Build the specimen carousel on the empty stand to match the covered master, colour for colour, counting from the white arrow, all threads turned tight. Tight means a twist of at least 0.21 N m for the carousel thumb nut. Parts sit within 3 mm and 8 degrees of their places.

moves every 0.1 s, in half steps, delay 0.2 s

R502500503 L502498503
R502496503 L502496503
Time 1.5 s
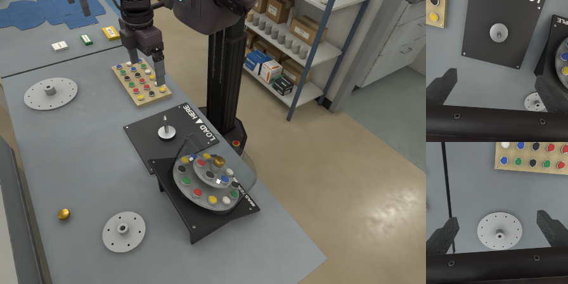C550 R387610486500600500567500426110e405535561 L459609398500600500567500426110e523540438

R501486502e501490493 L501486502e493490499
R501476502e499478494 L499474503e492476498
R500466504e497466495 L500464504e492466498
R500456504e499460494 L502456503e491460500
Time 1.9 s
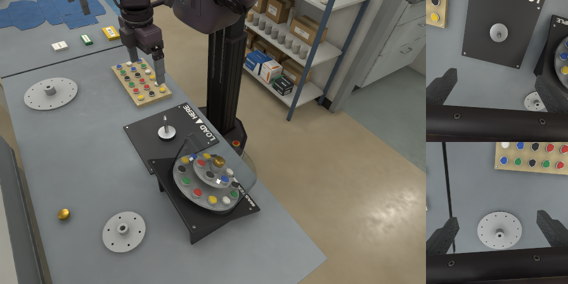C550 R387607486500600500567500426110e406532561 L459606398500600500567500426110e523537438

R502448503e505456493 L502448503e490456503
R502450503e505458493 L502450503e489458501
R501456502e501462493 L502456503e490462499
R501460502e499462494 L499460503e490462499
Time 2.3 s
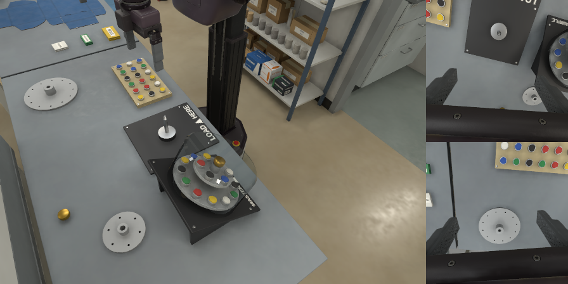C550 R387596486500600500567500426110e406522561 L459595398500600500567500426110e523527439

R499460503e499462494 L499458503e491460500
R499458503e499462494 L502458503e491460500
R502456503e501462493 L502456503e493462499
R502460503e501462493 L502460503e492462498
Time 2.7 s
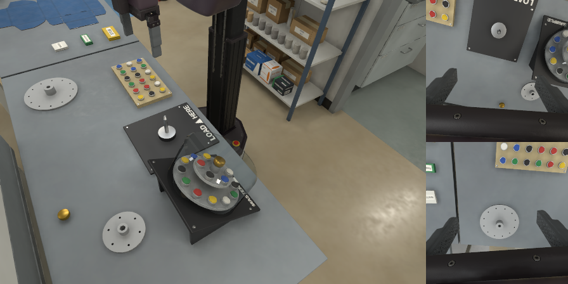C550 R387587486500600500567500426110e406514561 L459586398500600500567500426110e522518439

R502460503e499462494 L502460503e492462498
R502460503e499462494 L501460502e492462498
R501458502e501460493 L501458502e490460499
R499458503e501460493 L502456503e491460500
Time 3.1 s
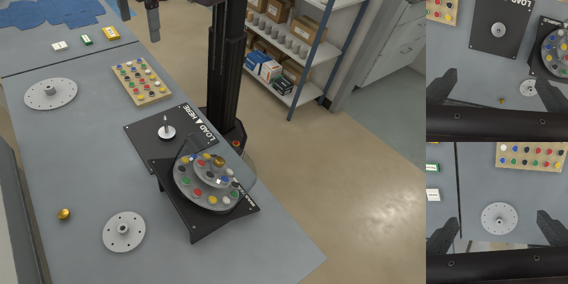C550 R387578486500600500567500426110e406505561 L459577398500600500567500426110e522509439

R500460504e499462494 L500458504e491462500
R502460503e499464494 L500460504e490462499
R502460503e499462494 L500460504e492462498
R502464503e496462493 L502464503e494464497
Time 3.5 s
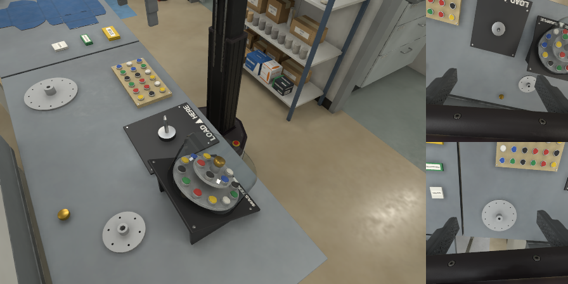C550 R387569486500600500567500426110e406495561 L459568398500600500567500426110e522500439

R502474503e494470494 L502474503e494470494
R501486502e496484493 L502486503e493484495
hold
R500500504
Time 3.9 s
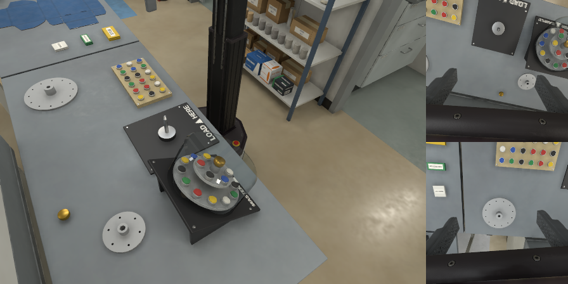C550 R387563486500600500567500426110e405489561 L459563398500600500567500426110e523493438

hold
hold
hold
B500502500
B502506501
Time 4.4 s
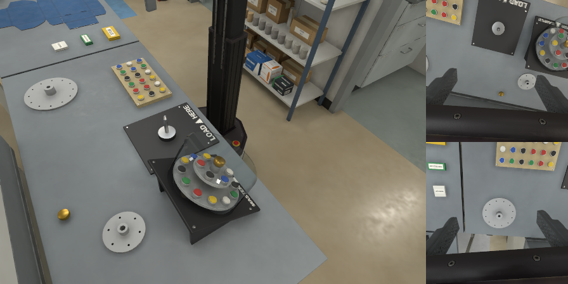C550 R387564486500600500567500426110e405489561 L459563398500600500567500426110e523493438

R503498501 B504513502
B505520503
B507526504
L508502493 B509532505
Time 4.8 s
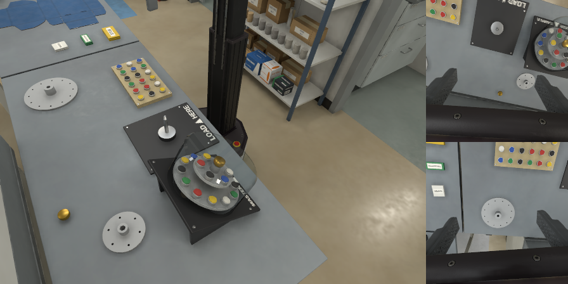C550 R388563483500600500568500426110e408489556 L460562396500600500568500426110e526493434

B510538506
B511543507
B512547508
B513551508
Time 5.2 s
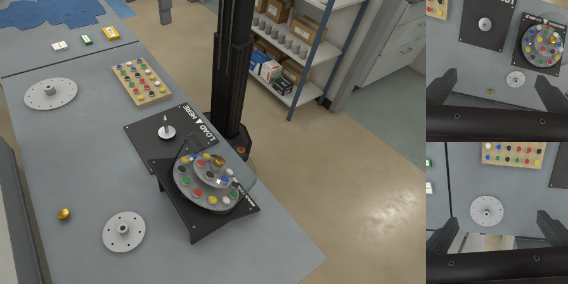C550 R397564466500600500569500428110e415489539 L470563380500600500569500428110e536494419

B514555509
B515558509
B515559509
B516560509
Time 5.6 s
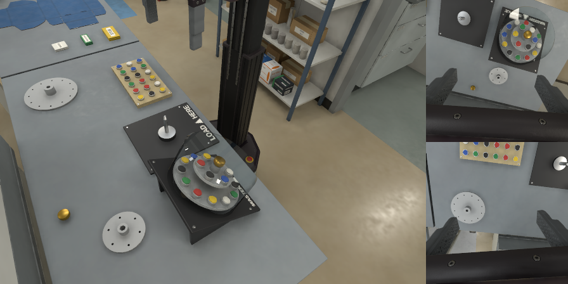C550 R410563443500600500571500429110e427489515 L486562358500600500571500429110e551493398

B516560510
B516560510
B515559509
B514557509
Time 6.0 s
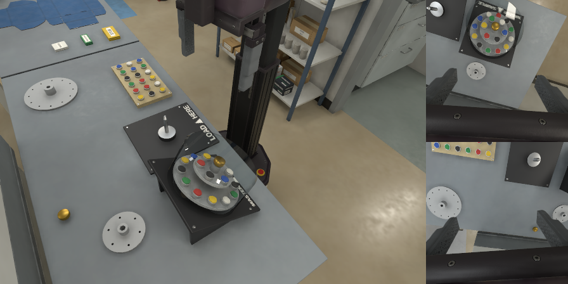C550 R427563415500600500573500431110e441489488 L505563333500600500573500432110e568493375

B514553509
B513550508
B512546507
B511542506
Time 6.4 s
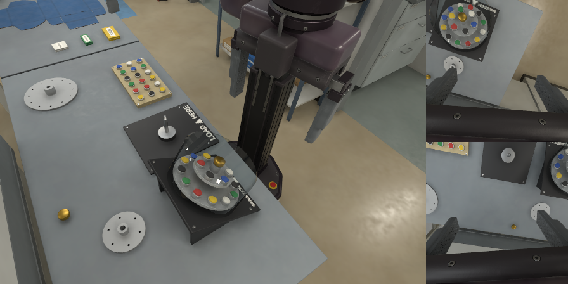C550 R443563390500600500575500434110e455489465 L523563310500600500575500434110e585493355

B510536506
B508530505
B506524504
B505518503
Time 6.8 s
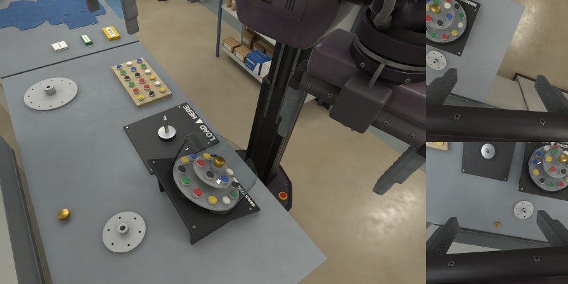C550 R454563373500600500576500435110e464489449 L536563294500600500576500435110e596493341

B503512502
hold
hold
hold
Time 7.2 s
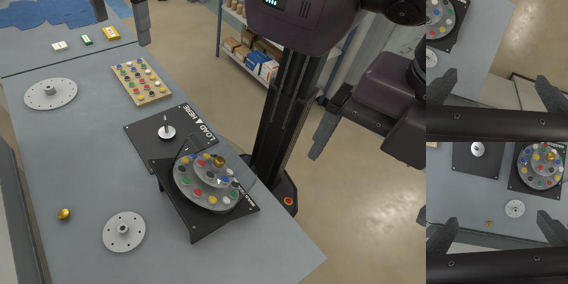C550 R459563366500600500576500436110e467489444 L542563288500600500577500436110e600493337

hold
hold
hold
hold
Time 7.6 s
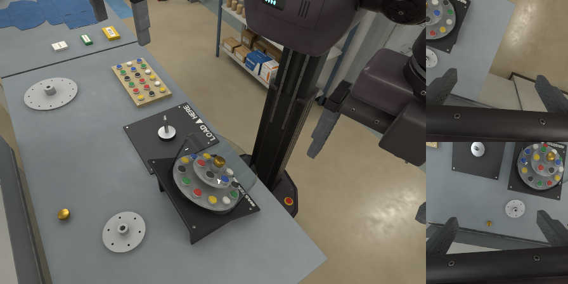C550 R458563367500600500576500435110e467489443 L541562289500600500576500436110e600493337

hold
hold
hold
hold
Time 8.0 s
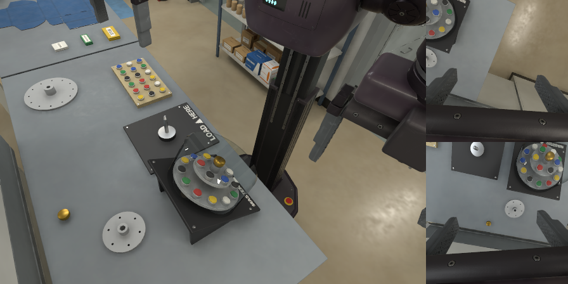C550 R459563366500600500576500436110e467489443 L542563289500600500577500436110e600493337

R500502500500498500500
R498504497497492499500
R498506492496488497500
R497508490495482496500e483516491
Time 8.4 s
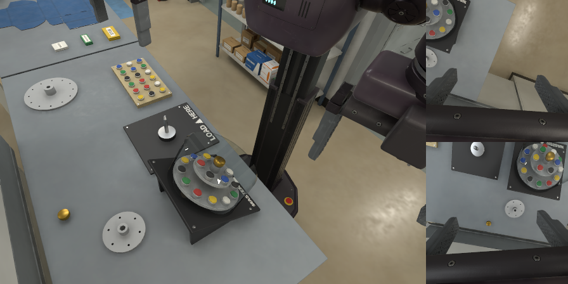C550 R459564366500600500577500437110e467489443 L541562289500600500577500436110e600493337

R492512486493478495500e476522490
R490518483491474496500e474524490
R488520479488468495500e474528490
R486522476486464496500e470532491
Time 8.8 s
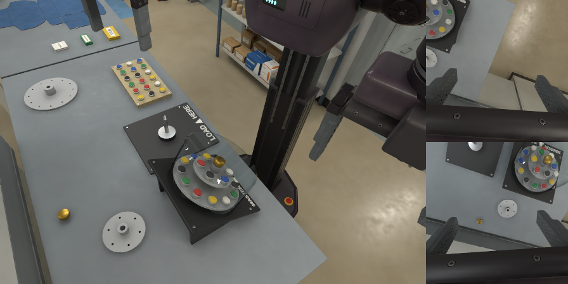C550 R457566363503600496586495449110e462493442 L541563289500600500577500436110e600493337

R483524473484462495500e467536491
R479526471482460496500e466540492
R475530471480458497500e464546493
R468534472479458500500e463550495
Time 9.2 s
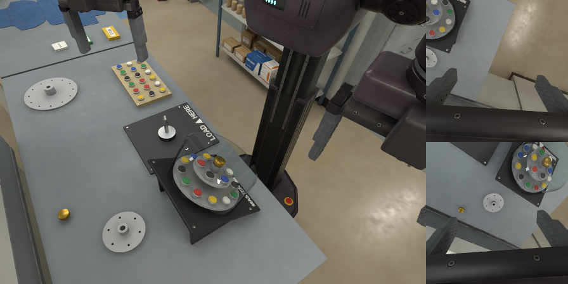C550 R454572356509599487596488476110e455500442 L541563289500600500577500436110e600493337

R462538473476458502500e462554498
R456540474475458505500e463558504
R447542479473458508500e466560505
R441546485473460513500e466564510
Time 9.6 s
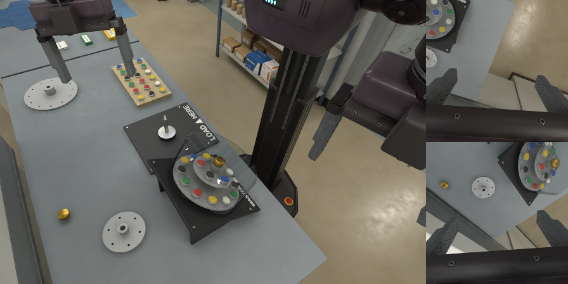C550 R446580349515596475599487511110e447512443 L541563289500600500577500436110e600493337

R433552491474462515500e470562512
R426558498474462519500e474562515
R419562506477466524500e476568518
R411566517479470528500e479566523
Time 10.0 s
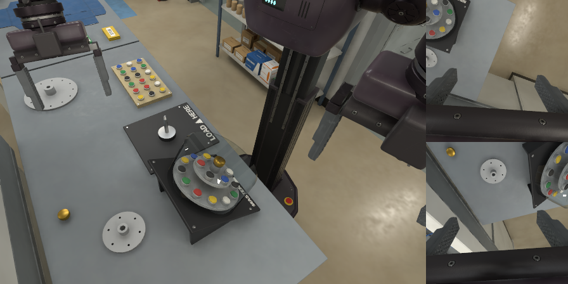C550 R432591346516591461591502542110e440526447 L541562289500600500577500436110e600493337

R405570530483470530500e482566526
R402574546486472533500e487562530
R400578558493476536500e491558530
R399576570498478538500e492556532
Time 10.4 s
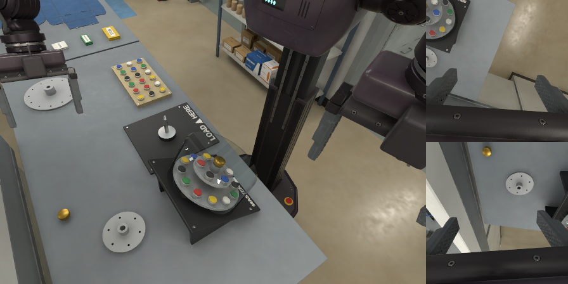C550 R411607350508587452575527560110e436540455 L541562289500600500577500436110e600493337

R400576583504478539500e498550533
R401578598508478539500e500546537 Le489502497
R406572607512480539500e502542536
R412570618516482537500e504534537
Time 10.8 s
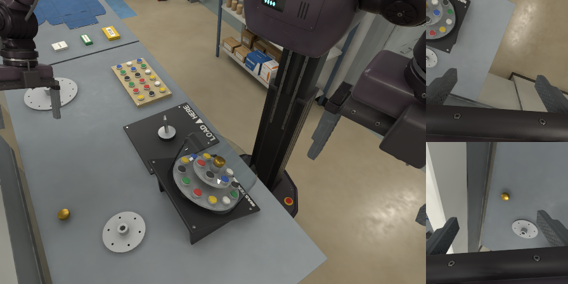C550 R388625367491587452553545572110e435551464 L541563289500600500576500436110e600494338

R421566624522482536500e505534534
R427554628526482534500e507528533
R435548630528482530500e509522532
R441540629528484526500e509518529
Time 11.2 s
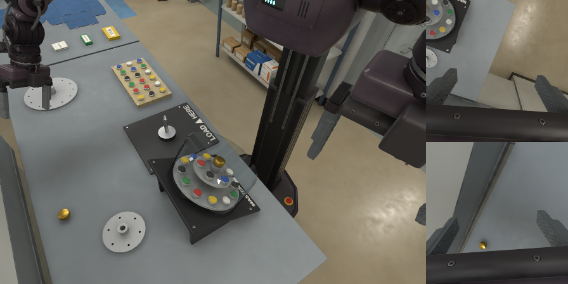C550 R368640394474589462528544585110e437558474 L541562289500600500577500436110e600494337

R451534626529486523500e507516526
R459526619528486521500e506512524
R466518611529486518500e507510521
R471512601527488515500e508508518
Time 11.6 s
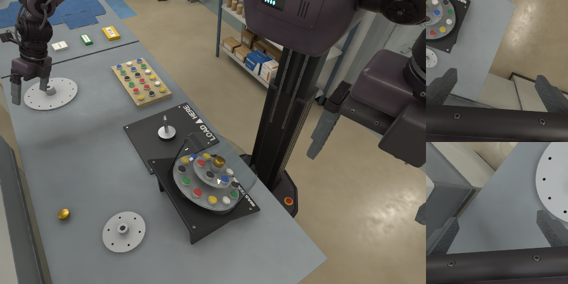C550 R355649422461589478510528595110e439560482 L541562289500600500577500436110e600493337

R478508588525490511500e504506511
R483504576521492509500e506506510
R487500562516494507500
R492500551512496505500
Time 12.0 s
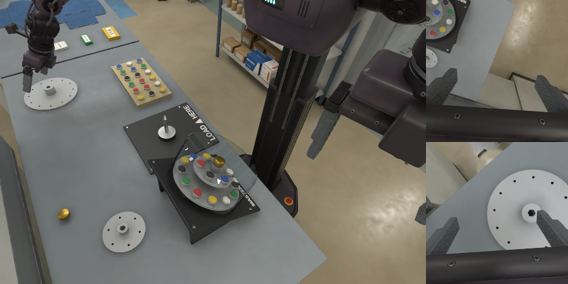C550 R349652443453588492499509600110e441561487 L541562289500600500577500436110e600494337

R497498531509498504500
R500498516505498502500
L504500500
hold
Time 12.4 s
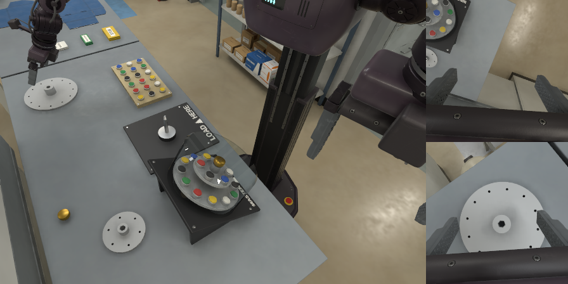C550 R347653453450587498496500600110e442561488 L541562289500600500577500436110e600493337

hold
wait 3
R505494502
R507494501
hold
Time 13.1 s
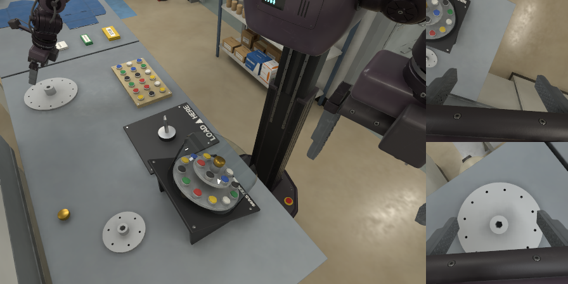C550 R347653453451587498495500600110e442561488 L541562289500600500577500436110e600493337

R504496500
hold
hold
R503514501501500502460 L499500514500504500500
R503532501501500502460 L493500533500508500500e500492512
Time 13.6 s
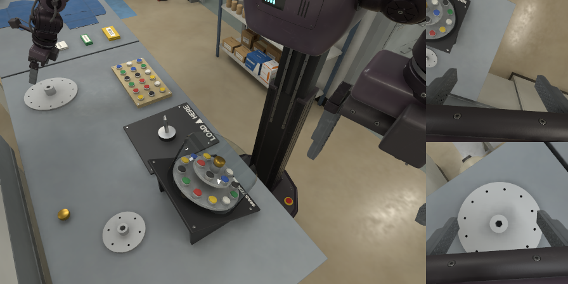C550 R347652453451587498496500600110e442561489 L541562289500600500577500436110e600493337

R504554500500500500460 L488498552500510500500e504484520
R503568501500500500460 L483498572500514500500e509486516
R503562501500500500471 L478498588500520500500e511492512
R504550500 L474500597501522502500e508494510
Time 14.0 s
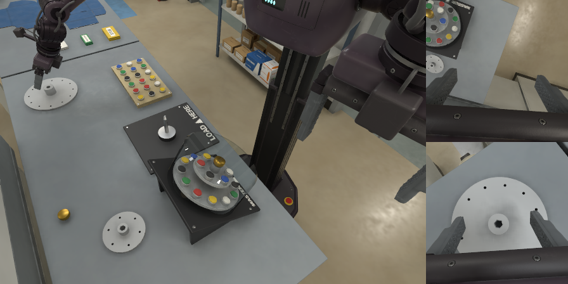C550 R347664453450587498496500600077e441566483 L538562300501600500571500430110e603491340

R505534502 L473500600501522502500e502494508
R504520500499500503460 L475498599500522500500e495492507
R504510500498500501460 L478500588502518499500e490494506
R504502500500500500460 L483500572503514501500e489496504
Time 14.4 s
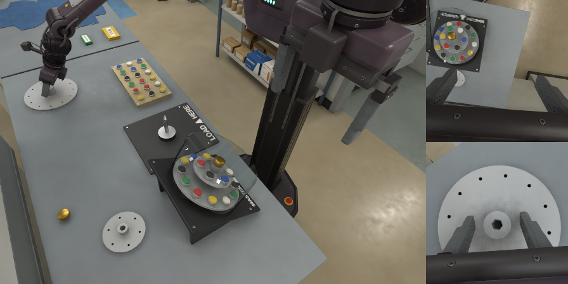C550 R347673453450587498496500600048e441572479 L531562322501600499558499418110e605489343

R503496501500500500464 L492500539503510501500
hold
hold
hold
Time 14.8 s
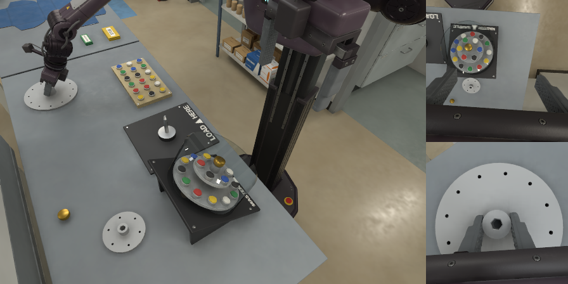C550 R347674453450587498495500600035e441572478 L528562332501600500551500414110e604488343

hold
hold
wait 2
L505498502
hold
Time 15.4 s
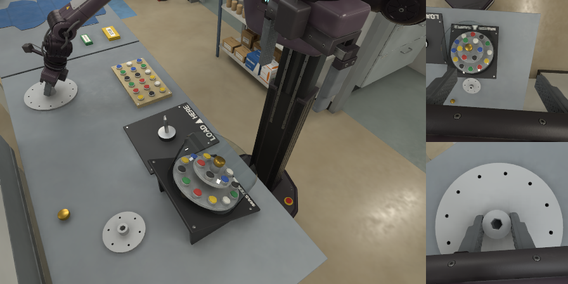C550 R347674453450587498495500600035e441572478 L528562331501600501552500414110e604489343

L505498502
hold
hold
R503480501 L501500513500502500500
R504458500 L498500522500504500500
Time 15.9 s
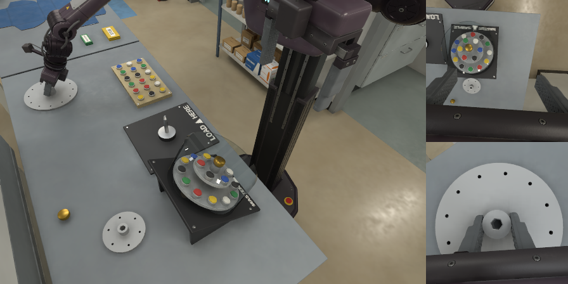C550 R347674453450587498496500600035e441572478 L529562332501600500552500414110e605489343

R503428501 L500498516
R507404501 L507498508
R513390495501496502500
R524390486501488502500 L508500498
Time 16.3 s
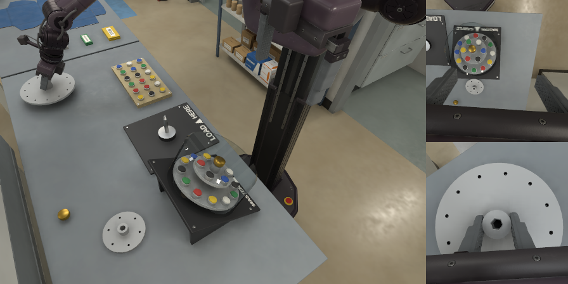C550 R347661454451587498496500600035e441564486 L527562335501600500550500413110e604488344

R541408479498478501500
R556434473498468501500
R566466470500464500500
R567484467500464500500
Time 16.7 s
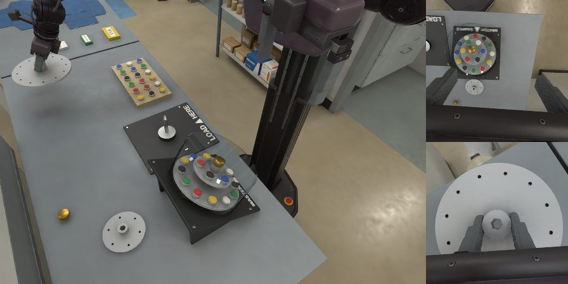C550 R355642449451587490480500598035e446554499 L528562334501600501550500414110e604488343

R567494467500462500500
R568494469500462500500
R569494468498464501500
R570494470498464501500
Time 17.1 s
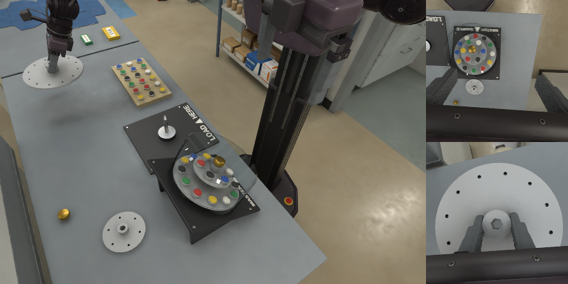C550 R369641442456587477453500588035e450550506 L527562334501600501550500413110e604488343

R570494470500462500500
R569492471500462500500
R569494471500464500500
R569494471500464500500
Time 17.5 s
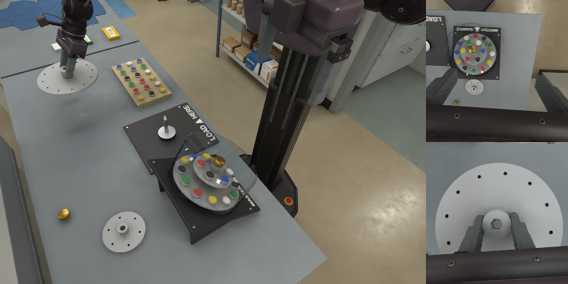C550 R384641435465587465430500571035e453546510 L528562334501600501550500413110e604488343

R570494470498464501500
R570494473498464501500
R570494473500464500500
R569492471500464500500
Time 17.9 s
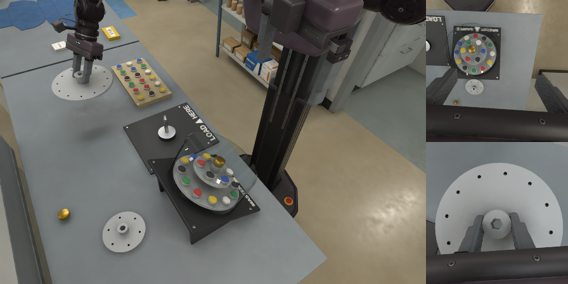C550 R398642429476587456413500549035e455544512 L528562334501600501550500413110e604488343

R570494473500464500500
R570496474500464500500
R570494474500462500500
R570494474498462501500
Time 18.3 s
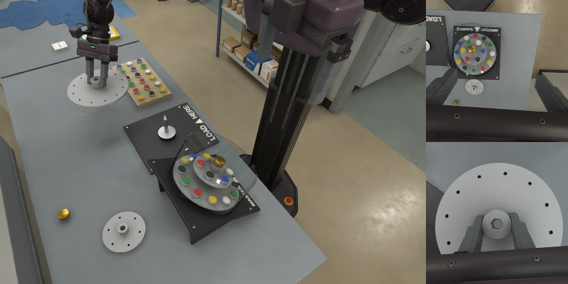C550 R413641423489587452402500522035e456544512 L528562334501600501550500413110e604488343

R569494475498464501500
R570494474500464500500
R570494474500464500500
R570496474499464498500
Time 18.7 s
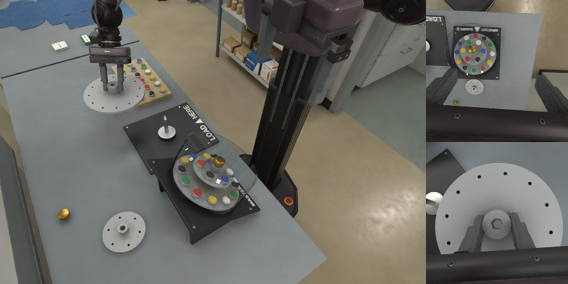C550 R428641417503587450400500493035e455545511 L528562334501600500550500413110e604488343

R570494474499464498500
R569494475500464500500
R570494477500464500500
R570494477498464501500
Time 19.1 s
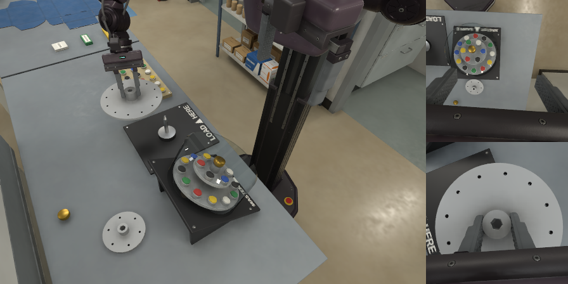C550 R443641411517587453406500465035e452548508 L528562334501600500550500413110e604488343

R570494477498464501500
R568496478500464500500
R562498479500466500500e477524463
R552500482500472500500e480516463
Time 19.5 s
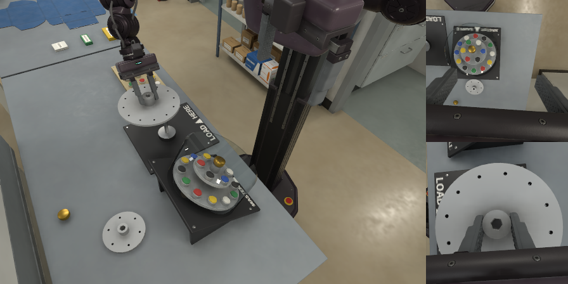C550 R458641405530587460420500440035e448553502 L528562334501600500550500413110e604488344

R537506488500480500500
R527512494499488498500
R513506499
R505498502
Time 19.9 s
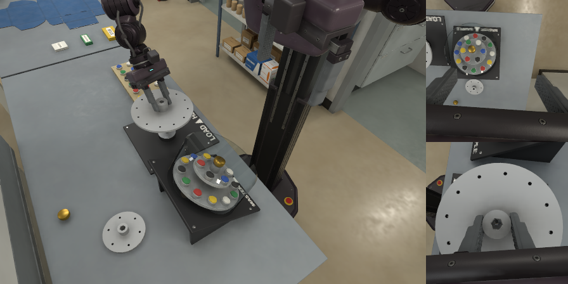C550 R466644402536587465431500428035e445557496 L528562334501600501550500413110e604488343

hold
hold
R503496501
R503500501
R501504502
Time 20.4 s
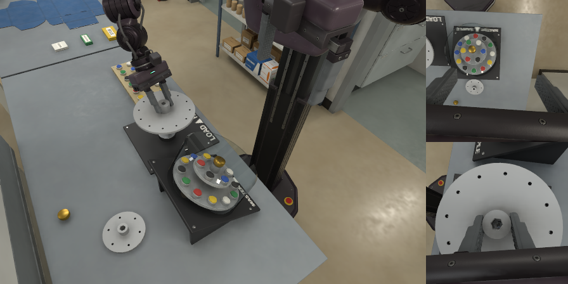C550 R466644402536586465431500428035e445557496 L528562335501600500550500413110e604488343

R500506500
R500506500
R503504501
R503504501
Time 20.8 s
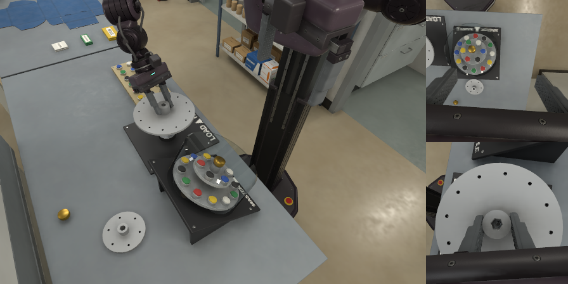C550 R466646402536586465431500428035e444558496 L528562334501600501550500413110e604488343

R503506501
R503506501
R503504501
R503504501
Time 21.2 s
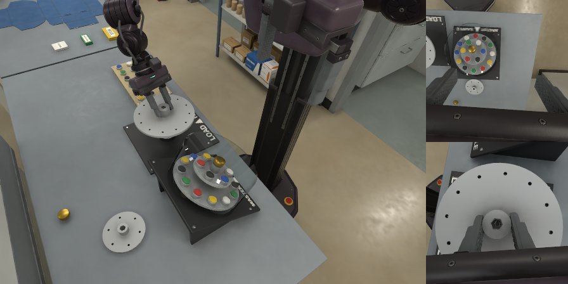C550 R466649402536586465431500428035e444559495 L528562334501600501550500413110e604488343

R503506501
R503506501
R503504501
R504504503
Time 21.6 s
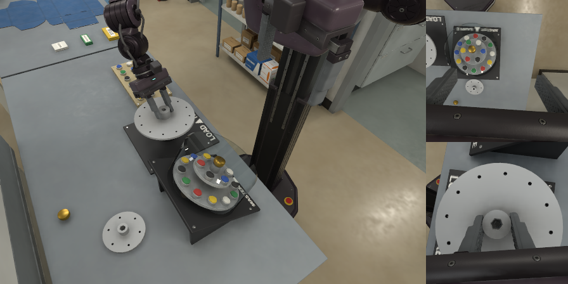C550 R466651402536586465431500428035e444559494 L528562334501600500550500413110e604488343

R504506503
R503506501
R503506501
R503504501
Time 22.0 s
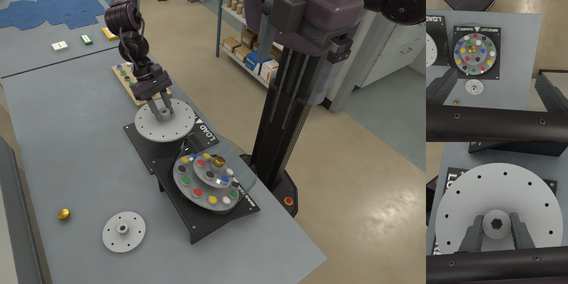C550 R466653402536586465431500428035e444560494 L528562334501600500550500413110e604488343

R503504501
R503506501
R503506501
R503504501
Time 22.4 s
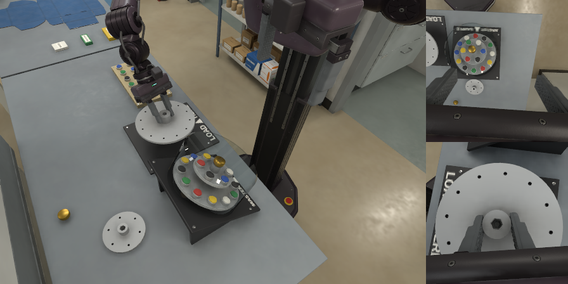C550 R466656402536586465431500428035e444561493 L528562334501600500550500413110e604488343

R503504501
R503506501
R503506501
R503506501
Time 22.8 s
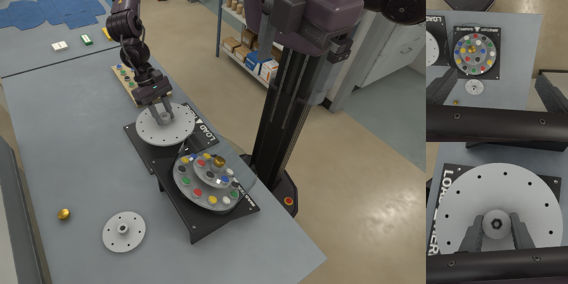C550 R466658402536586465431500428035e444562492 L528562334501600501550500413110e604488343

R503504501
R503504501
R503506501
R503506501
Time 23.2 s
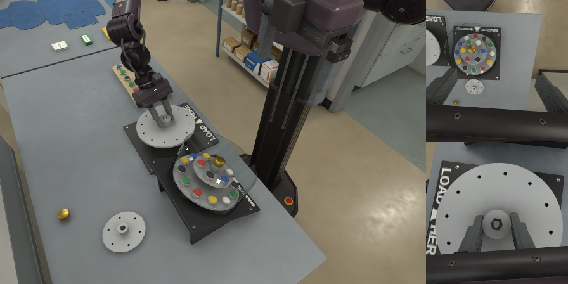C550 R466660402536586465431500428035e443563492 L528562334501600500550500413110e604488343

R503506501
R503506501
R503504501
R503504501
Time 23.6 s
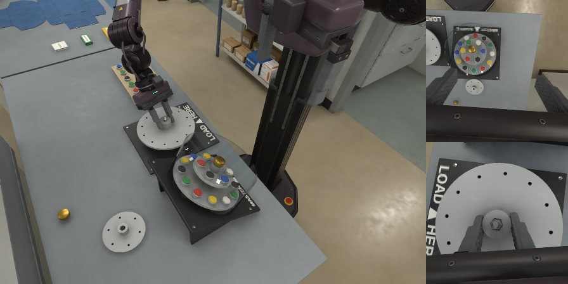C550 R466663402536586465431500428035e443564491 L528562334501600501550500413110e604488343

R503506501
R503506501
R503504501
R503504501
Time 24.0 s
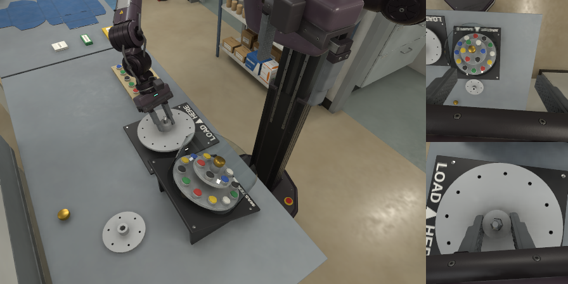C550 R466665402536587465431500428035e443565490 L528562334501600501550500413110e604488343

R503504501
R503504501
R503502501
hold
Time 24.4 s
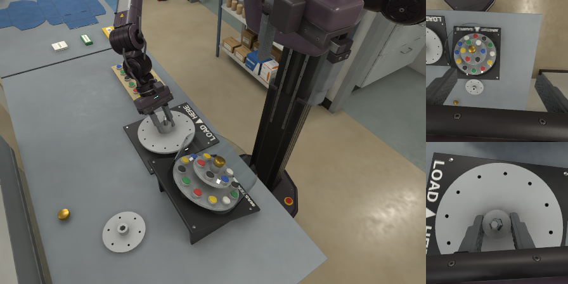C550 R466667402536586465431500428035e443566490 L528562334501600500550500413110e604488343

hold
hold
R503496501
R503498501500498500523
hold
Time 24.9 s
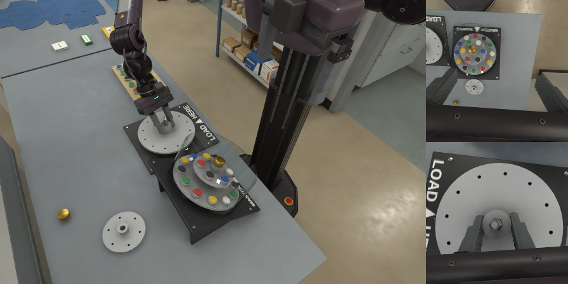C550 R466667402536587465431500428035e443566489 L528562334501600501550500413110e604488343

hold
hold
hold
hold
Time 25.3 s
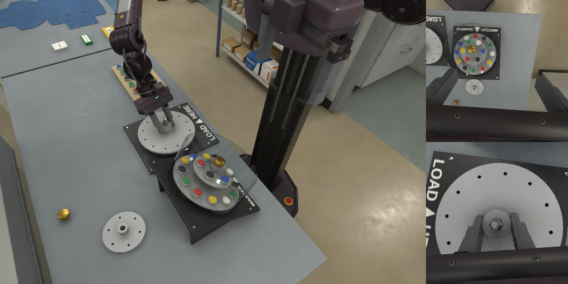C550 R466667402536587466431500427044e443566489 L528562334501600500550500413110e604488343

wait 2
R503498501
R503494501
R503480501
R503460501
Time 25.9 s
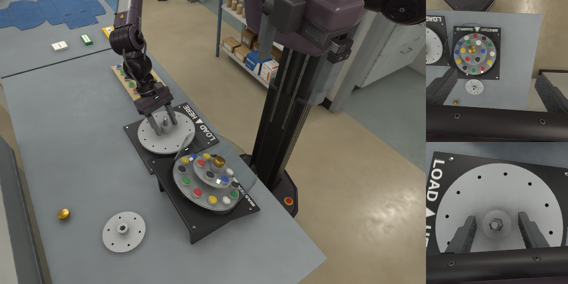C550 R466667402536587466431500427058e443566489 L528562334501600501550500413110e604488343

R501432502500504500500
R498414505501508502500
R493424513504518503500
R486446519505530504500
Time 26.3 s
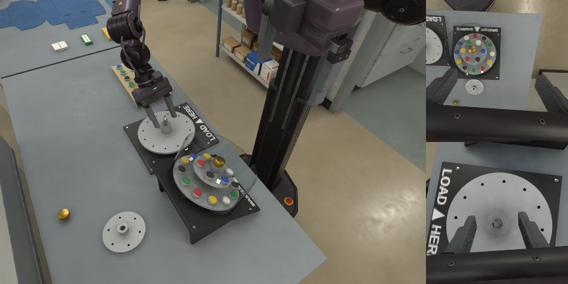C550 R466654403535587465429500430058e444560495 L528562334501600501550500413110e604488343

R482470521505534504500
R480488522506534503500
R481498524506536503500
R481500524506536503478
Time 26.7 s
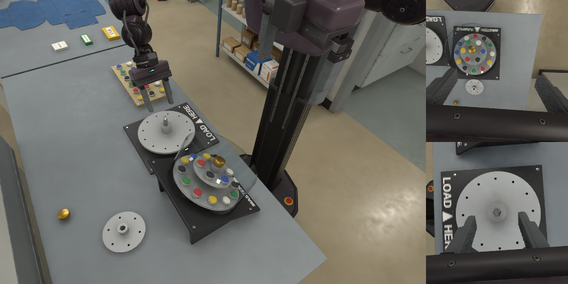C550 R461646407523589461414500449058e448553502 L528562335501600500550500413110e604488343

R482500526506536503500
R484498525506536503500
R484500525507534501500
R482500526507534501500
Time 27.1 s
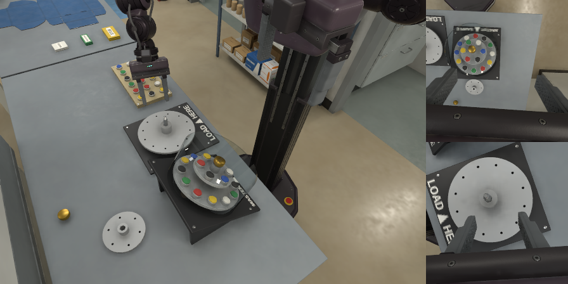C550 R457646413510592461403500475058e451549507 L528562334501600501550500413110e604488343

R482500526507536501500
R482500526508536502500
R485498527507534501500
R483498528507534501500
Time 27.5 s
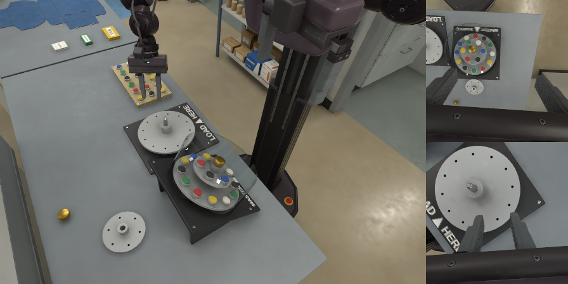C550 R452646418499594465400500502036e453547509 L528562334501600501550500413110e604488343

R483500528507536501500
R485500527508536498500
R485498527508536498500
R485498527506536499500
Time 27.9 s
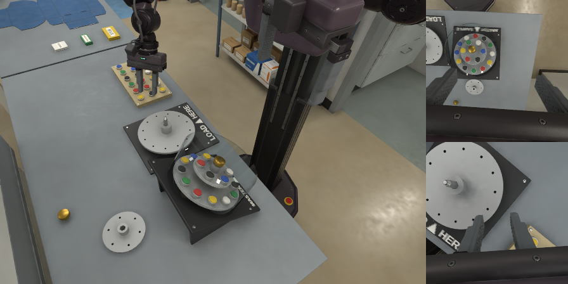C550 R448647425492596472404500530036e454545511 L528562335501600500550500413110e604488343

R485498527506534499500
R486500528507534496500
R485500527507536496500
R485498527507536496500
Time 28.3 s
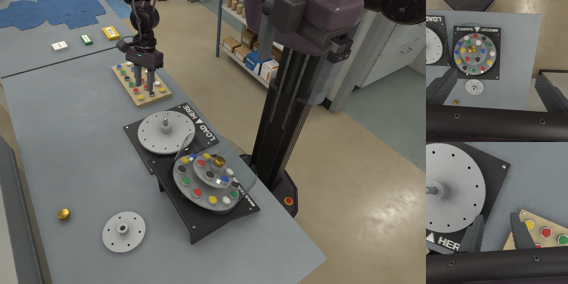C550 R444647431487597480416500554036e455544511 L528562334501600501550500413110e604488343

R485498527504534495500
R486500528504536495500
R488500527506536494500
R489498525506534494500
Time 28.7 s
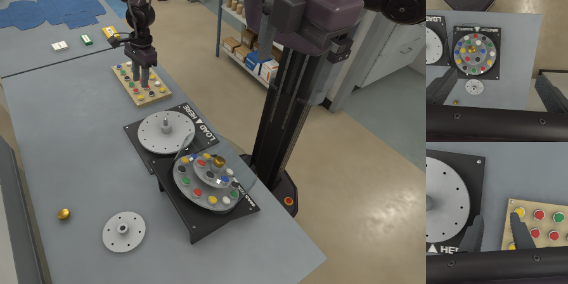C550 R441647437486598487434500575036e455544512 L528562334501600501550500413110e604488343

R487498526504534495500
R488498527503536494500
R488498527503536494500
R488498527503534494500
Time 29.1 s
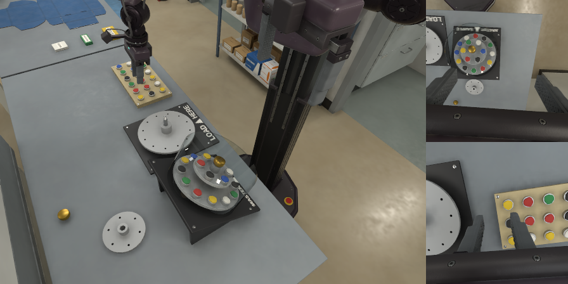C550 R437647442489599494457500590036e455544512 L528562334501600501550500413110e604488343

R490498526503536494500
R490500526503536494500e500508504
R487500526502534495500
R488500523501534493500
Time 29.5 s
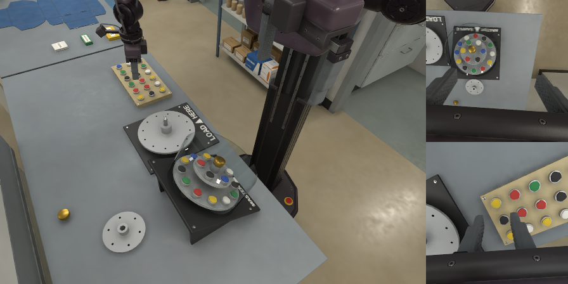C550 R434647448493600499484500599036e456544513 L528562334501600500550500413110e604488343

R490512524501532493500
R491524521500530496500
R494542517500526496500
R496556514500520496500
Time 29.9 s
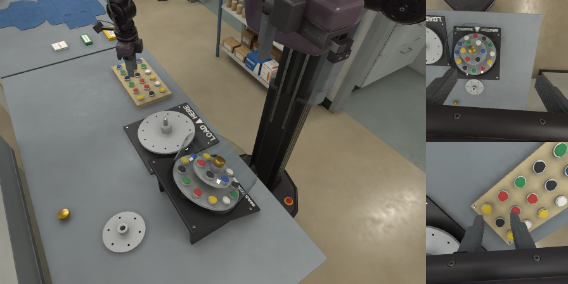C550 R431650453498600500509500600036e456544513 L528562334501600500550500413110e604488343

R498558508499512498500
R500554504500506500500
R502544503
R503532501
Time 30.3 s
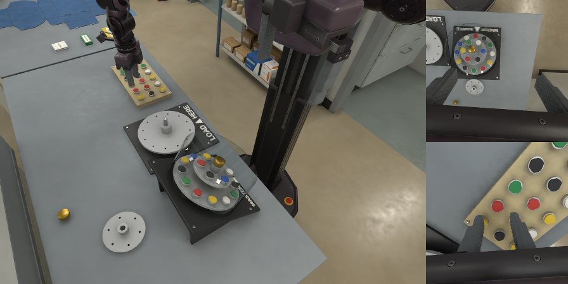C550 R430663455500600500520500598036e453547509 L528562334501600501550500413110e604488343

R503518501498500501500
hold
hold
hold
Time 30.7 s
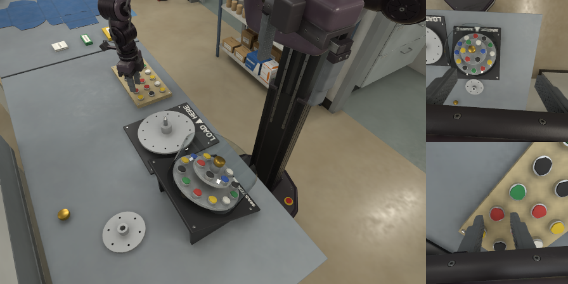C550 R430668456500600500520500598036e452549508 L528562334501600501550500413110e604488343

R502508499
R500520500
R500524500
R503520501
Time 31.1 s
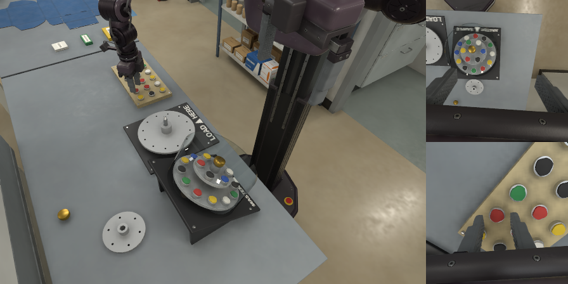C550 R430670456500600500520500598036e451550507 L528562334501600500550500413110e604488343

R503510501
R503502501
hold
R503498501500500500464
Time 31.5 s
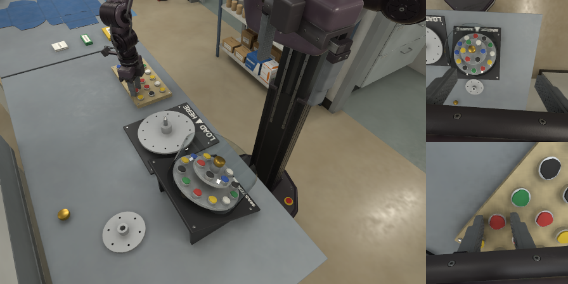C550 R429673455500600500520500598036e450552506 L528562334501600501550500413110e604488343

hold
hold
hold
hold
hold
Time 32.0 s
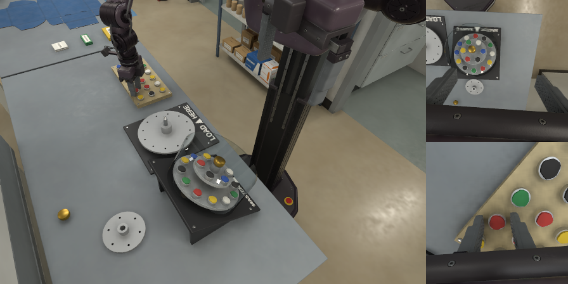C550 R429673456500600500520500598024e450552506 L528562334501600501550500413110e604488343

R504494500
R504480500
R505464497
R518446488
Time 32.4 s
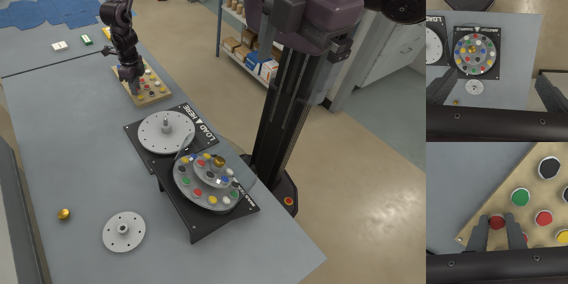C550 R430671456500600500520500598023e451551507 L528562334501600501550500413110e604488343

R535434476
R555444460
R570464445
R578482438
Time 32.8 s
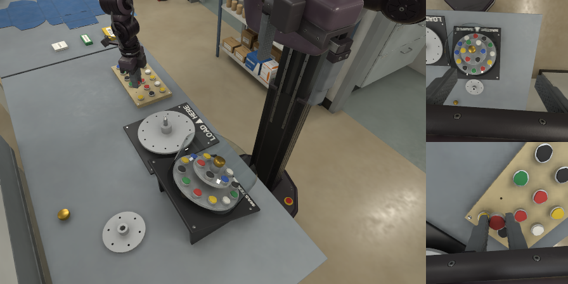C550 R437659450500600499520501598023e453547509 L528562335501600500550500413110e604488343

R580492437
R582498438
R582500438
R582500438
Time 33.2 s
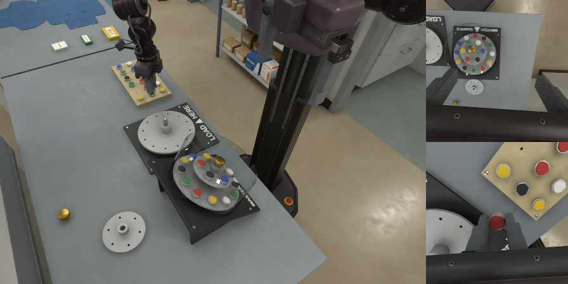C550 R454657436500600500520500598023e448554502 L528562334501600501550500413110e604488343

R581500439e472552424
R575504442e476550415
R568508449
R561516457
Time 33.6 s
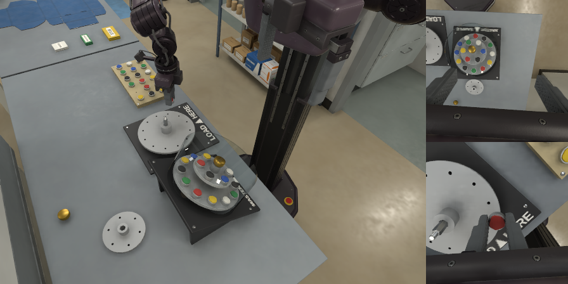C550 R470658422500600500520500598023e442565486 L528562334501600500550500413110e604488343

R550524463e494530428
R533528477e496516447
R515526489
R506516499
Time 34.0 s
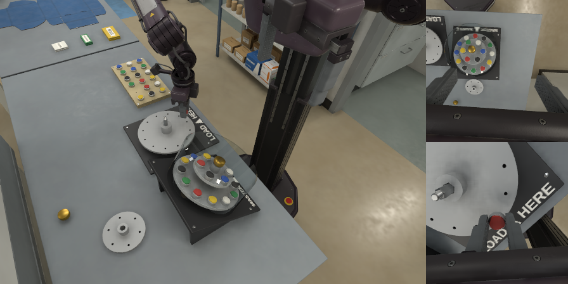C550 R481663414500600500520500598023e440573472 L528562334501600501550500413110e604488343

hold
hold
hold
hold
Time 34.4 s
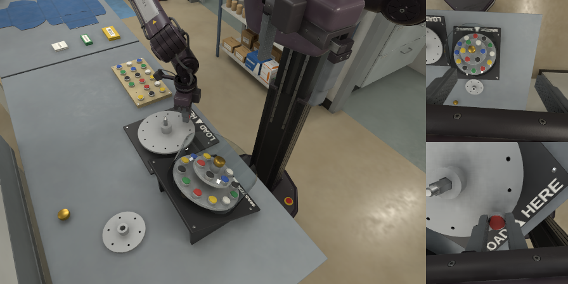C550 R481665414500600500520500598023e441574471 L528562334501600500550500413110e604488344

hold
hold
R500500500
hold
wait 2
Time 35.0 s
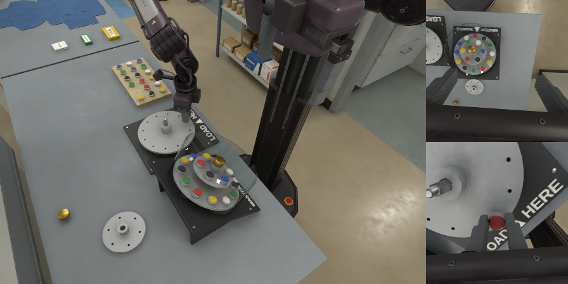C550 R481665414500600500520500598023e440574471 L528562334501600501550500413110e604488344

R501504502
R501510502
R501512502
R503512501
R503512501
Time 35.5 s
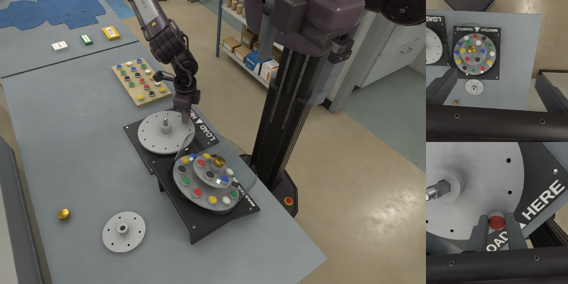C550 R481667414500600500520500598023e441574471 L528562334501600501550500413110e604488344

R501510502
hold
hold
R503502501
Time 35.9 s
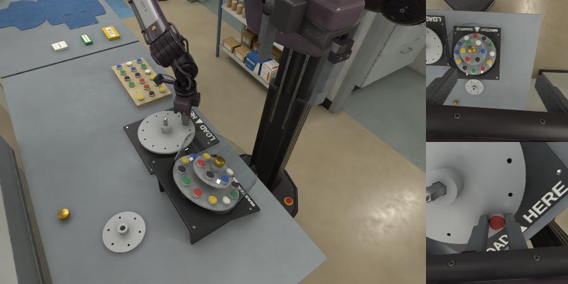C550 R481669414500600500520500598023e441575471 L528562334501600501550500413110e604488344

hold
R501498502
hold
hold
hold
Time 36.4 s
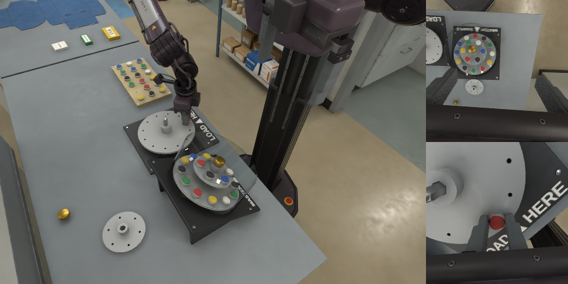C550 R481669414500600500520500598023e441575472 L528562334501600501550500413110e604488344

R503500501500500500510
R503500501500500500506
hold
hold
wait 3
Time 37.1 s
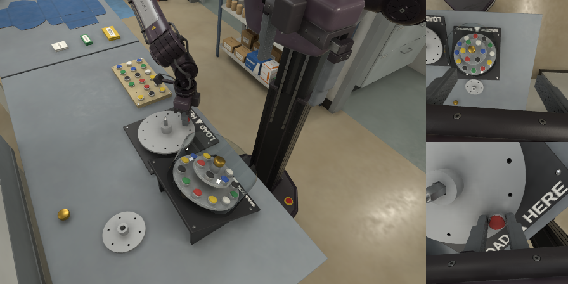C550 R481669414500600500520500598033e441575471 L528562334501600501550500413110e604488344

R501486502
R501470502500500500507
R491458517
R478452539
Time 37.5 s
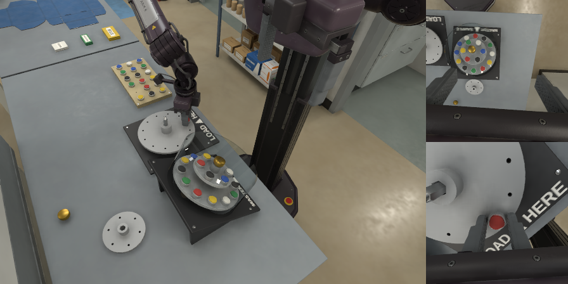C550 R481667414500600500520500598029e441574472 L528562334501600501550500413110e604488344

R465458561
R456474577
R451488585
R451496585
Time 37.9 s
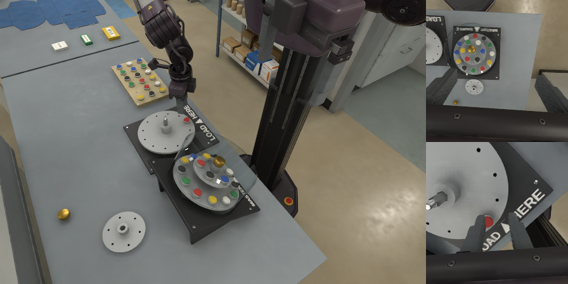C550 R475658424500600500520500598036e442564488 L528562334501600501550500413110e604488344

R450498583
R452500582
R453500581
R455502580
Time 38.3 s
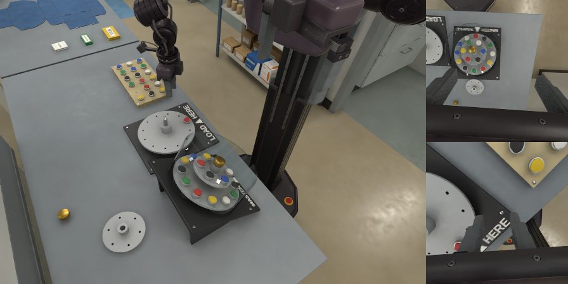C550 R464657443500600500520500598036e452550508 L528562335501600500550500413110e604488344

R459508573
R464516566e527474524
R468524554e518490515
R475532541
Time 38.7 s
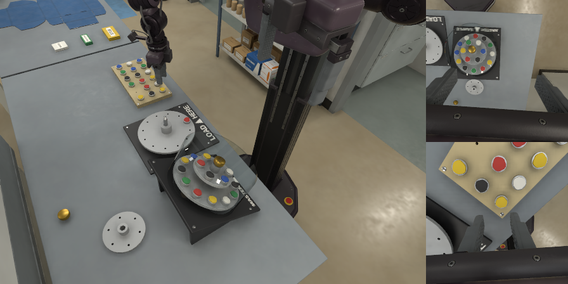C550 R454659460501600500520500598036e460540517 L528562335501600501550500413110e604488343

R487534526
R495530512
R502518503
hold
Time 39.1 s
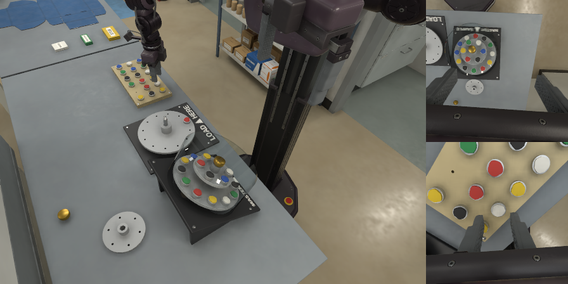C550 R448666467501600500520500598036e460541516 L528562335501600500550500413110e603488343

hold
R503498501
hold
R502504499
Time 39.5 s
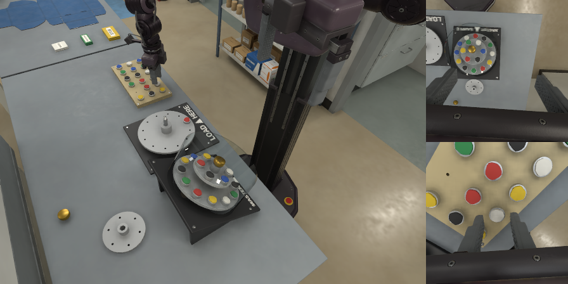C550 R449668468500600500520500598036e459541516 L528562334501600501550500413110e604488343

R502514499
R501522502
R501522502
R502516499
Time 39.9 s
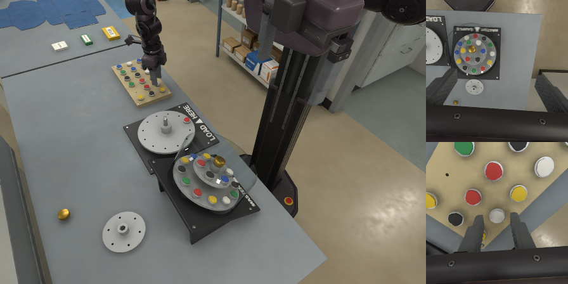C550 R448670468501600500520500598036e458543515 L528562334501600500550500413110e604488344

R503508501
hold
hold
R503498501500500500464
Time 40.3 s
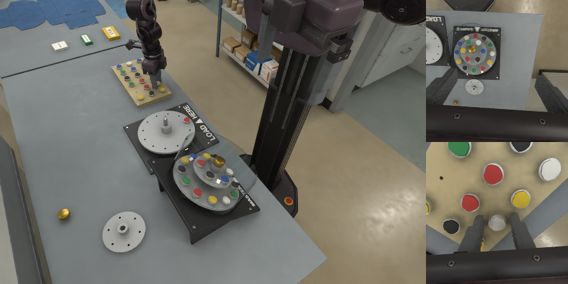C550 R448673468500600500520500598036e457544514 L528562334501600501550500413110e604488343

hold
hold
hold
hold
hold
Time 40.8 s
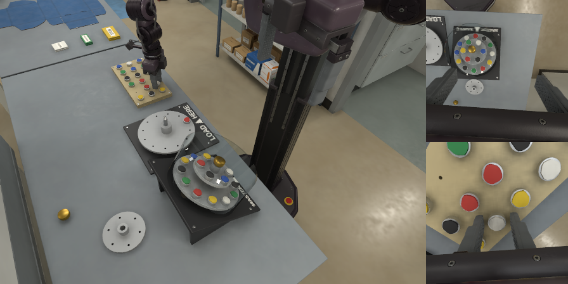C550 R448673468501600500520500598028e457544514 L528562334501600500550500413110e604488343

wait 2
R502492499
R502476499
R506458494
R514442481
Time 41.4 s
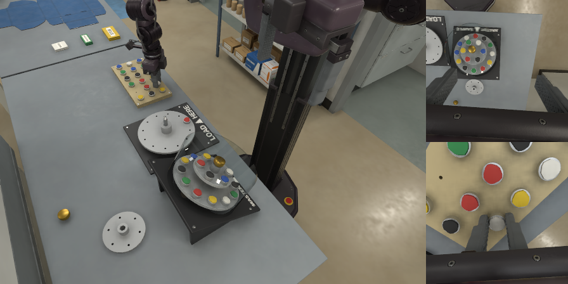C550 R448672468501600500520500598023e458543514 L528562334501600501550500413110e604488343

R524438461
R537450438
R546468422
R548484414
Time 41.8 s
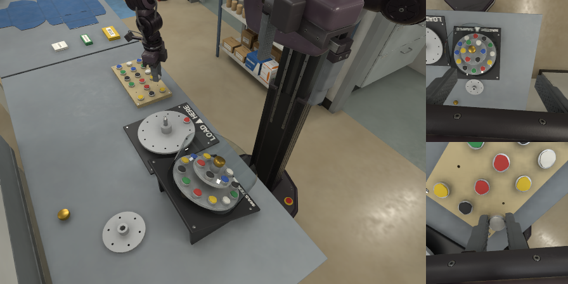C550 R452660461500600500520500598023e459541516 L528562335501600500550500413110e604488343

R548494414
R548500414
R548502418
R548504425e459556415
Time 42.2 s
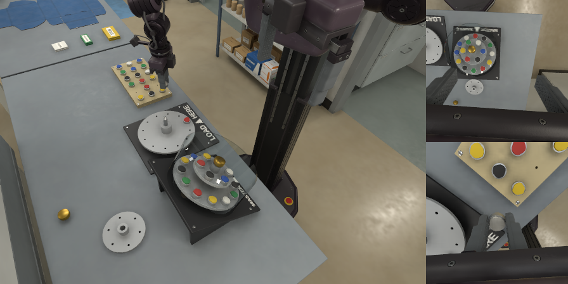C550 R462657442501600500520500598023e449553504 L527562334501600501550500413110e603488344

R542510431
R533520440
R528526455
R518528474
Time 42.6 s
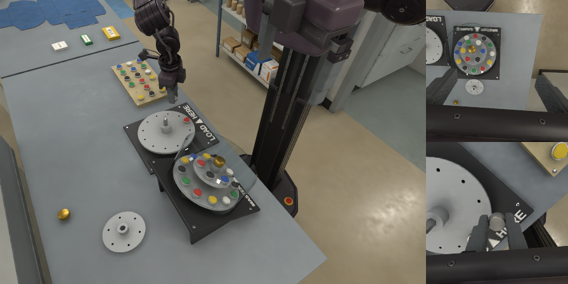C550 R471659426500600500520500598023e442565487 L528562334501600500550500413110e604488344

R510524490
hold
hold
hold
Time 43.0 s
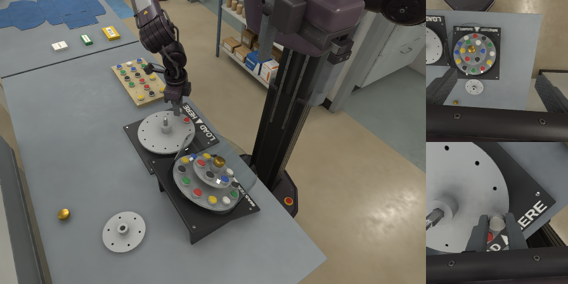C550 R474665420501600500520500598023e441569482 L528562334501600501550500413110e604488344

hold
R500506500
R500512500
R501512502
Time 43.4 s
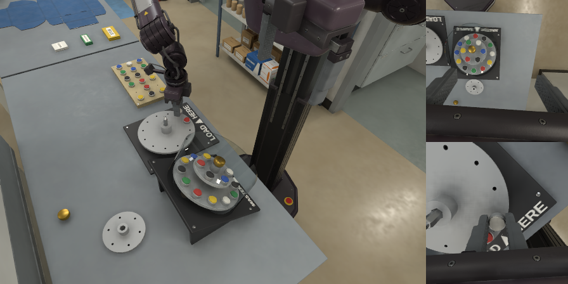C550 R474665421500600500520500598023e441569482 L528562334501600501550500413110e604488344

R501512502
R503512501
R502510499
hold
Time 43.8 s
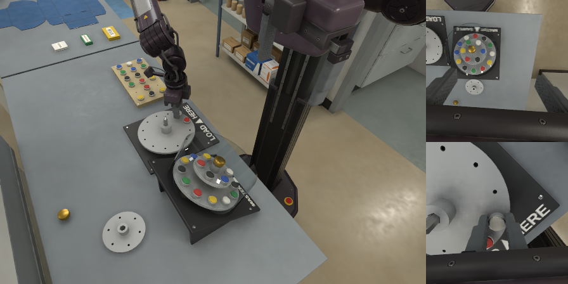C550 R473668421501600500520500598023e441570481 L528562334501600501550500413110e604488344

hold
R503502501501500502510
R503502501501500502506
hold
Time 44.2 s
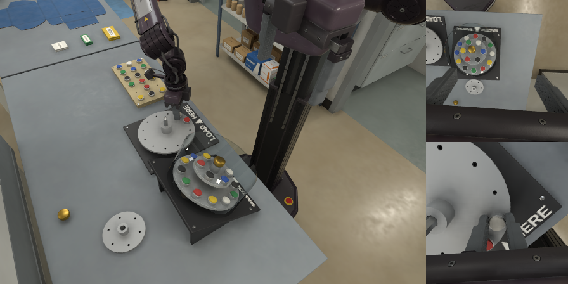C550 R473669421500600500520500598023e441570481 L528562334501600500550500413110e604488343

R501500502
hold
R501488502
R501468502500500500507
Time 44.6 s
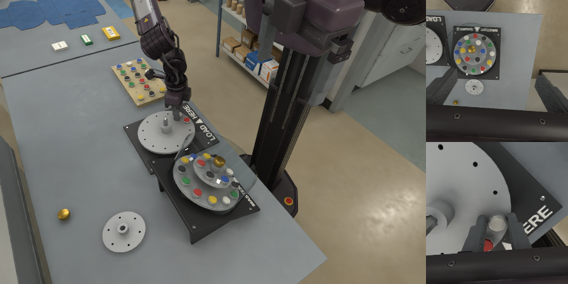C550 R473669420500600500520500598029e441571481 L528562334501600501550500413110e604488344

R487454518
R470448544
R453458567
R440474581
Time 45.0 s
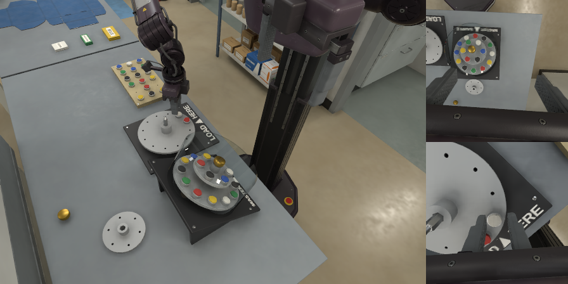C550 R470661425500600500520500598029e442564488 L528562334501600501550500413110e604488344

R437488588
R436496586
R436500586
R436500586
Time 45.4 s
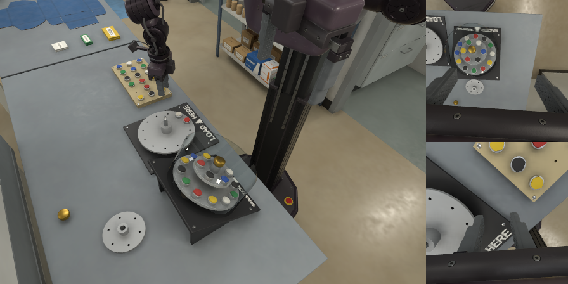C550 R456657444500600500520500598036e451550507 L528562335501600500550500413110e604488344

R437498588e542460543
R436498586e541470537
R436498586
R437500588
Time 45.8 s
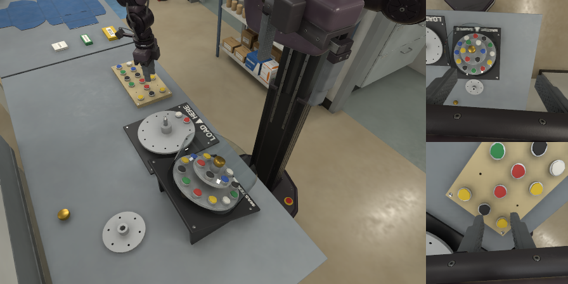C550 R441657463500600500520500598036e461540517 L528562334501600501550500413110e604489343

R440502581
R446510576
R453520563
R462532551
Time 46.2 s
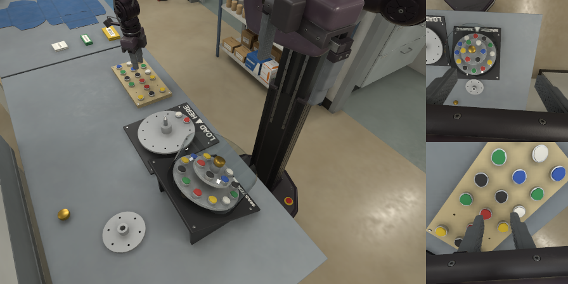C550 R427659482500600500520500598036e465537520 L528562335501600500550500413110e604489344

R477536536
R490534519
R498524508
R501508502
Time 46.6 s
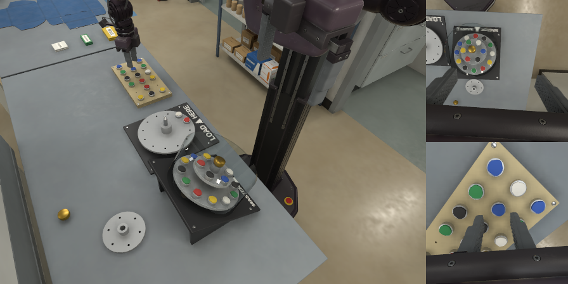C550 R421667490501600500520500598036e461539517 L528562334501600501550500413110e604489344

hold
hold
R503500501
R502510499
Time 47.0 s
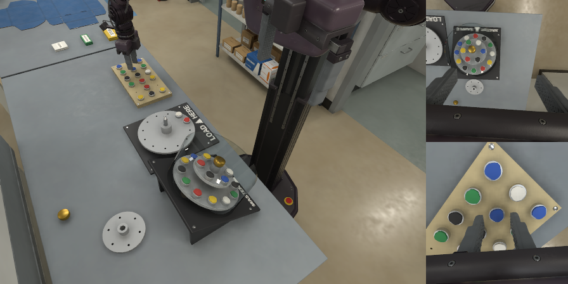C550 R421668490500600500520500598036e461540517 L528562334501600501550500413110e604489344

R500520500
R501522502
R503520501
R503510501
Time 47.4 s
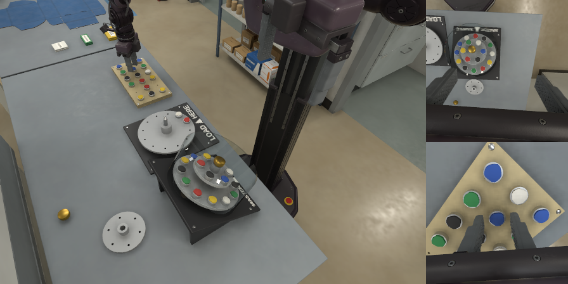C550 R420672490500600500520500598036e459542515 L528562334501600500550500413110e604489344

hold
hold
R504498500498500501464
hold
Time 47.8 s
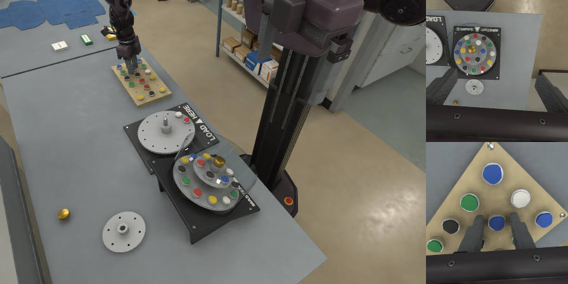C550 R421673490500600500520500598036e458543515 L528562334501600501550500413110e604489344

hold
hold
hold
hold
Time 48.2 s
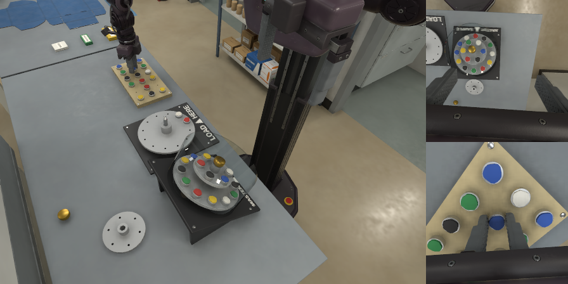C550 R421673490500600500520500598023e458543515 L528562334501600500550500413110e604489344

R502488499
R502472499
R509454491
R520436475e529480523
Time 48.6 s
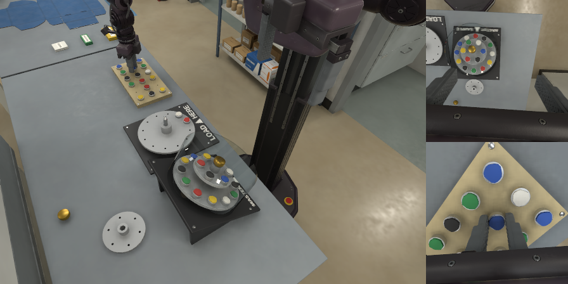C550 R421671490500600500520500598023e459541516 L528562334501600501550500413110e604489344

R534436454e524484519
R547454433e507494505
R554476420e493508495
R557490413
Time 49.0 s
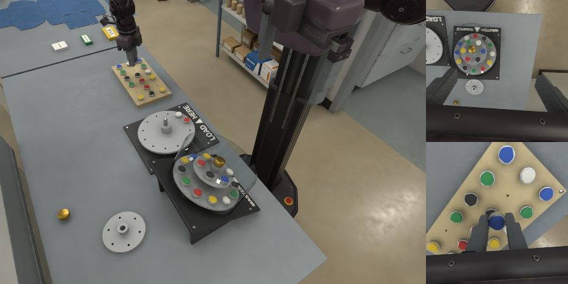C550 R427658480500600500520500598023e464537520 L528562335501600500550500413110e604488343

R557496413
R558498415
R560498414
R560498414
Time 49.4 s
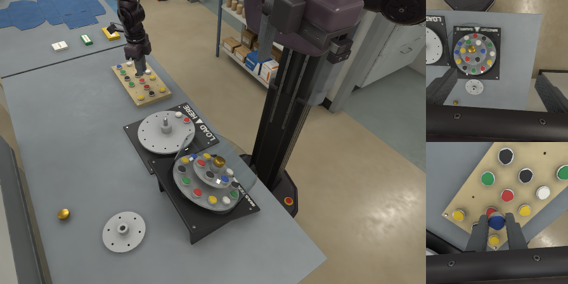C550 R439657461500600500520500598023e459542516 L527562334501600501550500413110e603488344

R558498415
R558498415
R557502418
R551506423
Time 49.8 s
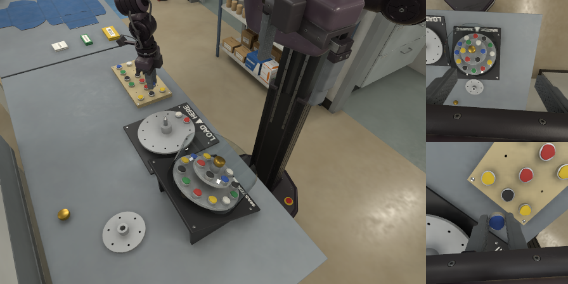C550 R452657441500600500520500598023e450551506 L528562334501600500550500413110e604488344

R547512433
R541520443e473540430
R532526459
R519528476500500500500
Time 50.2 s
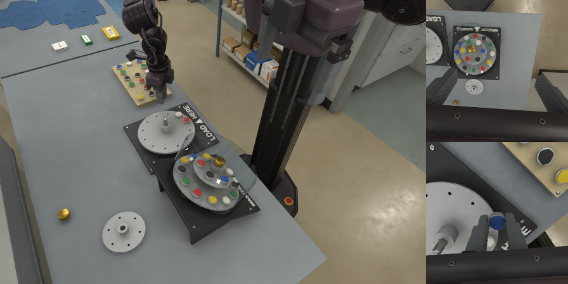C550 R462660426500600500520500598023e443562491 L528562334501600500550500413110e604488344

R510522492
R504510500
hold
hold
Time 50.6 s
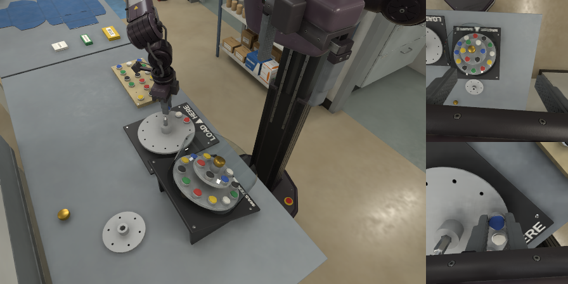C550 R464665423500600500520500598023e442565487 L528562334501600501550500413110e604488344

hold
R502504499
R502510499
R503512501
R503510501
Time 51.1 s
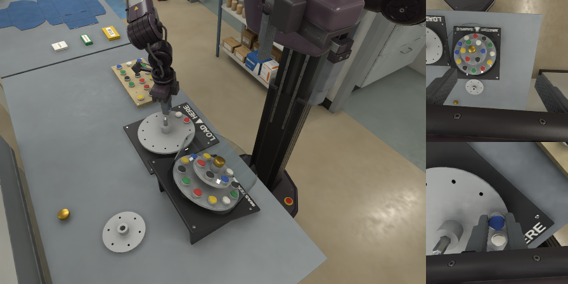C550 R464666423500600500520500598023e442566486 L528562334501600501550500413110e604488344

R503510501
R503510501
R503506501
hold
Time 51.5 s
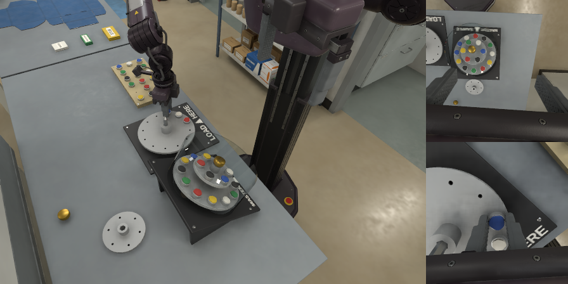C550 R464669423500600500520500598023e442567486 L528562334501600500550500413110e604488344

hold
R503498501
hold
hold
hold
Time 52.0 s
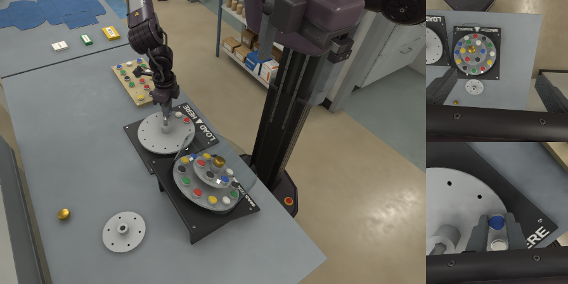C550 R464669423500600500520500598023e442567486 L528562334501600501550500413110e604488344

R503500501500500500510
R503500501500500500506
hold
hold
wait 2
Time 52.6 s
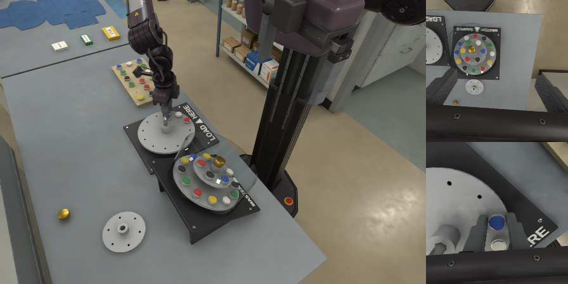C550 R464669423500600500520500598033e442567486 L528562334501600500550500413110e604488344

R503492501
R501476502
R493462508500500500507
R477452529
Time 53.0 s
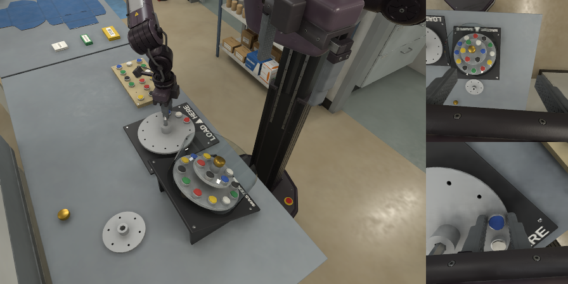C550 R464668423500600500520500598029e442566486 L528562334501600501550500413110e604488344

R460452552
R447468569
R438484578
R435492580
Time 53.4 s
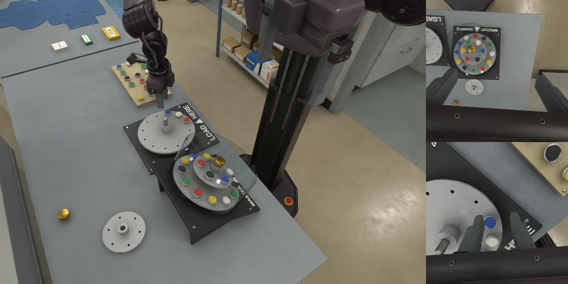C550 R457658431500600500520500598036e446556499 L528562334501600501550500413110e604488344

R436498579
R436500579
R436498579
R436498579
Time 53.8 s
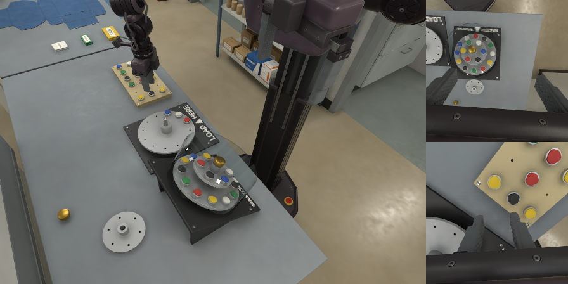C550 R442657449501600500520500598036e454546511 L528562335501600500550500413110e604488344

R436498579
R435498580e520488519
R436498579
R438500578
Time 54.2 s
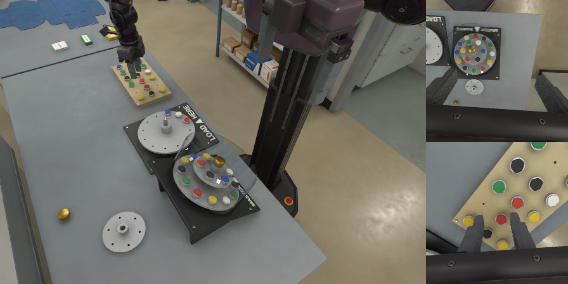C550 R428657466501600500520500598036e459541516 L528562334501600501550500413110e604489343

R442504576
R447508569
R454518558
R463528548
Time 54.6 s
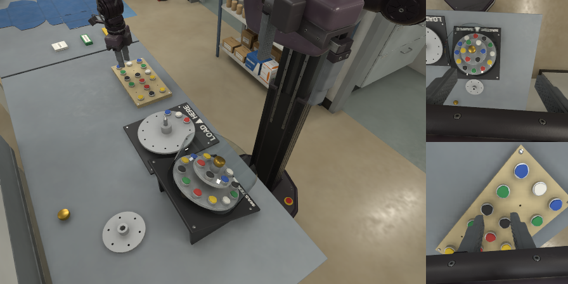C550 R413658483501600500520500598036e460541516 L528562335501600500550500413110e604489344

R473534533
R486534519
R496526509
hold
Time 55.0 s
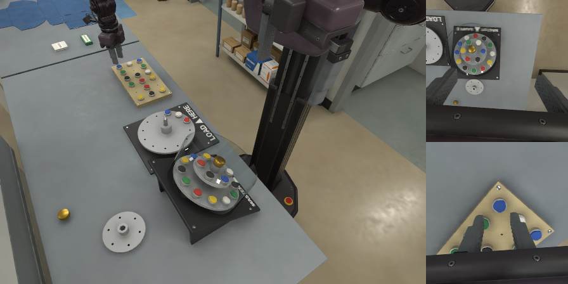C550 R406665493501600500520500598036e456545513 L528562334501600500550500413110e604489344

R504500500
hold
hold
hold
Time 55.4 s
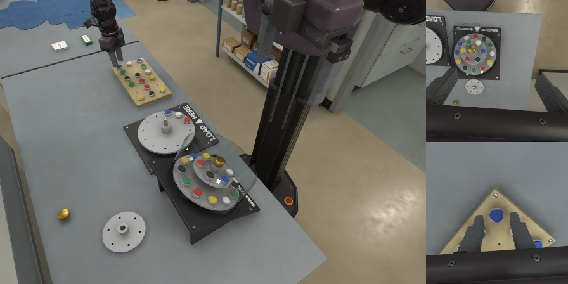C550 R405668493501600500520500598036e456545512 L528562334501600501550500413110e604489344

R500510500
R500522500
R503524501
R503518501
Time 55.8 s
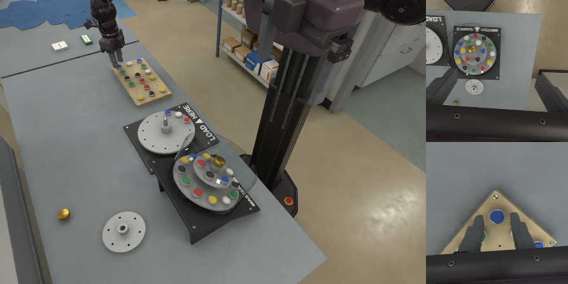C550 R405670493501600500520500598036e454547511 L528562334501600500550500413110e604489344

R503510501
hold
hold
R504496500501500502464
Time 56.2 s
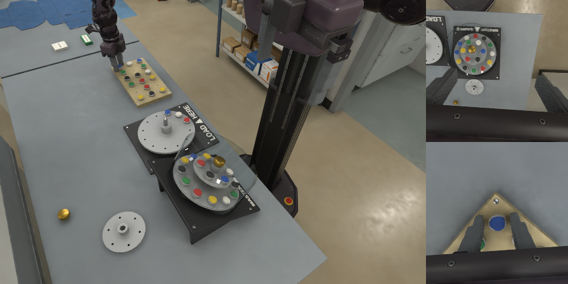C550 R405673493501600500520500598036e453548510 L528562334501600501550500413110e604489344

hold
R502498499
hold
hold
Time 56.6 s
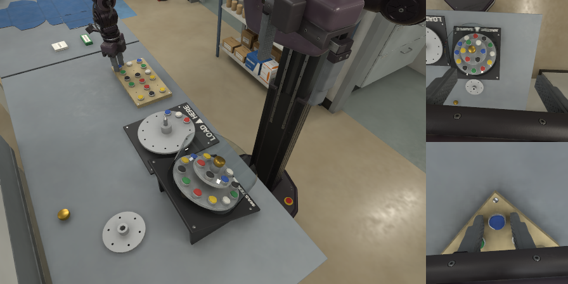C550 R405673493500600500520500598036e454548510 L528562334501600500550500413110e604489344

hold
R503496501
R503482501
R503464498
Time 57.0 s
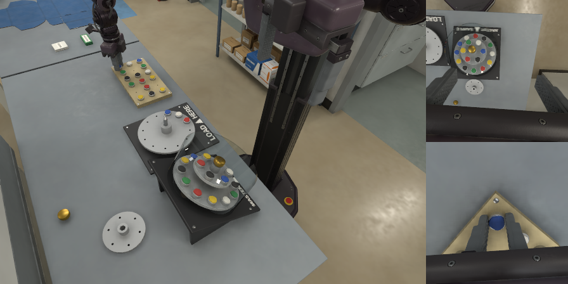C550 R405673493500600500520500598023e454548510 L528562334501600501550500413110e604489344

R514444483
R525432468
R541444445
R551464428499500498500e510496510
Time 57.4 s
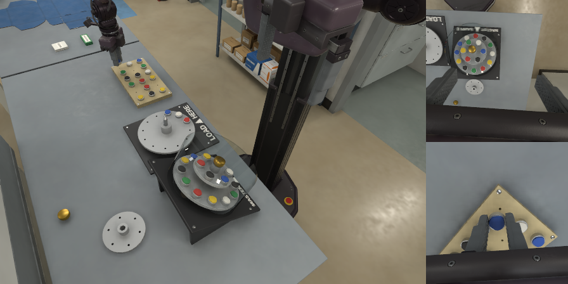C550 R407662490499600500520500598023e458542515 L528562335501600500550500413110e604489344

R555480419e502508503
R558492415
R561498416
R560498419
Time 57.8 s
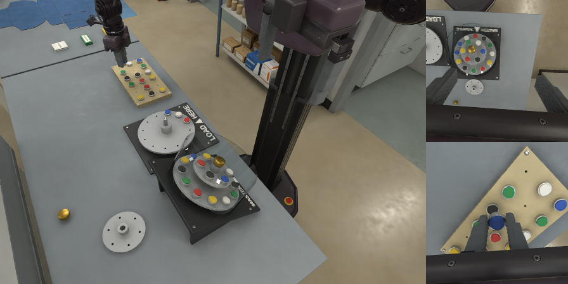C550 R419657472500600500520500598024e459542516 L528562334501600501550500413110e604488343

R560500419
R559498417
R559498417
R559498417
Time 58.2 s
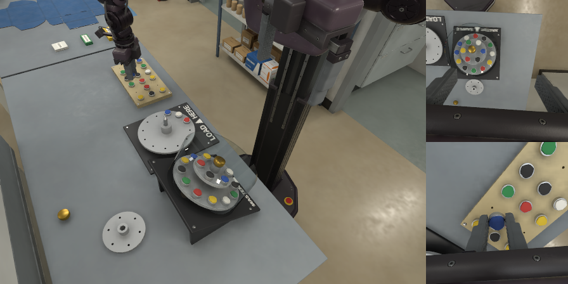C550 R431657454500600500520500598023e454546511 L528562334501600500550500413110e604488343

R557500418
R556500420
R554504424
R551508431
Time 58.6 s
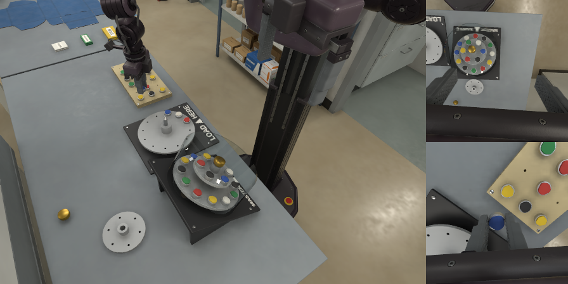C550 R444657435500600500520500598023e447554501 L528562334501600500550500413110e604488343

R545516441
R537524452e482534443
R524528468e487522457
R512524484
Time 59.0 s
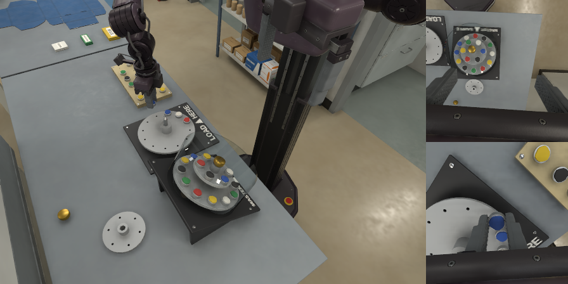C550 R453661422500600500520500598023e442563488 L528562334501600500550500413110e604488344

R505514497
R504504503
hold
hold
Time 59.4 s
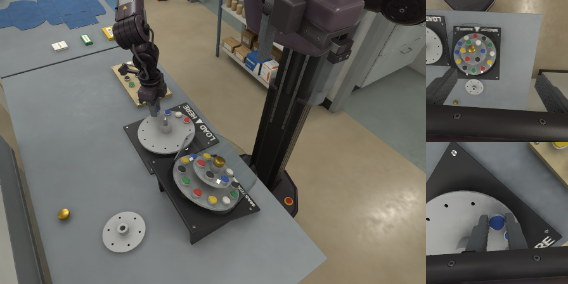C550 R454665420500600500520500598023e441565486 L528562334501600500550500413110e604488344

R502504499
R502510499
R503514501
R503512501
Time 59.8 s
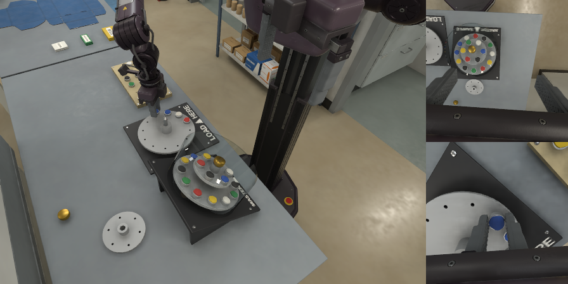C550 R454666419500600500520500598023e441565485 L528562334501600501550500413110e604488343

R503510501
R503510501
hold
hold
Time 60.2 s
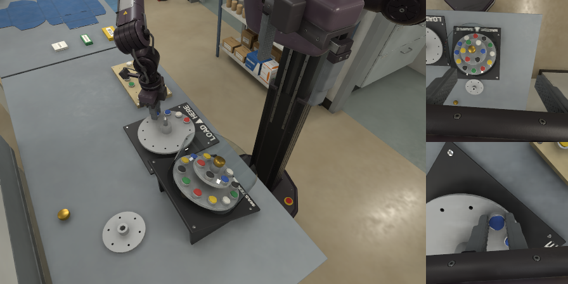C550 R454669419500600500520500598023e441566485 L528562334501600500550500413110e604488343

hold
R503502501500500500510
R503502501500500500506
hold
hold
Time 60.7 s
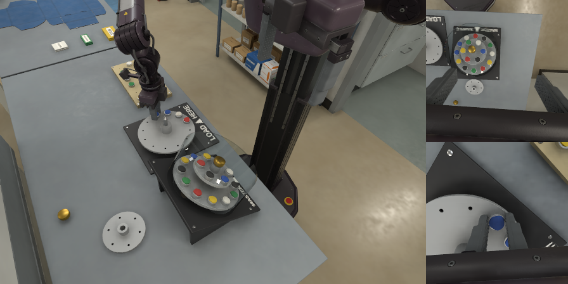C550 R454669419500600500520500598023e441566485 L528562334501600501550500413110e604488343

hold
hold
R503496501
R503482501
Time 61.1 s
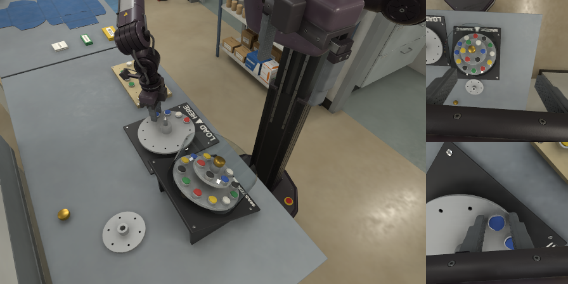C550 R454669419500600500520500598033e441566485 L528562334501600501550500413110e604488343

R497464504500500500507
R487450521500496500500
R474446544500492500500
R462460563500488500500
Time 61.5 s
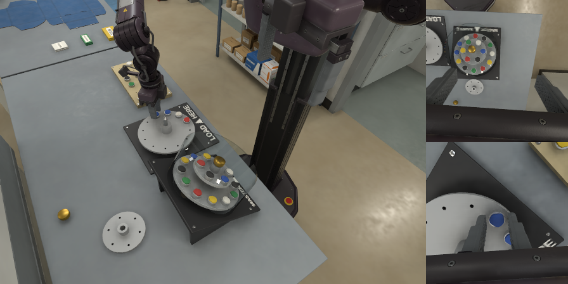C550 R453664420500600500519500598029e442563488 L528562334501600501550500413110e604488344

R451482576500486500500
R449500577500486500500
R454514569500488500500
R464528554500490500500
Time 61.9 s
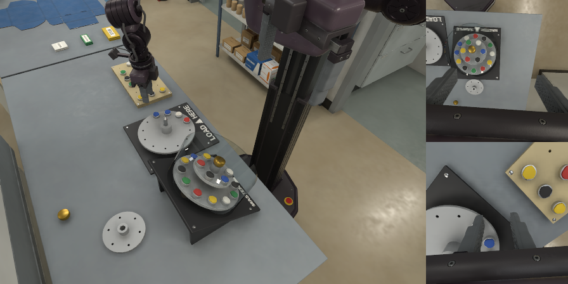C550 R444658435500600500510500599036e448554502 L528562335501600501550500413110e604488343

R476538539500492500500
R488536520
R498530508
R502516503501500502500
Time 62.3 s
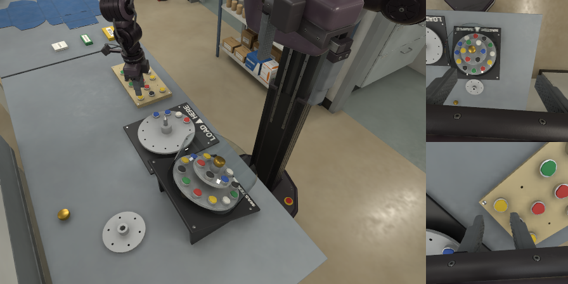C550 R436665446501600500503500600036e449552505 L528562334501600501550500413110e604488343

hold
hold
hold
hold
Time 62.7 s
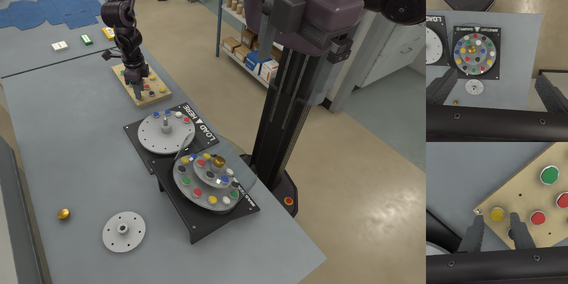C550 R436668446500600500503500600036e449553504 L528562334501600501550500413110e604488343

R500510500
R500522500
R502524499
R502520499
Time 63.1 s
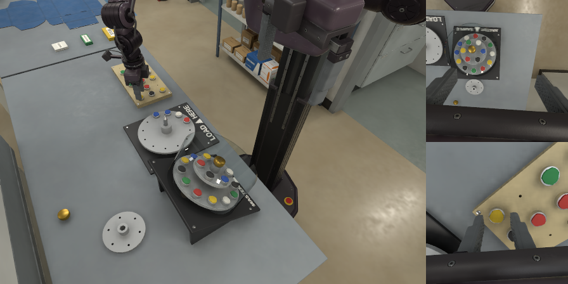C550 R436670446500600500503500600036e448554503 L528562334501600500550500413110e604488343

R503510501
R503502501
hold
R503500501500500500464
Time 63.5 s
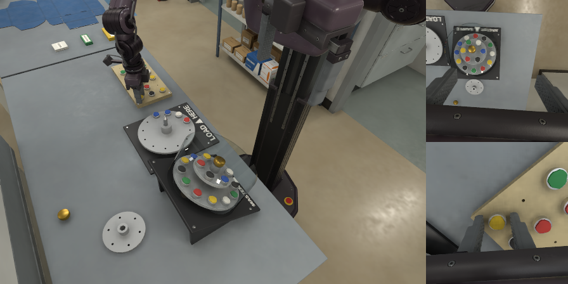C550 R435673446500600500503500600036e448556502 L528562334501600501550500413110e604488343

hold
hold
hold
hold
hold
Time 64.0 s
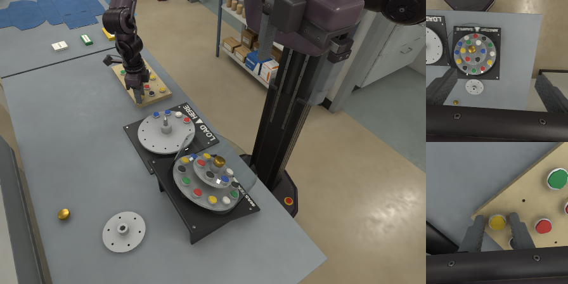C550 R435673446500600500503500600024e448556502 L528562334501600501550500413110e604488343

R503496501
R503480501
R504460495
R510440481
R519430460
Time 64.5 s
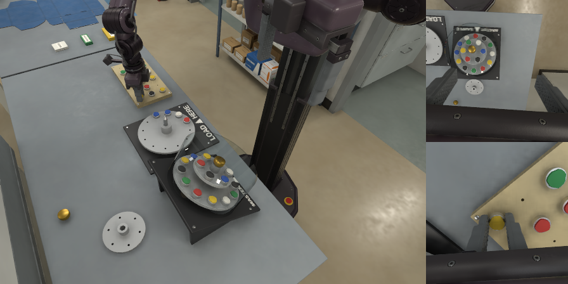C550 R435670446500600500503500600023e449554503 L527562334501600500550500413110e604488343

R527444433
R532468414
R534490405e464540424 L502500499
R533504408e467536420
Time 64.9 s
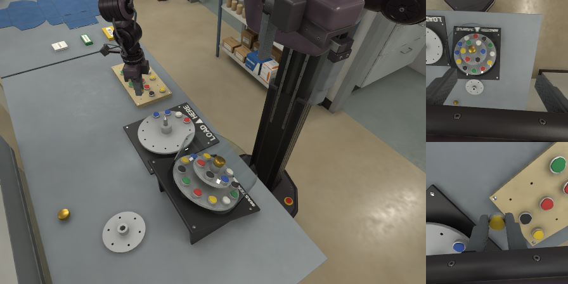C550 R440658435500600500503500600023e446556498 L528562335501600500550500413110e604488343

R530514422
R528524439
R518530462
R509528483
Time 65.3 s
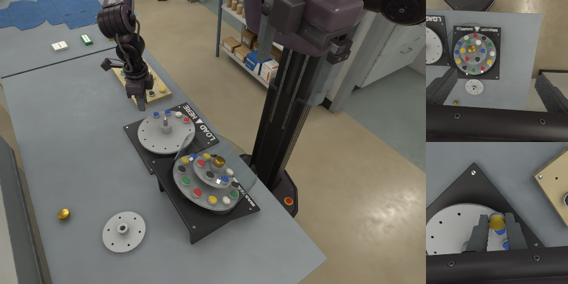C550 R446660416500600500503500600023e440564482 L527562334501600501550500413110e604488344

R504516495
hold
R503500501
hold
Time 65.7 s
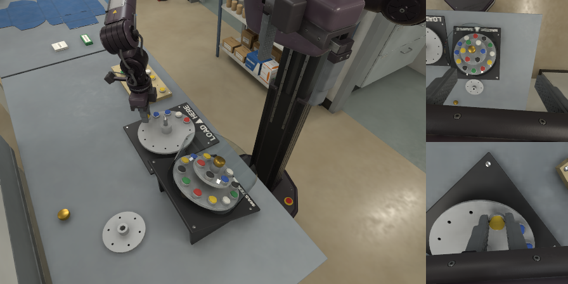C550 R447665412500600500503500600023e440567479 L528562335501600500550500413110e604488344

hold
R501504502
R501510502
R503512501
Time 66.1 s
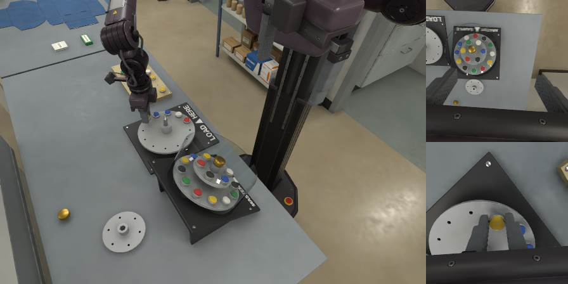C550 R447666412500600500503500600023e440567479 L528562334501600501550500413110e604488344

R503510501
R503510501
R503510501
hold
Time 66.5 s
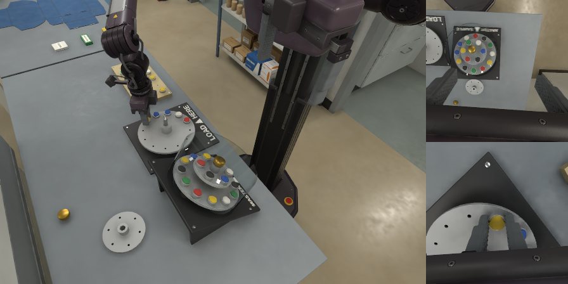C550 R447669412500600500503500600023e440568479 L528562334501600501550500413110e604488344

hold
hold
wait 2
R503500501500500500510
R503500501500500500507
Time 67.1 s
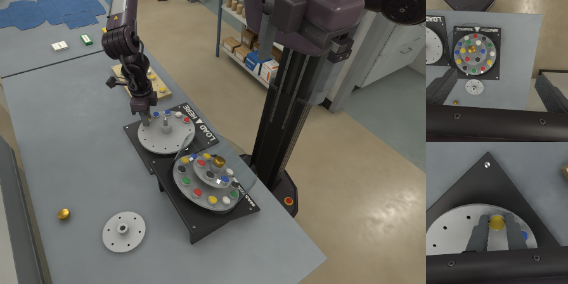C550 R447669412500600500503500600023e440568479 L528562334501600501550500413110e604488343

hold
hold
hold
hold
R503494501
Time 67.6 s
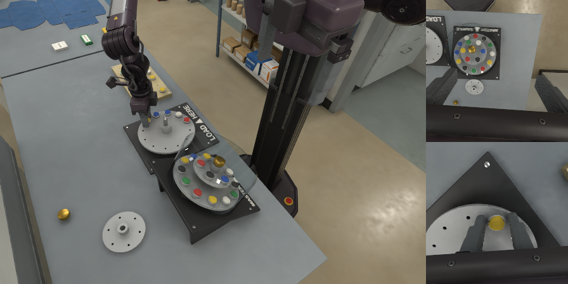C550 R447669412500600500503500600030e440568479 L528562334501600501550500413110e604488344

R503482501
R500466504500500500506
R500454525500502500500
R499450548500506500500
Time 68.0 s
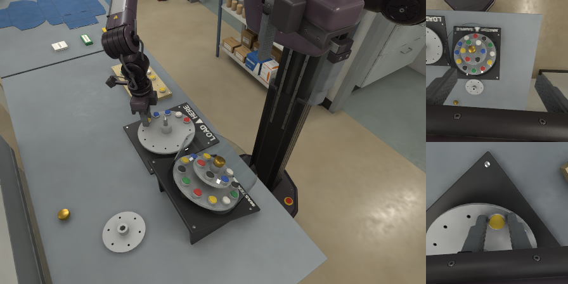C550 R447667412500600500503500600030e440567480 L528562334501600501550500413110e604488344

R497462573500510500500
R499478588500510500500
R498492595500510500500
R497500593500512500500
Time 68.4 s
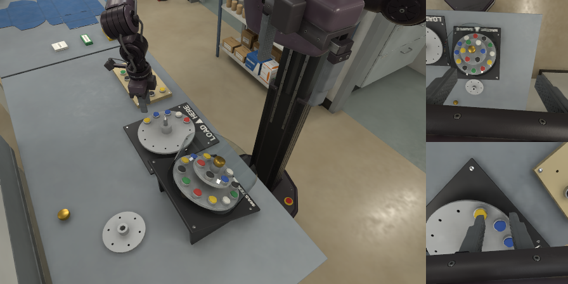C550 R447658424500600500508500600036e444558495 L528562334501600501550500413110e604488344

R498510583500512500500
R499518572500510500500
R500528557500506500500
R499534544500504500500
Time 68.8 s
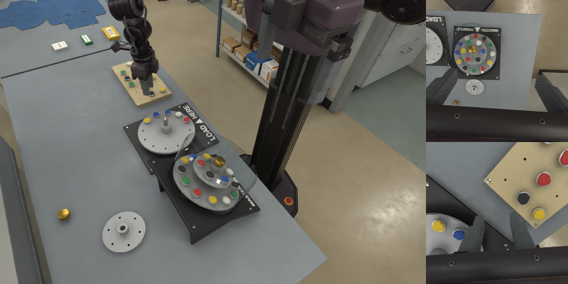C550 R446659444500600500517500599036e451549508 L528562335501600500550500413110e604488344

R501534527
R502528512500502500500
R502514503
hold
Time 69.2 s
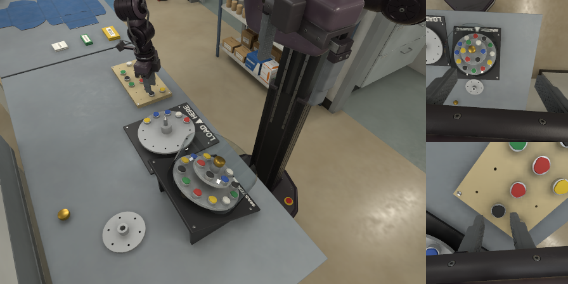C550 R445667452500600500520500598036e452549509 L528562335501600501550500413110e604488343

hold
R504498500
R503500501
R503510501
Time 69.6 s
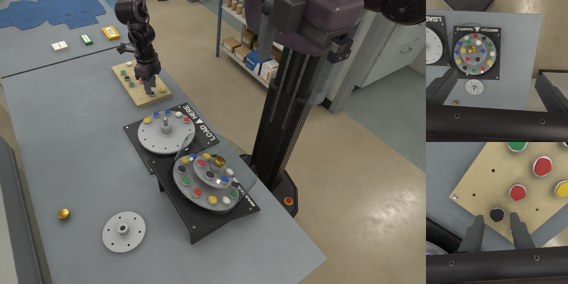C550 R445668452500600500520500598036e452549509 L528562334501600501550500413110e604488343

R500520500
R502524499
R503520501
R504510503
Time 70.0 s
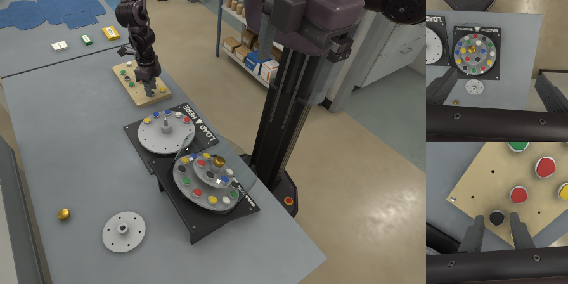C550 R445672452500600500520500598036e451551507 L528562335501600500550500413110e604488343

hold
hold
R502498499501500502464
hold
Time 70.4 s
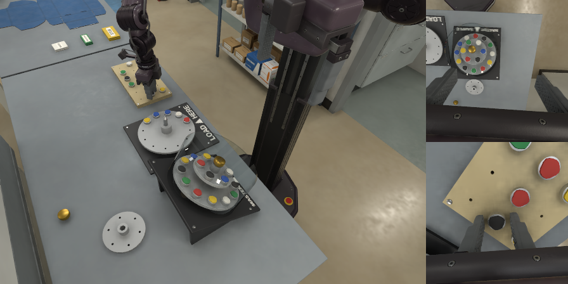C550 R445673452500600500520500598036e451552507 L528562335501600500550500413110e604488343

hold
hold
hold
hold
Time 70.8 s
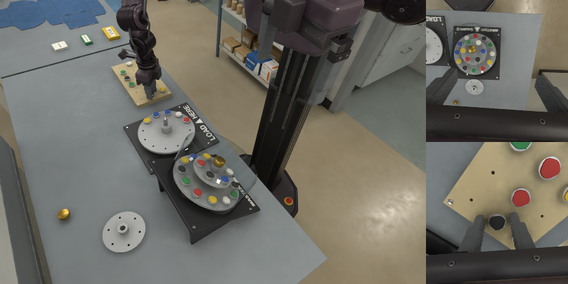C550 R445673452500600500520500598026e451552506 L528562334501600501550500413110e604488343

R503496501
R503480501
R503460496
R504440475
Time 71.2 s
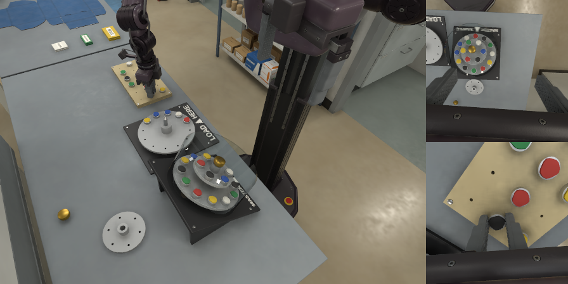C550 R445672452500600500520500598023e451551507 L528562335501600500550500413110e604488343

R504432450
R505446422
R504468400
R501486392e454548418
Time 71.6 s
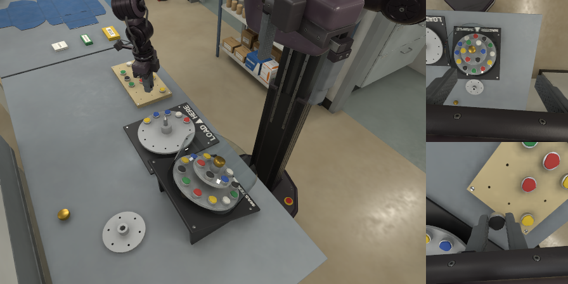C550 R445659442500600500520500598023e450552505 L528562335501600500550500413110e604488343

R501496392
R503500398
R507506407
R505514419
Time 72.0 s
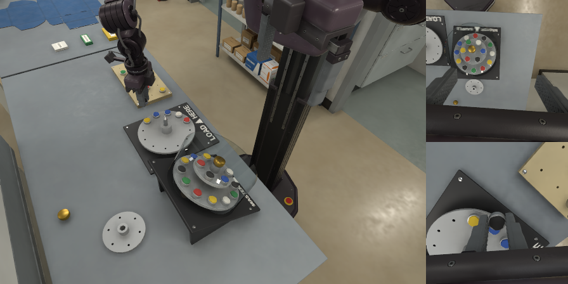C550 R445658418500600501520499598023e441562486 L527562334501600501550500413110e604488343

R504524434
R502528455
R503528477
R503518494
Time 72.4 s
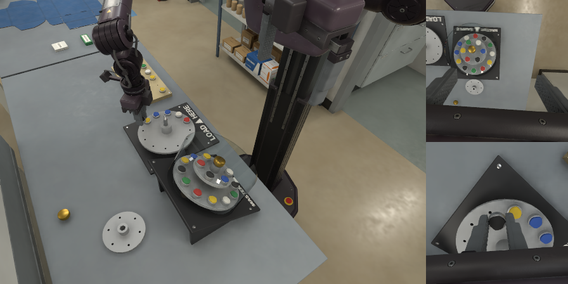C550 R445663403500600501520499598023e439568472 L528562334501600500550500413110e604488344

R503504501
hold
hold
R502504499
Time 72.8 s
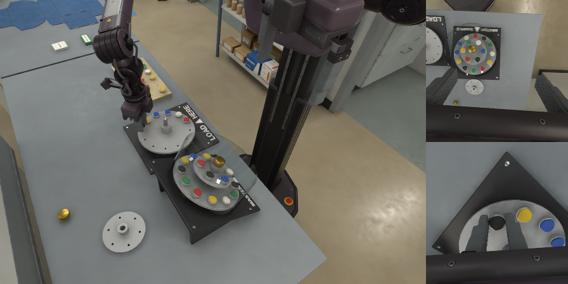C550 R446665402500600500520500598023e439570470 L528562335501600500550500413110e604488343

R500510500
R501512502
R504512503
R504512503
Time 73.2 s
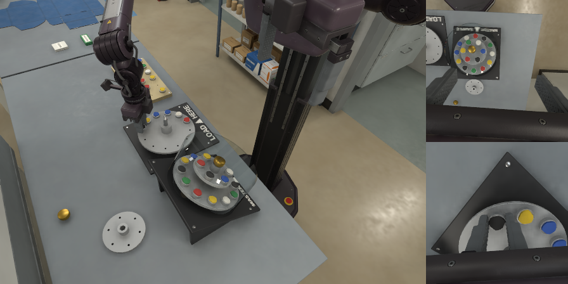C550 R445667402500600500520500598023e439570470 L528562334501600501550500413110e604488343

R503510501
hold
hold
hold
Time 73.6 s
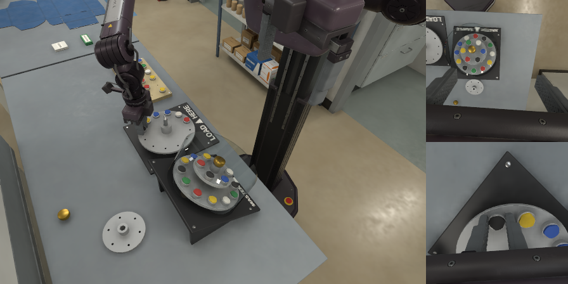C550 R445669402500600500520500598023e439571470 L528562335501600500550500413110e604488343

R503498501
hold
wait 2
R503498501500500500510
R503498501500500500506
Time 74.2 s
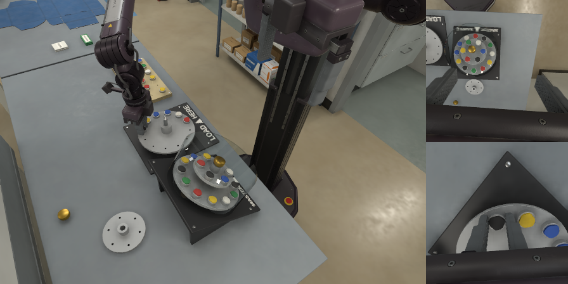C550 R445669402500600500520500598023e439571470 L528562334501600501550500413110e604488343

hold
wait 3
R500498500
R500486500
R501470502500500500507
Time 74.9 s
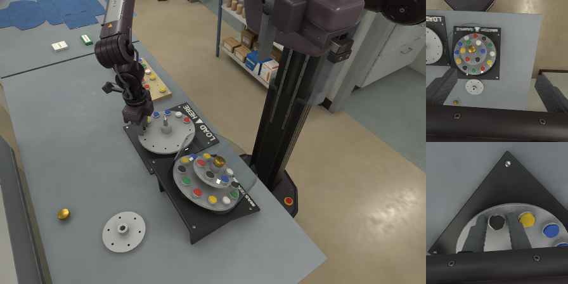C550 R446669402500600500520500598029e439571470 L528562334501600501550500413110e604488343

R495456524500502500500
R487450551500504500500
R478460572500506500500
R471476587500506500500
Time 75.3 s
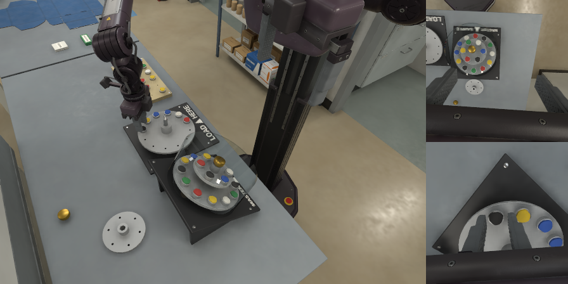C550 R444662405500600500521500598030e439566476 L528562334501600501550500413110e604488343

R468488595500508500500
R469494597500508500500
R468498595500506500500
R470500594500508500500
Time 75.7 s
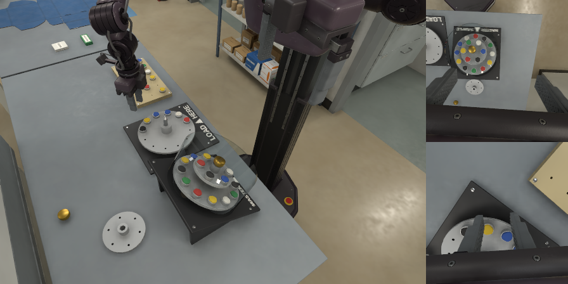C550 R437657425500600500527500596036e444558495 L528562335501600500550500413110e604488343

R470500594500508500500
R471500592500506500500
R473506586500506500500
R475514578500508500500
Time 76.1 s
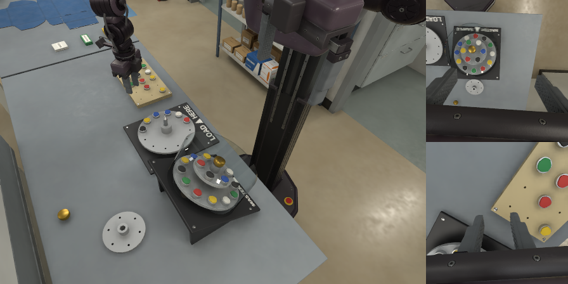C550 R430657446500600500532500595036e451549508 L528562335501600501550500413110e604488343

R480524564
R486534549500504500500
R492536532
R497530515
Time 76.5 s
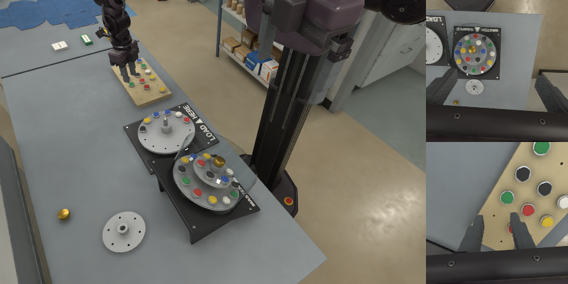C550 R425662462500600500536500593036e455545511 L528562335501600500550500413110e604488343

R500518504
hold
hold
hold
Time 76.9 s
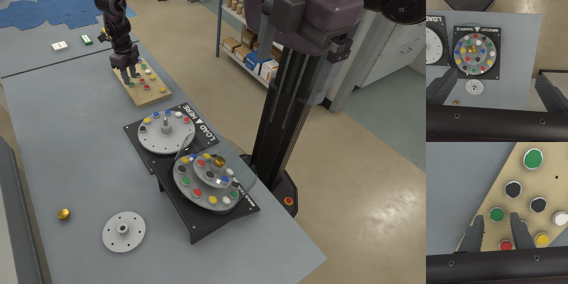C550 R424668465501600500537500593036e454547510 L528562334501600501550500413110e604488343

hold
R503498501
R503502501
R503514501
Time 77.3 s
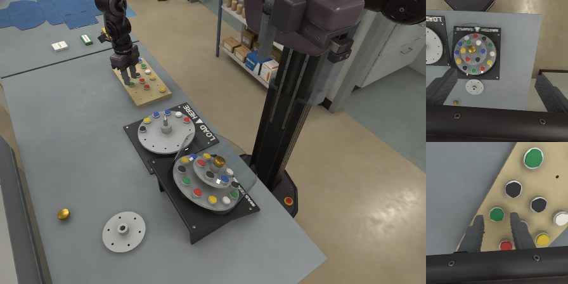C550 R424668465500600500537500593036e454547510 L528562335501600500550500413110e604488343

R500522500
R500522500
R503516501
R503506501
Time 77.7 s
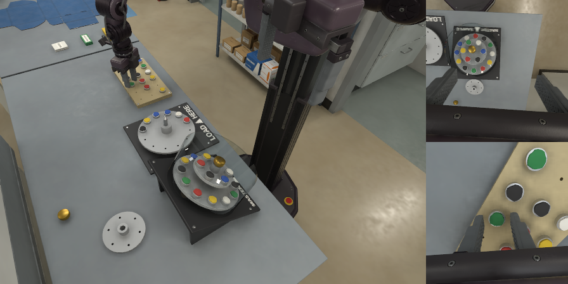C550 R423672465501600500536500593036e452549509 L528562335501600500550500413110e604488343

R503500501
R503498501501500502464
hold
hold
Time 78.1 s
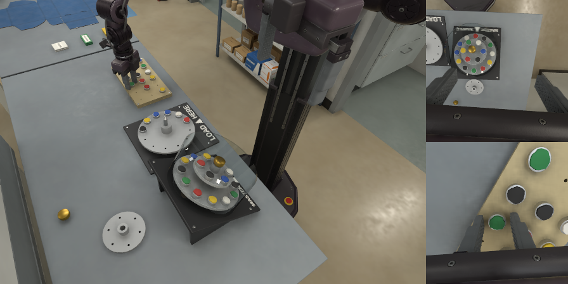C550 R423673465500600500537500593036e452549508 L528562335501600500550500413110e604488343

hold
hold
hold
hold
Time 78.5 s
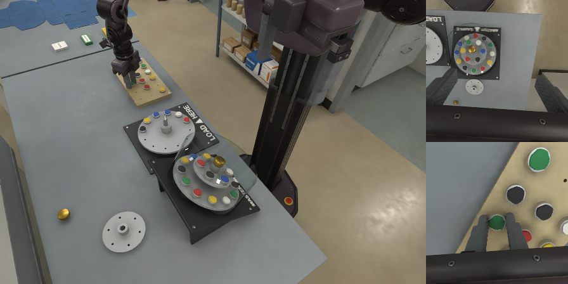C550 R423673465500600500537500593023e452549508 L528562335501600500550500413110e604488343

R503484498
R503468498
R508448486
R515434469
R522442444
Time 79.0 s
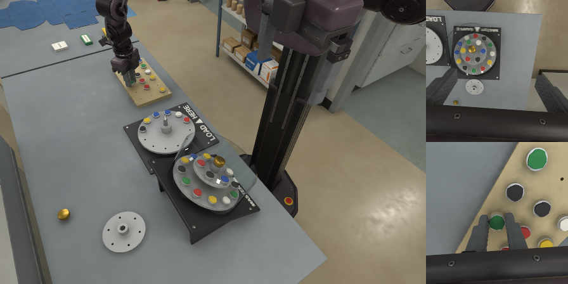C550 R424669465500600500537500593024e454547510 L528562335501600500550500413110e604488343

R530460422
R534478410
R534490405
R535498407
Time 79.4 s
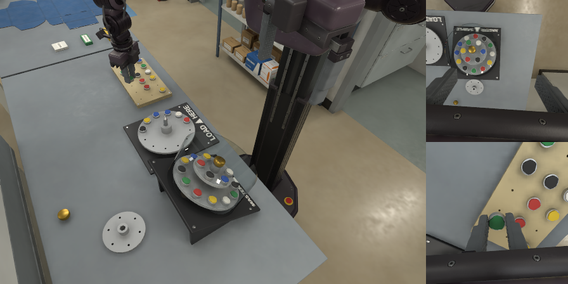C550 R429658451500600500537500593023e451549507 L528562335501600500550500413110e604488343

R535498407e463538434
R537498406e465538425
R536496404e470538425
R539500410
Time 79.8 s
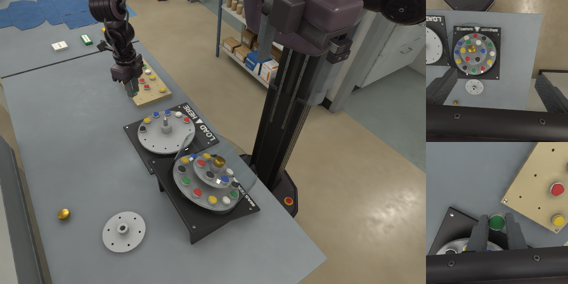C550 R435657429500600500537500593023e443558494 L527562334501600500550500413110e604488343

R534500410
R533502415
R530506419e490522416
R527516430e492510420
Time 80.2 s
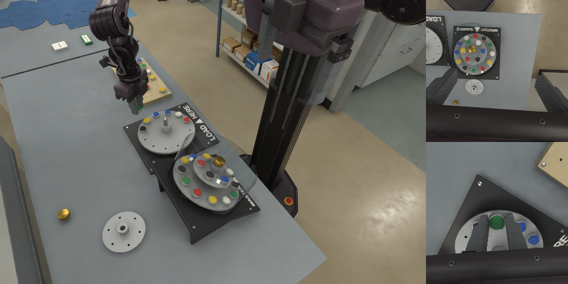C550 R443658409500600500537500593023e439566476 L528562334501600500550500413110e604488343

R523522443e499514432
R517526461e502516455
R510526481
R504518495
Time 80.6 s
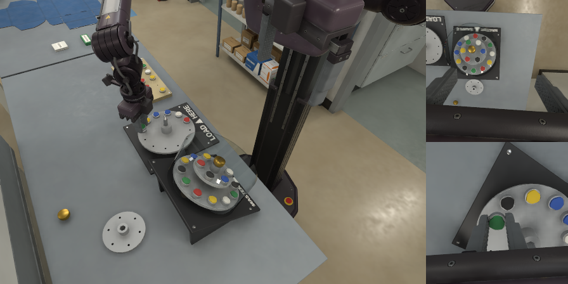C550 R448662394500600501536500593023e438569462 L528562334501600501550500413110e604488343

R503506501
hold
hold
R503504501
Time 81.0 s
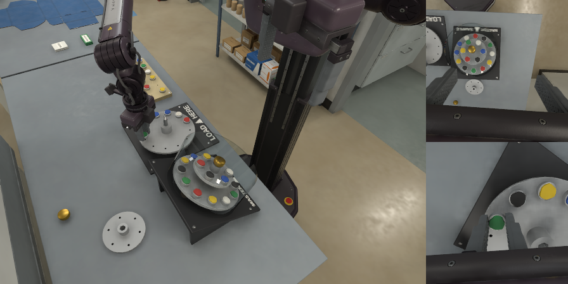C550 R449665392500600500537500593023e439570461 L528562334501600500550500413110e604488343

R501510502
R501512502
R501510502
R503510501
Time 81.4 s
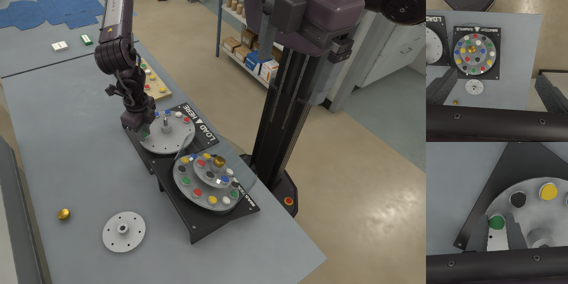C550 R448667393500600500537500593023e439571460 L528562334501600501550500413110e604488343

R503510501
hold
hold
hold
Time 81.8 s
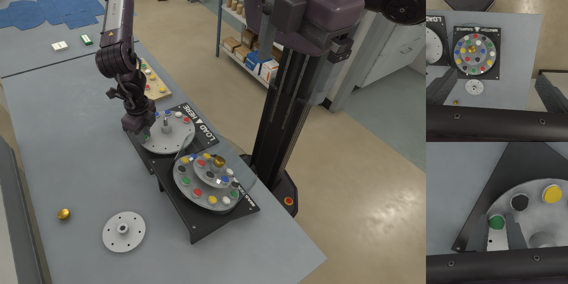C550 R449669392500600500536500593023e439572460 L528562334501600501550500413110e604488343

R501500502500500500510
R501500502500500500507
hold
hold
R503496501
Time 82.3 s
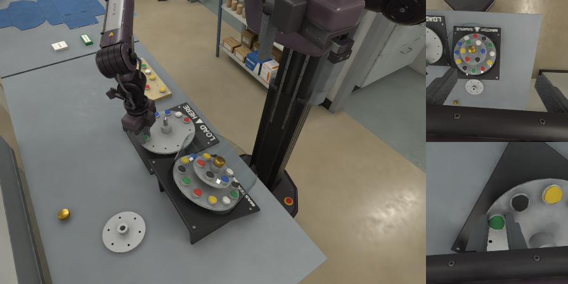C550 R448669393500600500536500593033e439572460 L528562334501600501550500413110e604488343

R503480501
R501462506500500500506
R498452533500498500500
R496450562500496500500
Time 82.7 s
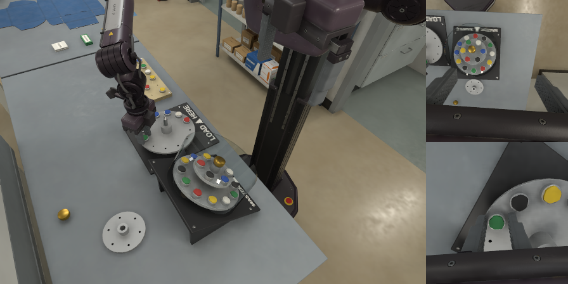C550 R448666393500600500536500593030e439570461 L528562334501600501550500413110e604488343

R489462584500494500500
R487480599500494500500
R488492605500494500500
R487498604499492498500
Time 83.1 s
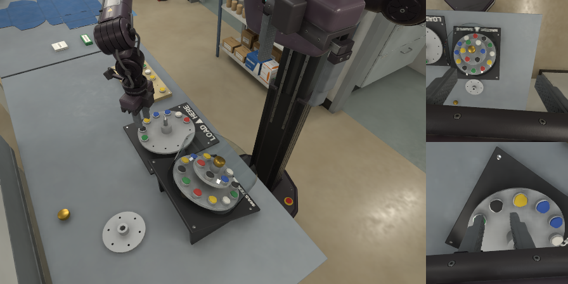C550 R447658407500600500533500594036e439563479 L528562334501600501550500413110e604488343

R488500603502492499500
R488498603500492500500
R490500602500492500500
R489502600500492500500
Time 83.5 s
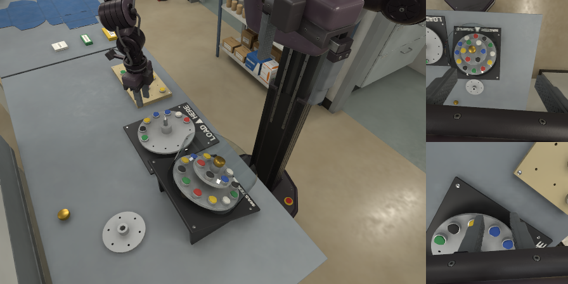C550 R443657430500600500528500596036e446555500 L528562335501600501550500413110e604488343

R489508591500494500500
R491514583500494500500
R492526568
R495534553500496500500
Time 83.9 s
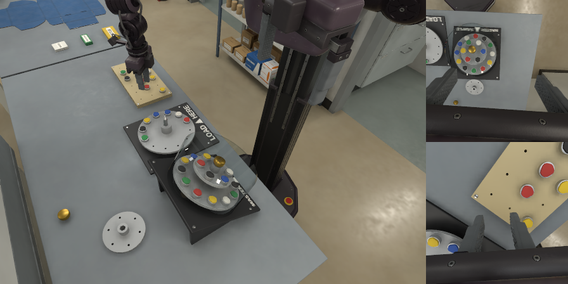C550 R441659452500600500523500597036e455546512 L528562335501600501550500413110e604488343

R497534531
R501530513
R502518503
hold
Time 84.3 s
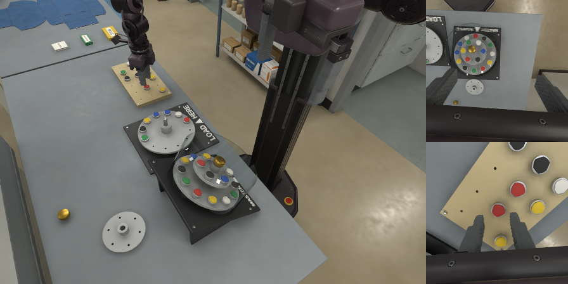C550 R439666461500600500520500598036e456545513 L528562335501600501550500413110e604488343

hold
hold
hold
R502510499
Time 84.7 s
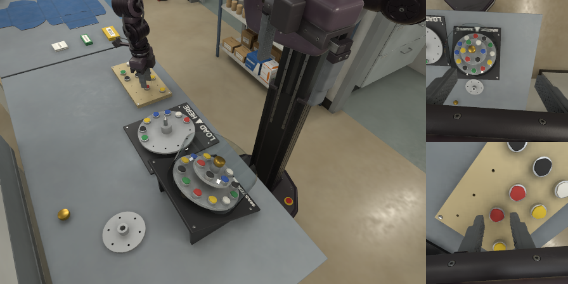C550 R439668462500600500520500598036e455545512 L528562334501600501550500413110e604488343

R500522500
R503524501
R503520501
hold
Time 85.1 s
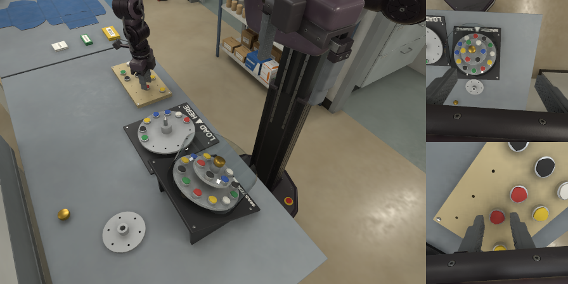C550 R439671462500600500520500598036e454547511 L528562335501600500550500413110e604488343

hold
R503498501500500500464
hold
hold
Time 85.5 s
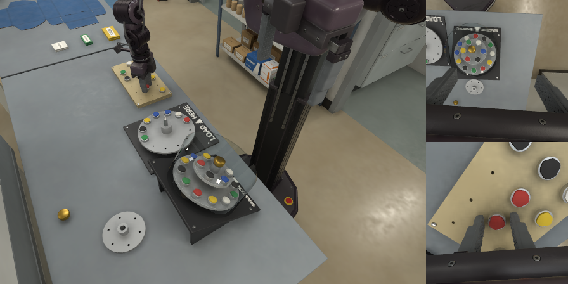C550 R439673462500600500520500598036e453548510 L528562335501600501550500413110e604488343

hold
hold
hold
R502494499
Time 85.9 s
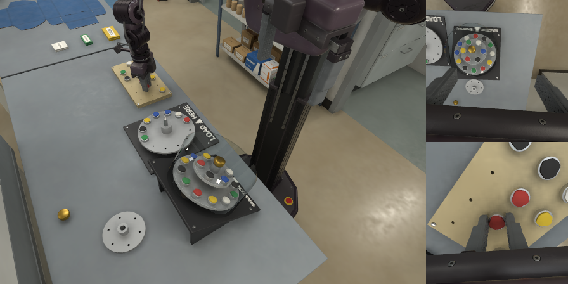C550 R439673462501600500520500598023e453548510 L528562334501600501550500413110e604488343

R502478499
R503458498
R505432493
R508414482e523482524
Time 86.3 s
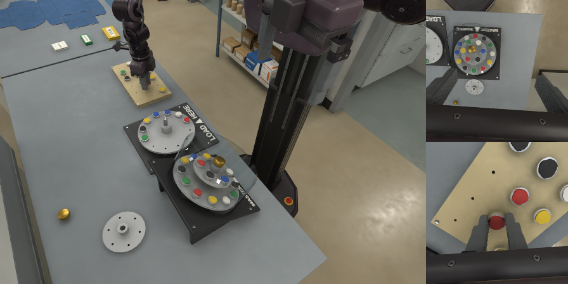C550 R439669461500600500520500598023e455546512 L528562335501600501550500413110e604488343

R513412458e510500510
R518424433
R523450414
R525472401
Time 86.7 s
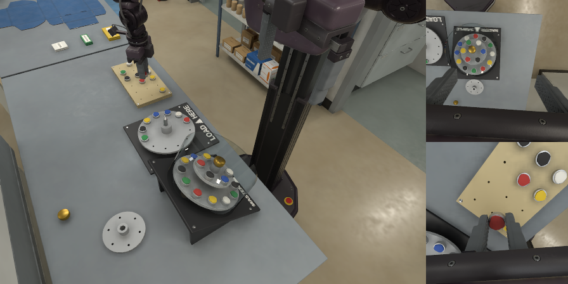C550 R441651453500600500520500598023e457544514 L528562335501600500550500413110e604488343

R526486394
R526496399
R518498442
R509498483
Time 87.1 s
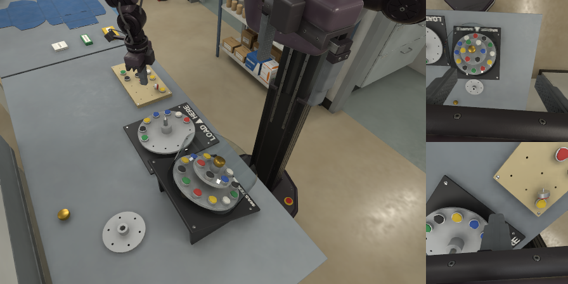C550 R446647430501600500520500598000e446553499 L527562334501600501550500413110e603488343

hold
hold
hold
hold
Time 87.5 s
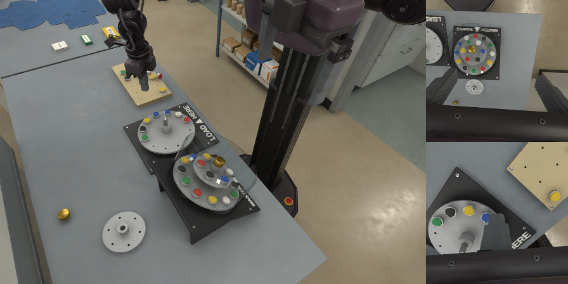C550 R447647428500600500520500598000e445554497 L528562335501600500550500413110e604488343

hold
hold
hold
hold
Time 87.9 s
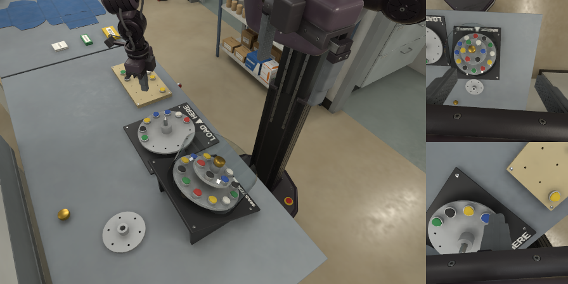C550 R447647428501600500520500598000e445554497 L528562334501600501550500413110e604488343

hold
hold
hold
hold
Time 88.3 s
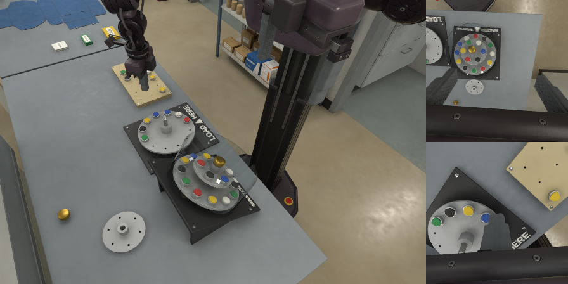C550 R447647428500600500520500598000e445554497 L528562335501600500550500413110e604488343

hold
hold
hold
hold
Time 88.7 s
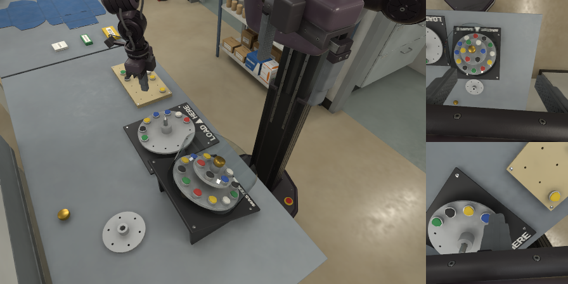C550 R447647428501600500520500598000e445554497 L528562334501600501550500413110e604488343

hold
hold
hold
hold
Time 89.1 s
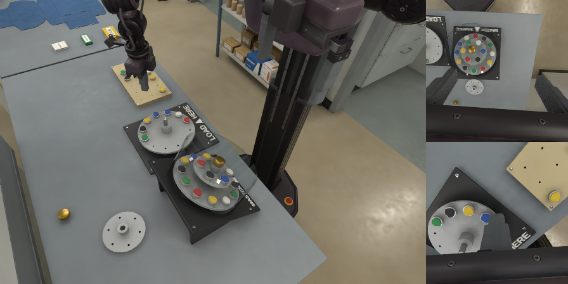C550 R447647428501600500520500598000e445554497 L528562335501600500550500413110e604488343

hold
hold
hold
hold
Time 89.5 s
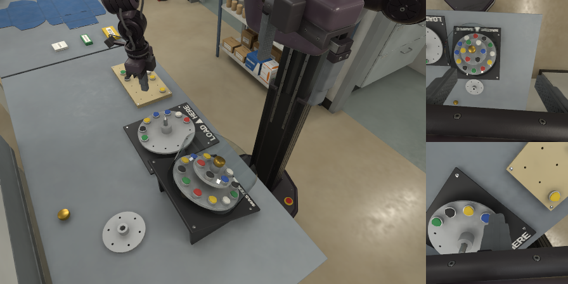C550 R447647428501600500520500598000e445554497 L528562335501600500550500413110e604488343

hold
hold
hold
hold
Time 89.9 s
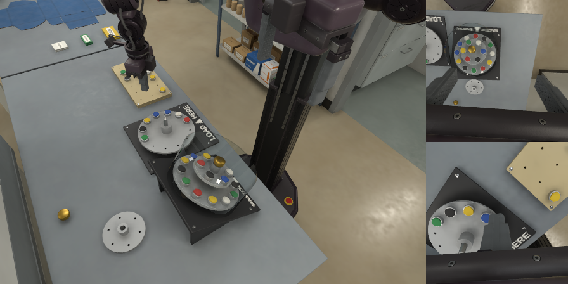C550 R447647428501600500520500598000e445554497 L528562335501600501550500413110e604488343

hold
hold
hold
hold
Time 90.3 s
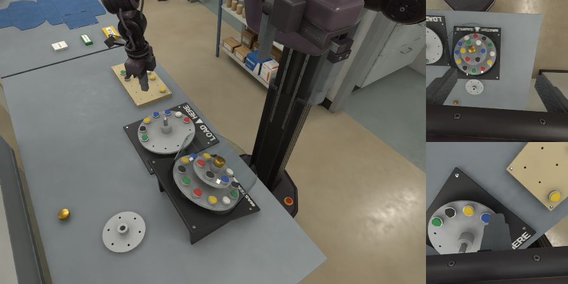C550 R447647428501600500520500598000e445554497 L528562335501600501550500413110e604488343

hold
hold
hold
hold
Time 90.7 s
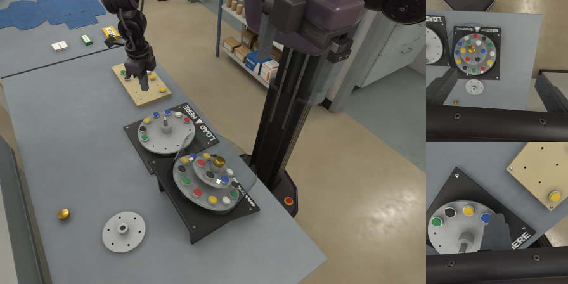C550 R447647428501600500520500598000e445554497 L528562335501600500550500413110e604488343

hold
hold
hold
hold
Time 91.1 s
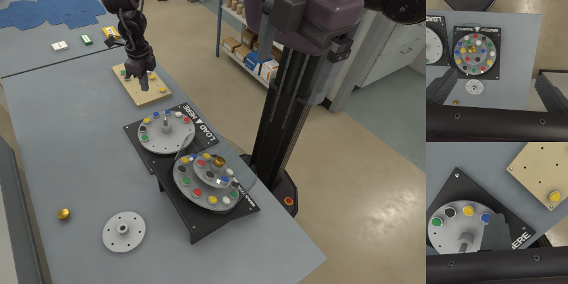C550 R447647428501600500520500598000e445554497 L528562335501600500550500413110e604488343

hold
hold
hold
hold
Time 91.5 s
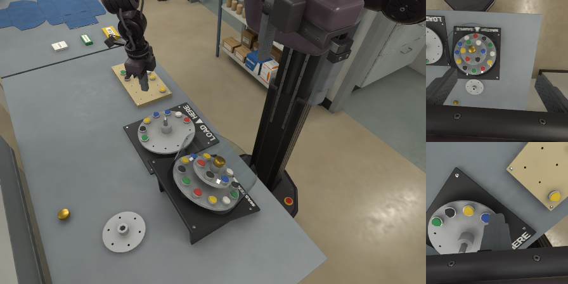C550 R447647428501600500520500598000e445554497 L528562335501600500550500413110e604488343

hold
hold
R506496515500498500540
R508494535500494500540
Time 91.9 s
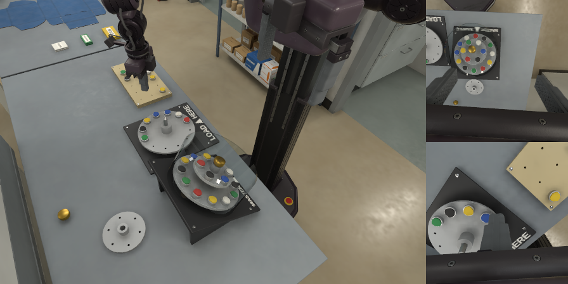C550 R447647428501600500520500598000e445554497 L528562335501600500550500413110e604488343

R512490558500488500540
R513488577500484500540
R516488590500484500540
R516486594500482500538
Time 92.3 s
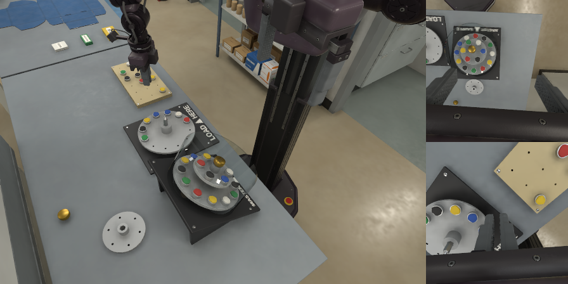C550 R448645440501600500512500599022e451548508 L528562334501600501550500413110e604488343

R516484594500482500500
R516486594498482501500e586448560
R516486594500482500500
R516486594500482500500
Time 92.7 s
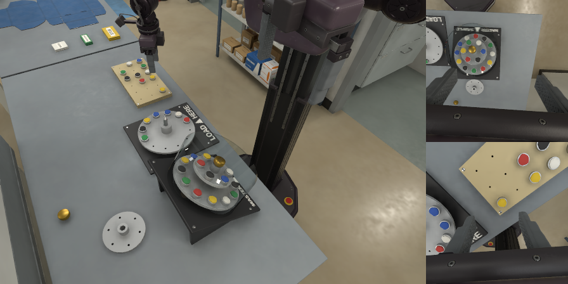C550 R451643461500600500498500600060e469536523 L528562335501600501550500413110e604488343

R517486596500482500500
R516486594501482502500e588452522
R515486588500482500500e578460513
R514488579500484500500e565466505
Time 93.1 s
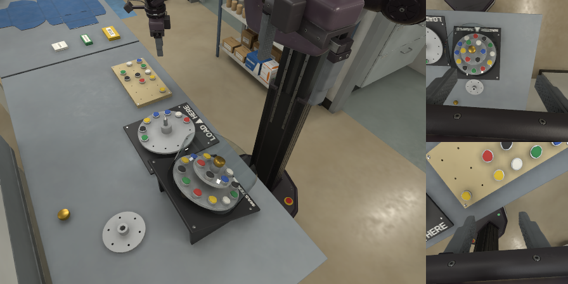C550 R455640482500600500484500599060e489524529 L528562335501600501550500413110e603488343

R512492558500488500500
R508494535500494500500
R504496519
hold
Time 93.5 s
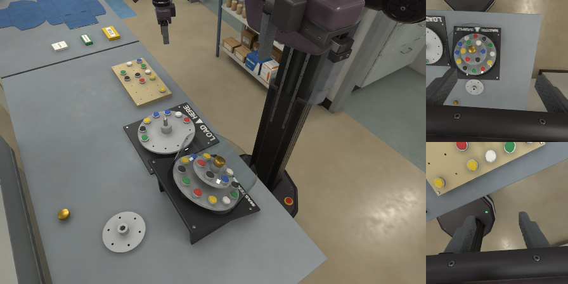C550 R457638495500600500476500597060e500518530 L528562335501600501550500413110e603488343

hold
hold
hold
hold
hold
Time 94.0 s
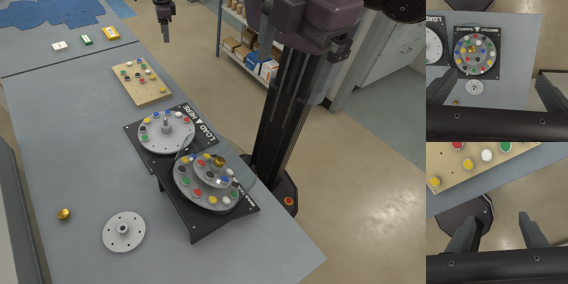C550 R457638496500600500476500597060e500518530 L528562334501600501550500413110e603488343

R504498500
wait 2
R514502513500496500460
R528508530501494497460
R543512549503494496460
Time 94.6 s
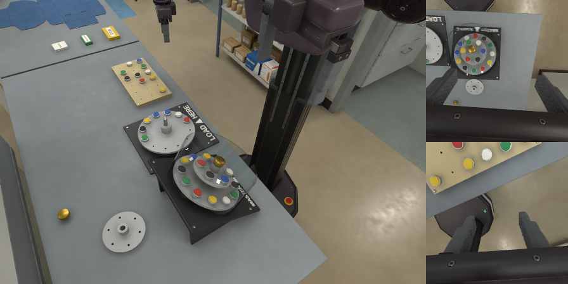C550 R458638497500600500474500597060e501517530 L528562334501600501550500413110e603488343

R556518563502492495500e514464483
R562528571502488495468e484452472
R565536571503486494500e453458469
R562548566502486492500e428480474
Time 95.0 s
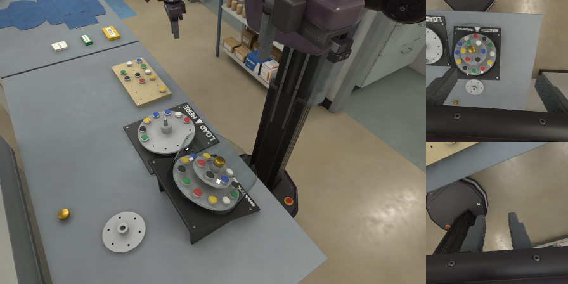C550 R469643510504600502468500595020e503510526 L528562335501600500550500413110e603488343

R559558561502486492500e415508483
R554568555503486494500e427540500
R551574550505486493500
R546582538505486493500
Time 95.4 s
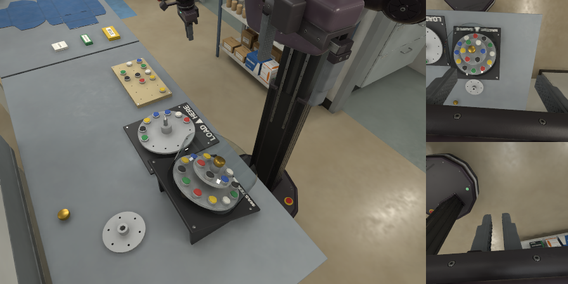C550 R481656523510599505458500591014e486512523 L527562334501600501550500413110e603488343

R542588529505486493500e427592500
R537592525505486493500e398604472
R532590524505486493500e387620446
R531588522506486494500e400632427
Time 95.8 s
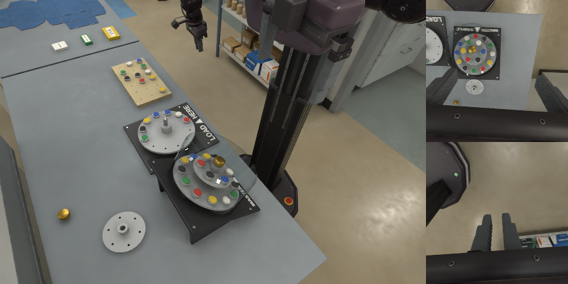C550 R491676531516598509448500585014e468532522 L528562335500600500550500413110e603488343

R531586519506486494500e430632427
R536588519505488493500e468628442
R534592520505486493500e498620460
R539594522505486493500e520608475
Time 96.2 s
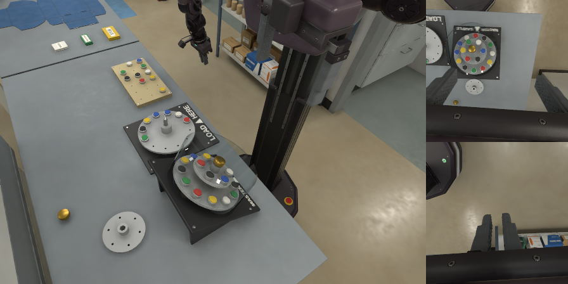C550 R496696536520597515439500580014e452562507 L527562334501600501550500413110e604488343

R535594522506486494500e536596487
R533592523506486494500e549590493
R532592524506486494500e558588488
R531586522507486496500
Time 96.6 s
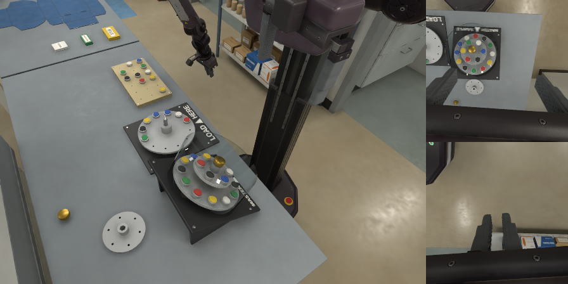C550 R504717540523595521431501573014e460585503 L528562335501600500550500413110e604488343

R529578518507488496500
R521560513505490497500
R512540509503492498500
R506520506
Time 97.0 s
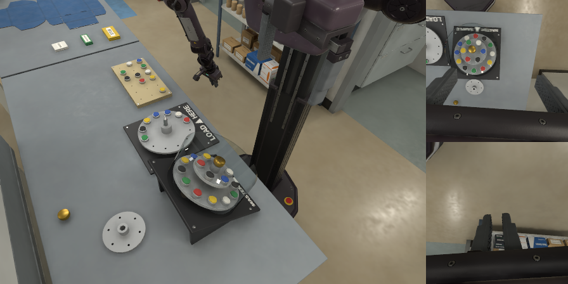C550 R510735545525593527425500566014e474602499 L528562335501600501550500413110e603488343

hold
R498500501
hold
R500498500501500502540
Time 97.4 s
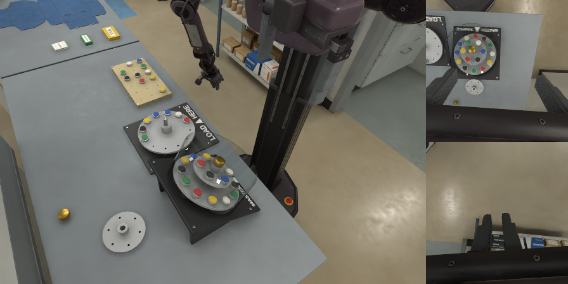C550 R511737545524593528424500565014e478604498 L528562335501600501550500413110e603488343

R497496495497500504540
R490494490490502508540
R482488480483504514540
R477482471478504519540
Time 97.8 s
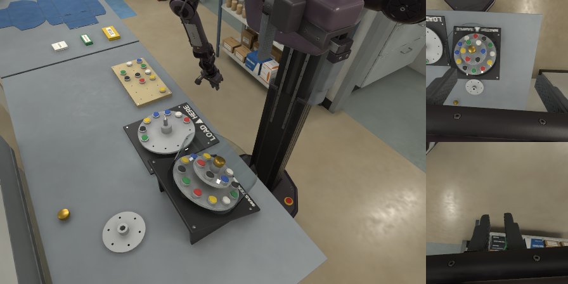C550 R509737544522594525424500566034e477603499 L528562334501600501550500413110e603488343

R471478468476504523540
R469476465472506525540
R466476464471506525539
R469476465472504525500
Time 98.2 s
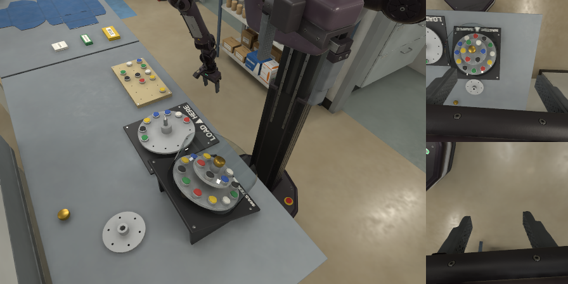C550 R503732537506600507427500568085e474598504 L528562335501600500550500413110e603488343

R467474466473504526500
R466474464472506527500
R468474463472506527500
R469472465474506528500
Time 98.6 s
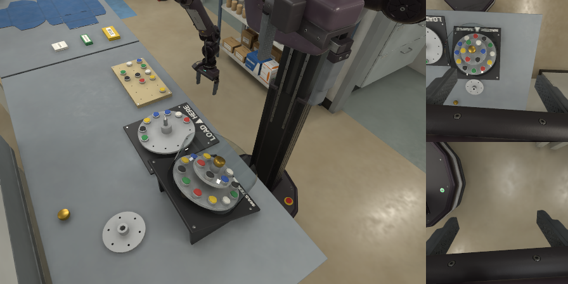C550 R495727529487598487430500571110e477596508 L528562335501600501550500413110e603488343

R467472466474506528500
R467472466474504528500
R469470465474504528500
R470470466474506528500
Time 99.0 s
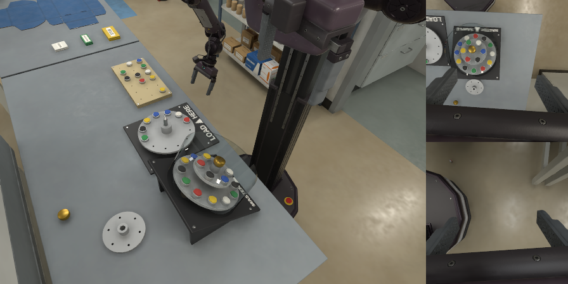C550 R487721522467589470433500574110e484598510 L528562335501600501550500413110e603488343

R468470467474506528500
R468470467476504527500
R471470468477504529500
R473472472479506528500
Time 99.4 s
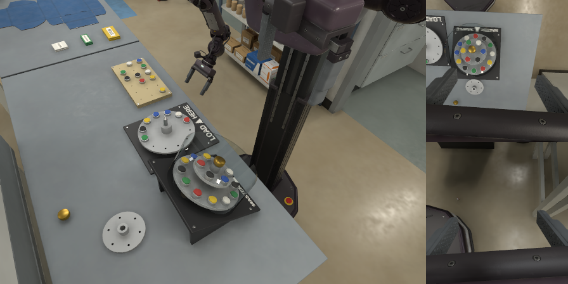C550 R480714514448574456435500576110e496602511 L528562335501600501550500413110e603488343

R483476486486504519500
R488482491491502512500e561514482
R493488488493502508500e531506490
hold
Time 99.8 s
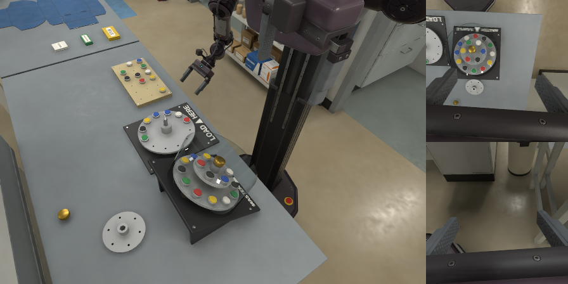C550 R475709510437559450438500578110e514607507 L528562334501600501550500413110e603488343

hold
hold
hold
hold
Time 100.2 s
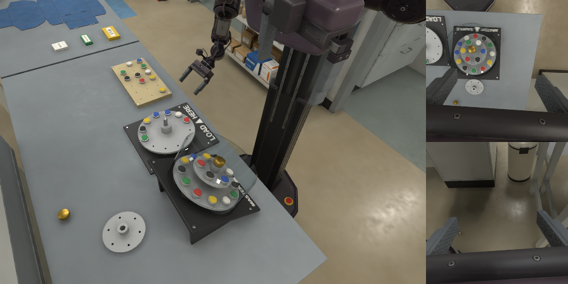C550 R474709509436557449438500578110e515607506 L528562334501600501550500413110e603488343

R510508513506500494460
R515516515509500491460
R520524512512502484460e434486516
R528532517517502477500
R535524522518502474460
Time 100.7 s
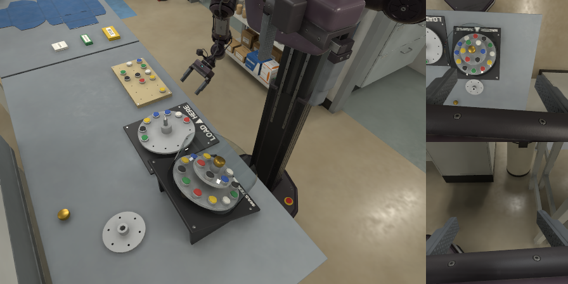C550 R477712511439563452438499579110e506606508 L528562334501600501550500413110e603488343

R540512530521502472460
R546488534521504472466
R548462537521506472500
R551438538520508470500
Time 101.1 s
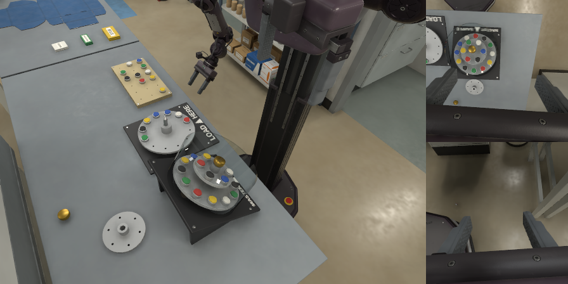C550 R484716516452580464440500580063e488598512 L528562335501600500550500413110e603488343

R553422537518508471500
R554416536517508472500
R554414536517508472500
R554414536515510473500
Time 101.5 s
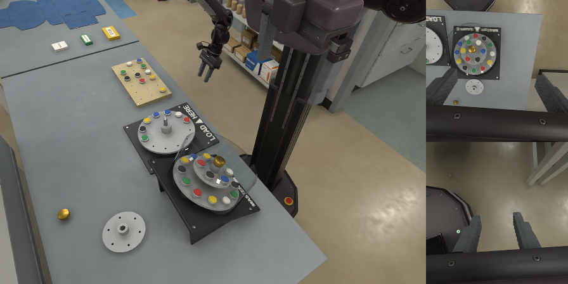C550 R495701525469593480445500583044e470581515 L528562335501600500550500413110e603488343

R554416536515510473500
R552418535515508473500
R544426530512506477500
R533446523509506483500
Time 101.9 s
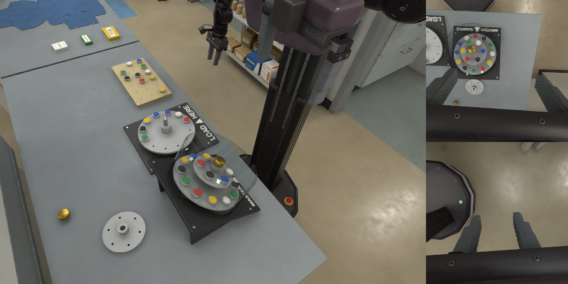C550 R506682533488599494451500587044e461565515 L528562335501600500550500413110e603488343

R524466514505504488500
R514484508
hold
R501498502500500500500
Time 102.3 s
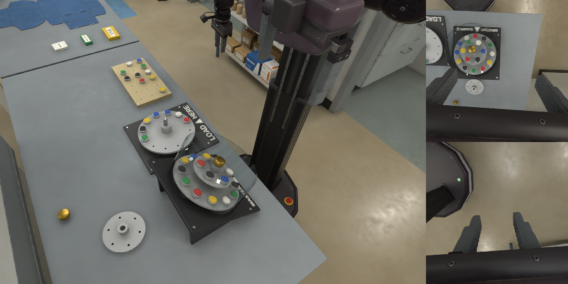C550 R513672537500600500454500589044e458558514 L528562334501600500550500413110e603488343

hold
R502500499
hold
R502500499
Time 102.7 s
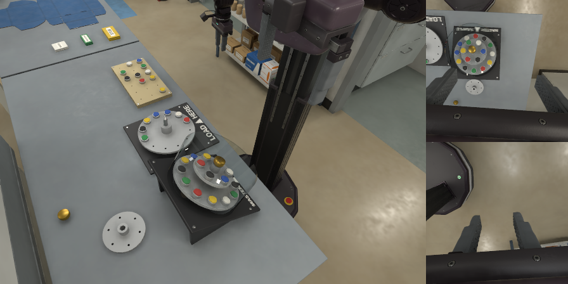C550 R513671537500600500454500589044e458558514 L528562335501600500550500413110e603488343

hold
R500500500
hold
hold
hold
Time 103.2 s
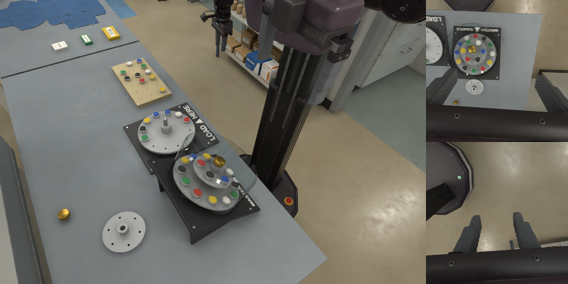C550 R512672537500600500454500589044e458558514 L528562335501600501550500413110e603488343

B497502502
B488507509
B475513518
B463519526
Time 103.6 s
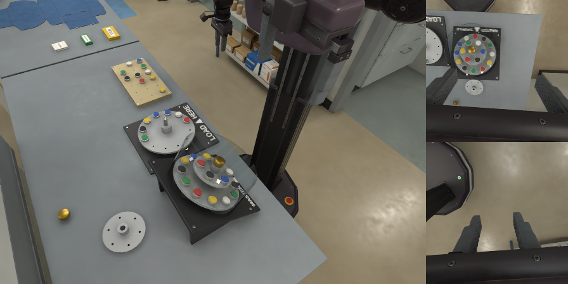C550 R513672537500600500453500588044e460558514 L530563335501600501551500414110e607488344

B454524532
B449526535
B449525536
B453523533
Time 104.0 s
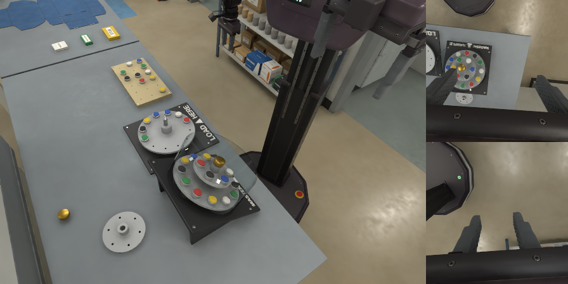C550 R525671541500600500445500584044e473559513 L562562341500600500559500419110e636488358

B461520528
B472515521
B485508512
hold
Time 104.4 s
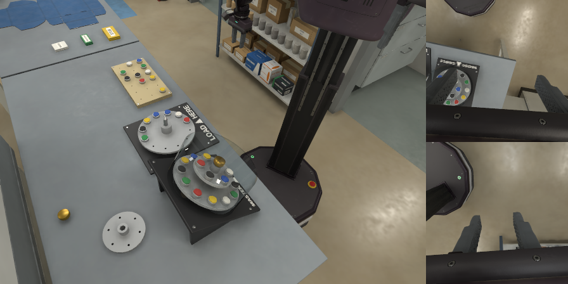C550 R534672546500600499438500578044e485558512 L589562350500600500566500425110e660488372

hold
hold
hold
hold
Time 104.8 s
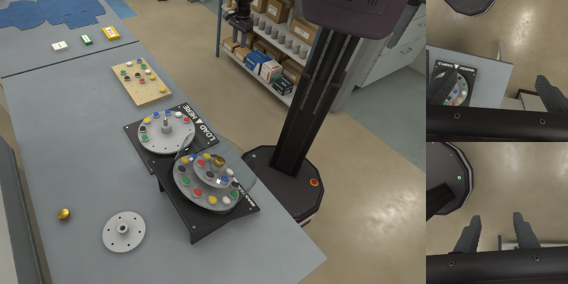C550 R533672545500600500437500578044e485558512 L588563349501600501566500425110e661488373

hold
hold
hold
hold
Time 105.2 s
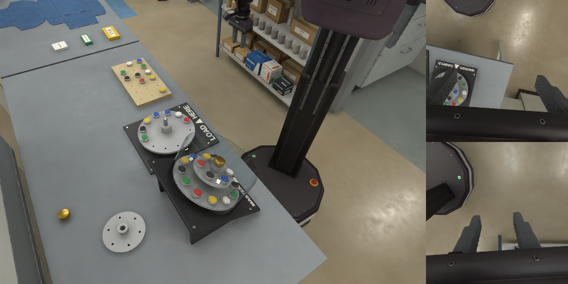C550 R534672546500600500437500578044e485558512 L589562350500600500566500425110e662488373

hold
R503500501
R505504502 L506504503
R505512502e500512500 L506510503e500514500
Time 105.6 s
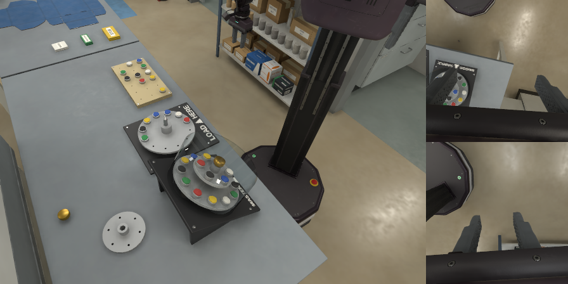C550 R534672545500600500437500578044e485558512 L589562349501600501566500425110e661488373

R503518501e499520498 L504518500e498522501
R501524502e499526498 L502524499e497526502
R500530500e500530500 L503530501e498530501
R503536501e500538500 L504538503e500538500
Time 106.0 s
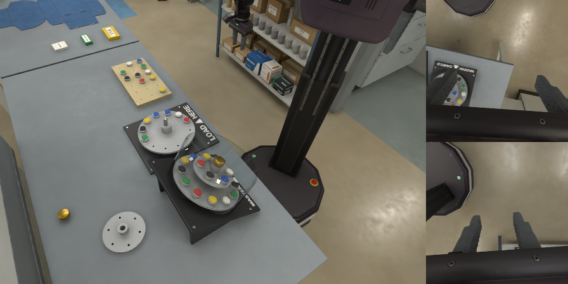C550 R534676545500600500437500578044e485562512 L589566349500600501566500425110e661492373

R503542501e500542500 L505542502e501542497
R503548501e501546502 L505548502e500544496
R504548503e501544502 L503548501e500544496
R503544501e501542502 L503544501e499542498
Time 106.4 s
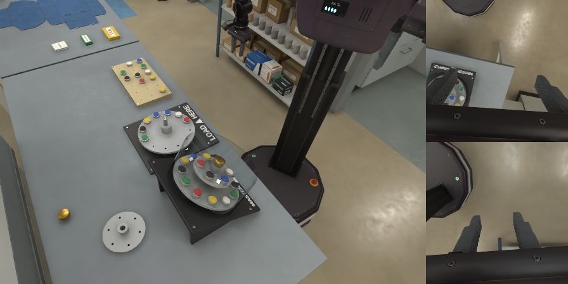C550 R534686545500600500437500578044e486571512 L589576350501600501566500425110e662501372

R503540501e500540500 L503538501e500540500
R503536501e499538498 L503536501e500538500
R503538501e499538498 L503538501e500538500
R503538501e500538500 L503538501e498538501
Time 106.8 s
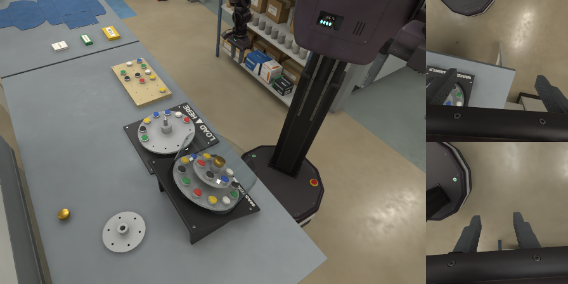C550 R534695545500600500437500578044e486581512 L589586349501600501566500425110e661510372

R503538501e500538500 L503538501e500540500
R500536500e499536498 L504536503e500540500
R501538502e499538498 L504540503e500540500
R503538501e500540500 L503538501e498540501
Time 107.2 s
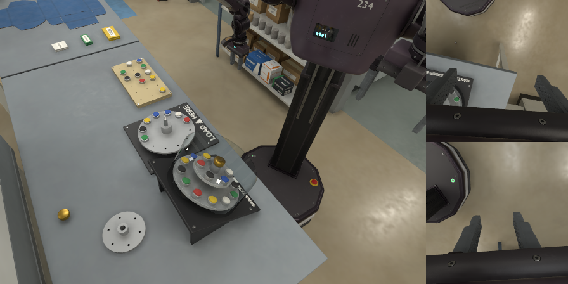C550 R534704545500600500437500578044e486589512 L589594350501600501566500425110e661519372

R503542501e500542500 L504540500e500542500
R503540501e500540500 L503540501e500540500
R502538499e500538500 L503538501e498538501
R500540500e500540500 L503540501e500540500
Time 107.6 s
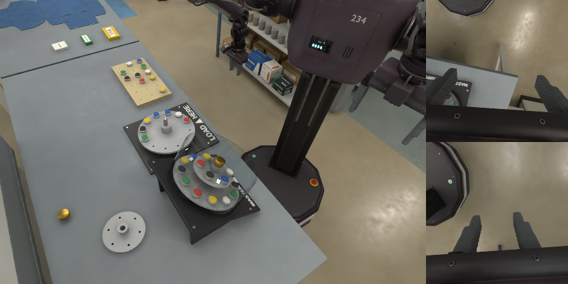C550 R534713545500600500437500578044e486599512 L589604350500600501566500425110e661528372

R501540502e500540500 L503540501e500542500
R503542501e500542500 L503542501e499542498
R503540501e500540500 L503540501e500540500
R503538501e500538500 L504538503e500540500
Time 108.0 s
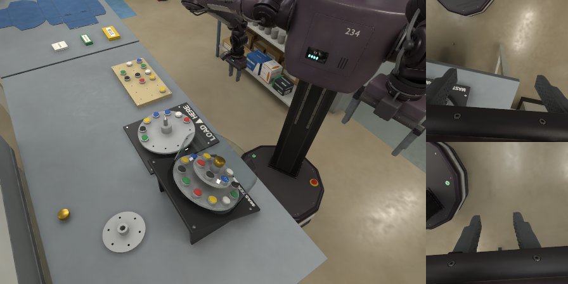C550 R534722545500600500437500578044e486608512 L589613349501600501566500425110e661538372

R503536501e499538498 L504536503e500540500
R502540499e499540498 L503540501e500540500
R500540500e500540500 L502540499e498540501
R501540502e500540500 L504540500e498540501
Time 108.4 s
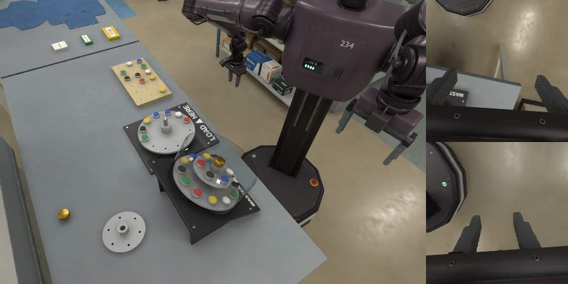C550 R534731545500600500437500578044e486617512 L589622350500600501566500425110e661547372

R503536501e500538500 L503536501e501540502
R503540501e500542500 L503540501e500542500
R501542502e499542498 L503542501e500542500
R502540499e499540498 L503540501e500540500
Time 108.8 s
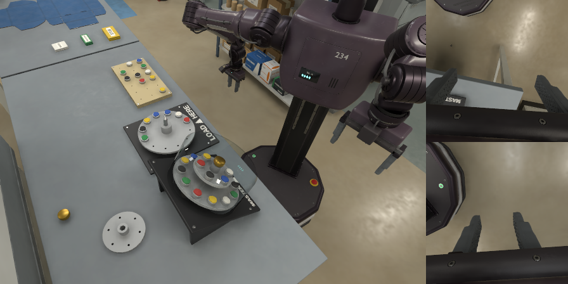C550 R534740545500600500437500578044e486626512 L589631349500600501566500425110e661556372

R502536499e500538500 L503538501e500538500
R501538502e500538500 L504538503e500540500
R501540502e500540500 L504540503e500542500
R503540501e500542500 L503540501e500542500
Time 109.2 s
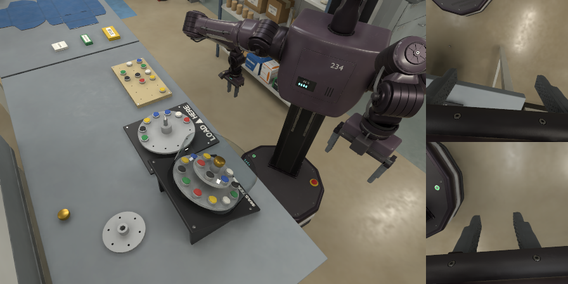C550 R534749545500600500437500578044e486635512 L589640350501600501566500425110e661565372

R502542499e500542500 L502540499e499542498
R502540499e500540500 L503540501e500540500
R500538500e500538500 L503538501e498538501
R501534502e499536498 L503534501e499538503
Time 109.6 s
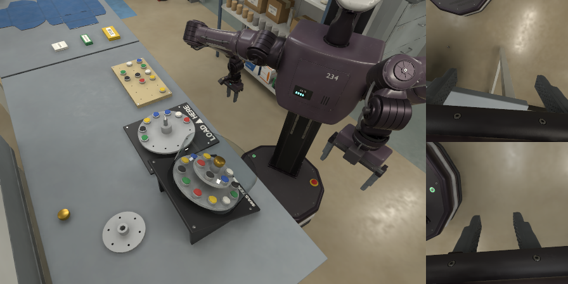C550 R534758545500600500437500578044e486644512 L589649350501600501566500425110e661574372

R503528501e497534499 L503528501e498536505
R502522499e497524499 L503522501e498528505
R501514502e500516500 L503514501e498516501
R501506502 L503508501e499508498
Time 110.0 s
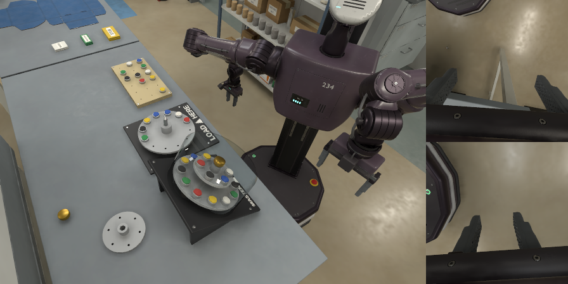C550 R534765545500600500437500578044e485651512 L589656350500600501566500425110e661582373

hold
R502502499
hold
L503500501
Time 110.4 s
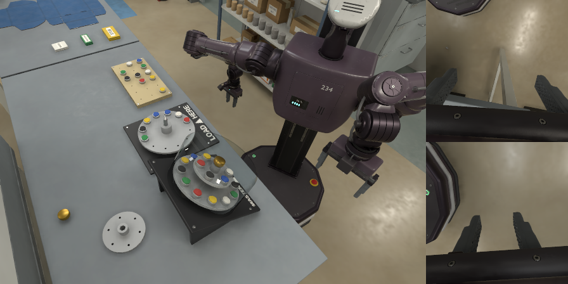C550 R534766545500600500437500578044e485652512 L589657350501600501566500425110e661582373

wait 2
R501506502 L503506501
R501512502e500512500 L503512501e500512500
R502518499e499520498 L503520501e499522503
R502524499e499526498 L503526501e498528501
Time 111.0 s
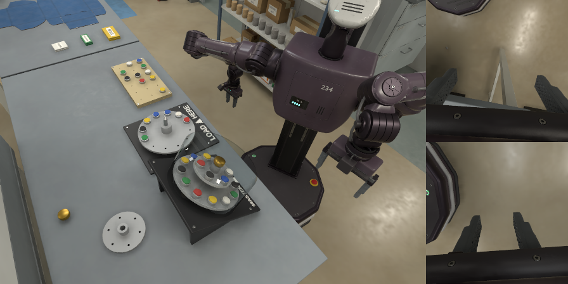C550 R534767545500600500437500578044e485653512 L589657350501600501566500425110e661584373

R501530502e500532500 L503530501e500532500
R501538502e500538500 L503536501e500538500
R502544499e500542500 L503542501e499542498
R502548499e501546502 L503548501e500544496
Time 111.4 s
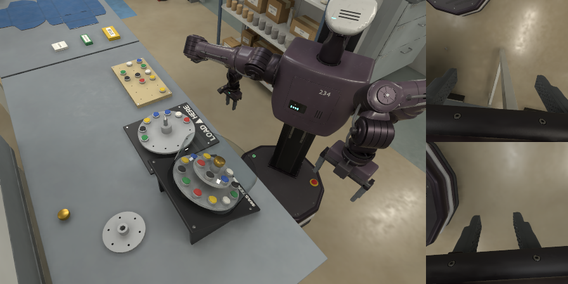C550 R534773545500600500437500578044e485661512 L589664350501600501566500425110e661591373

R501548502e501546502 L503548501e500544496
R501544502e500542500 L501544502e499542498
R503542501e500542500 L501542502e499542498
R502540499e500540500 L503542501e500542500
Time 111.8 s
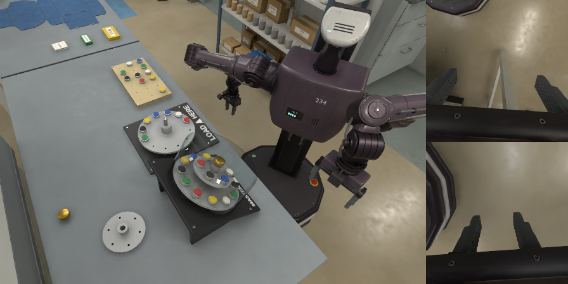C550 R534784545500600500437500578044e486671512 L589675350501600501566500425110e661601372

R500540500e500540500 L503540501e500542500
R501540502e500540500 L503540501e500540500
R501538502e500540500 L502538499e498538501
R500538500e500540500 L502538499e500540500
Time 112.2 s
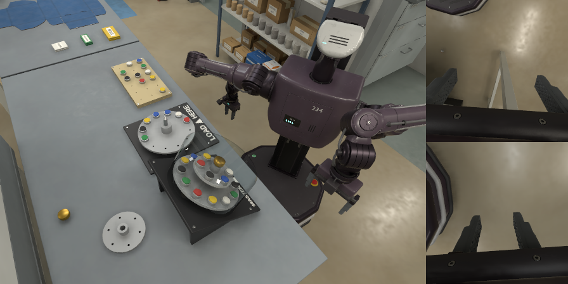C550 R534793545500600500437500578044e486680512 L589684350501600501566500425110e661610372

R502542499e500542500 L503540501e499542498
R502540499e500542500 L503540501e500540500
R501538502e500538500 L503538501e498538501
R501538502e500538500 L501536502e498538501
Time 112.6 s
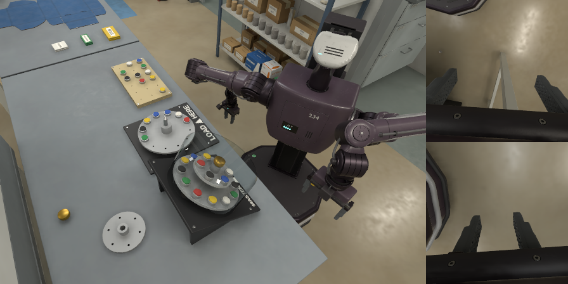C550 R534803545500600500437500578044e486689512 L589693349501600501566500425110e661619372

R501536502e500538500 L501536502e500540500
R500540500e500540500 L503540501e500542500
R500540500e500540500 L503542501e500542500
R502542499e500542500 L503542501e500542500
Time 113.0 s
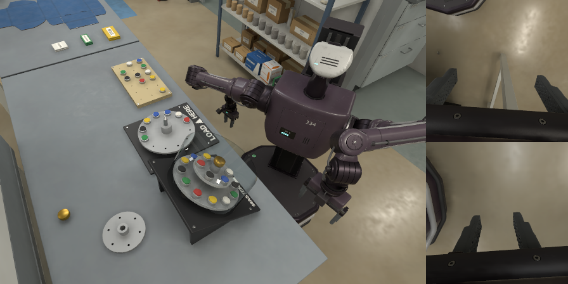C550 R534811545500600500437500578044e486698512 L589702350500600501566500425110e661628372

R502540499e500542500 L503540501e500540500
R500538500e499540498 L502538499e500540500
R501540502e500540500 L502540499e499540498
R500540500e500540500 L501540502e500540500
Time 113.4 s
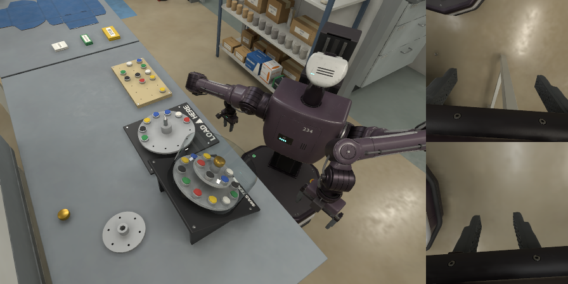C550 R534820545500600500437500578044e486707512 L589711350501600501566500425110e661637372

R502540499e500540500 L501540502e500540500
R500538500e500540500 L503538501e500540500
R501538502e500540500 L503540501e500540500
R500540500e500540500 L503540501e500540500
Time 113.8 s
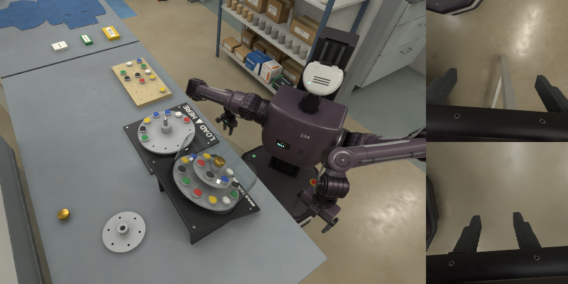C550 R534830545500600500437500578044e486716512 L589720350501600501566500425110e661646372

R502540499e500540500 L502540499e500540500
R500540500e500540500 L500538500e498540501
R500540500e500540500 L501538502e498540501
R500540500e500540500 L503540501e500542500
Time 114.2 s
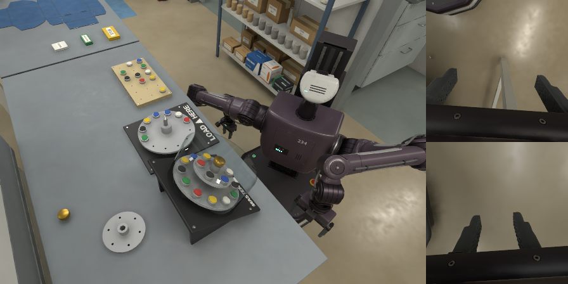C550 R534838545500600500437500578044e486725512 L589729349501600501566500425110e661655372

R501538502e500540500 L503540501e500542500
R501538502e500542500 L503540501e500542500
R500540500e500542500 L500540500e500540500
R502540499e500540500 L500538500e500540500
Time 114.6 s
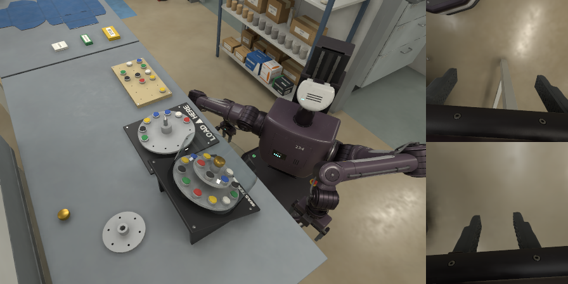C550 R534847545500600500437500578044e486734512 L589738350501600501566500425110e661664372

R502538499e500538500 L503536501e498540501
R500532500e499536498 L503534501e500538504
R500526500e496532497 L501528502e498532505
R500520500e499524498 L500520500e499524503
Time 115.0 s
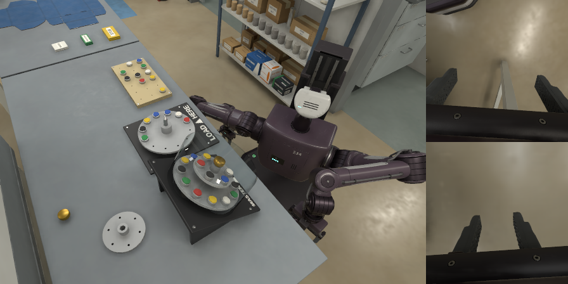C550 R534856545500600500437500578044e485743512 L589747350501600501566500425110e661673372

R500514500 L502512499e500514500
R501506502 L503506501e500508500
hold
hold
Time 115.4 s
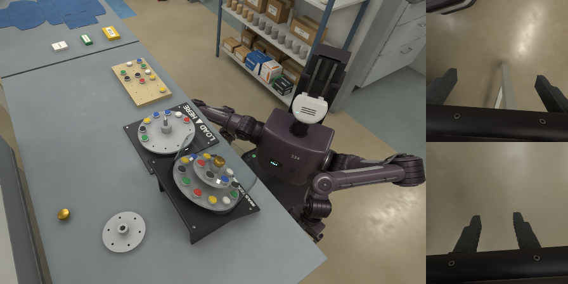C550 R534860545500600500437500578044e485747512 L589751350500600501566500425110e661677373

hold
R499502498500500500496 L502502499
R489504485500502500500
R478504469500506500500
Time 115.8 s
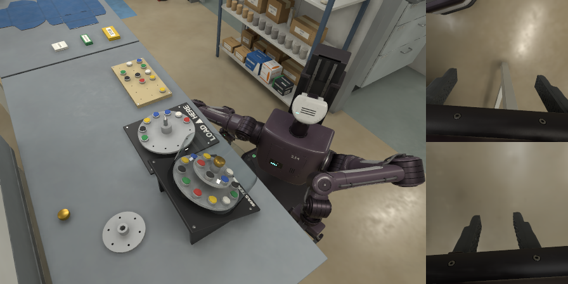C550 R534860545500600500437500578044e485747512 L589751350501600501566500425110e661677373

R465508449502510499500
R452512431501512497500
R445512421501514497500
R441512418503516496500
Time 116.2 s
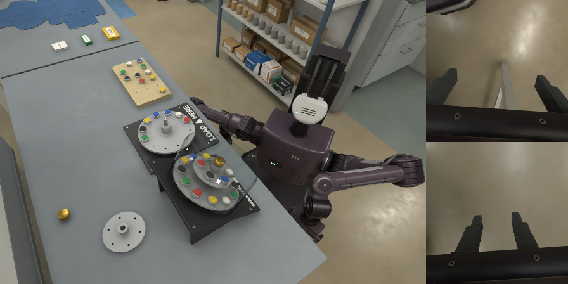C550 R526862535501600500443500582040e482738509 L589751349501600501566500425110e661677373

R440514417503516496500
R442514416501516497500
R445512414501516497500
R445512414503516496500
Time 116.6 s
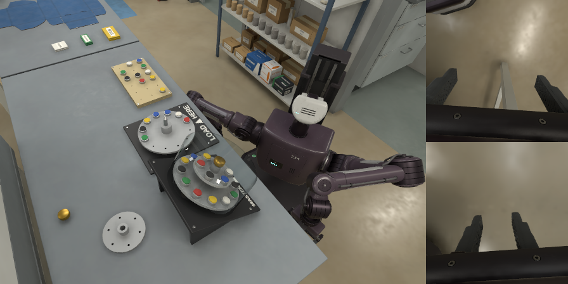C550 R513865516503600501453500589040e482727506 L589751349501600501566500425110e661677373

R445512414503516496500
R449512412503516496500
R452510410503516496500
R453510407501516497500
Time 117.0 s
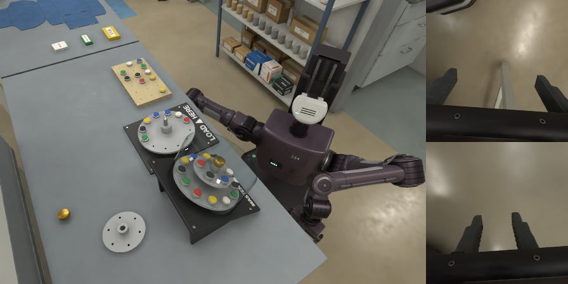C550 R501868496506600502465500594040e482725506 L589751349501600501566500425110e661677373

R456510408500516496500
R457510407502516495500
R460508403503518496500
R464506403502518495500
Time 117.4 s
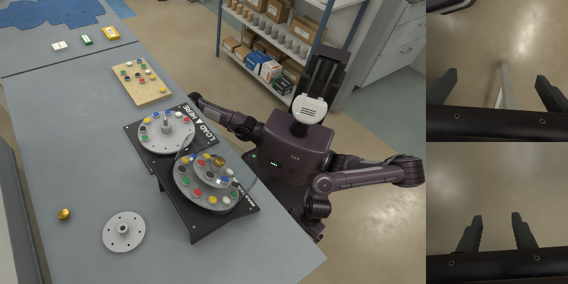C550 R491871476510599502477500597040e481733506 L589751349501600501566500425110e661677373

R467506404500516496500
R470506400500516496500
R474506400502516495500
R478504398502516495500
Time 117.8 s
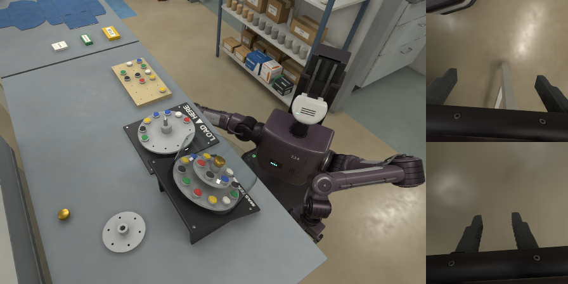C550 R483872454514599501491501600040e479747501 L589751349501600501566500425110e661677373

R479504397500518496500
R482504398500518496500e499558436
R483504400500516496500
R482504402500514496500
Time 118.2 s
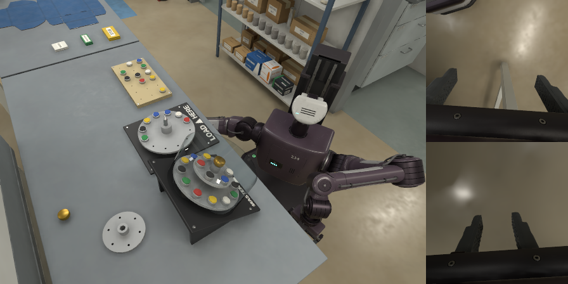C550 R478874431519598499504500600040e479761490 L589751349501600501566500425110e661677373

R484506410500514496500
R486508416498514497500
R488512424499514498500
R488516433499512498500
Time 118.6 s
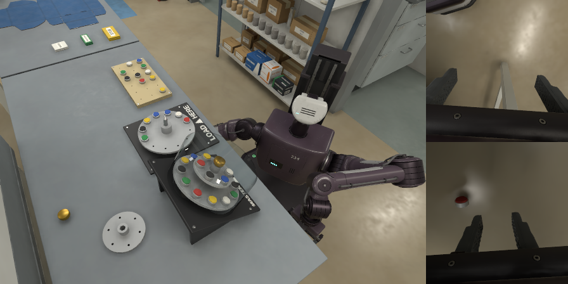C550 R474875411522597496515500599040e480771473 L589751349501600501566500425110e661677373

R492520452499508498500
R493520472
R498512488
hold
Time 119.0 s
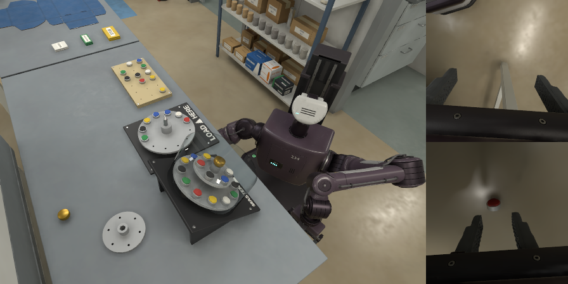C550 R472880400524597495522500598040e484775460 L589751349501600501566500425110e661677373

hold
hold
hold
R498496501
hold
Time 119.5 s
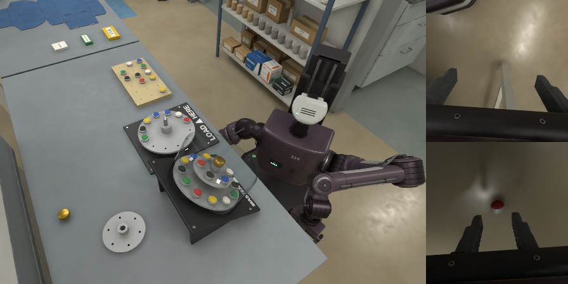C550 R472880399524597495521500598040e484776460 L589751349501600501566500425110e662677373

hold
hold
R501510502500502500496
R501522502500504500500
R503528501500504500500
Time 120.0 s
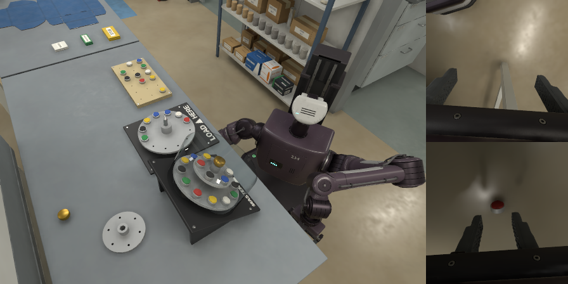C550 R472880399523597494522500598040e484776460 L589751349501600501566500425110e662677373

R503528501
R501526502
R500520500
R500518500
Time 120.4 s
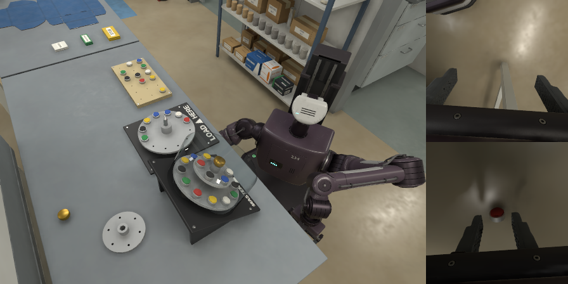C550 R472887399524597494524500597036e487779456 L589751349501600501566500425110e661677373

R500516500
hold
hold
R500498500
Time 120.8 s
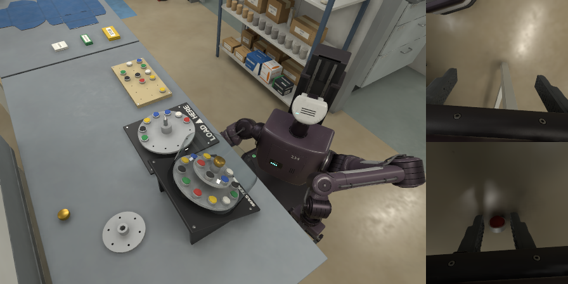C550 R472891400524597494524500597036e488780454 L589751349501600501566500425110e662677373

R500498500500500500464
hold
hold
hold
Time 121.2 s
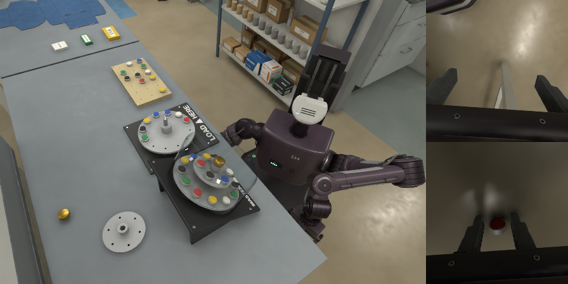C550 R472891399524597494524500597036e488780453 L589751349501600501566500425110e662677373

hold
hold
R501496502
R501486502
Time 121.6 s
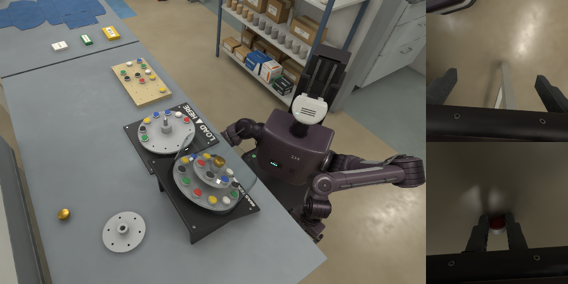C550 R472891399524597494524500597023e488780454 L589751349501600501566500425110e662677373

R500474500
R500460500
R501454502
R501460502
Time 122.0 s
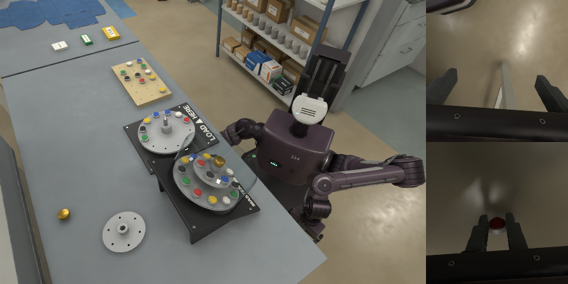C550 R472886399523597494524500597023e486778457 L589751349501600501566500425110e661677373

R500472500
R502484499
R500494500
hold
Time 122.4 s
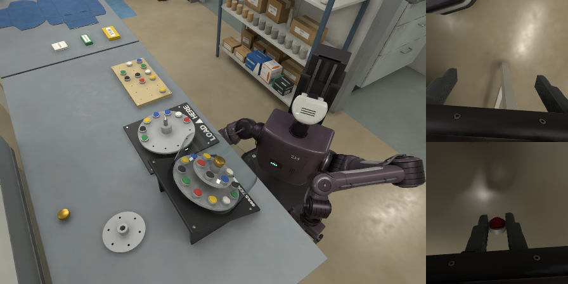C550 R472880400524597494524500597023e484776461 L589751349501600501566500425110e661677373

hold
R505496518
R508494539499496503500
R511492565500494504500
R516490583500492504500
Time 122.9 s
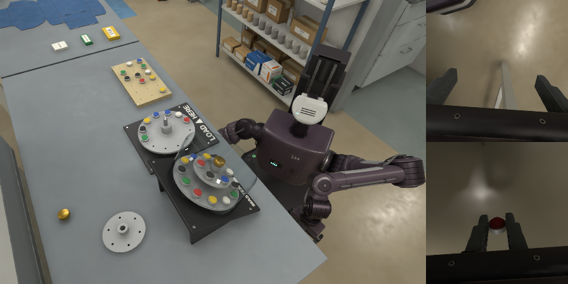C550 R473880404523597494523501597023e483775466 L589751349501600501566500425110e661677373

R519488595500490504500
R520486601501490506500
R518488602501490506500
R520488601502490503500
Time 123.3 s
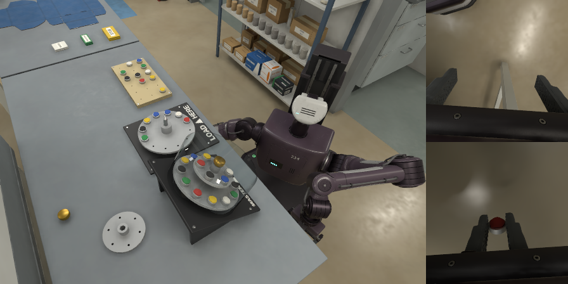C550 R477877424519598496516501599023e480767485 L589751350501600501566500425110e661677373

R522488602500488504500
R525486603501488506500
R528486599501490506500
R529488598500490504500
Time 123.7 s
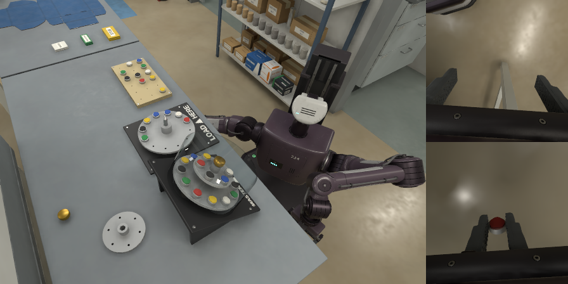C550 R482875447515599499507500600023e479753499 L589751350501600501566500425110e661677373

R532488599500490504500
R534486598498490505500
R536486597498490505500
R539486595500490504500
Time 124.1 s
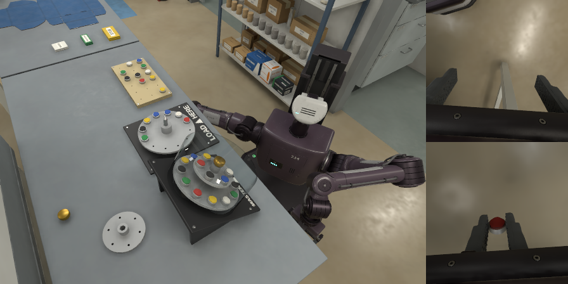C550 R489872468511599500499500600023e480737505 L589751349501600501566500425110e661677373

R541486594501490506500
R543486593499490507500
R544486592498490505500
R546486591498490505500
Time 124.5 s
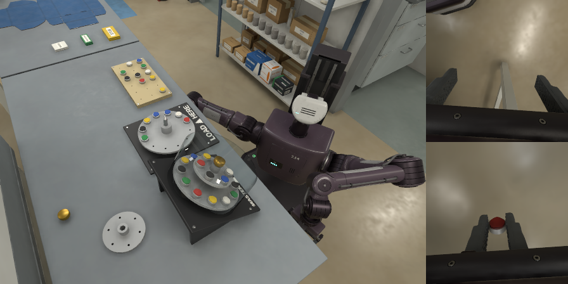C550 R498869489506600501491500600023e481727505 L589751349501600501566500425110e661677373

R550486589498490505500
R551486588498490505500
R552486581498492505500
R547486572500494504500
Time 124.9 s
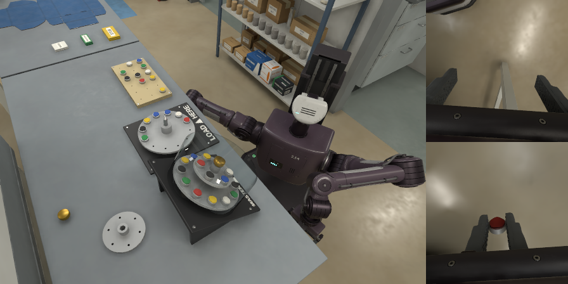C550 R509867509503600500484500599023e481726504 L589751349501600501566500425110e661677373

R536490553499494503500
R522494536499496503500
R511498516
hold
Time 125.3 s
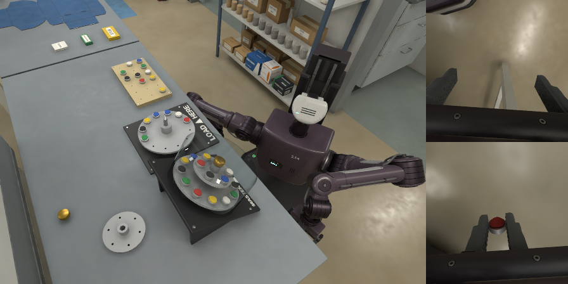C550 R517864522500600500479500598023e481731506 L589751350501600501566500425110e661677373

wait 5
R502500499
hold
hold
hold
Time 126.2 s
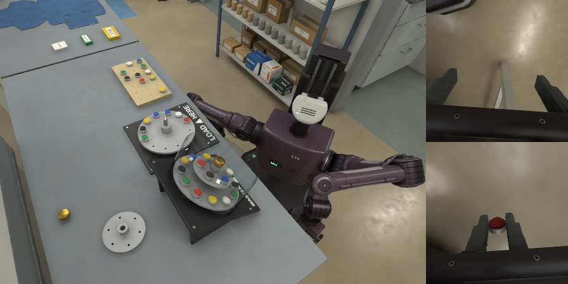C550 R518865522500600500479500598023e481731506 L589751349501600501566500425110e661677373

R500496500 L501498502
R500492500e502490503 L501492502e500494500
R500486500e503484505 L503486501e500486500
R500480500e501480502 L502480499e500478500
R501472502e500474500 L502474499e499474498
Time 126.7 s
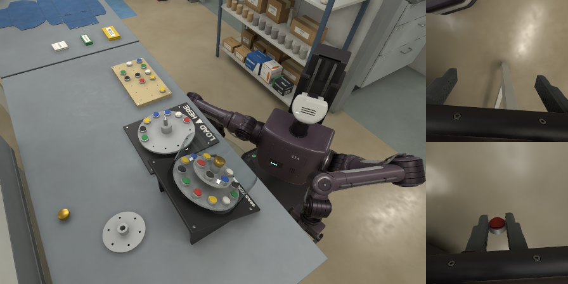C550 R518863522500600500479500598023e481729506 L589749350501600501566500425110e661675373

R500466500e500468500 L501466502e499468498
R500462500e500462500 L501460502e500462500
R500456500e500456500 L503456501e498458501
R500450500e499452498 L502450499e497456504
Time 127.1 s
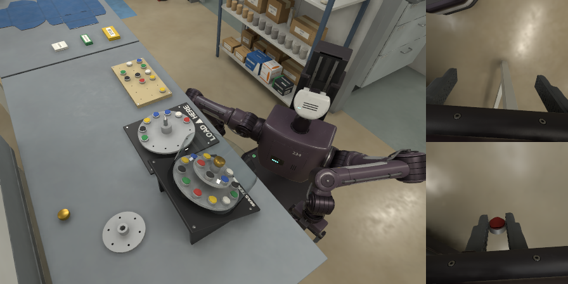C550 R518856522500600500480500598023e481722506 L589742350500600501566500425110e661668373

R500450500e499452498 L502450499e497456504
R500454500e499456498 L501454502e498458501
R500458500e500460500 L501458502e500460500
R501460502e500460500 L503460501e500460500
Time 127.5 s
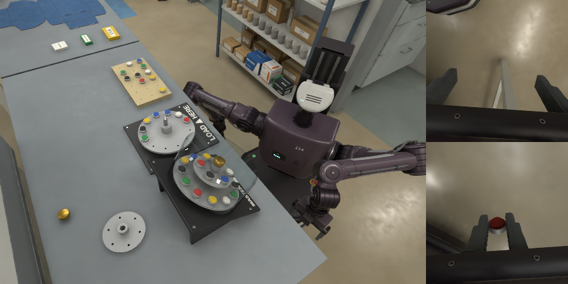C550 R518845522500600500479500598023e481712506 L589731350501600501566500425110e661658374

R500460500e500460500 L503460501e500460500
R500458500e500460500 L502460499e499460498
R500456500e500458500 L500458500e497460499
R503460501e500460500 L501460502e500460500
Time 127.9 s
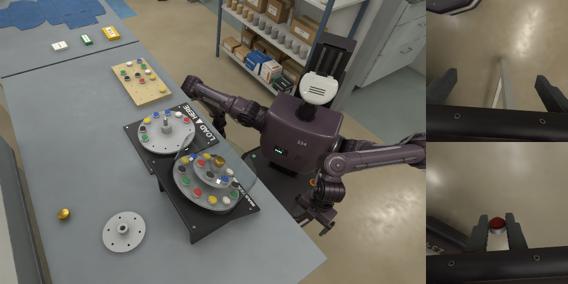C550 R518836522500600500479500598023e481703506 L589723350501600501566500425110e661649374

R502462499e501464502 L503462501e499460498
R500460500e500460500 L503458501e499460498
R501458502e500460500 L503458501e499460498
R501456502e500458500 L503458501e498458501
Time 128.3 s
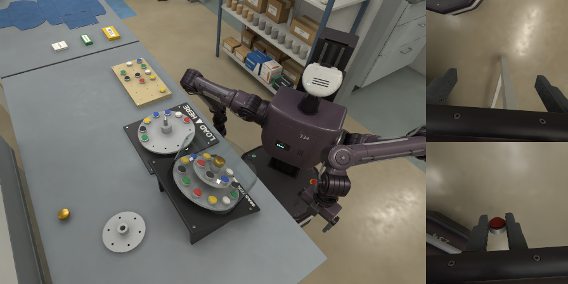C550 R518827522500600500480500598023e481694506 L589714350501600501566500425110e661641373

R500458500e500458500 L502460499e498458501
R500460500e500460500 L500460500e499460498
R502458499e500458500 L501456502e499460498
R502458499e500460500 L503458501e500460500
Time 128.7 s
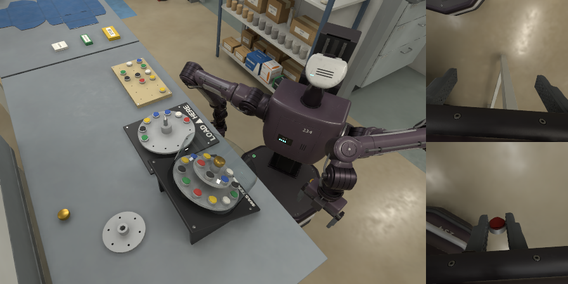C550 R518818522500600500480500598023e481685506 L589705349500600501566500425110e661631374

R500460500e500460500 L503460501e500460500
R501462502e500462500 L503462501e499460498
R501458502e500460500 L503458501e498458501
R500458500e500458500 L503458501e498460501
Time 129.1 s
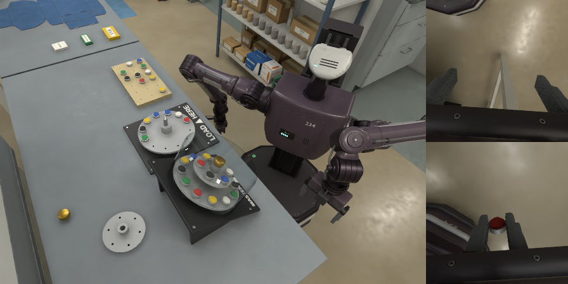C550 R518809522500600500480500598023e481676506 L589695350501600501566500425110e661622373

R500458500e500458500 L503458501e498460501
R503460501e500460500 L502460499e499460498
R503458501e500460500 L500460500e499460498
R500458500e500460500 L501460502e499460498
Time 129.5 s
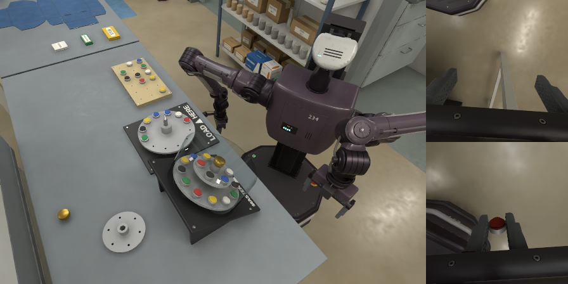C550 R518800522500600500480500598023e481667506 L589686349501600501566500425110e661613374

R500458500e500458500 L503458501e500458500
R501458502e500458500 L503456501e500458500
R502456499e500458500 L503456501e498458501
R500458500e500460500 L503460501e499460498
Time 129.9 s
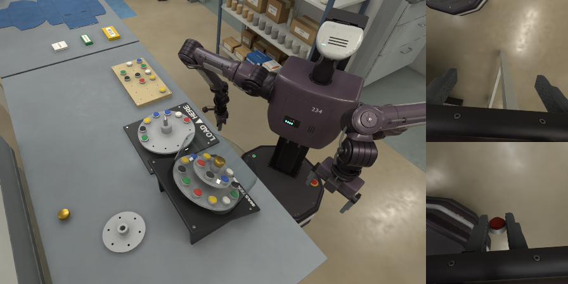C550 R518791522500600500480500598023e481658506 L589677350500600501566500425110e661604374

R500458500e500460500 L503460501e499460498
R503458501e500460500 L503458501e498460501
R503460501e500460500 L503458501e498460501
R500462500e500462500 L503460501e499460498
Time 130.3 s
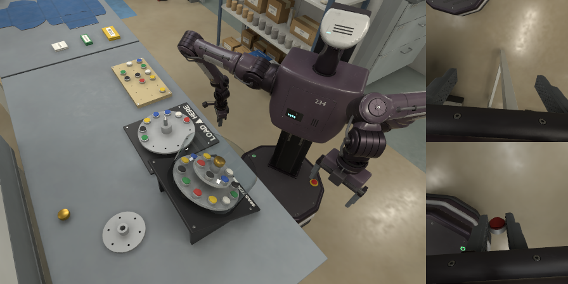C550 R518782522500600500479500598023e481648506 L589668350501600501566500425110e661595374

R500462500e500462500 L503462501e499460498
R503464501e501466502 L503468501e500462496
R503470501e502470503 L503472501e500466496
R500478500e501478502 L503478501e498474497
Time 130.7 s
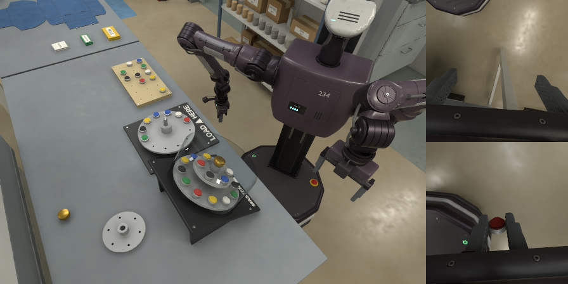C550 R518773522500600500480500598023e481640506 L589660350501600501566500425110e661586373

R500486500e500486500 L503486501e499486498
R503492501 L503492501e498494501
L503496501
hold
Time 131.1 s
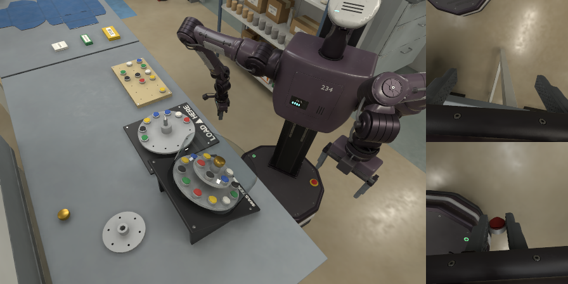C550 R518771522500600500480500598023e481637506 L589657350501600501566500425110e661583373

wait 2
R500494500 L503494501
R500486500e500488500 L503488501e497488499
R503480501e500480500 L503482501e499480498
R503476501e500476500 L503476501e499474498
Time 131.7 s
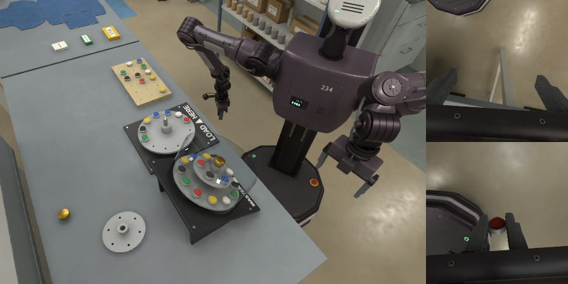C550 R518770522500600500479500598023e481636506 L589656349501600501566500425110e661582373

R502470499e500470500 L503470501e499470498
R501462502e500462500 L503462501e497464499
R501456502e500458500 L503456501e498460501
R502452499e499452498 L503452501e497456504
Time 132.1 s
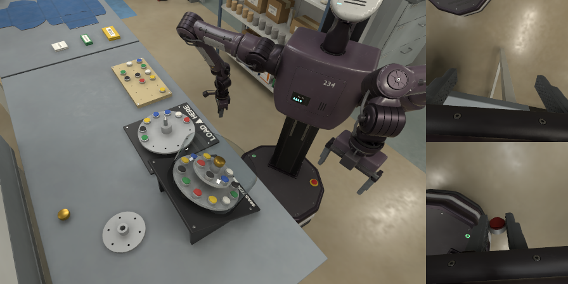C550 R518764522500600500480500598023e481629506 L589650349501600501566500425110e661575373

R502448499e499450498 L503450501e497456504
R501452502e499454498 L503452501e497458502
R501458502e500460500 L503458501e497460499
R500462500e500462500 L501460502e499460498
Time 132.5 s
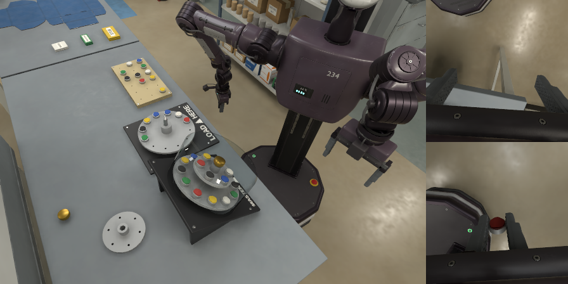C550 R518753522500600500479500598023e481618506 L589639349501600501566500425110e661565374

R500458500e500458500 L501456502e498458501
R503458501e500460500 L503460501e500460500
R503458501e500460500 L504460500e499460498
R503458501e500458500 L504458500e499460498
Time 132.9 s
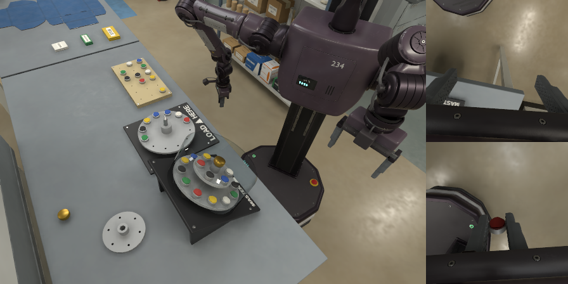C550 R518744522500600500479500598023e481609506 L589630350500600501566500425110e661556374

R501460502e500460500 L503458501e499460498
R501458502e500458500 L501458502e498458501
R503458501e500458500 L503460501e498458501
R502456499e500458500 L503458501e498458501
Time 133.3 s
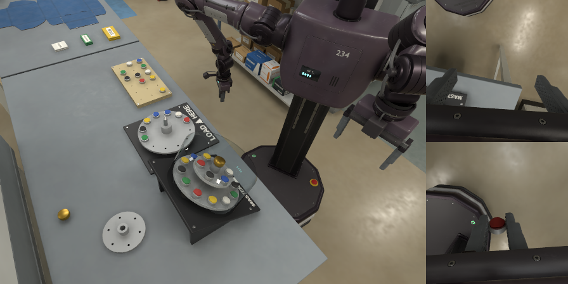C550 R518735522500600500479500598023e481600506 L589621349500600501566500425110e661547374

R502458499e500458500 L504458503e499460498
R501460502e500460500 L503460501e499460498
R503458501e500458500 L503458501e498460501
R503460501e500462500 L503460501e497462499
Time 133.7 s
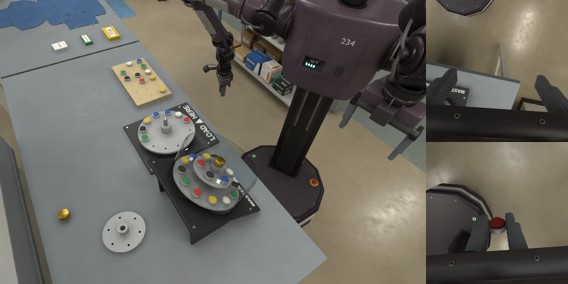C550 R518726522500600500479500598023e481591506 L589612350501600501566500425110e661538374

R501464502e500464500 L503462501e499462498
R503458501e500460500 L503460501e500460500
R502458499e500458500 L505458502e500460500
R501460502e500460500 L505460502e499460498
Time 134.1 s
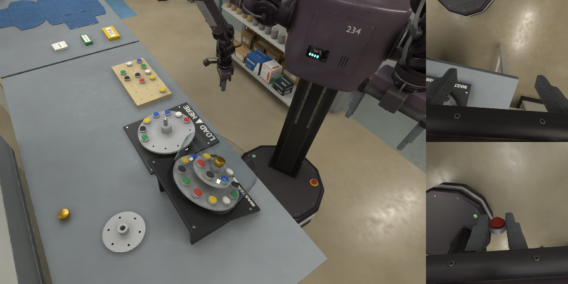C550 R518717522500600500480500598023e481583506 L589603349501600501566500425110e661529374

R503458501e500460500 L503460501e497458499
R503456501e500456500 L503456501e497458499
R500456500e500456500 L503456501e498458501
R502458499e500458500 L503458501e498460501
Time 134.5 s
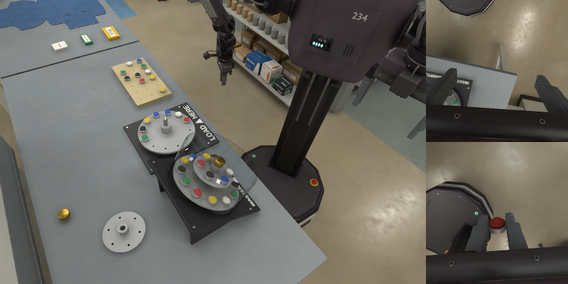C550 R518708522500600500480500598023e481573506 L589594349501600501566500425110e661520374

R503460501e500462500 L503462501e497462499
R503462501e500462500 L503462501e499462498
R503462501e500462500 L504460503e499460498
R503460501e500460500 L504458503e499460498
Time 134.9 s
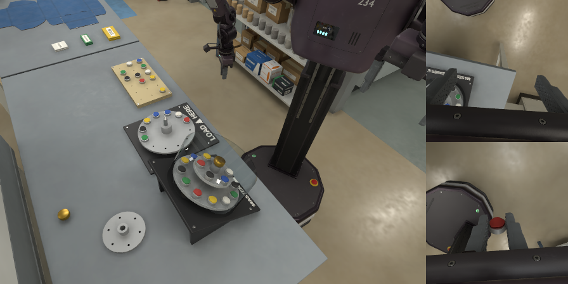C550 R518699522500600500479500598023e481564506 L589585349501600501566500425110e661511374

R501458502e500458500 L503460501e497460499
R501456502e499458498 L504458500e498460501
R503460501e500460500 L504460500e498460501
R503460501e500460500 L503460501e497460499
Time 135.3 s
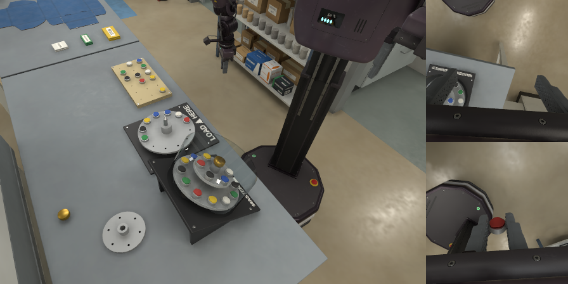C550 R518690522500600500479500598023e481555506 L589576350501600501566500425110e661502374

R503460501e500460500 L504460503e497460499
R503462501e500462500 L504462503e499460498
R502468499e501466502 L503468501e500462496
R503474501e501472502 L504474500e499468494
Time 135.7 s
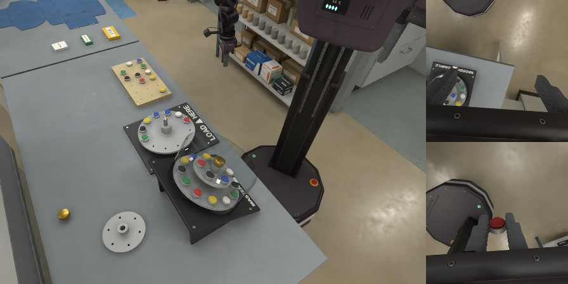C550 R518681522500600500480500598023e481547506 L589568350501600501566500425110e661493373

R503480501e501480502 L504482500e498478497
R503486501 L503488501e497488499
hold
hold
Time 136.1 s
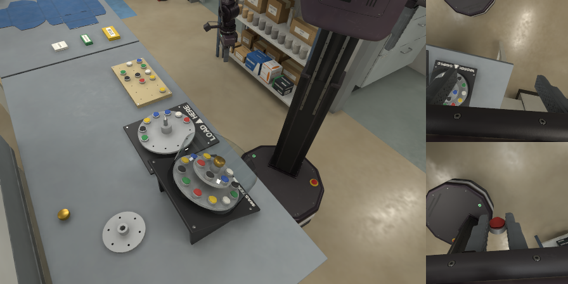C550 R518676522500600500480500598023e481543506 L589563349501600501566500425110e661488373

hold
B503498498
B511494492
B522487483
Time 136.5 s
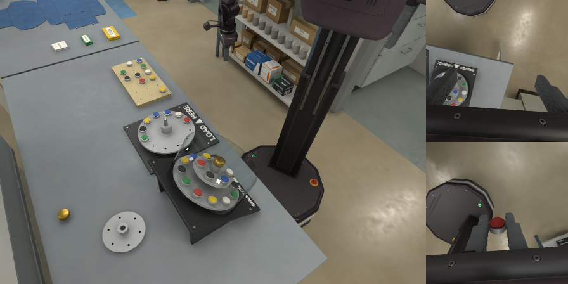C550 R518676522500600500480500598023e481542506 L589562349500600501566500425110e661488372

B533480476
B542475470
B546473466
B547472465
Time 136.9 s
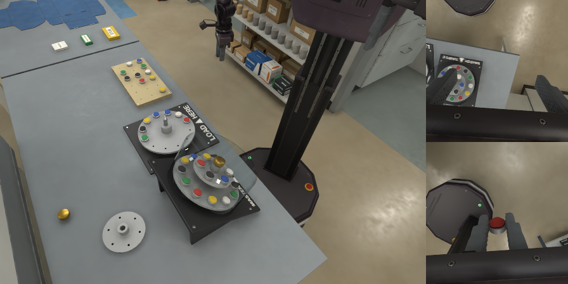C550 R509676520500600500487500599023e471542507 L568562343500600500561500421110e641488361

B545473467
B539476471
B531481477
B521487484
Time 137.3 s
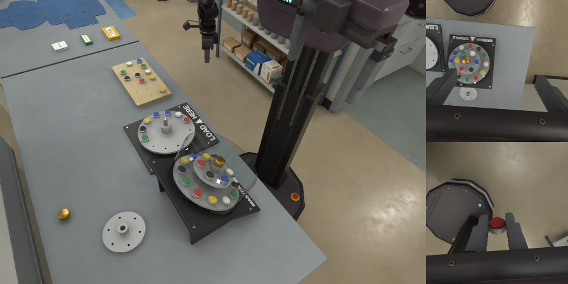C550 R494676518500600500497500600023e457542509 L534563335501600501552500415110e611488347

B509494493
hold
hold
hold
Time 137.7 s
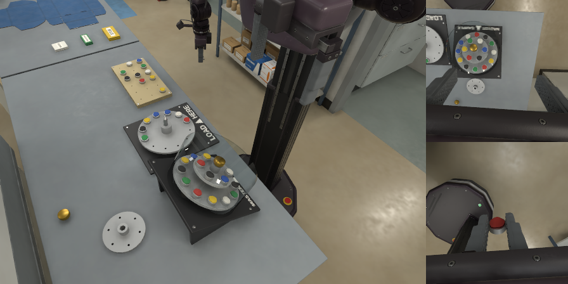C550 R491676518500600500500500600023e452543510 L526562335501600501550500413110e603488343

hold
hold
hold
hold
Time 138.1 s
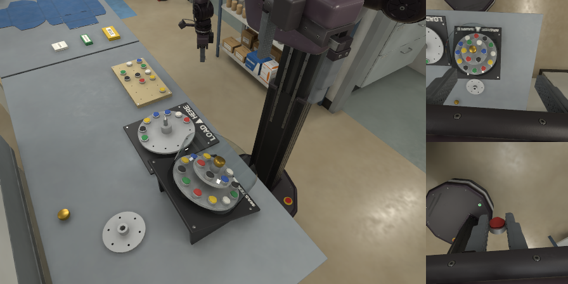C550 R491676518500600500500500600023e453542510 L527562335501600501550500413110e602488343

hold
hold
R492488490
R477474476500502500500
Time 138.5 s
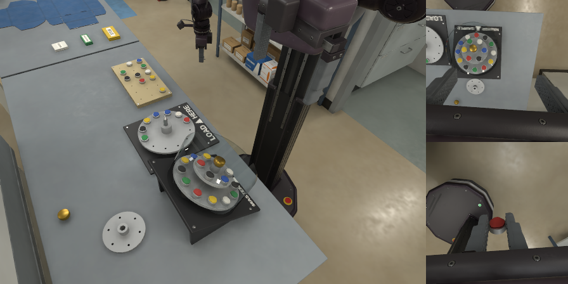C550 R491676518500600500499500600023e452542510 L527562335501600500550500413110e602488343

R462460461500504500500
R452450451500504500500
R446446445501504502500
R445450439500506504500
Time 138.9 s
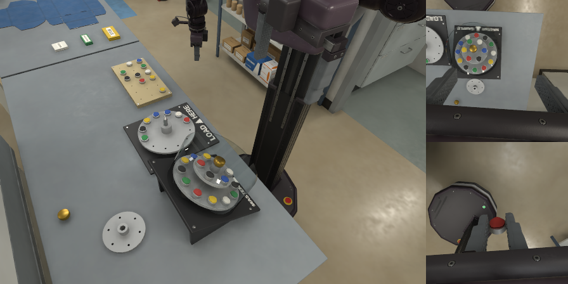C550 R483668510500600500502500600023e452530507 L526562335501600500550500413110e602488343

R442462434499506507500
R440472430499506510500
R438482429501506513500
R437490428502506515500
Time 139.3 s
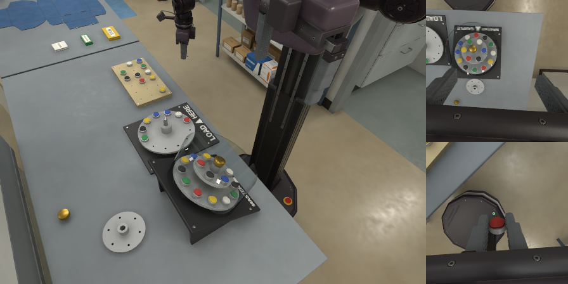C550 R470659496495600500506500600023e455516503 L527562335501600501550500413110e602488343

R439494424501506518500
R439496424501506518500
R439498424503506517500
R439498424504506519500
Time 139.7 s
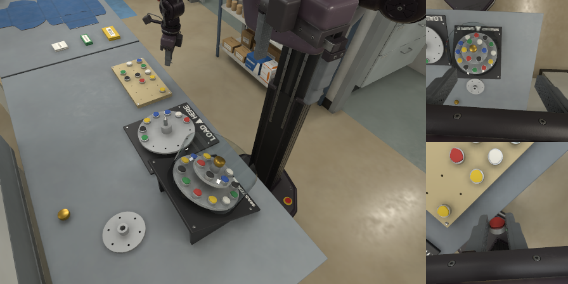C550 R455658479482598501511500599023e455518505 L526562335501600500550500413110e602488343

R439498424502506520500
R439500424503506521500
R440504426504506523500
R440504426505506525500
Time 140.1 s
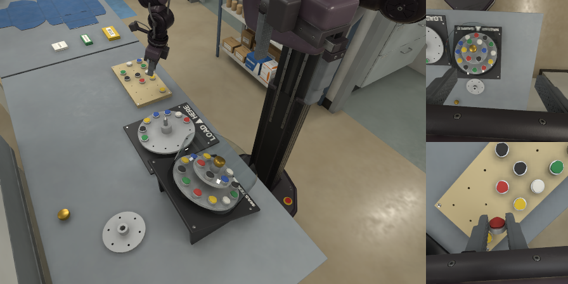C550 R441658462469595505515500599023e452533508 L526562335501600500550500413110e602488343

R442506425505506529500
R443510426506506531500
R446516432508506530500
R454522438507506528500
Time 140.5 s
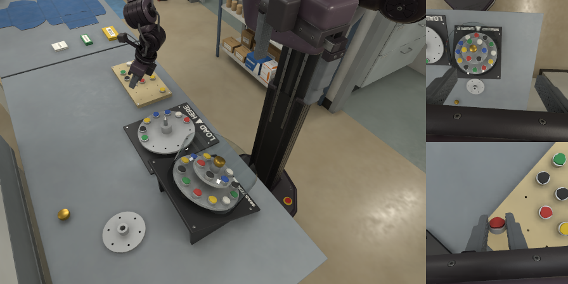C550 R427660445450586510520501598023e450561505 L526562335501600500550500413110e602488343

R467532452505504522500
R477538467504502516500
R489538485501500511500
R501534497
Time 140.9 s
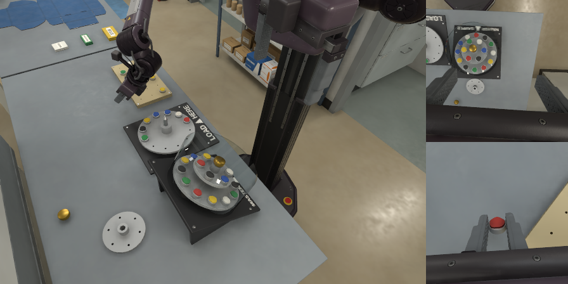C550 R418667434437576516524500597023e451579496 L526562335501600501550500413110e602488343

R504518503
hold
R504500503
hold
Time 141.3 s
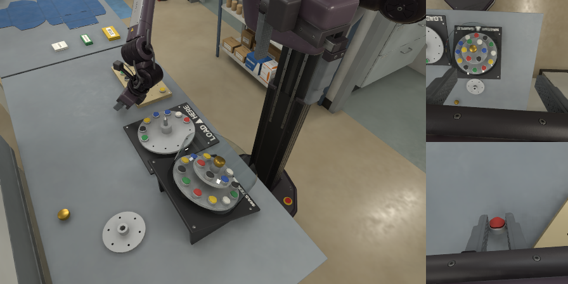C550 R417671433435575515524501597023e450579495 L526562335501600500550500413110e602488343

R503500501
R503506501
R503514501
R503518501
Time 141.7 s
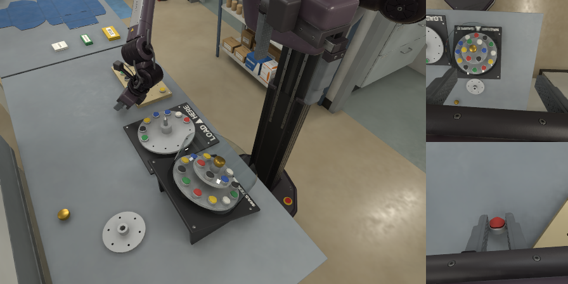C550 R417672434436575515523500597023e450579494 L526562335501600501550500413110e602488343

R503516501
R503508501
hold
hold
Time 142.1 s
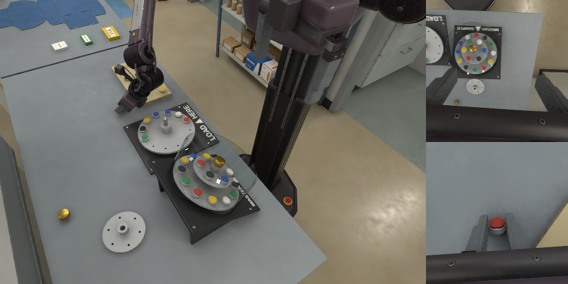C550 R417675434435574515524501597023e450580493 L527562335501600500550500413110e602488343

hold
hold
R503502501499500498511
hold
hold
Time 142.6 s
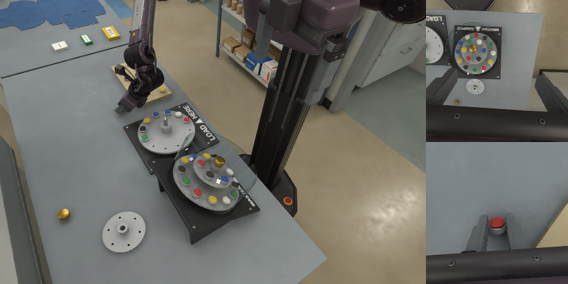C550 R417675434435575515524501597023e450580493 L527562335501600501550500413110e602488343

R503500501
hold
R504494500499500494500
R504492500498500488500
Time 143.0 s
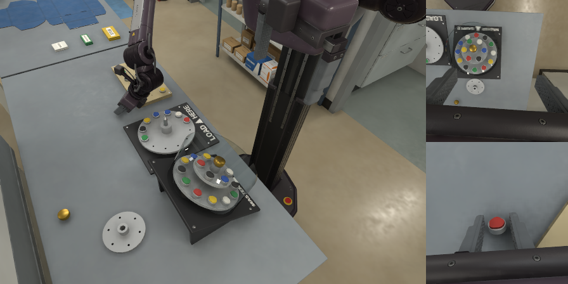C550 R417675434436575515524501597034e450580494 L526562335501600501550500413110e602488343

R503492501496500480500
R503496501494500473500
R504498503494500469500
R504498500493500467500
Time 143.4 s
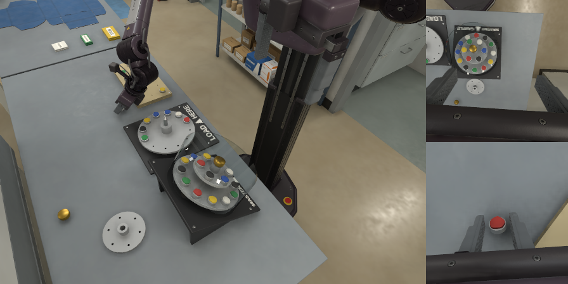C550 R418674433447584512523500597034e450578495 L526562335501600500550500413110e602488343

R504498500492500470500
R504498500492500470500
R504498500492500470500
R503498501492500470500
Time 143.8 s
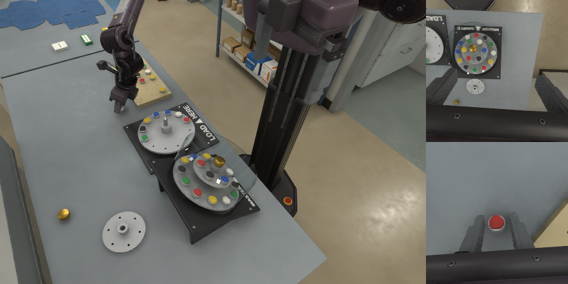C550 R418674433469595507523500597034e449575496 L526562335501600501550500413110e602488343

R504498500492500470500
R504498500492500470500
R504498500494500469500
R504498500494500469500
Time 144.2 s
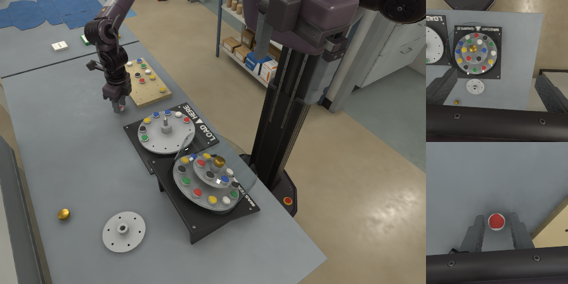C550 R418675433492600501524501597034e448574496 L526562335501600500550500413110e602488343

R504496500492500470500
R505498502492500470500
R504498500492500470500e488514463
R504498500492500470500
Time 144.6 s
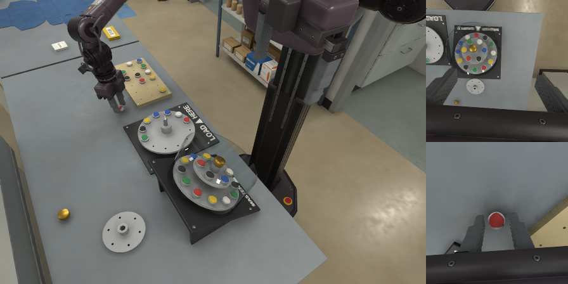C550 R419674433516599496524500597034e447577491 L526562335501600500550500413110e603488343

R504498500492500470500e484508447
R507498501494500469500
R506496499494500473500e477496430
R511500499494500476500
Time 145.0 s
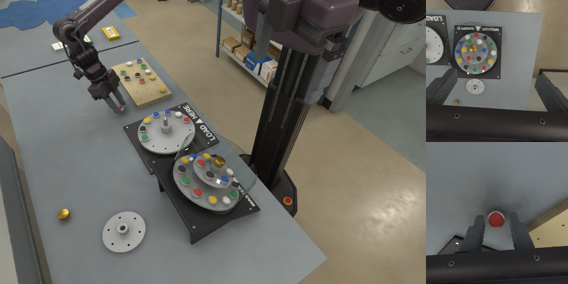C550 R419674433539592490524500597034e444579481 L526562335501600500550500413110e603488343

R505498502496500480500
R506498503496500481500
R497492502497500490500
R498494501
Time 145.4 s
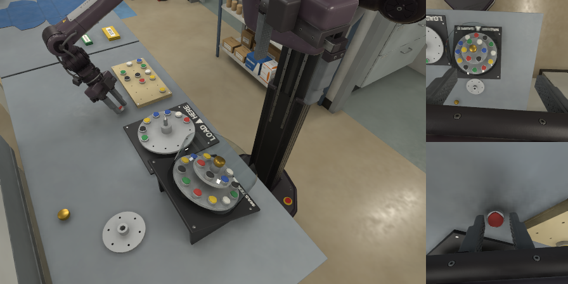C550 R420675433554583487524500597034e440576465 L526562335501600500550500413110e603488343

hold
R508498502
hold
hold
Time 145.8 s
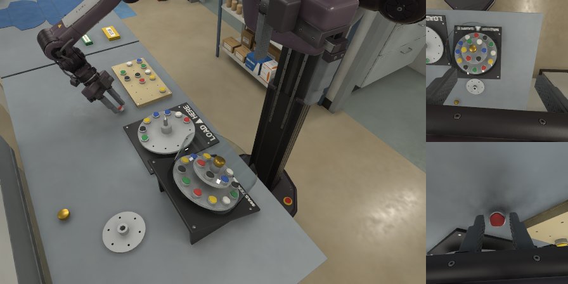C550 R419674433555582486524501597034e440576462 L526562335501600500550500413110e603488343

hold
hold
R510496501
hold
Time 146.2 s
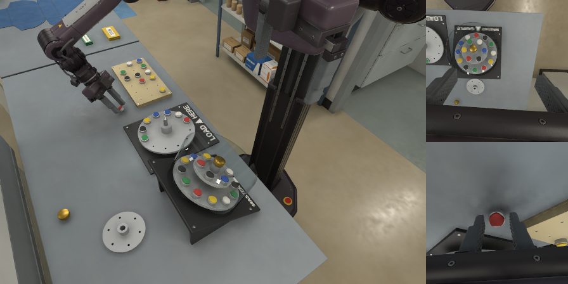C550 R419674433555582486524500597034e440576462 L526562335501600501550500413110e603488343

hold
hold
R506496499
hold
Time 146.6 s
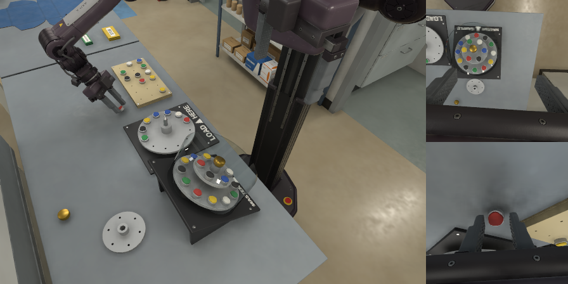C550 R420674433555582486524500597034e440576464 L526562335501600500550500413110e603488343

R505496502500498500500
R505498502501494502500e498494488
R504498500501490502500e497490483
R505498502501488502500
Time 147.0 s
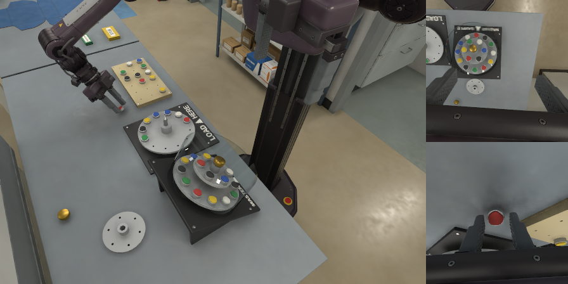C550 R420674433555583488522500598034e440575463 L526562335501600500550500413110e603488343

R506498499499488503500
R505500502499488503500
R504500503501486502500
R505498502501486502500e500494470
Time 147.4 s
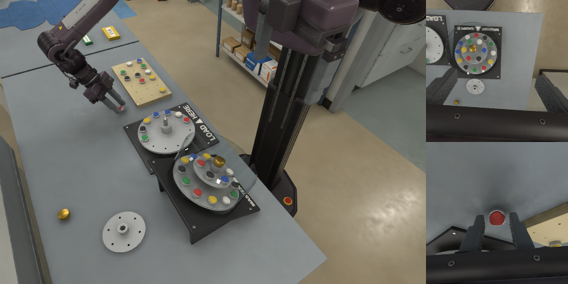C550 R420675433555583493512501599034e439574461 L526562335501600501550500413110e603488344

R506500499501488502500
R505504502501490502500
R507506501
R505500502498498501500e497500495
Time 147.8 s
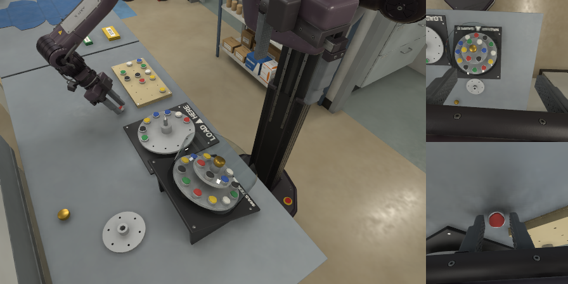C550 R420675433555584499503500600034e439573456 L526562335501600500550500413110e603488343

Re498498497
hold
R505498502500500500466
hold
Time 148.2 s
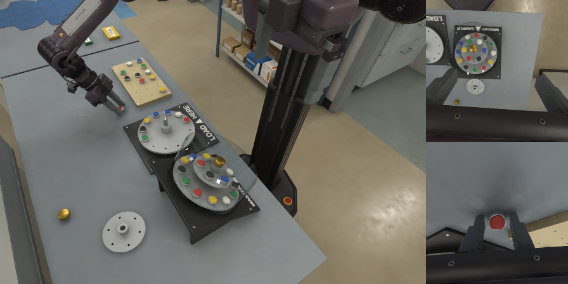C550 R420676433554584498502501600034e439573457 L526562335501600500550500413110e603488343

hold
hold
hold
hold
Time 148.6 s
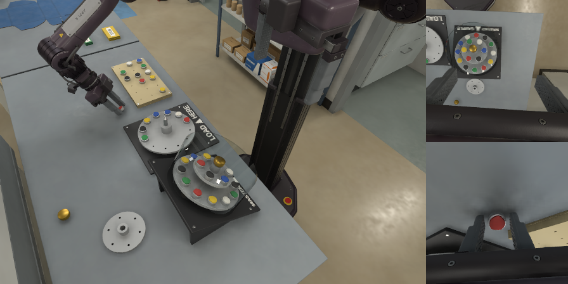C550 R420676433555584499502501600025e439573456 L526562335501600501550500413110e603488343

hold
hold
R504488500
R504474500e491476517
R508454498501500502500e484454537
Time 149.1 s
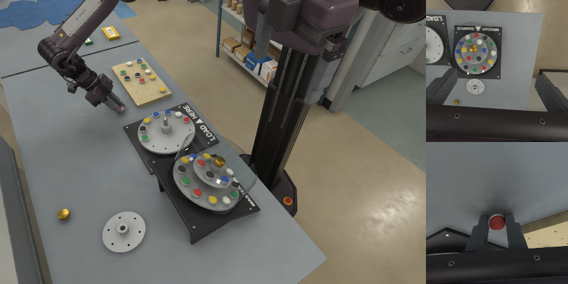C550 R420676433555584499502501600023e439573457 L526562335501600500550500413110e603488343

R514432492500502504500e482438554
R526426476500504509500e487436560
R544438455502504515500
R556458437500506521500
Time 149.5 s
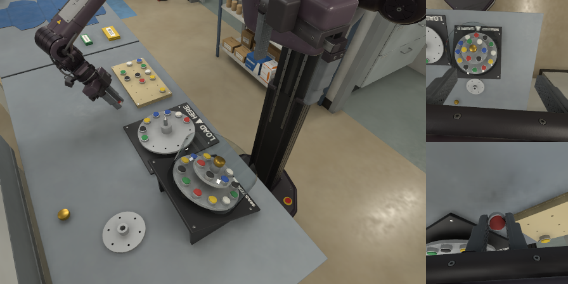C550 R421665431552585498503500600023e436560470 L526562335501600501550500413110e603488343

R559476426500508525500 L503500498
R560490423503508526500
R561496425503508526500
R561500425500510525500
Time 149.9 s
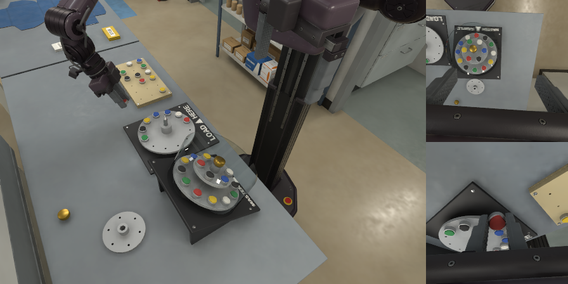C550 R433657417537593497508500600023e436556477 L527562335501600501550500413110e602488343

R560500427500510525500e493506451
R560502430502508524500
R555504435504508523500
R550512442504506520500
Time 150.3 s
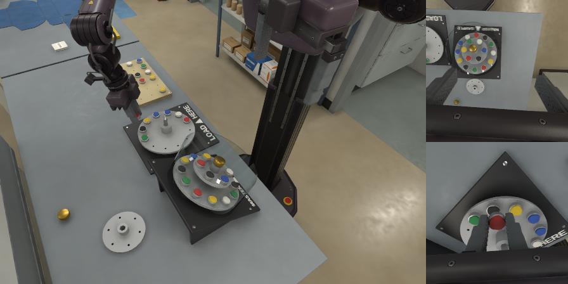C550 R446657400518598497515500599023e435558468 L526562335501600500550500413110e602488343

R541522450504506519500
R531526462502504515500
R521526479500502509500
R510522494
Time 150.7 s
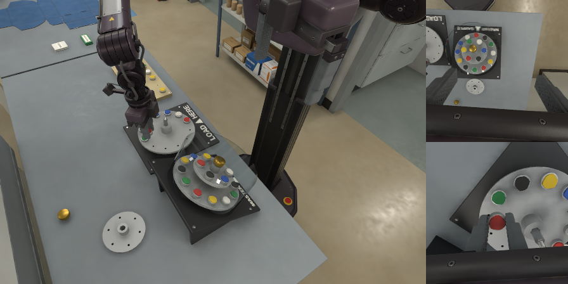C550 R455661388503600499520500598023e437562452 L526562335501600501550500413110e602488343

R503510501
hold
hold
hold
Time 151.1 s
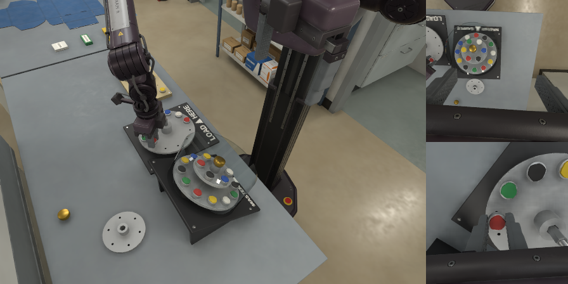C550 R457665386500600499520500598023e437564450 L526562335501600501550500413110e603488343

hold
hold
R498500501
R497500502
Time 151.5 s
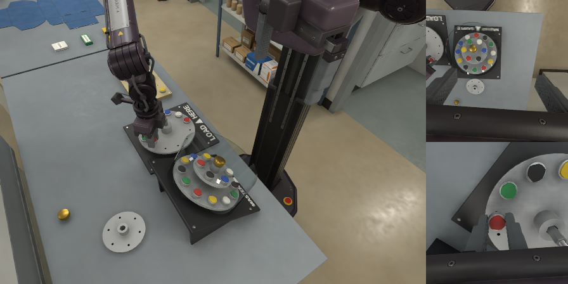C550 R457665386500600500520500598023e437564450 L526562335501600501550500413110e603488343

hold
hold
hold
R501504502
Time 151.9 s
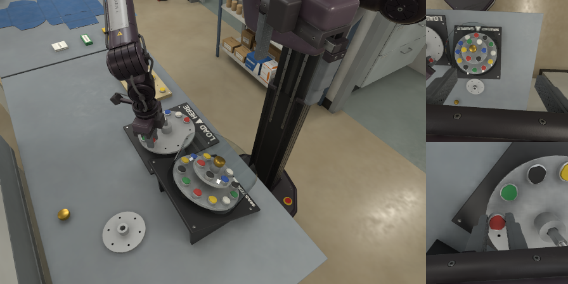C550 R456665386500600500520500598023e437564450 L526562335501600501550500413110e603488343

R501510502
R501512502
R501510502
R501510502
R503510501
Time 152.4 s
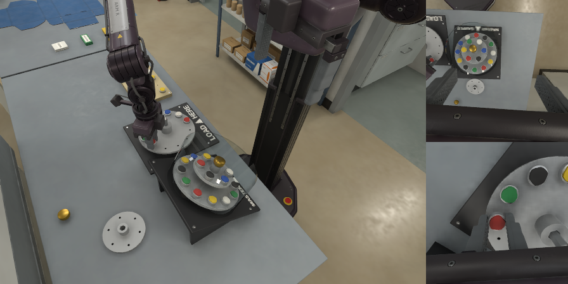C550 R456667386500600500520500598023e437565450 L526562335501600501550500413110e603488343

hold
hold
hold
R501498502500500500510
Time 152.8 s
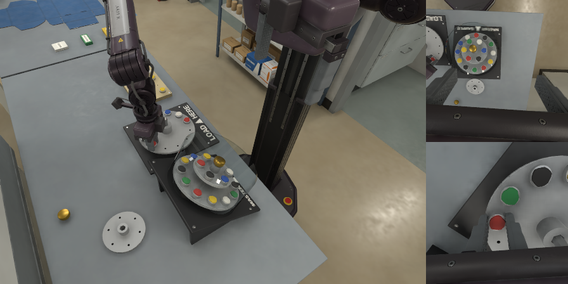C550 R456669386500600500520500598023e438566450 L526562335501600501550500413110e603488343

R501498502500500500506
hold
hold
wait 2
R501490502
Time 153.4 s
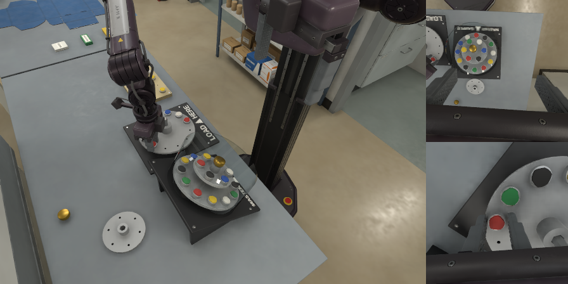C550 R456669386500600500520500598029e438566450 L526562335501600501550500413110e603488343

R501472502
R501448506501500502507
R503426517e488460520
R502420540500500500500
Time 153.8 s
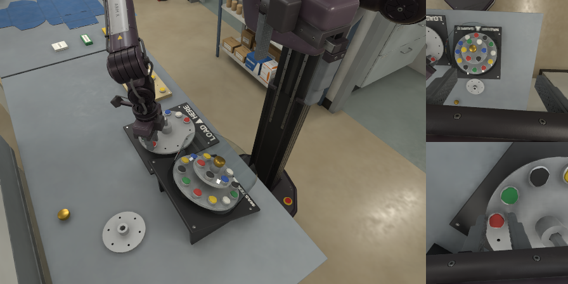C550 R456665386500600500520500598029e437563451 L526562335501600501550500413110e603488343

R500430566
R500450587
R501474600
R499490606
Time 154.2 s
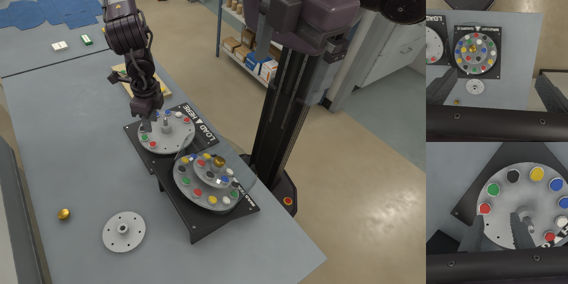C550 R456649397500600499520501598036e435555466 L527562335501600501550500413110e603488343

R500496607
R499498606
R501500605
R500502603
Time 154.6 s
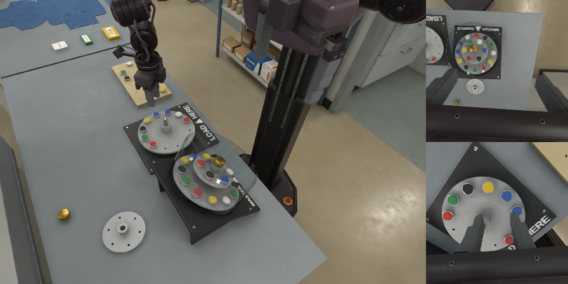C550 R456647420500600500520500598036e440553490 L526562335501600501550500413110e602488343

R501504600
R501512593
R500526582
R501538568
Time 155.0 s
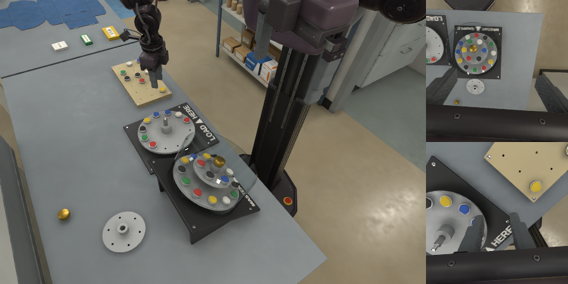C550 R455648443500600500520500598036e454548512 L526562335501600501550500413110e602488343

R500546550e522494522
R501550534e507504508
R502552520
R502548512
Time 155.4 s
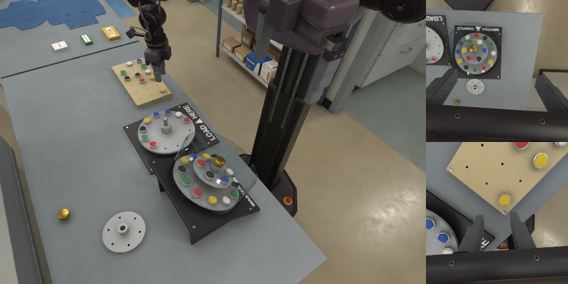C550 R455657456500600500520500598036e460546518 L526562335501600501550500413110e602488343

R504538507
R504524503
R503510501
hold
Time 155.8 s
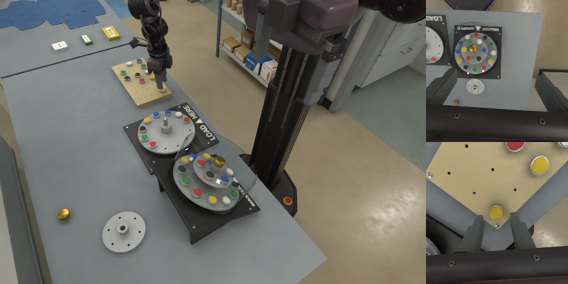C550 R455667459500600500520500598036e456548515 L526562335501600501550500413110e602488343

hold
R503508501
R502520499
R500524500
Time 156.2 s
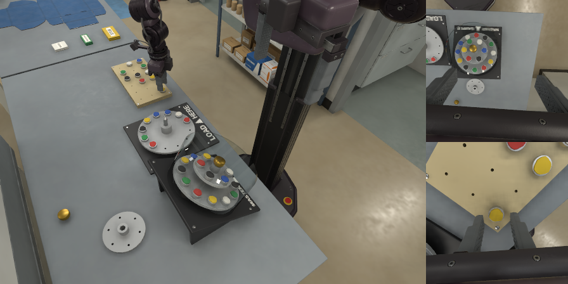C550 R455668459500600500520500598036e456548514 L526562335501600500550500413110e602488343

R500520500
R503510501
hold
R504498500
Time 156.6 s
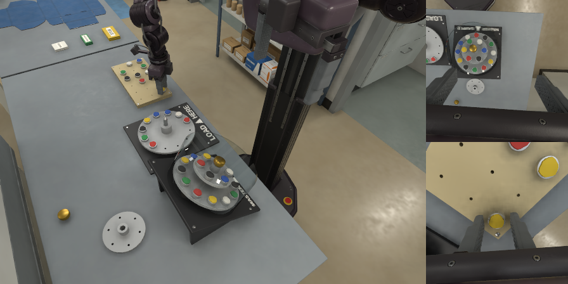C550 R455673458500600500520500598036e453549511 L526562335501600501550500413110e602488343

R502498499500500500464
R502498499
hold
hold
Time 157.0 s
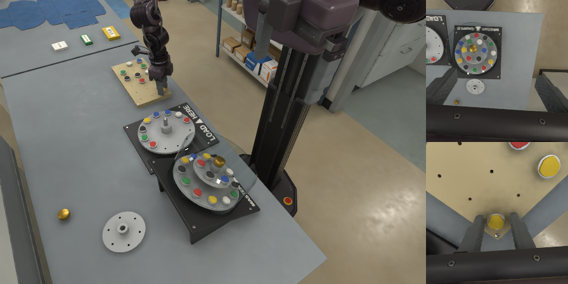C550 R455673459500600500520500598036e453549511 L526562335501600500550500413110e602488343

hold
hold
R503496501
R503480501
R503460498
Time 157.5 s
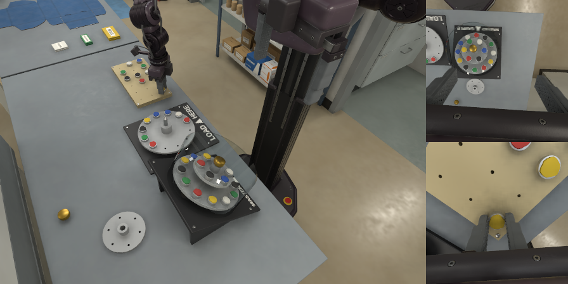C550 R455673458500600500520500598023e453549511 L526562335501600500550500413110e602488343

R503434494
R506416483
R510414460
R513424438
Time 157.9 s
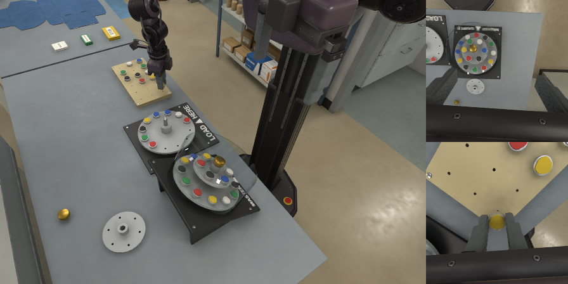C550 R455662457500600500520500598023e459546517 L526562335501600501550500413110e602488343

R515446416
R515468400
R518486394
R521496394
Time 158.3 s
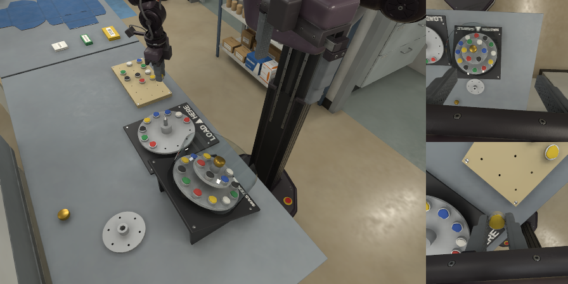C550 R457648442500600500520500598023e449550506 L526562335501600500550500413110e602488343

R519498395e446514379
R520498397
R520496397
R520500397e484506381
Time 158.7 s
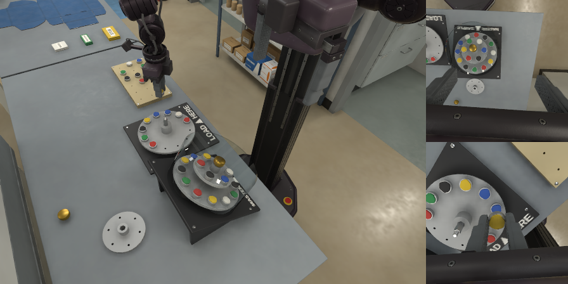C550 R460647418500600500520500598023e437554480 L526562335501600500550500413110e602488343

R517510403e492494388
R516518413498500501500
R514530430
R511542446
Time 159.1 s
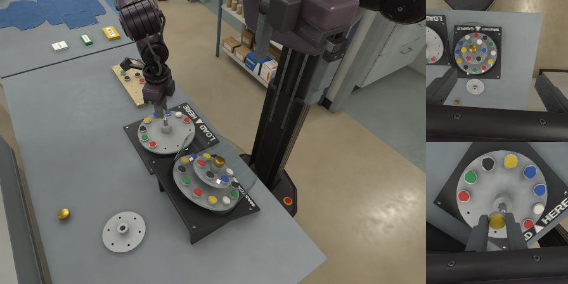C550 R464649396500600500520499598023e435554456 L526562335501600500550500413110e602488343

R507550464
R504550479
R504544491
R501534497
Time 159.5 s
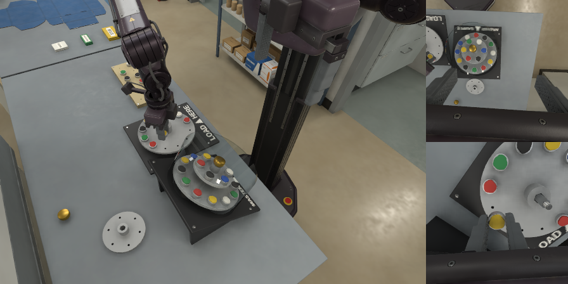C550 R466659385500600500520500598023e437560445 L527562335501600501550500413110e603488343

R500518500
hold
hold
R501504502
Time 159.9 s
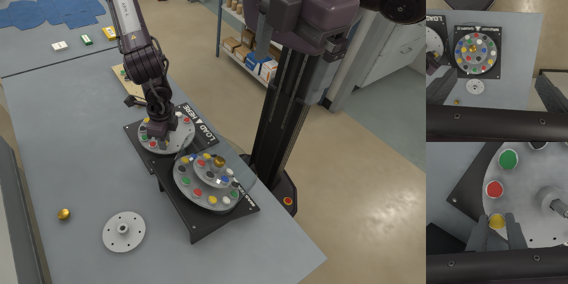C550 R466665384500600500520500598023e438563444 L526562335501600501550500413110e603488343

R501510502
R501510502
R501510502
R501510502
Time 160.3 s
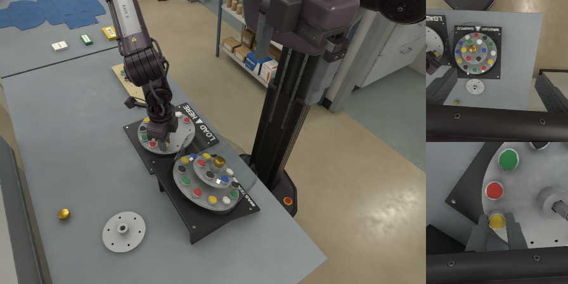C550 R466667384500600500520500598023e438564444 L527562335501600501550500413110e603488343

R501508502
R501504502
hold
hold
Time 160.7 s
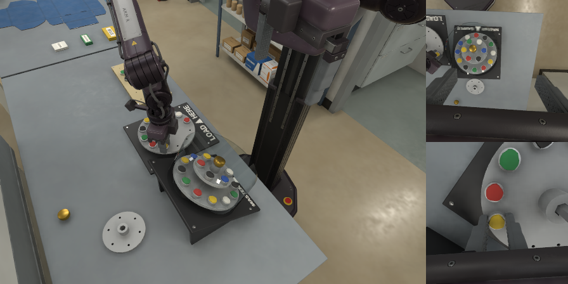C550 R466669384500600500520500598023e439565444 L527562335501600501550500413110e603488343

R501498502500500500510
R501498502500500500506
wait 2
R503496501
R503482501
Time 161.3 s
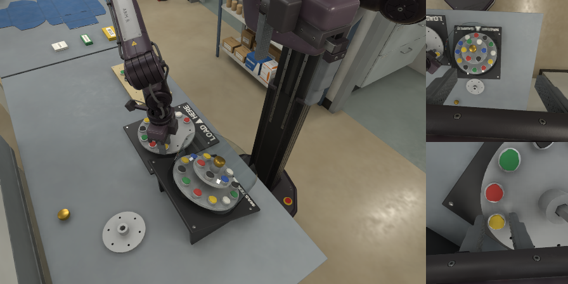C550 R466669384500600500520500598033e439565444 L527562335501600501550500413110e603488343

R502462503500500500507e495480503
R498438513e488462516
R494422526
R488424552
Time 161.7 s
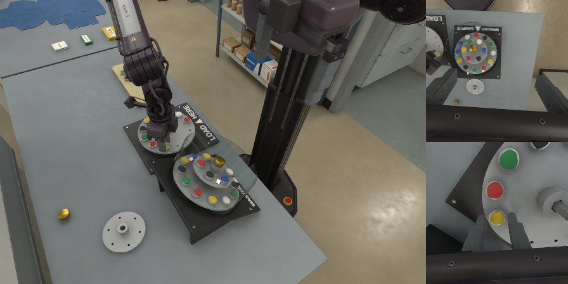C550 R466663384500600500520500598029e437560446 L526562335501600501550500413110e603488343

R481440577
R474462593
R473482600
R472494602
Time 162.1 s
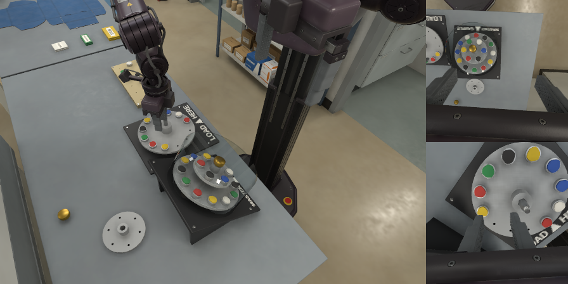C550 R462648397500600499520501598036e435553464 L527562335501600501550500413110e603488343

R471498601
R473500600
R474500601
R474500601
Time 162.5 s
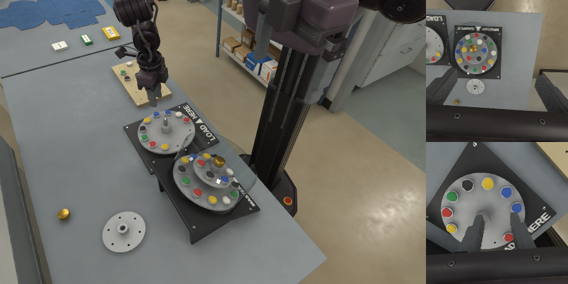C550 R456647419500600499520501598036e440551489 L526562335501600501550500413110e602488343

R474500601
R474500601
R473498600e576488583
R473498600e578492574
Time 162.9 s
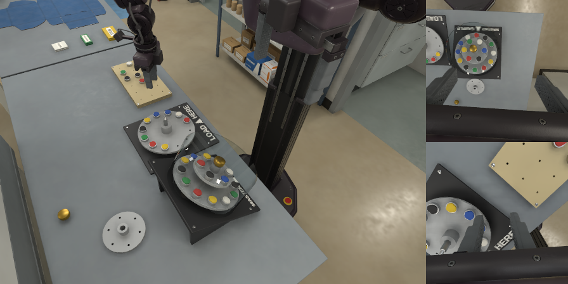C550 R449647442500600500520500598036e454548512 L526562335501600501550500413110e602488343

R474500597e579492559
R475502594
R475506592
R478518583
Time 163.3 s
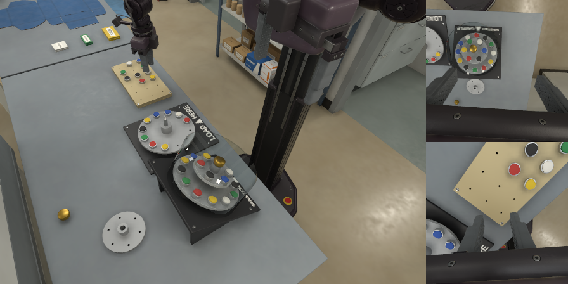C550 R443647464500600499520500598036e472546527 L526562335501600501550500413110e602488343

R481532572e526496513
R486542556e513502507
R490550540
R496552525
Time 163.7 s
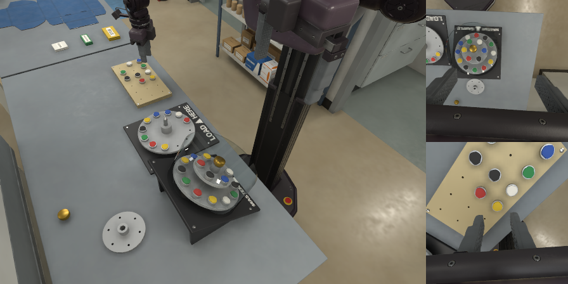C550 R438653482501600500520500598036e478545530 L526562335501600500550500413110e602488343

R499550514
R500542509
R502530503
R503514501
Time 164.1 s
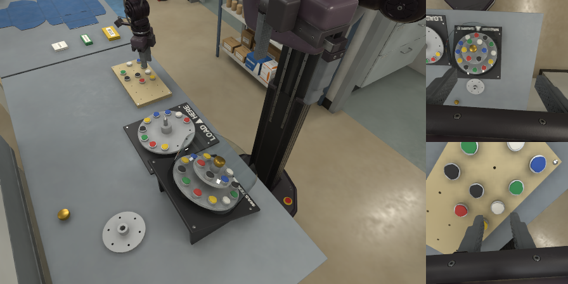C550 R437665487501600500520500598036e473545528 L526562335501600501550500413110e602488343

R503504501
hold
hold
hold
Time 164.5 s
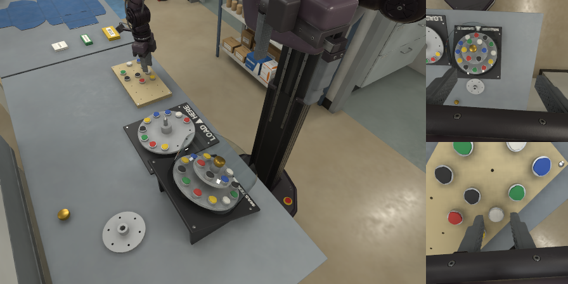C550 R437668487500600500520500598036e472546527 L526562335501600500550500413110e602488343

hold
R502508499
R502520499
R500524500
R500520500
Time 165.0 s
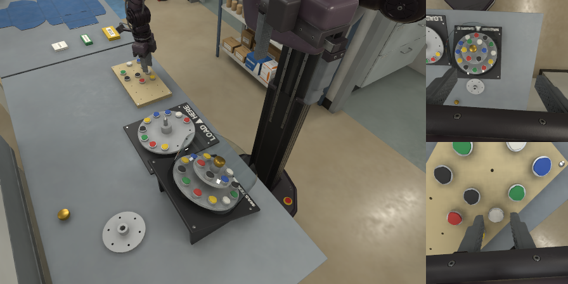C550 R437670487500600500520500598036e470546526 L526562335501600500550500413110e602488343

R503510501
hold
hold
R503496501501500502464
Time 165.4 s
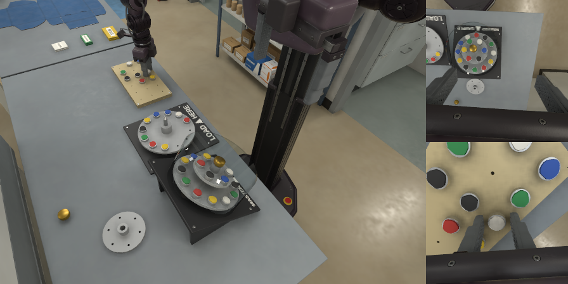C550 R436673487500600500520500598036e468547524 L526562335501600501550500413110e602488343

hold
hold
hold
hold
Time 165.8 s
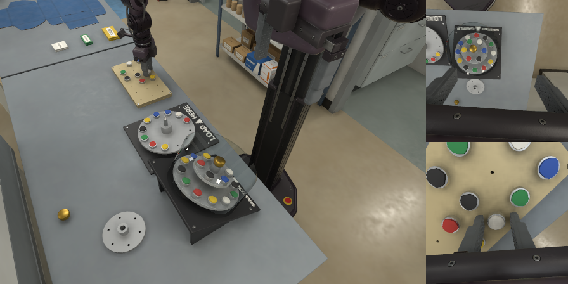C550 R436673487500600500520500598024e468547524 L526562335501600500550500413110e602488343

hold
R503496501
R503482501
R504462500
R505436493
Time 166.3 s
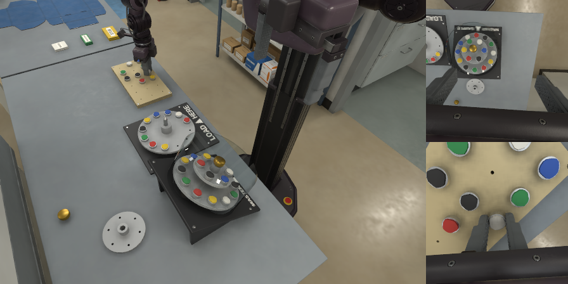C550 R436673487500600500520500598023e469546525 L526562335501600501550500413110e602488343

R509416483
R517414465499500498500e532494516
R526424444e516504507
R531444423
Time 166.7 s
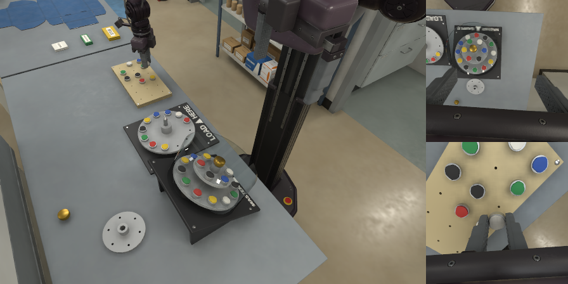C550 R437658484500600500520500598023e478543530 L526562335501600500550500413110e602488343

R536466409
R539484402500500500500
R541494401
R541498401
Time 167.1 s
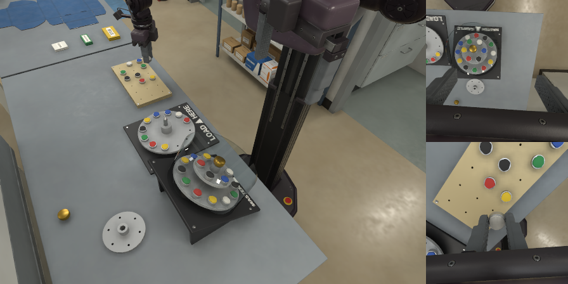C550 R444647467500600500520500598023e470545526 L526562335501600500550500413110e602488343

R542498403
R543498405
R543498405
R542498403e427514390
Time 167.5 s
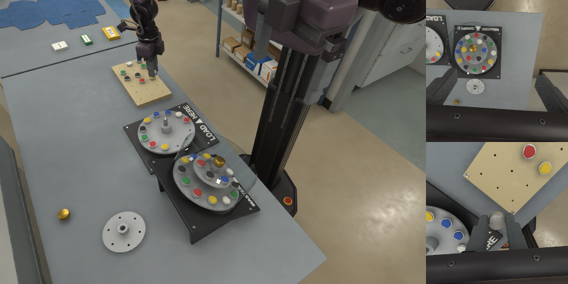C550 R453647445500600500520500598023e452549510 L526562335501600500550500413110e602488343

R541498401
R539496402
R543498405
R541500406
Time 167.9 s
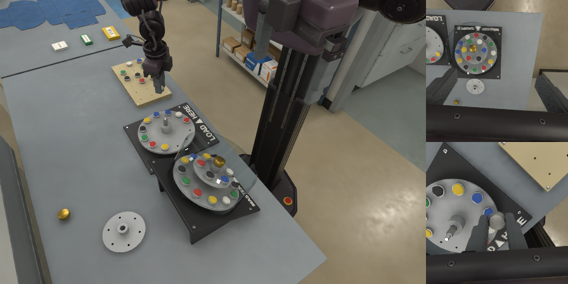C550 R461647423500600500520500598023e438552485 L526562335501600500550500413110e602488343

R540502407
R539510414e498500385
R535520423e505494394
R527530437e510506419
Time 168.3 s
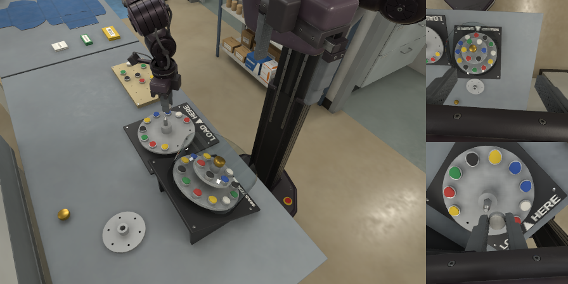C550 R470648402500600500520500598023e435554458 L526562335501600500550500413110e602488343

R522542453
R515550469
R508550482
R504542491
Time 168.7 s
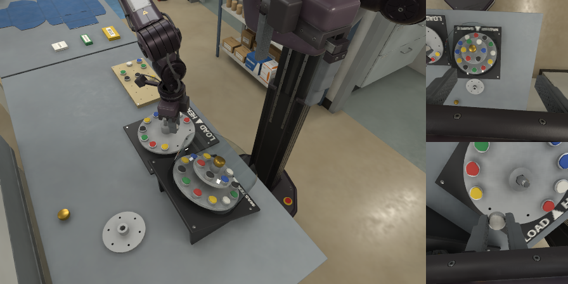C550 R475656389500600500520500598023e437558443 L527562334501600501550500413110e603488343

R502532499
R501518502
hold
hold
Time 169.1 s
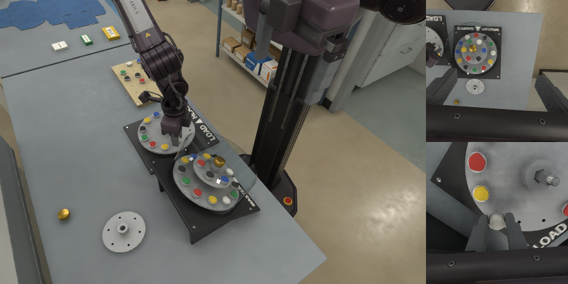C550 R475665387500600500520500598023e439562441 L527562335501600501550500413110e603488343

hold
R501504502
R503510501
R503512501
R501512502
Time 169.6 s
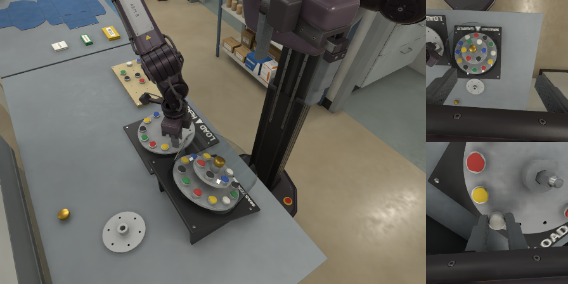C550 R476666387500600500520500598023e439563441 L527562335501600501550500413110e602488343

R501510502
R501508502
R501506502
hold
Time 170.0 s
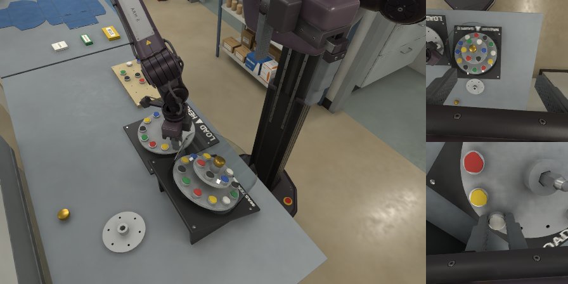C550 R476669387500600500520500598023e439564441 L526562335501600501550500413110e602488343

hold
hold
R501498502
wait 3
R501500502500500500510
R501500502500500500506
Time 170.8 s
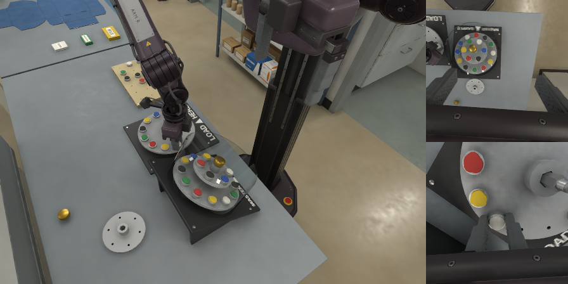C550 R475669387500600500520500598023e439564441 L527562335501600501550500413110e602488343

hold
hold
hold
hold
R503492501
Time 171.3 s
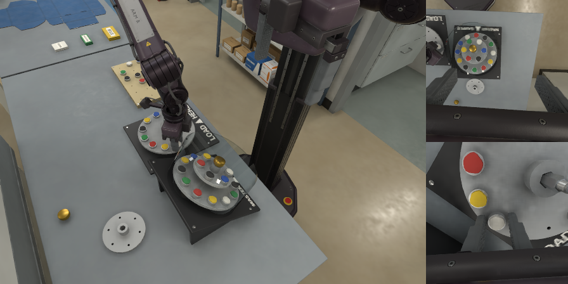C550 R475669387500600500520500598029e439564441 L526562335501600501550500413110e602488343

R503476501
R498456505500500500507
R493432513
R485422527
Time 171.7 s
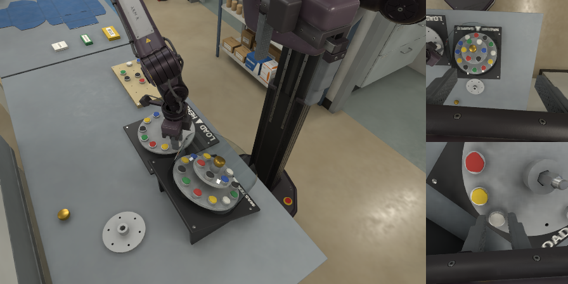C550 R475664387500600500520500598029e438562442 L527562335501600501550500413110e602488343

R472428548500498500500
R458444569500496500500
R449466581500494500500e490470602
R445484586
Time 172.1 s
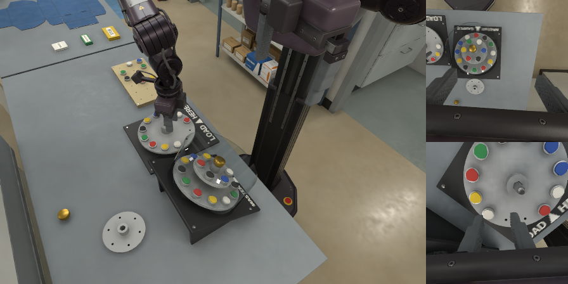C550 R469649397500600499519501598036e435554457 L527562335501600501550500413110e603488343

R445494586502496499500
R445498586
R445500586501496502500
R446500587501494502500
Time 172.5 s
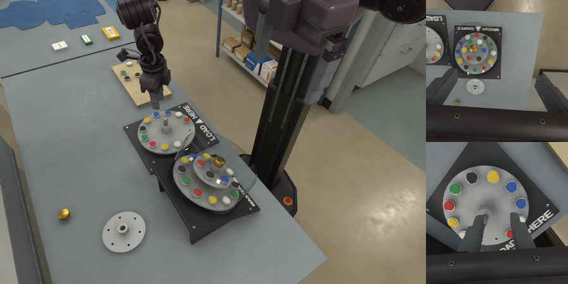C550 R456647416501600500516500599036e437550481 L526562335501600501550500413110e602488343

R446500587500494500500
R446498587500496500500
R445498586501496502500
R445500586501496502500
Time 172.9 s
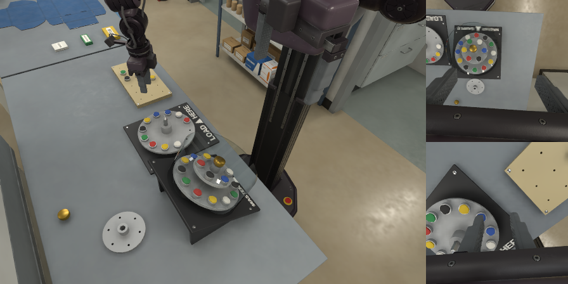C550 R444647435500600499512501599036e447549504 L526562335501600501550500413110e602488343

R447500585500496500500
R447498585500496500500e546500545
R445498586501496502500e542502538
R447500585501494502500e534500529
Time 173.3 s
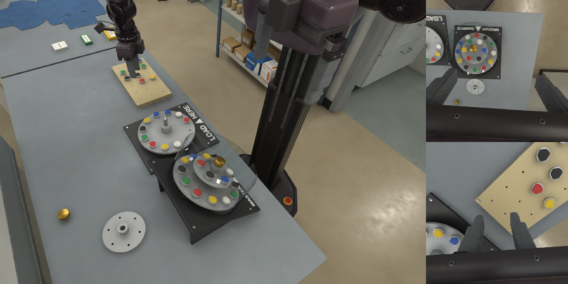C550 R431647454500600499509501600036e458549517 L526562335501600501550500413110e602488343

R449504581e524500519
R452510575500496500500e516500512
R457522567e504500503
R465534556501498502500e495498496
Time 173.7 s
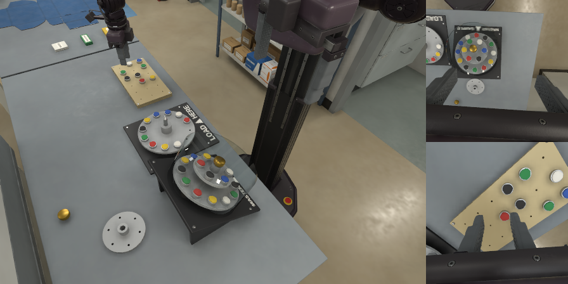C550 R419648472500600499505501600036e465549522 L526562335501600500550500413110e602488343

R473544542501498502500e486500487
R483550530e480502484
R490550519501498502500
R497546511
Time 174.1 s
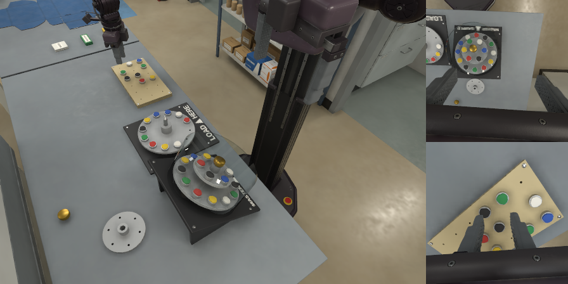C550 R412658482500600500504500600036e462549520 L526562335501600500550500413110e602488343

R500538504
R502528503
R503512501
hold
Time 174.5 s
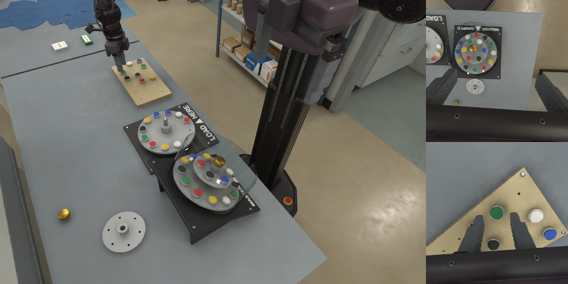C550 R412668484500600500503500600036e458549517 L526562335501600501550500413110e602488343

hold
hold
R500508500
R500520500
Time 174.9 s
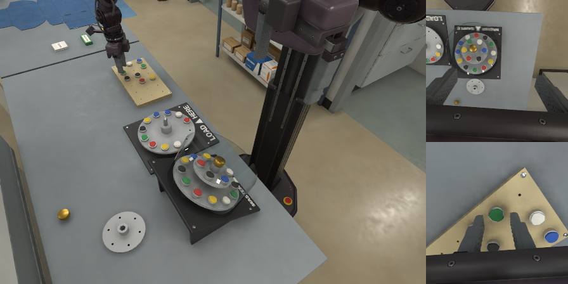C550 R412668484500600500503500600036e458549517 L526562335501600500550500413110e602488343

R502524499
R502520499
hold
R504500500
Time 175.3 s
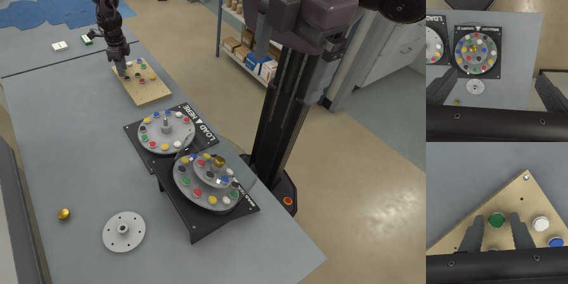C550 R411673484500600500503500600036e455550513 L526562335501600501550500413110e602488343

R504498500500500500464
hold
R503498501
hold
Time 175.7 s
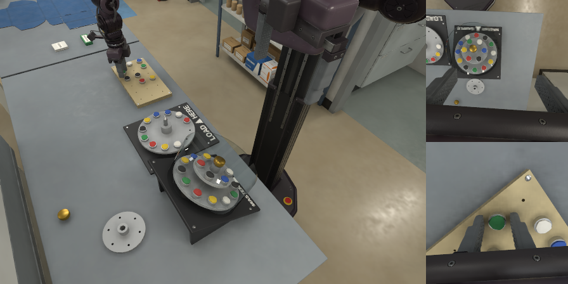C550 R411673484500600500503500600036e455550513 L526562335501600500550500413110e602488343

hold
hold
R503494501
R503478501
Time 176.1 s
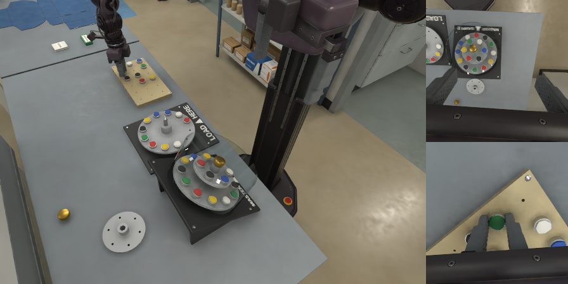C550 R411673484500600500503500600023e455550513 L526562335501600501550500413110e602488343

R503458498
R510432492
R516412484
R532412466
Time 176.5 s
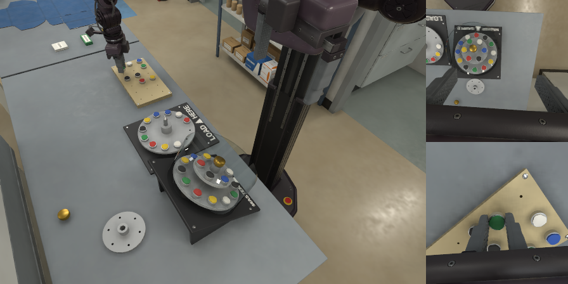C550 R412664483500600500503500600023e460549518 L526562335501600501550500413110e602488343

R547424449
R558448431
R564470418
R569486414
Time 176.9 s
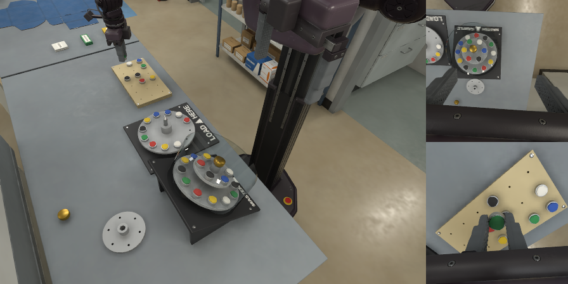C550 R421648473499600500503500600023e465547522 L527562335501600500550500413110e602488343

R571496414
R572500416
R572498416
R570498415
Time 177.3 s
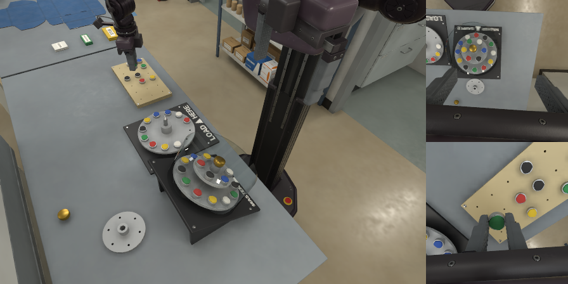C550 R435647453500600500503500600023e458548517 L526562335501600501550500413110e602488343

R570498415
R571498414
R571498414e441508407
R571498417e447504392
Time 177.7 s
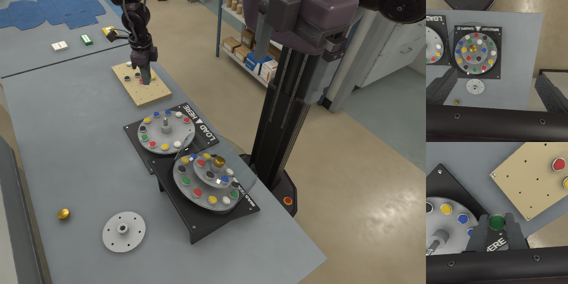C550 R450647434500600500503500600023e446550502 L526562335501600500550500413110e602488343

R570498415
R571498417
R569500418
R565508423
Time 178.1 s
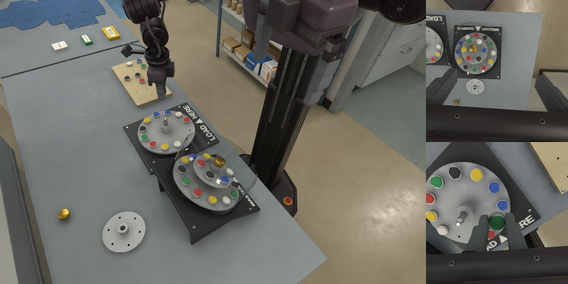C550 R465647415500600500503500600023e436552477 L526562335501600500550500413110e602488343

R561518429
R550530442
R539542455e509522431
R527550471
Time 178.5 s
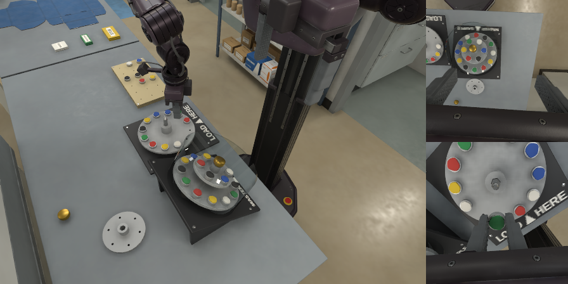C550 R478651399500600501503499600023e436557453 L527562335501600501550500413110e602488344

R517552481
R510546492
R503534498
R503518501
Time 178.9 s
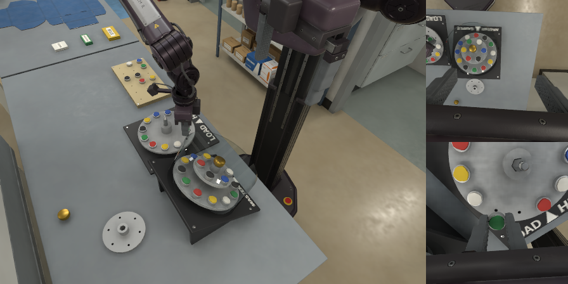C550 R482662394500600501503499600023e438563445 L527562335501600501550500413110e603488343

R501504502
hold
hold
R501504502
R501510502
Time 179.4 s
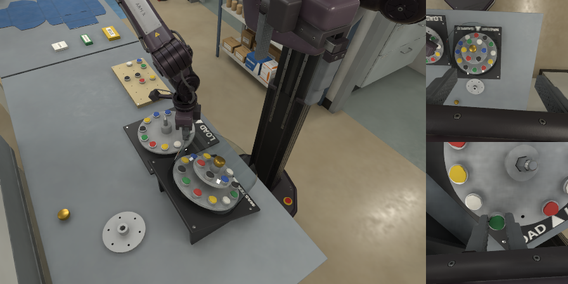C550 R482665394500600500503500600023e438564444 L527562335501600501550500413110e603488343

R501514502
R501512502
R503510501
R503510501
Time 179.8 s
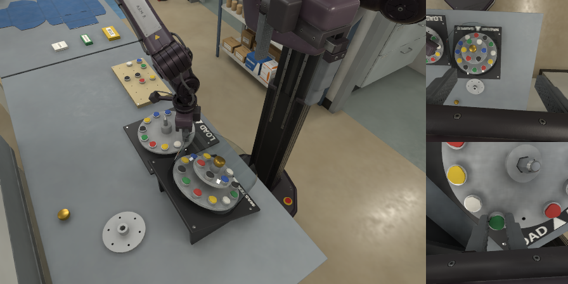C550 R482667394500600500503500600023e439566444 L527562335501600501550500413110e602488343

R501506502
hold
hold
R501500502500500500510
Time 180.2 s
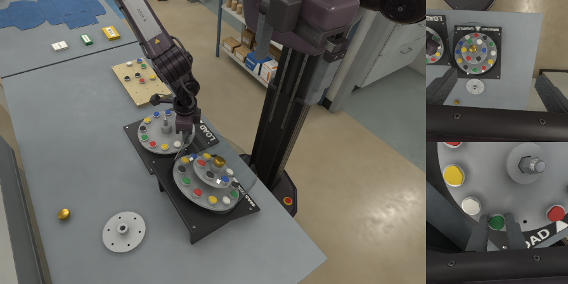C550 R482669394500600500503500600023e439567444 L527562335501600501550500413110e602488343

R501500502500500500507
hold
hold
R503496501
R503480501
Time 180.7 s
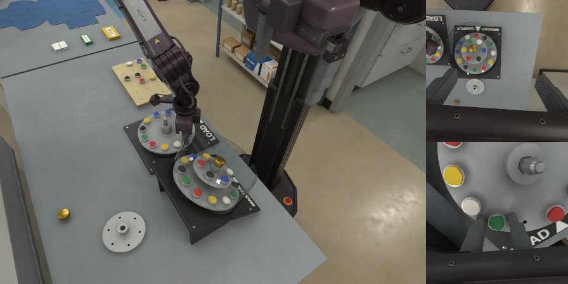C550 R482669394500600500503500600030e439567444 L527562335501600501550500413110e602488343

R499458503498500501506
R492434514
R482416526500502500500e484454537
R466424546500506500500e481450565
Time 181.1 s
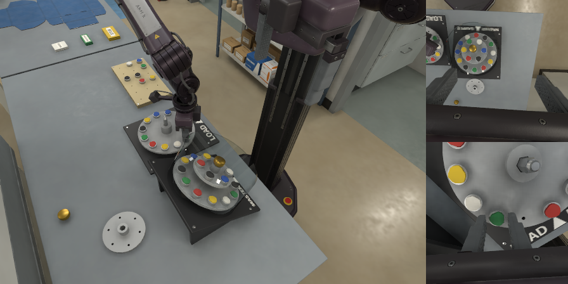C550 R482663395500600500503500600030e437562447 L527562335501600501550500413110e602488343

R447440566500506500500
R437464581502506499500
R433484585502508499500
R432496588500508500500
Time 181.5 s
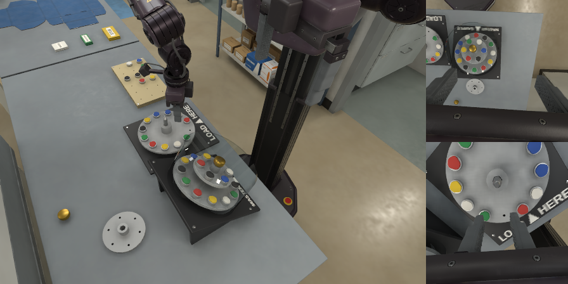C550 R473648406500600499506501600036e435553467 L527562335501600501550500413110e603488343

R433498585500508500500
R433500585500508500500
R433500585501508502500
R433498585501508502500
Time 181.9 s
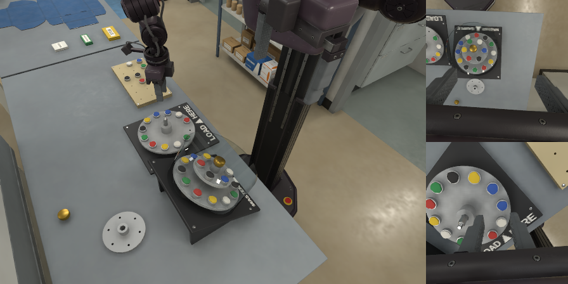C550 R457647425500600499513501599036e442551495 L526562335501600501550500413110e602488343

R435498584500508500500
R433500585500508500500
R433500585501508502500e548496549
R435500584501508502500e540502539 Le495502503
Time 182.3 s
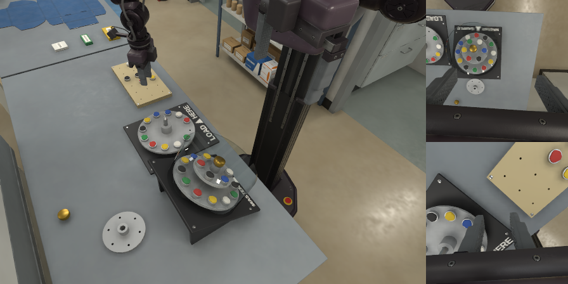C550 R442647444500600499519501598036e455548513 L526562335501600501550500413110e602488343

R437504581500508500500e533500530
R442514573500508500500e516496516
R450528567503508501500e504498507
R460540552e494500497
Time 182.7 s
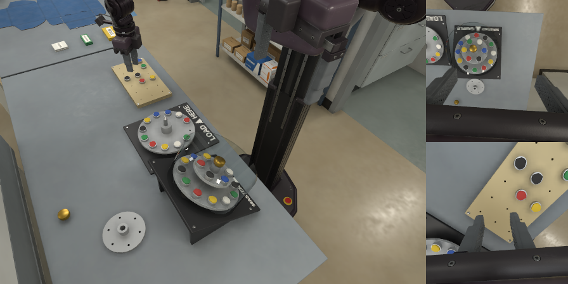C550 R427648463500600499525501597036e463548520 L526562335501600500550500413110e602488344

R470550537501502502500e485500490
R483554523498502501500e479502482
R492552514e477504479
R497544506501502502500e477504479
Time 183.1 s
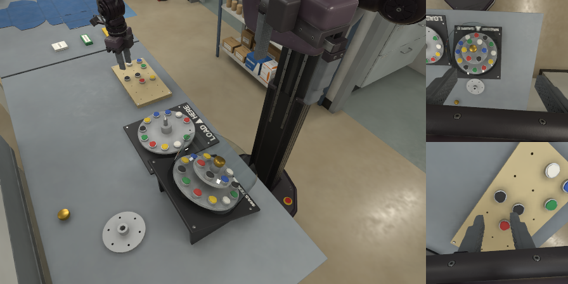C550 R419658473500600500528500596036e460548518 L526562335501600501550500413110e602488344

R500534504e480504481
R504518503e490504490
Re495502496
hold
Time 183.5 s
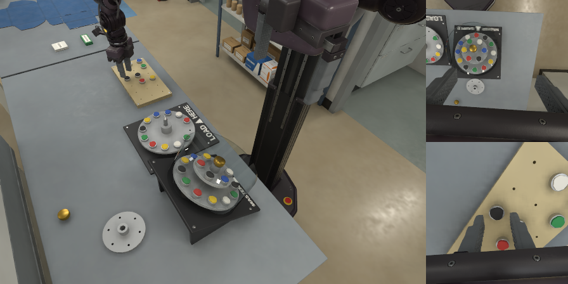C550 R418668475500600500529500596036e457549515 L526562335501600500550500413110e602488344

hold
R500510500
R500520500
R502522499
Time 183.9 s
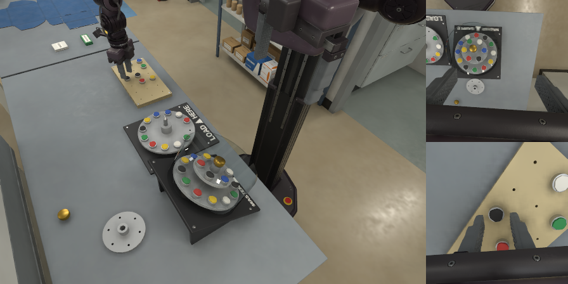C550 R418668475500600500529500596036e456549514 L526562335501600500550500413110e602488344

R502520499
R503510501
hold
hold
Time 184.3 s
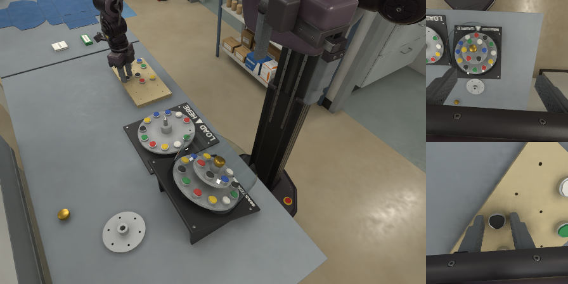C550 R417673475500600500529500596036e454550512 L526562335501600501550500413110e602488344

R504498500500500500464
hold
hold
hold
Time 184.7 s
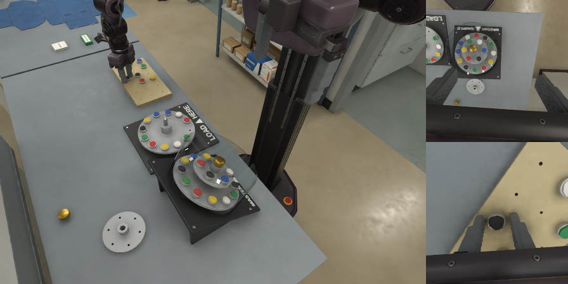C550 R417673475500600500529500596036e454550512 L526562335501600500550500413110e602488344

hold
hold
R503488501
R503470501
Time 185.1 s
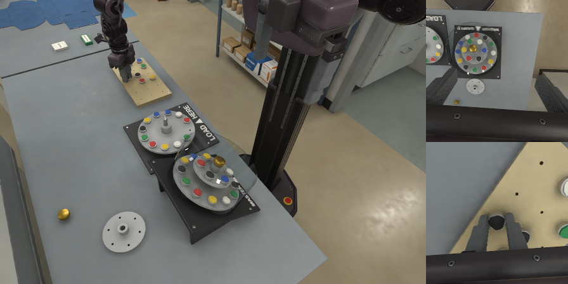C550 R417673474500600500529500596023e454550512 L526562335501600501550500413110e602488344

R510450490
R527434474e526496527 Le496498500
R545438454
R563456437
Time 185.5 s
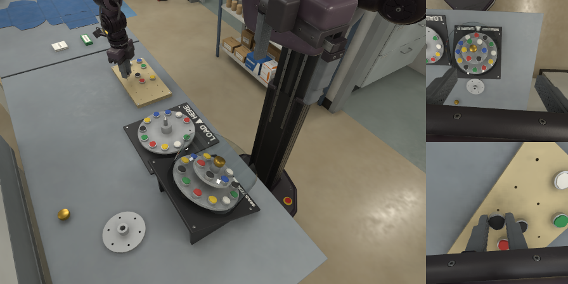C550 R420663472500600500529500596023e459548517 L526562335501600501550500413110e602488344

R574476427
R576490423
R576498423
R576498423
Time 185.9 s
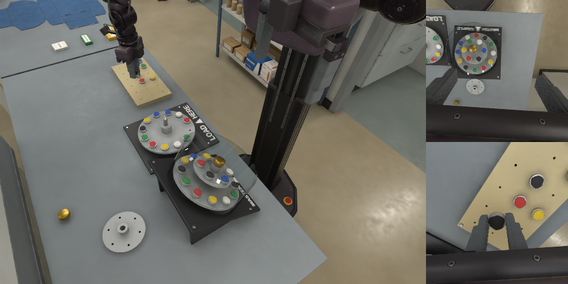C550 R435657456500600500529500596023e457549515 L526562335501600501550500413110e602488344

R578498422
R578498422e448512431
R578498422e445508414
R578498422
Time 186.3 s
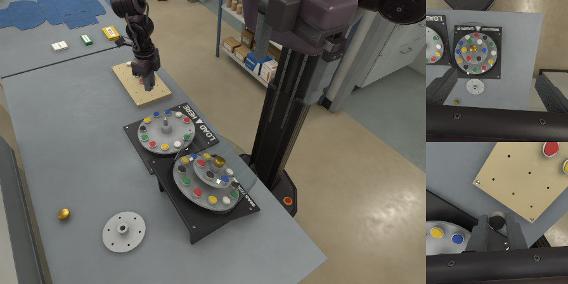C550 R451657439500600500529500596023e447551503 L526562335501600500550500413110e602488344

R576498423
R576498423
R574502427e472518380
R569504432e486518380
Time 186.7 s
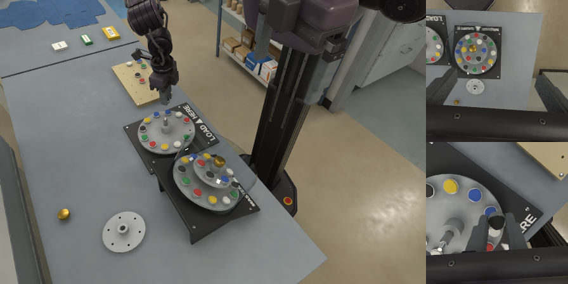C550 R468657421500600500529500596023e437555480 L526562335501600500550500413110e602488343

R562510438e497522392
R555520446
R542526461
R525530479
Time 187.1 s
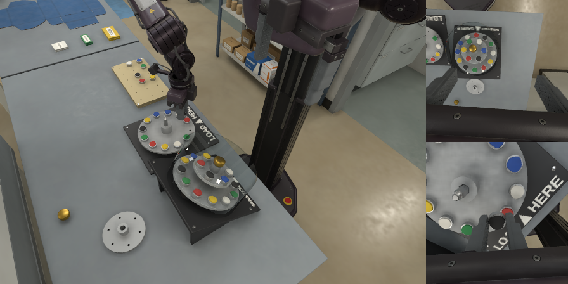C550 R481660407500600500529500596023e436560456 L526562335501600500550500413110e602488344

R511524491
hold
R501500502
hold
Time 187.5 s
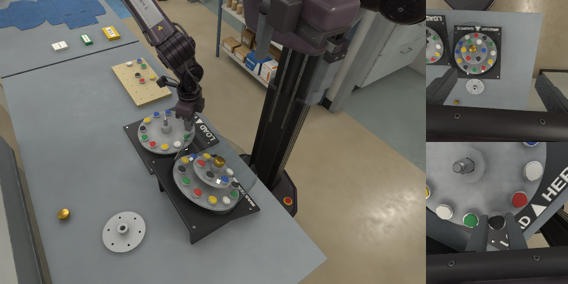C550 R484665404500600500529500596023e437563451 L527562335501600501550500413110e603488344

hold
R501504502
R501510502
R502512503
R502512503
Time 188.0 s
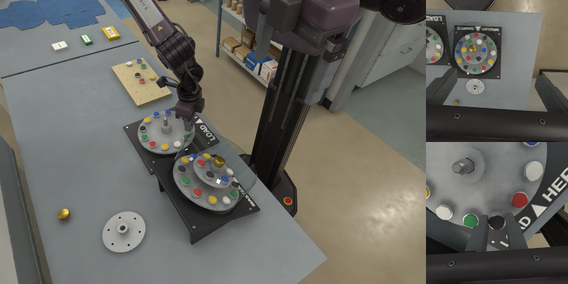C550 R484666404500600500529500596023e437564451 L527562335501600501550500413110e602488344

R501512502
R501510502
hold
hold
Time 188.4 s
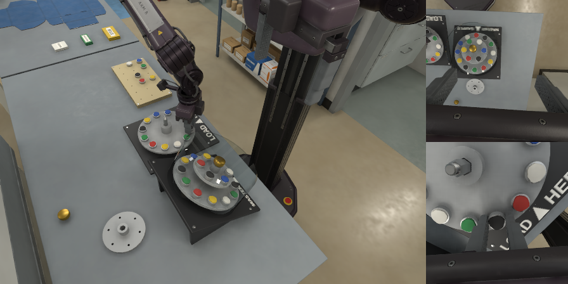C550 R484669404500600500529500596023e437565450 L527562335501600501550500413110e602488344

R501500502500500500510
R501500502500500500506
hold
hold
hold
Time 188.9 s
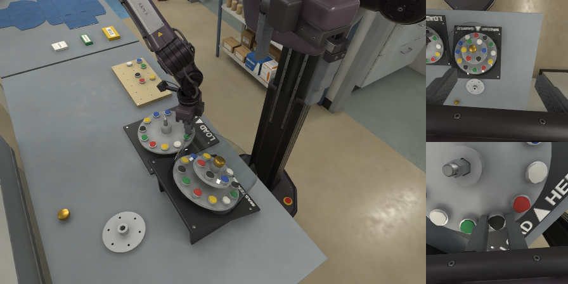C550 R484669404500600500529500596030e437565451 L527562335501600501550500413110e602488344

R503488501
R503470501500500500523
R499446498498498501500
R493422495499496503500e490456503
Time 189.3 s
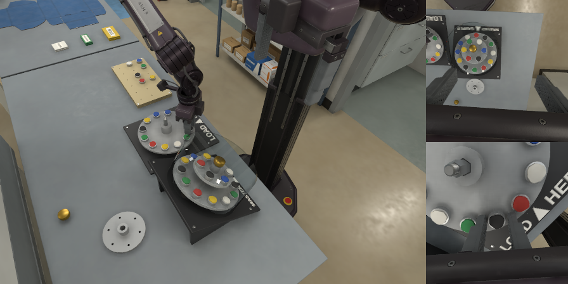C550 R484666404500600500529500596029e437564451 L526562335501600501550500413110e602488344

R471420484502488503500e492446498
R447434470503476505500e494446497
R431454458502470508500e499450487
R424476453500468509500e501458486
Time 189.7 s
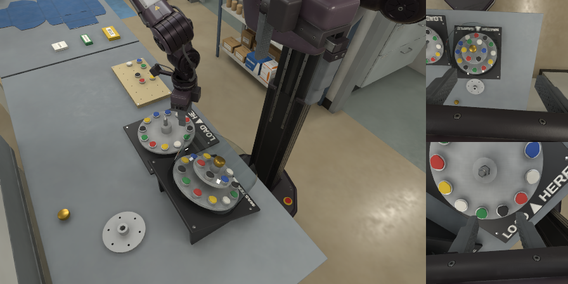C550 R478650400497600500519500598052e435554452 L527562335501600501550500413110e602488344

R424490453500466509500
R422496454500466509500
R422498454499466510500
R422498454497464511500
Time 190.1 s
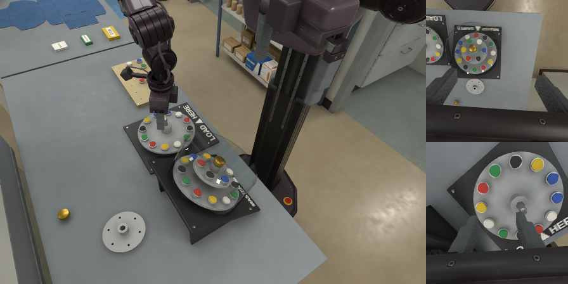C550 R460647390491600499493500600052e435547449 L526562335501600501550500413110e602488344

R423498452497464511500
R423498452497466511500
R427496451496466509500
R434496452496466509500
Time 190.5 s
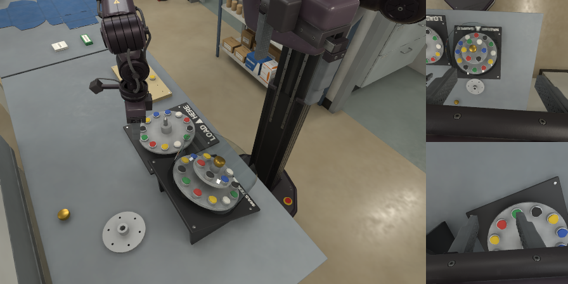C550 R442647379484599495467500594052e436546447 L526562335501600500550500413110e603488344

R445498451496466509500
R454498450493466508500
R465496449493466508500
R476496449493466508500
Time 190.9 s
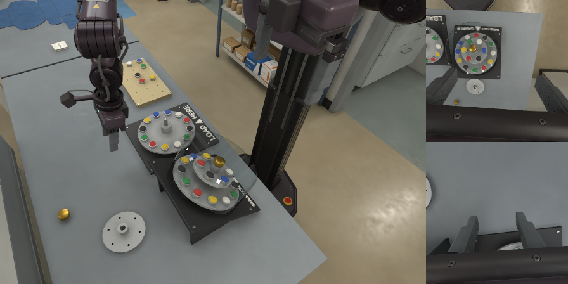C550 R429647367481597487443500582052e437545443 L526562335501600501550500413110e603488344

R487498448492464507500
R499498448492464507500
R509498447492466507500
R518496446492468507500
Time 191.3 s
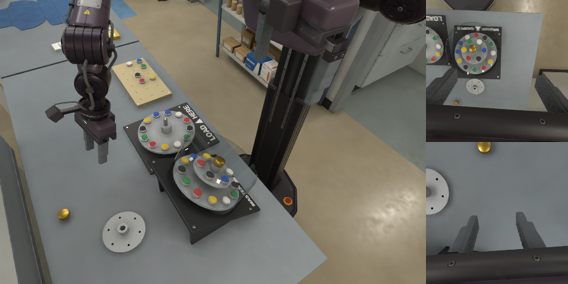C550 R425647356481595477423500564052e438546438 L526562335501600501550500413110e603488344

R527496446491466505500
R533496448491466505500
R537498447490466503500e513500470
R536496446490466503500
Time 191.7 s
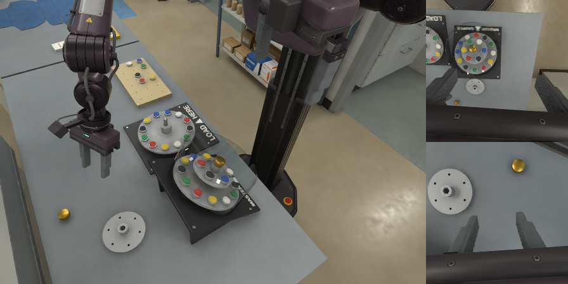C550 R430646343485593467409500542052e440546433 L526562335501600501550500413110e603488344

R534496447490466503500
R537498447492466502500
R535500448491466500500
R535506451491468500500
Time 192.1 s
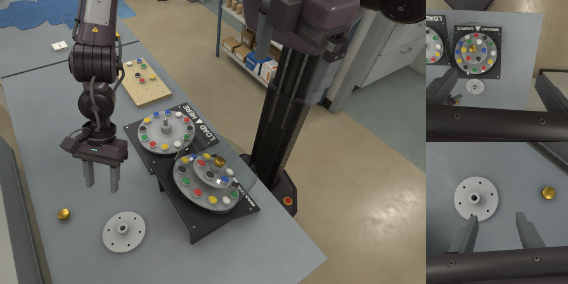C550 R438646331493590458401500516052e443547426 L527562335501600501550500413110e603488344

R531522457491472500500
R527536462491476500500
R521546472493480499500
R514550483496488500500
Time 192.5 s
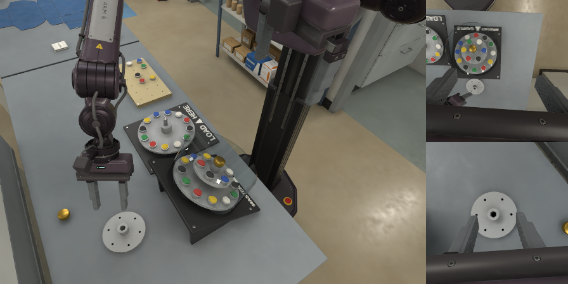C550 R444651320503587452400500494052e447552420 L527562335501600501550500413110e603488344

R508548493498494501500
R504538500
R501522502
hold
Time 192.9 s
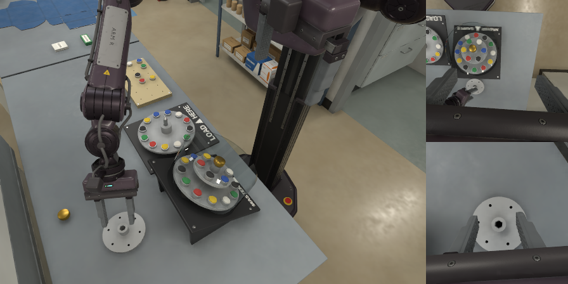C550 R446662317506587451401500487052e452560416 L527562334501600501550500413110e603488344

hold
R502498503
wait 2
R500498504
hold
R500498504
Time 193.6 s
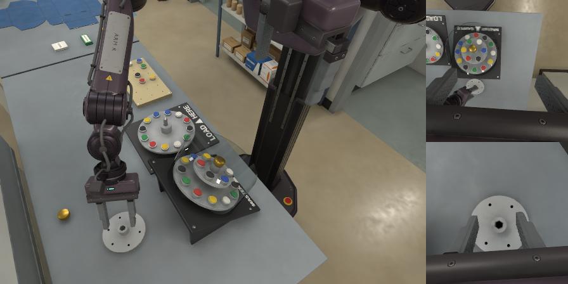C550 R446663317506587450401500488052e452561415 L527562335501600501550500413110e603488344

hold
hold
R501512502
R499526503
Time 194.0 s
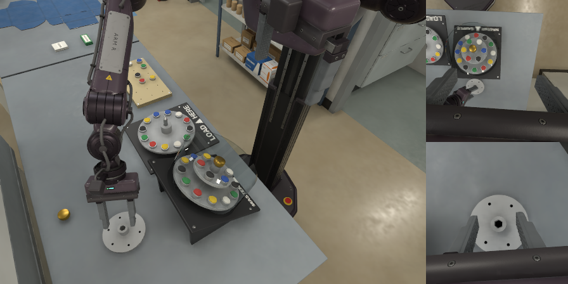C550 R446663317506587450401499488052e452561416 L527562335501600501550500413110e603488344

R500536504
R499536503
R502530503
R502520503
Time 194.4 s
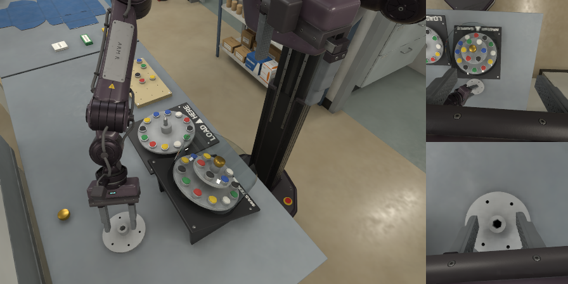C550 R446671317506587450401500487052e455566414 L527562335501600501550500413110e603488344

R501508502
R502502503
hold
R502498503499500498460
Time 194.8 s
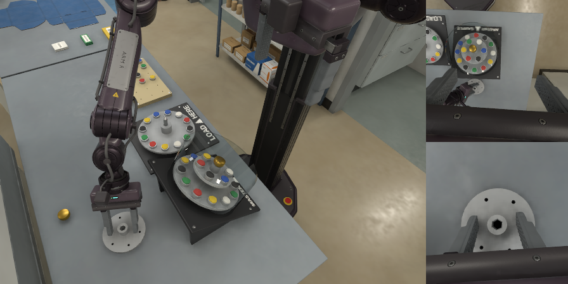C550 R446674317506587450401500487052e457569413 L527562335501600501550500413110e603488344

R501496502499500498460
R499498503500500500460
hold
R502498503500500500460
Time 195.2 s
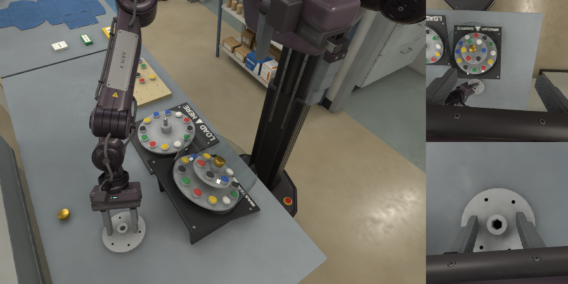C550 R446674317506586450401500487041e457569413 L527562335501600501550500413110e603488344

hold
R502494503
R502480503
R499460503
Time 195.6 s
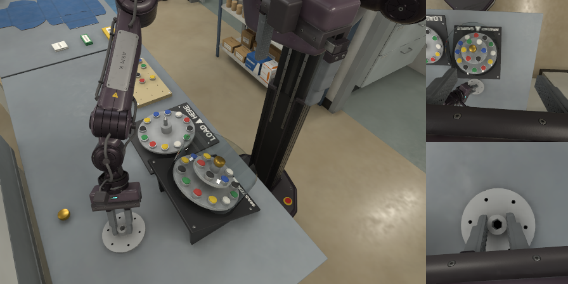C550 R446674317507587450401500487025e456569413 L527562335501600501550500413110e603488344

R499436503
R501416506
R500402516
R496400530500498500500
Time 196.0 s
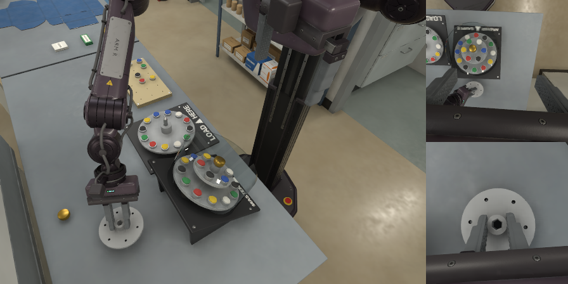C550 R446661318506586450401500488025e451559416 L527562334501600501550500413110e603488344

R489414554e462434551 Le492502498
R486436577500498500500
R479464594
R478484604500496500500
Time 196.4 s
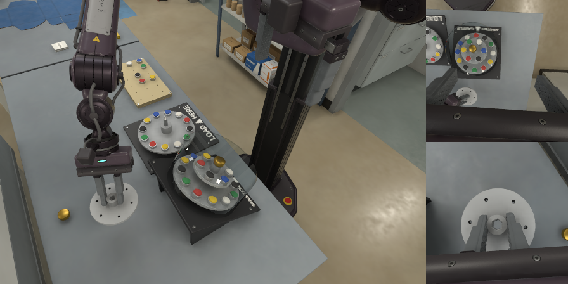C550 R444643328506586450401499487025e442545430 L527562334500600501550500413110e603488343

R480496607
R483500606e478508597
R490500606502496499500e486514597
R500500607e493514602
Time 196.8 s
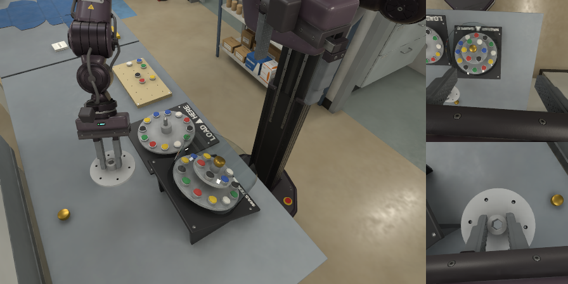C550 R439641351507586450401499485025e435542452 L526562335501600501550500413110e603488343

R516498606500496500500e502514602
R526500604500496500500
R543498597499496498500e518518593
R557498590e526518588
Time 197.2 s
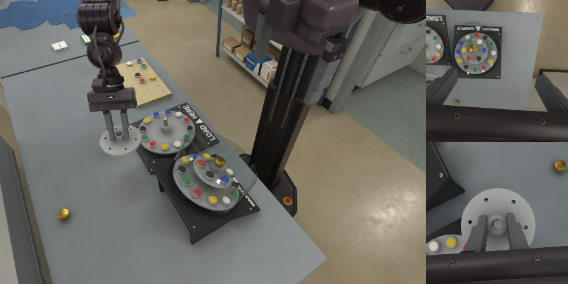C550 R441642375508587451402499482025e436545476 L526562335501600501550500413110e603488343

R568498581500496500500
R575498573
R572502563502496499500
R562506554
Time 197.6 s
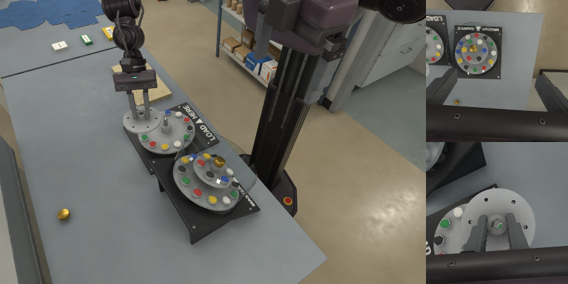C550 R455641393510586450402500480025e442548495 L526562335501600501550500413110e602488343

R542512538500498500500
R523514521
R512510509
hold
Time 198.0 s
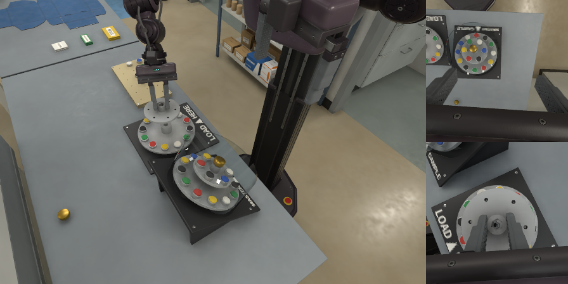C550 R465644402511586451402500478025e446550502 L526562335501600500550500413110e602488343

hold
hold
hold
hold
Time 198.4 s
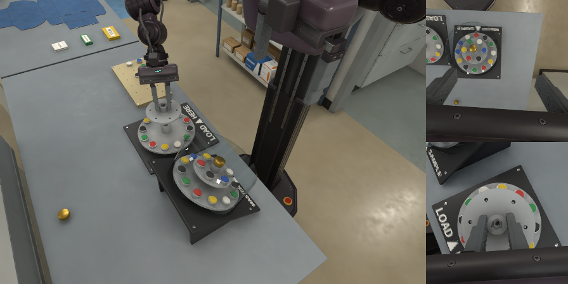C550 R465645402511586451402500478025e446550502 L526562335501600501550500413110e602488343

hold
R503496498
hold
hold
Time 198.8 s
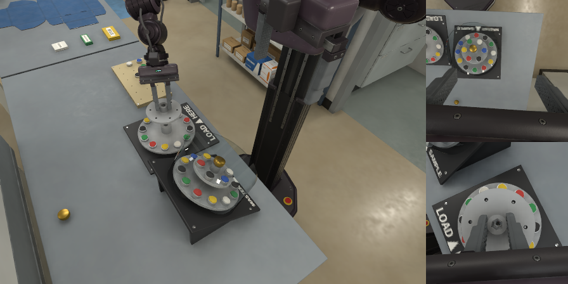C550 R465645402511586451402500478025e446550502 L526562335501600500550500413110e602488343

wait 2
R503502501
R503508501
R503510501
R503508501
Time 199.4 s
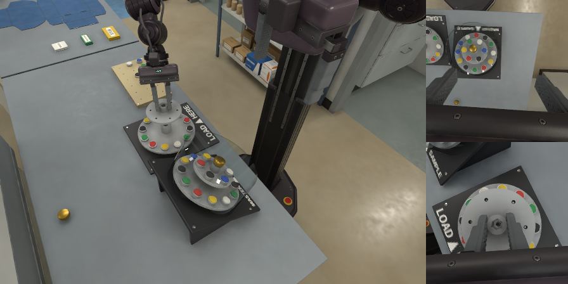C550 R465645402511586451402500478025e446550502 L526562335501600500550500413110e602488343

R504508500
R504508500
R504508503
R504508503
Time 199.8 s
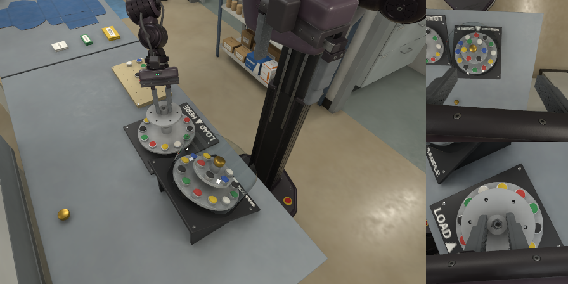C550 R465648401511586451402500478025e445550500 L526562335501600501550500413110e602488343

R503508501
R502508499e499508494
R503508501
R504508503
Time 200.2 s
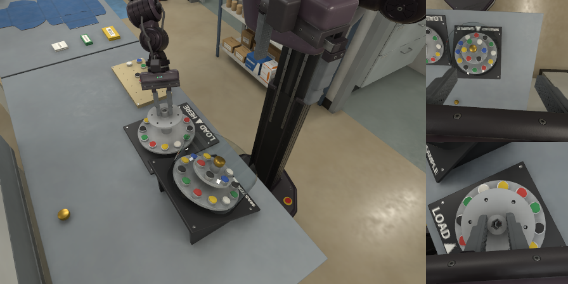C550 R465650402511586451402500478025e445551499 L526562335501600500550500413110e602488343

R502508499
R503508501
R503508501
R503510501
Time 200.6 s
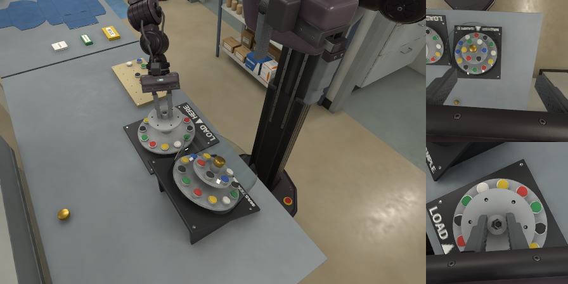C550 R465653402511586451402500478025e444552498 L526562335501600500550500413110e602488343

R503510501
R503508501
R503508501
R503508501
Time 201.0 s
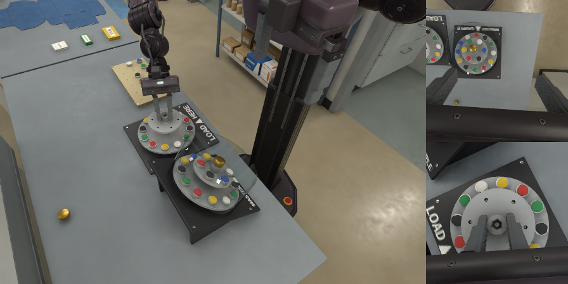C550 R465655402511586451402500478025e443553497 L526562335501600501550500413110e602488343

R503508501
R503508501
R503508501
R503506501
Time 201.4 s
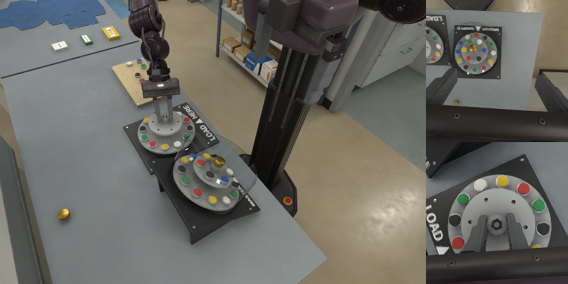C550 R465658402511586451402500478025e443554496 L526562335501600500550500413110e602488343

hold
hold
hold
R503498501
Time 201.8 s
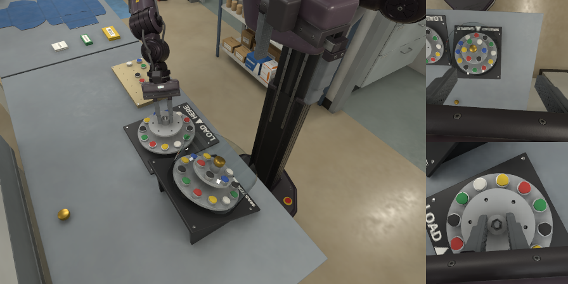C550 R465659402511586451402500478025e443554495 L526562335501600500550500413110e602488343

hold
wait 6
R503498501500500500523
hold
hold
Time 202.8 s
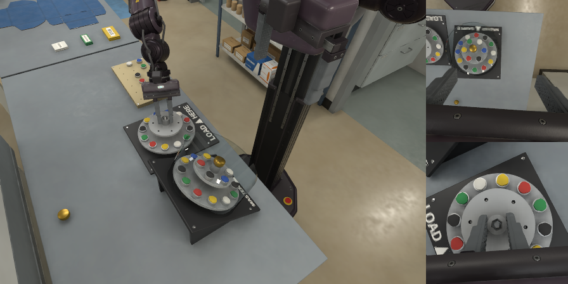C550 R465659402511586451402500478025e443554495 L526562335501600500550500413110e602488343

hold
hold
hold
R503496501
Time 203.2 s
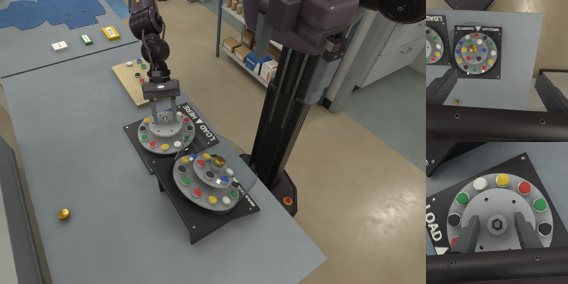C550 R465659402511586451402500478048e443554495 L526562335501600501550500413110e602488343

R503482501
R502466503
R498448513503506501500
R491442525505514502500
R485460543507524501500
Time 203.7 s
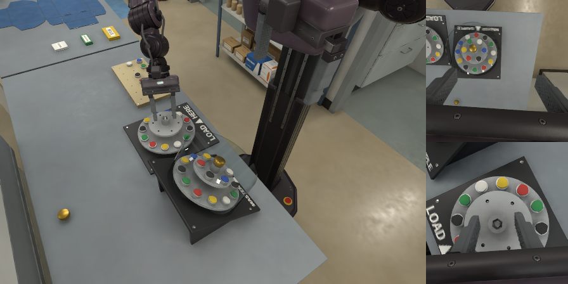C550 R465652403510587451402500480048e445552500 L526562335501600501550500413110e602488343

R478482556507532501500
R477494561510534501500
R475500562512534500488
R475500562511534499500
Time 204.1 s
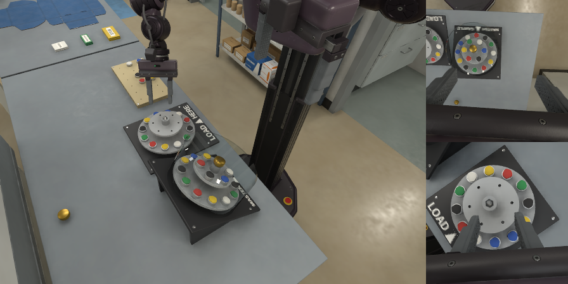C550 R460646414499590456400500502048e454549512 L526562335501600501550500413110e602488343

R477500561509534500500
R478500563511534499500e537498534
R479500562510534497500e537500530
R479500562510534497500e533498527
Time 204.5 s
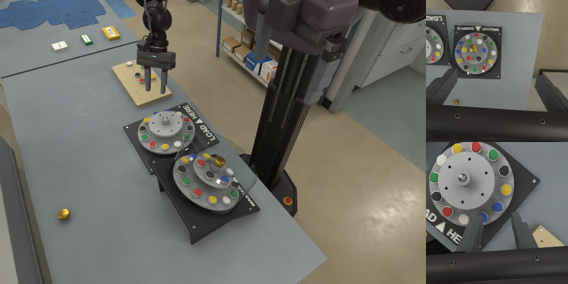C550 R454646428490593464404500528036e463548521 L526562335501600501550500413110e602488343

R479500565510534497500
R478500563509534495500
R479500562509534495500
R479500562509534495500
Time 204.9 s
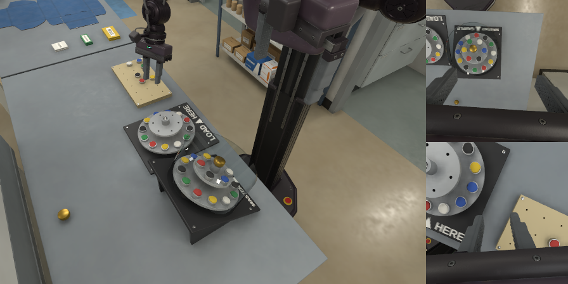C550 R449647442485595474415501552036e472547527 L526562335501600501550500413110e602488343

R479500562509534495500e525496511
R479500562508532493500e526500510
R481498561508532493500e519500510
R482500563507534492500e518500508
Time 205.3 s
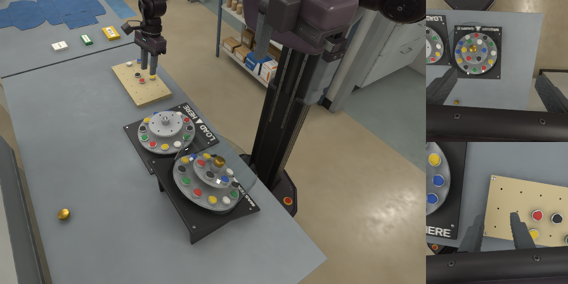C550 R444647456484597484431500572036e478545530 L526562335501600501550500413110e602488343

R482500563507534492500
R481498561505534493500
R481500561505534493500
R482500563504534491500
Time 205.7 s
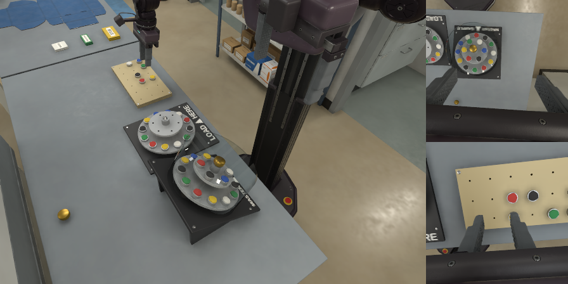C550 R439647469487599492452501588036e483545532 L526562335501600501550500413110e602488343

R481498561504534491500e509504504
R483500560504534491500
R484506557502532492500
R486518553502530492500
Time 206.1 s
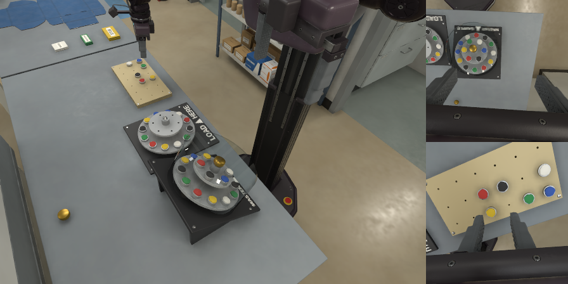C550 R435647483493600498477501597036e485545533 L526562335501600500550500413110e602487343

R488530548502526492500
R489544538502520495500e480512493
R492552527501516497500e475518491
R496554518501510497500
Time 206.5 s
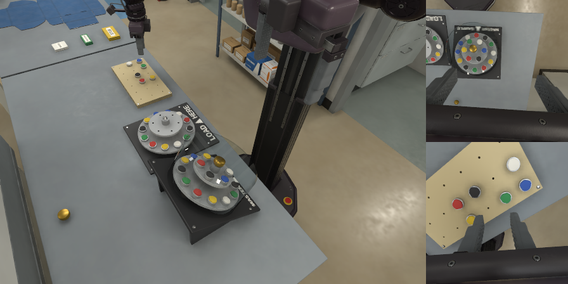C550 R431654494499600500497500600036e483545532 L526562335501600501550500413110e602488343

R499550510500506500500
R502542503
R503530501
R503514501500500500500
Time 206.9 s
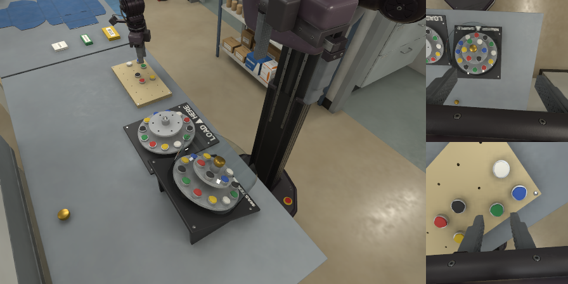C550 R431666496500600500503500600036e477548529 L526562335501600500550500413110e602488343

hold
hold
R502510499
R502520499
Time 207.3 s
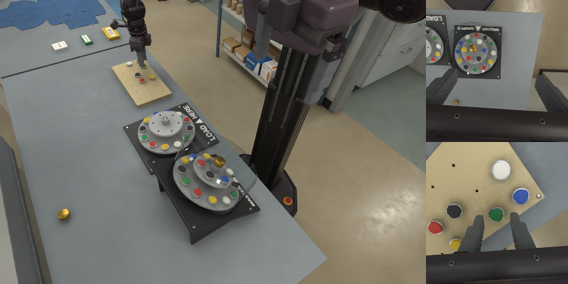C550 R431668496500600500503500600036e475548529 L526562335501600501550500413110e602488343

R500522500e486510492
R501520502
hold
R503500501
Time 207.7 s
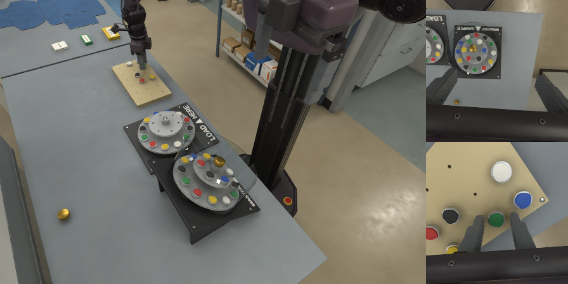C550 R430673496500600500503500600036e472550527 L526562335501600501550500413110e602488343

hold
R503498501500500500464
hold
hold
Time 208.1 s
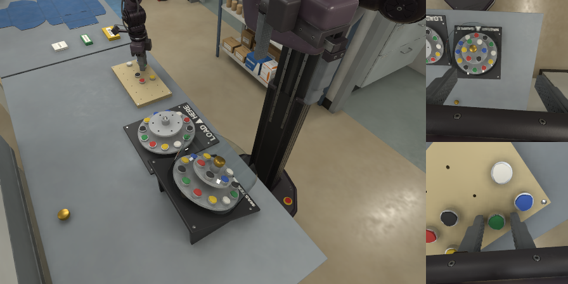C550 R430673496500600500503500600036e472550527 L526562335501600500550500413110e602488343

hold
hold
hold
R504496500
R504482500
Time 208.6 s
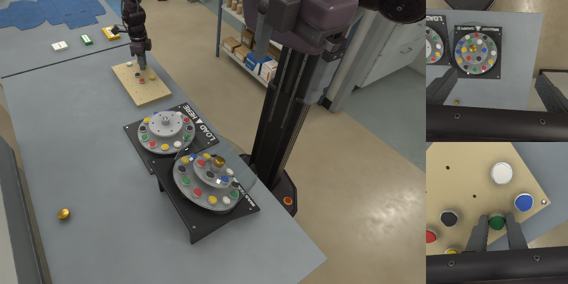C550 R430673496500600500503500600023e472550527 L526562335501600500550500413110e602488343

R504462500
R506438494
R510418485e538492520
R519414469500496500500
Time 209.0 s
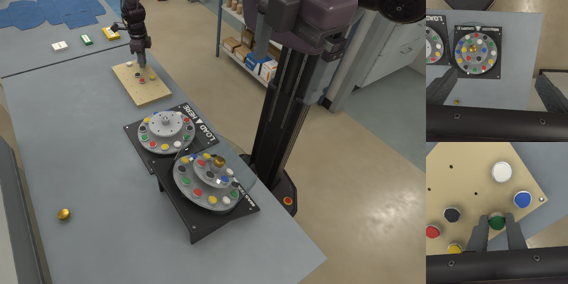C550 R430668496500600500503500600023e477547529 L526562335501600501550500413110e602488343

R526422449500494500500
R536444429500494500500
R542464415500492500500e480508493
R542482408500492500500e461512483
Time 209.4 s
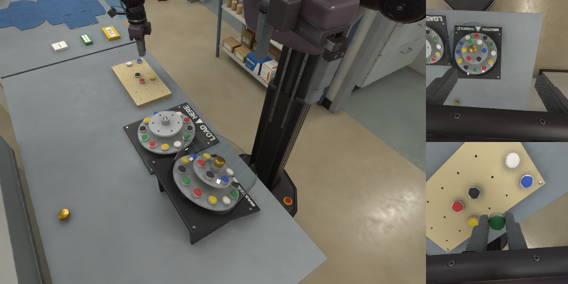C550 R435650487499600500500500600023e482545532 L527562335501600500550500413110e602488343

R545494408499492498500e445508476
R547498407499492498500e435508465
R547498407500492500500e426508457
R547498407500492500500e419508442
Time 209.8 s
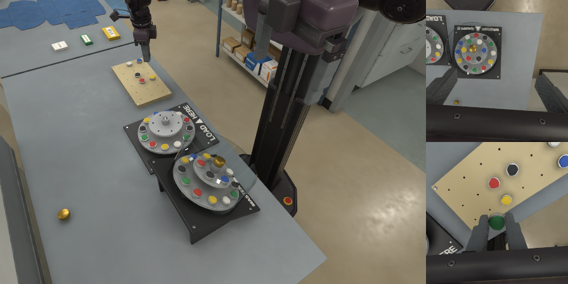C550 R444647467500600500494500600023e472548527 L526562335501600501550500413110e602488343

R550498408500492500500e416508432
R547498407500492500500
R545498408500492500500
R546498410500492500500
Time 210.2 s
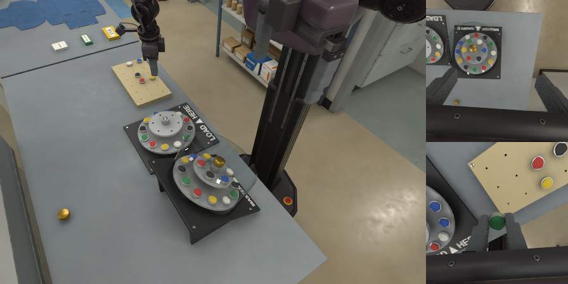C550 R454647447500600500488500599023e453549511 L526562335501600500550500413110e602488343

R545500413497492499500
R544506418497492499500
R540512425500492500500e460506387
R533520436500494500500
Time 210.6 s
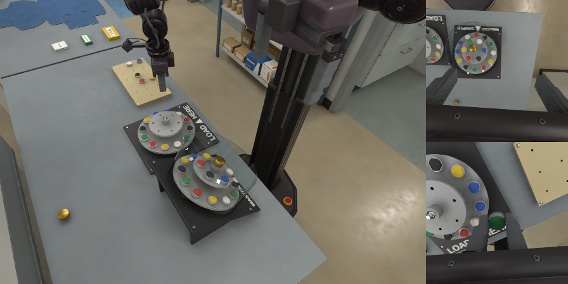C550 R463647426500600500482500598023e439551488 L526562335501600500550500413110e602488343

R526528449500496500500
R517530470
R509528488498498501500
R503516498
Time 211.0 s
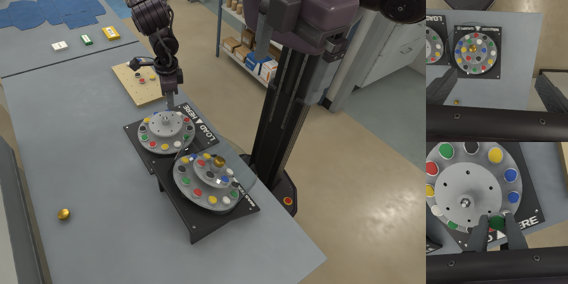C550 R469653413500600501477500597023e435554470 L526562335501600501550500413110e602488343

hold
hold
hold
hold
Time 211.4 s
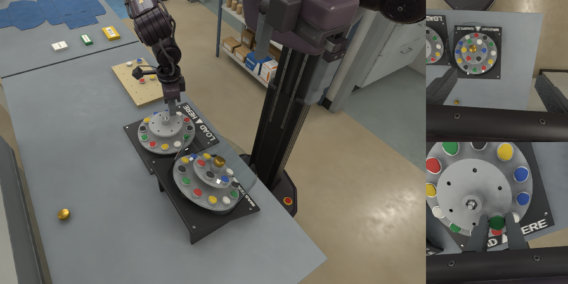C550 R470656412500600500477500597023e435555470 L526562335501600500550500413110e602488343

hold
R502498499
hold
hold
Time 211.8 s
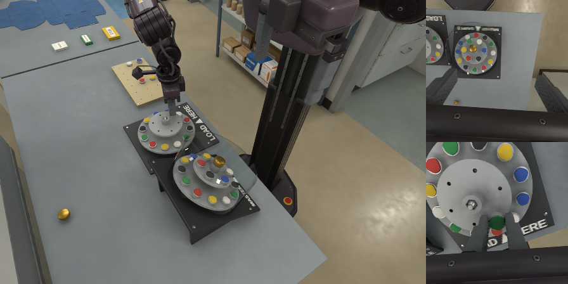C550 R470656412500600500477500597023e435555469 L526562335501600501550500413110e602488343

R501506502
R501512502
R501512502
R501512502
R501512502
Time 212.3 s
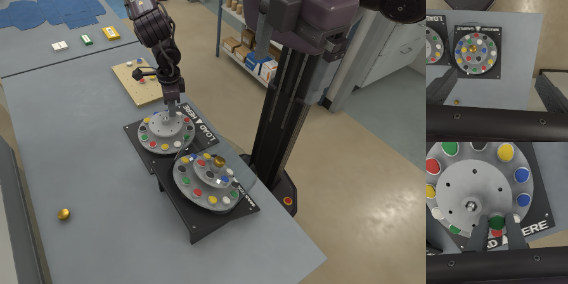C550 R469658412500600500477500597023e435556469 L526562335501600501550500413110e602488343

R503510501
R503506501
hold
hold
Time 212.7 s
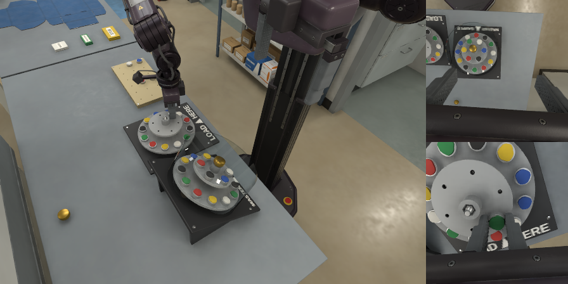C550 R469660412500600500477500597023e435557469 L526562335501600501550500413110e602488343

R503498501
hold
hold
hold
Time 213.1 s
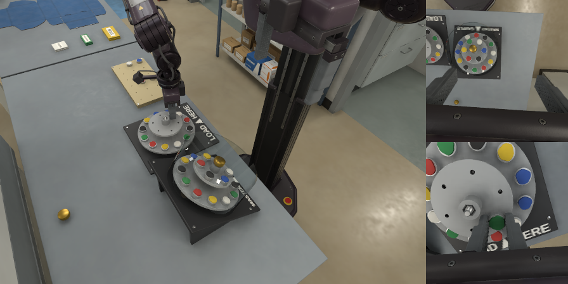C550 R469660412500600500477500597023e435557469 L526562335501600501550500413110e602488343

R501500502500500500510
R501500502500500500507
hold
hold
hold
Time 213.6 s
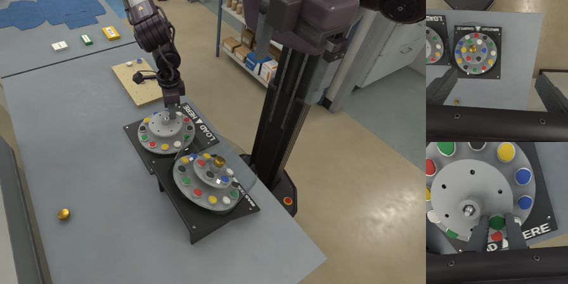C550 R469660412500600500477500597023e435557469 L526562335501600501550500413110e602488343

hold
R503492501
R503476501
R497458511500502500506
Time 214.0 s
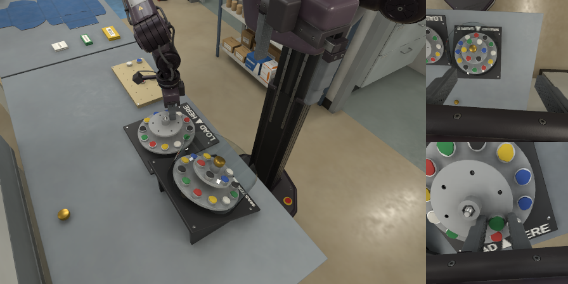C550 R469660412500600500477500597030e435557469 L526562335501600501550500413110e602488343

R486446537500508500500
R478446563500512500500
R467464585500516500500
R462482597500518500500
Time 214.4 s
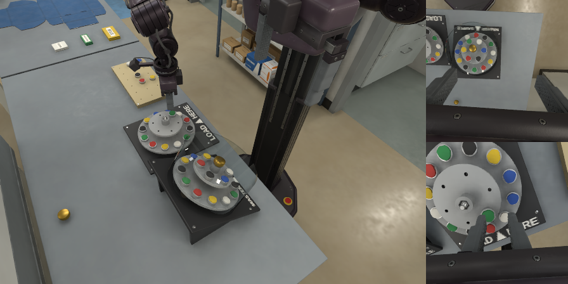C550 R466649420500600500482500598030e437552482 L526562334501600501550500413110e602488343

R461494602500518500500
R461498599500518500500
R461500599500520500500
R461500598503520501500e583492584
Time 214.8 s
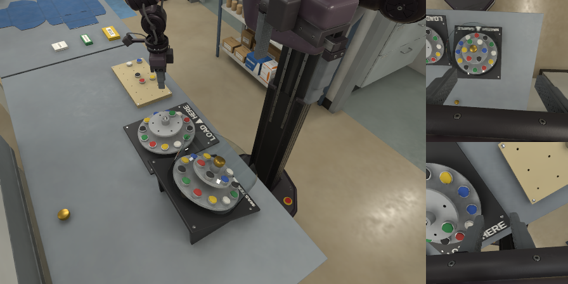C550 R457647442500600499496501600036e452549510 L526562335501600500550500413110e602488343

R462502597501518502500e586494571
R466508590500518500500e576494554
R469520584500516500500
R472534568501514502500
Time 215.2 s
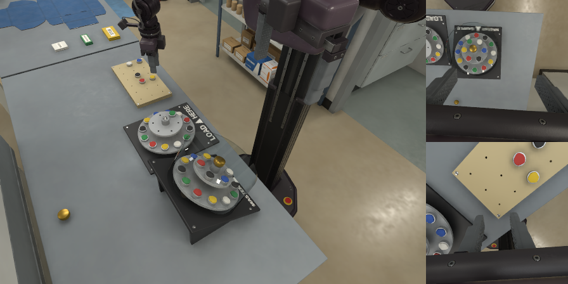C550 R449648463500600499511501599036e471547526 L526562335501600501550500413110e602488343

R479546553503510501500
R486550537500506500500
R492552523500504500500e486506492
R496550514501504502500e482512487
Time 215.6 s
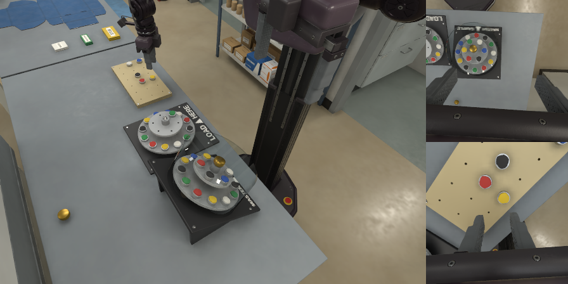C550 R443658475500600500519500598036e474546528 L526562335501600501550500413110e602488343

R499540507e478506485
R502528503e474496482
hold
R503502501
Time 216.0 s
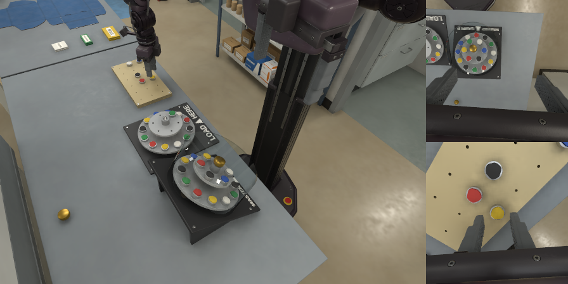C550 R442667477500600500520500598036e469547525 L526562335501600500550500413110e602488343

hold
hold
hold
R502508499
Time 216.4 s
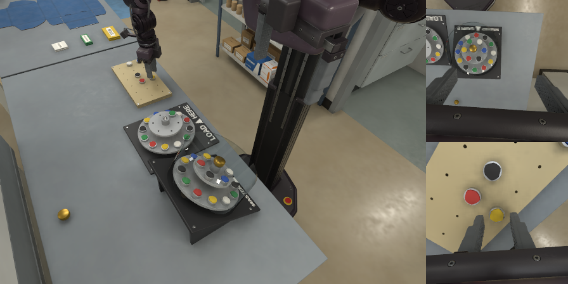C550 R443668477500600500520500598036e469547525 L526562335501600501550500413110e602488343

R500520500
R500524500e473500481
R502520499e476498481
R504510500e484498488
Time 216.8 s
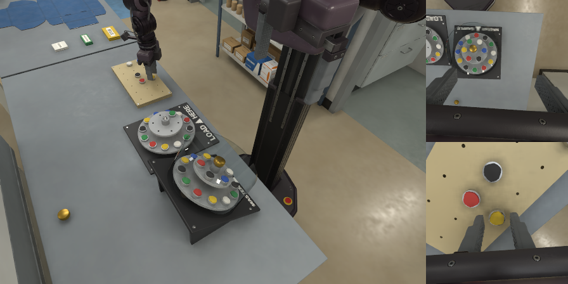C550 R442672477500600500520500598036e466547523 L526562335501600500550500413110e602488343

hold
R503498501
R502498499498500501464
hold
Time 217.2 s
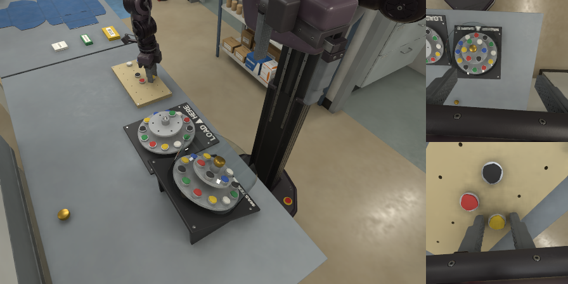C550 R442673477500600500520500598036e464546521 L526562335501600501550500413110e602488343

R501498502
hold
R503498501
hold
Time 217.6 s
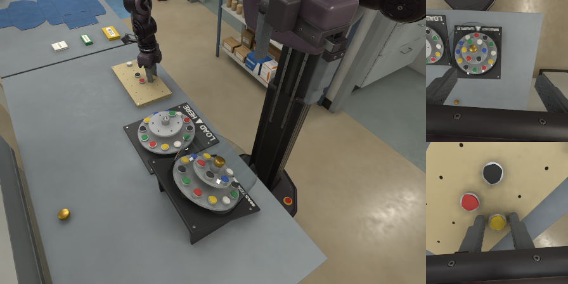C550 R442673477500600499520501598024e464546522 L526562335501600500550500413110e602488343

R503496501
R503482501
R503462498
R506440494
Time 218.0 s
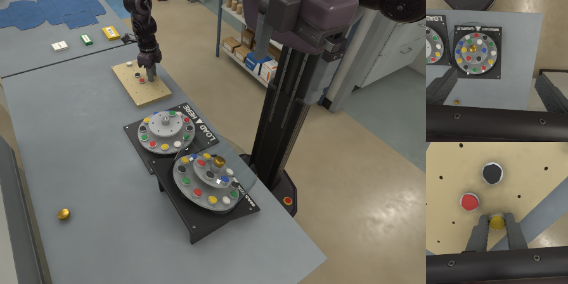C550 R442672477500600499520501598023e465546522 L526562335501600501550500413110e602488343

R507422487
R512416468e524498514
R516422447e504508503
R521442427
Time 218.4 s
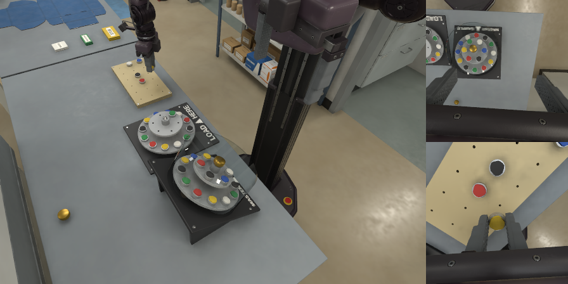C550 R443656474499600499520501598023e473544527 L526562335501600500550500413110e602488343

R525462413
R527482405
R528492402
R528496402
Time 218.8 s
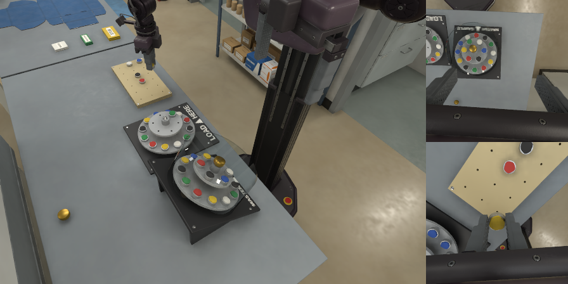C550 R448647455500600500520500598023e463546521 L526562335501600500550500413110e602488343

R529498404
R530500406
R529500408
R526504415
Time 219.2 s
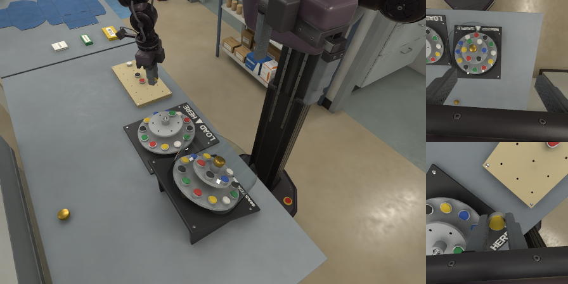C550 R453647434500600500520500598023e446550502 L526562335501600500550500413110e602488343

R523512423e462508402
R520522434e472508413
R515528448
R513530470
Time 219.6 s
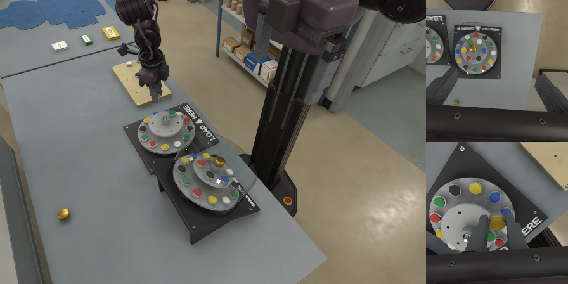C550 R458650416500600500520500598023e437553481 L526562335501600500550500413110e602488343

R508526486
R503516498
hold
hold
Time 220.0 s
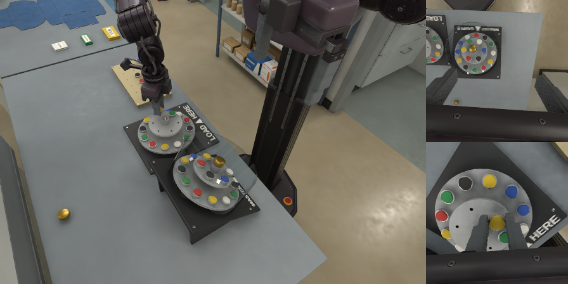C550 R459656412500600500520500598023e436556475 L526562335501600501550500413110e602488343

hold
R503504501
R503510501
R503512501
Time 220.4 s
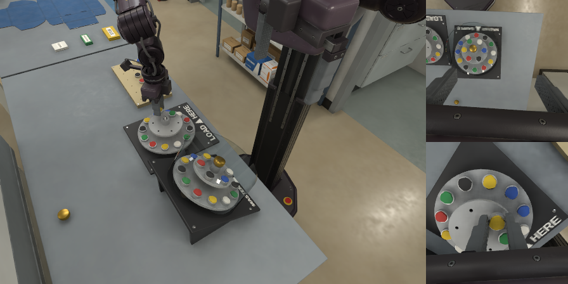C550 R459656412500600499520501598023e436556475 L526562335501600501550500413110e602488343

R501512502
R501512502
R503510501
hold
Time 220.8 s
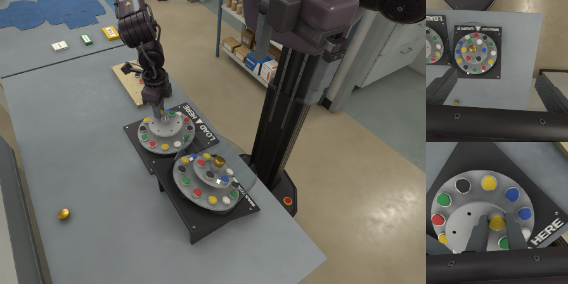C550 R459660412500600500520500598023e436557474 L526562335501600501550500413110e602488343

hold
R503500501500500500510
R503500501500500500506
hold
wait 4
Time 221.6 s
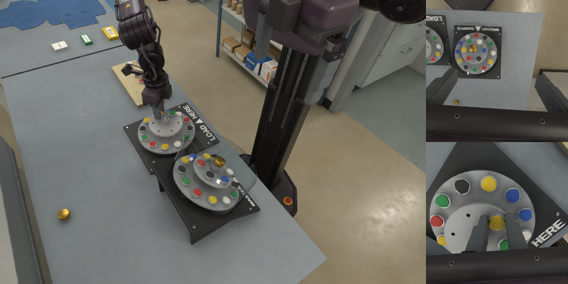C550 R459660412500600500520501598023e436557474 L526562335501600501550500413110e602488343

hold
hold
R503488501
R503472501500500500507
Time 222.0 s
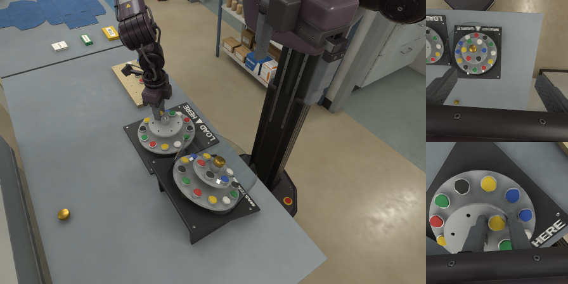C550 R459660412500600500520500598029e436557474 L526562335501600501550500413110e602488343

R495454516500498500500
R485442538500496500500
R473450563500496500500
R466470583500494500500
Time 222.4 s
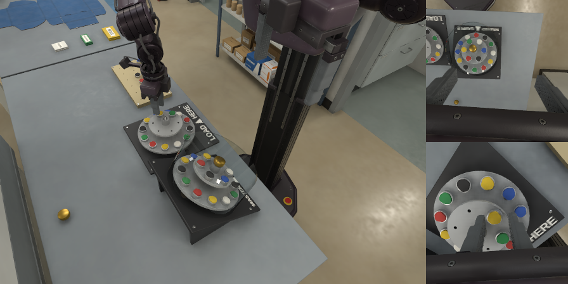C550 R457651416500600499519501598036e437554481 L526562335501600501550500413110e602488343

R460484593500492500500
R461494595502492499500
R461498595502492499500
R460498593501492502500
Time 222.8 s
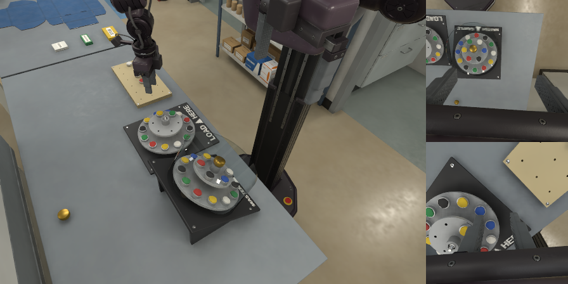C550 R449647435500600499514500599036e447550504 L526562335501600500550500413110e602488343

R461502590501492502500
R465506588500492500500e556492556
R467516580500494500500e547496543
R471526571501494502500
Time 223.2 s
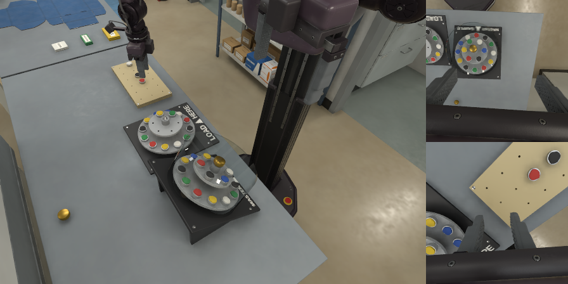C550 R440648456500600500507500600036e461547519 L526562335501600501550500413110e602488344

R477538557501494502500
R484548541
R490550526500498500500
R496550518
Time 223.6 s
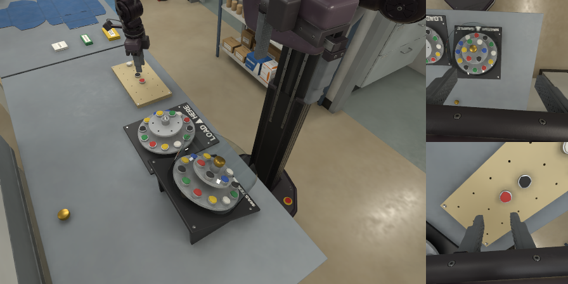C550 R434656468500600500504500600036e465546522 L526562335501600500550500413110e602488343

R499544510
R500536504
R503522501
R503508501
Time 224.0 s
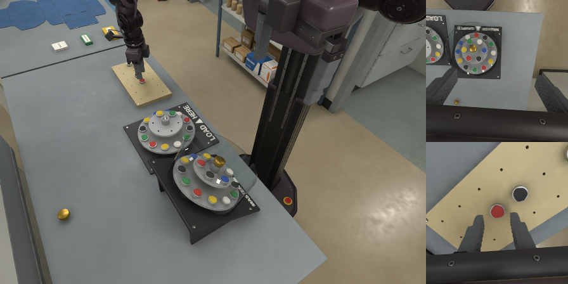C550 R433667471501600500503500600036e461547519 L526562335501600501550500413110e602488343

hold
hold
hold
hold
R502510499
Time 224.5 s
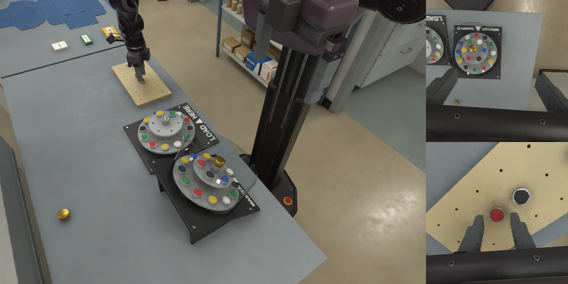C550 R433668471500600500503500600036e460547518 L526562335501600500550500413110e602488343

R502520499
R503522501
R501520502
R503510501
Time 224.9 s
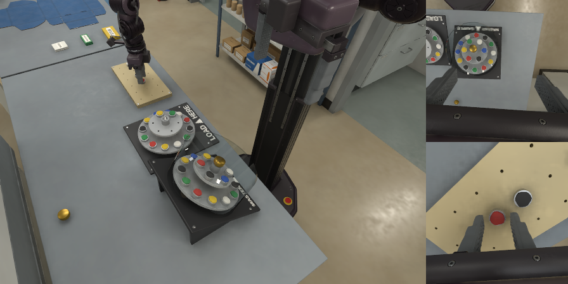C550 R433672471500600500503500600036e458548516 L526562335501600500550500413110e602488344

hold
hold
R503498501500500500464
hold
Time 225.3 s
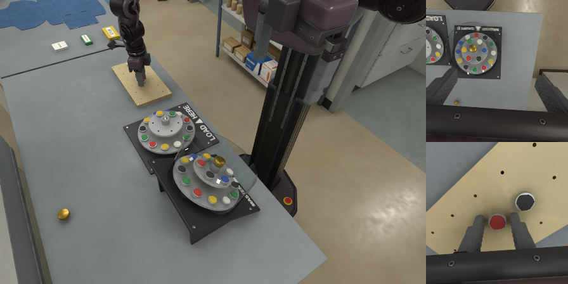C550 R433673471500600500503500600036e457548516 L526562335501600500550500413110e602488344

hold
hold
hold
hold
R503496501
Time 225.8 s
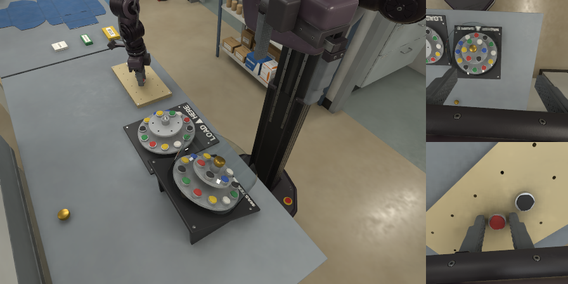C550 R433673471500600500503500600024e457548515 L526562335501600501550500413110e602488343

R503480501
R502460499
R505436493e530494529
R509418483500498500500e535500531
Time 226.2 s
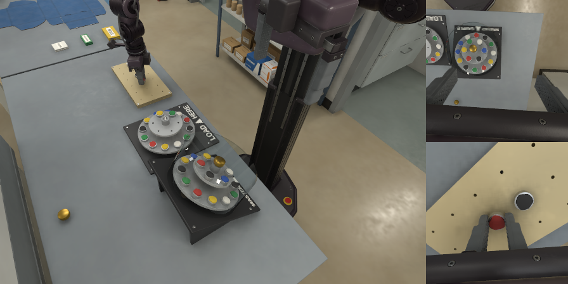C550 R433670471500600500503500600023e459547518 L526562335501600501550500413110e602488343

R515414464500496500500e519502514
R521422443500494500500
R528444423500492500500
R532468409502492499500
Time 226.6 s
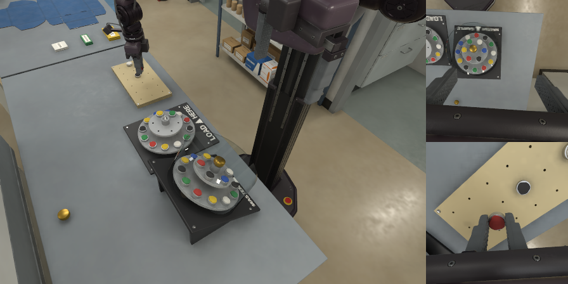C550 R435653465500600499501501600023e465547522 L527562335501600500550500413110e602488343

R532484402502492499500
R533494399500490500500
R537498402500490500500
R538498403498492501500
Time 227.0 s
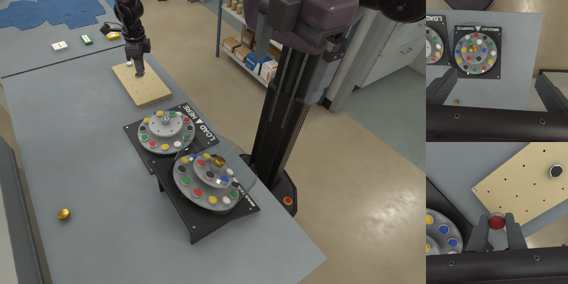C550 R441647445500600500495500600023e451549509 L526562335501600501550500413110e602488343

R536498404498492501500
R534500405499490498500e454510397
R532504409499492498500e463506397
R528510418500494500500
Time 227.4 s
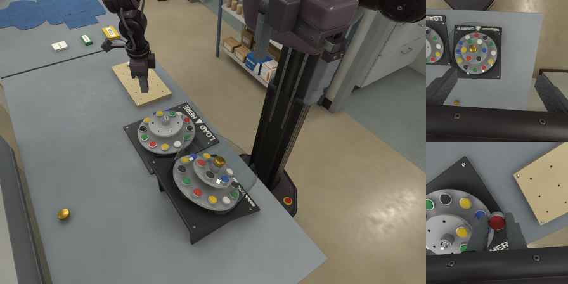C550 R448647423500600500488500599023e439551488 L526562335501600500550500413110e602488343

R526520431498494501500
R523530446498494501500
R514530467
R508528486500498500500
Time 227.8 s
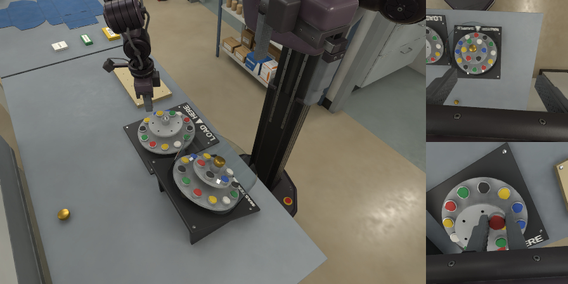C550 R454651406500600500483500598023e435554470 L526562335501600501550500413110e602488344

R503516496
hold
hold
R503498501
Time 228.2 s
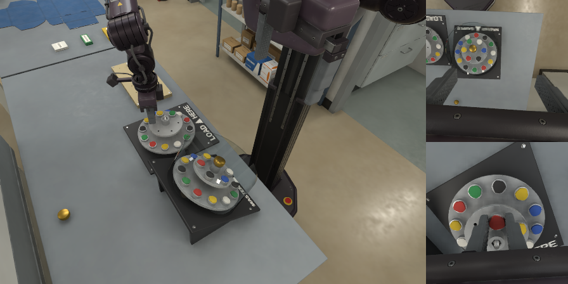C550 R455656402500600500481500598023e435556467 L526562335501600500550500413110e603488344

R503500501
R503504501
R503510501
R503512501
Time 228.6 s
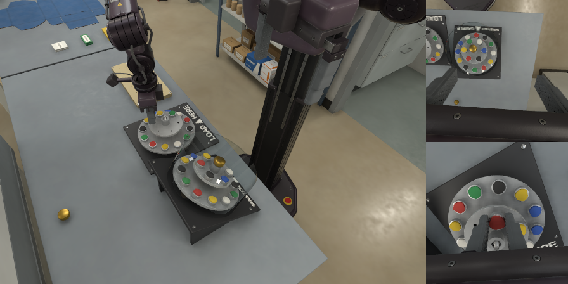C550 R455656402500600500481500598023e435556467 L526562335501600501550500413110e602488344

R501512502
R501510502
R503510501
R503506501
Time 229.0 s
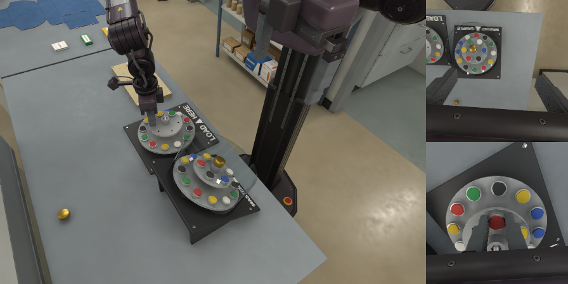C550 R455659402500600500481500598023e435558466 L526562335501600501550500413110e602488344

hold
hold
R503498501
hold
hold
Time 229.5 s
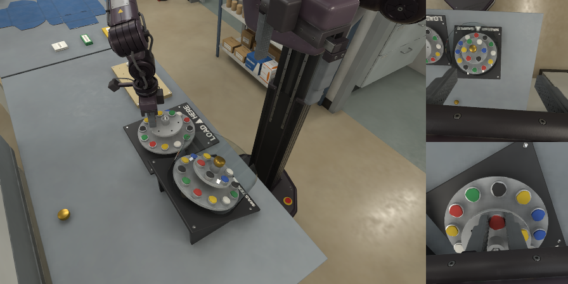C550 R455660402500600500481500598023e435558466 L526562335501600501550500413110e602488344

hold
R503498501500500500510
R503500501500500500507
hold
hold
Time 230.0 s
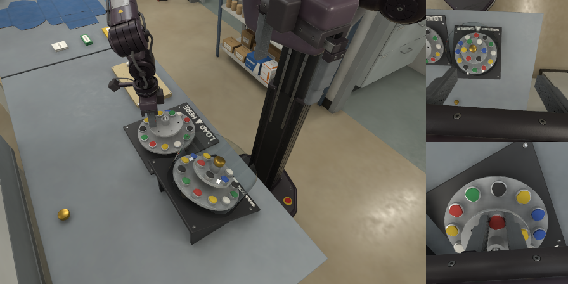C550 R455660402500600500481500598030e435558466 L526562335501600501550500413110e602488344

R501490502
R501474502
R498458513500502500506
R489446538500508500500
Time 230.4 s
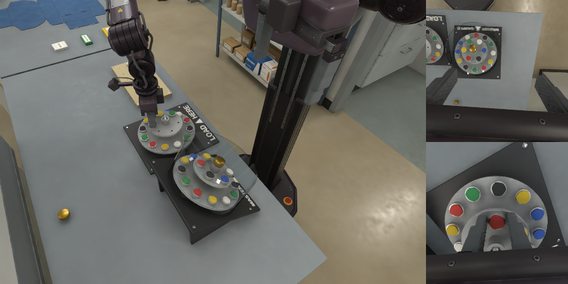C550 R455658402500600500481500598030e435557467 L526562335501600501550500413110e602488344

R479446565500516500500
R471464587500520500500
R469484600500522500500
R466494604500522500500
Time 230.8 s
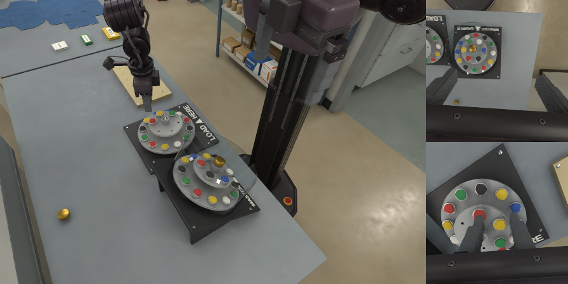C550 R450648415500600500491500600036e438552483 L527562335501600501550500413110e603488343

R465498602500522500500
R466498599500522500500
R467498601503522501500
R467498601503524501500
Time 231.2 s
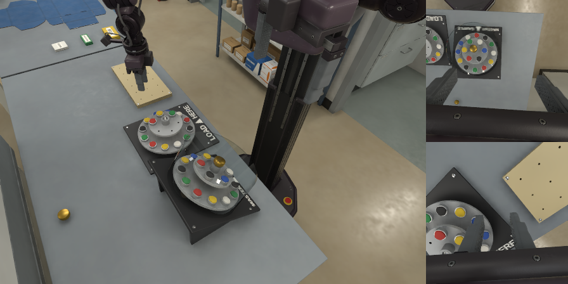C550 R442647438500600499509501600036e449549506 L526562335501600501550500413110e602488344

R467500601500524500500e561490564
R466502599500522500500e559494556
R468508594500520500500e550496541
R473520584500518500500
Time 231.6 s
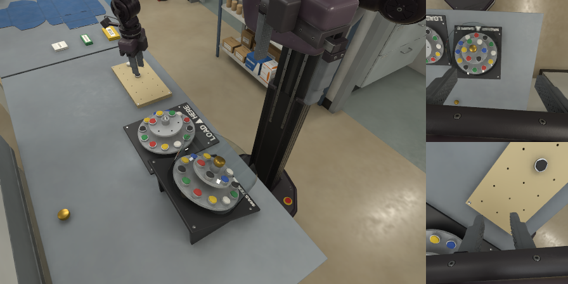C550 R434647461500600500527500596036e464547521 L526562335501600501550500413110e602488344

R478534572501516502500
R483544555501514502500
R487552539500510500500
R493554524
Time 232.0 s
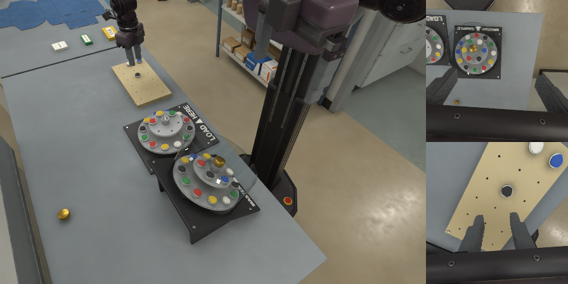C550 R429655477500600500538500592036e469545525 L526562335501600501550500413110e602488343

R499550514501502502500
R501540506
R502528503
R504512503
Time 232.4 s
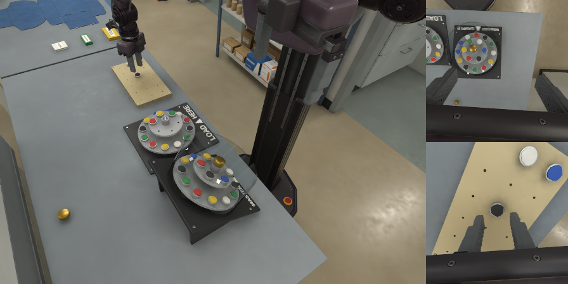C550 R427666480500600500541500591036e464546522 L526562335501600501550500413110e602488343

hold
hold
R502498499
R502502499
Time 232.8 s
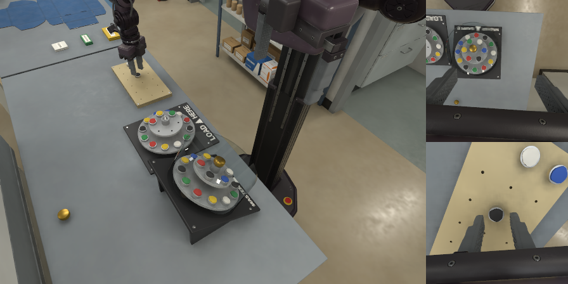C550 R427668481500600500541500591036e463546521 L526562335501600500550500413110e602488343

R502514499
R500522500
R500522500
R503516501
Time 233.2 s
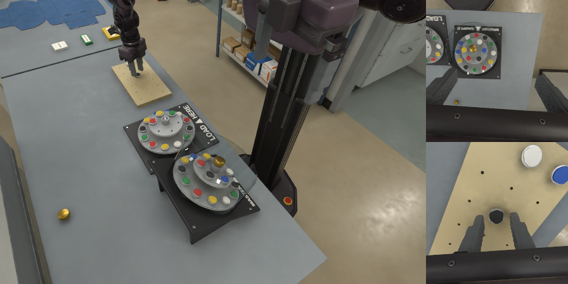C550 R427671480500600500541500591036e461547519 L526562335501600500550500413110e602488343

R503506501
hold
R504498500500500500464
hold
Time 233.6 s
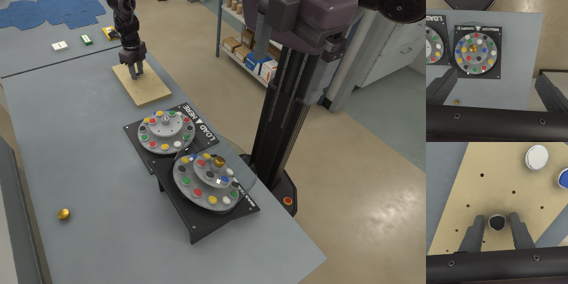C550 R427673481500600500541500591036e460547518 L526562335501600501550500413110e602488343

hold
hold
hold
hold
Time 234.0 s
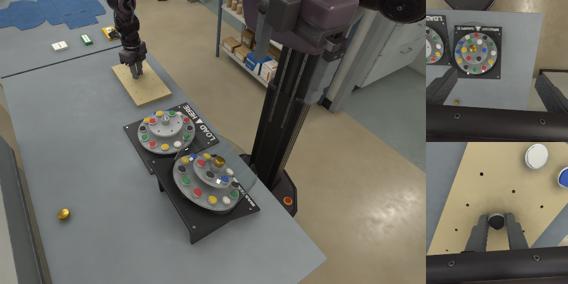C550 R427673480500600500541500591023e460547518 L526562335501600500550500413110e602488343

hold
R503484501e509502511
R503466501e521498518
R504442495e530496525
R508422489
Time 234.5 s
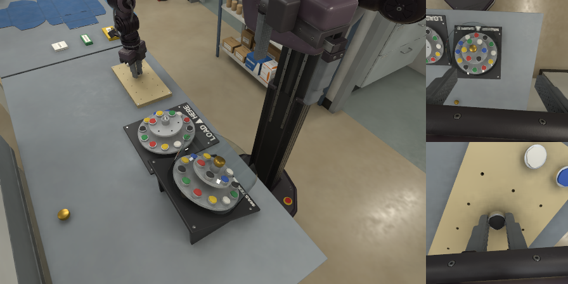C550 R427670480500600500541500591023e462547520 L526562335501600501550500413110e602488344

R516416471
R523420451
R530438431
R534460417
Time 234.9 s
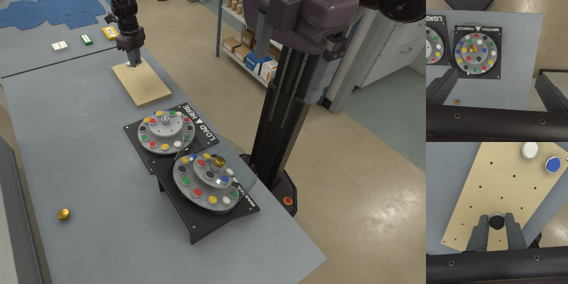C550 R430652474500600500541501591023e469546525 L527562335501600500550500413110e602488343

R537478406
R539492402
R540498404
R541498406
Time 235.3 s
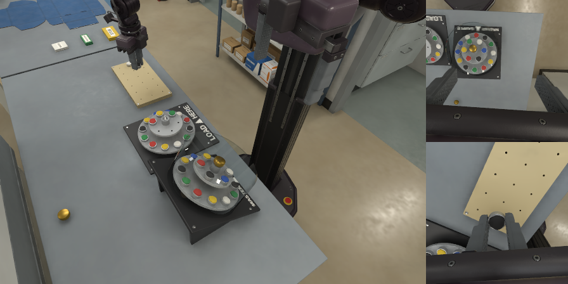C550 R437647454500600500541500591023e459547517 L526562335501600501550500413110e602488343

R541498406
R541498406
R540498404e443510406
R540498404e450506398
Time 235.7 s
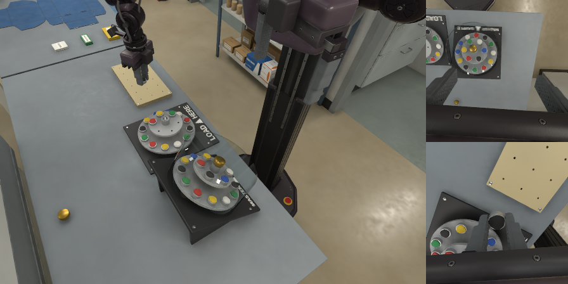C550 R445647433500600500541500591023e446550501 L526562335501600500550500413110e602488343

R539498405e458504393
R539500410e469508396
R536502413
R534508421
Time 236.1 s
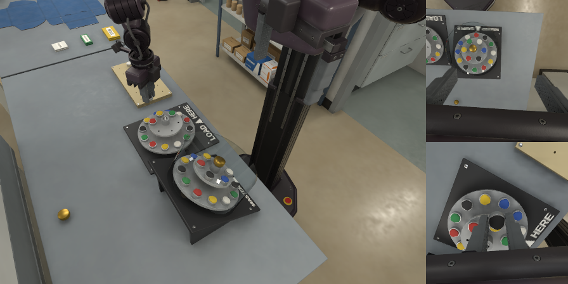C550 R453647412500600500541500591023e436552478 L526562335501600500550500413110e602488344

R529518433
R524528445
R517532465
R509530483
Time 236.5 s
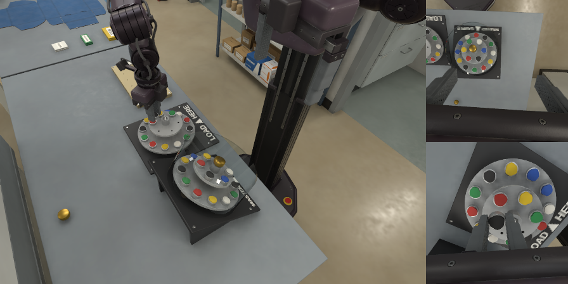C550 R459651396500600500541500591023e435555460 L526562335501600500550500413110e602488343

R504518495
hold
hold
hold
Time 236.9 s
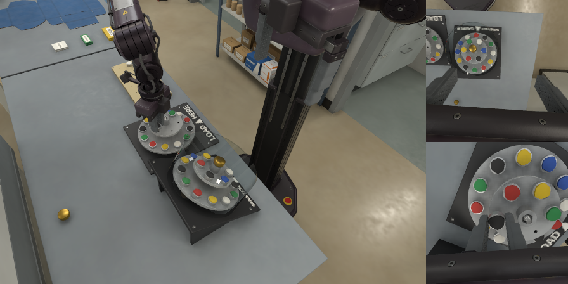C550 R460656394500600500541500591023e435558457 L526562335501600501550500413110e603488343

R503506501
R503512501
R503512501
R504510503
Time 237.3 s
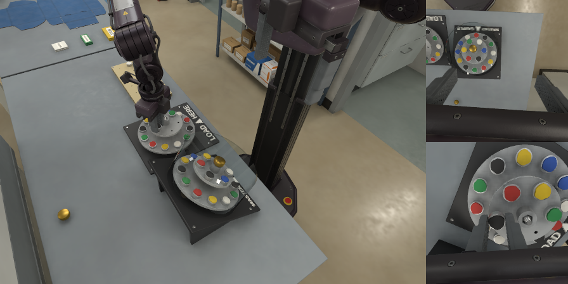C550 R460657394500600500541500591023e435558456 L526562335501600501550500413110e603488343

R504512503
R503510501
hold
R501500502
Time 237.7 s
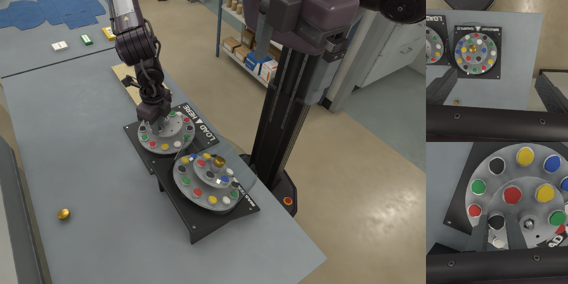C550 R461660394500600500541500591023e436560456 L526562335501600501550500413110e602488343

hold
hold
R501500502500502500510
R501500502500502500507
R501500502500500500500
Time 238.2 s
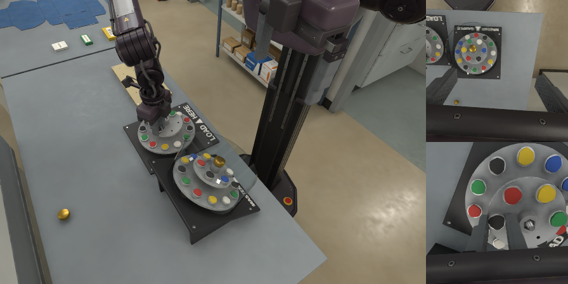C550 R461660394500600500541500591023e436560456 L527562335501600501550500413110e602488343

hold
hold
hold
R503488501
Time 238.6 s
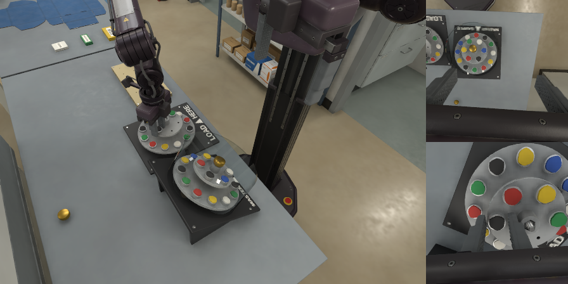C550 R460660394500600500541500591030e436560456 L526562335501600501550500413110e602488343

R503472501
R497454515500498500506e495474516
R488442544e494464547
R480450571500496500500
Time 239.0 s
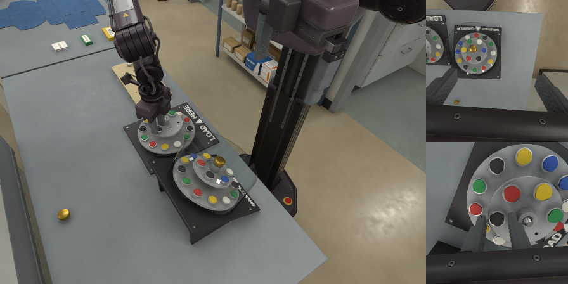C550 R460655395500600500540500591030e435557458 L526562335501600501550500413110e602488343

R473468591500494500500
R469484600500494500500
R468494603500496500500
R468500603500496500500
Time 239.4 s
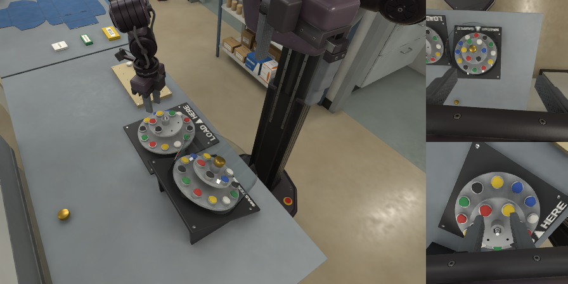C550 R454647413500600499537500593036e437552480 L526562335501600501550500413110e603488344

R470500602501494502500
R470498602501494502500
R470498602502494499500
R470500602502494499500
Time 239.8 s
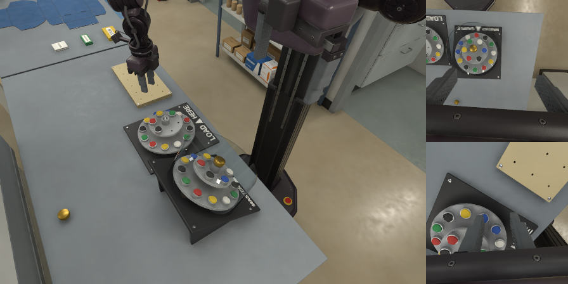C550 R447647436500600499534501594036e448550505 L526562335501600501550500413110e602488344

R470500602500494500500
R469498600500494500500e571492566
R467498601501494502500e569494553
R470500599501494502500e562492541
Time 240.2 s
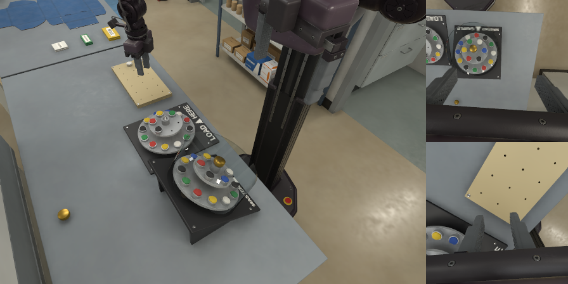C550 R439647459500600500529500596036e464547522 L526562335501600501550500413110e602488343

R470500602500494500500e554488532
R470500602500494500500e549488526
R470502599501494502500e540492519
R473510591501496502500
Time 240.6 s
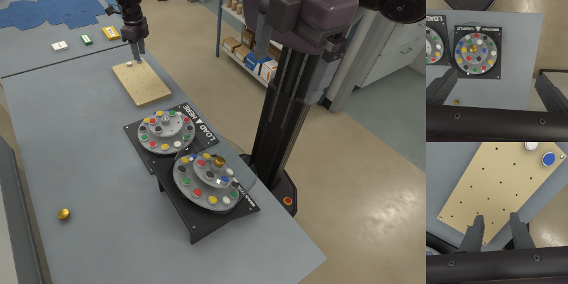C550 R432647482501600499525500597036e478545530 L526562335501600501550500413110e602488343

R476522580500496500500
R480536566500496500500
R485546552
R490550535501498502500
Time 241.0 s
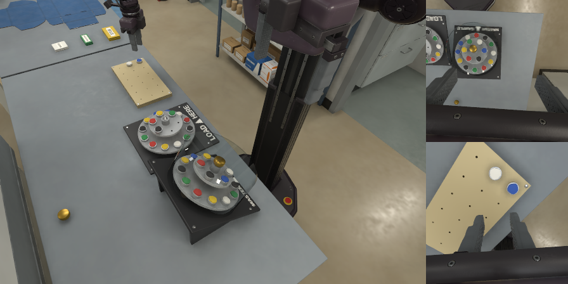C550 R426653500501600499521500598036e480543531 L526562335501600500550500413110e602488344

R496552521e476514490
R500548512e475516489
R501538506e478512489
R503524501
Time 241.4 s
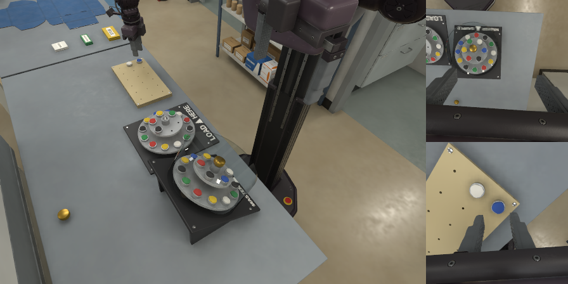C550 R424664505500600500520500598036e476546529 L526562335501600501550500413110e602488343

R502510499
hold
hold
hold
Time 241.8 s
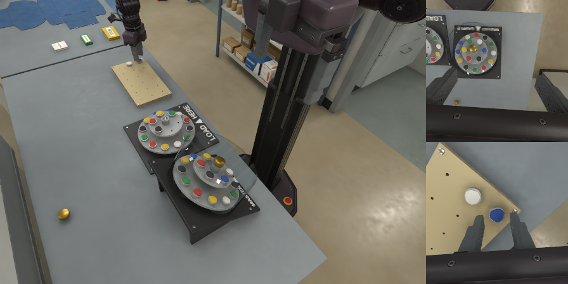C550 R424668506500600500520500598036e474546528 L526562335501600501550500413110e602488343

hold
R503510501
R502520499
R500522500
R501518502
R503510501
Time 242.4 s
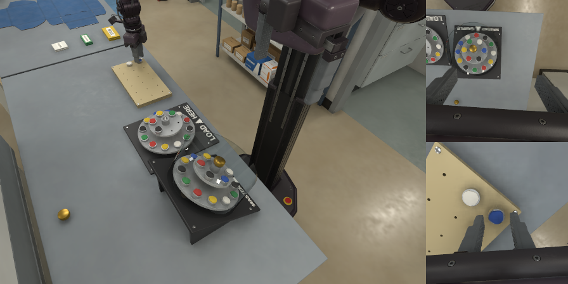C550 R424671505500600500521500598036e471547526 L526562335501600500550500413110e602488343

hold
hold
R503498501500500500464
hold
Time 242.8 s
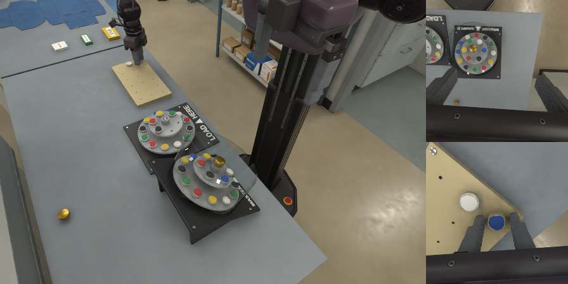C550 R424673506500600500520500598036e470548526 L526562335501600501550500413110e602488343

hold
hold
hold
hold
R502496499
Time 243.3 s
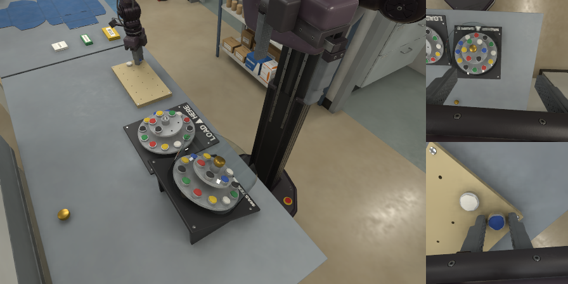C550 R424673506500600500520500598024e470548526 L526562335501600501550500413110e602488343

R503480498
R504460500
R506436494
R512416484
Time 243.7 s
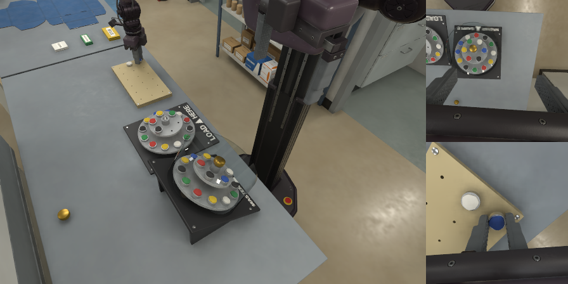C550 R424670505500600500521500598023e473546527 L526562335501600500550500413110e602488343

R519414464
R528424443
R534446421e510498506
R539466410e492508498
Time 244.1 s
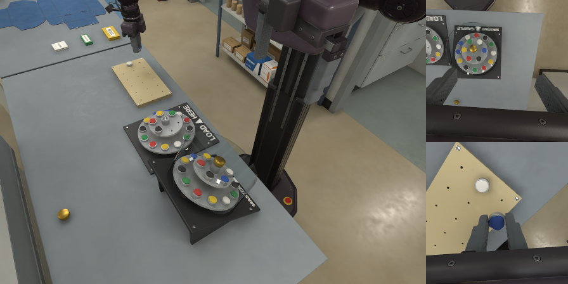C550 R427653500499600500521500598023e481542531 L527562335501600500550500413110e602488343

R542484403e474510490
R545496404e460516481
R544498402
R544498402
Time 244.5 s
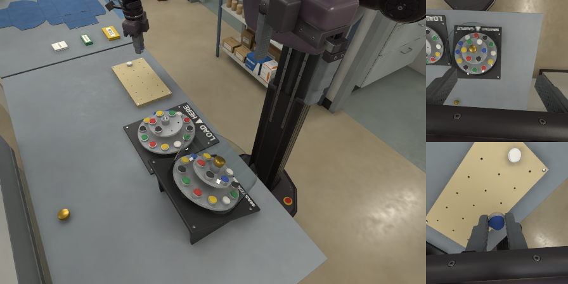C550 R435647480500600500521500598023e476544529 L526562335501600501550500413110e602488343

R545498404
R545498404
R545498404
R544498402
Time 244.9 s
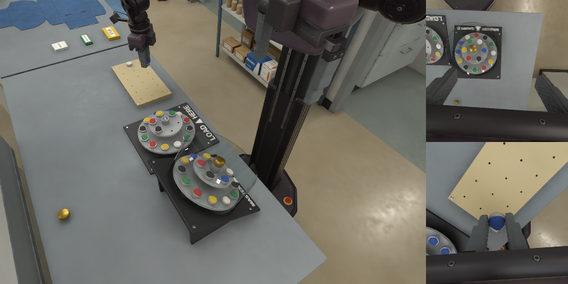C550 R444647458500600500521500598023e462547520 L526562335501600500550500413110e602488344

R544498402
R545498404
R543498405e437514391
R543498405e445506384
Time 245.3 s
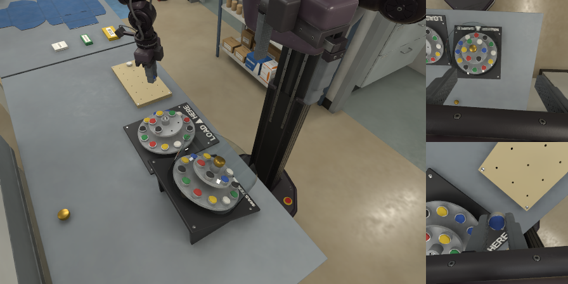C550 R453647436500600500520500598023e446551501 L526562335501600500550500413110e602488344

R543498405
R544500407
R541504413
R539510421
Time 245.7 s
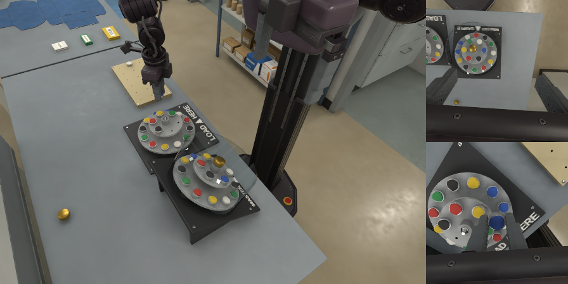C550 R462647415500600500520500598023e436553475 L526562335501600500550500413110e602488343

R532520434
R525528447
R515532466
R507530484
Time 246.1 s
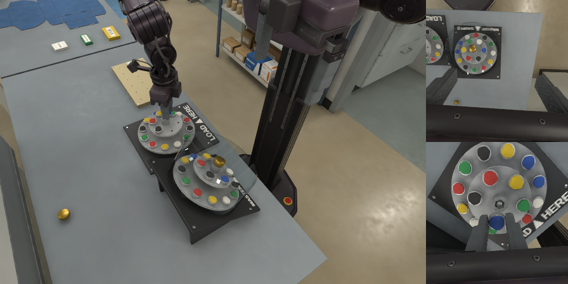C550 R469651398500600500521500598023e435557456 L526562335501600501550500413110e602488343

R503516498
R503504501
hold
hold
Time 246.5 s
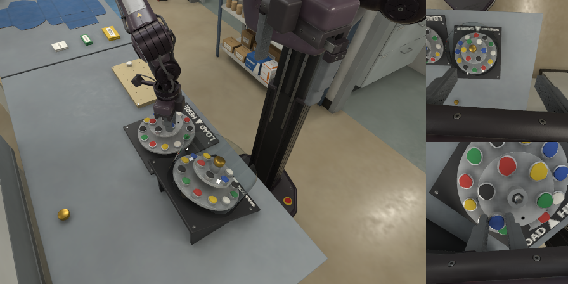C550 R471656394500600500520500598023e436560453 L526562335501600501550500413110e603488343

R501504502
R501510502
R502512503
R501512502
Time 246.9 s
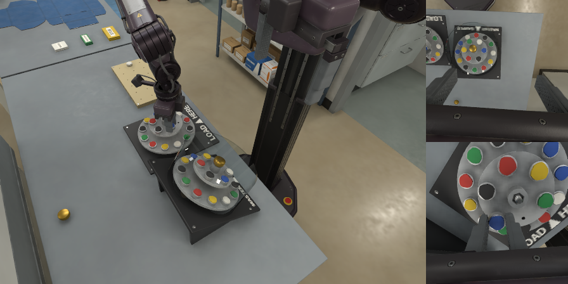C550 R471657394500600500520500598023e436560453 L527562335501600501550500413110e602488343

R501512502
R501510502
hold
hold
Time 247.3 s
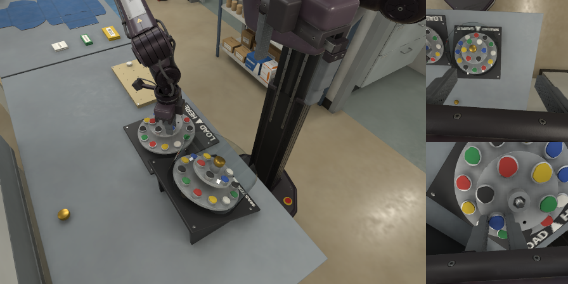C550 R471660395500600500520500598023e436562453 L526562335501600501550500413110e602488343

R503500501500500500510
R503500501500500500506
hold
hold
hold
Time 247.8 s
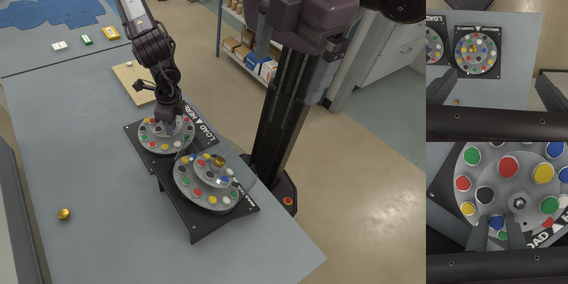C550 R470660395500600500520500598026e436562453 L526562335501600501550500413110e602488343

hold
R501496502
R501480502e498486497
R499462507500500500507
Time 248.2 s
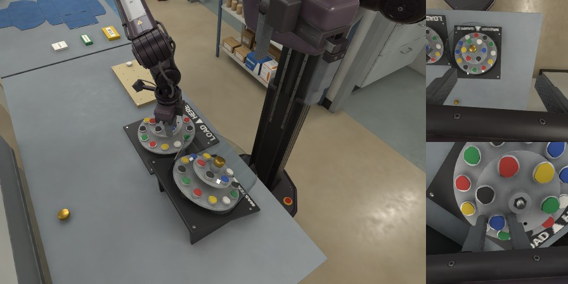C550 R471660395500600500520500598029e436562453 L526562335501600501550500413110e602488343

R488448527
R475444553500504500500
R460458577500506500500
R453478593500504500500
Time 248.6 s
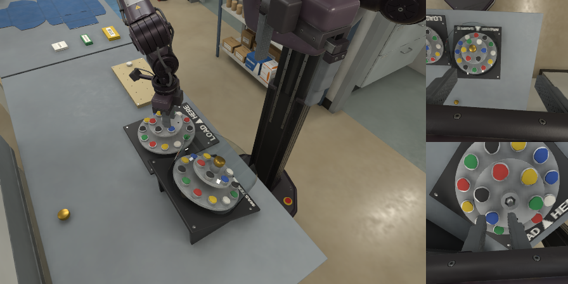C550 R467650400500600500522500598036e435556462 L527562334501600501550500413110e603488343

R451490596500504500500
R451496596500506500500
R452500595500506500500
R451500594500506500500
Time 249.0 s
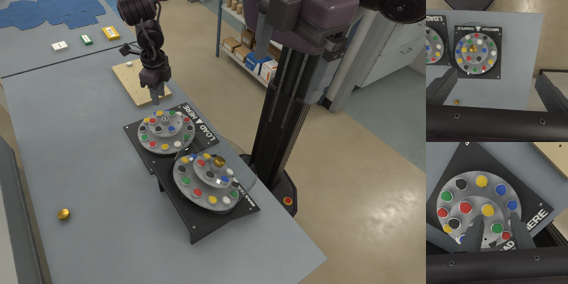C550 R456647421500600499526501597036e439552488 L526562335501600501550500413110e602488343

R451500594501506502500
R452498595503506501500
R452498595500506500500
R450498594500506500500e562492566
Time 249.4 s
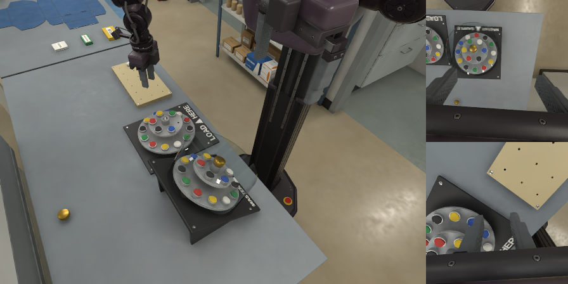C550 R445647442500600500530500595036e452549510 L526562335501600501550500413110e602488343

R452500595500506500500e558496555
R451498594500506500500e551494542
R452498595501506502500e546490534
R451500594501506502500e536494523
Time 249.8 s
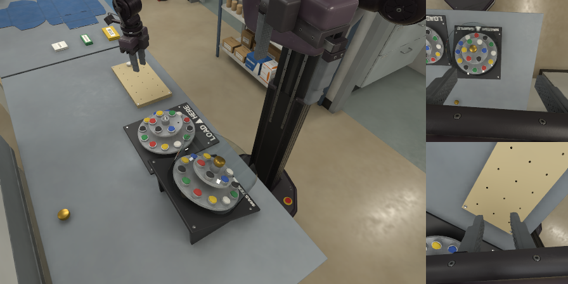C550 R434647464501600499534500594036e466547523 L526562335501600500550500413110e602488344

R453502593e528492517
R456504589500504500500e517496509
R458516581500506500500e507498505
R464528571501506502500e497502499
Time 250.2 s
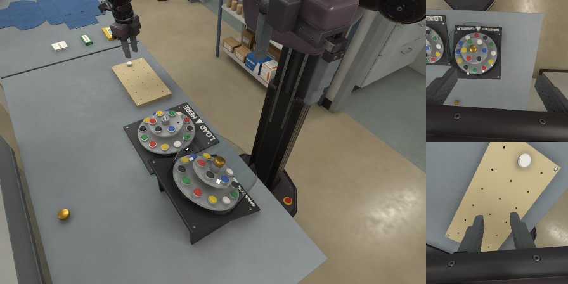C550 R423648484501600499538500593036e473545527 L526562335501600501550500413110e602488343

R474540556
R479550541501502502500
R490554526
R495550516
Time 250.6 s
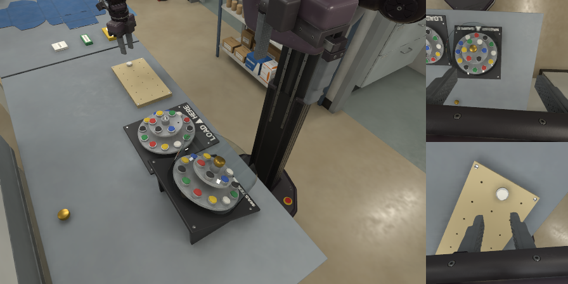C550 R416657497500600500540500592036e471546526 L526562335501600500550500413110e602488343

R498542508
R502532503
R503518501
R503504501500502500500
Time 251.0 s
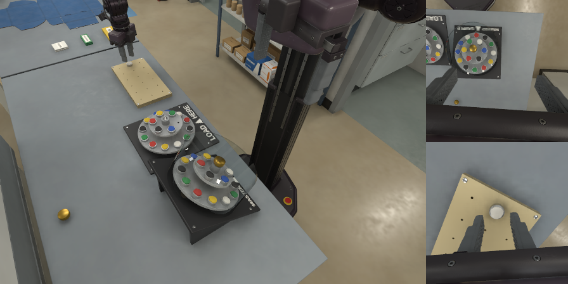C550 R415667500500600500540500591036e465547523 L526562335501600501550500413110e602488343

hold
hold
hold
hold
R502510499
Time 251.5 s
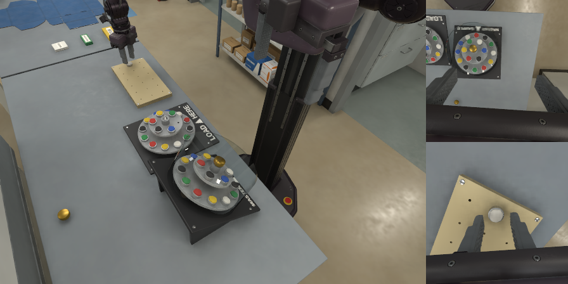C550 R415668500500600500541500591036e465547522 L526562335501600500550500413110e602488343

R502520499
R500522500
R502518499
R502510499
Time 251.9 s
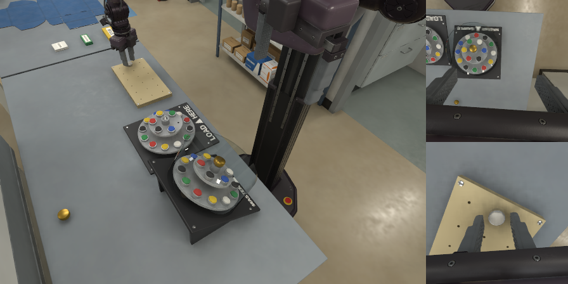C550 R415672500500600500541500591036e462548520 L526562335501600500550500413110e602488343

hold
hold
R503496501500500500464
R503498501
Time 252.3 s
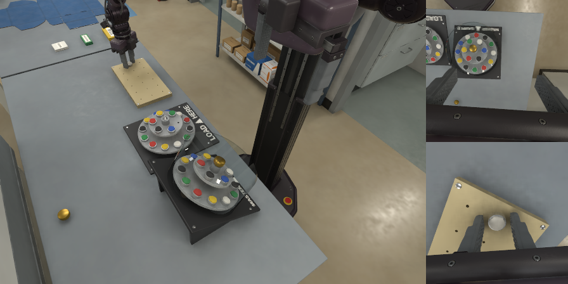C550 R415673500500600500541500591036e461548519 L526562335501600501550500413110e602488343

hold
hold
hold
hold
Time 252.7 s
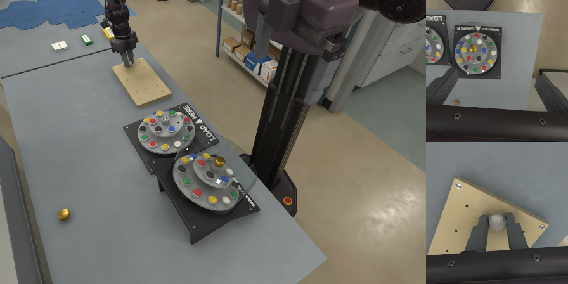C550 R415673500500600500541500591023e461548519 L526562335501600501550500413110e602488343

R503494498
R503478498
R503458498
R508432493
R515414485
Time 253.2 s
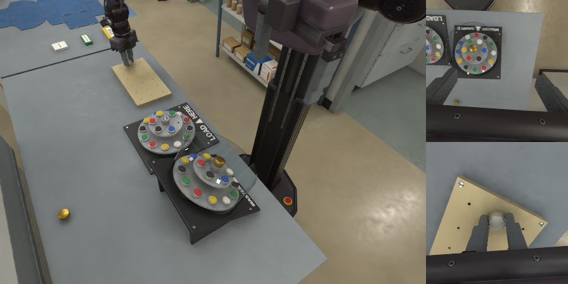C550 R415669499500600500541500591023e464547521 L526562335501600500550500413110e602488343

R527412467
R540424444500500500500e531496519
R550448426e517506509
R555470414
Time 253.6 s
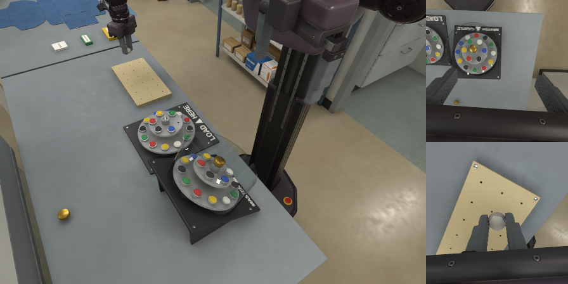C550 R420651492500600500541500591023e473544527 L527562335501600500550500413110e602488343

R560488410
R561496409
R563498408
R563498408
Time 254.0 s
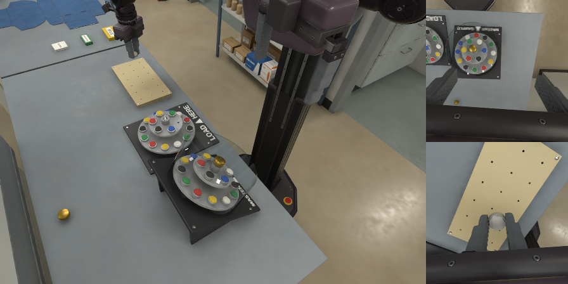C550 R432647472500600500541500591023e470545526 L526562335501600501550500413110e602488344

R562498410
R562498410
R561498409
R560498407
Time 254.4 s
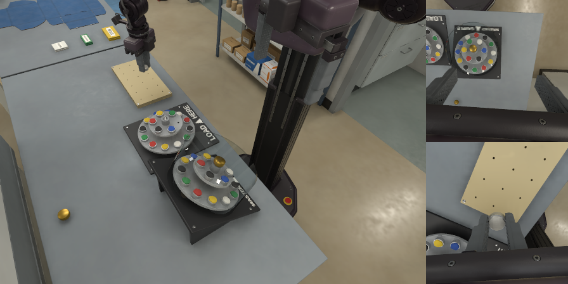C550 R445647451500600500541500591023e459547517 L526562335501600500550500413110e602488344

R561498409
R560498411e434514397
R560498411
R558498411
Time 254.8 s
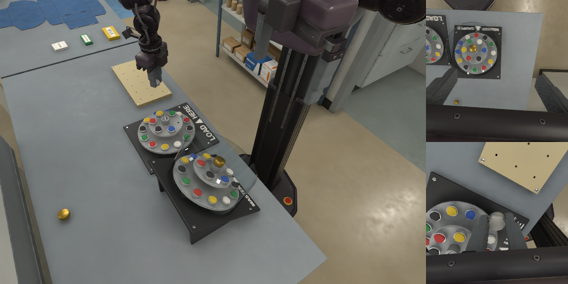C550 R458647431500600500541500591023e444551498 L526562335501600500550500413110e602488344

R559506417
R554510424
R545520433
R537528447
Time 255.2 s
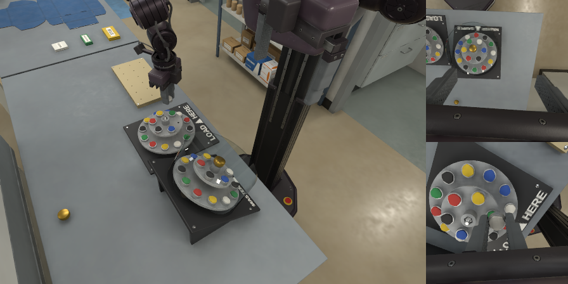C550 R470648412500600500541500591023e435555472 L526562335501600500550500413110e602488344

R524532468
R511530487e504512470
R504518495
hold
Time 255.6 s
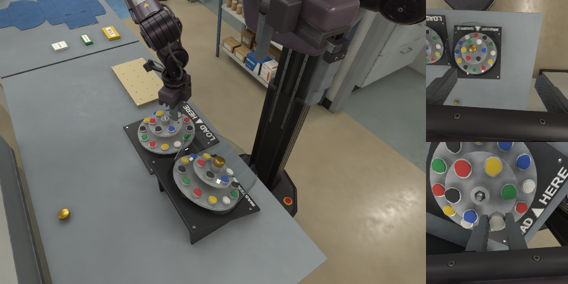C550 R475655404500600500541500591023e435559459 L527562335501600501550500413110e602488344

hold
hold
R501504502
R499510503
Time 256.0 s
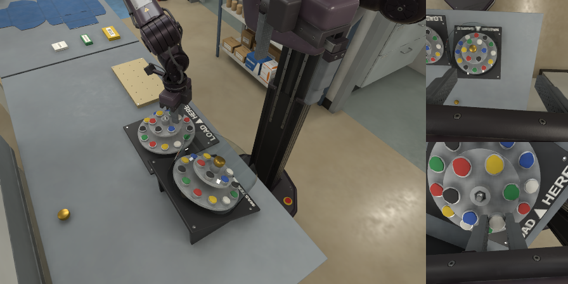C550 R475656404500600500541500591023e435559459 L526562335501600501550500413110e602488343

R502512503
R502512503
R501512502
R501510502
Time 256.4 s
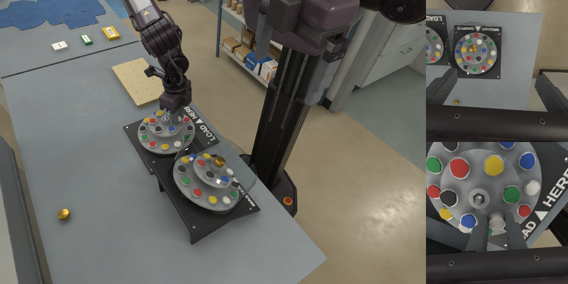C550 R475659404500600500541500591023e436561459 L526562335501600501550500413110e602488343

R503506501
hold
hold
R502498499
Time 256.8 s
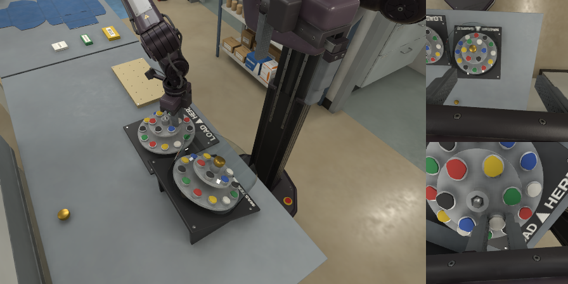C550 R475660404500600500541500591023e436561459 L527562335501600501550500413110e602488343

R502498499500500500510
R502498499500500500507
hold
hold
R501494502
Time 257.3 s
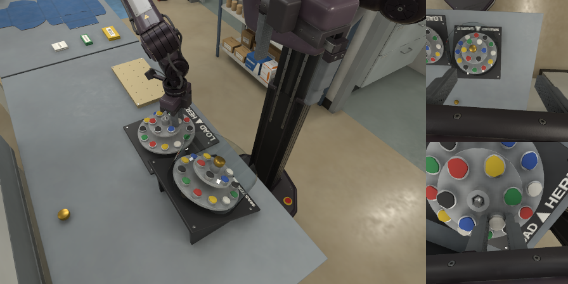C550 R475660404500600500541500591031e436561459 L526562335501600501550500413110e602488343

R501480502
R499462498501498502514
R483448482501488506500e496464480
R464444465503480510500e496438456
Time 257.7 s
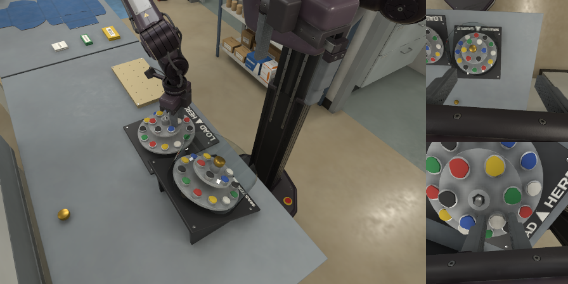C550 R475657404500600500541500591030e435560459 L526562335501600501550500413110e602488343

R450458452505474513500e502438442
R444478444506468515500e508460441
R440490442504468516500
R440496442503468517500
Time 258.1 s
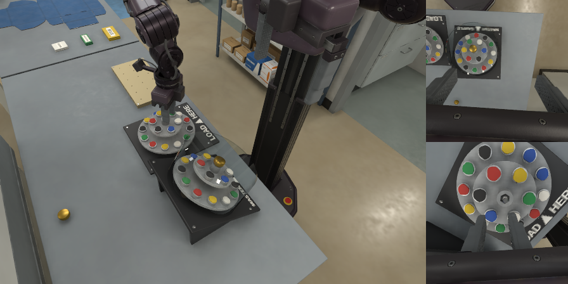C550 R466647395492600502525500597043e436548448 L526562335501600500550500413110e602488344

R443498443501468518500
R442498441499468519500
R442496441498466517500
R442496441498466517500e511490471
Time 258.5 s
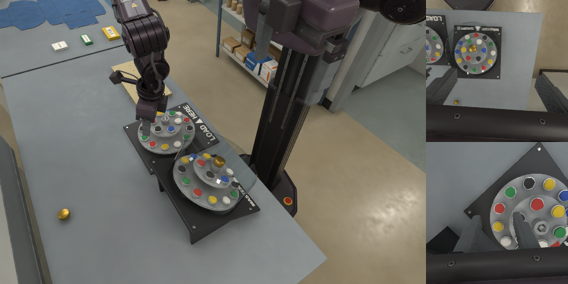C550 R452647382479598500500500600044e438546439 L526562335501600501550500413110e603488344

R441496439495468516500e509494475
R441496439494468517500e505506484
R441496439494468517500e506506485
R444498440493468516500e506502485
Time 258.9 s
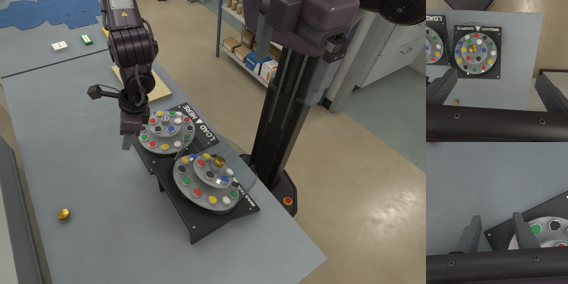C550 R439646368468594492475500597044e440545434 L527562335501600501550500413110e603488344

R443496438491468517500e506498485
R444496437490466515500
R445496439490466515500
R445498439489468513500
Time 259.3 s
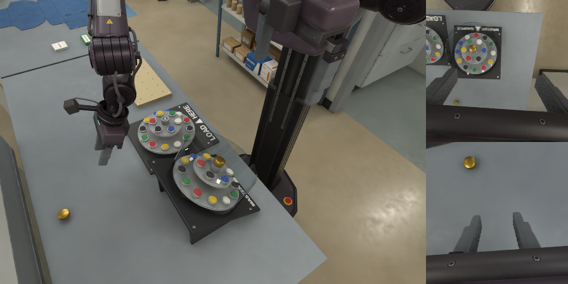C550 R425646353460589478452500588044e441545432 L526562335501600501550500413110e603488343

R448502440489468513500
R451508440488468511500
R456522446487472510500e508542486
R462538457489476509500e511556483
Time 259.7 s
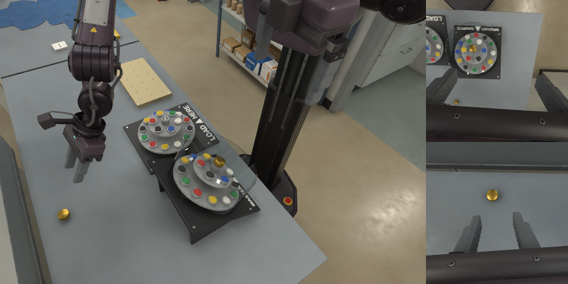C550 R413646339459583462431499573044e442548429 L526562335501600501550500413110e603488343

R474552469491482505500e516562480
R484558479493488504500
R494560490
R499554494498496501500
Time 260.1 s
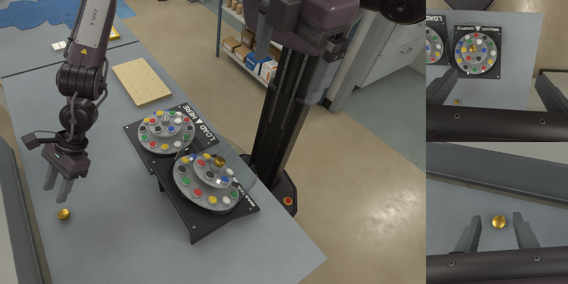C550 R404655330462578450420500561044e445559426 L526562335501600500550500413110e603488344

R502546499
R504536503
R502518503497500499500
R502504503
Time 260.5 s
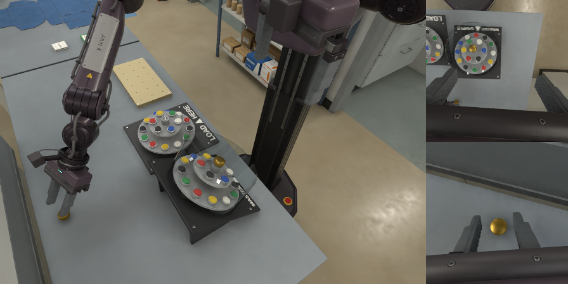C550 R403667328462577448419499558044e449568422 L527562335501600501550500413110e603488344

hold
hold
hold
hold
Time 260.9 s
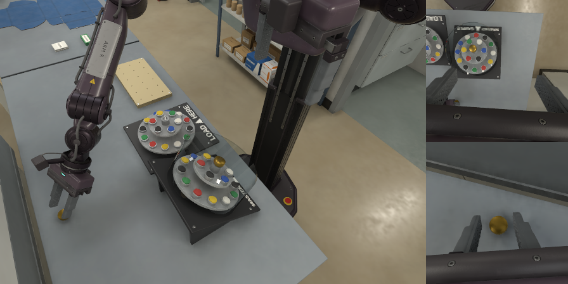C550 R403669328463576447419500558044e449569422 L527562335501600501550500413110e603488344

hold
R502496503
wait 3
R502508503
R502518503
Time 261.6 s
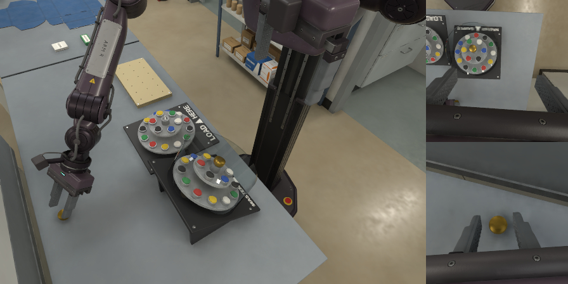C550 R403668329463576447419500558044e449568423 L527562335501600501550500413110e603488344

R501522502
R501520502
R503516501
R502514503
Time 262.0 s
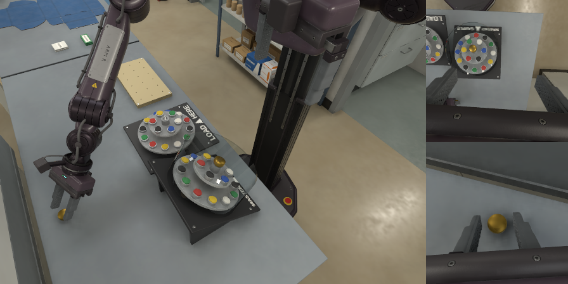C550 R403673329463576447419500558044e452573421 L527562335501600501550500413110e603488344

hold
hold
R502498503500500500460
R502498503500500500460
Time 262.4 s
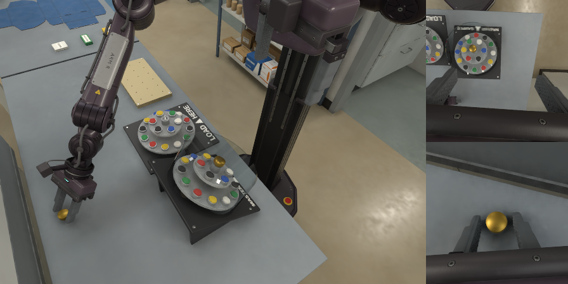C550 R403675328463576447419500558044e453575420 L527562335501600501550500413110e603488344

R504498503501500502460
R502496503
R502496503500500500500
R502496503500500500465
hold
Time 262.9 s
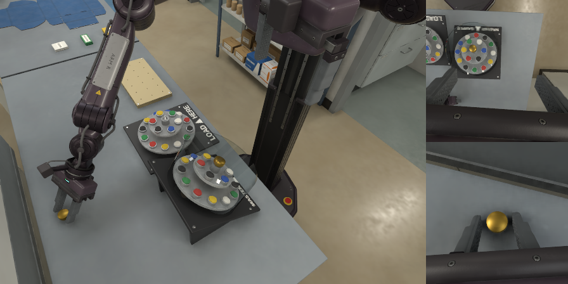C550 R403675328462576448419500558029e453575420 L527562335501600501550500413110e603488344

hold
R502494503
R502480503
R502460503
R506434506
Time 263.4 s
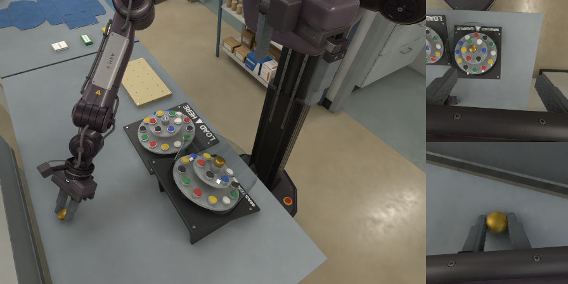C550 R403675329462577448419500558029e452573421 L527562335501600501550500413110e603488344

R509416511499498498500
R517408523499494498500
R528410535500488500500
R544426551500482500500
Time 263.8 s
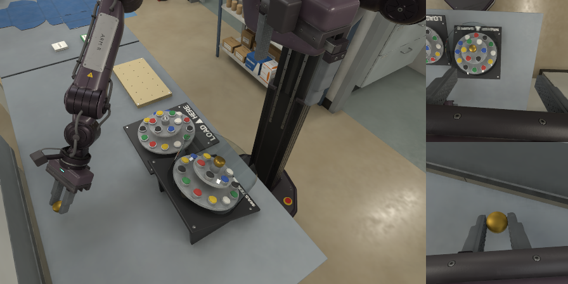C550 R404660330463576447418500557029e443559429 L526562335501600501550500413110e603488343

R558446566500478500500
R562470575500476500500e475484592
R567488579500474500500e483498592
R568496581500472500500e490498588
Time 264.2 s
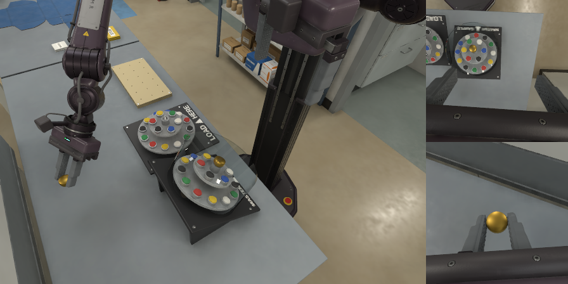C550 R415646342470576442411500545029e436549448 L527562335501600501550500413110e603488344

R567498579500472500500e495504590
R571500582502474499500e502508586
R571500582500474500500e509510586
R570498580500472500500e515512588
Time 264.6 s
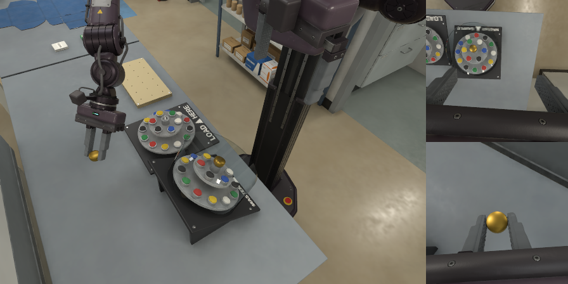C550 R429645360483576438404500527029e435550469 L526562335501600501550500413110e603488344

R569500583499472498500e521508582
R570500580499474498500e525504578
R569500578500474500500e530506579
R566502578500474500500
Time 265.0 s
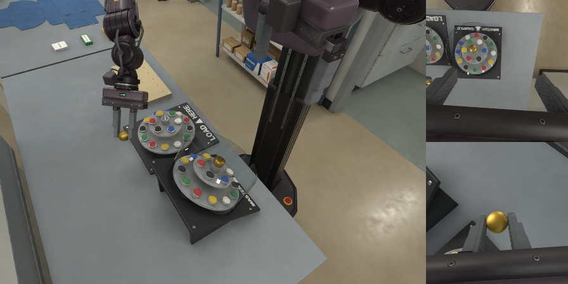C550 R444645378496576436400500506029e440551489 L526562335501600501550500413110e602488343

R562502575500476500500
R558504566500480500500
R550508557500482500500
R537512541500486500500
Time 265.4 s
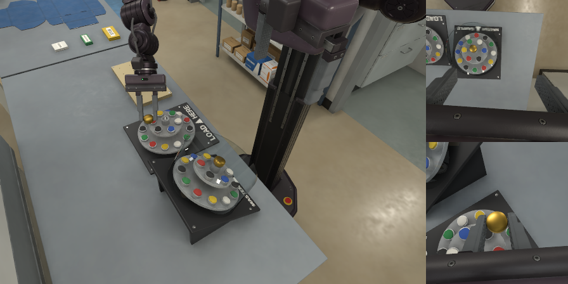C550 R458646395507576436401500488029e448551504 L526562335501600501550500413110e602488343

R524516526502490499500
R514510513
hold
hold
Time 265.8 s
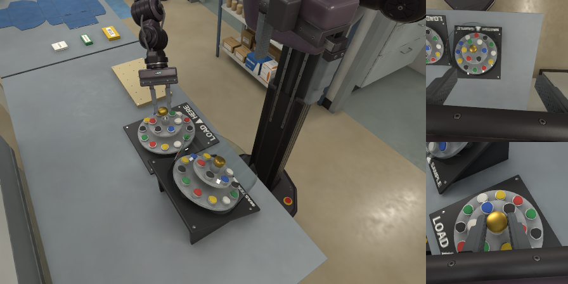C550 R465649403514577437402500479029e450551507 L526562335501600500550500413110e602488343

hold
R503498501
hold
R502500499
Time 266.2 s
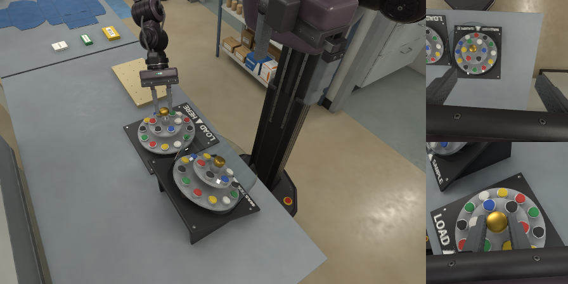C550 R465649403514577437402500479029e450551507 L526562335501600501550500413110e602488343

hold
hold
hold
hold
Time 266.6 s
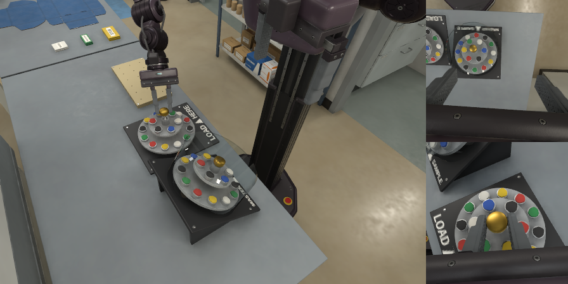C550 R465649403514577437402500479029e450551507 L526562335501600501550500413110e602488343

R504504500
R504508500
R503510498
R502510499
R503508501
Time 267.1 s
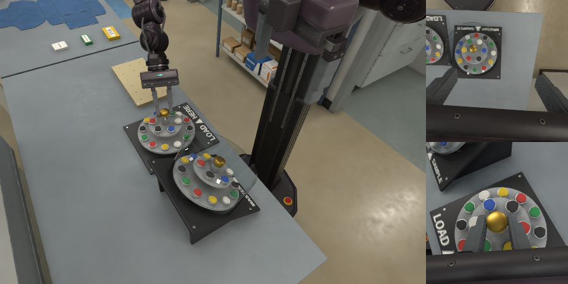C550 R465650402514577437402500479029e449551506 L526562335501600500550500413110e602488343

R503506501
hold
hold
hold
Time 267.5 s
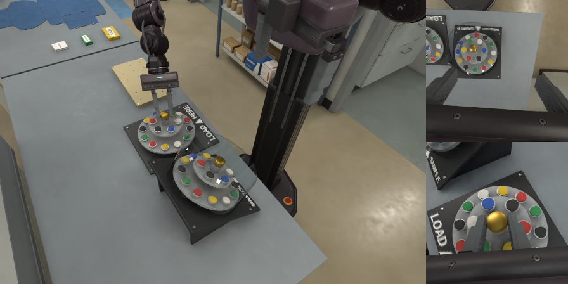C550 R465652402514576437402500479029e448552505 L526562335501600500550500413110e602488343

R503502501500516500500
R503502501500532500500
R502504499500536500500
R502504499500536500500
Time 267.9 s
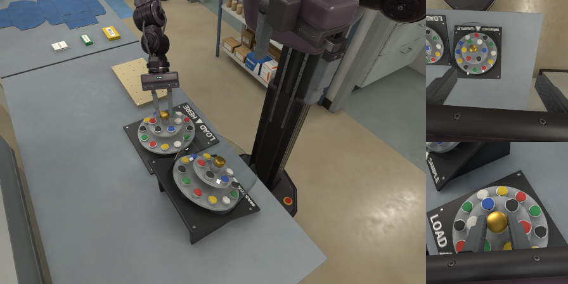C550 R465652402508576436401500487029e449552505 L526562335501600500550500413110e602488343

R503504501500536500500
R503504501502534499510
R503504501502520499509
hold
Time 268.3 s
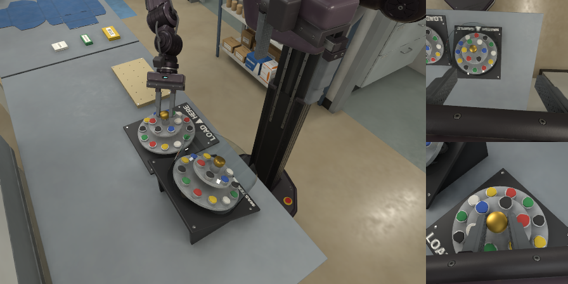C550 R465652402490576436401500515029e447553503 L526562335501600500550500413110e602488343

hold
R504500500502498499500
R504498500512492498500
R504498503523488496500
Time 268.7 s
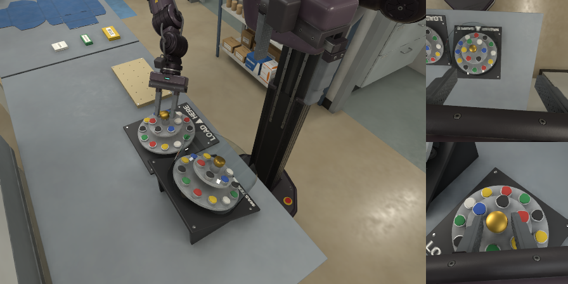C550 R465653402487577437402500520038e447554503 L526562335501600501550500413110e602488343

R503498501530486497500
R503500501530484497500
R501500502530484497500
R501500502531484499500
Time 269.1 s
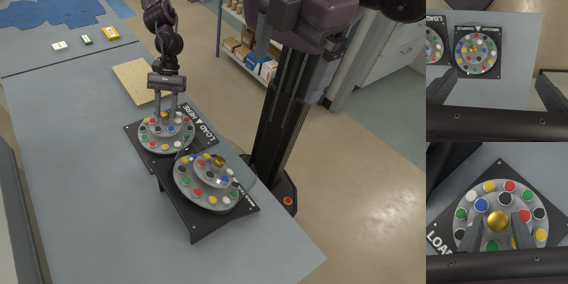C550 R465653402495587450401500511038e444553497 L526562335501600500550500413110e602488343

R502500503532484500500e472508429
R504502503532484500500
R504502503531484501500
R503500501530484504500
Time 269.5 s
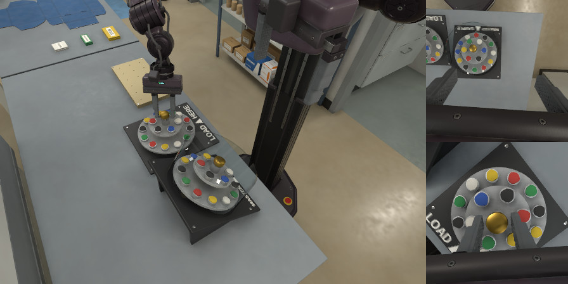C550 R465653403501596472400500498038e438554483 L526562335501600500550500413110e602488344

R502500503531484503500
R501500502530482504500
R503498501518470504500
R503498501505454502500
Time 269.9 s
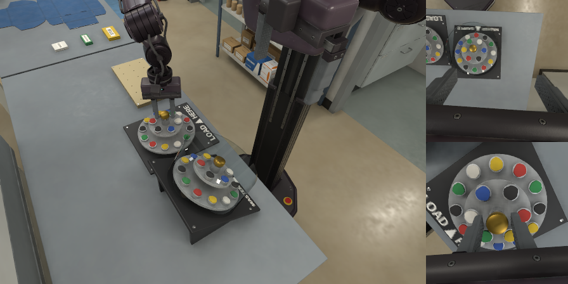C550 R465654403501600495401500486038e435554465 L526562335501600500550500413110e602488344

R502498503501430502500
R502500503498410501500e500486488
R504500503500400500500
R503498501500404500484
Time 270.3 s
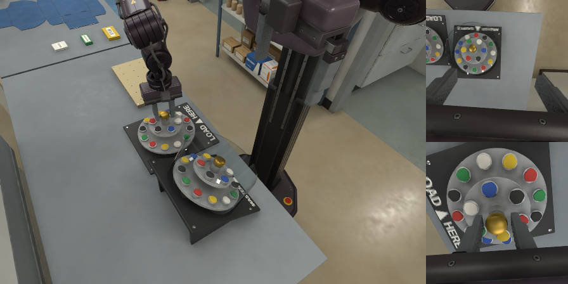C550 R465654403500600500417500445038e435552462 L527562335501600501550500413110e603488344

R502498499500422500500
R503500501500444500500
R503498501500470500500
R501498502
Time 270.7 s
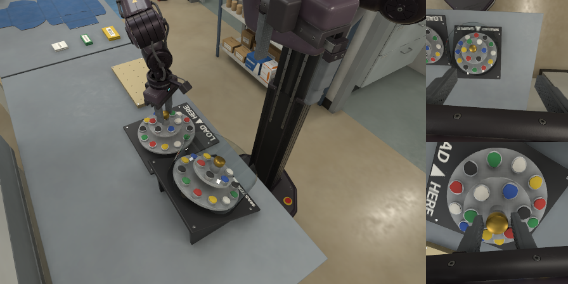C550 R465654403500600500467500406038e434550461 L526562335501600501550500413110e602488344

hold
hold
hold
R501498502500500500490
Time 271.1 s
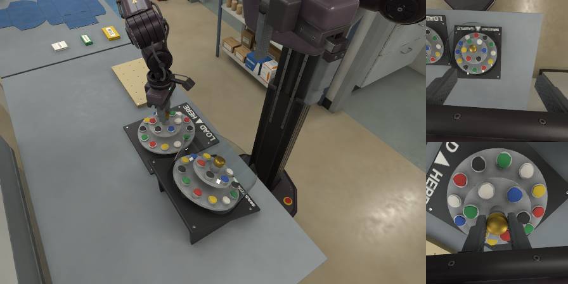C550 R465654403500600500475500403029e434550461 L527562335501600501550500413110e602488344

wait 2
R501498502500522500500
R501498502500548500500
R501498502500574500500
R501498502500596500500e500504500
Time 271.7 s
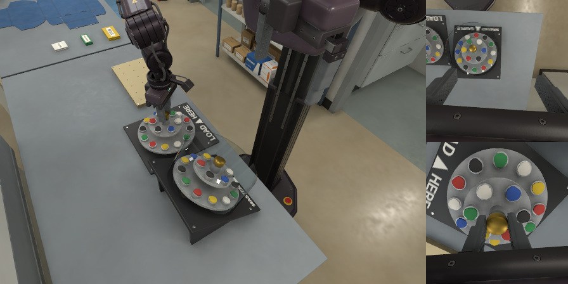C550 R465654403500600500458500409029e434551462 L526562335501600501550500413110e602488344

R501498502500604500500
R501498502500606500500
R501498502500606500500
R501498502500606500500
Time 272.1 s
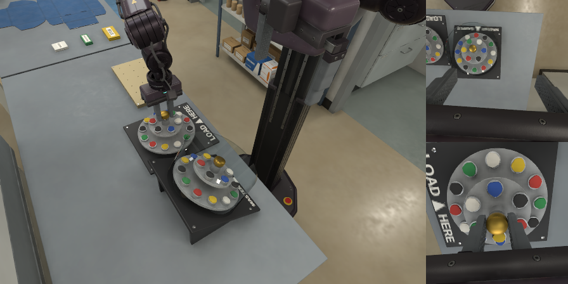C550 R465654403500600500407500464029e435553463 L526562335501600501550500413110e602488344

R501498502500606500500
R504498503500606500500e500504500
R504498503500606500500
R504498503500604500500
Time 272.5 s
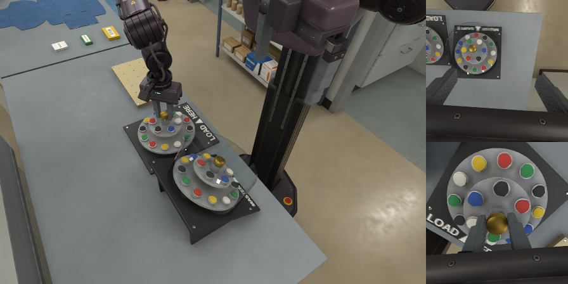C550 R465654403500600500410500543029e435556464 L526562335501600501550500413110e602488344

R504496503500604500500
R504496503500606500500
R504496503500606500500
R504496500500606500500e499504498
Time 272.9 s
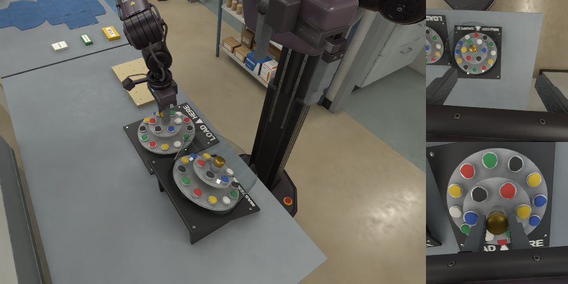C550 R465654403500600500469500595029e435558465 L526562335501600501550500413110e603488344

R504496500500606500500
R504496500499606498500
R504496500499606498500
R504496500500606500500
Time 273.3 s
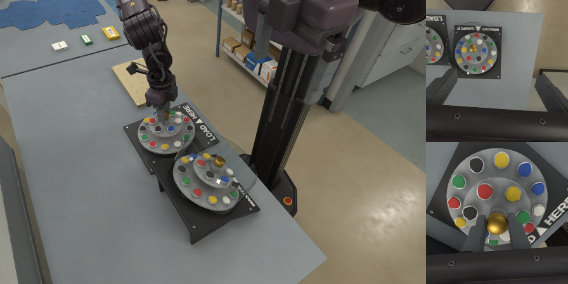C550 R465654403500600500548500588029e436560466 L526562335501600501550500413110e603488344

R504496500500604500500e501504497
R504496500500604500500
R503496498500606500500e498492492
R503496498500606500500
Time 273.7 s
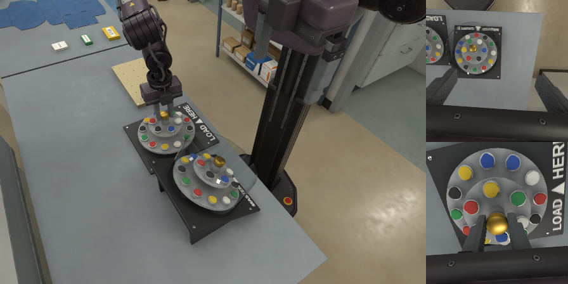C550 R465654403500600500597500526029e436562466 L526562335501600500550500413110e602488343

R502496499500606500500e499500498
R502496499499602498510
R502496499500582500508
R502496499498560501500
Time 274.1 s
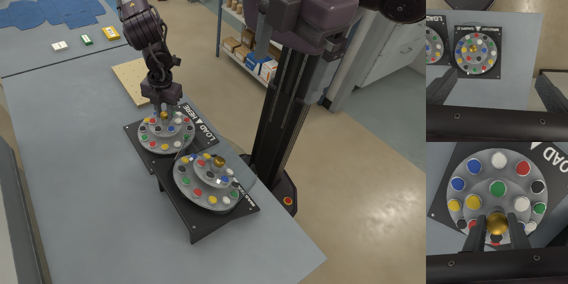C550 R465654403500600500586500449029e436562466 L526562335501600501550500413110e602488343

R502496499498532501500
R502496499500510500500
hold
hold
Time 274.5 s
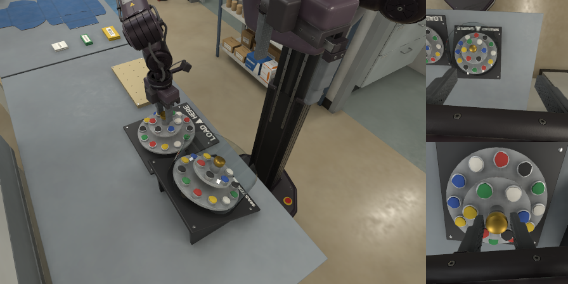C550 R465654403500600500568500427037e436562466 L526562335501600501550500413110e602488343

hold
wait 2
R501500502500484500500
R503500501500466500500
R503500501500456500500
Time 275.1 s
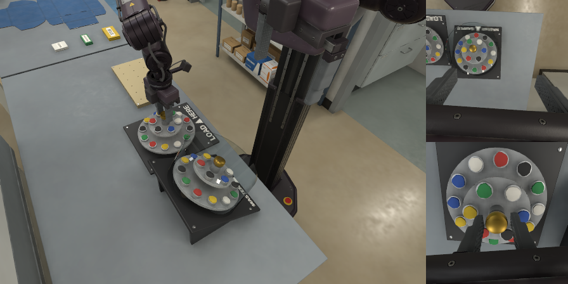C550 R465654403500600500572500430037e436562467 L526562335501600501550500413110e602488343

R503500501500448500500e497492495
R501498502498428501500
R503498501498410501500
R503498501500402500500
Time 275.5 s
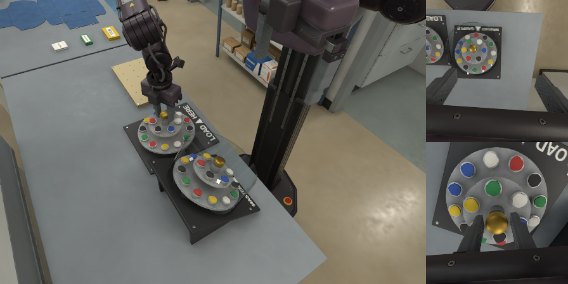C550 R465654403500600500594500467037e436561466 L526562335501600501550500413110e602488343

R503498501500400500500e498490492
R501498502501398502500
R501498502501398502500
R503500501500400500500e498488492
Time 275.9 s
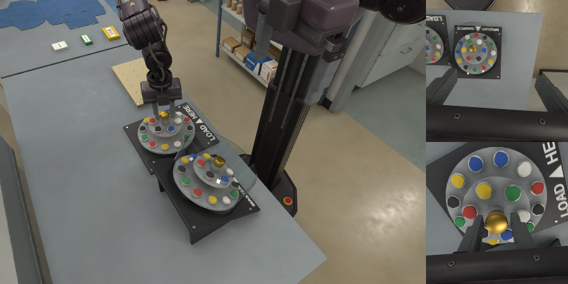C550 R465654403500600500591500542037e435559465 L526562335501600501550500413110e602488344

R502498499500400500500
R501498502500400500500
R502500503500400500500
R502500503498400501500e499488494
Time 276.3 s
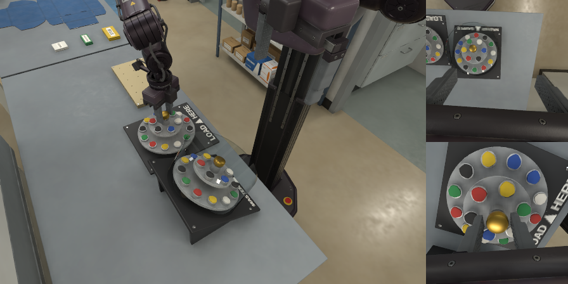C550 R465654403500600500536500593037e435557464 L526562335501600501550500413110e602488343

R503498501498398501500
R502496499500398500500
R503498501500400500500
R503500501500400500500
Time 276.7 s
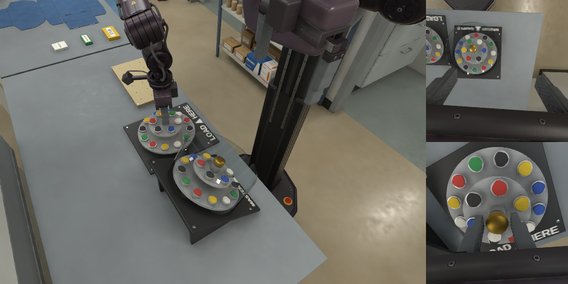C550 R465654403500600500460500592037e435555463 L526562335501600501550500413110e602488344

R501498502500400500500e500488488
R501498502498400501500
R503498501498398501500
R503498501500398500500e499486489
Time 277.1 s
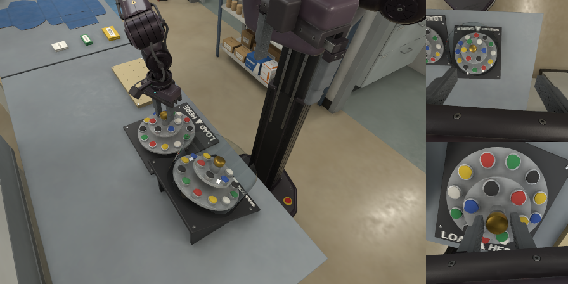C550 R465654403500600500407500538037e435553463 L526562335501600501550500413110e602488344

R503498501500400500500
R502498499500400500500
R501500502500400500500
R501500502500398500500e500486488
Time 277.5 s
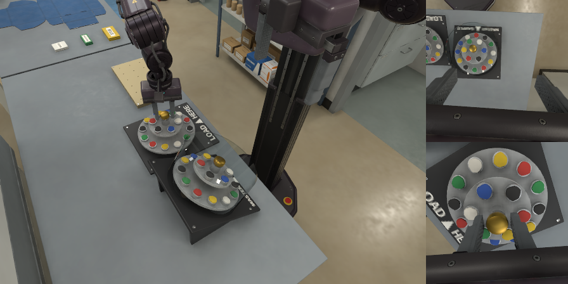C550 R465654403500600500408500462037e434550461 L526562335501600501550500413110e602488344

R503498501500398500500
R503498501498400501500
R504498503498404501485
R501498502500420500500e500486488
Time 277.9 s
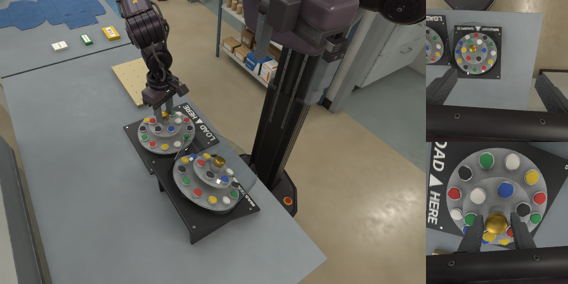C550 R465654403500600500461500408037e434548460 L526562335501600501550500413110e602488344

R501500502501442502500
R500498500500470500500
R503498501
hold
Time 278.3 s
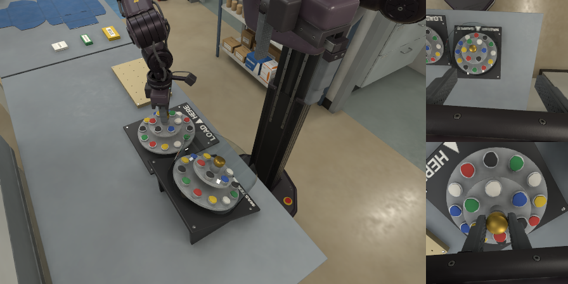C550 R465654403500600500505500400029e434545458 L526562335501600501550500413110e602488343

hold
R503498501500500500490
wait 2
R503498501500522500500
R503498501500548500500
R503498501500574500500
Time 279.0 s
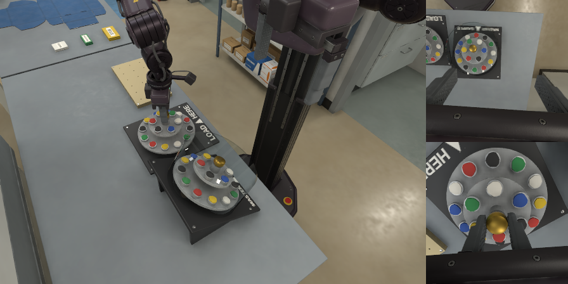C550 R465654403500600500499500400029e434546459 L526562335501600501550500413110e602488343

R503498501500594500500
R503498501500602500500e501512502
R503498501500604500500
R503498501500604500500
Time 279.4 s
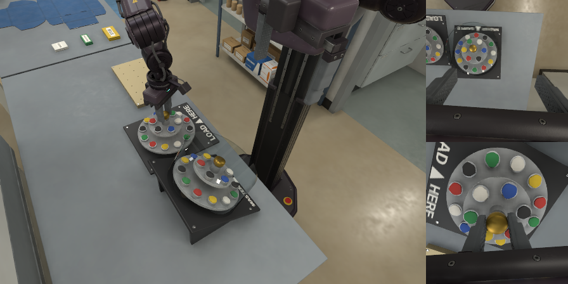C550 R465654403500600500437500422029e434548460 L526562335501600501550500413110e602488343

R503498501500602500500
R503498501500604500500e500508500
R503498501500604500500
R503498501500604500500
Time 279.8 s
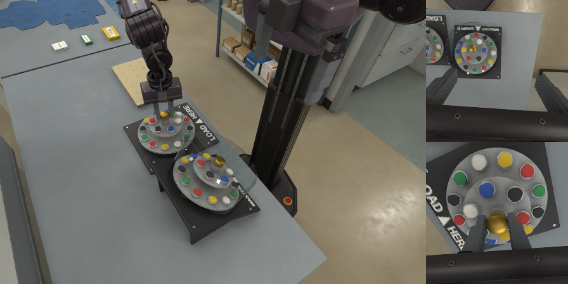C550 R465654403500600500400500491029e434551462 L526562335501600501550500413110e602488344

R503498501500604500500
R503498501500604500500
R503498501500604500500e500506500
R503498501500604500500
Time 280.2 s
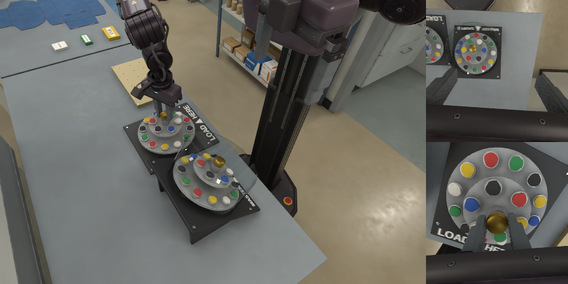C550 R465654403500600500424500565029e435554463 L526562335501600501550500413110e602488344

R503498501499602498500
R503498501499604498500
R503498501500604500500
R503498501500604500500e500504500
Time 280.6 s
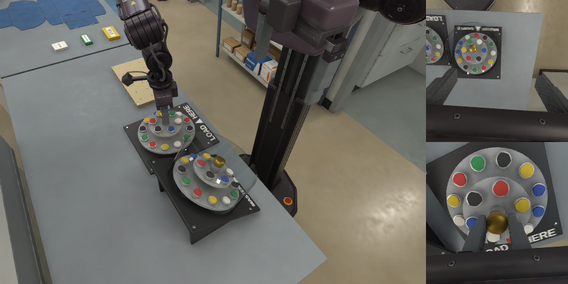C550 R465654403500600500493500600029e435556464 L526562335501600501550500413110e602488344

R503498501500604500500
R503498501500604500500
R503498501500604500500
R503498501500604500500
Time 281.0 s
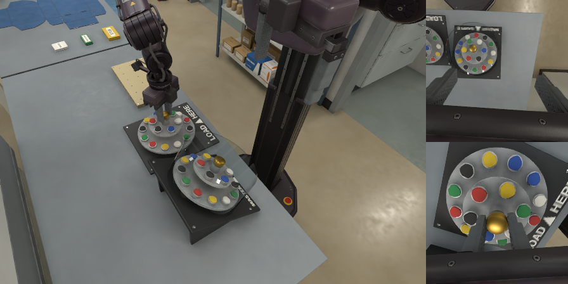C550 R465654403500600500567500574029e435558465 L526562335501600501550500413110e602488343

R503498501500604500500e500504500
R503498501500602500500
R503498501500602500500
R503496501500604500500
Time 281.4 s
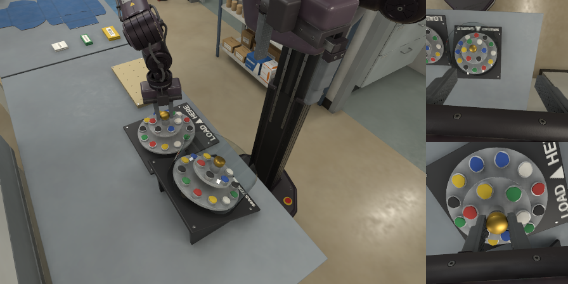C550 R465654403500600500600500504029e436560466 L526562335501600501550500413110e602488343

R503496501500600500510
R503496501500582500508e501504497
R503496501500560500500
R503496501500530500500
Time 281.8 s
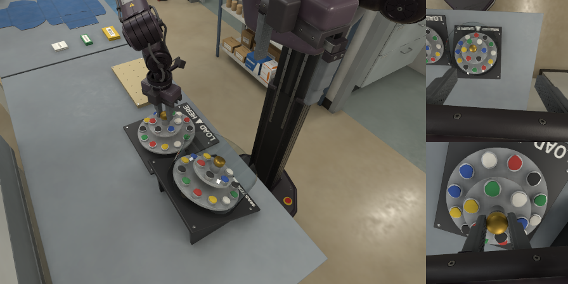C550 R465654403500600500578500437029e436562466 L526562335501600501550500413110e602488343

hold
R503498501500502500500
hold
hold
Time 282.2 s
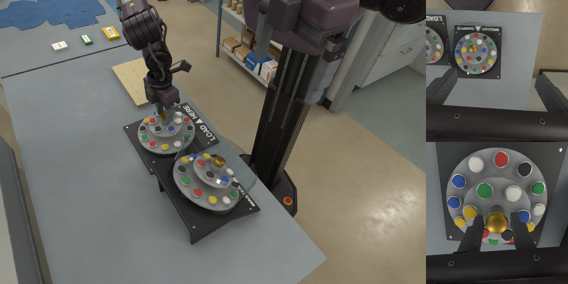C550 R465654403500600500568500427037e436562467 L526562335501600500550500413110e602488343

hold
R503500501500482500500
R503500501500464500500
R501500502500456500500
R501500502500450500500
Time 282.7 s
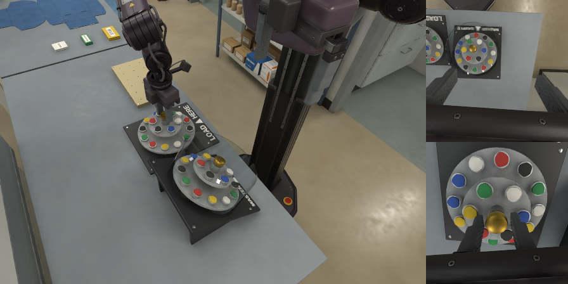C550 R465654403500600500574500433037e436562466 L526562335501600501550500413110e602488343

R503498501498430501500e500490491
R503498501498408501500
R503498501500400500500
R502500503501400502500
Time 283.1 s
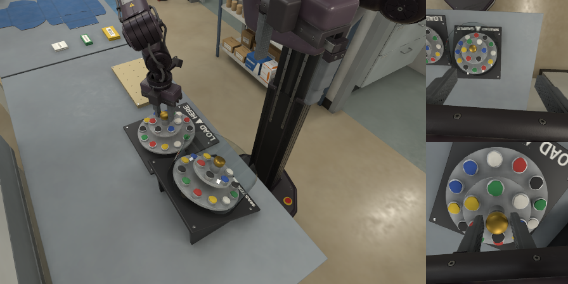C550 R465654403500600500597500475037e436561466 L526562335501600500550500413110e602488343

R501498502501400502500e497490490
R503498501500400500500
R503498501500400500500
R501498502500400500500e498486492
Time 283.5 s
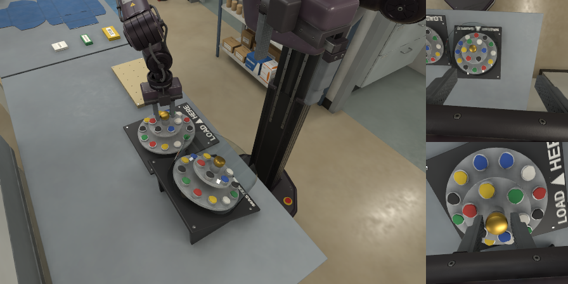C550 R465654403500600500587500550037e435559465 L526562335501600501550500413110e602488344

R501498502500398500500
R502498499498398501500
R503500501498400501500
R501500502500400500500
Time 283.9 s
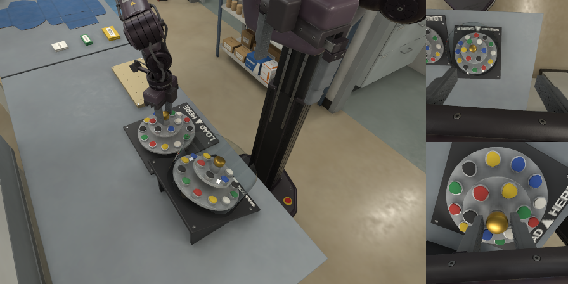C550 R465654403500600500526500596037e435557464 L526562335501600501550500413110e602488343

R501498502500400500500e500490488
R503498501500398500500
R503498501498398501500
R503498501498400501500e500486491
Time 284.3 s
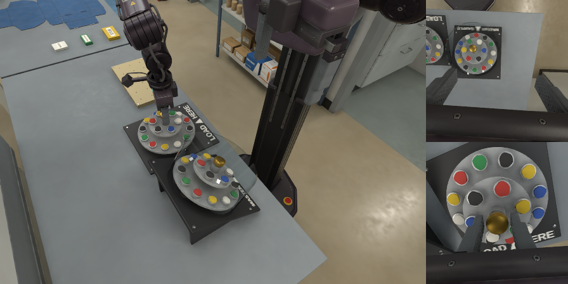C550 R465654403500600500451500587037e435555463 L526562335501600501550500413110e602488343

R501498502501400502500
R501498502501400502500
R503500501500400500500
R503500501500400500500
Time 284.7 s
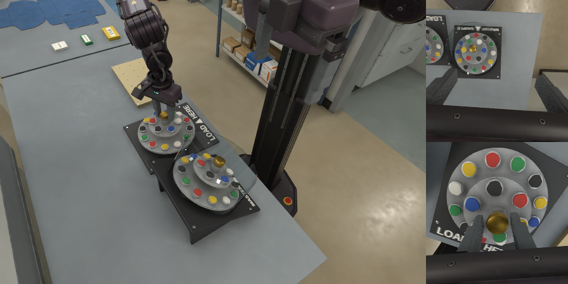C550 R465654403500600500404500528037e435552462 L526562335501600500550500413110e602488343

R501498502500398500500e499482489
R501498502500398500500
R503498501500400500500
R504498503500400500500
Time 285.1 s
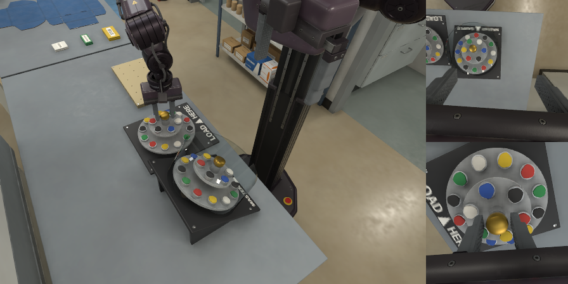C550 R465654403500600500412500453037e434549460 L526562335501600501550500413110e602488343

R503498501500398500500
R503500501500402500485
R503498501500422500500e500488488
R501498502500444500500
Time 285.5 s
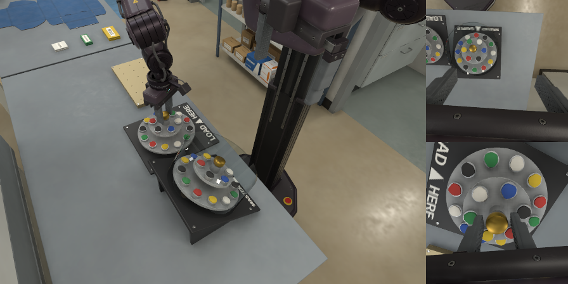C550 R465654403500600500470500405037e434547459 L526562335501600501550500413110e602488343

R501498502500470500500
hold
hold
R500498500500500500500
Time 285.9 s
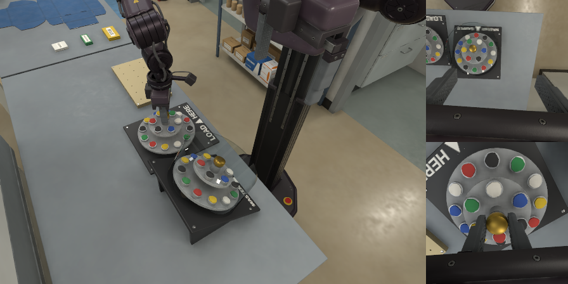C550 R465654403500600500505500400029e434546458 L526562335501600501550500413110e602488344

R500498500500500500490
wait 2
R501498502500522500500
R501498502500548500500
R501498502500574500500
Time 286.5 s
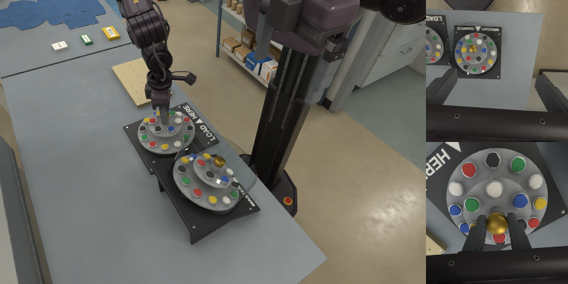C550 R465654403500600500498500400029e434546459 L527562335501600501550500413110e602488344

R501498502500594500500e499508503
R501498502500602500500
R501498502500604500500
R501498502500604500500
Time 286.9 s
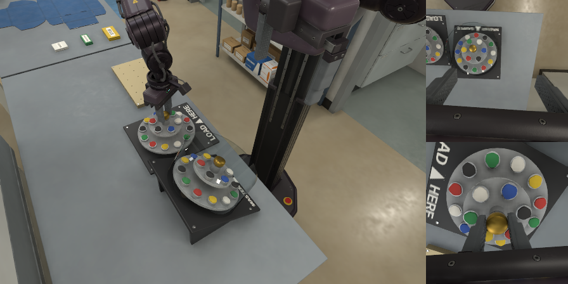C550 R465654403500600500437500422029e434548460 L526562335501600501550500413110e602488343

R501498502500602500500
R503498501500604500500e500508500
R503498501500604500500
R503498501500604500500
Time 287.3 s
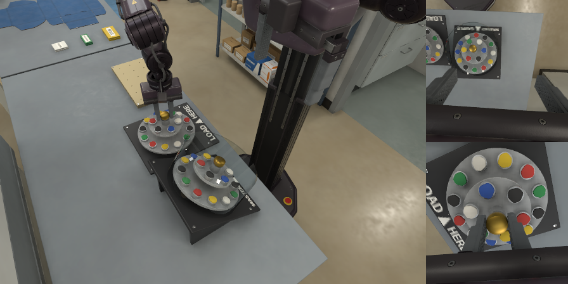C550 R465654403500600500400500491029e434551461 L526562335501600501550500413110e602488343

R503498501500604500500
R503498501500604500500
R504498503500602500500e499506503
R503498501500602500500
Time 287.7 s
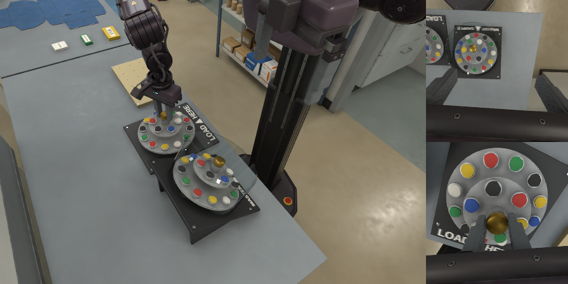C550 R465654403500600500424500565029e435554463 L526562335501600501550500413110e602488343

R503498501500604500500
R503498501499604498500
R503498501499604498500e500506504
R504498500500604500500
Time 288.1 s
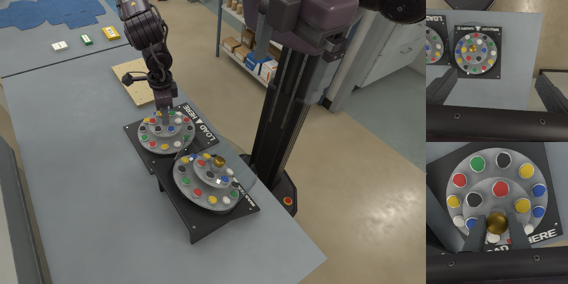C550 R465654403500600500493500600029e435557464 L526562335501600501550500413110e602488343

R504498500500604500500
R504498500500604500500
R504498500500604500500
R504498500500604500500e500504500
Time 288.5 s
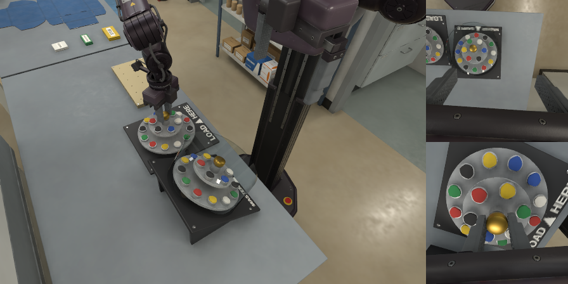C550 R465654403500600500567500575029e435559465 L526562335501600500550500413110e602488344

R504498500500604500500
R502498499500604500500
R502498499500604500500
R502498499500604500500
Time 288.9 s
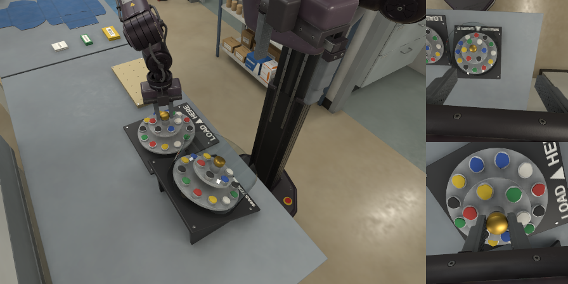C550 R465654403500600500600500504029e436561466 L526562335501600500550500413110e602488343

R502496499498600501510e500502500
R502496499498580501508
R502496499500558500500
R502496499500532500500
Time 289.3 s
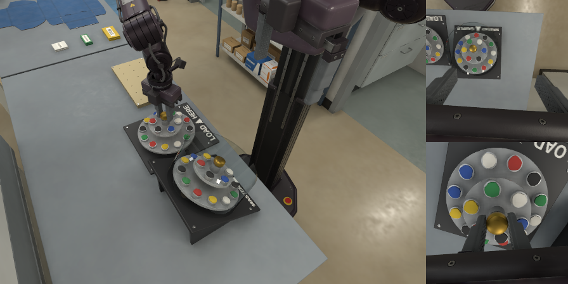C550 R465654403500600500578500437029e436562466 L526562335501600501550500413110e602488343

hold
hold
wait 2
R503500501500484500500
R503502501500466500500
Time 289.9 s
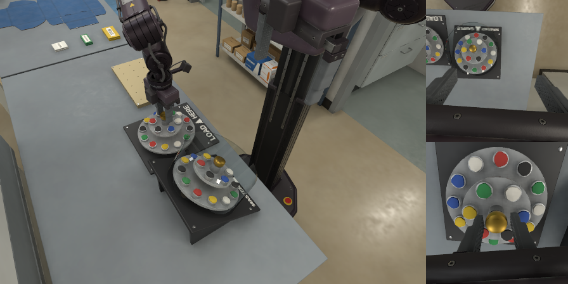C550 R465654403500600500568500427037e436562466 L526562335501600501550500413110e602488343

R501500502500456500500
R501498502500448500500
R503498501500428500500
R503500501500410500500e498490492
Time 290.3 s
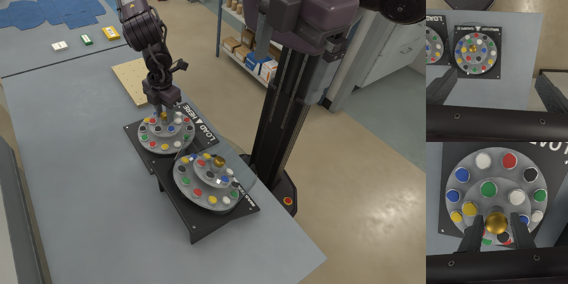C550 R465654403500600500585500448037e436562466 L526562335501600501550500413110e602488343

R503500501500402500500
R503498501498400501500
R502498503500398500500
R501498502500398500500e498490492
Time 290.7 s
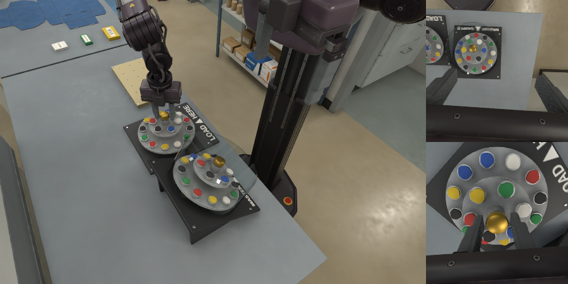C550 R465655403500600500599500513037e436560466 L526562335501600501550500413110e602488343

R503498501498400501500
R503498501498400501500
R501498502501400502500e497488490
R501500502501398502500
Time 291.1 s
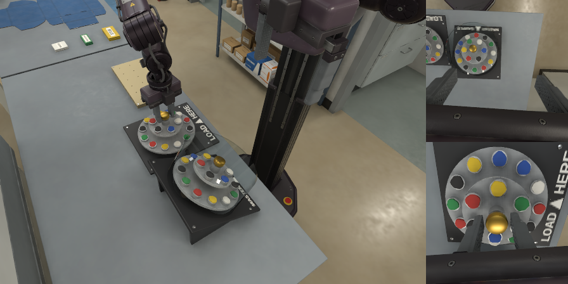C550 R465654403500600499561500579037e435558465 L526562335501600501550500413110e602488343

R502498499500398500500
R503498501500400500500
R501498502498400501500e499486494
R503498501498400501500
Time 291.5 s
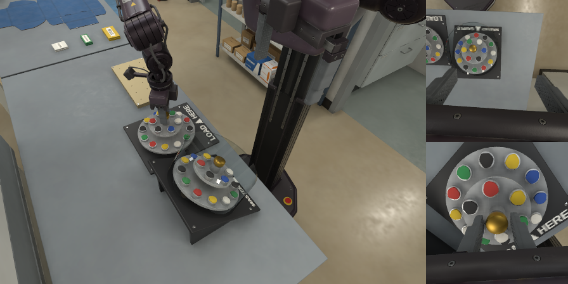C550 R465654403500600500488500599037e435556464 L526562335501600501550500413110e602488344

R503498501500400500500
R503500501500400500500
R500500500500398500500e499486489
R501498502500398500500
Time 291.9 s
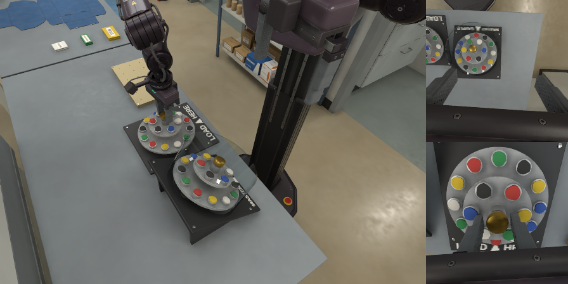C550 R465654403500600500422500563037e435554463 L526562335501600500550500413110e602488343

R503498501500400500500
R504498503500400500500
R501498502498400501500e501486490
R501498502498398501500
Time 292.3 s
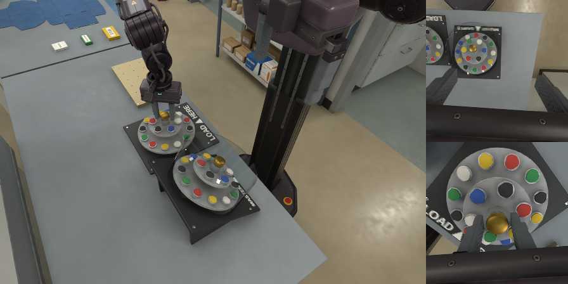C550 R465655403500600500401500490037e434551461 L526562335501600501550500413110e602488343

R503498501500398500500
R503500501500400500500
R503500501500400500500
R503498501500404500485e500482484
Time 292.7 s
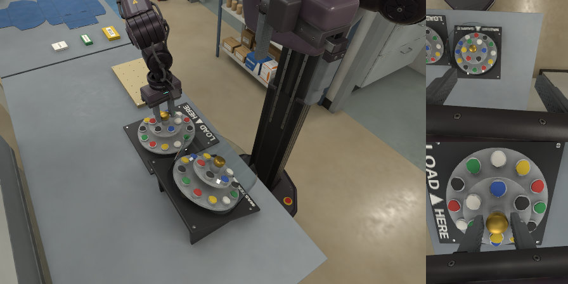C550 R465654403500600500436500423037e434549460 L526562335501600501550500413110e602488344

R501498502500420500500
R501498502500442500500
R503498501500470500500
R503498501
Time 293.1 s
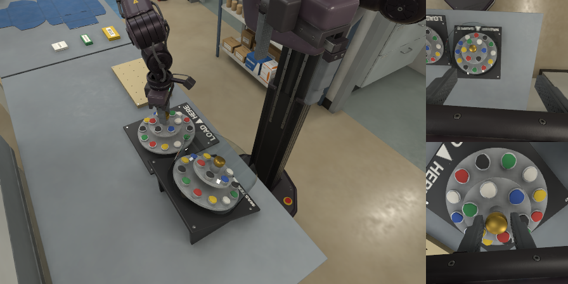C550 R465655403500600500497500400037e434546458 L526562335501600501550500413110e602488343

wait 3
R503498501498500501490
hold
hold
R503498501500522500500
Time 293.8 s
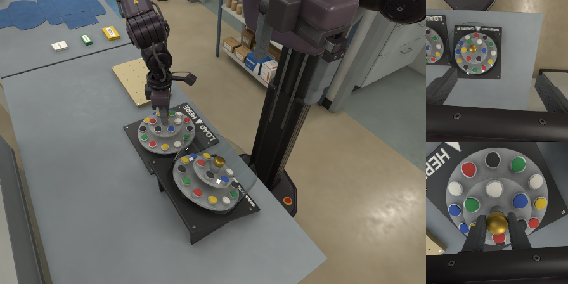C550 R465655403500600500505500400029e434545458 L526562335501600501550500413110e602488343

R503498501500548500500
R503498501500574500500
R503498501500594500500
R503498501500602500500
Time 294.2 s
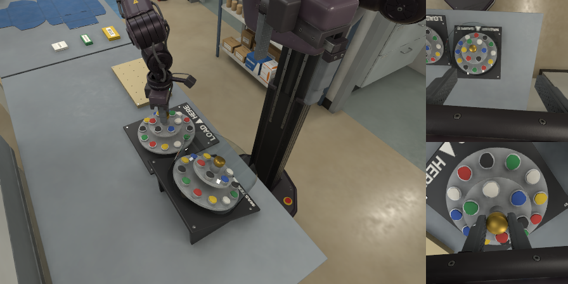C550 R465655403500600500480500402029e434547459 L526562335501600501550500413110e602488343

R503498501500604500500e501512502
R503498501500604500500
R503498501500602500500
R503498501500604500500e501512502
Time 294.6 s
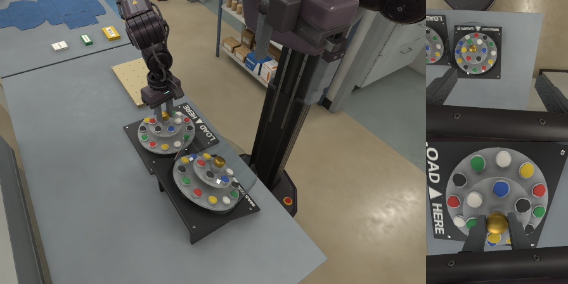C550 R465655403500600500417500444029e434550461 L526562335501600500550500413110e602488343

R503498501500604500500
R503498501500604500500
R503498501500604500500e499508503
R503498501500604500500
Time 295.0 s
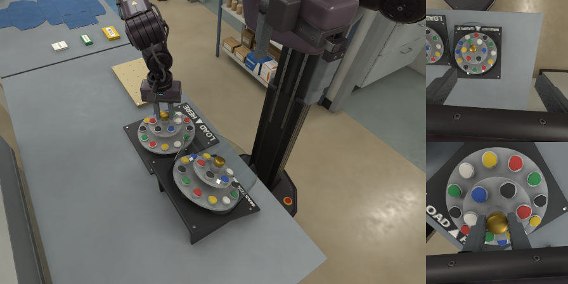C550 R465655403500600500402500520029e435553462 L526562335501600501550500413110e602488343

R503498501500604500500
R503498501500604500500
R503498501500604500500e500506500
R503498501500604500500
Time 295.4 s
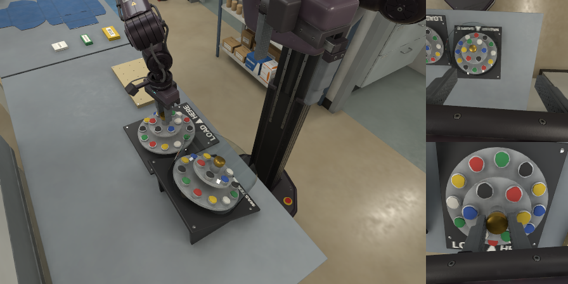C550 R465655403500600500446500584029e435556463 L526562335501600501550500413110e602488343

R503498501500602500500
R503498501500602500500
R503498501500604500500
R503498501500604500500e500504500
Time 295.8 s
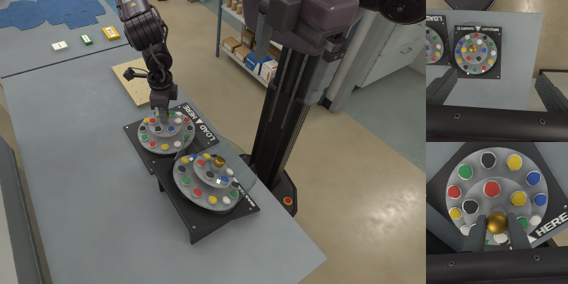C550 R465655403500600500522500597029e435558464 L526562335501600501550500413110e602488344

R503496501500604500500
R503496501500604500500
R503496501500604500500
R503496501498604501500
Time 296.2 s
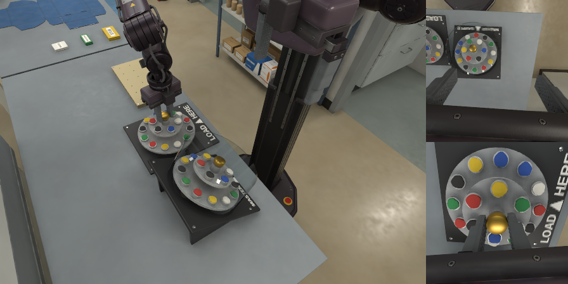C550 R465655403500600500586500552029e435560465 L526562335501600501550500413110e602488344

R503496501498604501500e502504499
R503496501500604500500
R503496501500600500510
R503496501500582500508
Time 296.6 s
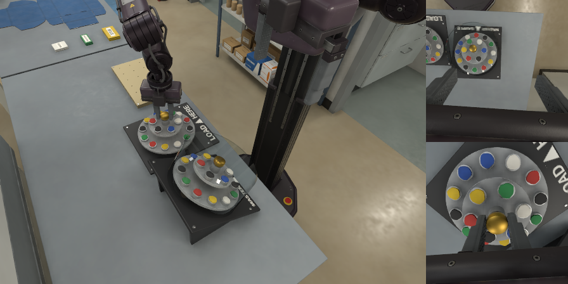C550 R465655403500600500597500475029e436561466 L526562335501600501550500413110e603488344

R503496501500558500500
R503496501500530500500
hold
hold
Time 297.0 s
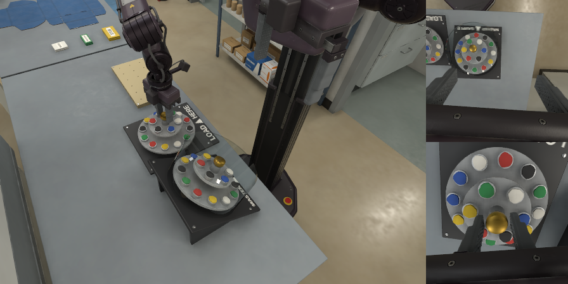C550 R465654403500600500569500428037e436563467 L526562335501600501550500413110e602488343

R503500501500500500500
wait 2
R501500502500484500500
R501500502500466500500
R503500501500456500500
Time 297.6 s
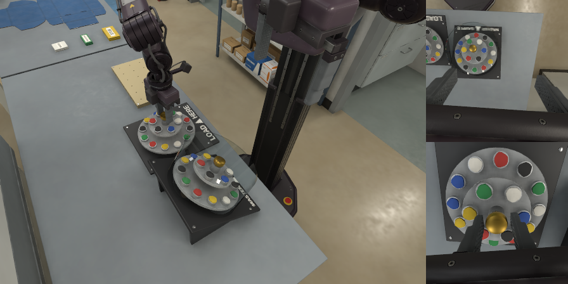C550 R465655403500600500569500428037e436563467 L526562335501600501550500413110e602488343

R503498501500448500500e498490492
R501498502500428500500
R502498499498410501500
R503500501498402501500
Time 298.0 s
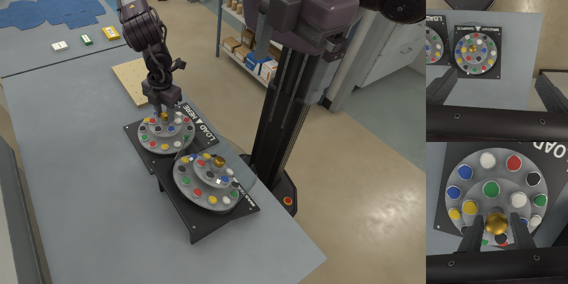C550 R465655403500600500591500459037e436561466 L526562335501600500550500413110e602488343

R501498502500398500500e499490489
R501498502501398502500
R503498501500400500500
R503498501500400500500
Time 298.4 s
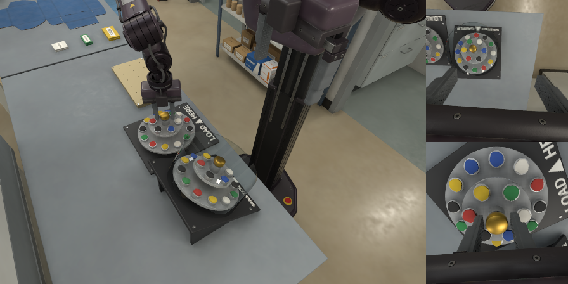C550 R465655403500600500595500533037e435560465 L526562335501600501550500413110e602488343

R501498502498400501500e499488494
R503498501498398501500
R503498501500398500500
R503500501501400502500
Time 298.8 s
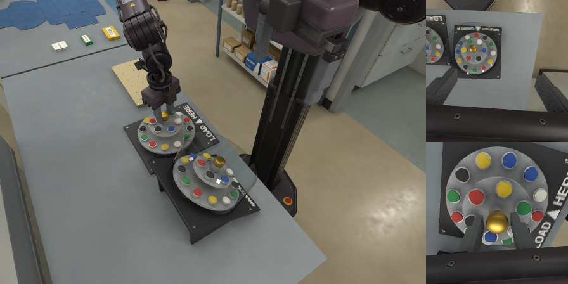C550 R465655403500600500545500589037e435558465 L526562335501600501550500413110e602488343

R501500502501400502500e497488490
R501498502500398500500
R502498499500398500500
R503498501500400500500e498488492
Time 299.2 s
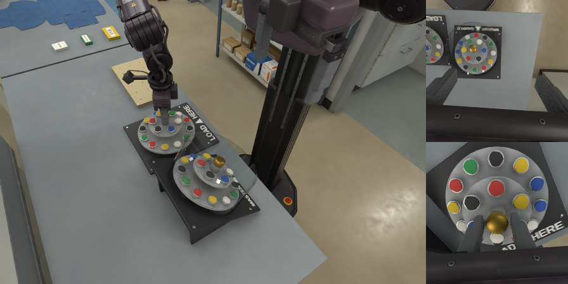C550 R465655403500600500469500595037e435556463 L526562335501600501550500413110e602488344

R503498501500400500500
R503498501498400501500
R501500502500400500500e497486495
R501498502500398500500
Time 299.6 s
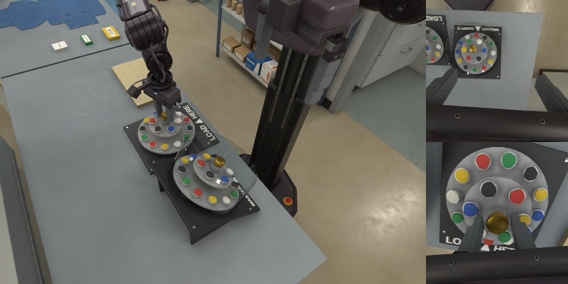C550 R465655403500600500411500546037e435553462 L526562335501600500550500413110e602488344

R503498501500398500500
R504500503500400500500
R501498502500400500500e497482490
R501498502500400500500
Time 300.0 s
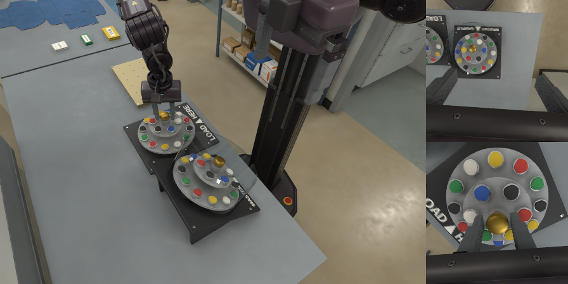C550 R465655403500600500404500471037e434551461 L526562335501600501550500413110e602488343

R502498499500400500500
R503498501500398500500
R501498502500402500485
R503498501500422500500
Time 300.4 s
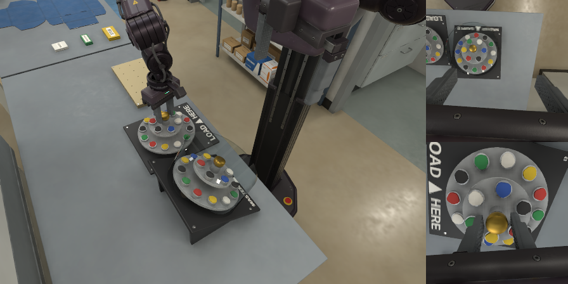C550 R465655403500600500452500412037e434548459 L526562335501600501550500413110e602488344

R503500501500444500500e500490488
R503500501498470501500
R503500501498490501500
hold
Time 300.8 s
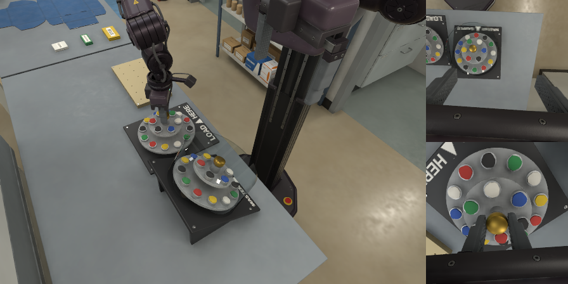C550 R465655403500600500504500400029e435546458 L526562335501600500550500413110e602488343

hold
R503498501500502500490
hold
hold
R503498501500522500500
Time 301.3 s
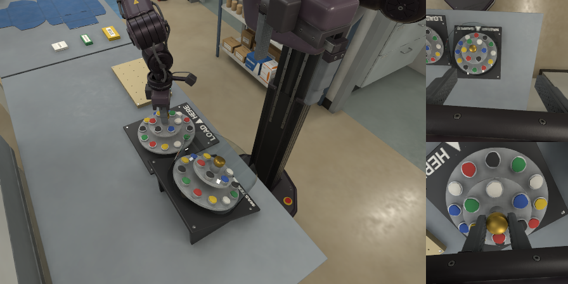C550 R465655403500600500505500400029e434546458 L526562335501600501550500413110e602488343

R503498501500546500500
R503498501500572500500
R503498501500592500500
R503498501500600500500e499512503
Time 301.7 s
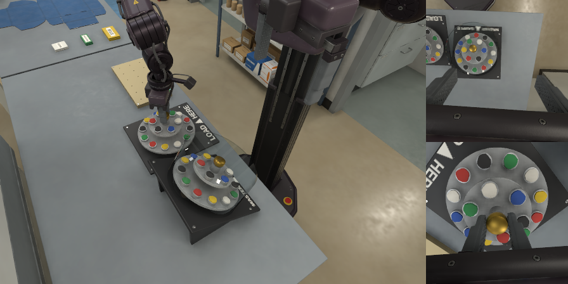C550 R465655403500600500472500404029e434547459 L526562335501600501550500413110e602488343

R503498501500600500500
R503498501500600500500
R503498501500602500500
R503498501499602498500e499508507
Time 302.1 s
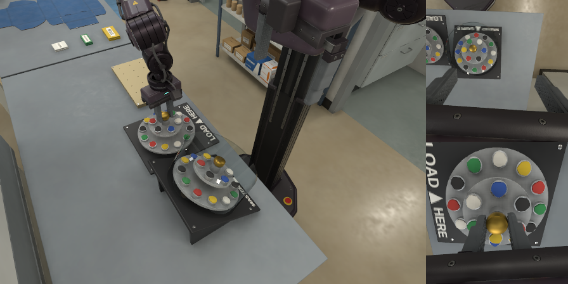C550 R465655403500600500413500450029e434550460 L526562335501600501550500413110e603488344

R503498501499600498500
R503498501500600500500
R503498501500602500500
R503498501500602500500e499508503
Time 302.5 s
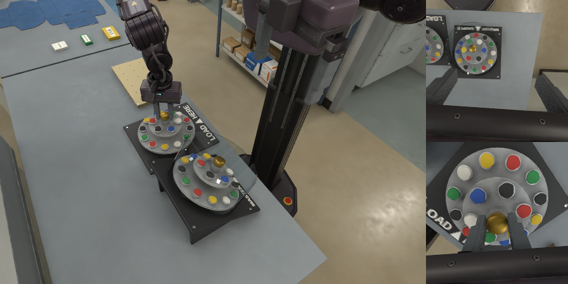C550 R465655403500600500403500525029e435553462 L526562335501600500550500413110e603488343

R503498501500602500500
R503498501500600500500
R503498501500600500500
R503498501500602500500e500506500
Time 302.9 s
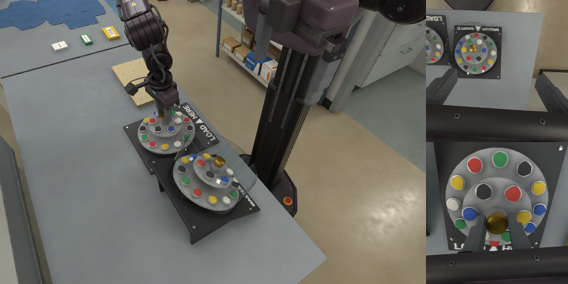C550 R465655403500600500449500586029e435555463 L526562335501600501550500413110e602488343

R503498501499602498500
R503498501499600498500
R503498501500602500500
R503498501500602500500
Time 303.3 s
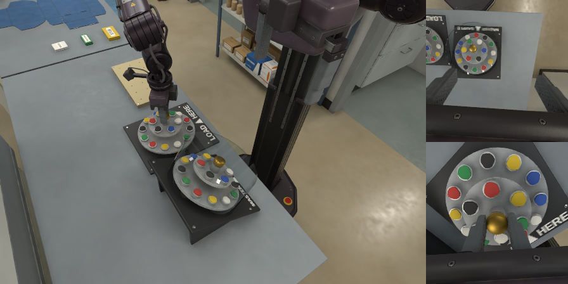C550 R465655403500600500523500597029e435558464 L526562335501600501550500413110e602488344

R503498501500604500500e502508499
R503498501500604500500
R503498501500604500500
R503498501500604500500e501504497
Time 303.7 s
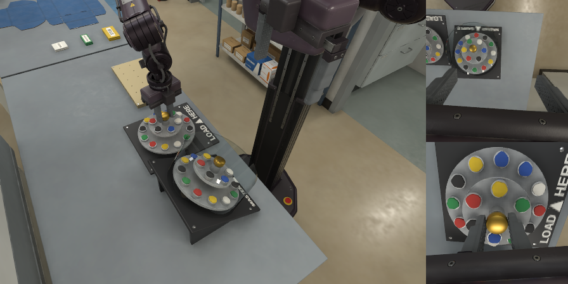C550 R465655403500600500585500553030e435560465 L526562335501600501550500413110e602488343

R501498502500604500500
R503498501500602500500
R503498501500600500500
R503500501500584500500
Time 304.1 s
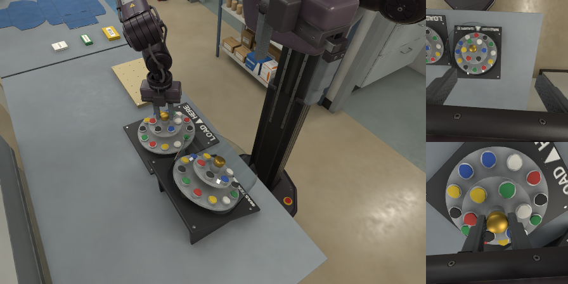C550 R465655403500600500598500479030e436561466 L526562335501600501550500413110e602488343

R503500501500564500500
R503500501500544500500
R503498501500530500500
R503498501500520500500
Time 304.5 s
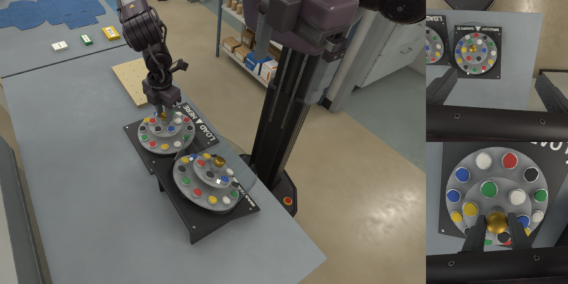C550 R465655403500600500576500435030e436563467 L526562335501600501550500413110e602488343

R503498501500512500500
R503498501500508500500
hold
hold
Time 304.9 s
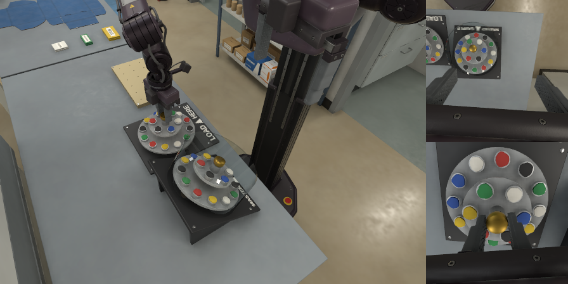C550 R465655403500600500569500427029e436563467 L526562335501600501550500413110e602488343

R503498501500500500513
hold
hold
hold
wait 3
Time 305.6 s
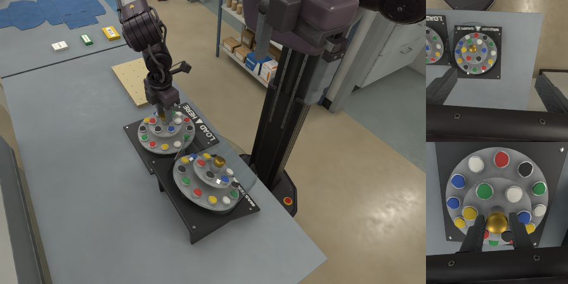C550 R465655403500600500568500427042e436563467 L526562335501600501550500413110e602488343

hold
R503500501500482500495e496492497
R503500501500458500500
R501498502500436500500
R501498502500418500500
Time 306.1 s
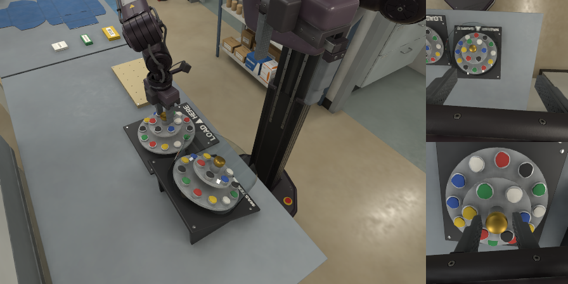C550 R465655403500600500575500434042e436562466 L526562335501600501550500413110e602488343

R501498502498410501500
R503500501498414501463e499492494
R503500501500430500500
R503498501500448500500
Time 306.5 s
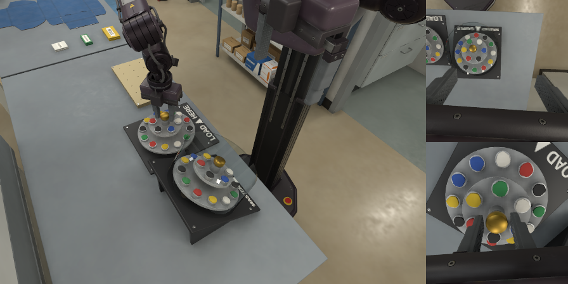C550 R465655403500600500600500491030e436561466 L526562335501600501550500413110e602488343

R503498501500472500500
hold
R503498501500498500500
hold
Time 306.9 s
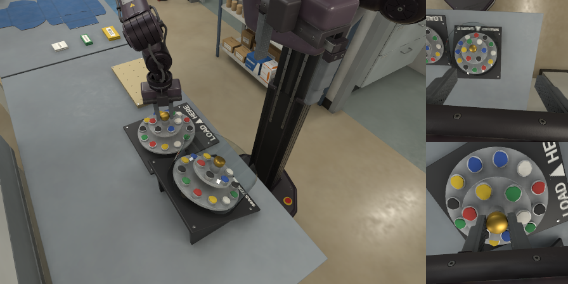C550 R465655403500600500598500522029e436560466 L526562335501600501550500413110e602488343

R503498501500502500500
R503498501500514500500
R503498501500532500500
R503498501500554500500
R503498501500570500500e501504497
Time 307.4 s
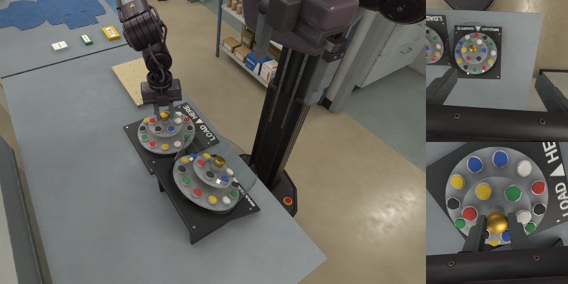C550 R465655403500600500599500515029e436561466 L526562335501600501550500413110e602488343

R503498501500576500500
R503498501500576500500
R503498501500568500500
R504498503500558500500
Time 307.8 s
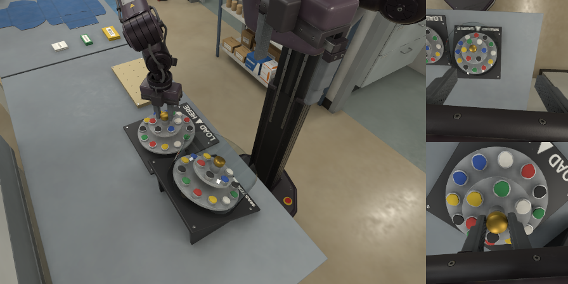C550 R465655403500600500594500465030e436562466 L526562335501600501550500413110e602488344

R503498501500544500500
R503498501500530500500e499494494
R503500501500520500500
R503500501500512500500
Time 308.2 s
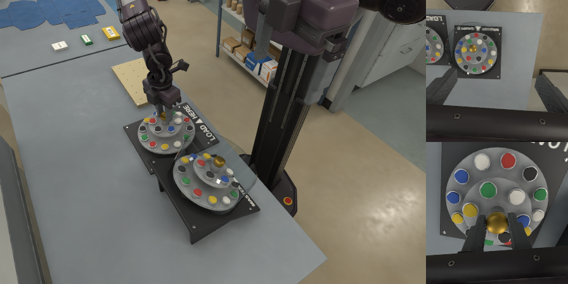C550 R465655403500600500574500433029e436562466 L526562335501600501550500413110e602488343

hold
R503498501500504500500
hold
hold
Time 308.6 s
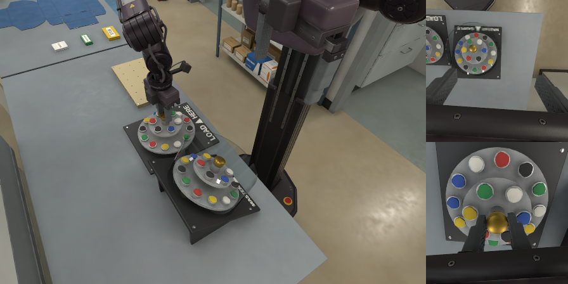C550 R465655403500600500569500428029e436562466 L526562335501600501550500413110e602488343

R503498501500502500513
hold
hold
hold
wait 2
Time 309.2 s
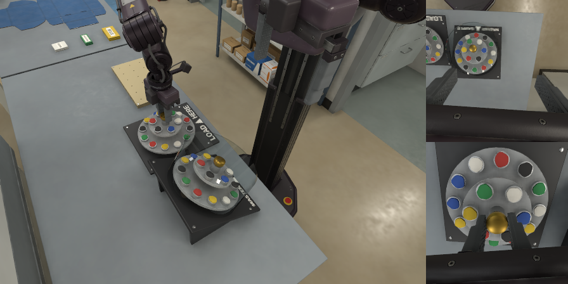C550 R465655403500600500568500427039e436562466 L526562335501600501550500413110e602488343

hold
hold
R501482502
R501458502500500500528e496476500
R503432501e492452498
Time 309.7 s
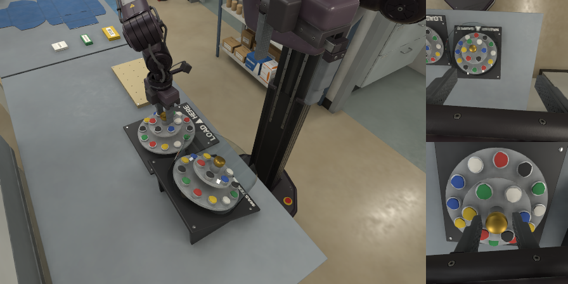C550 R465653403500600500568500427042e436562467 L526562335501600501550500413110e602488343

R503412501e491428496
R503404501e494422497
R503410501e498424501
R503432501e502438499
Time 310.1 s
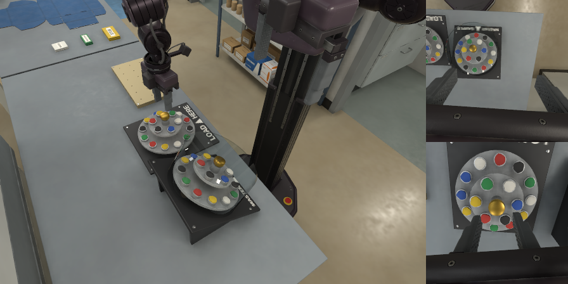C550 R465635403500600500568500427058e435548467 L526562335501600501550500413110e602488343

R501456502e503458498
R501478502e503478496
hold
R503498501
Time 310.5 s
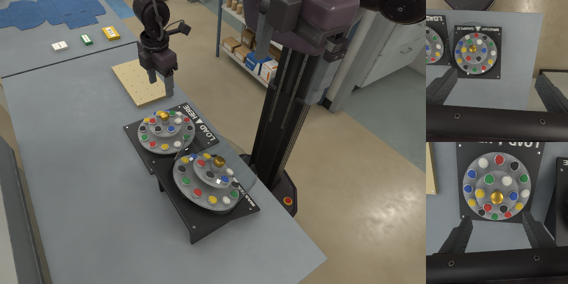C550 R465625403500600500568500426070e435538467 L527562335501600501550500413110e602488344

hold
hold
hold
hold
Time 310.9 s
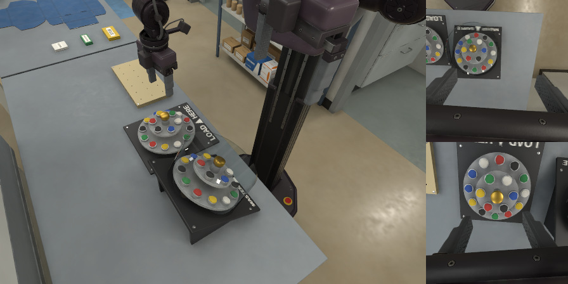C550 R465625403500600500568500427070e435538467 L526562335501600501550500413110e602488344

hold
hold
hold
hold
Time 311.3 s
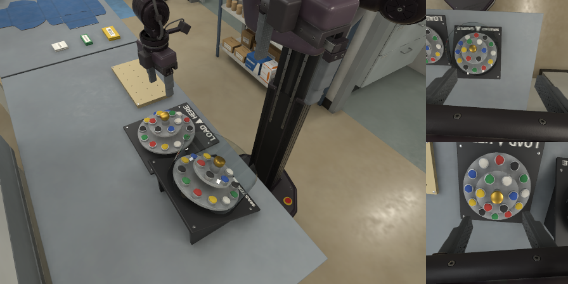C550 R465625403500600500568500427070e435538467 L526562335501600501550500413110e602488344

hold
hold
hold
hold
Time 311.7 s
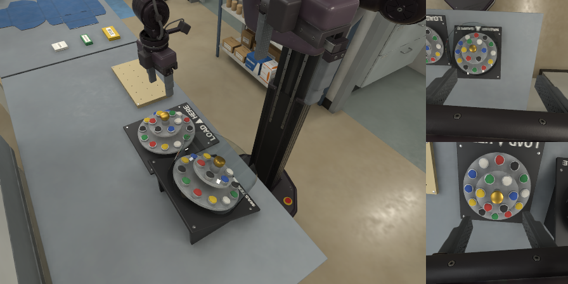C550 R465625403500600500568500427070e435538467 L526562335501600501550500413110e602488344

done
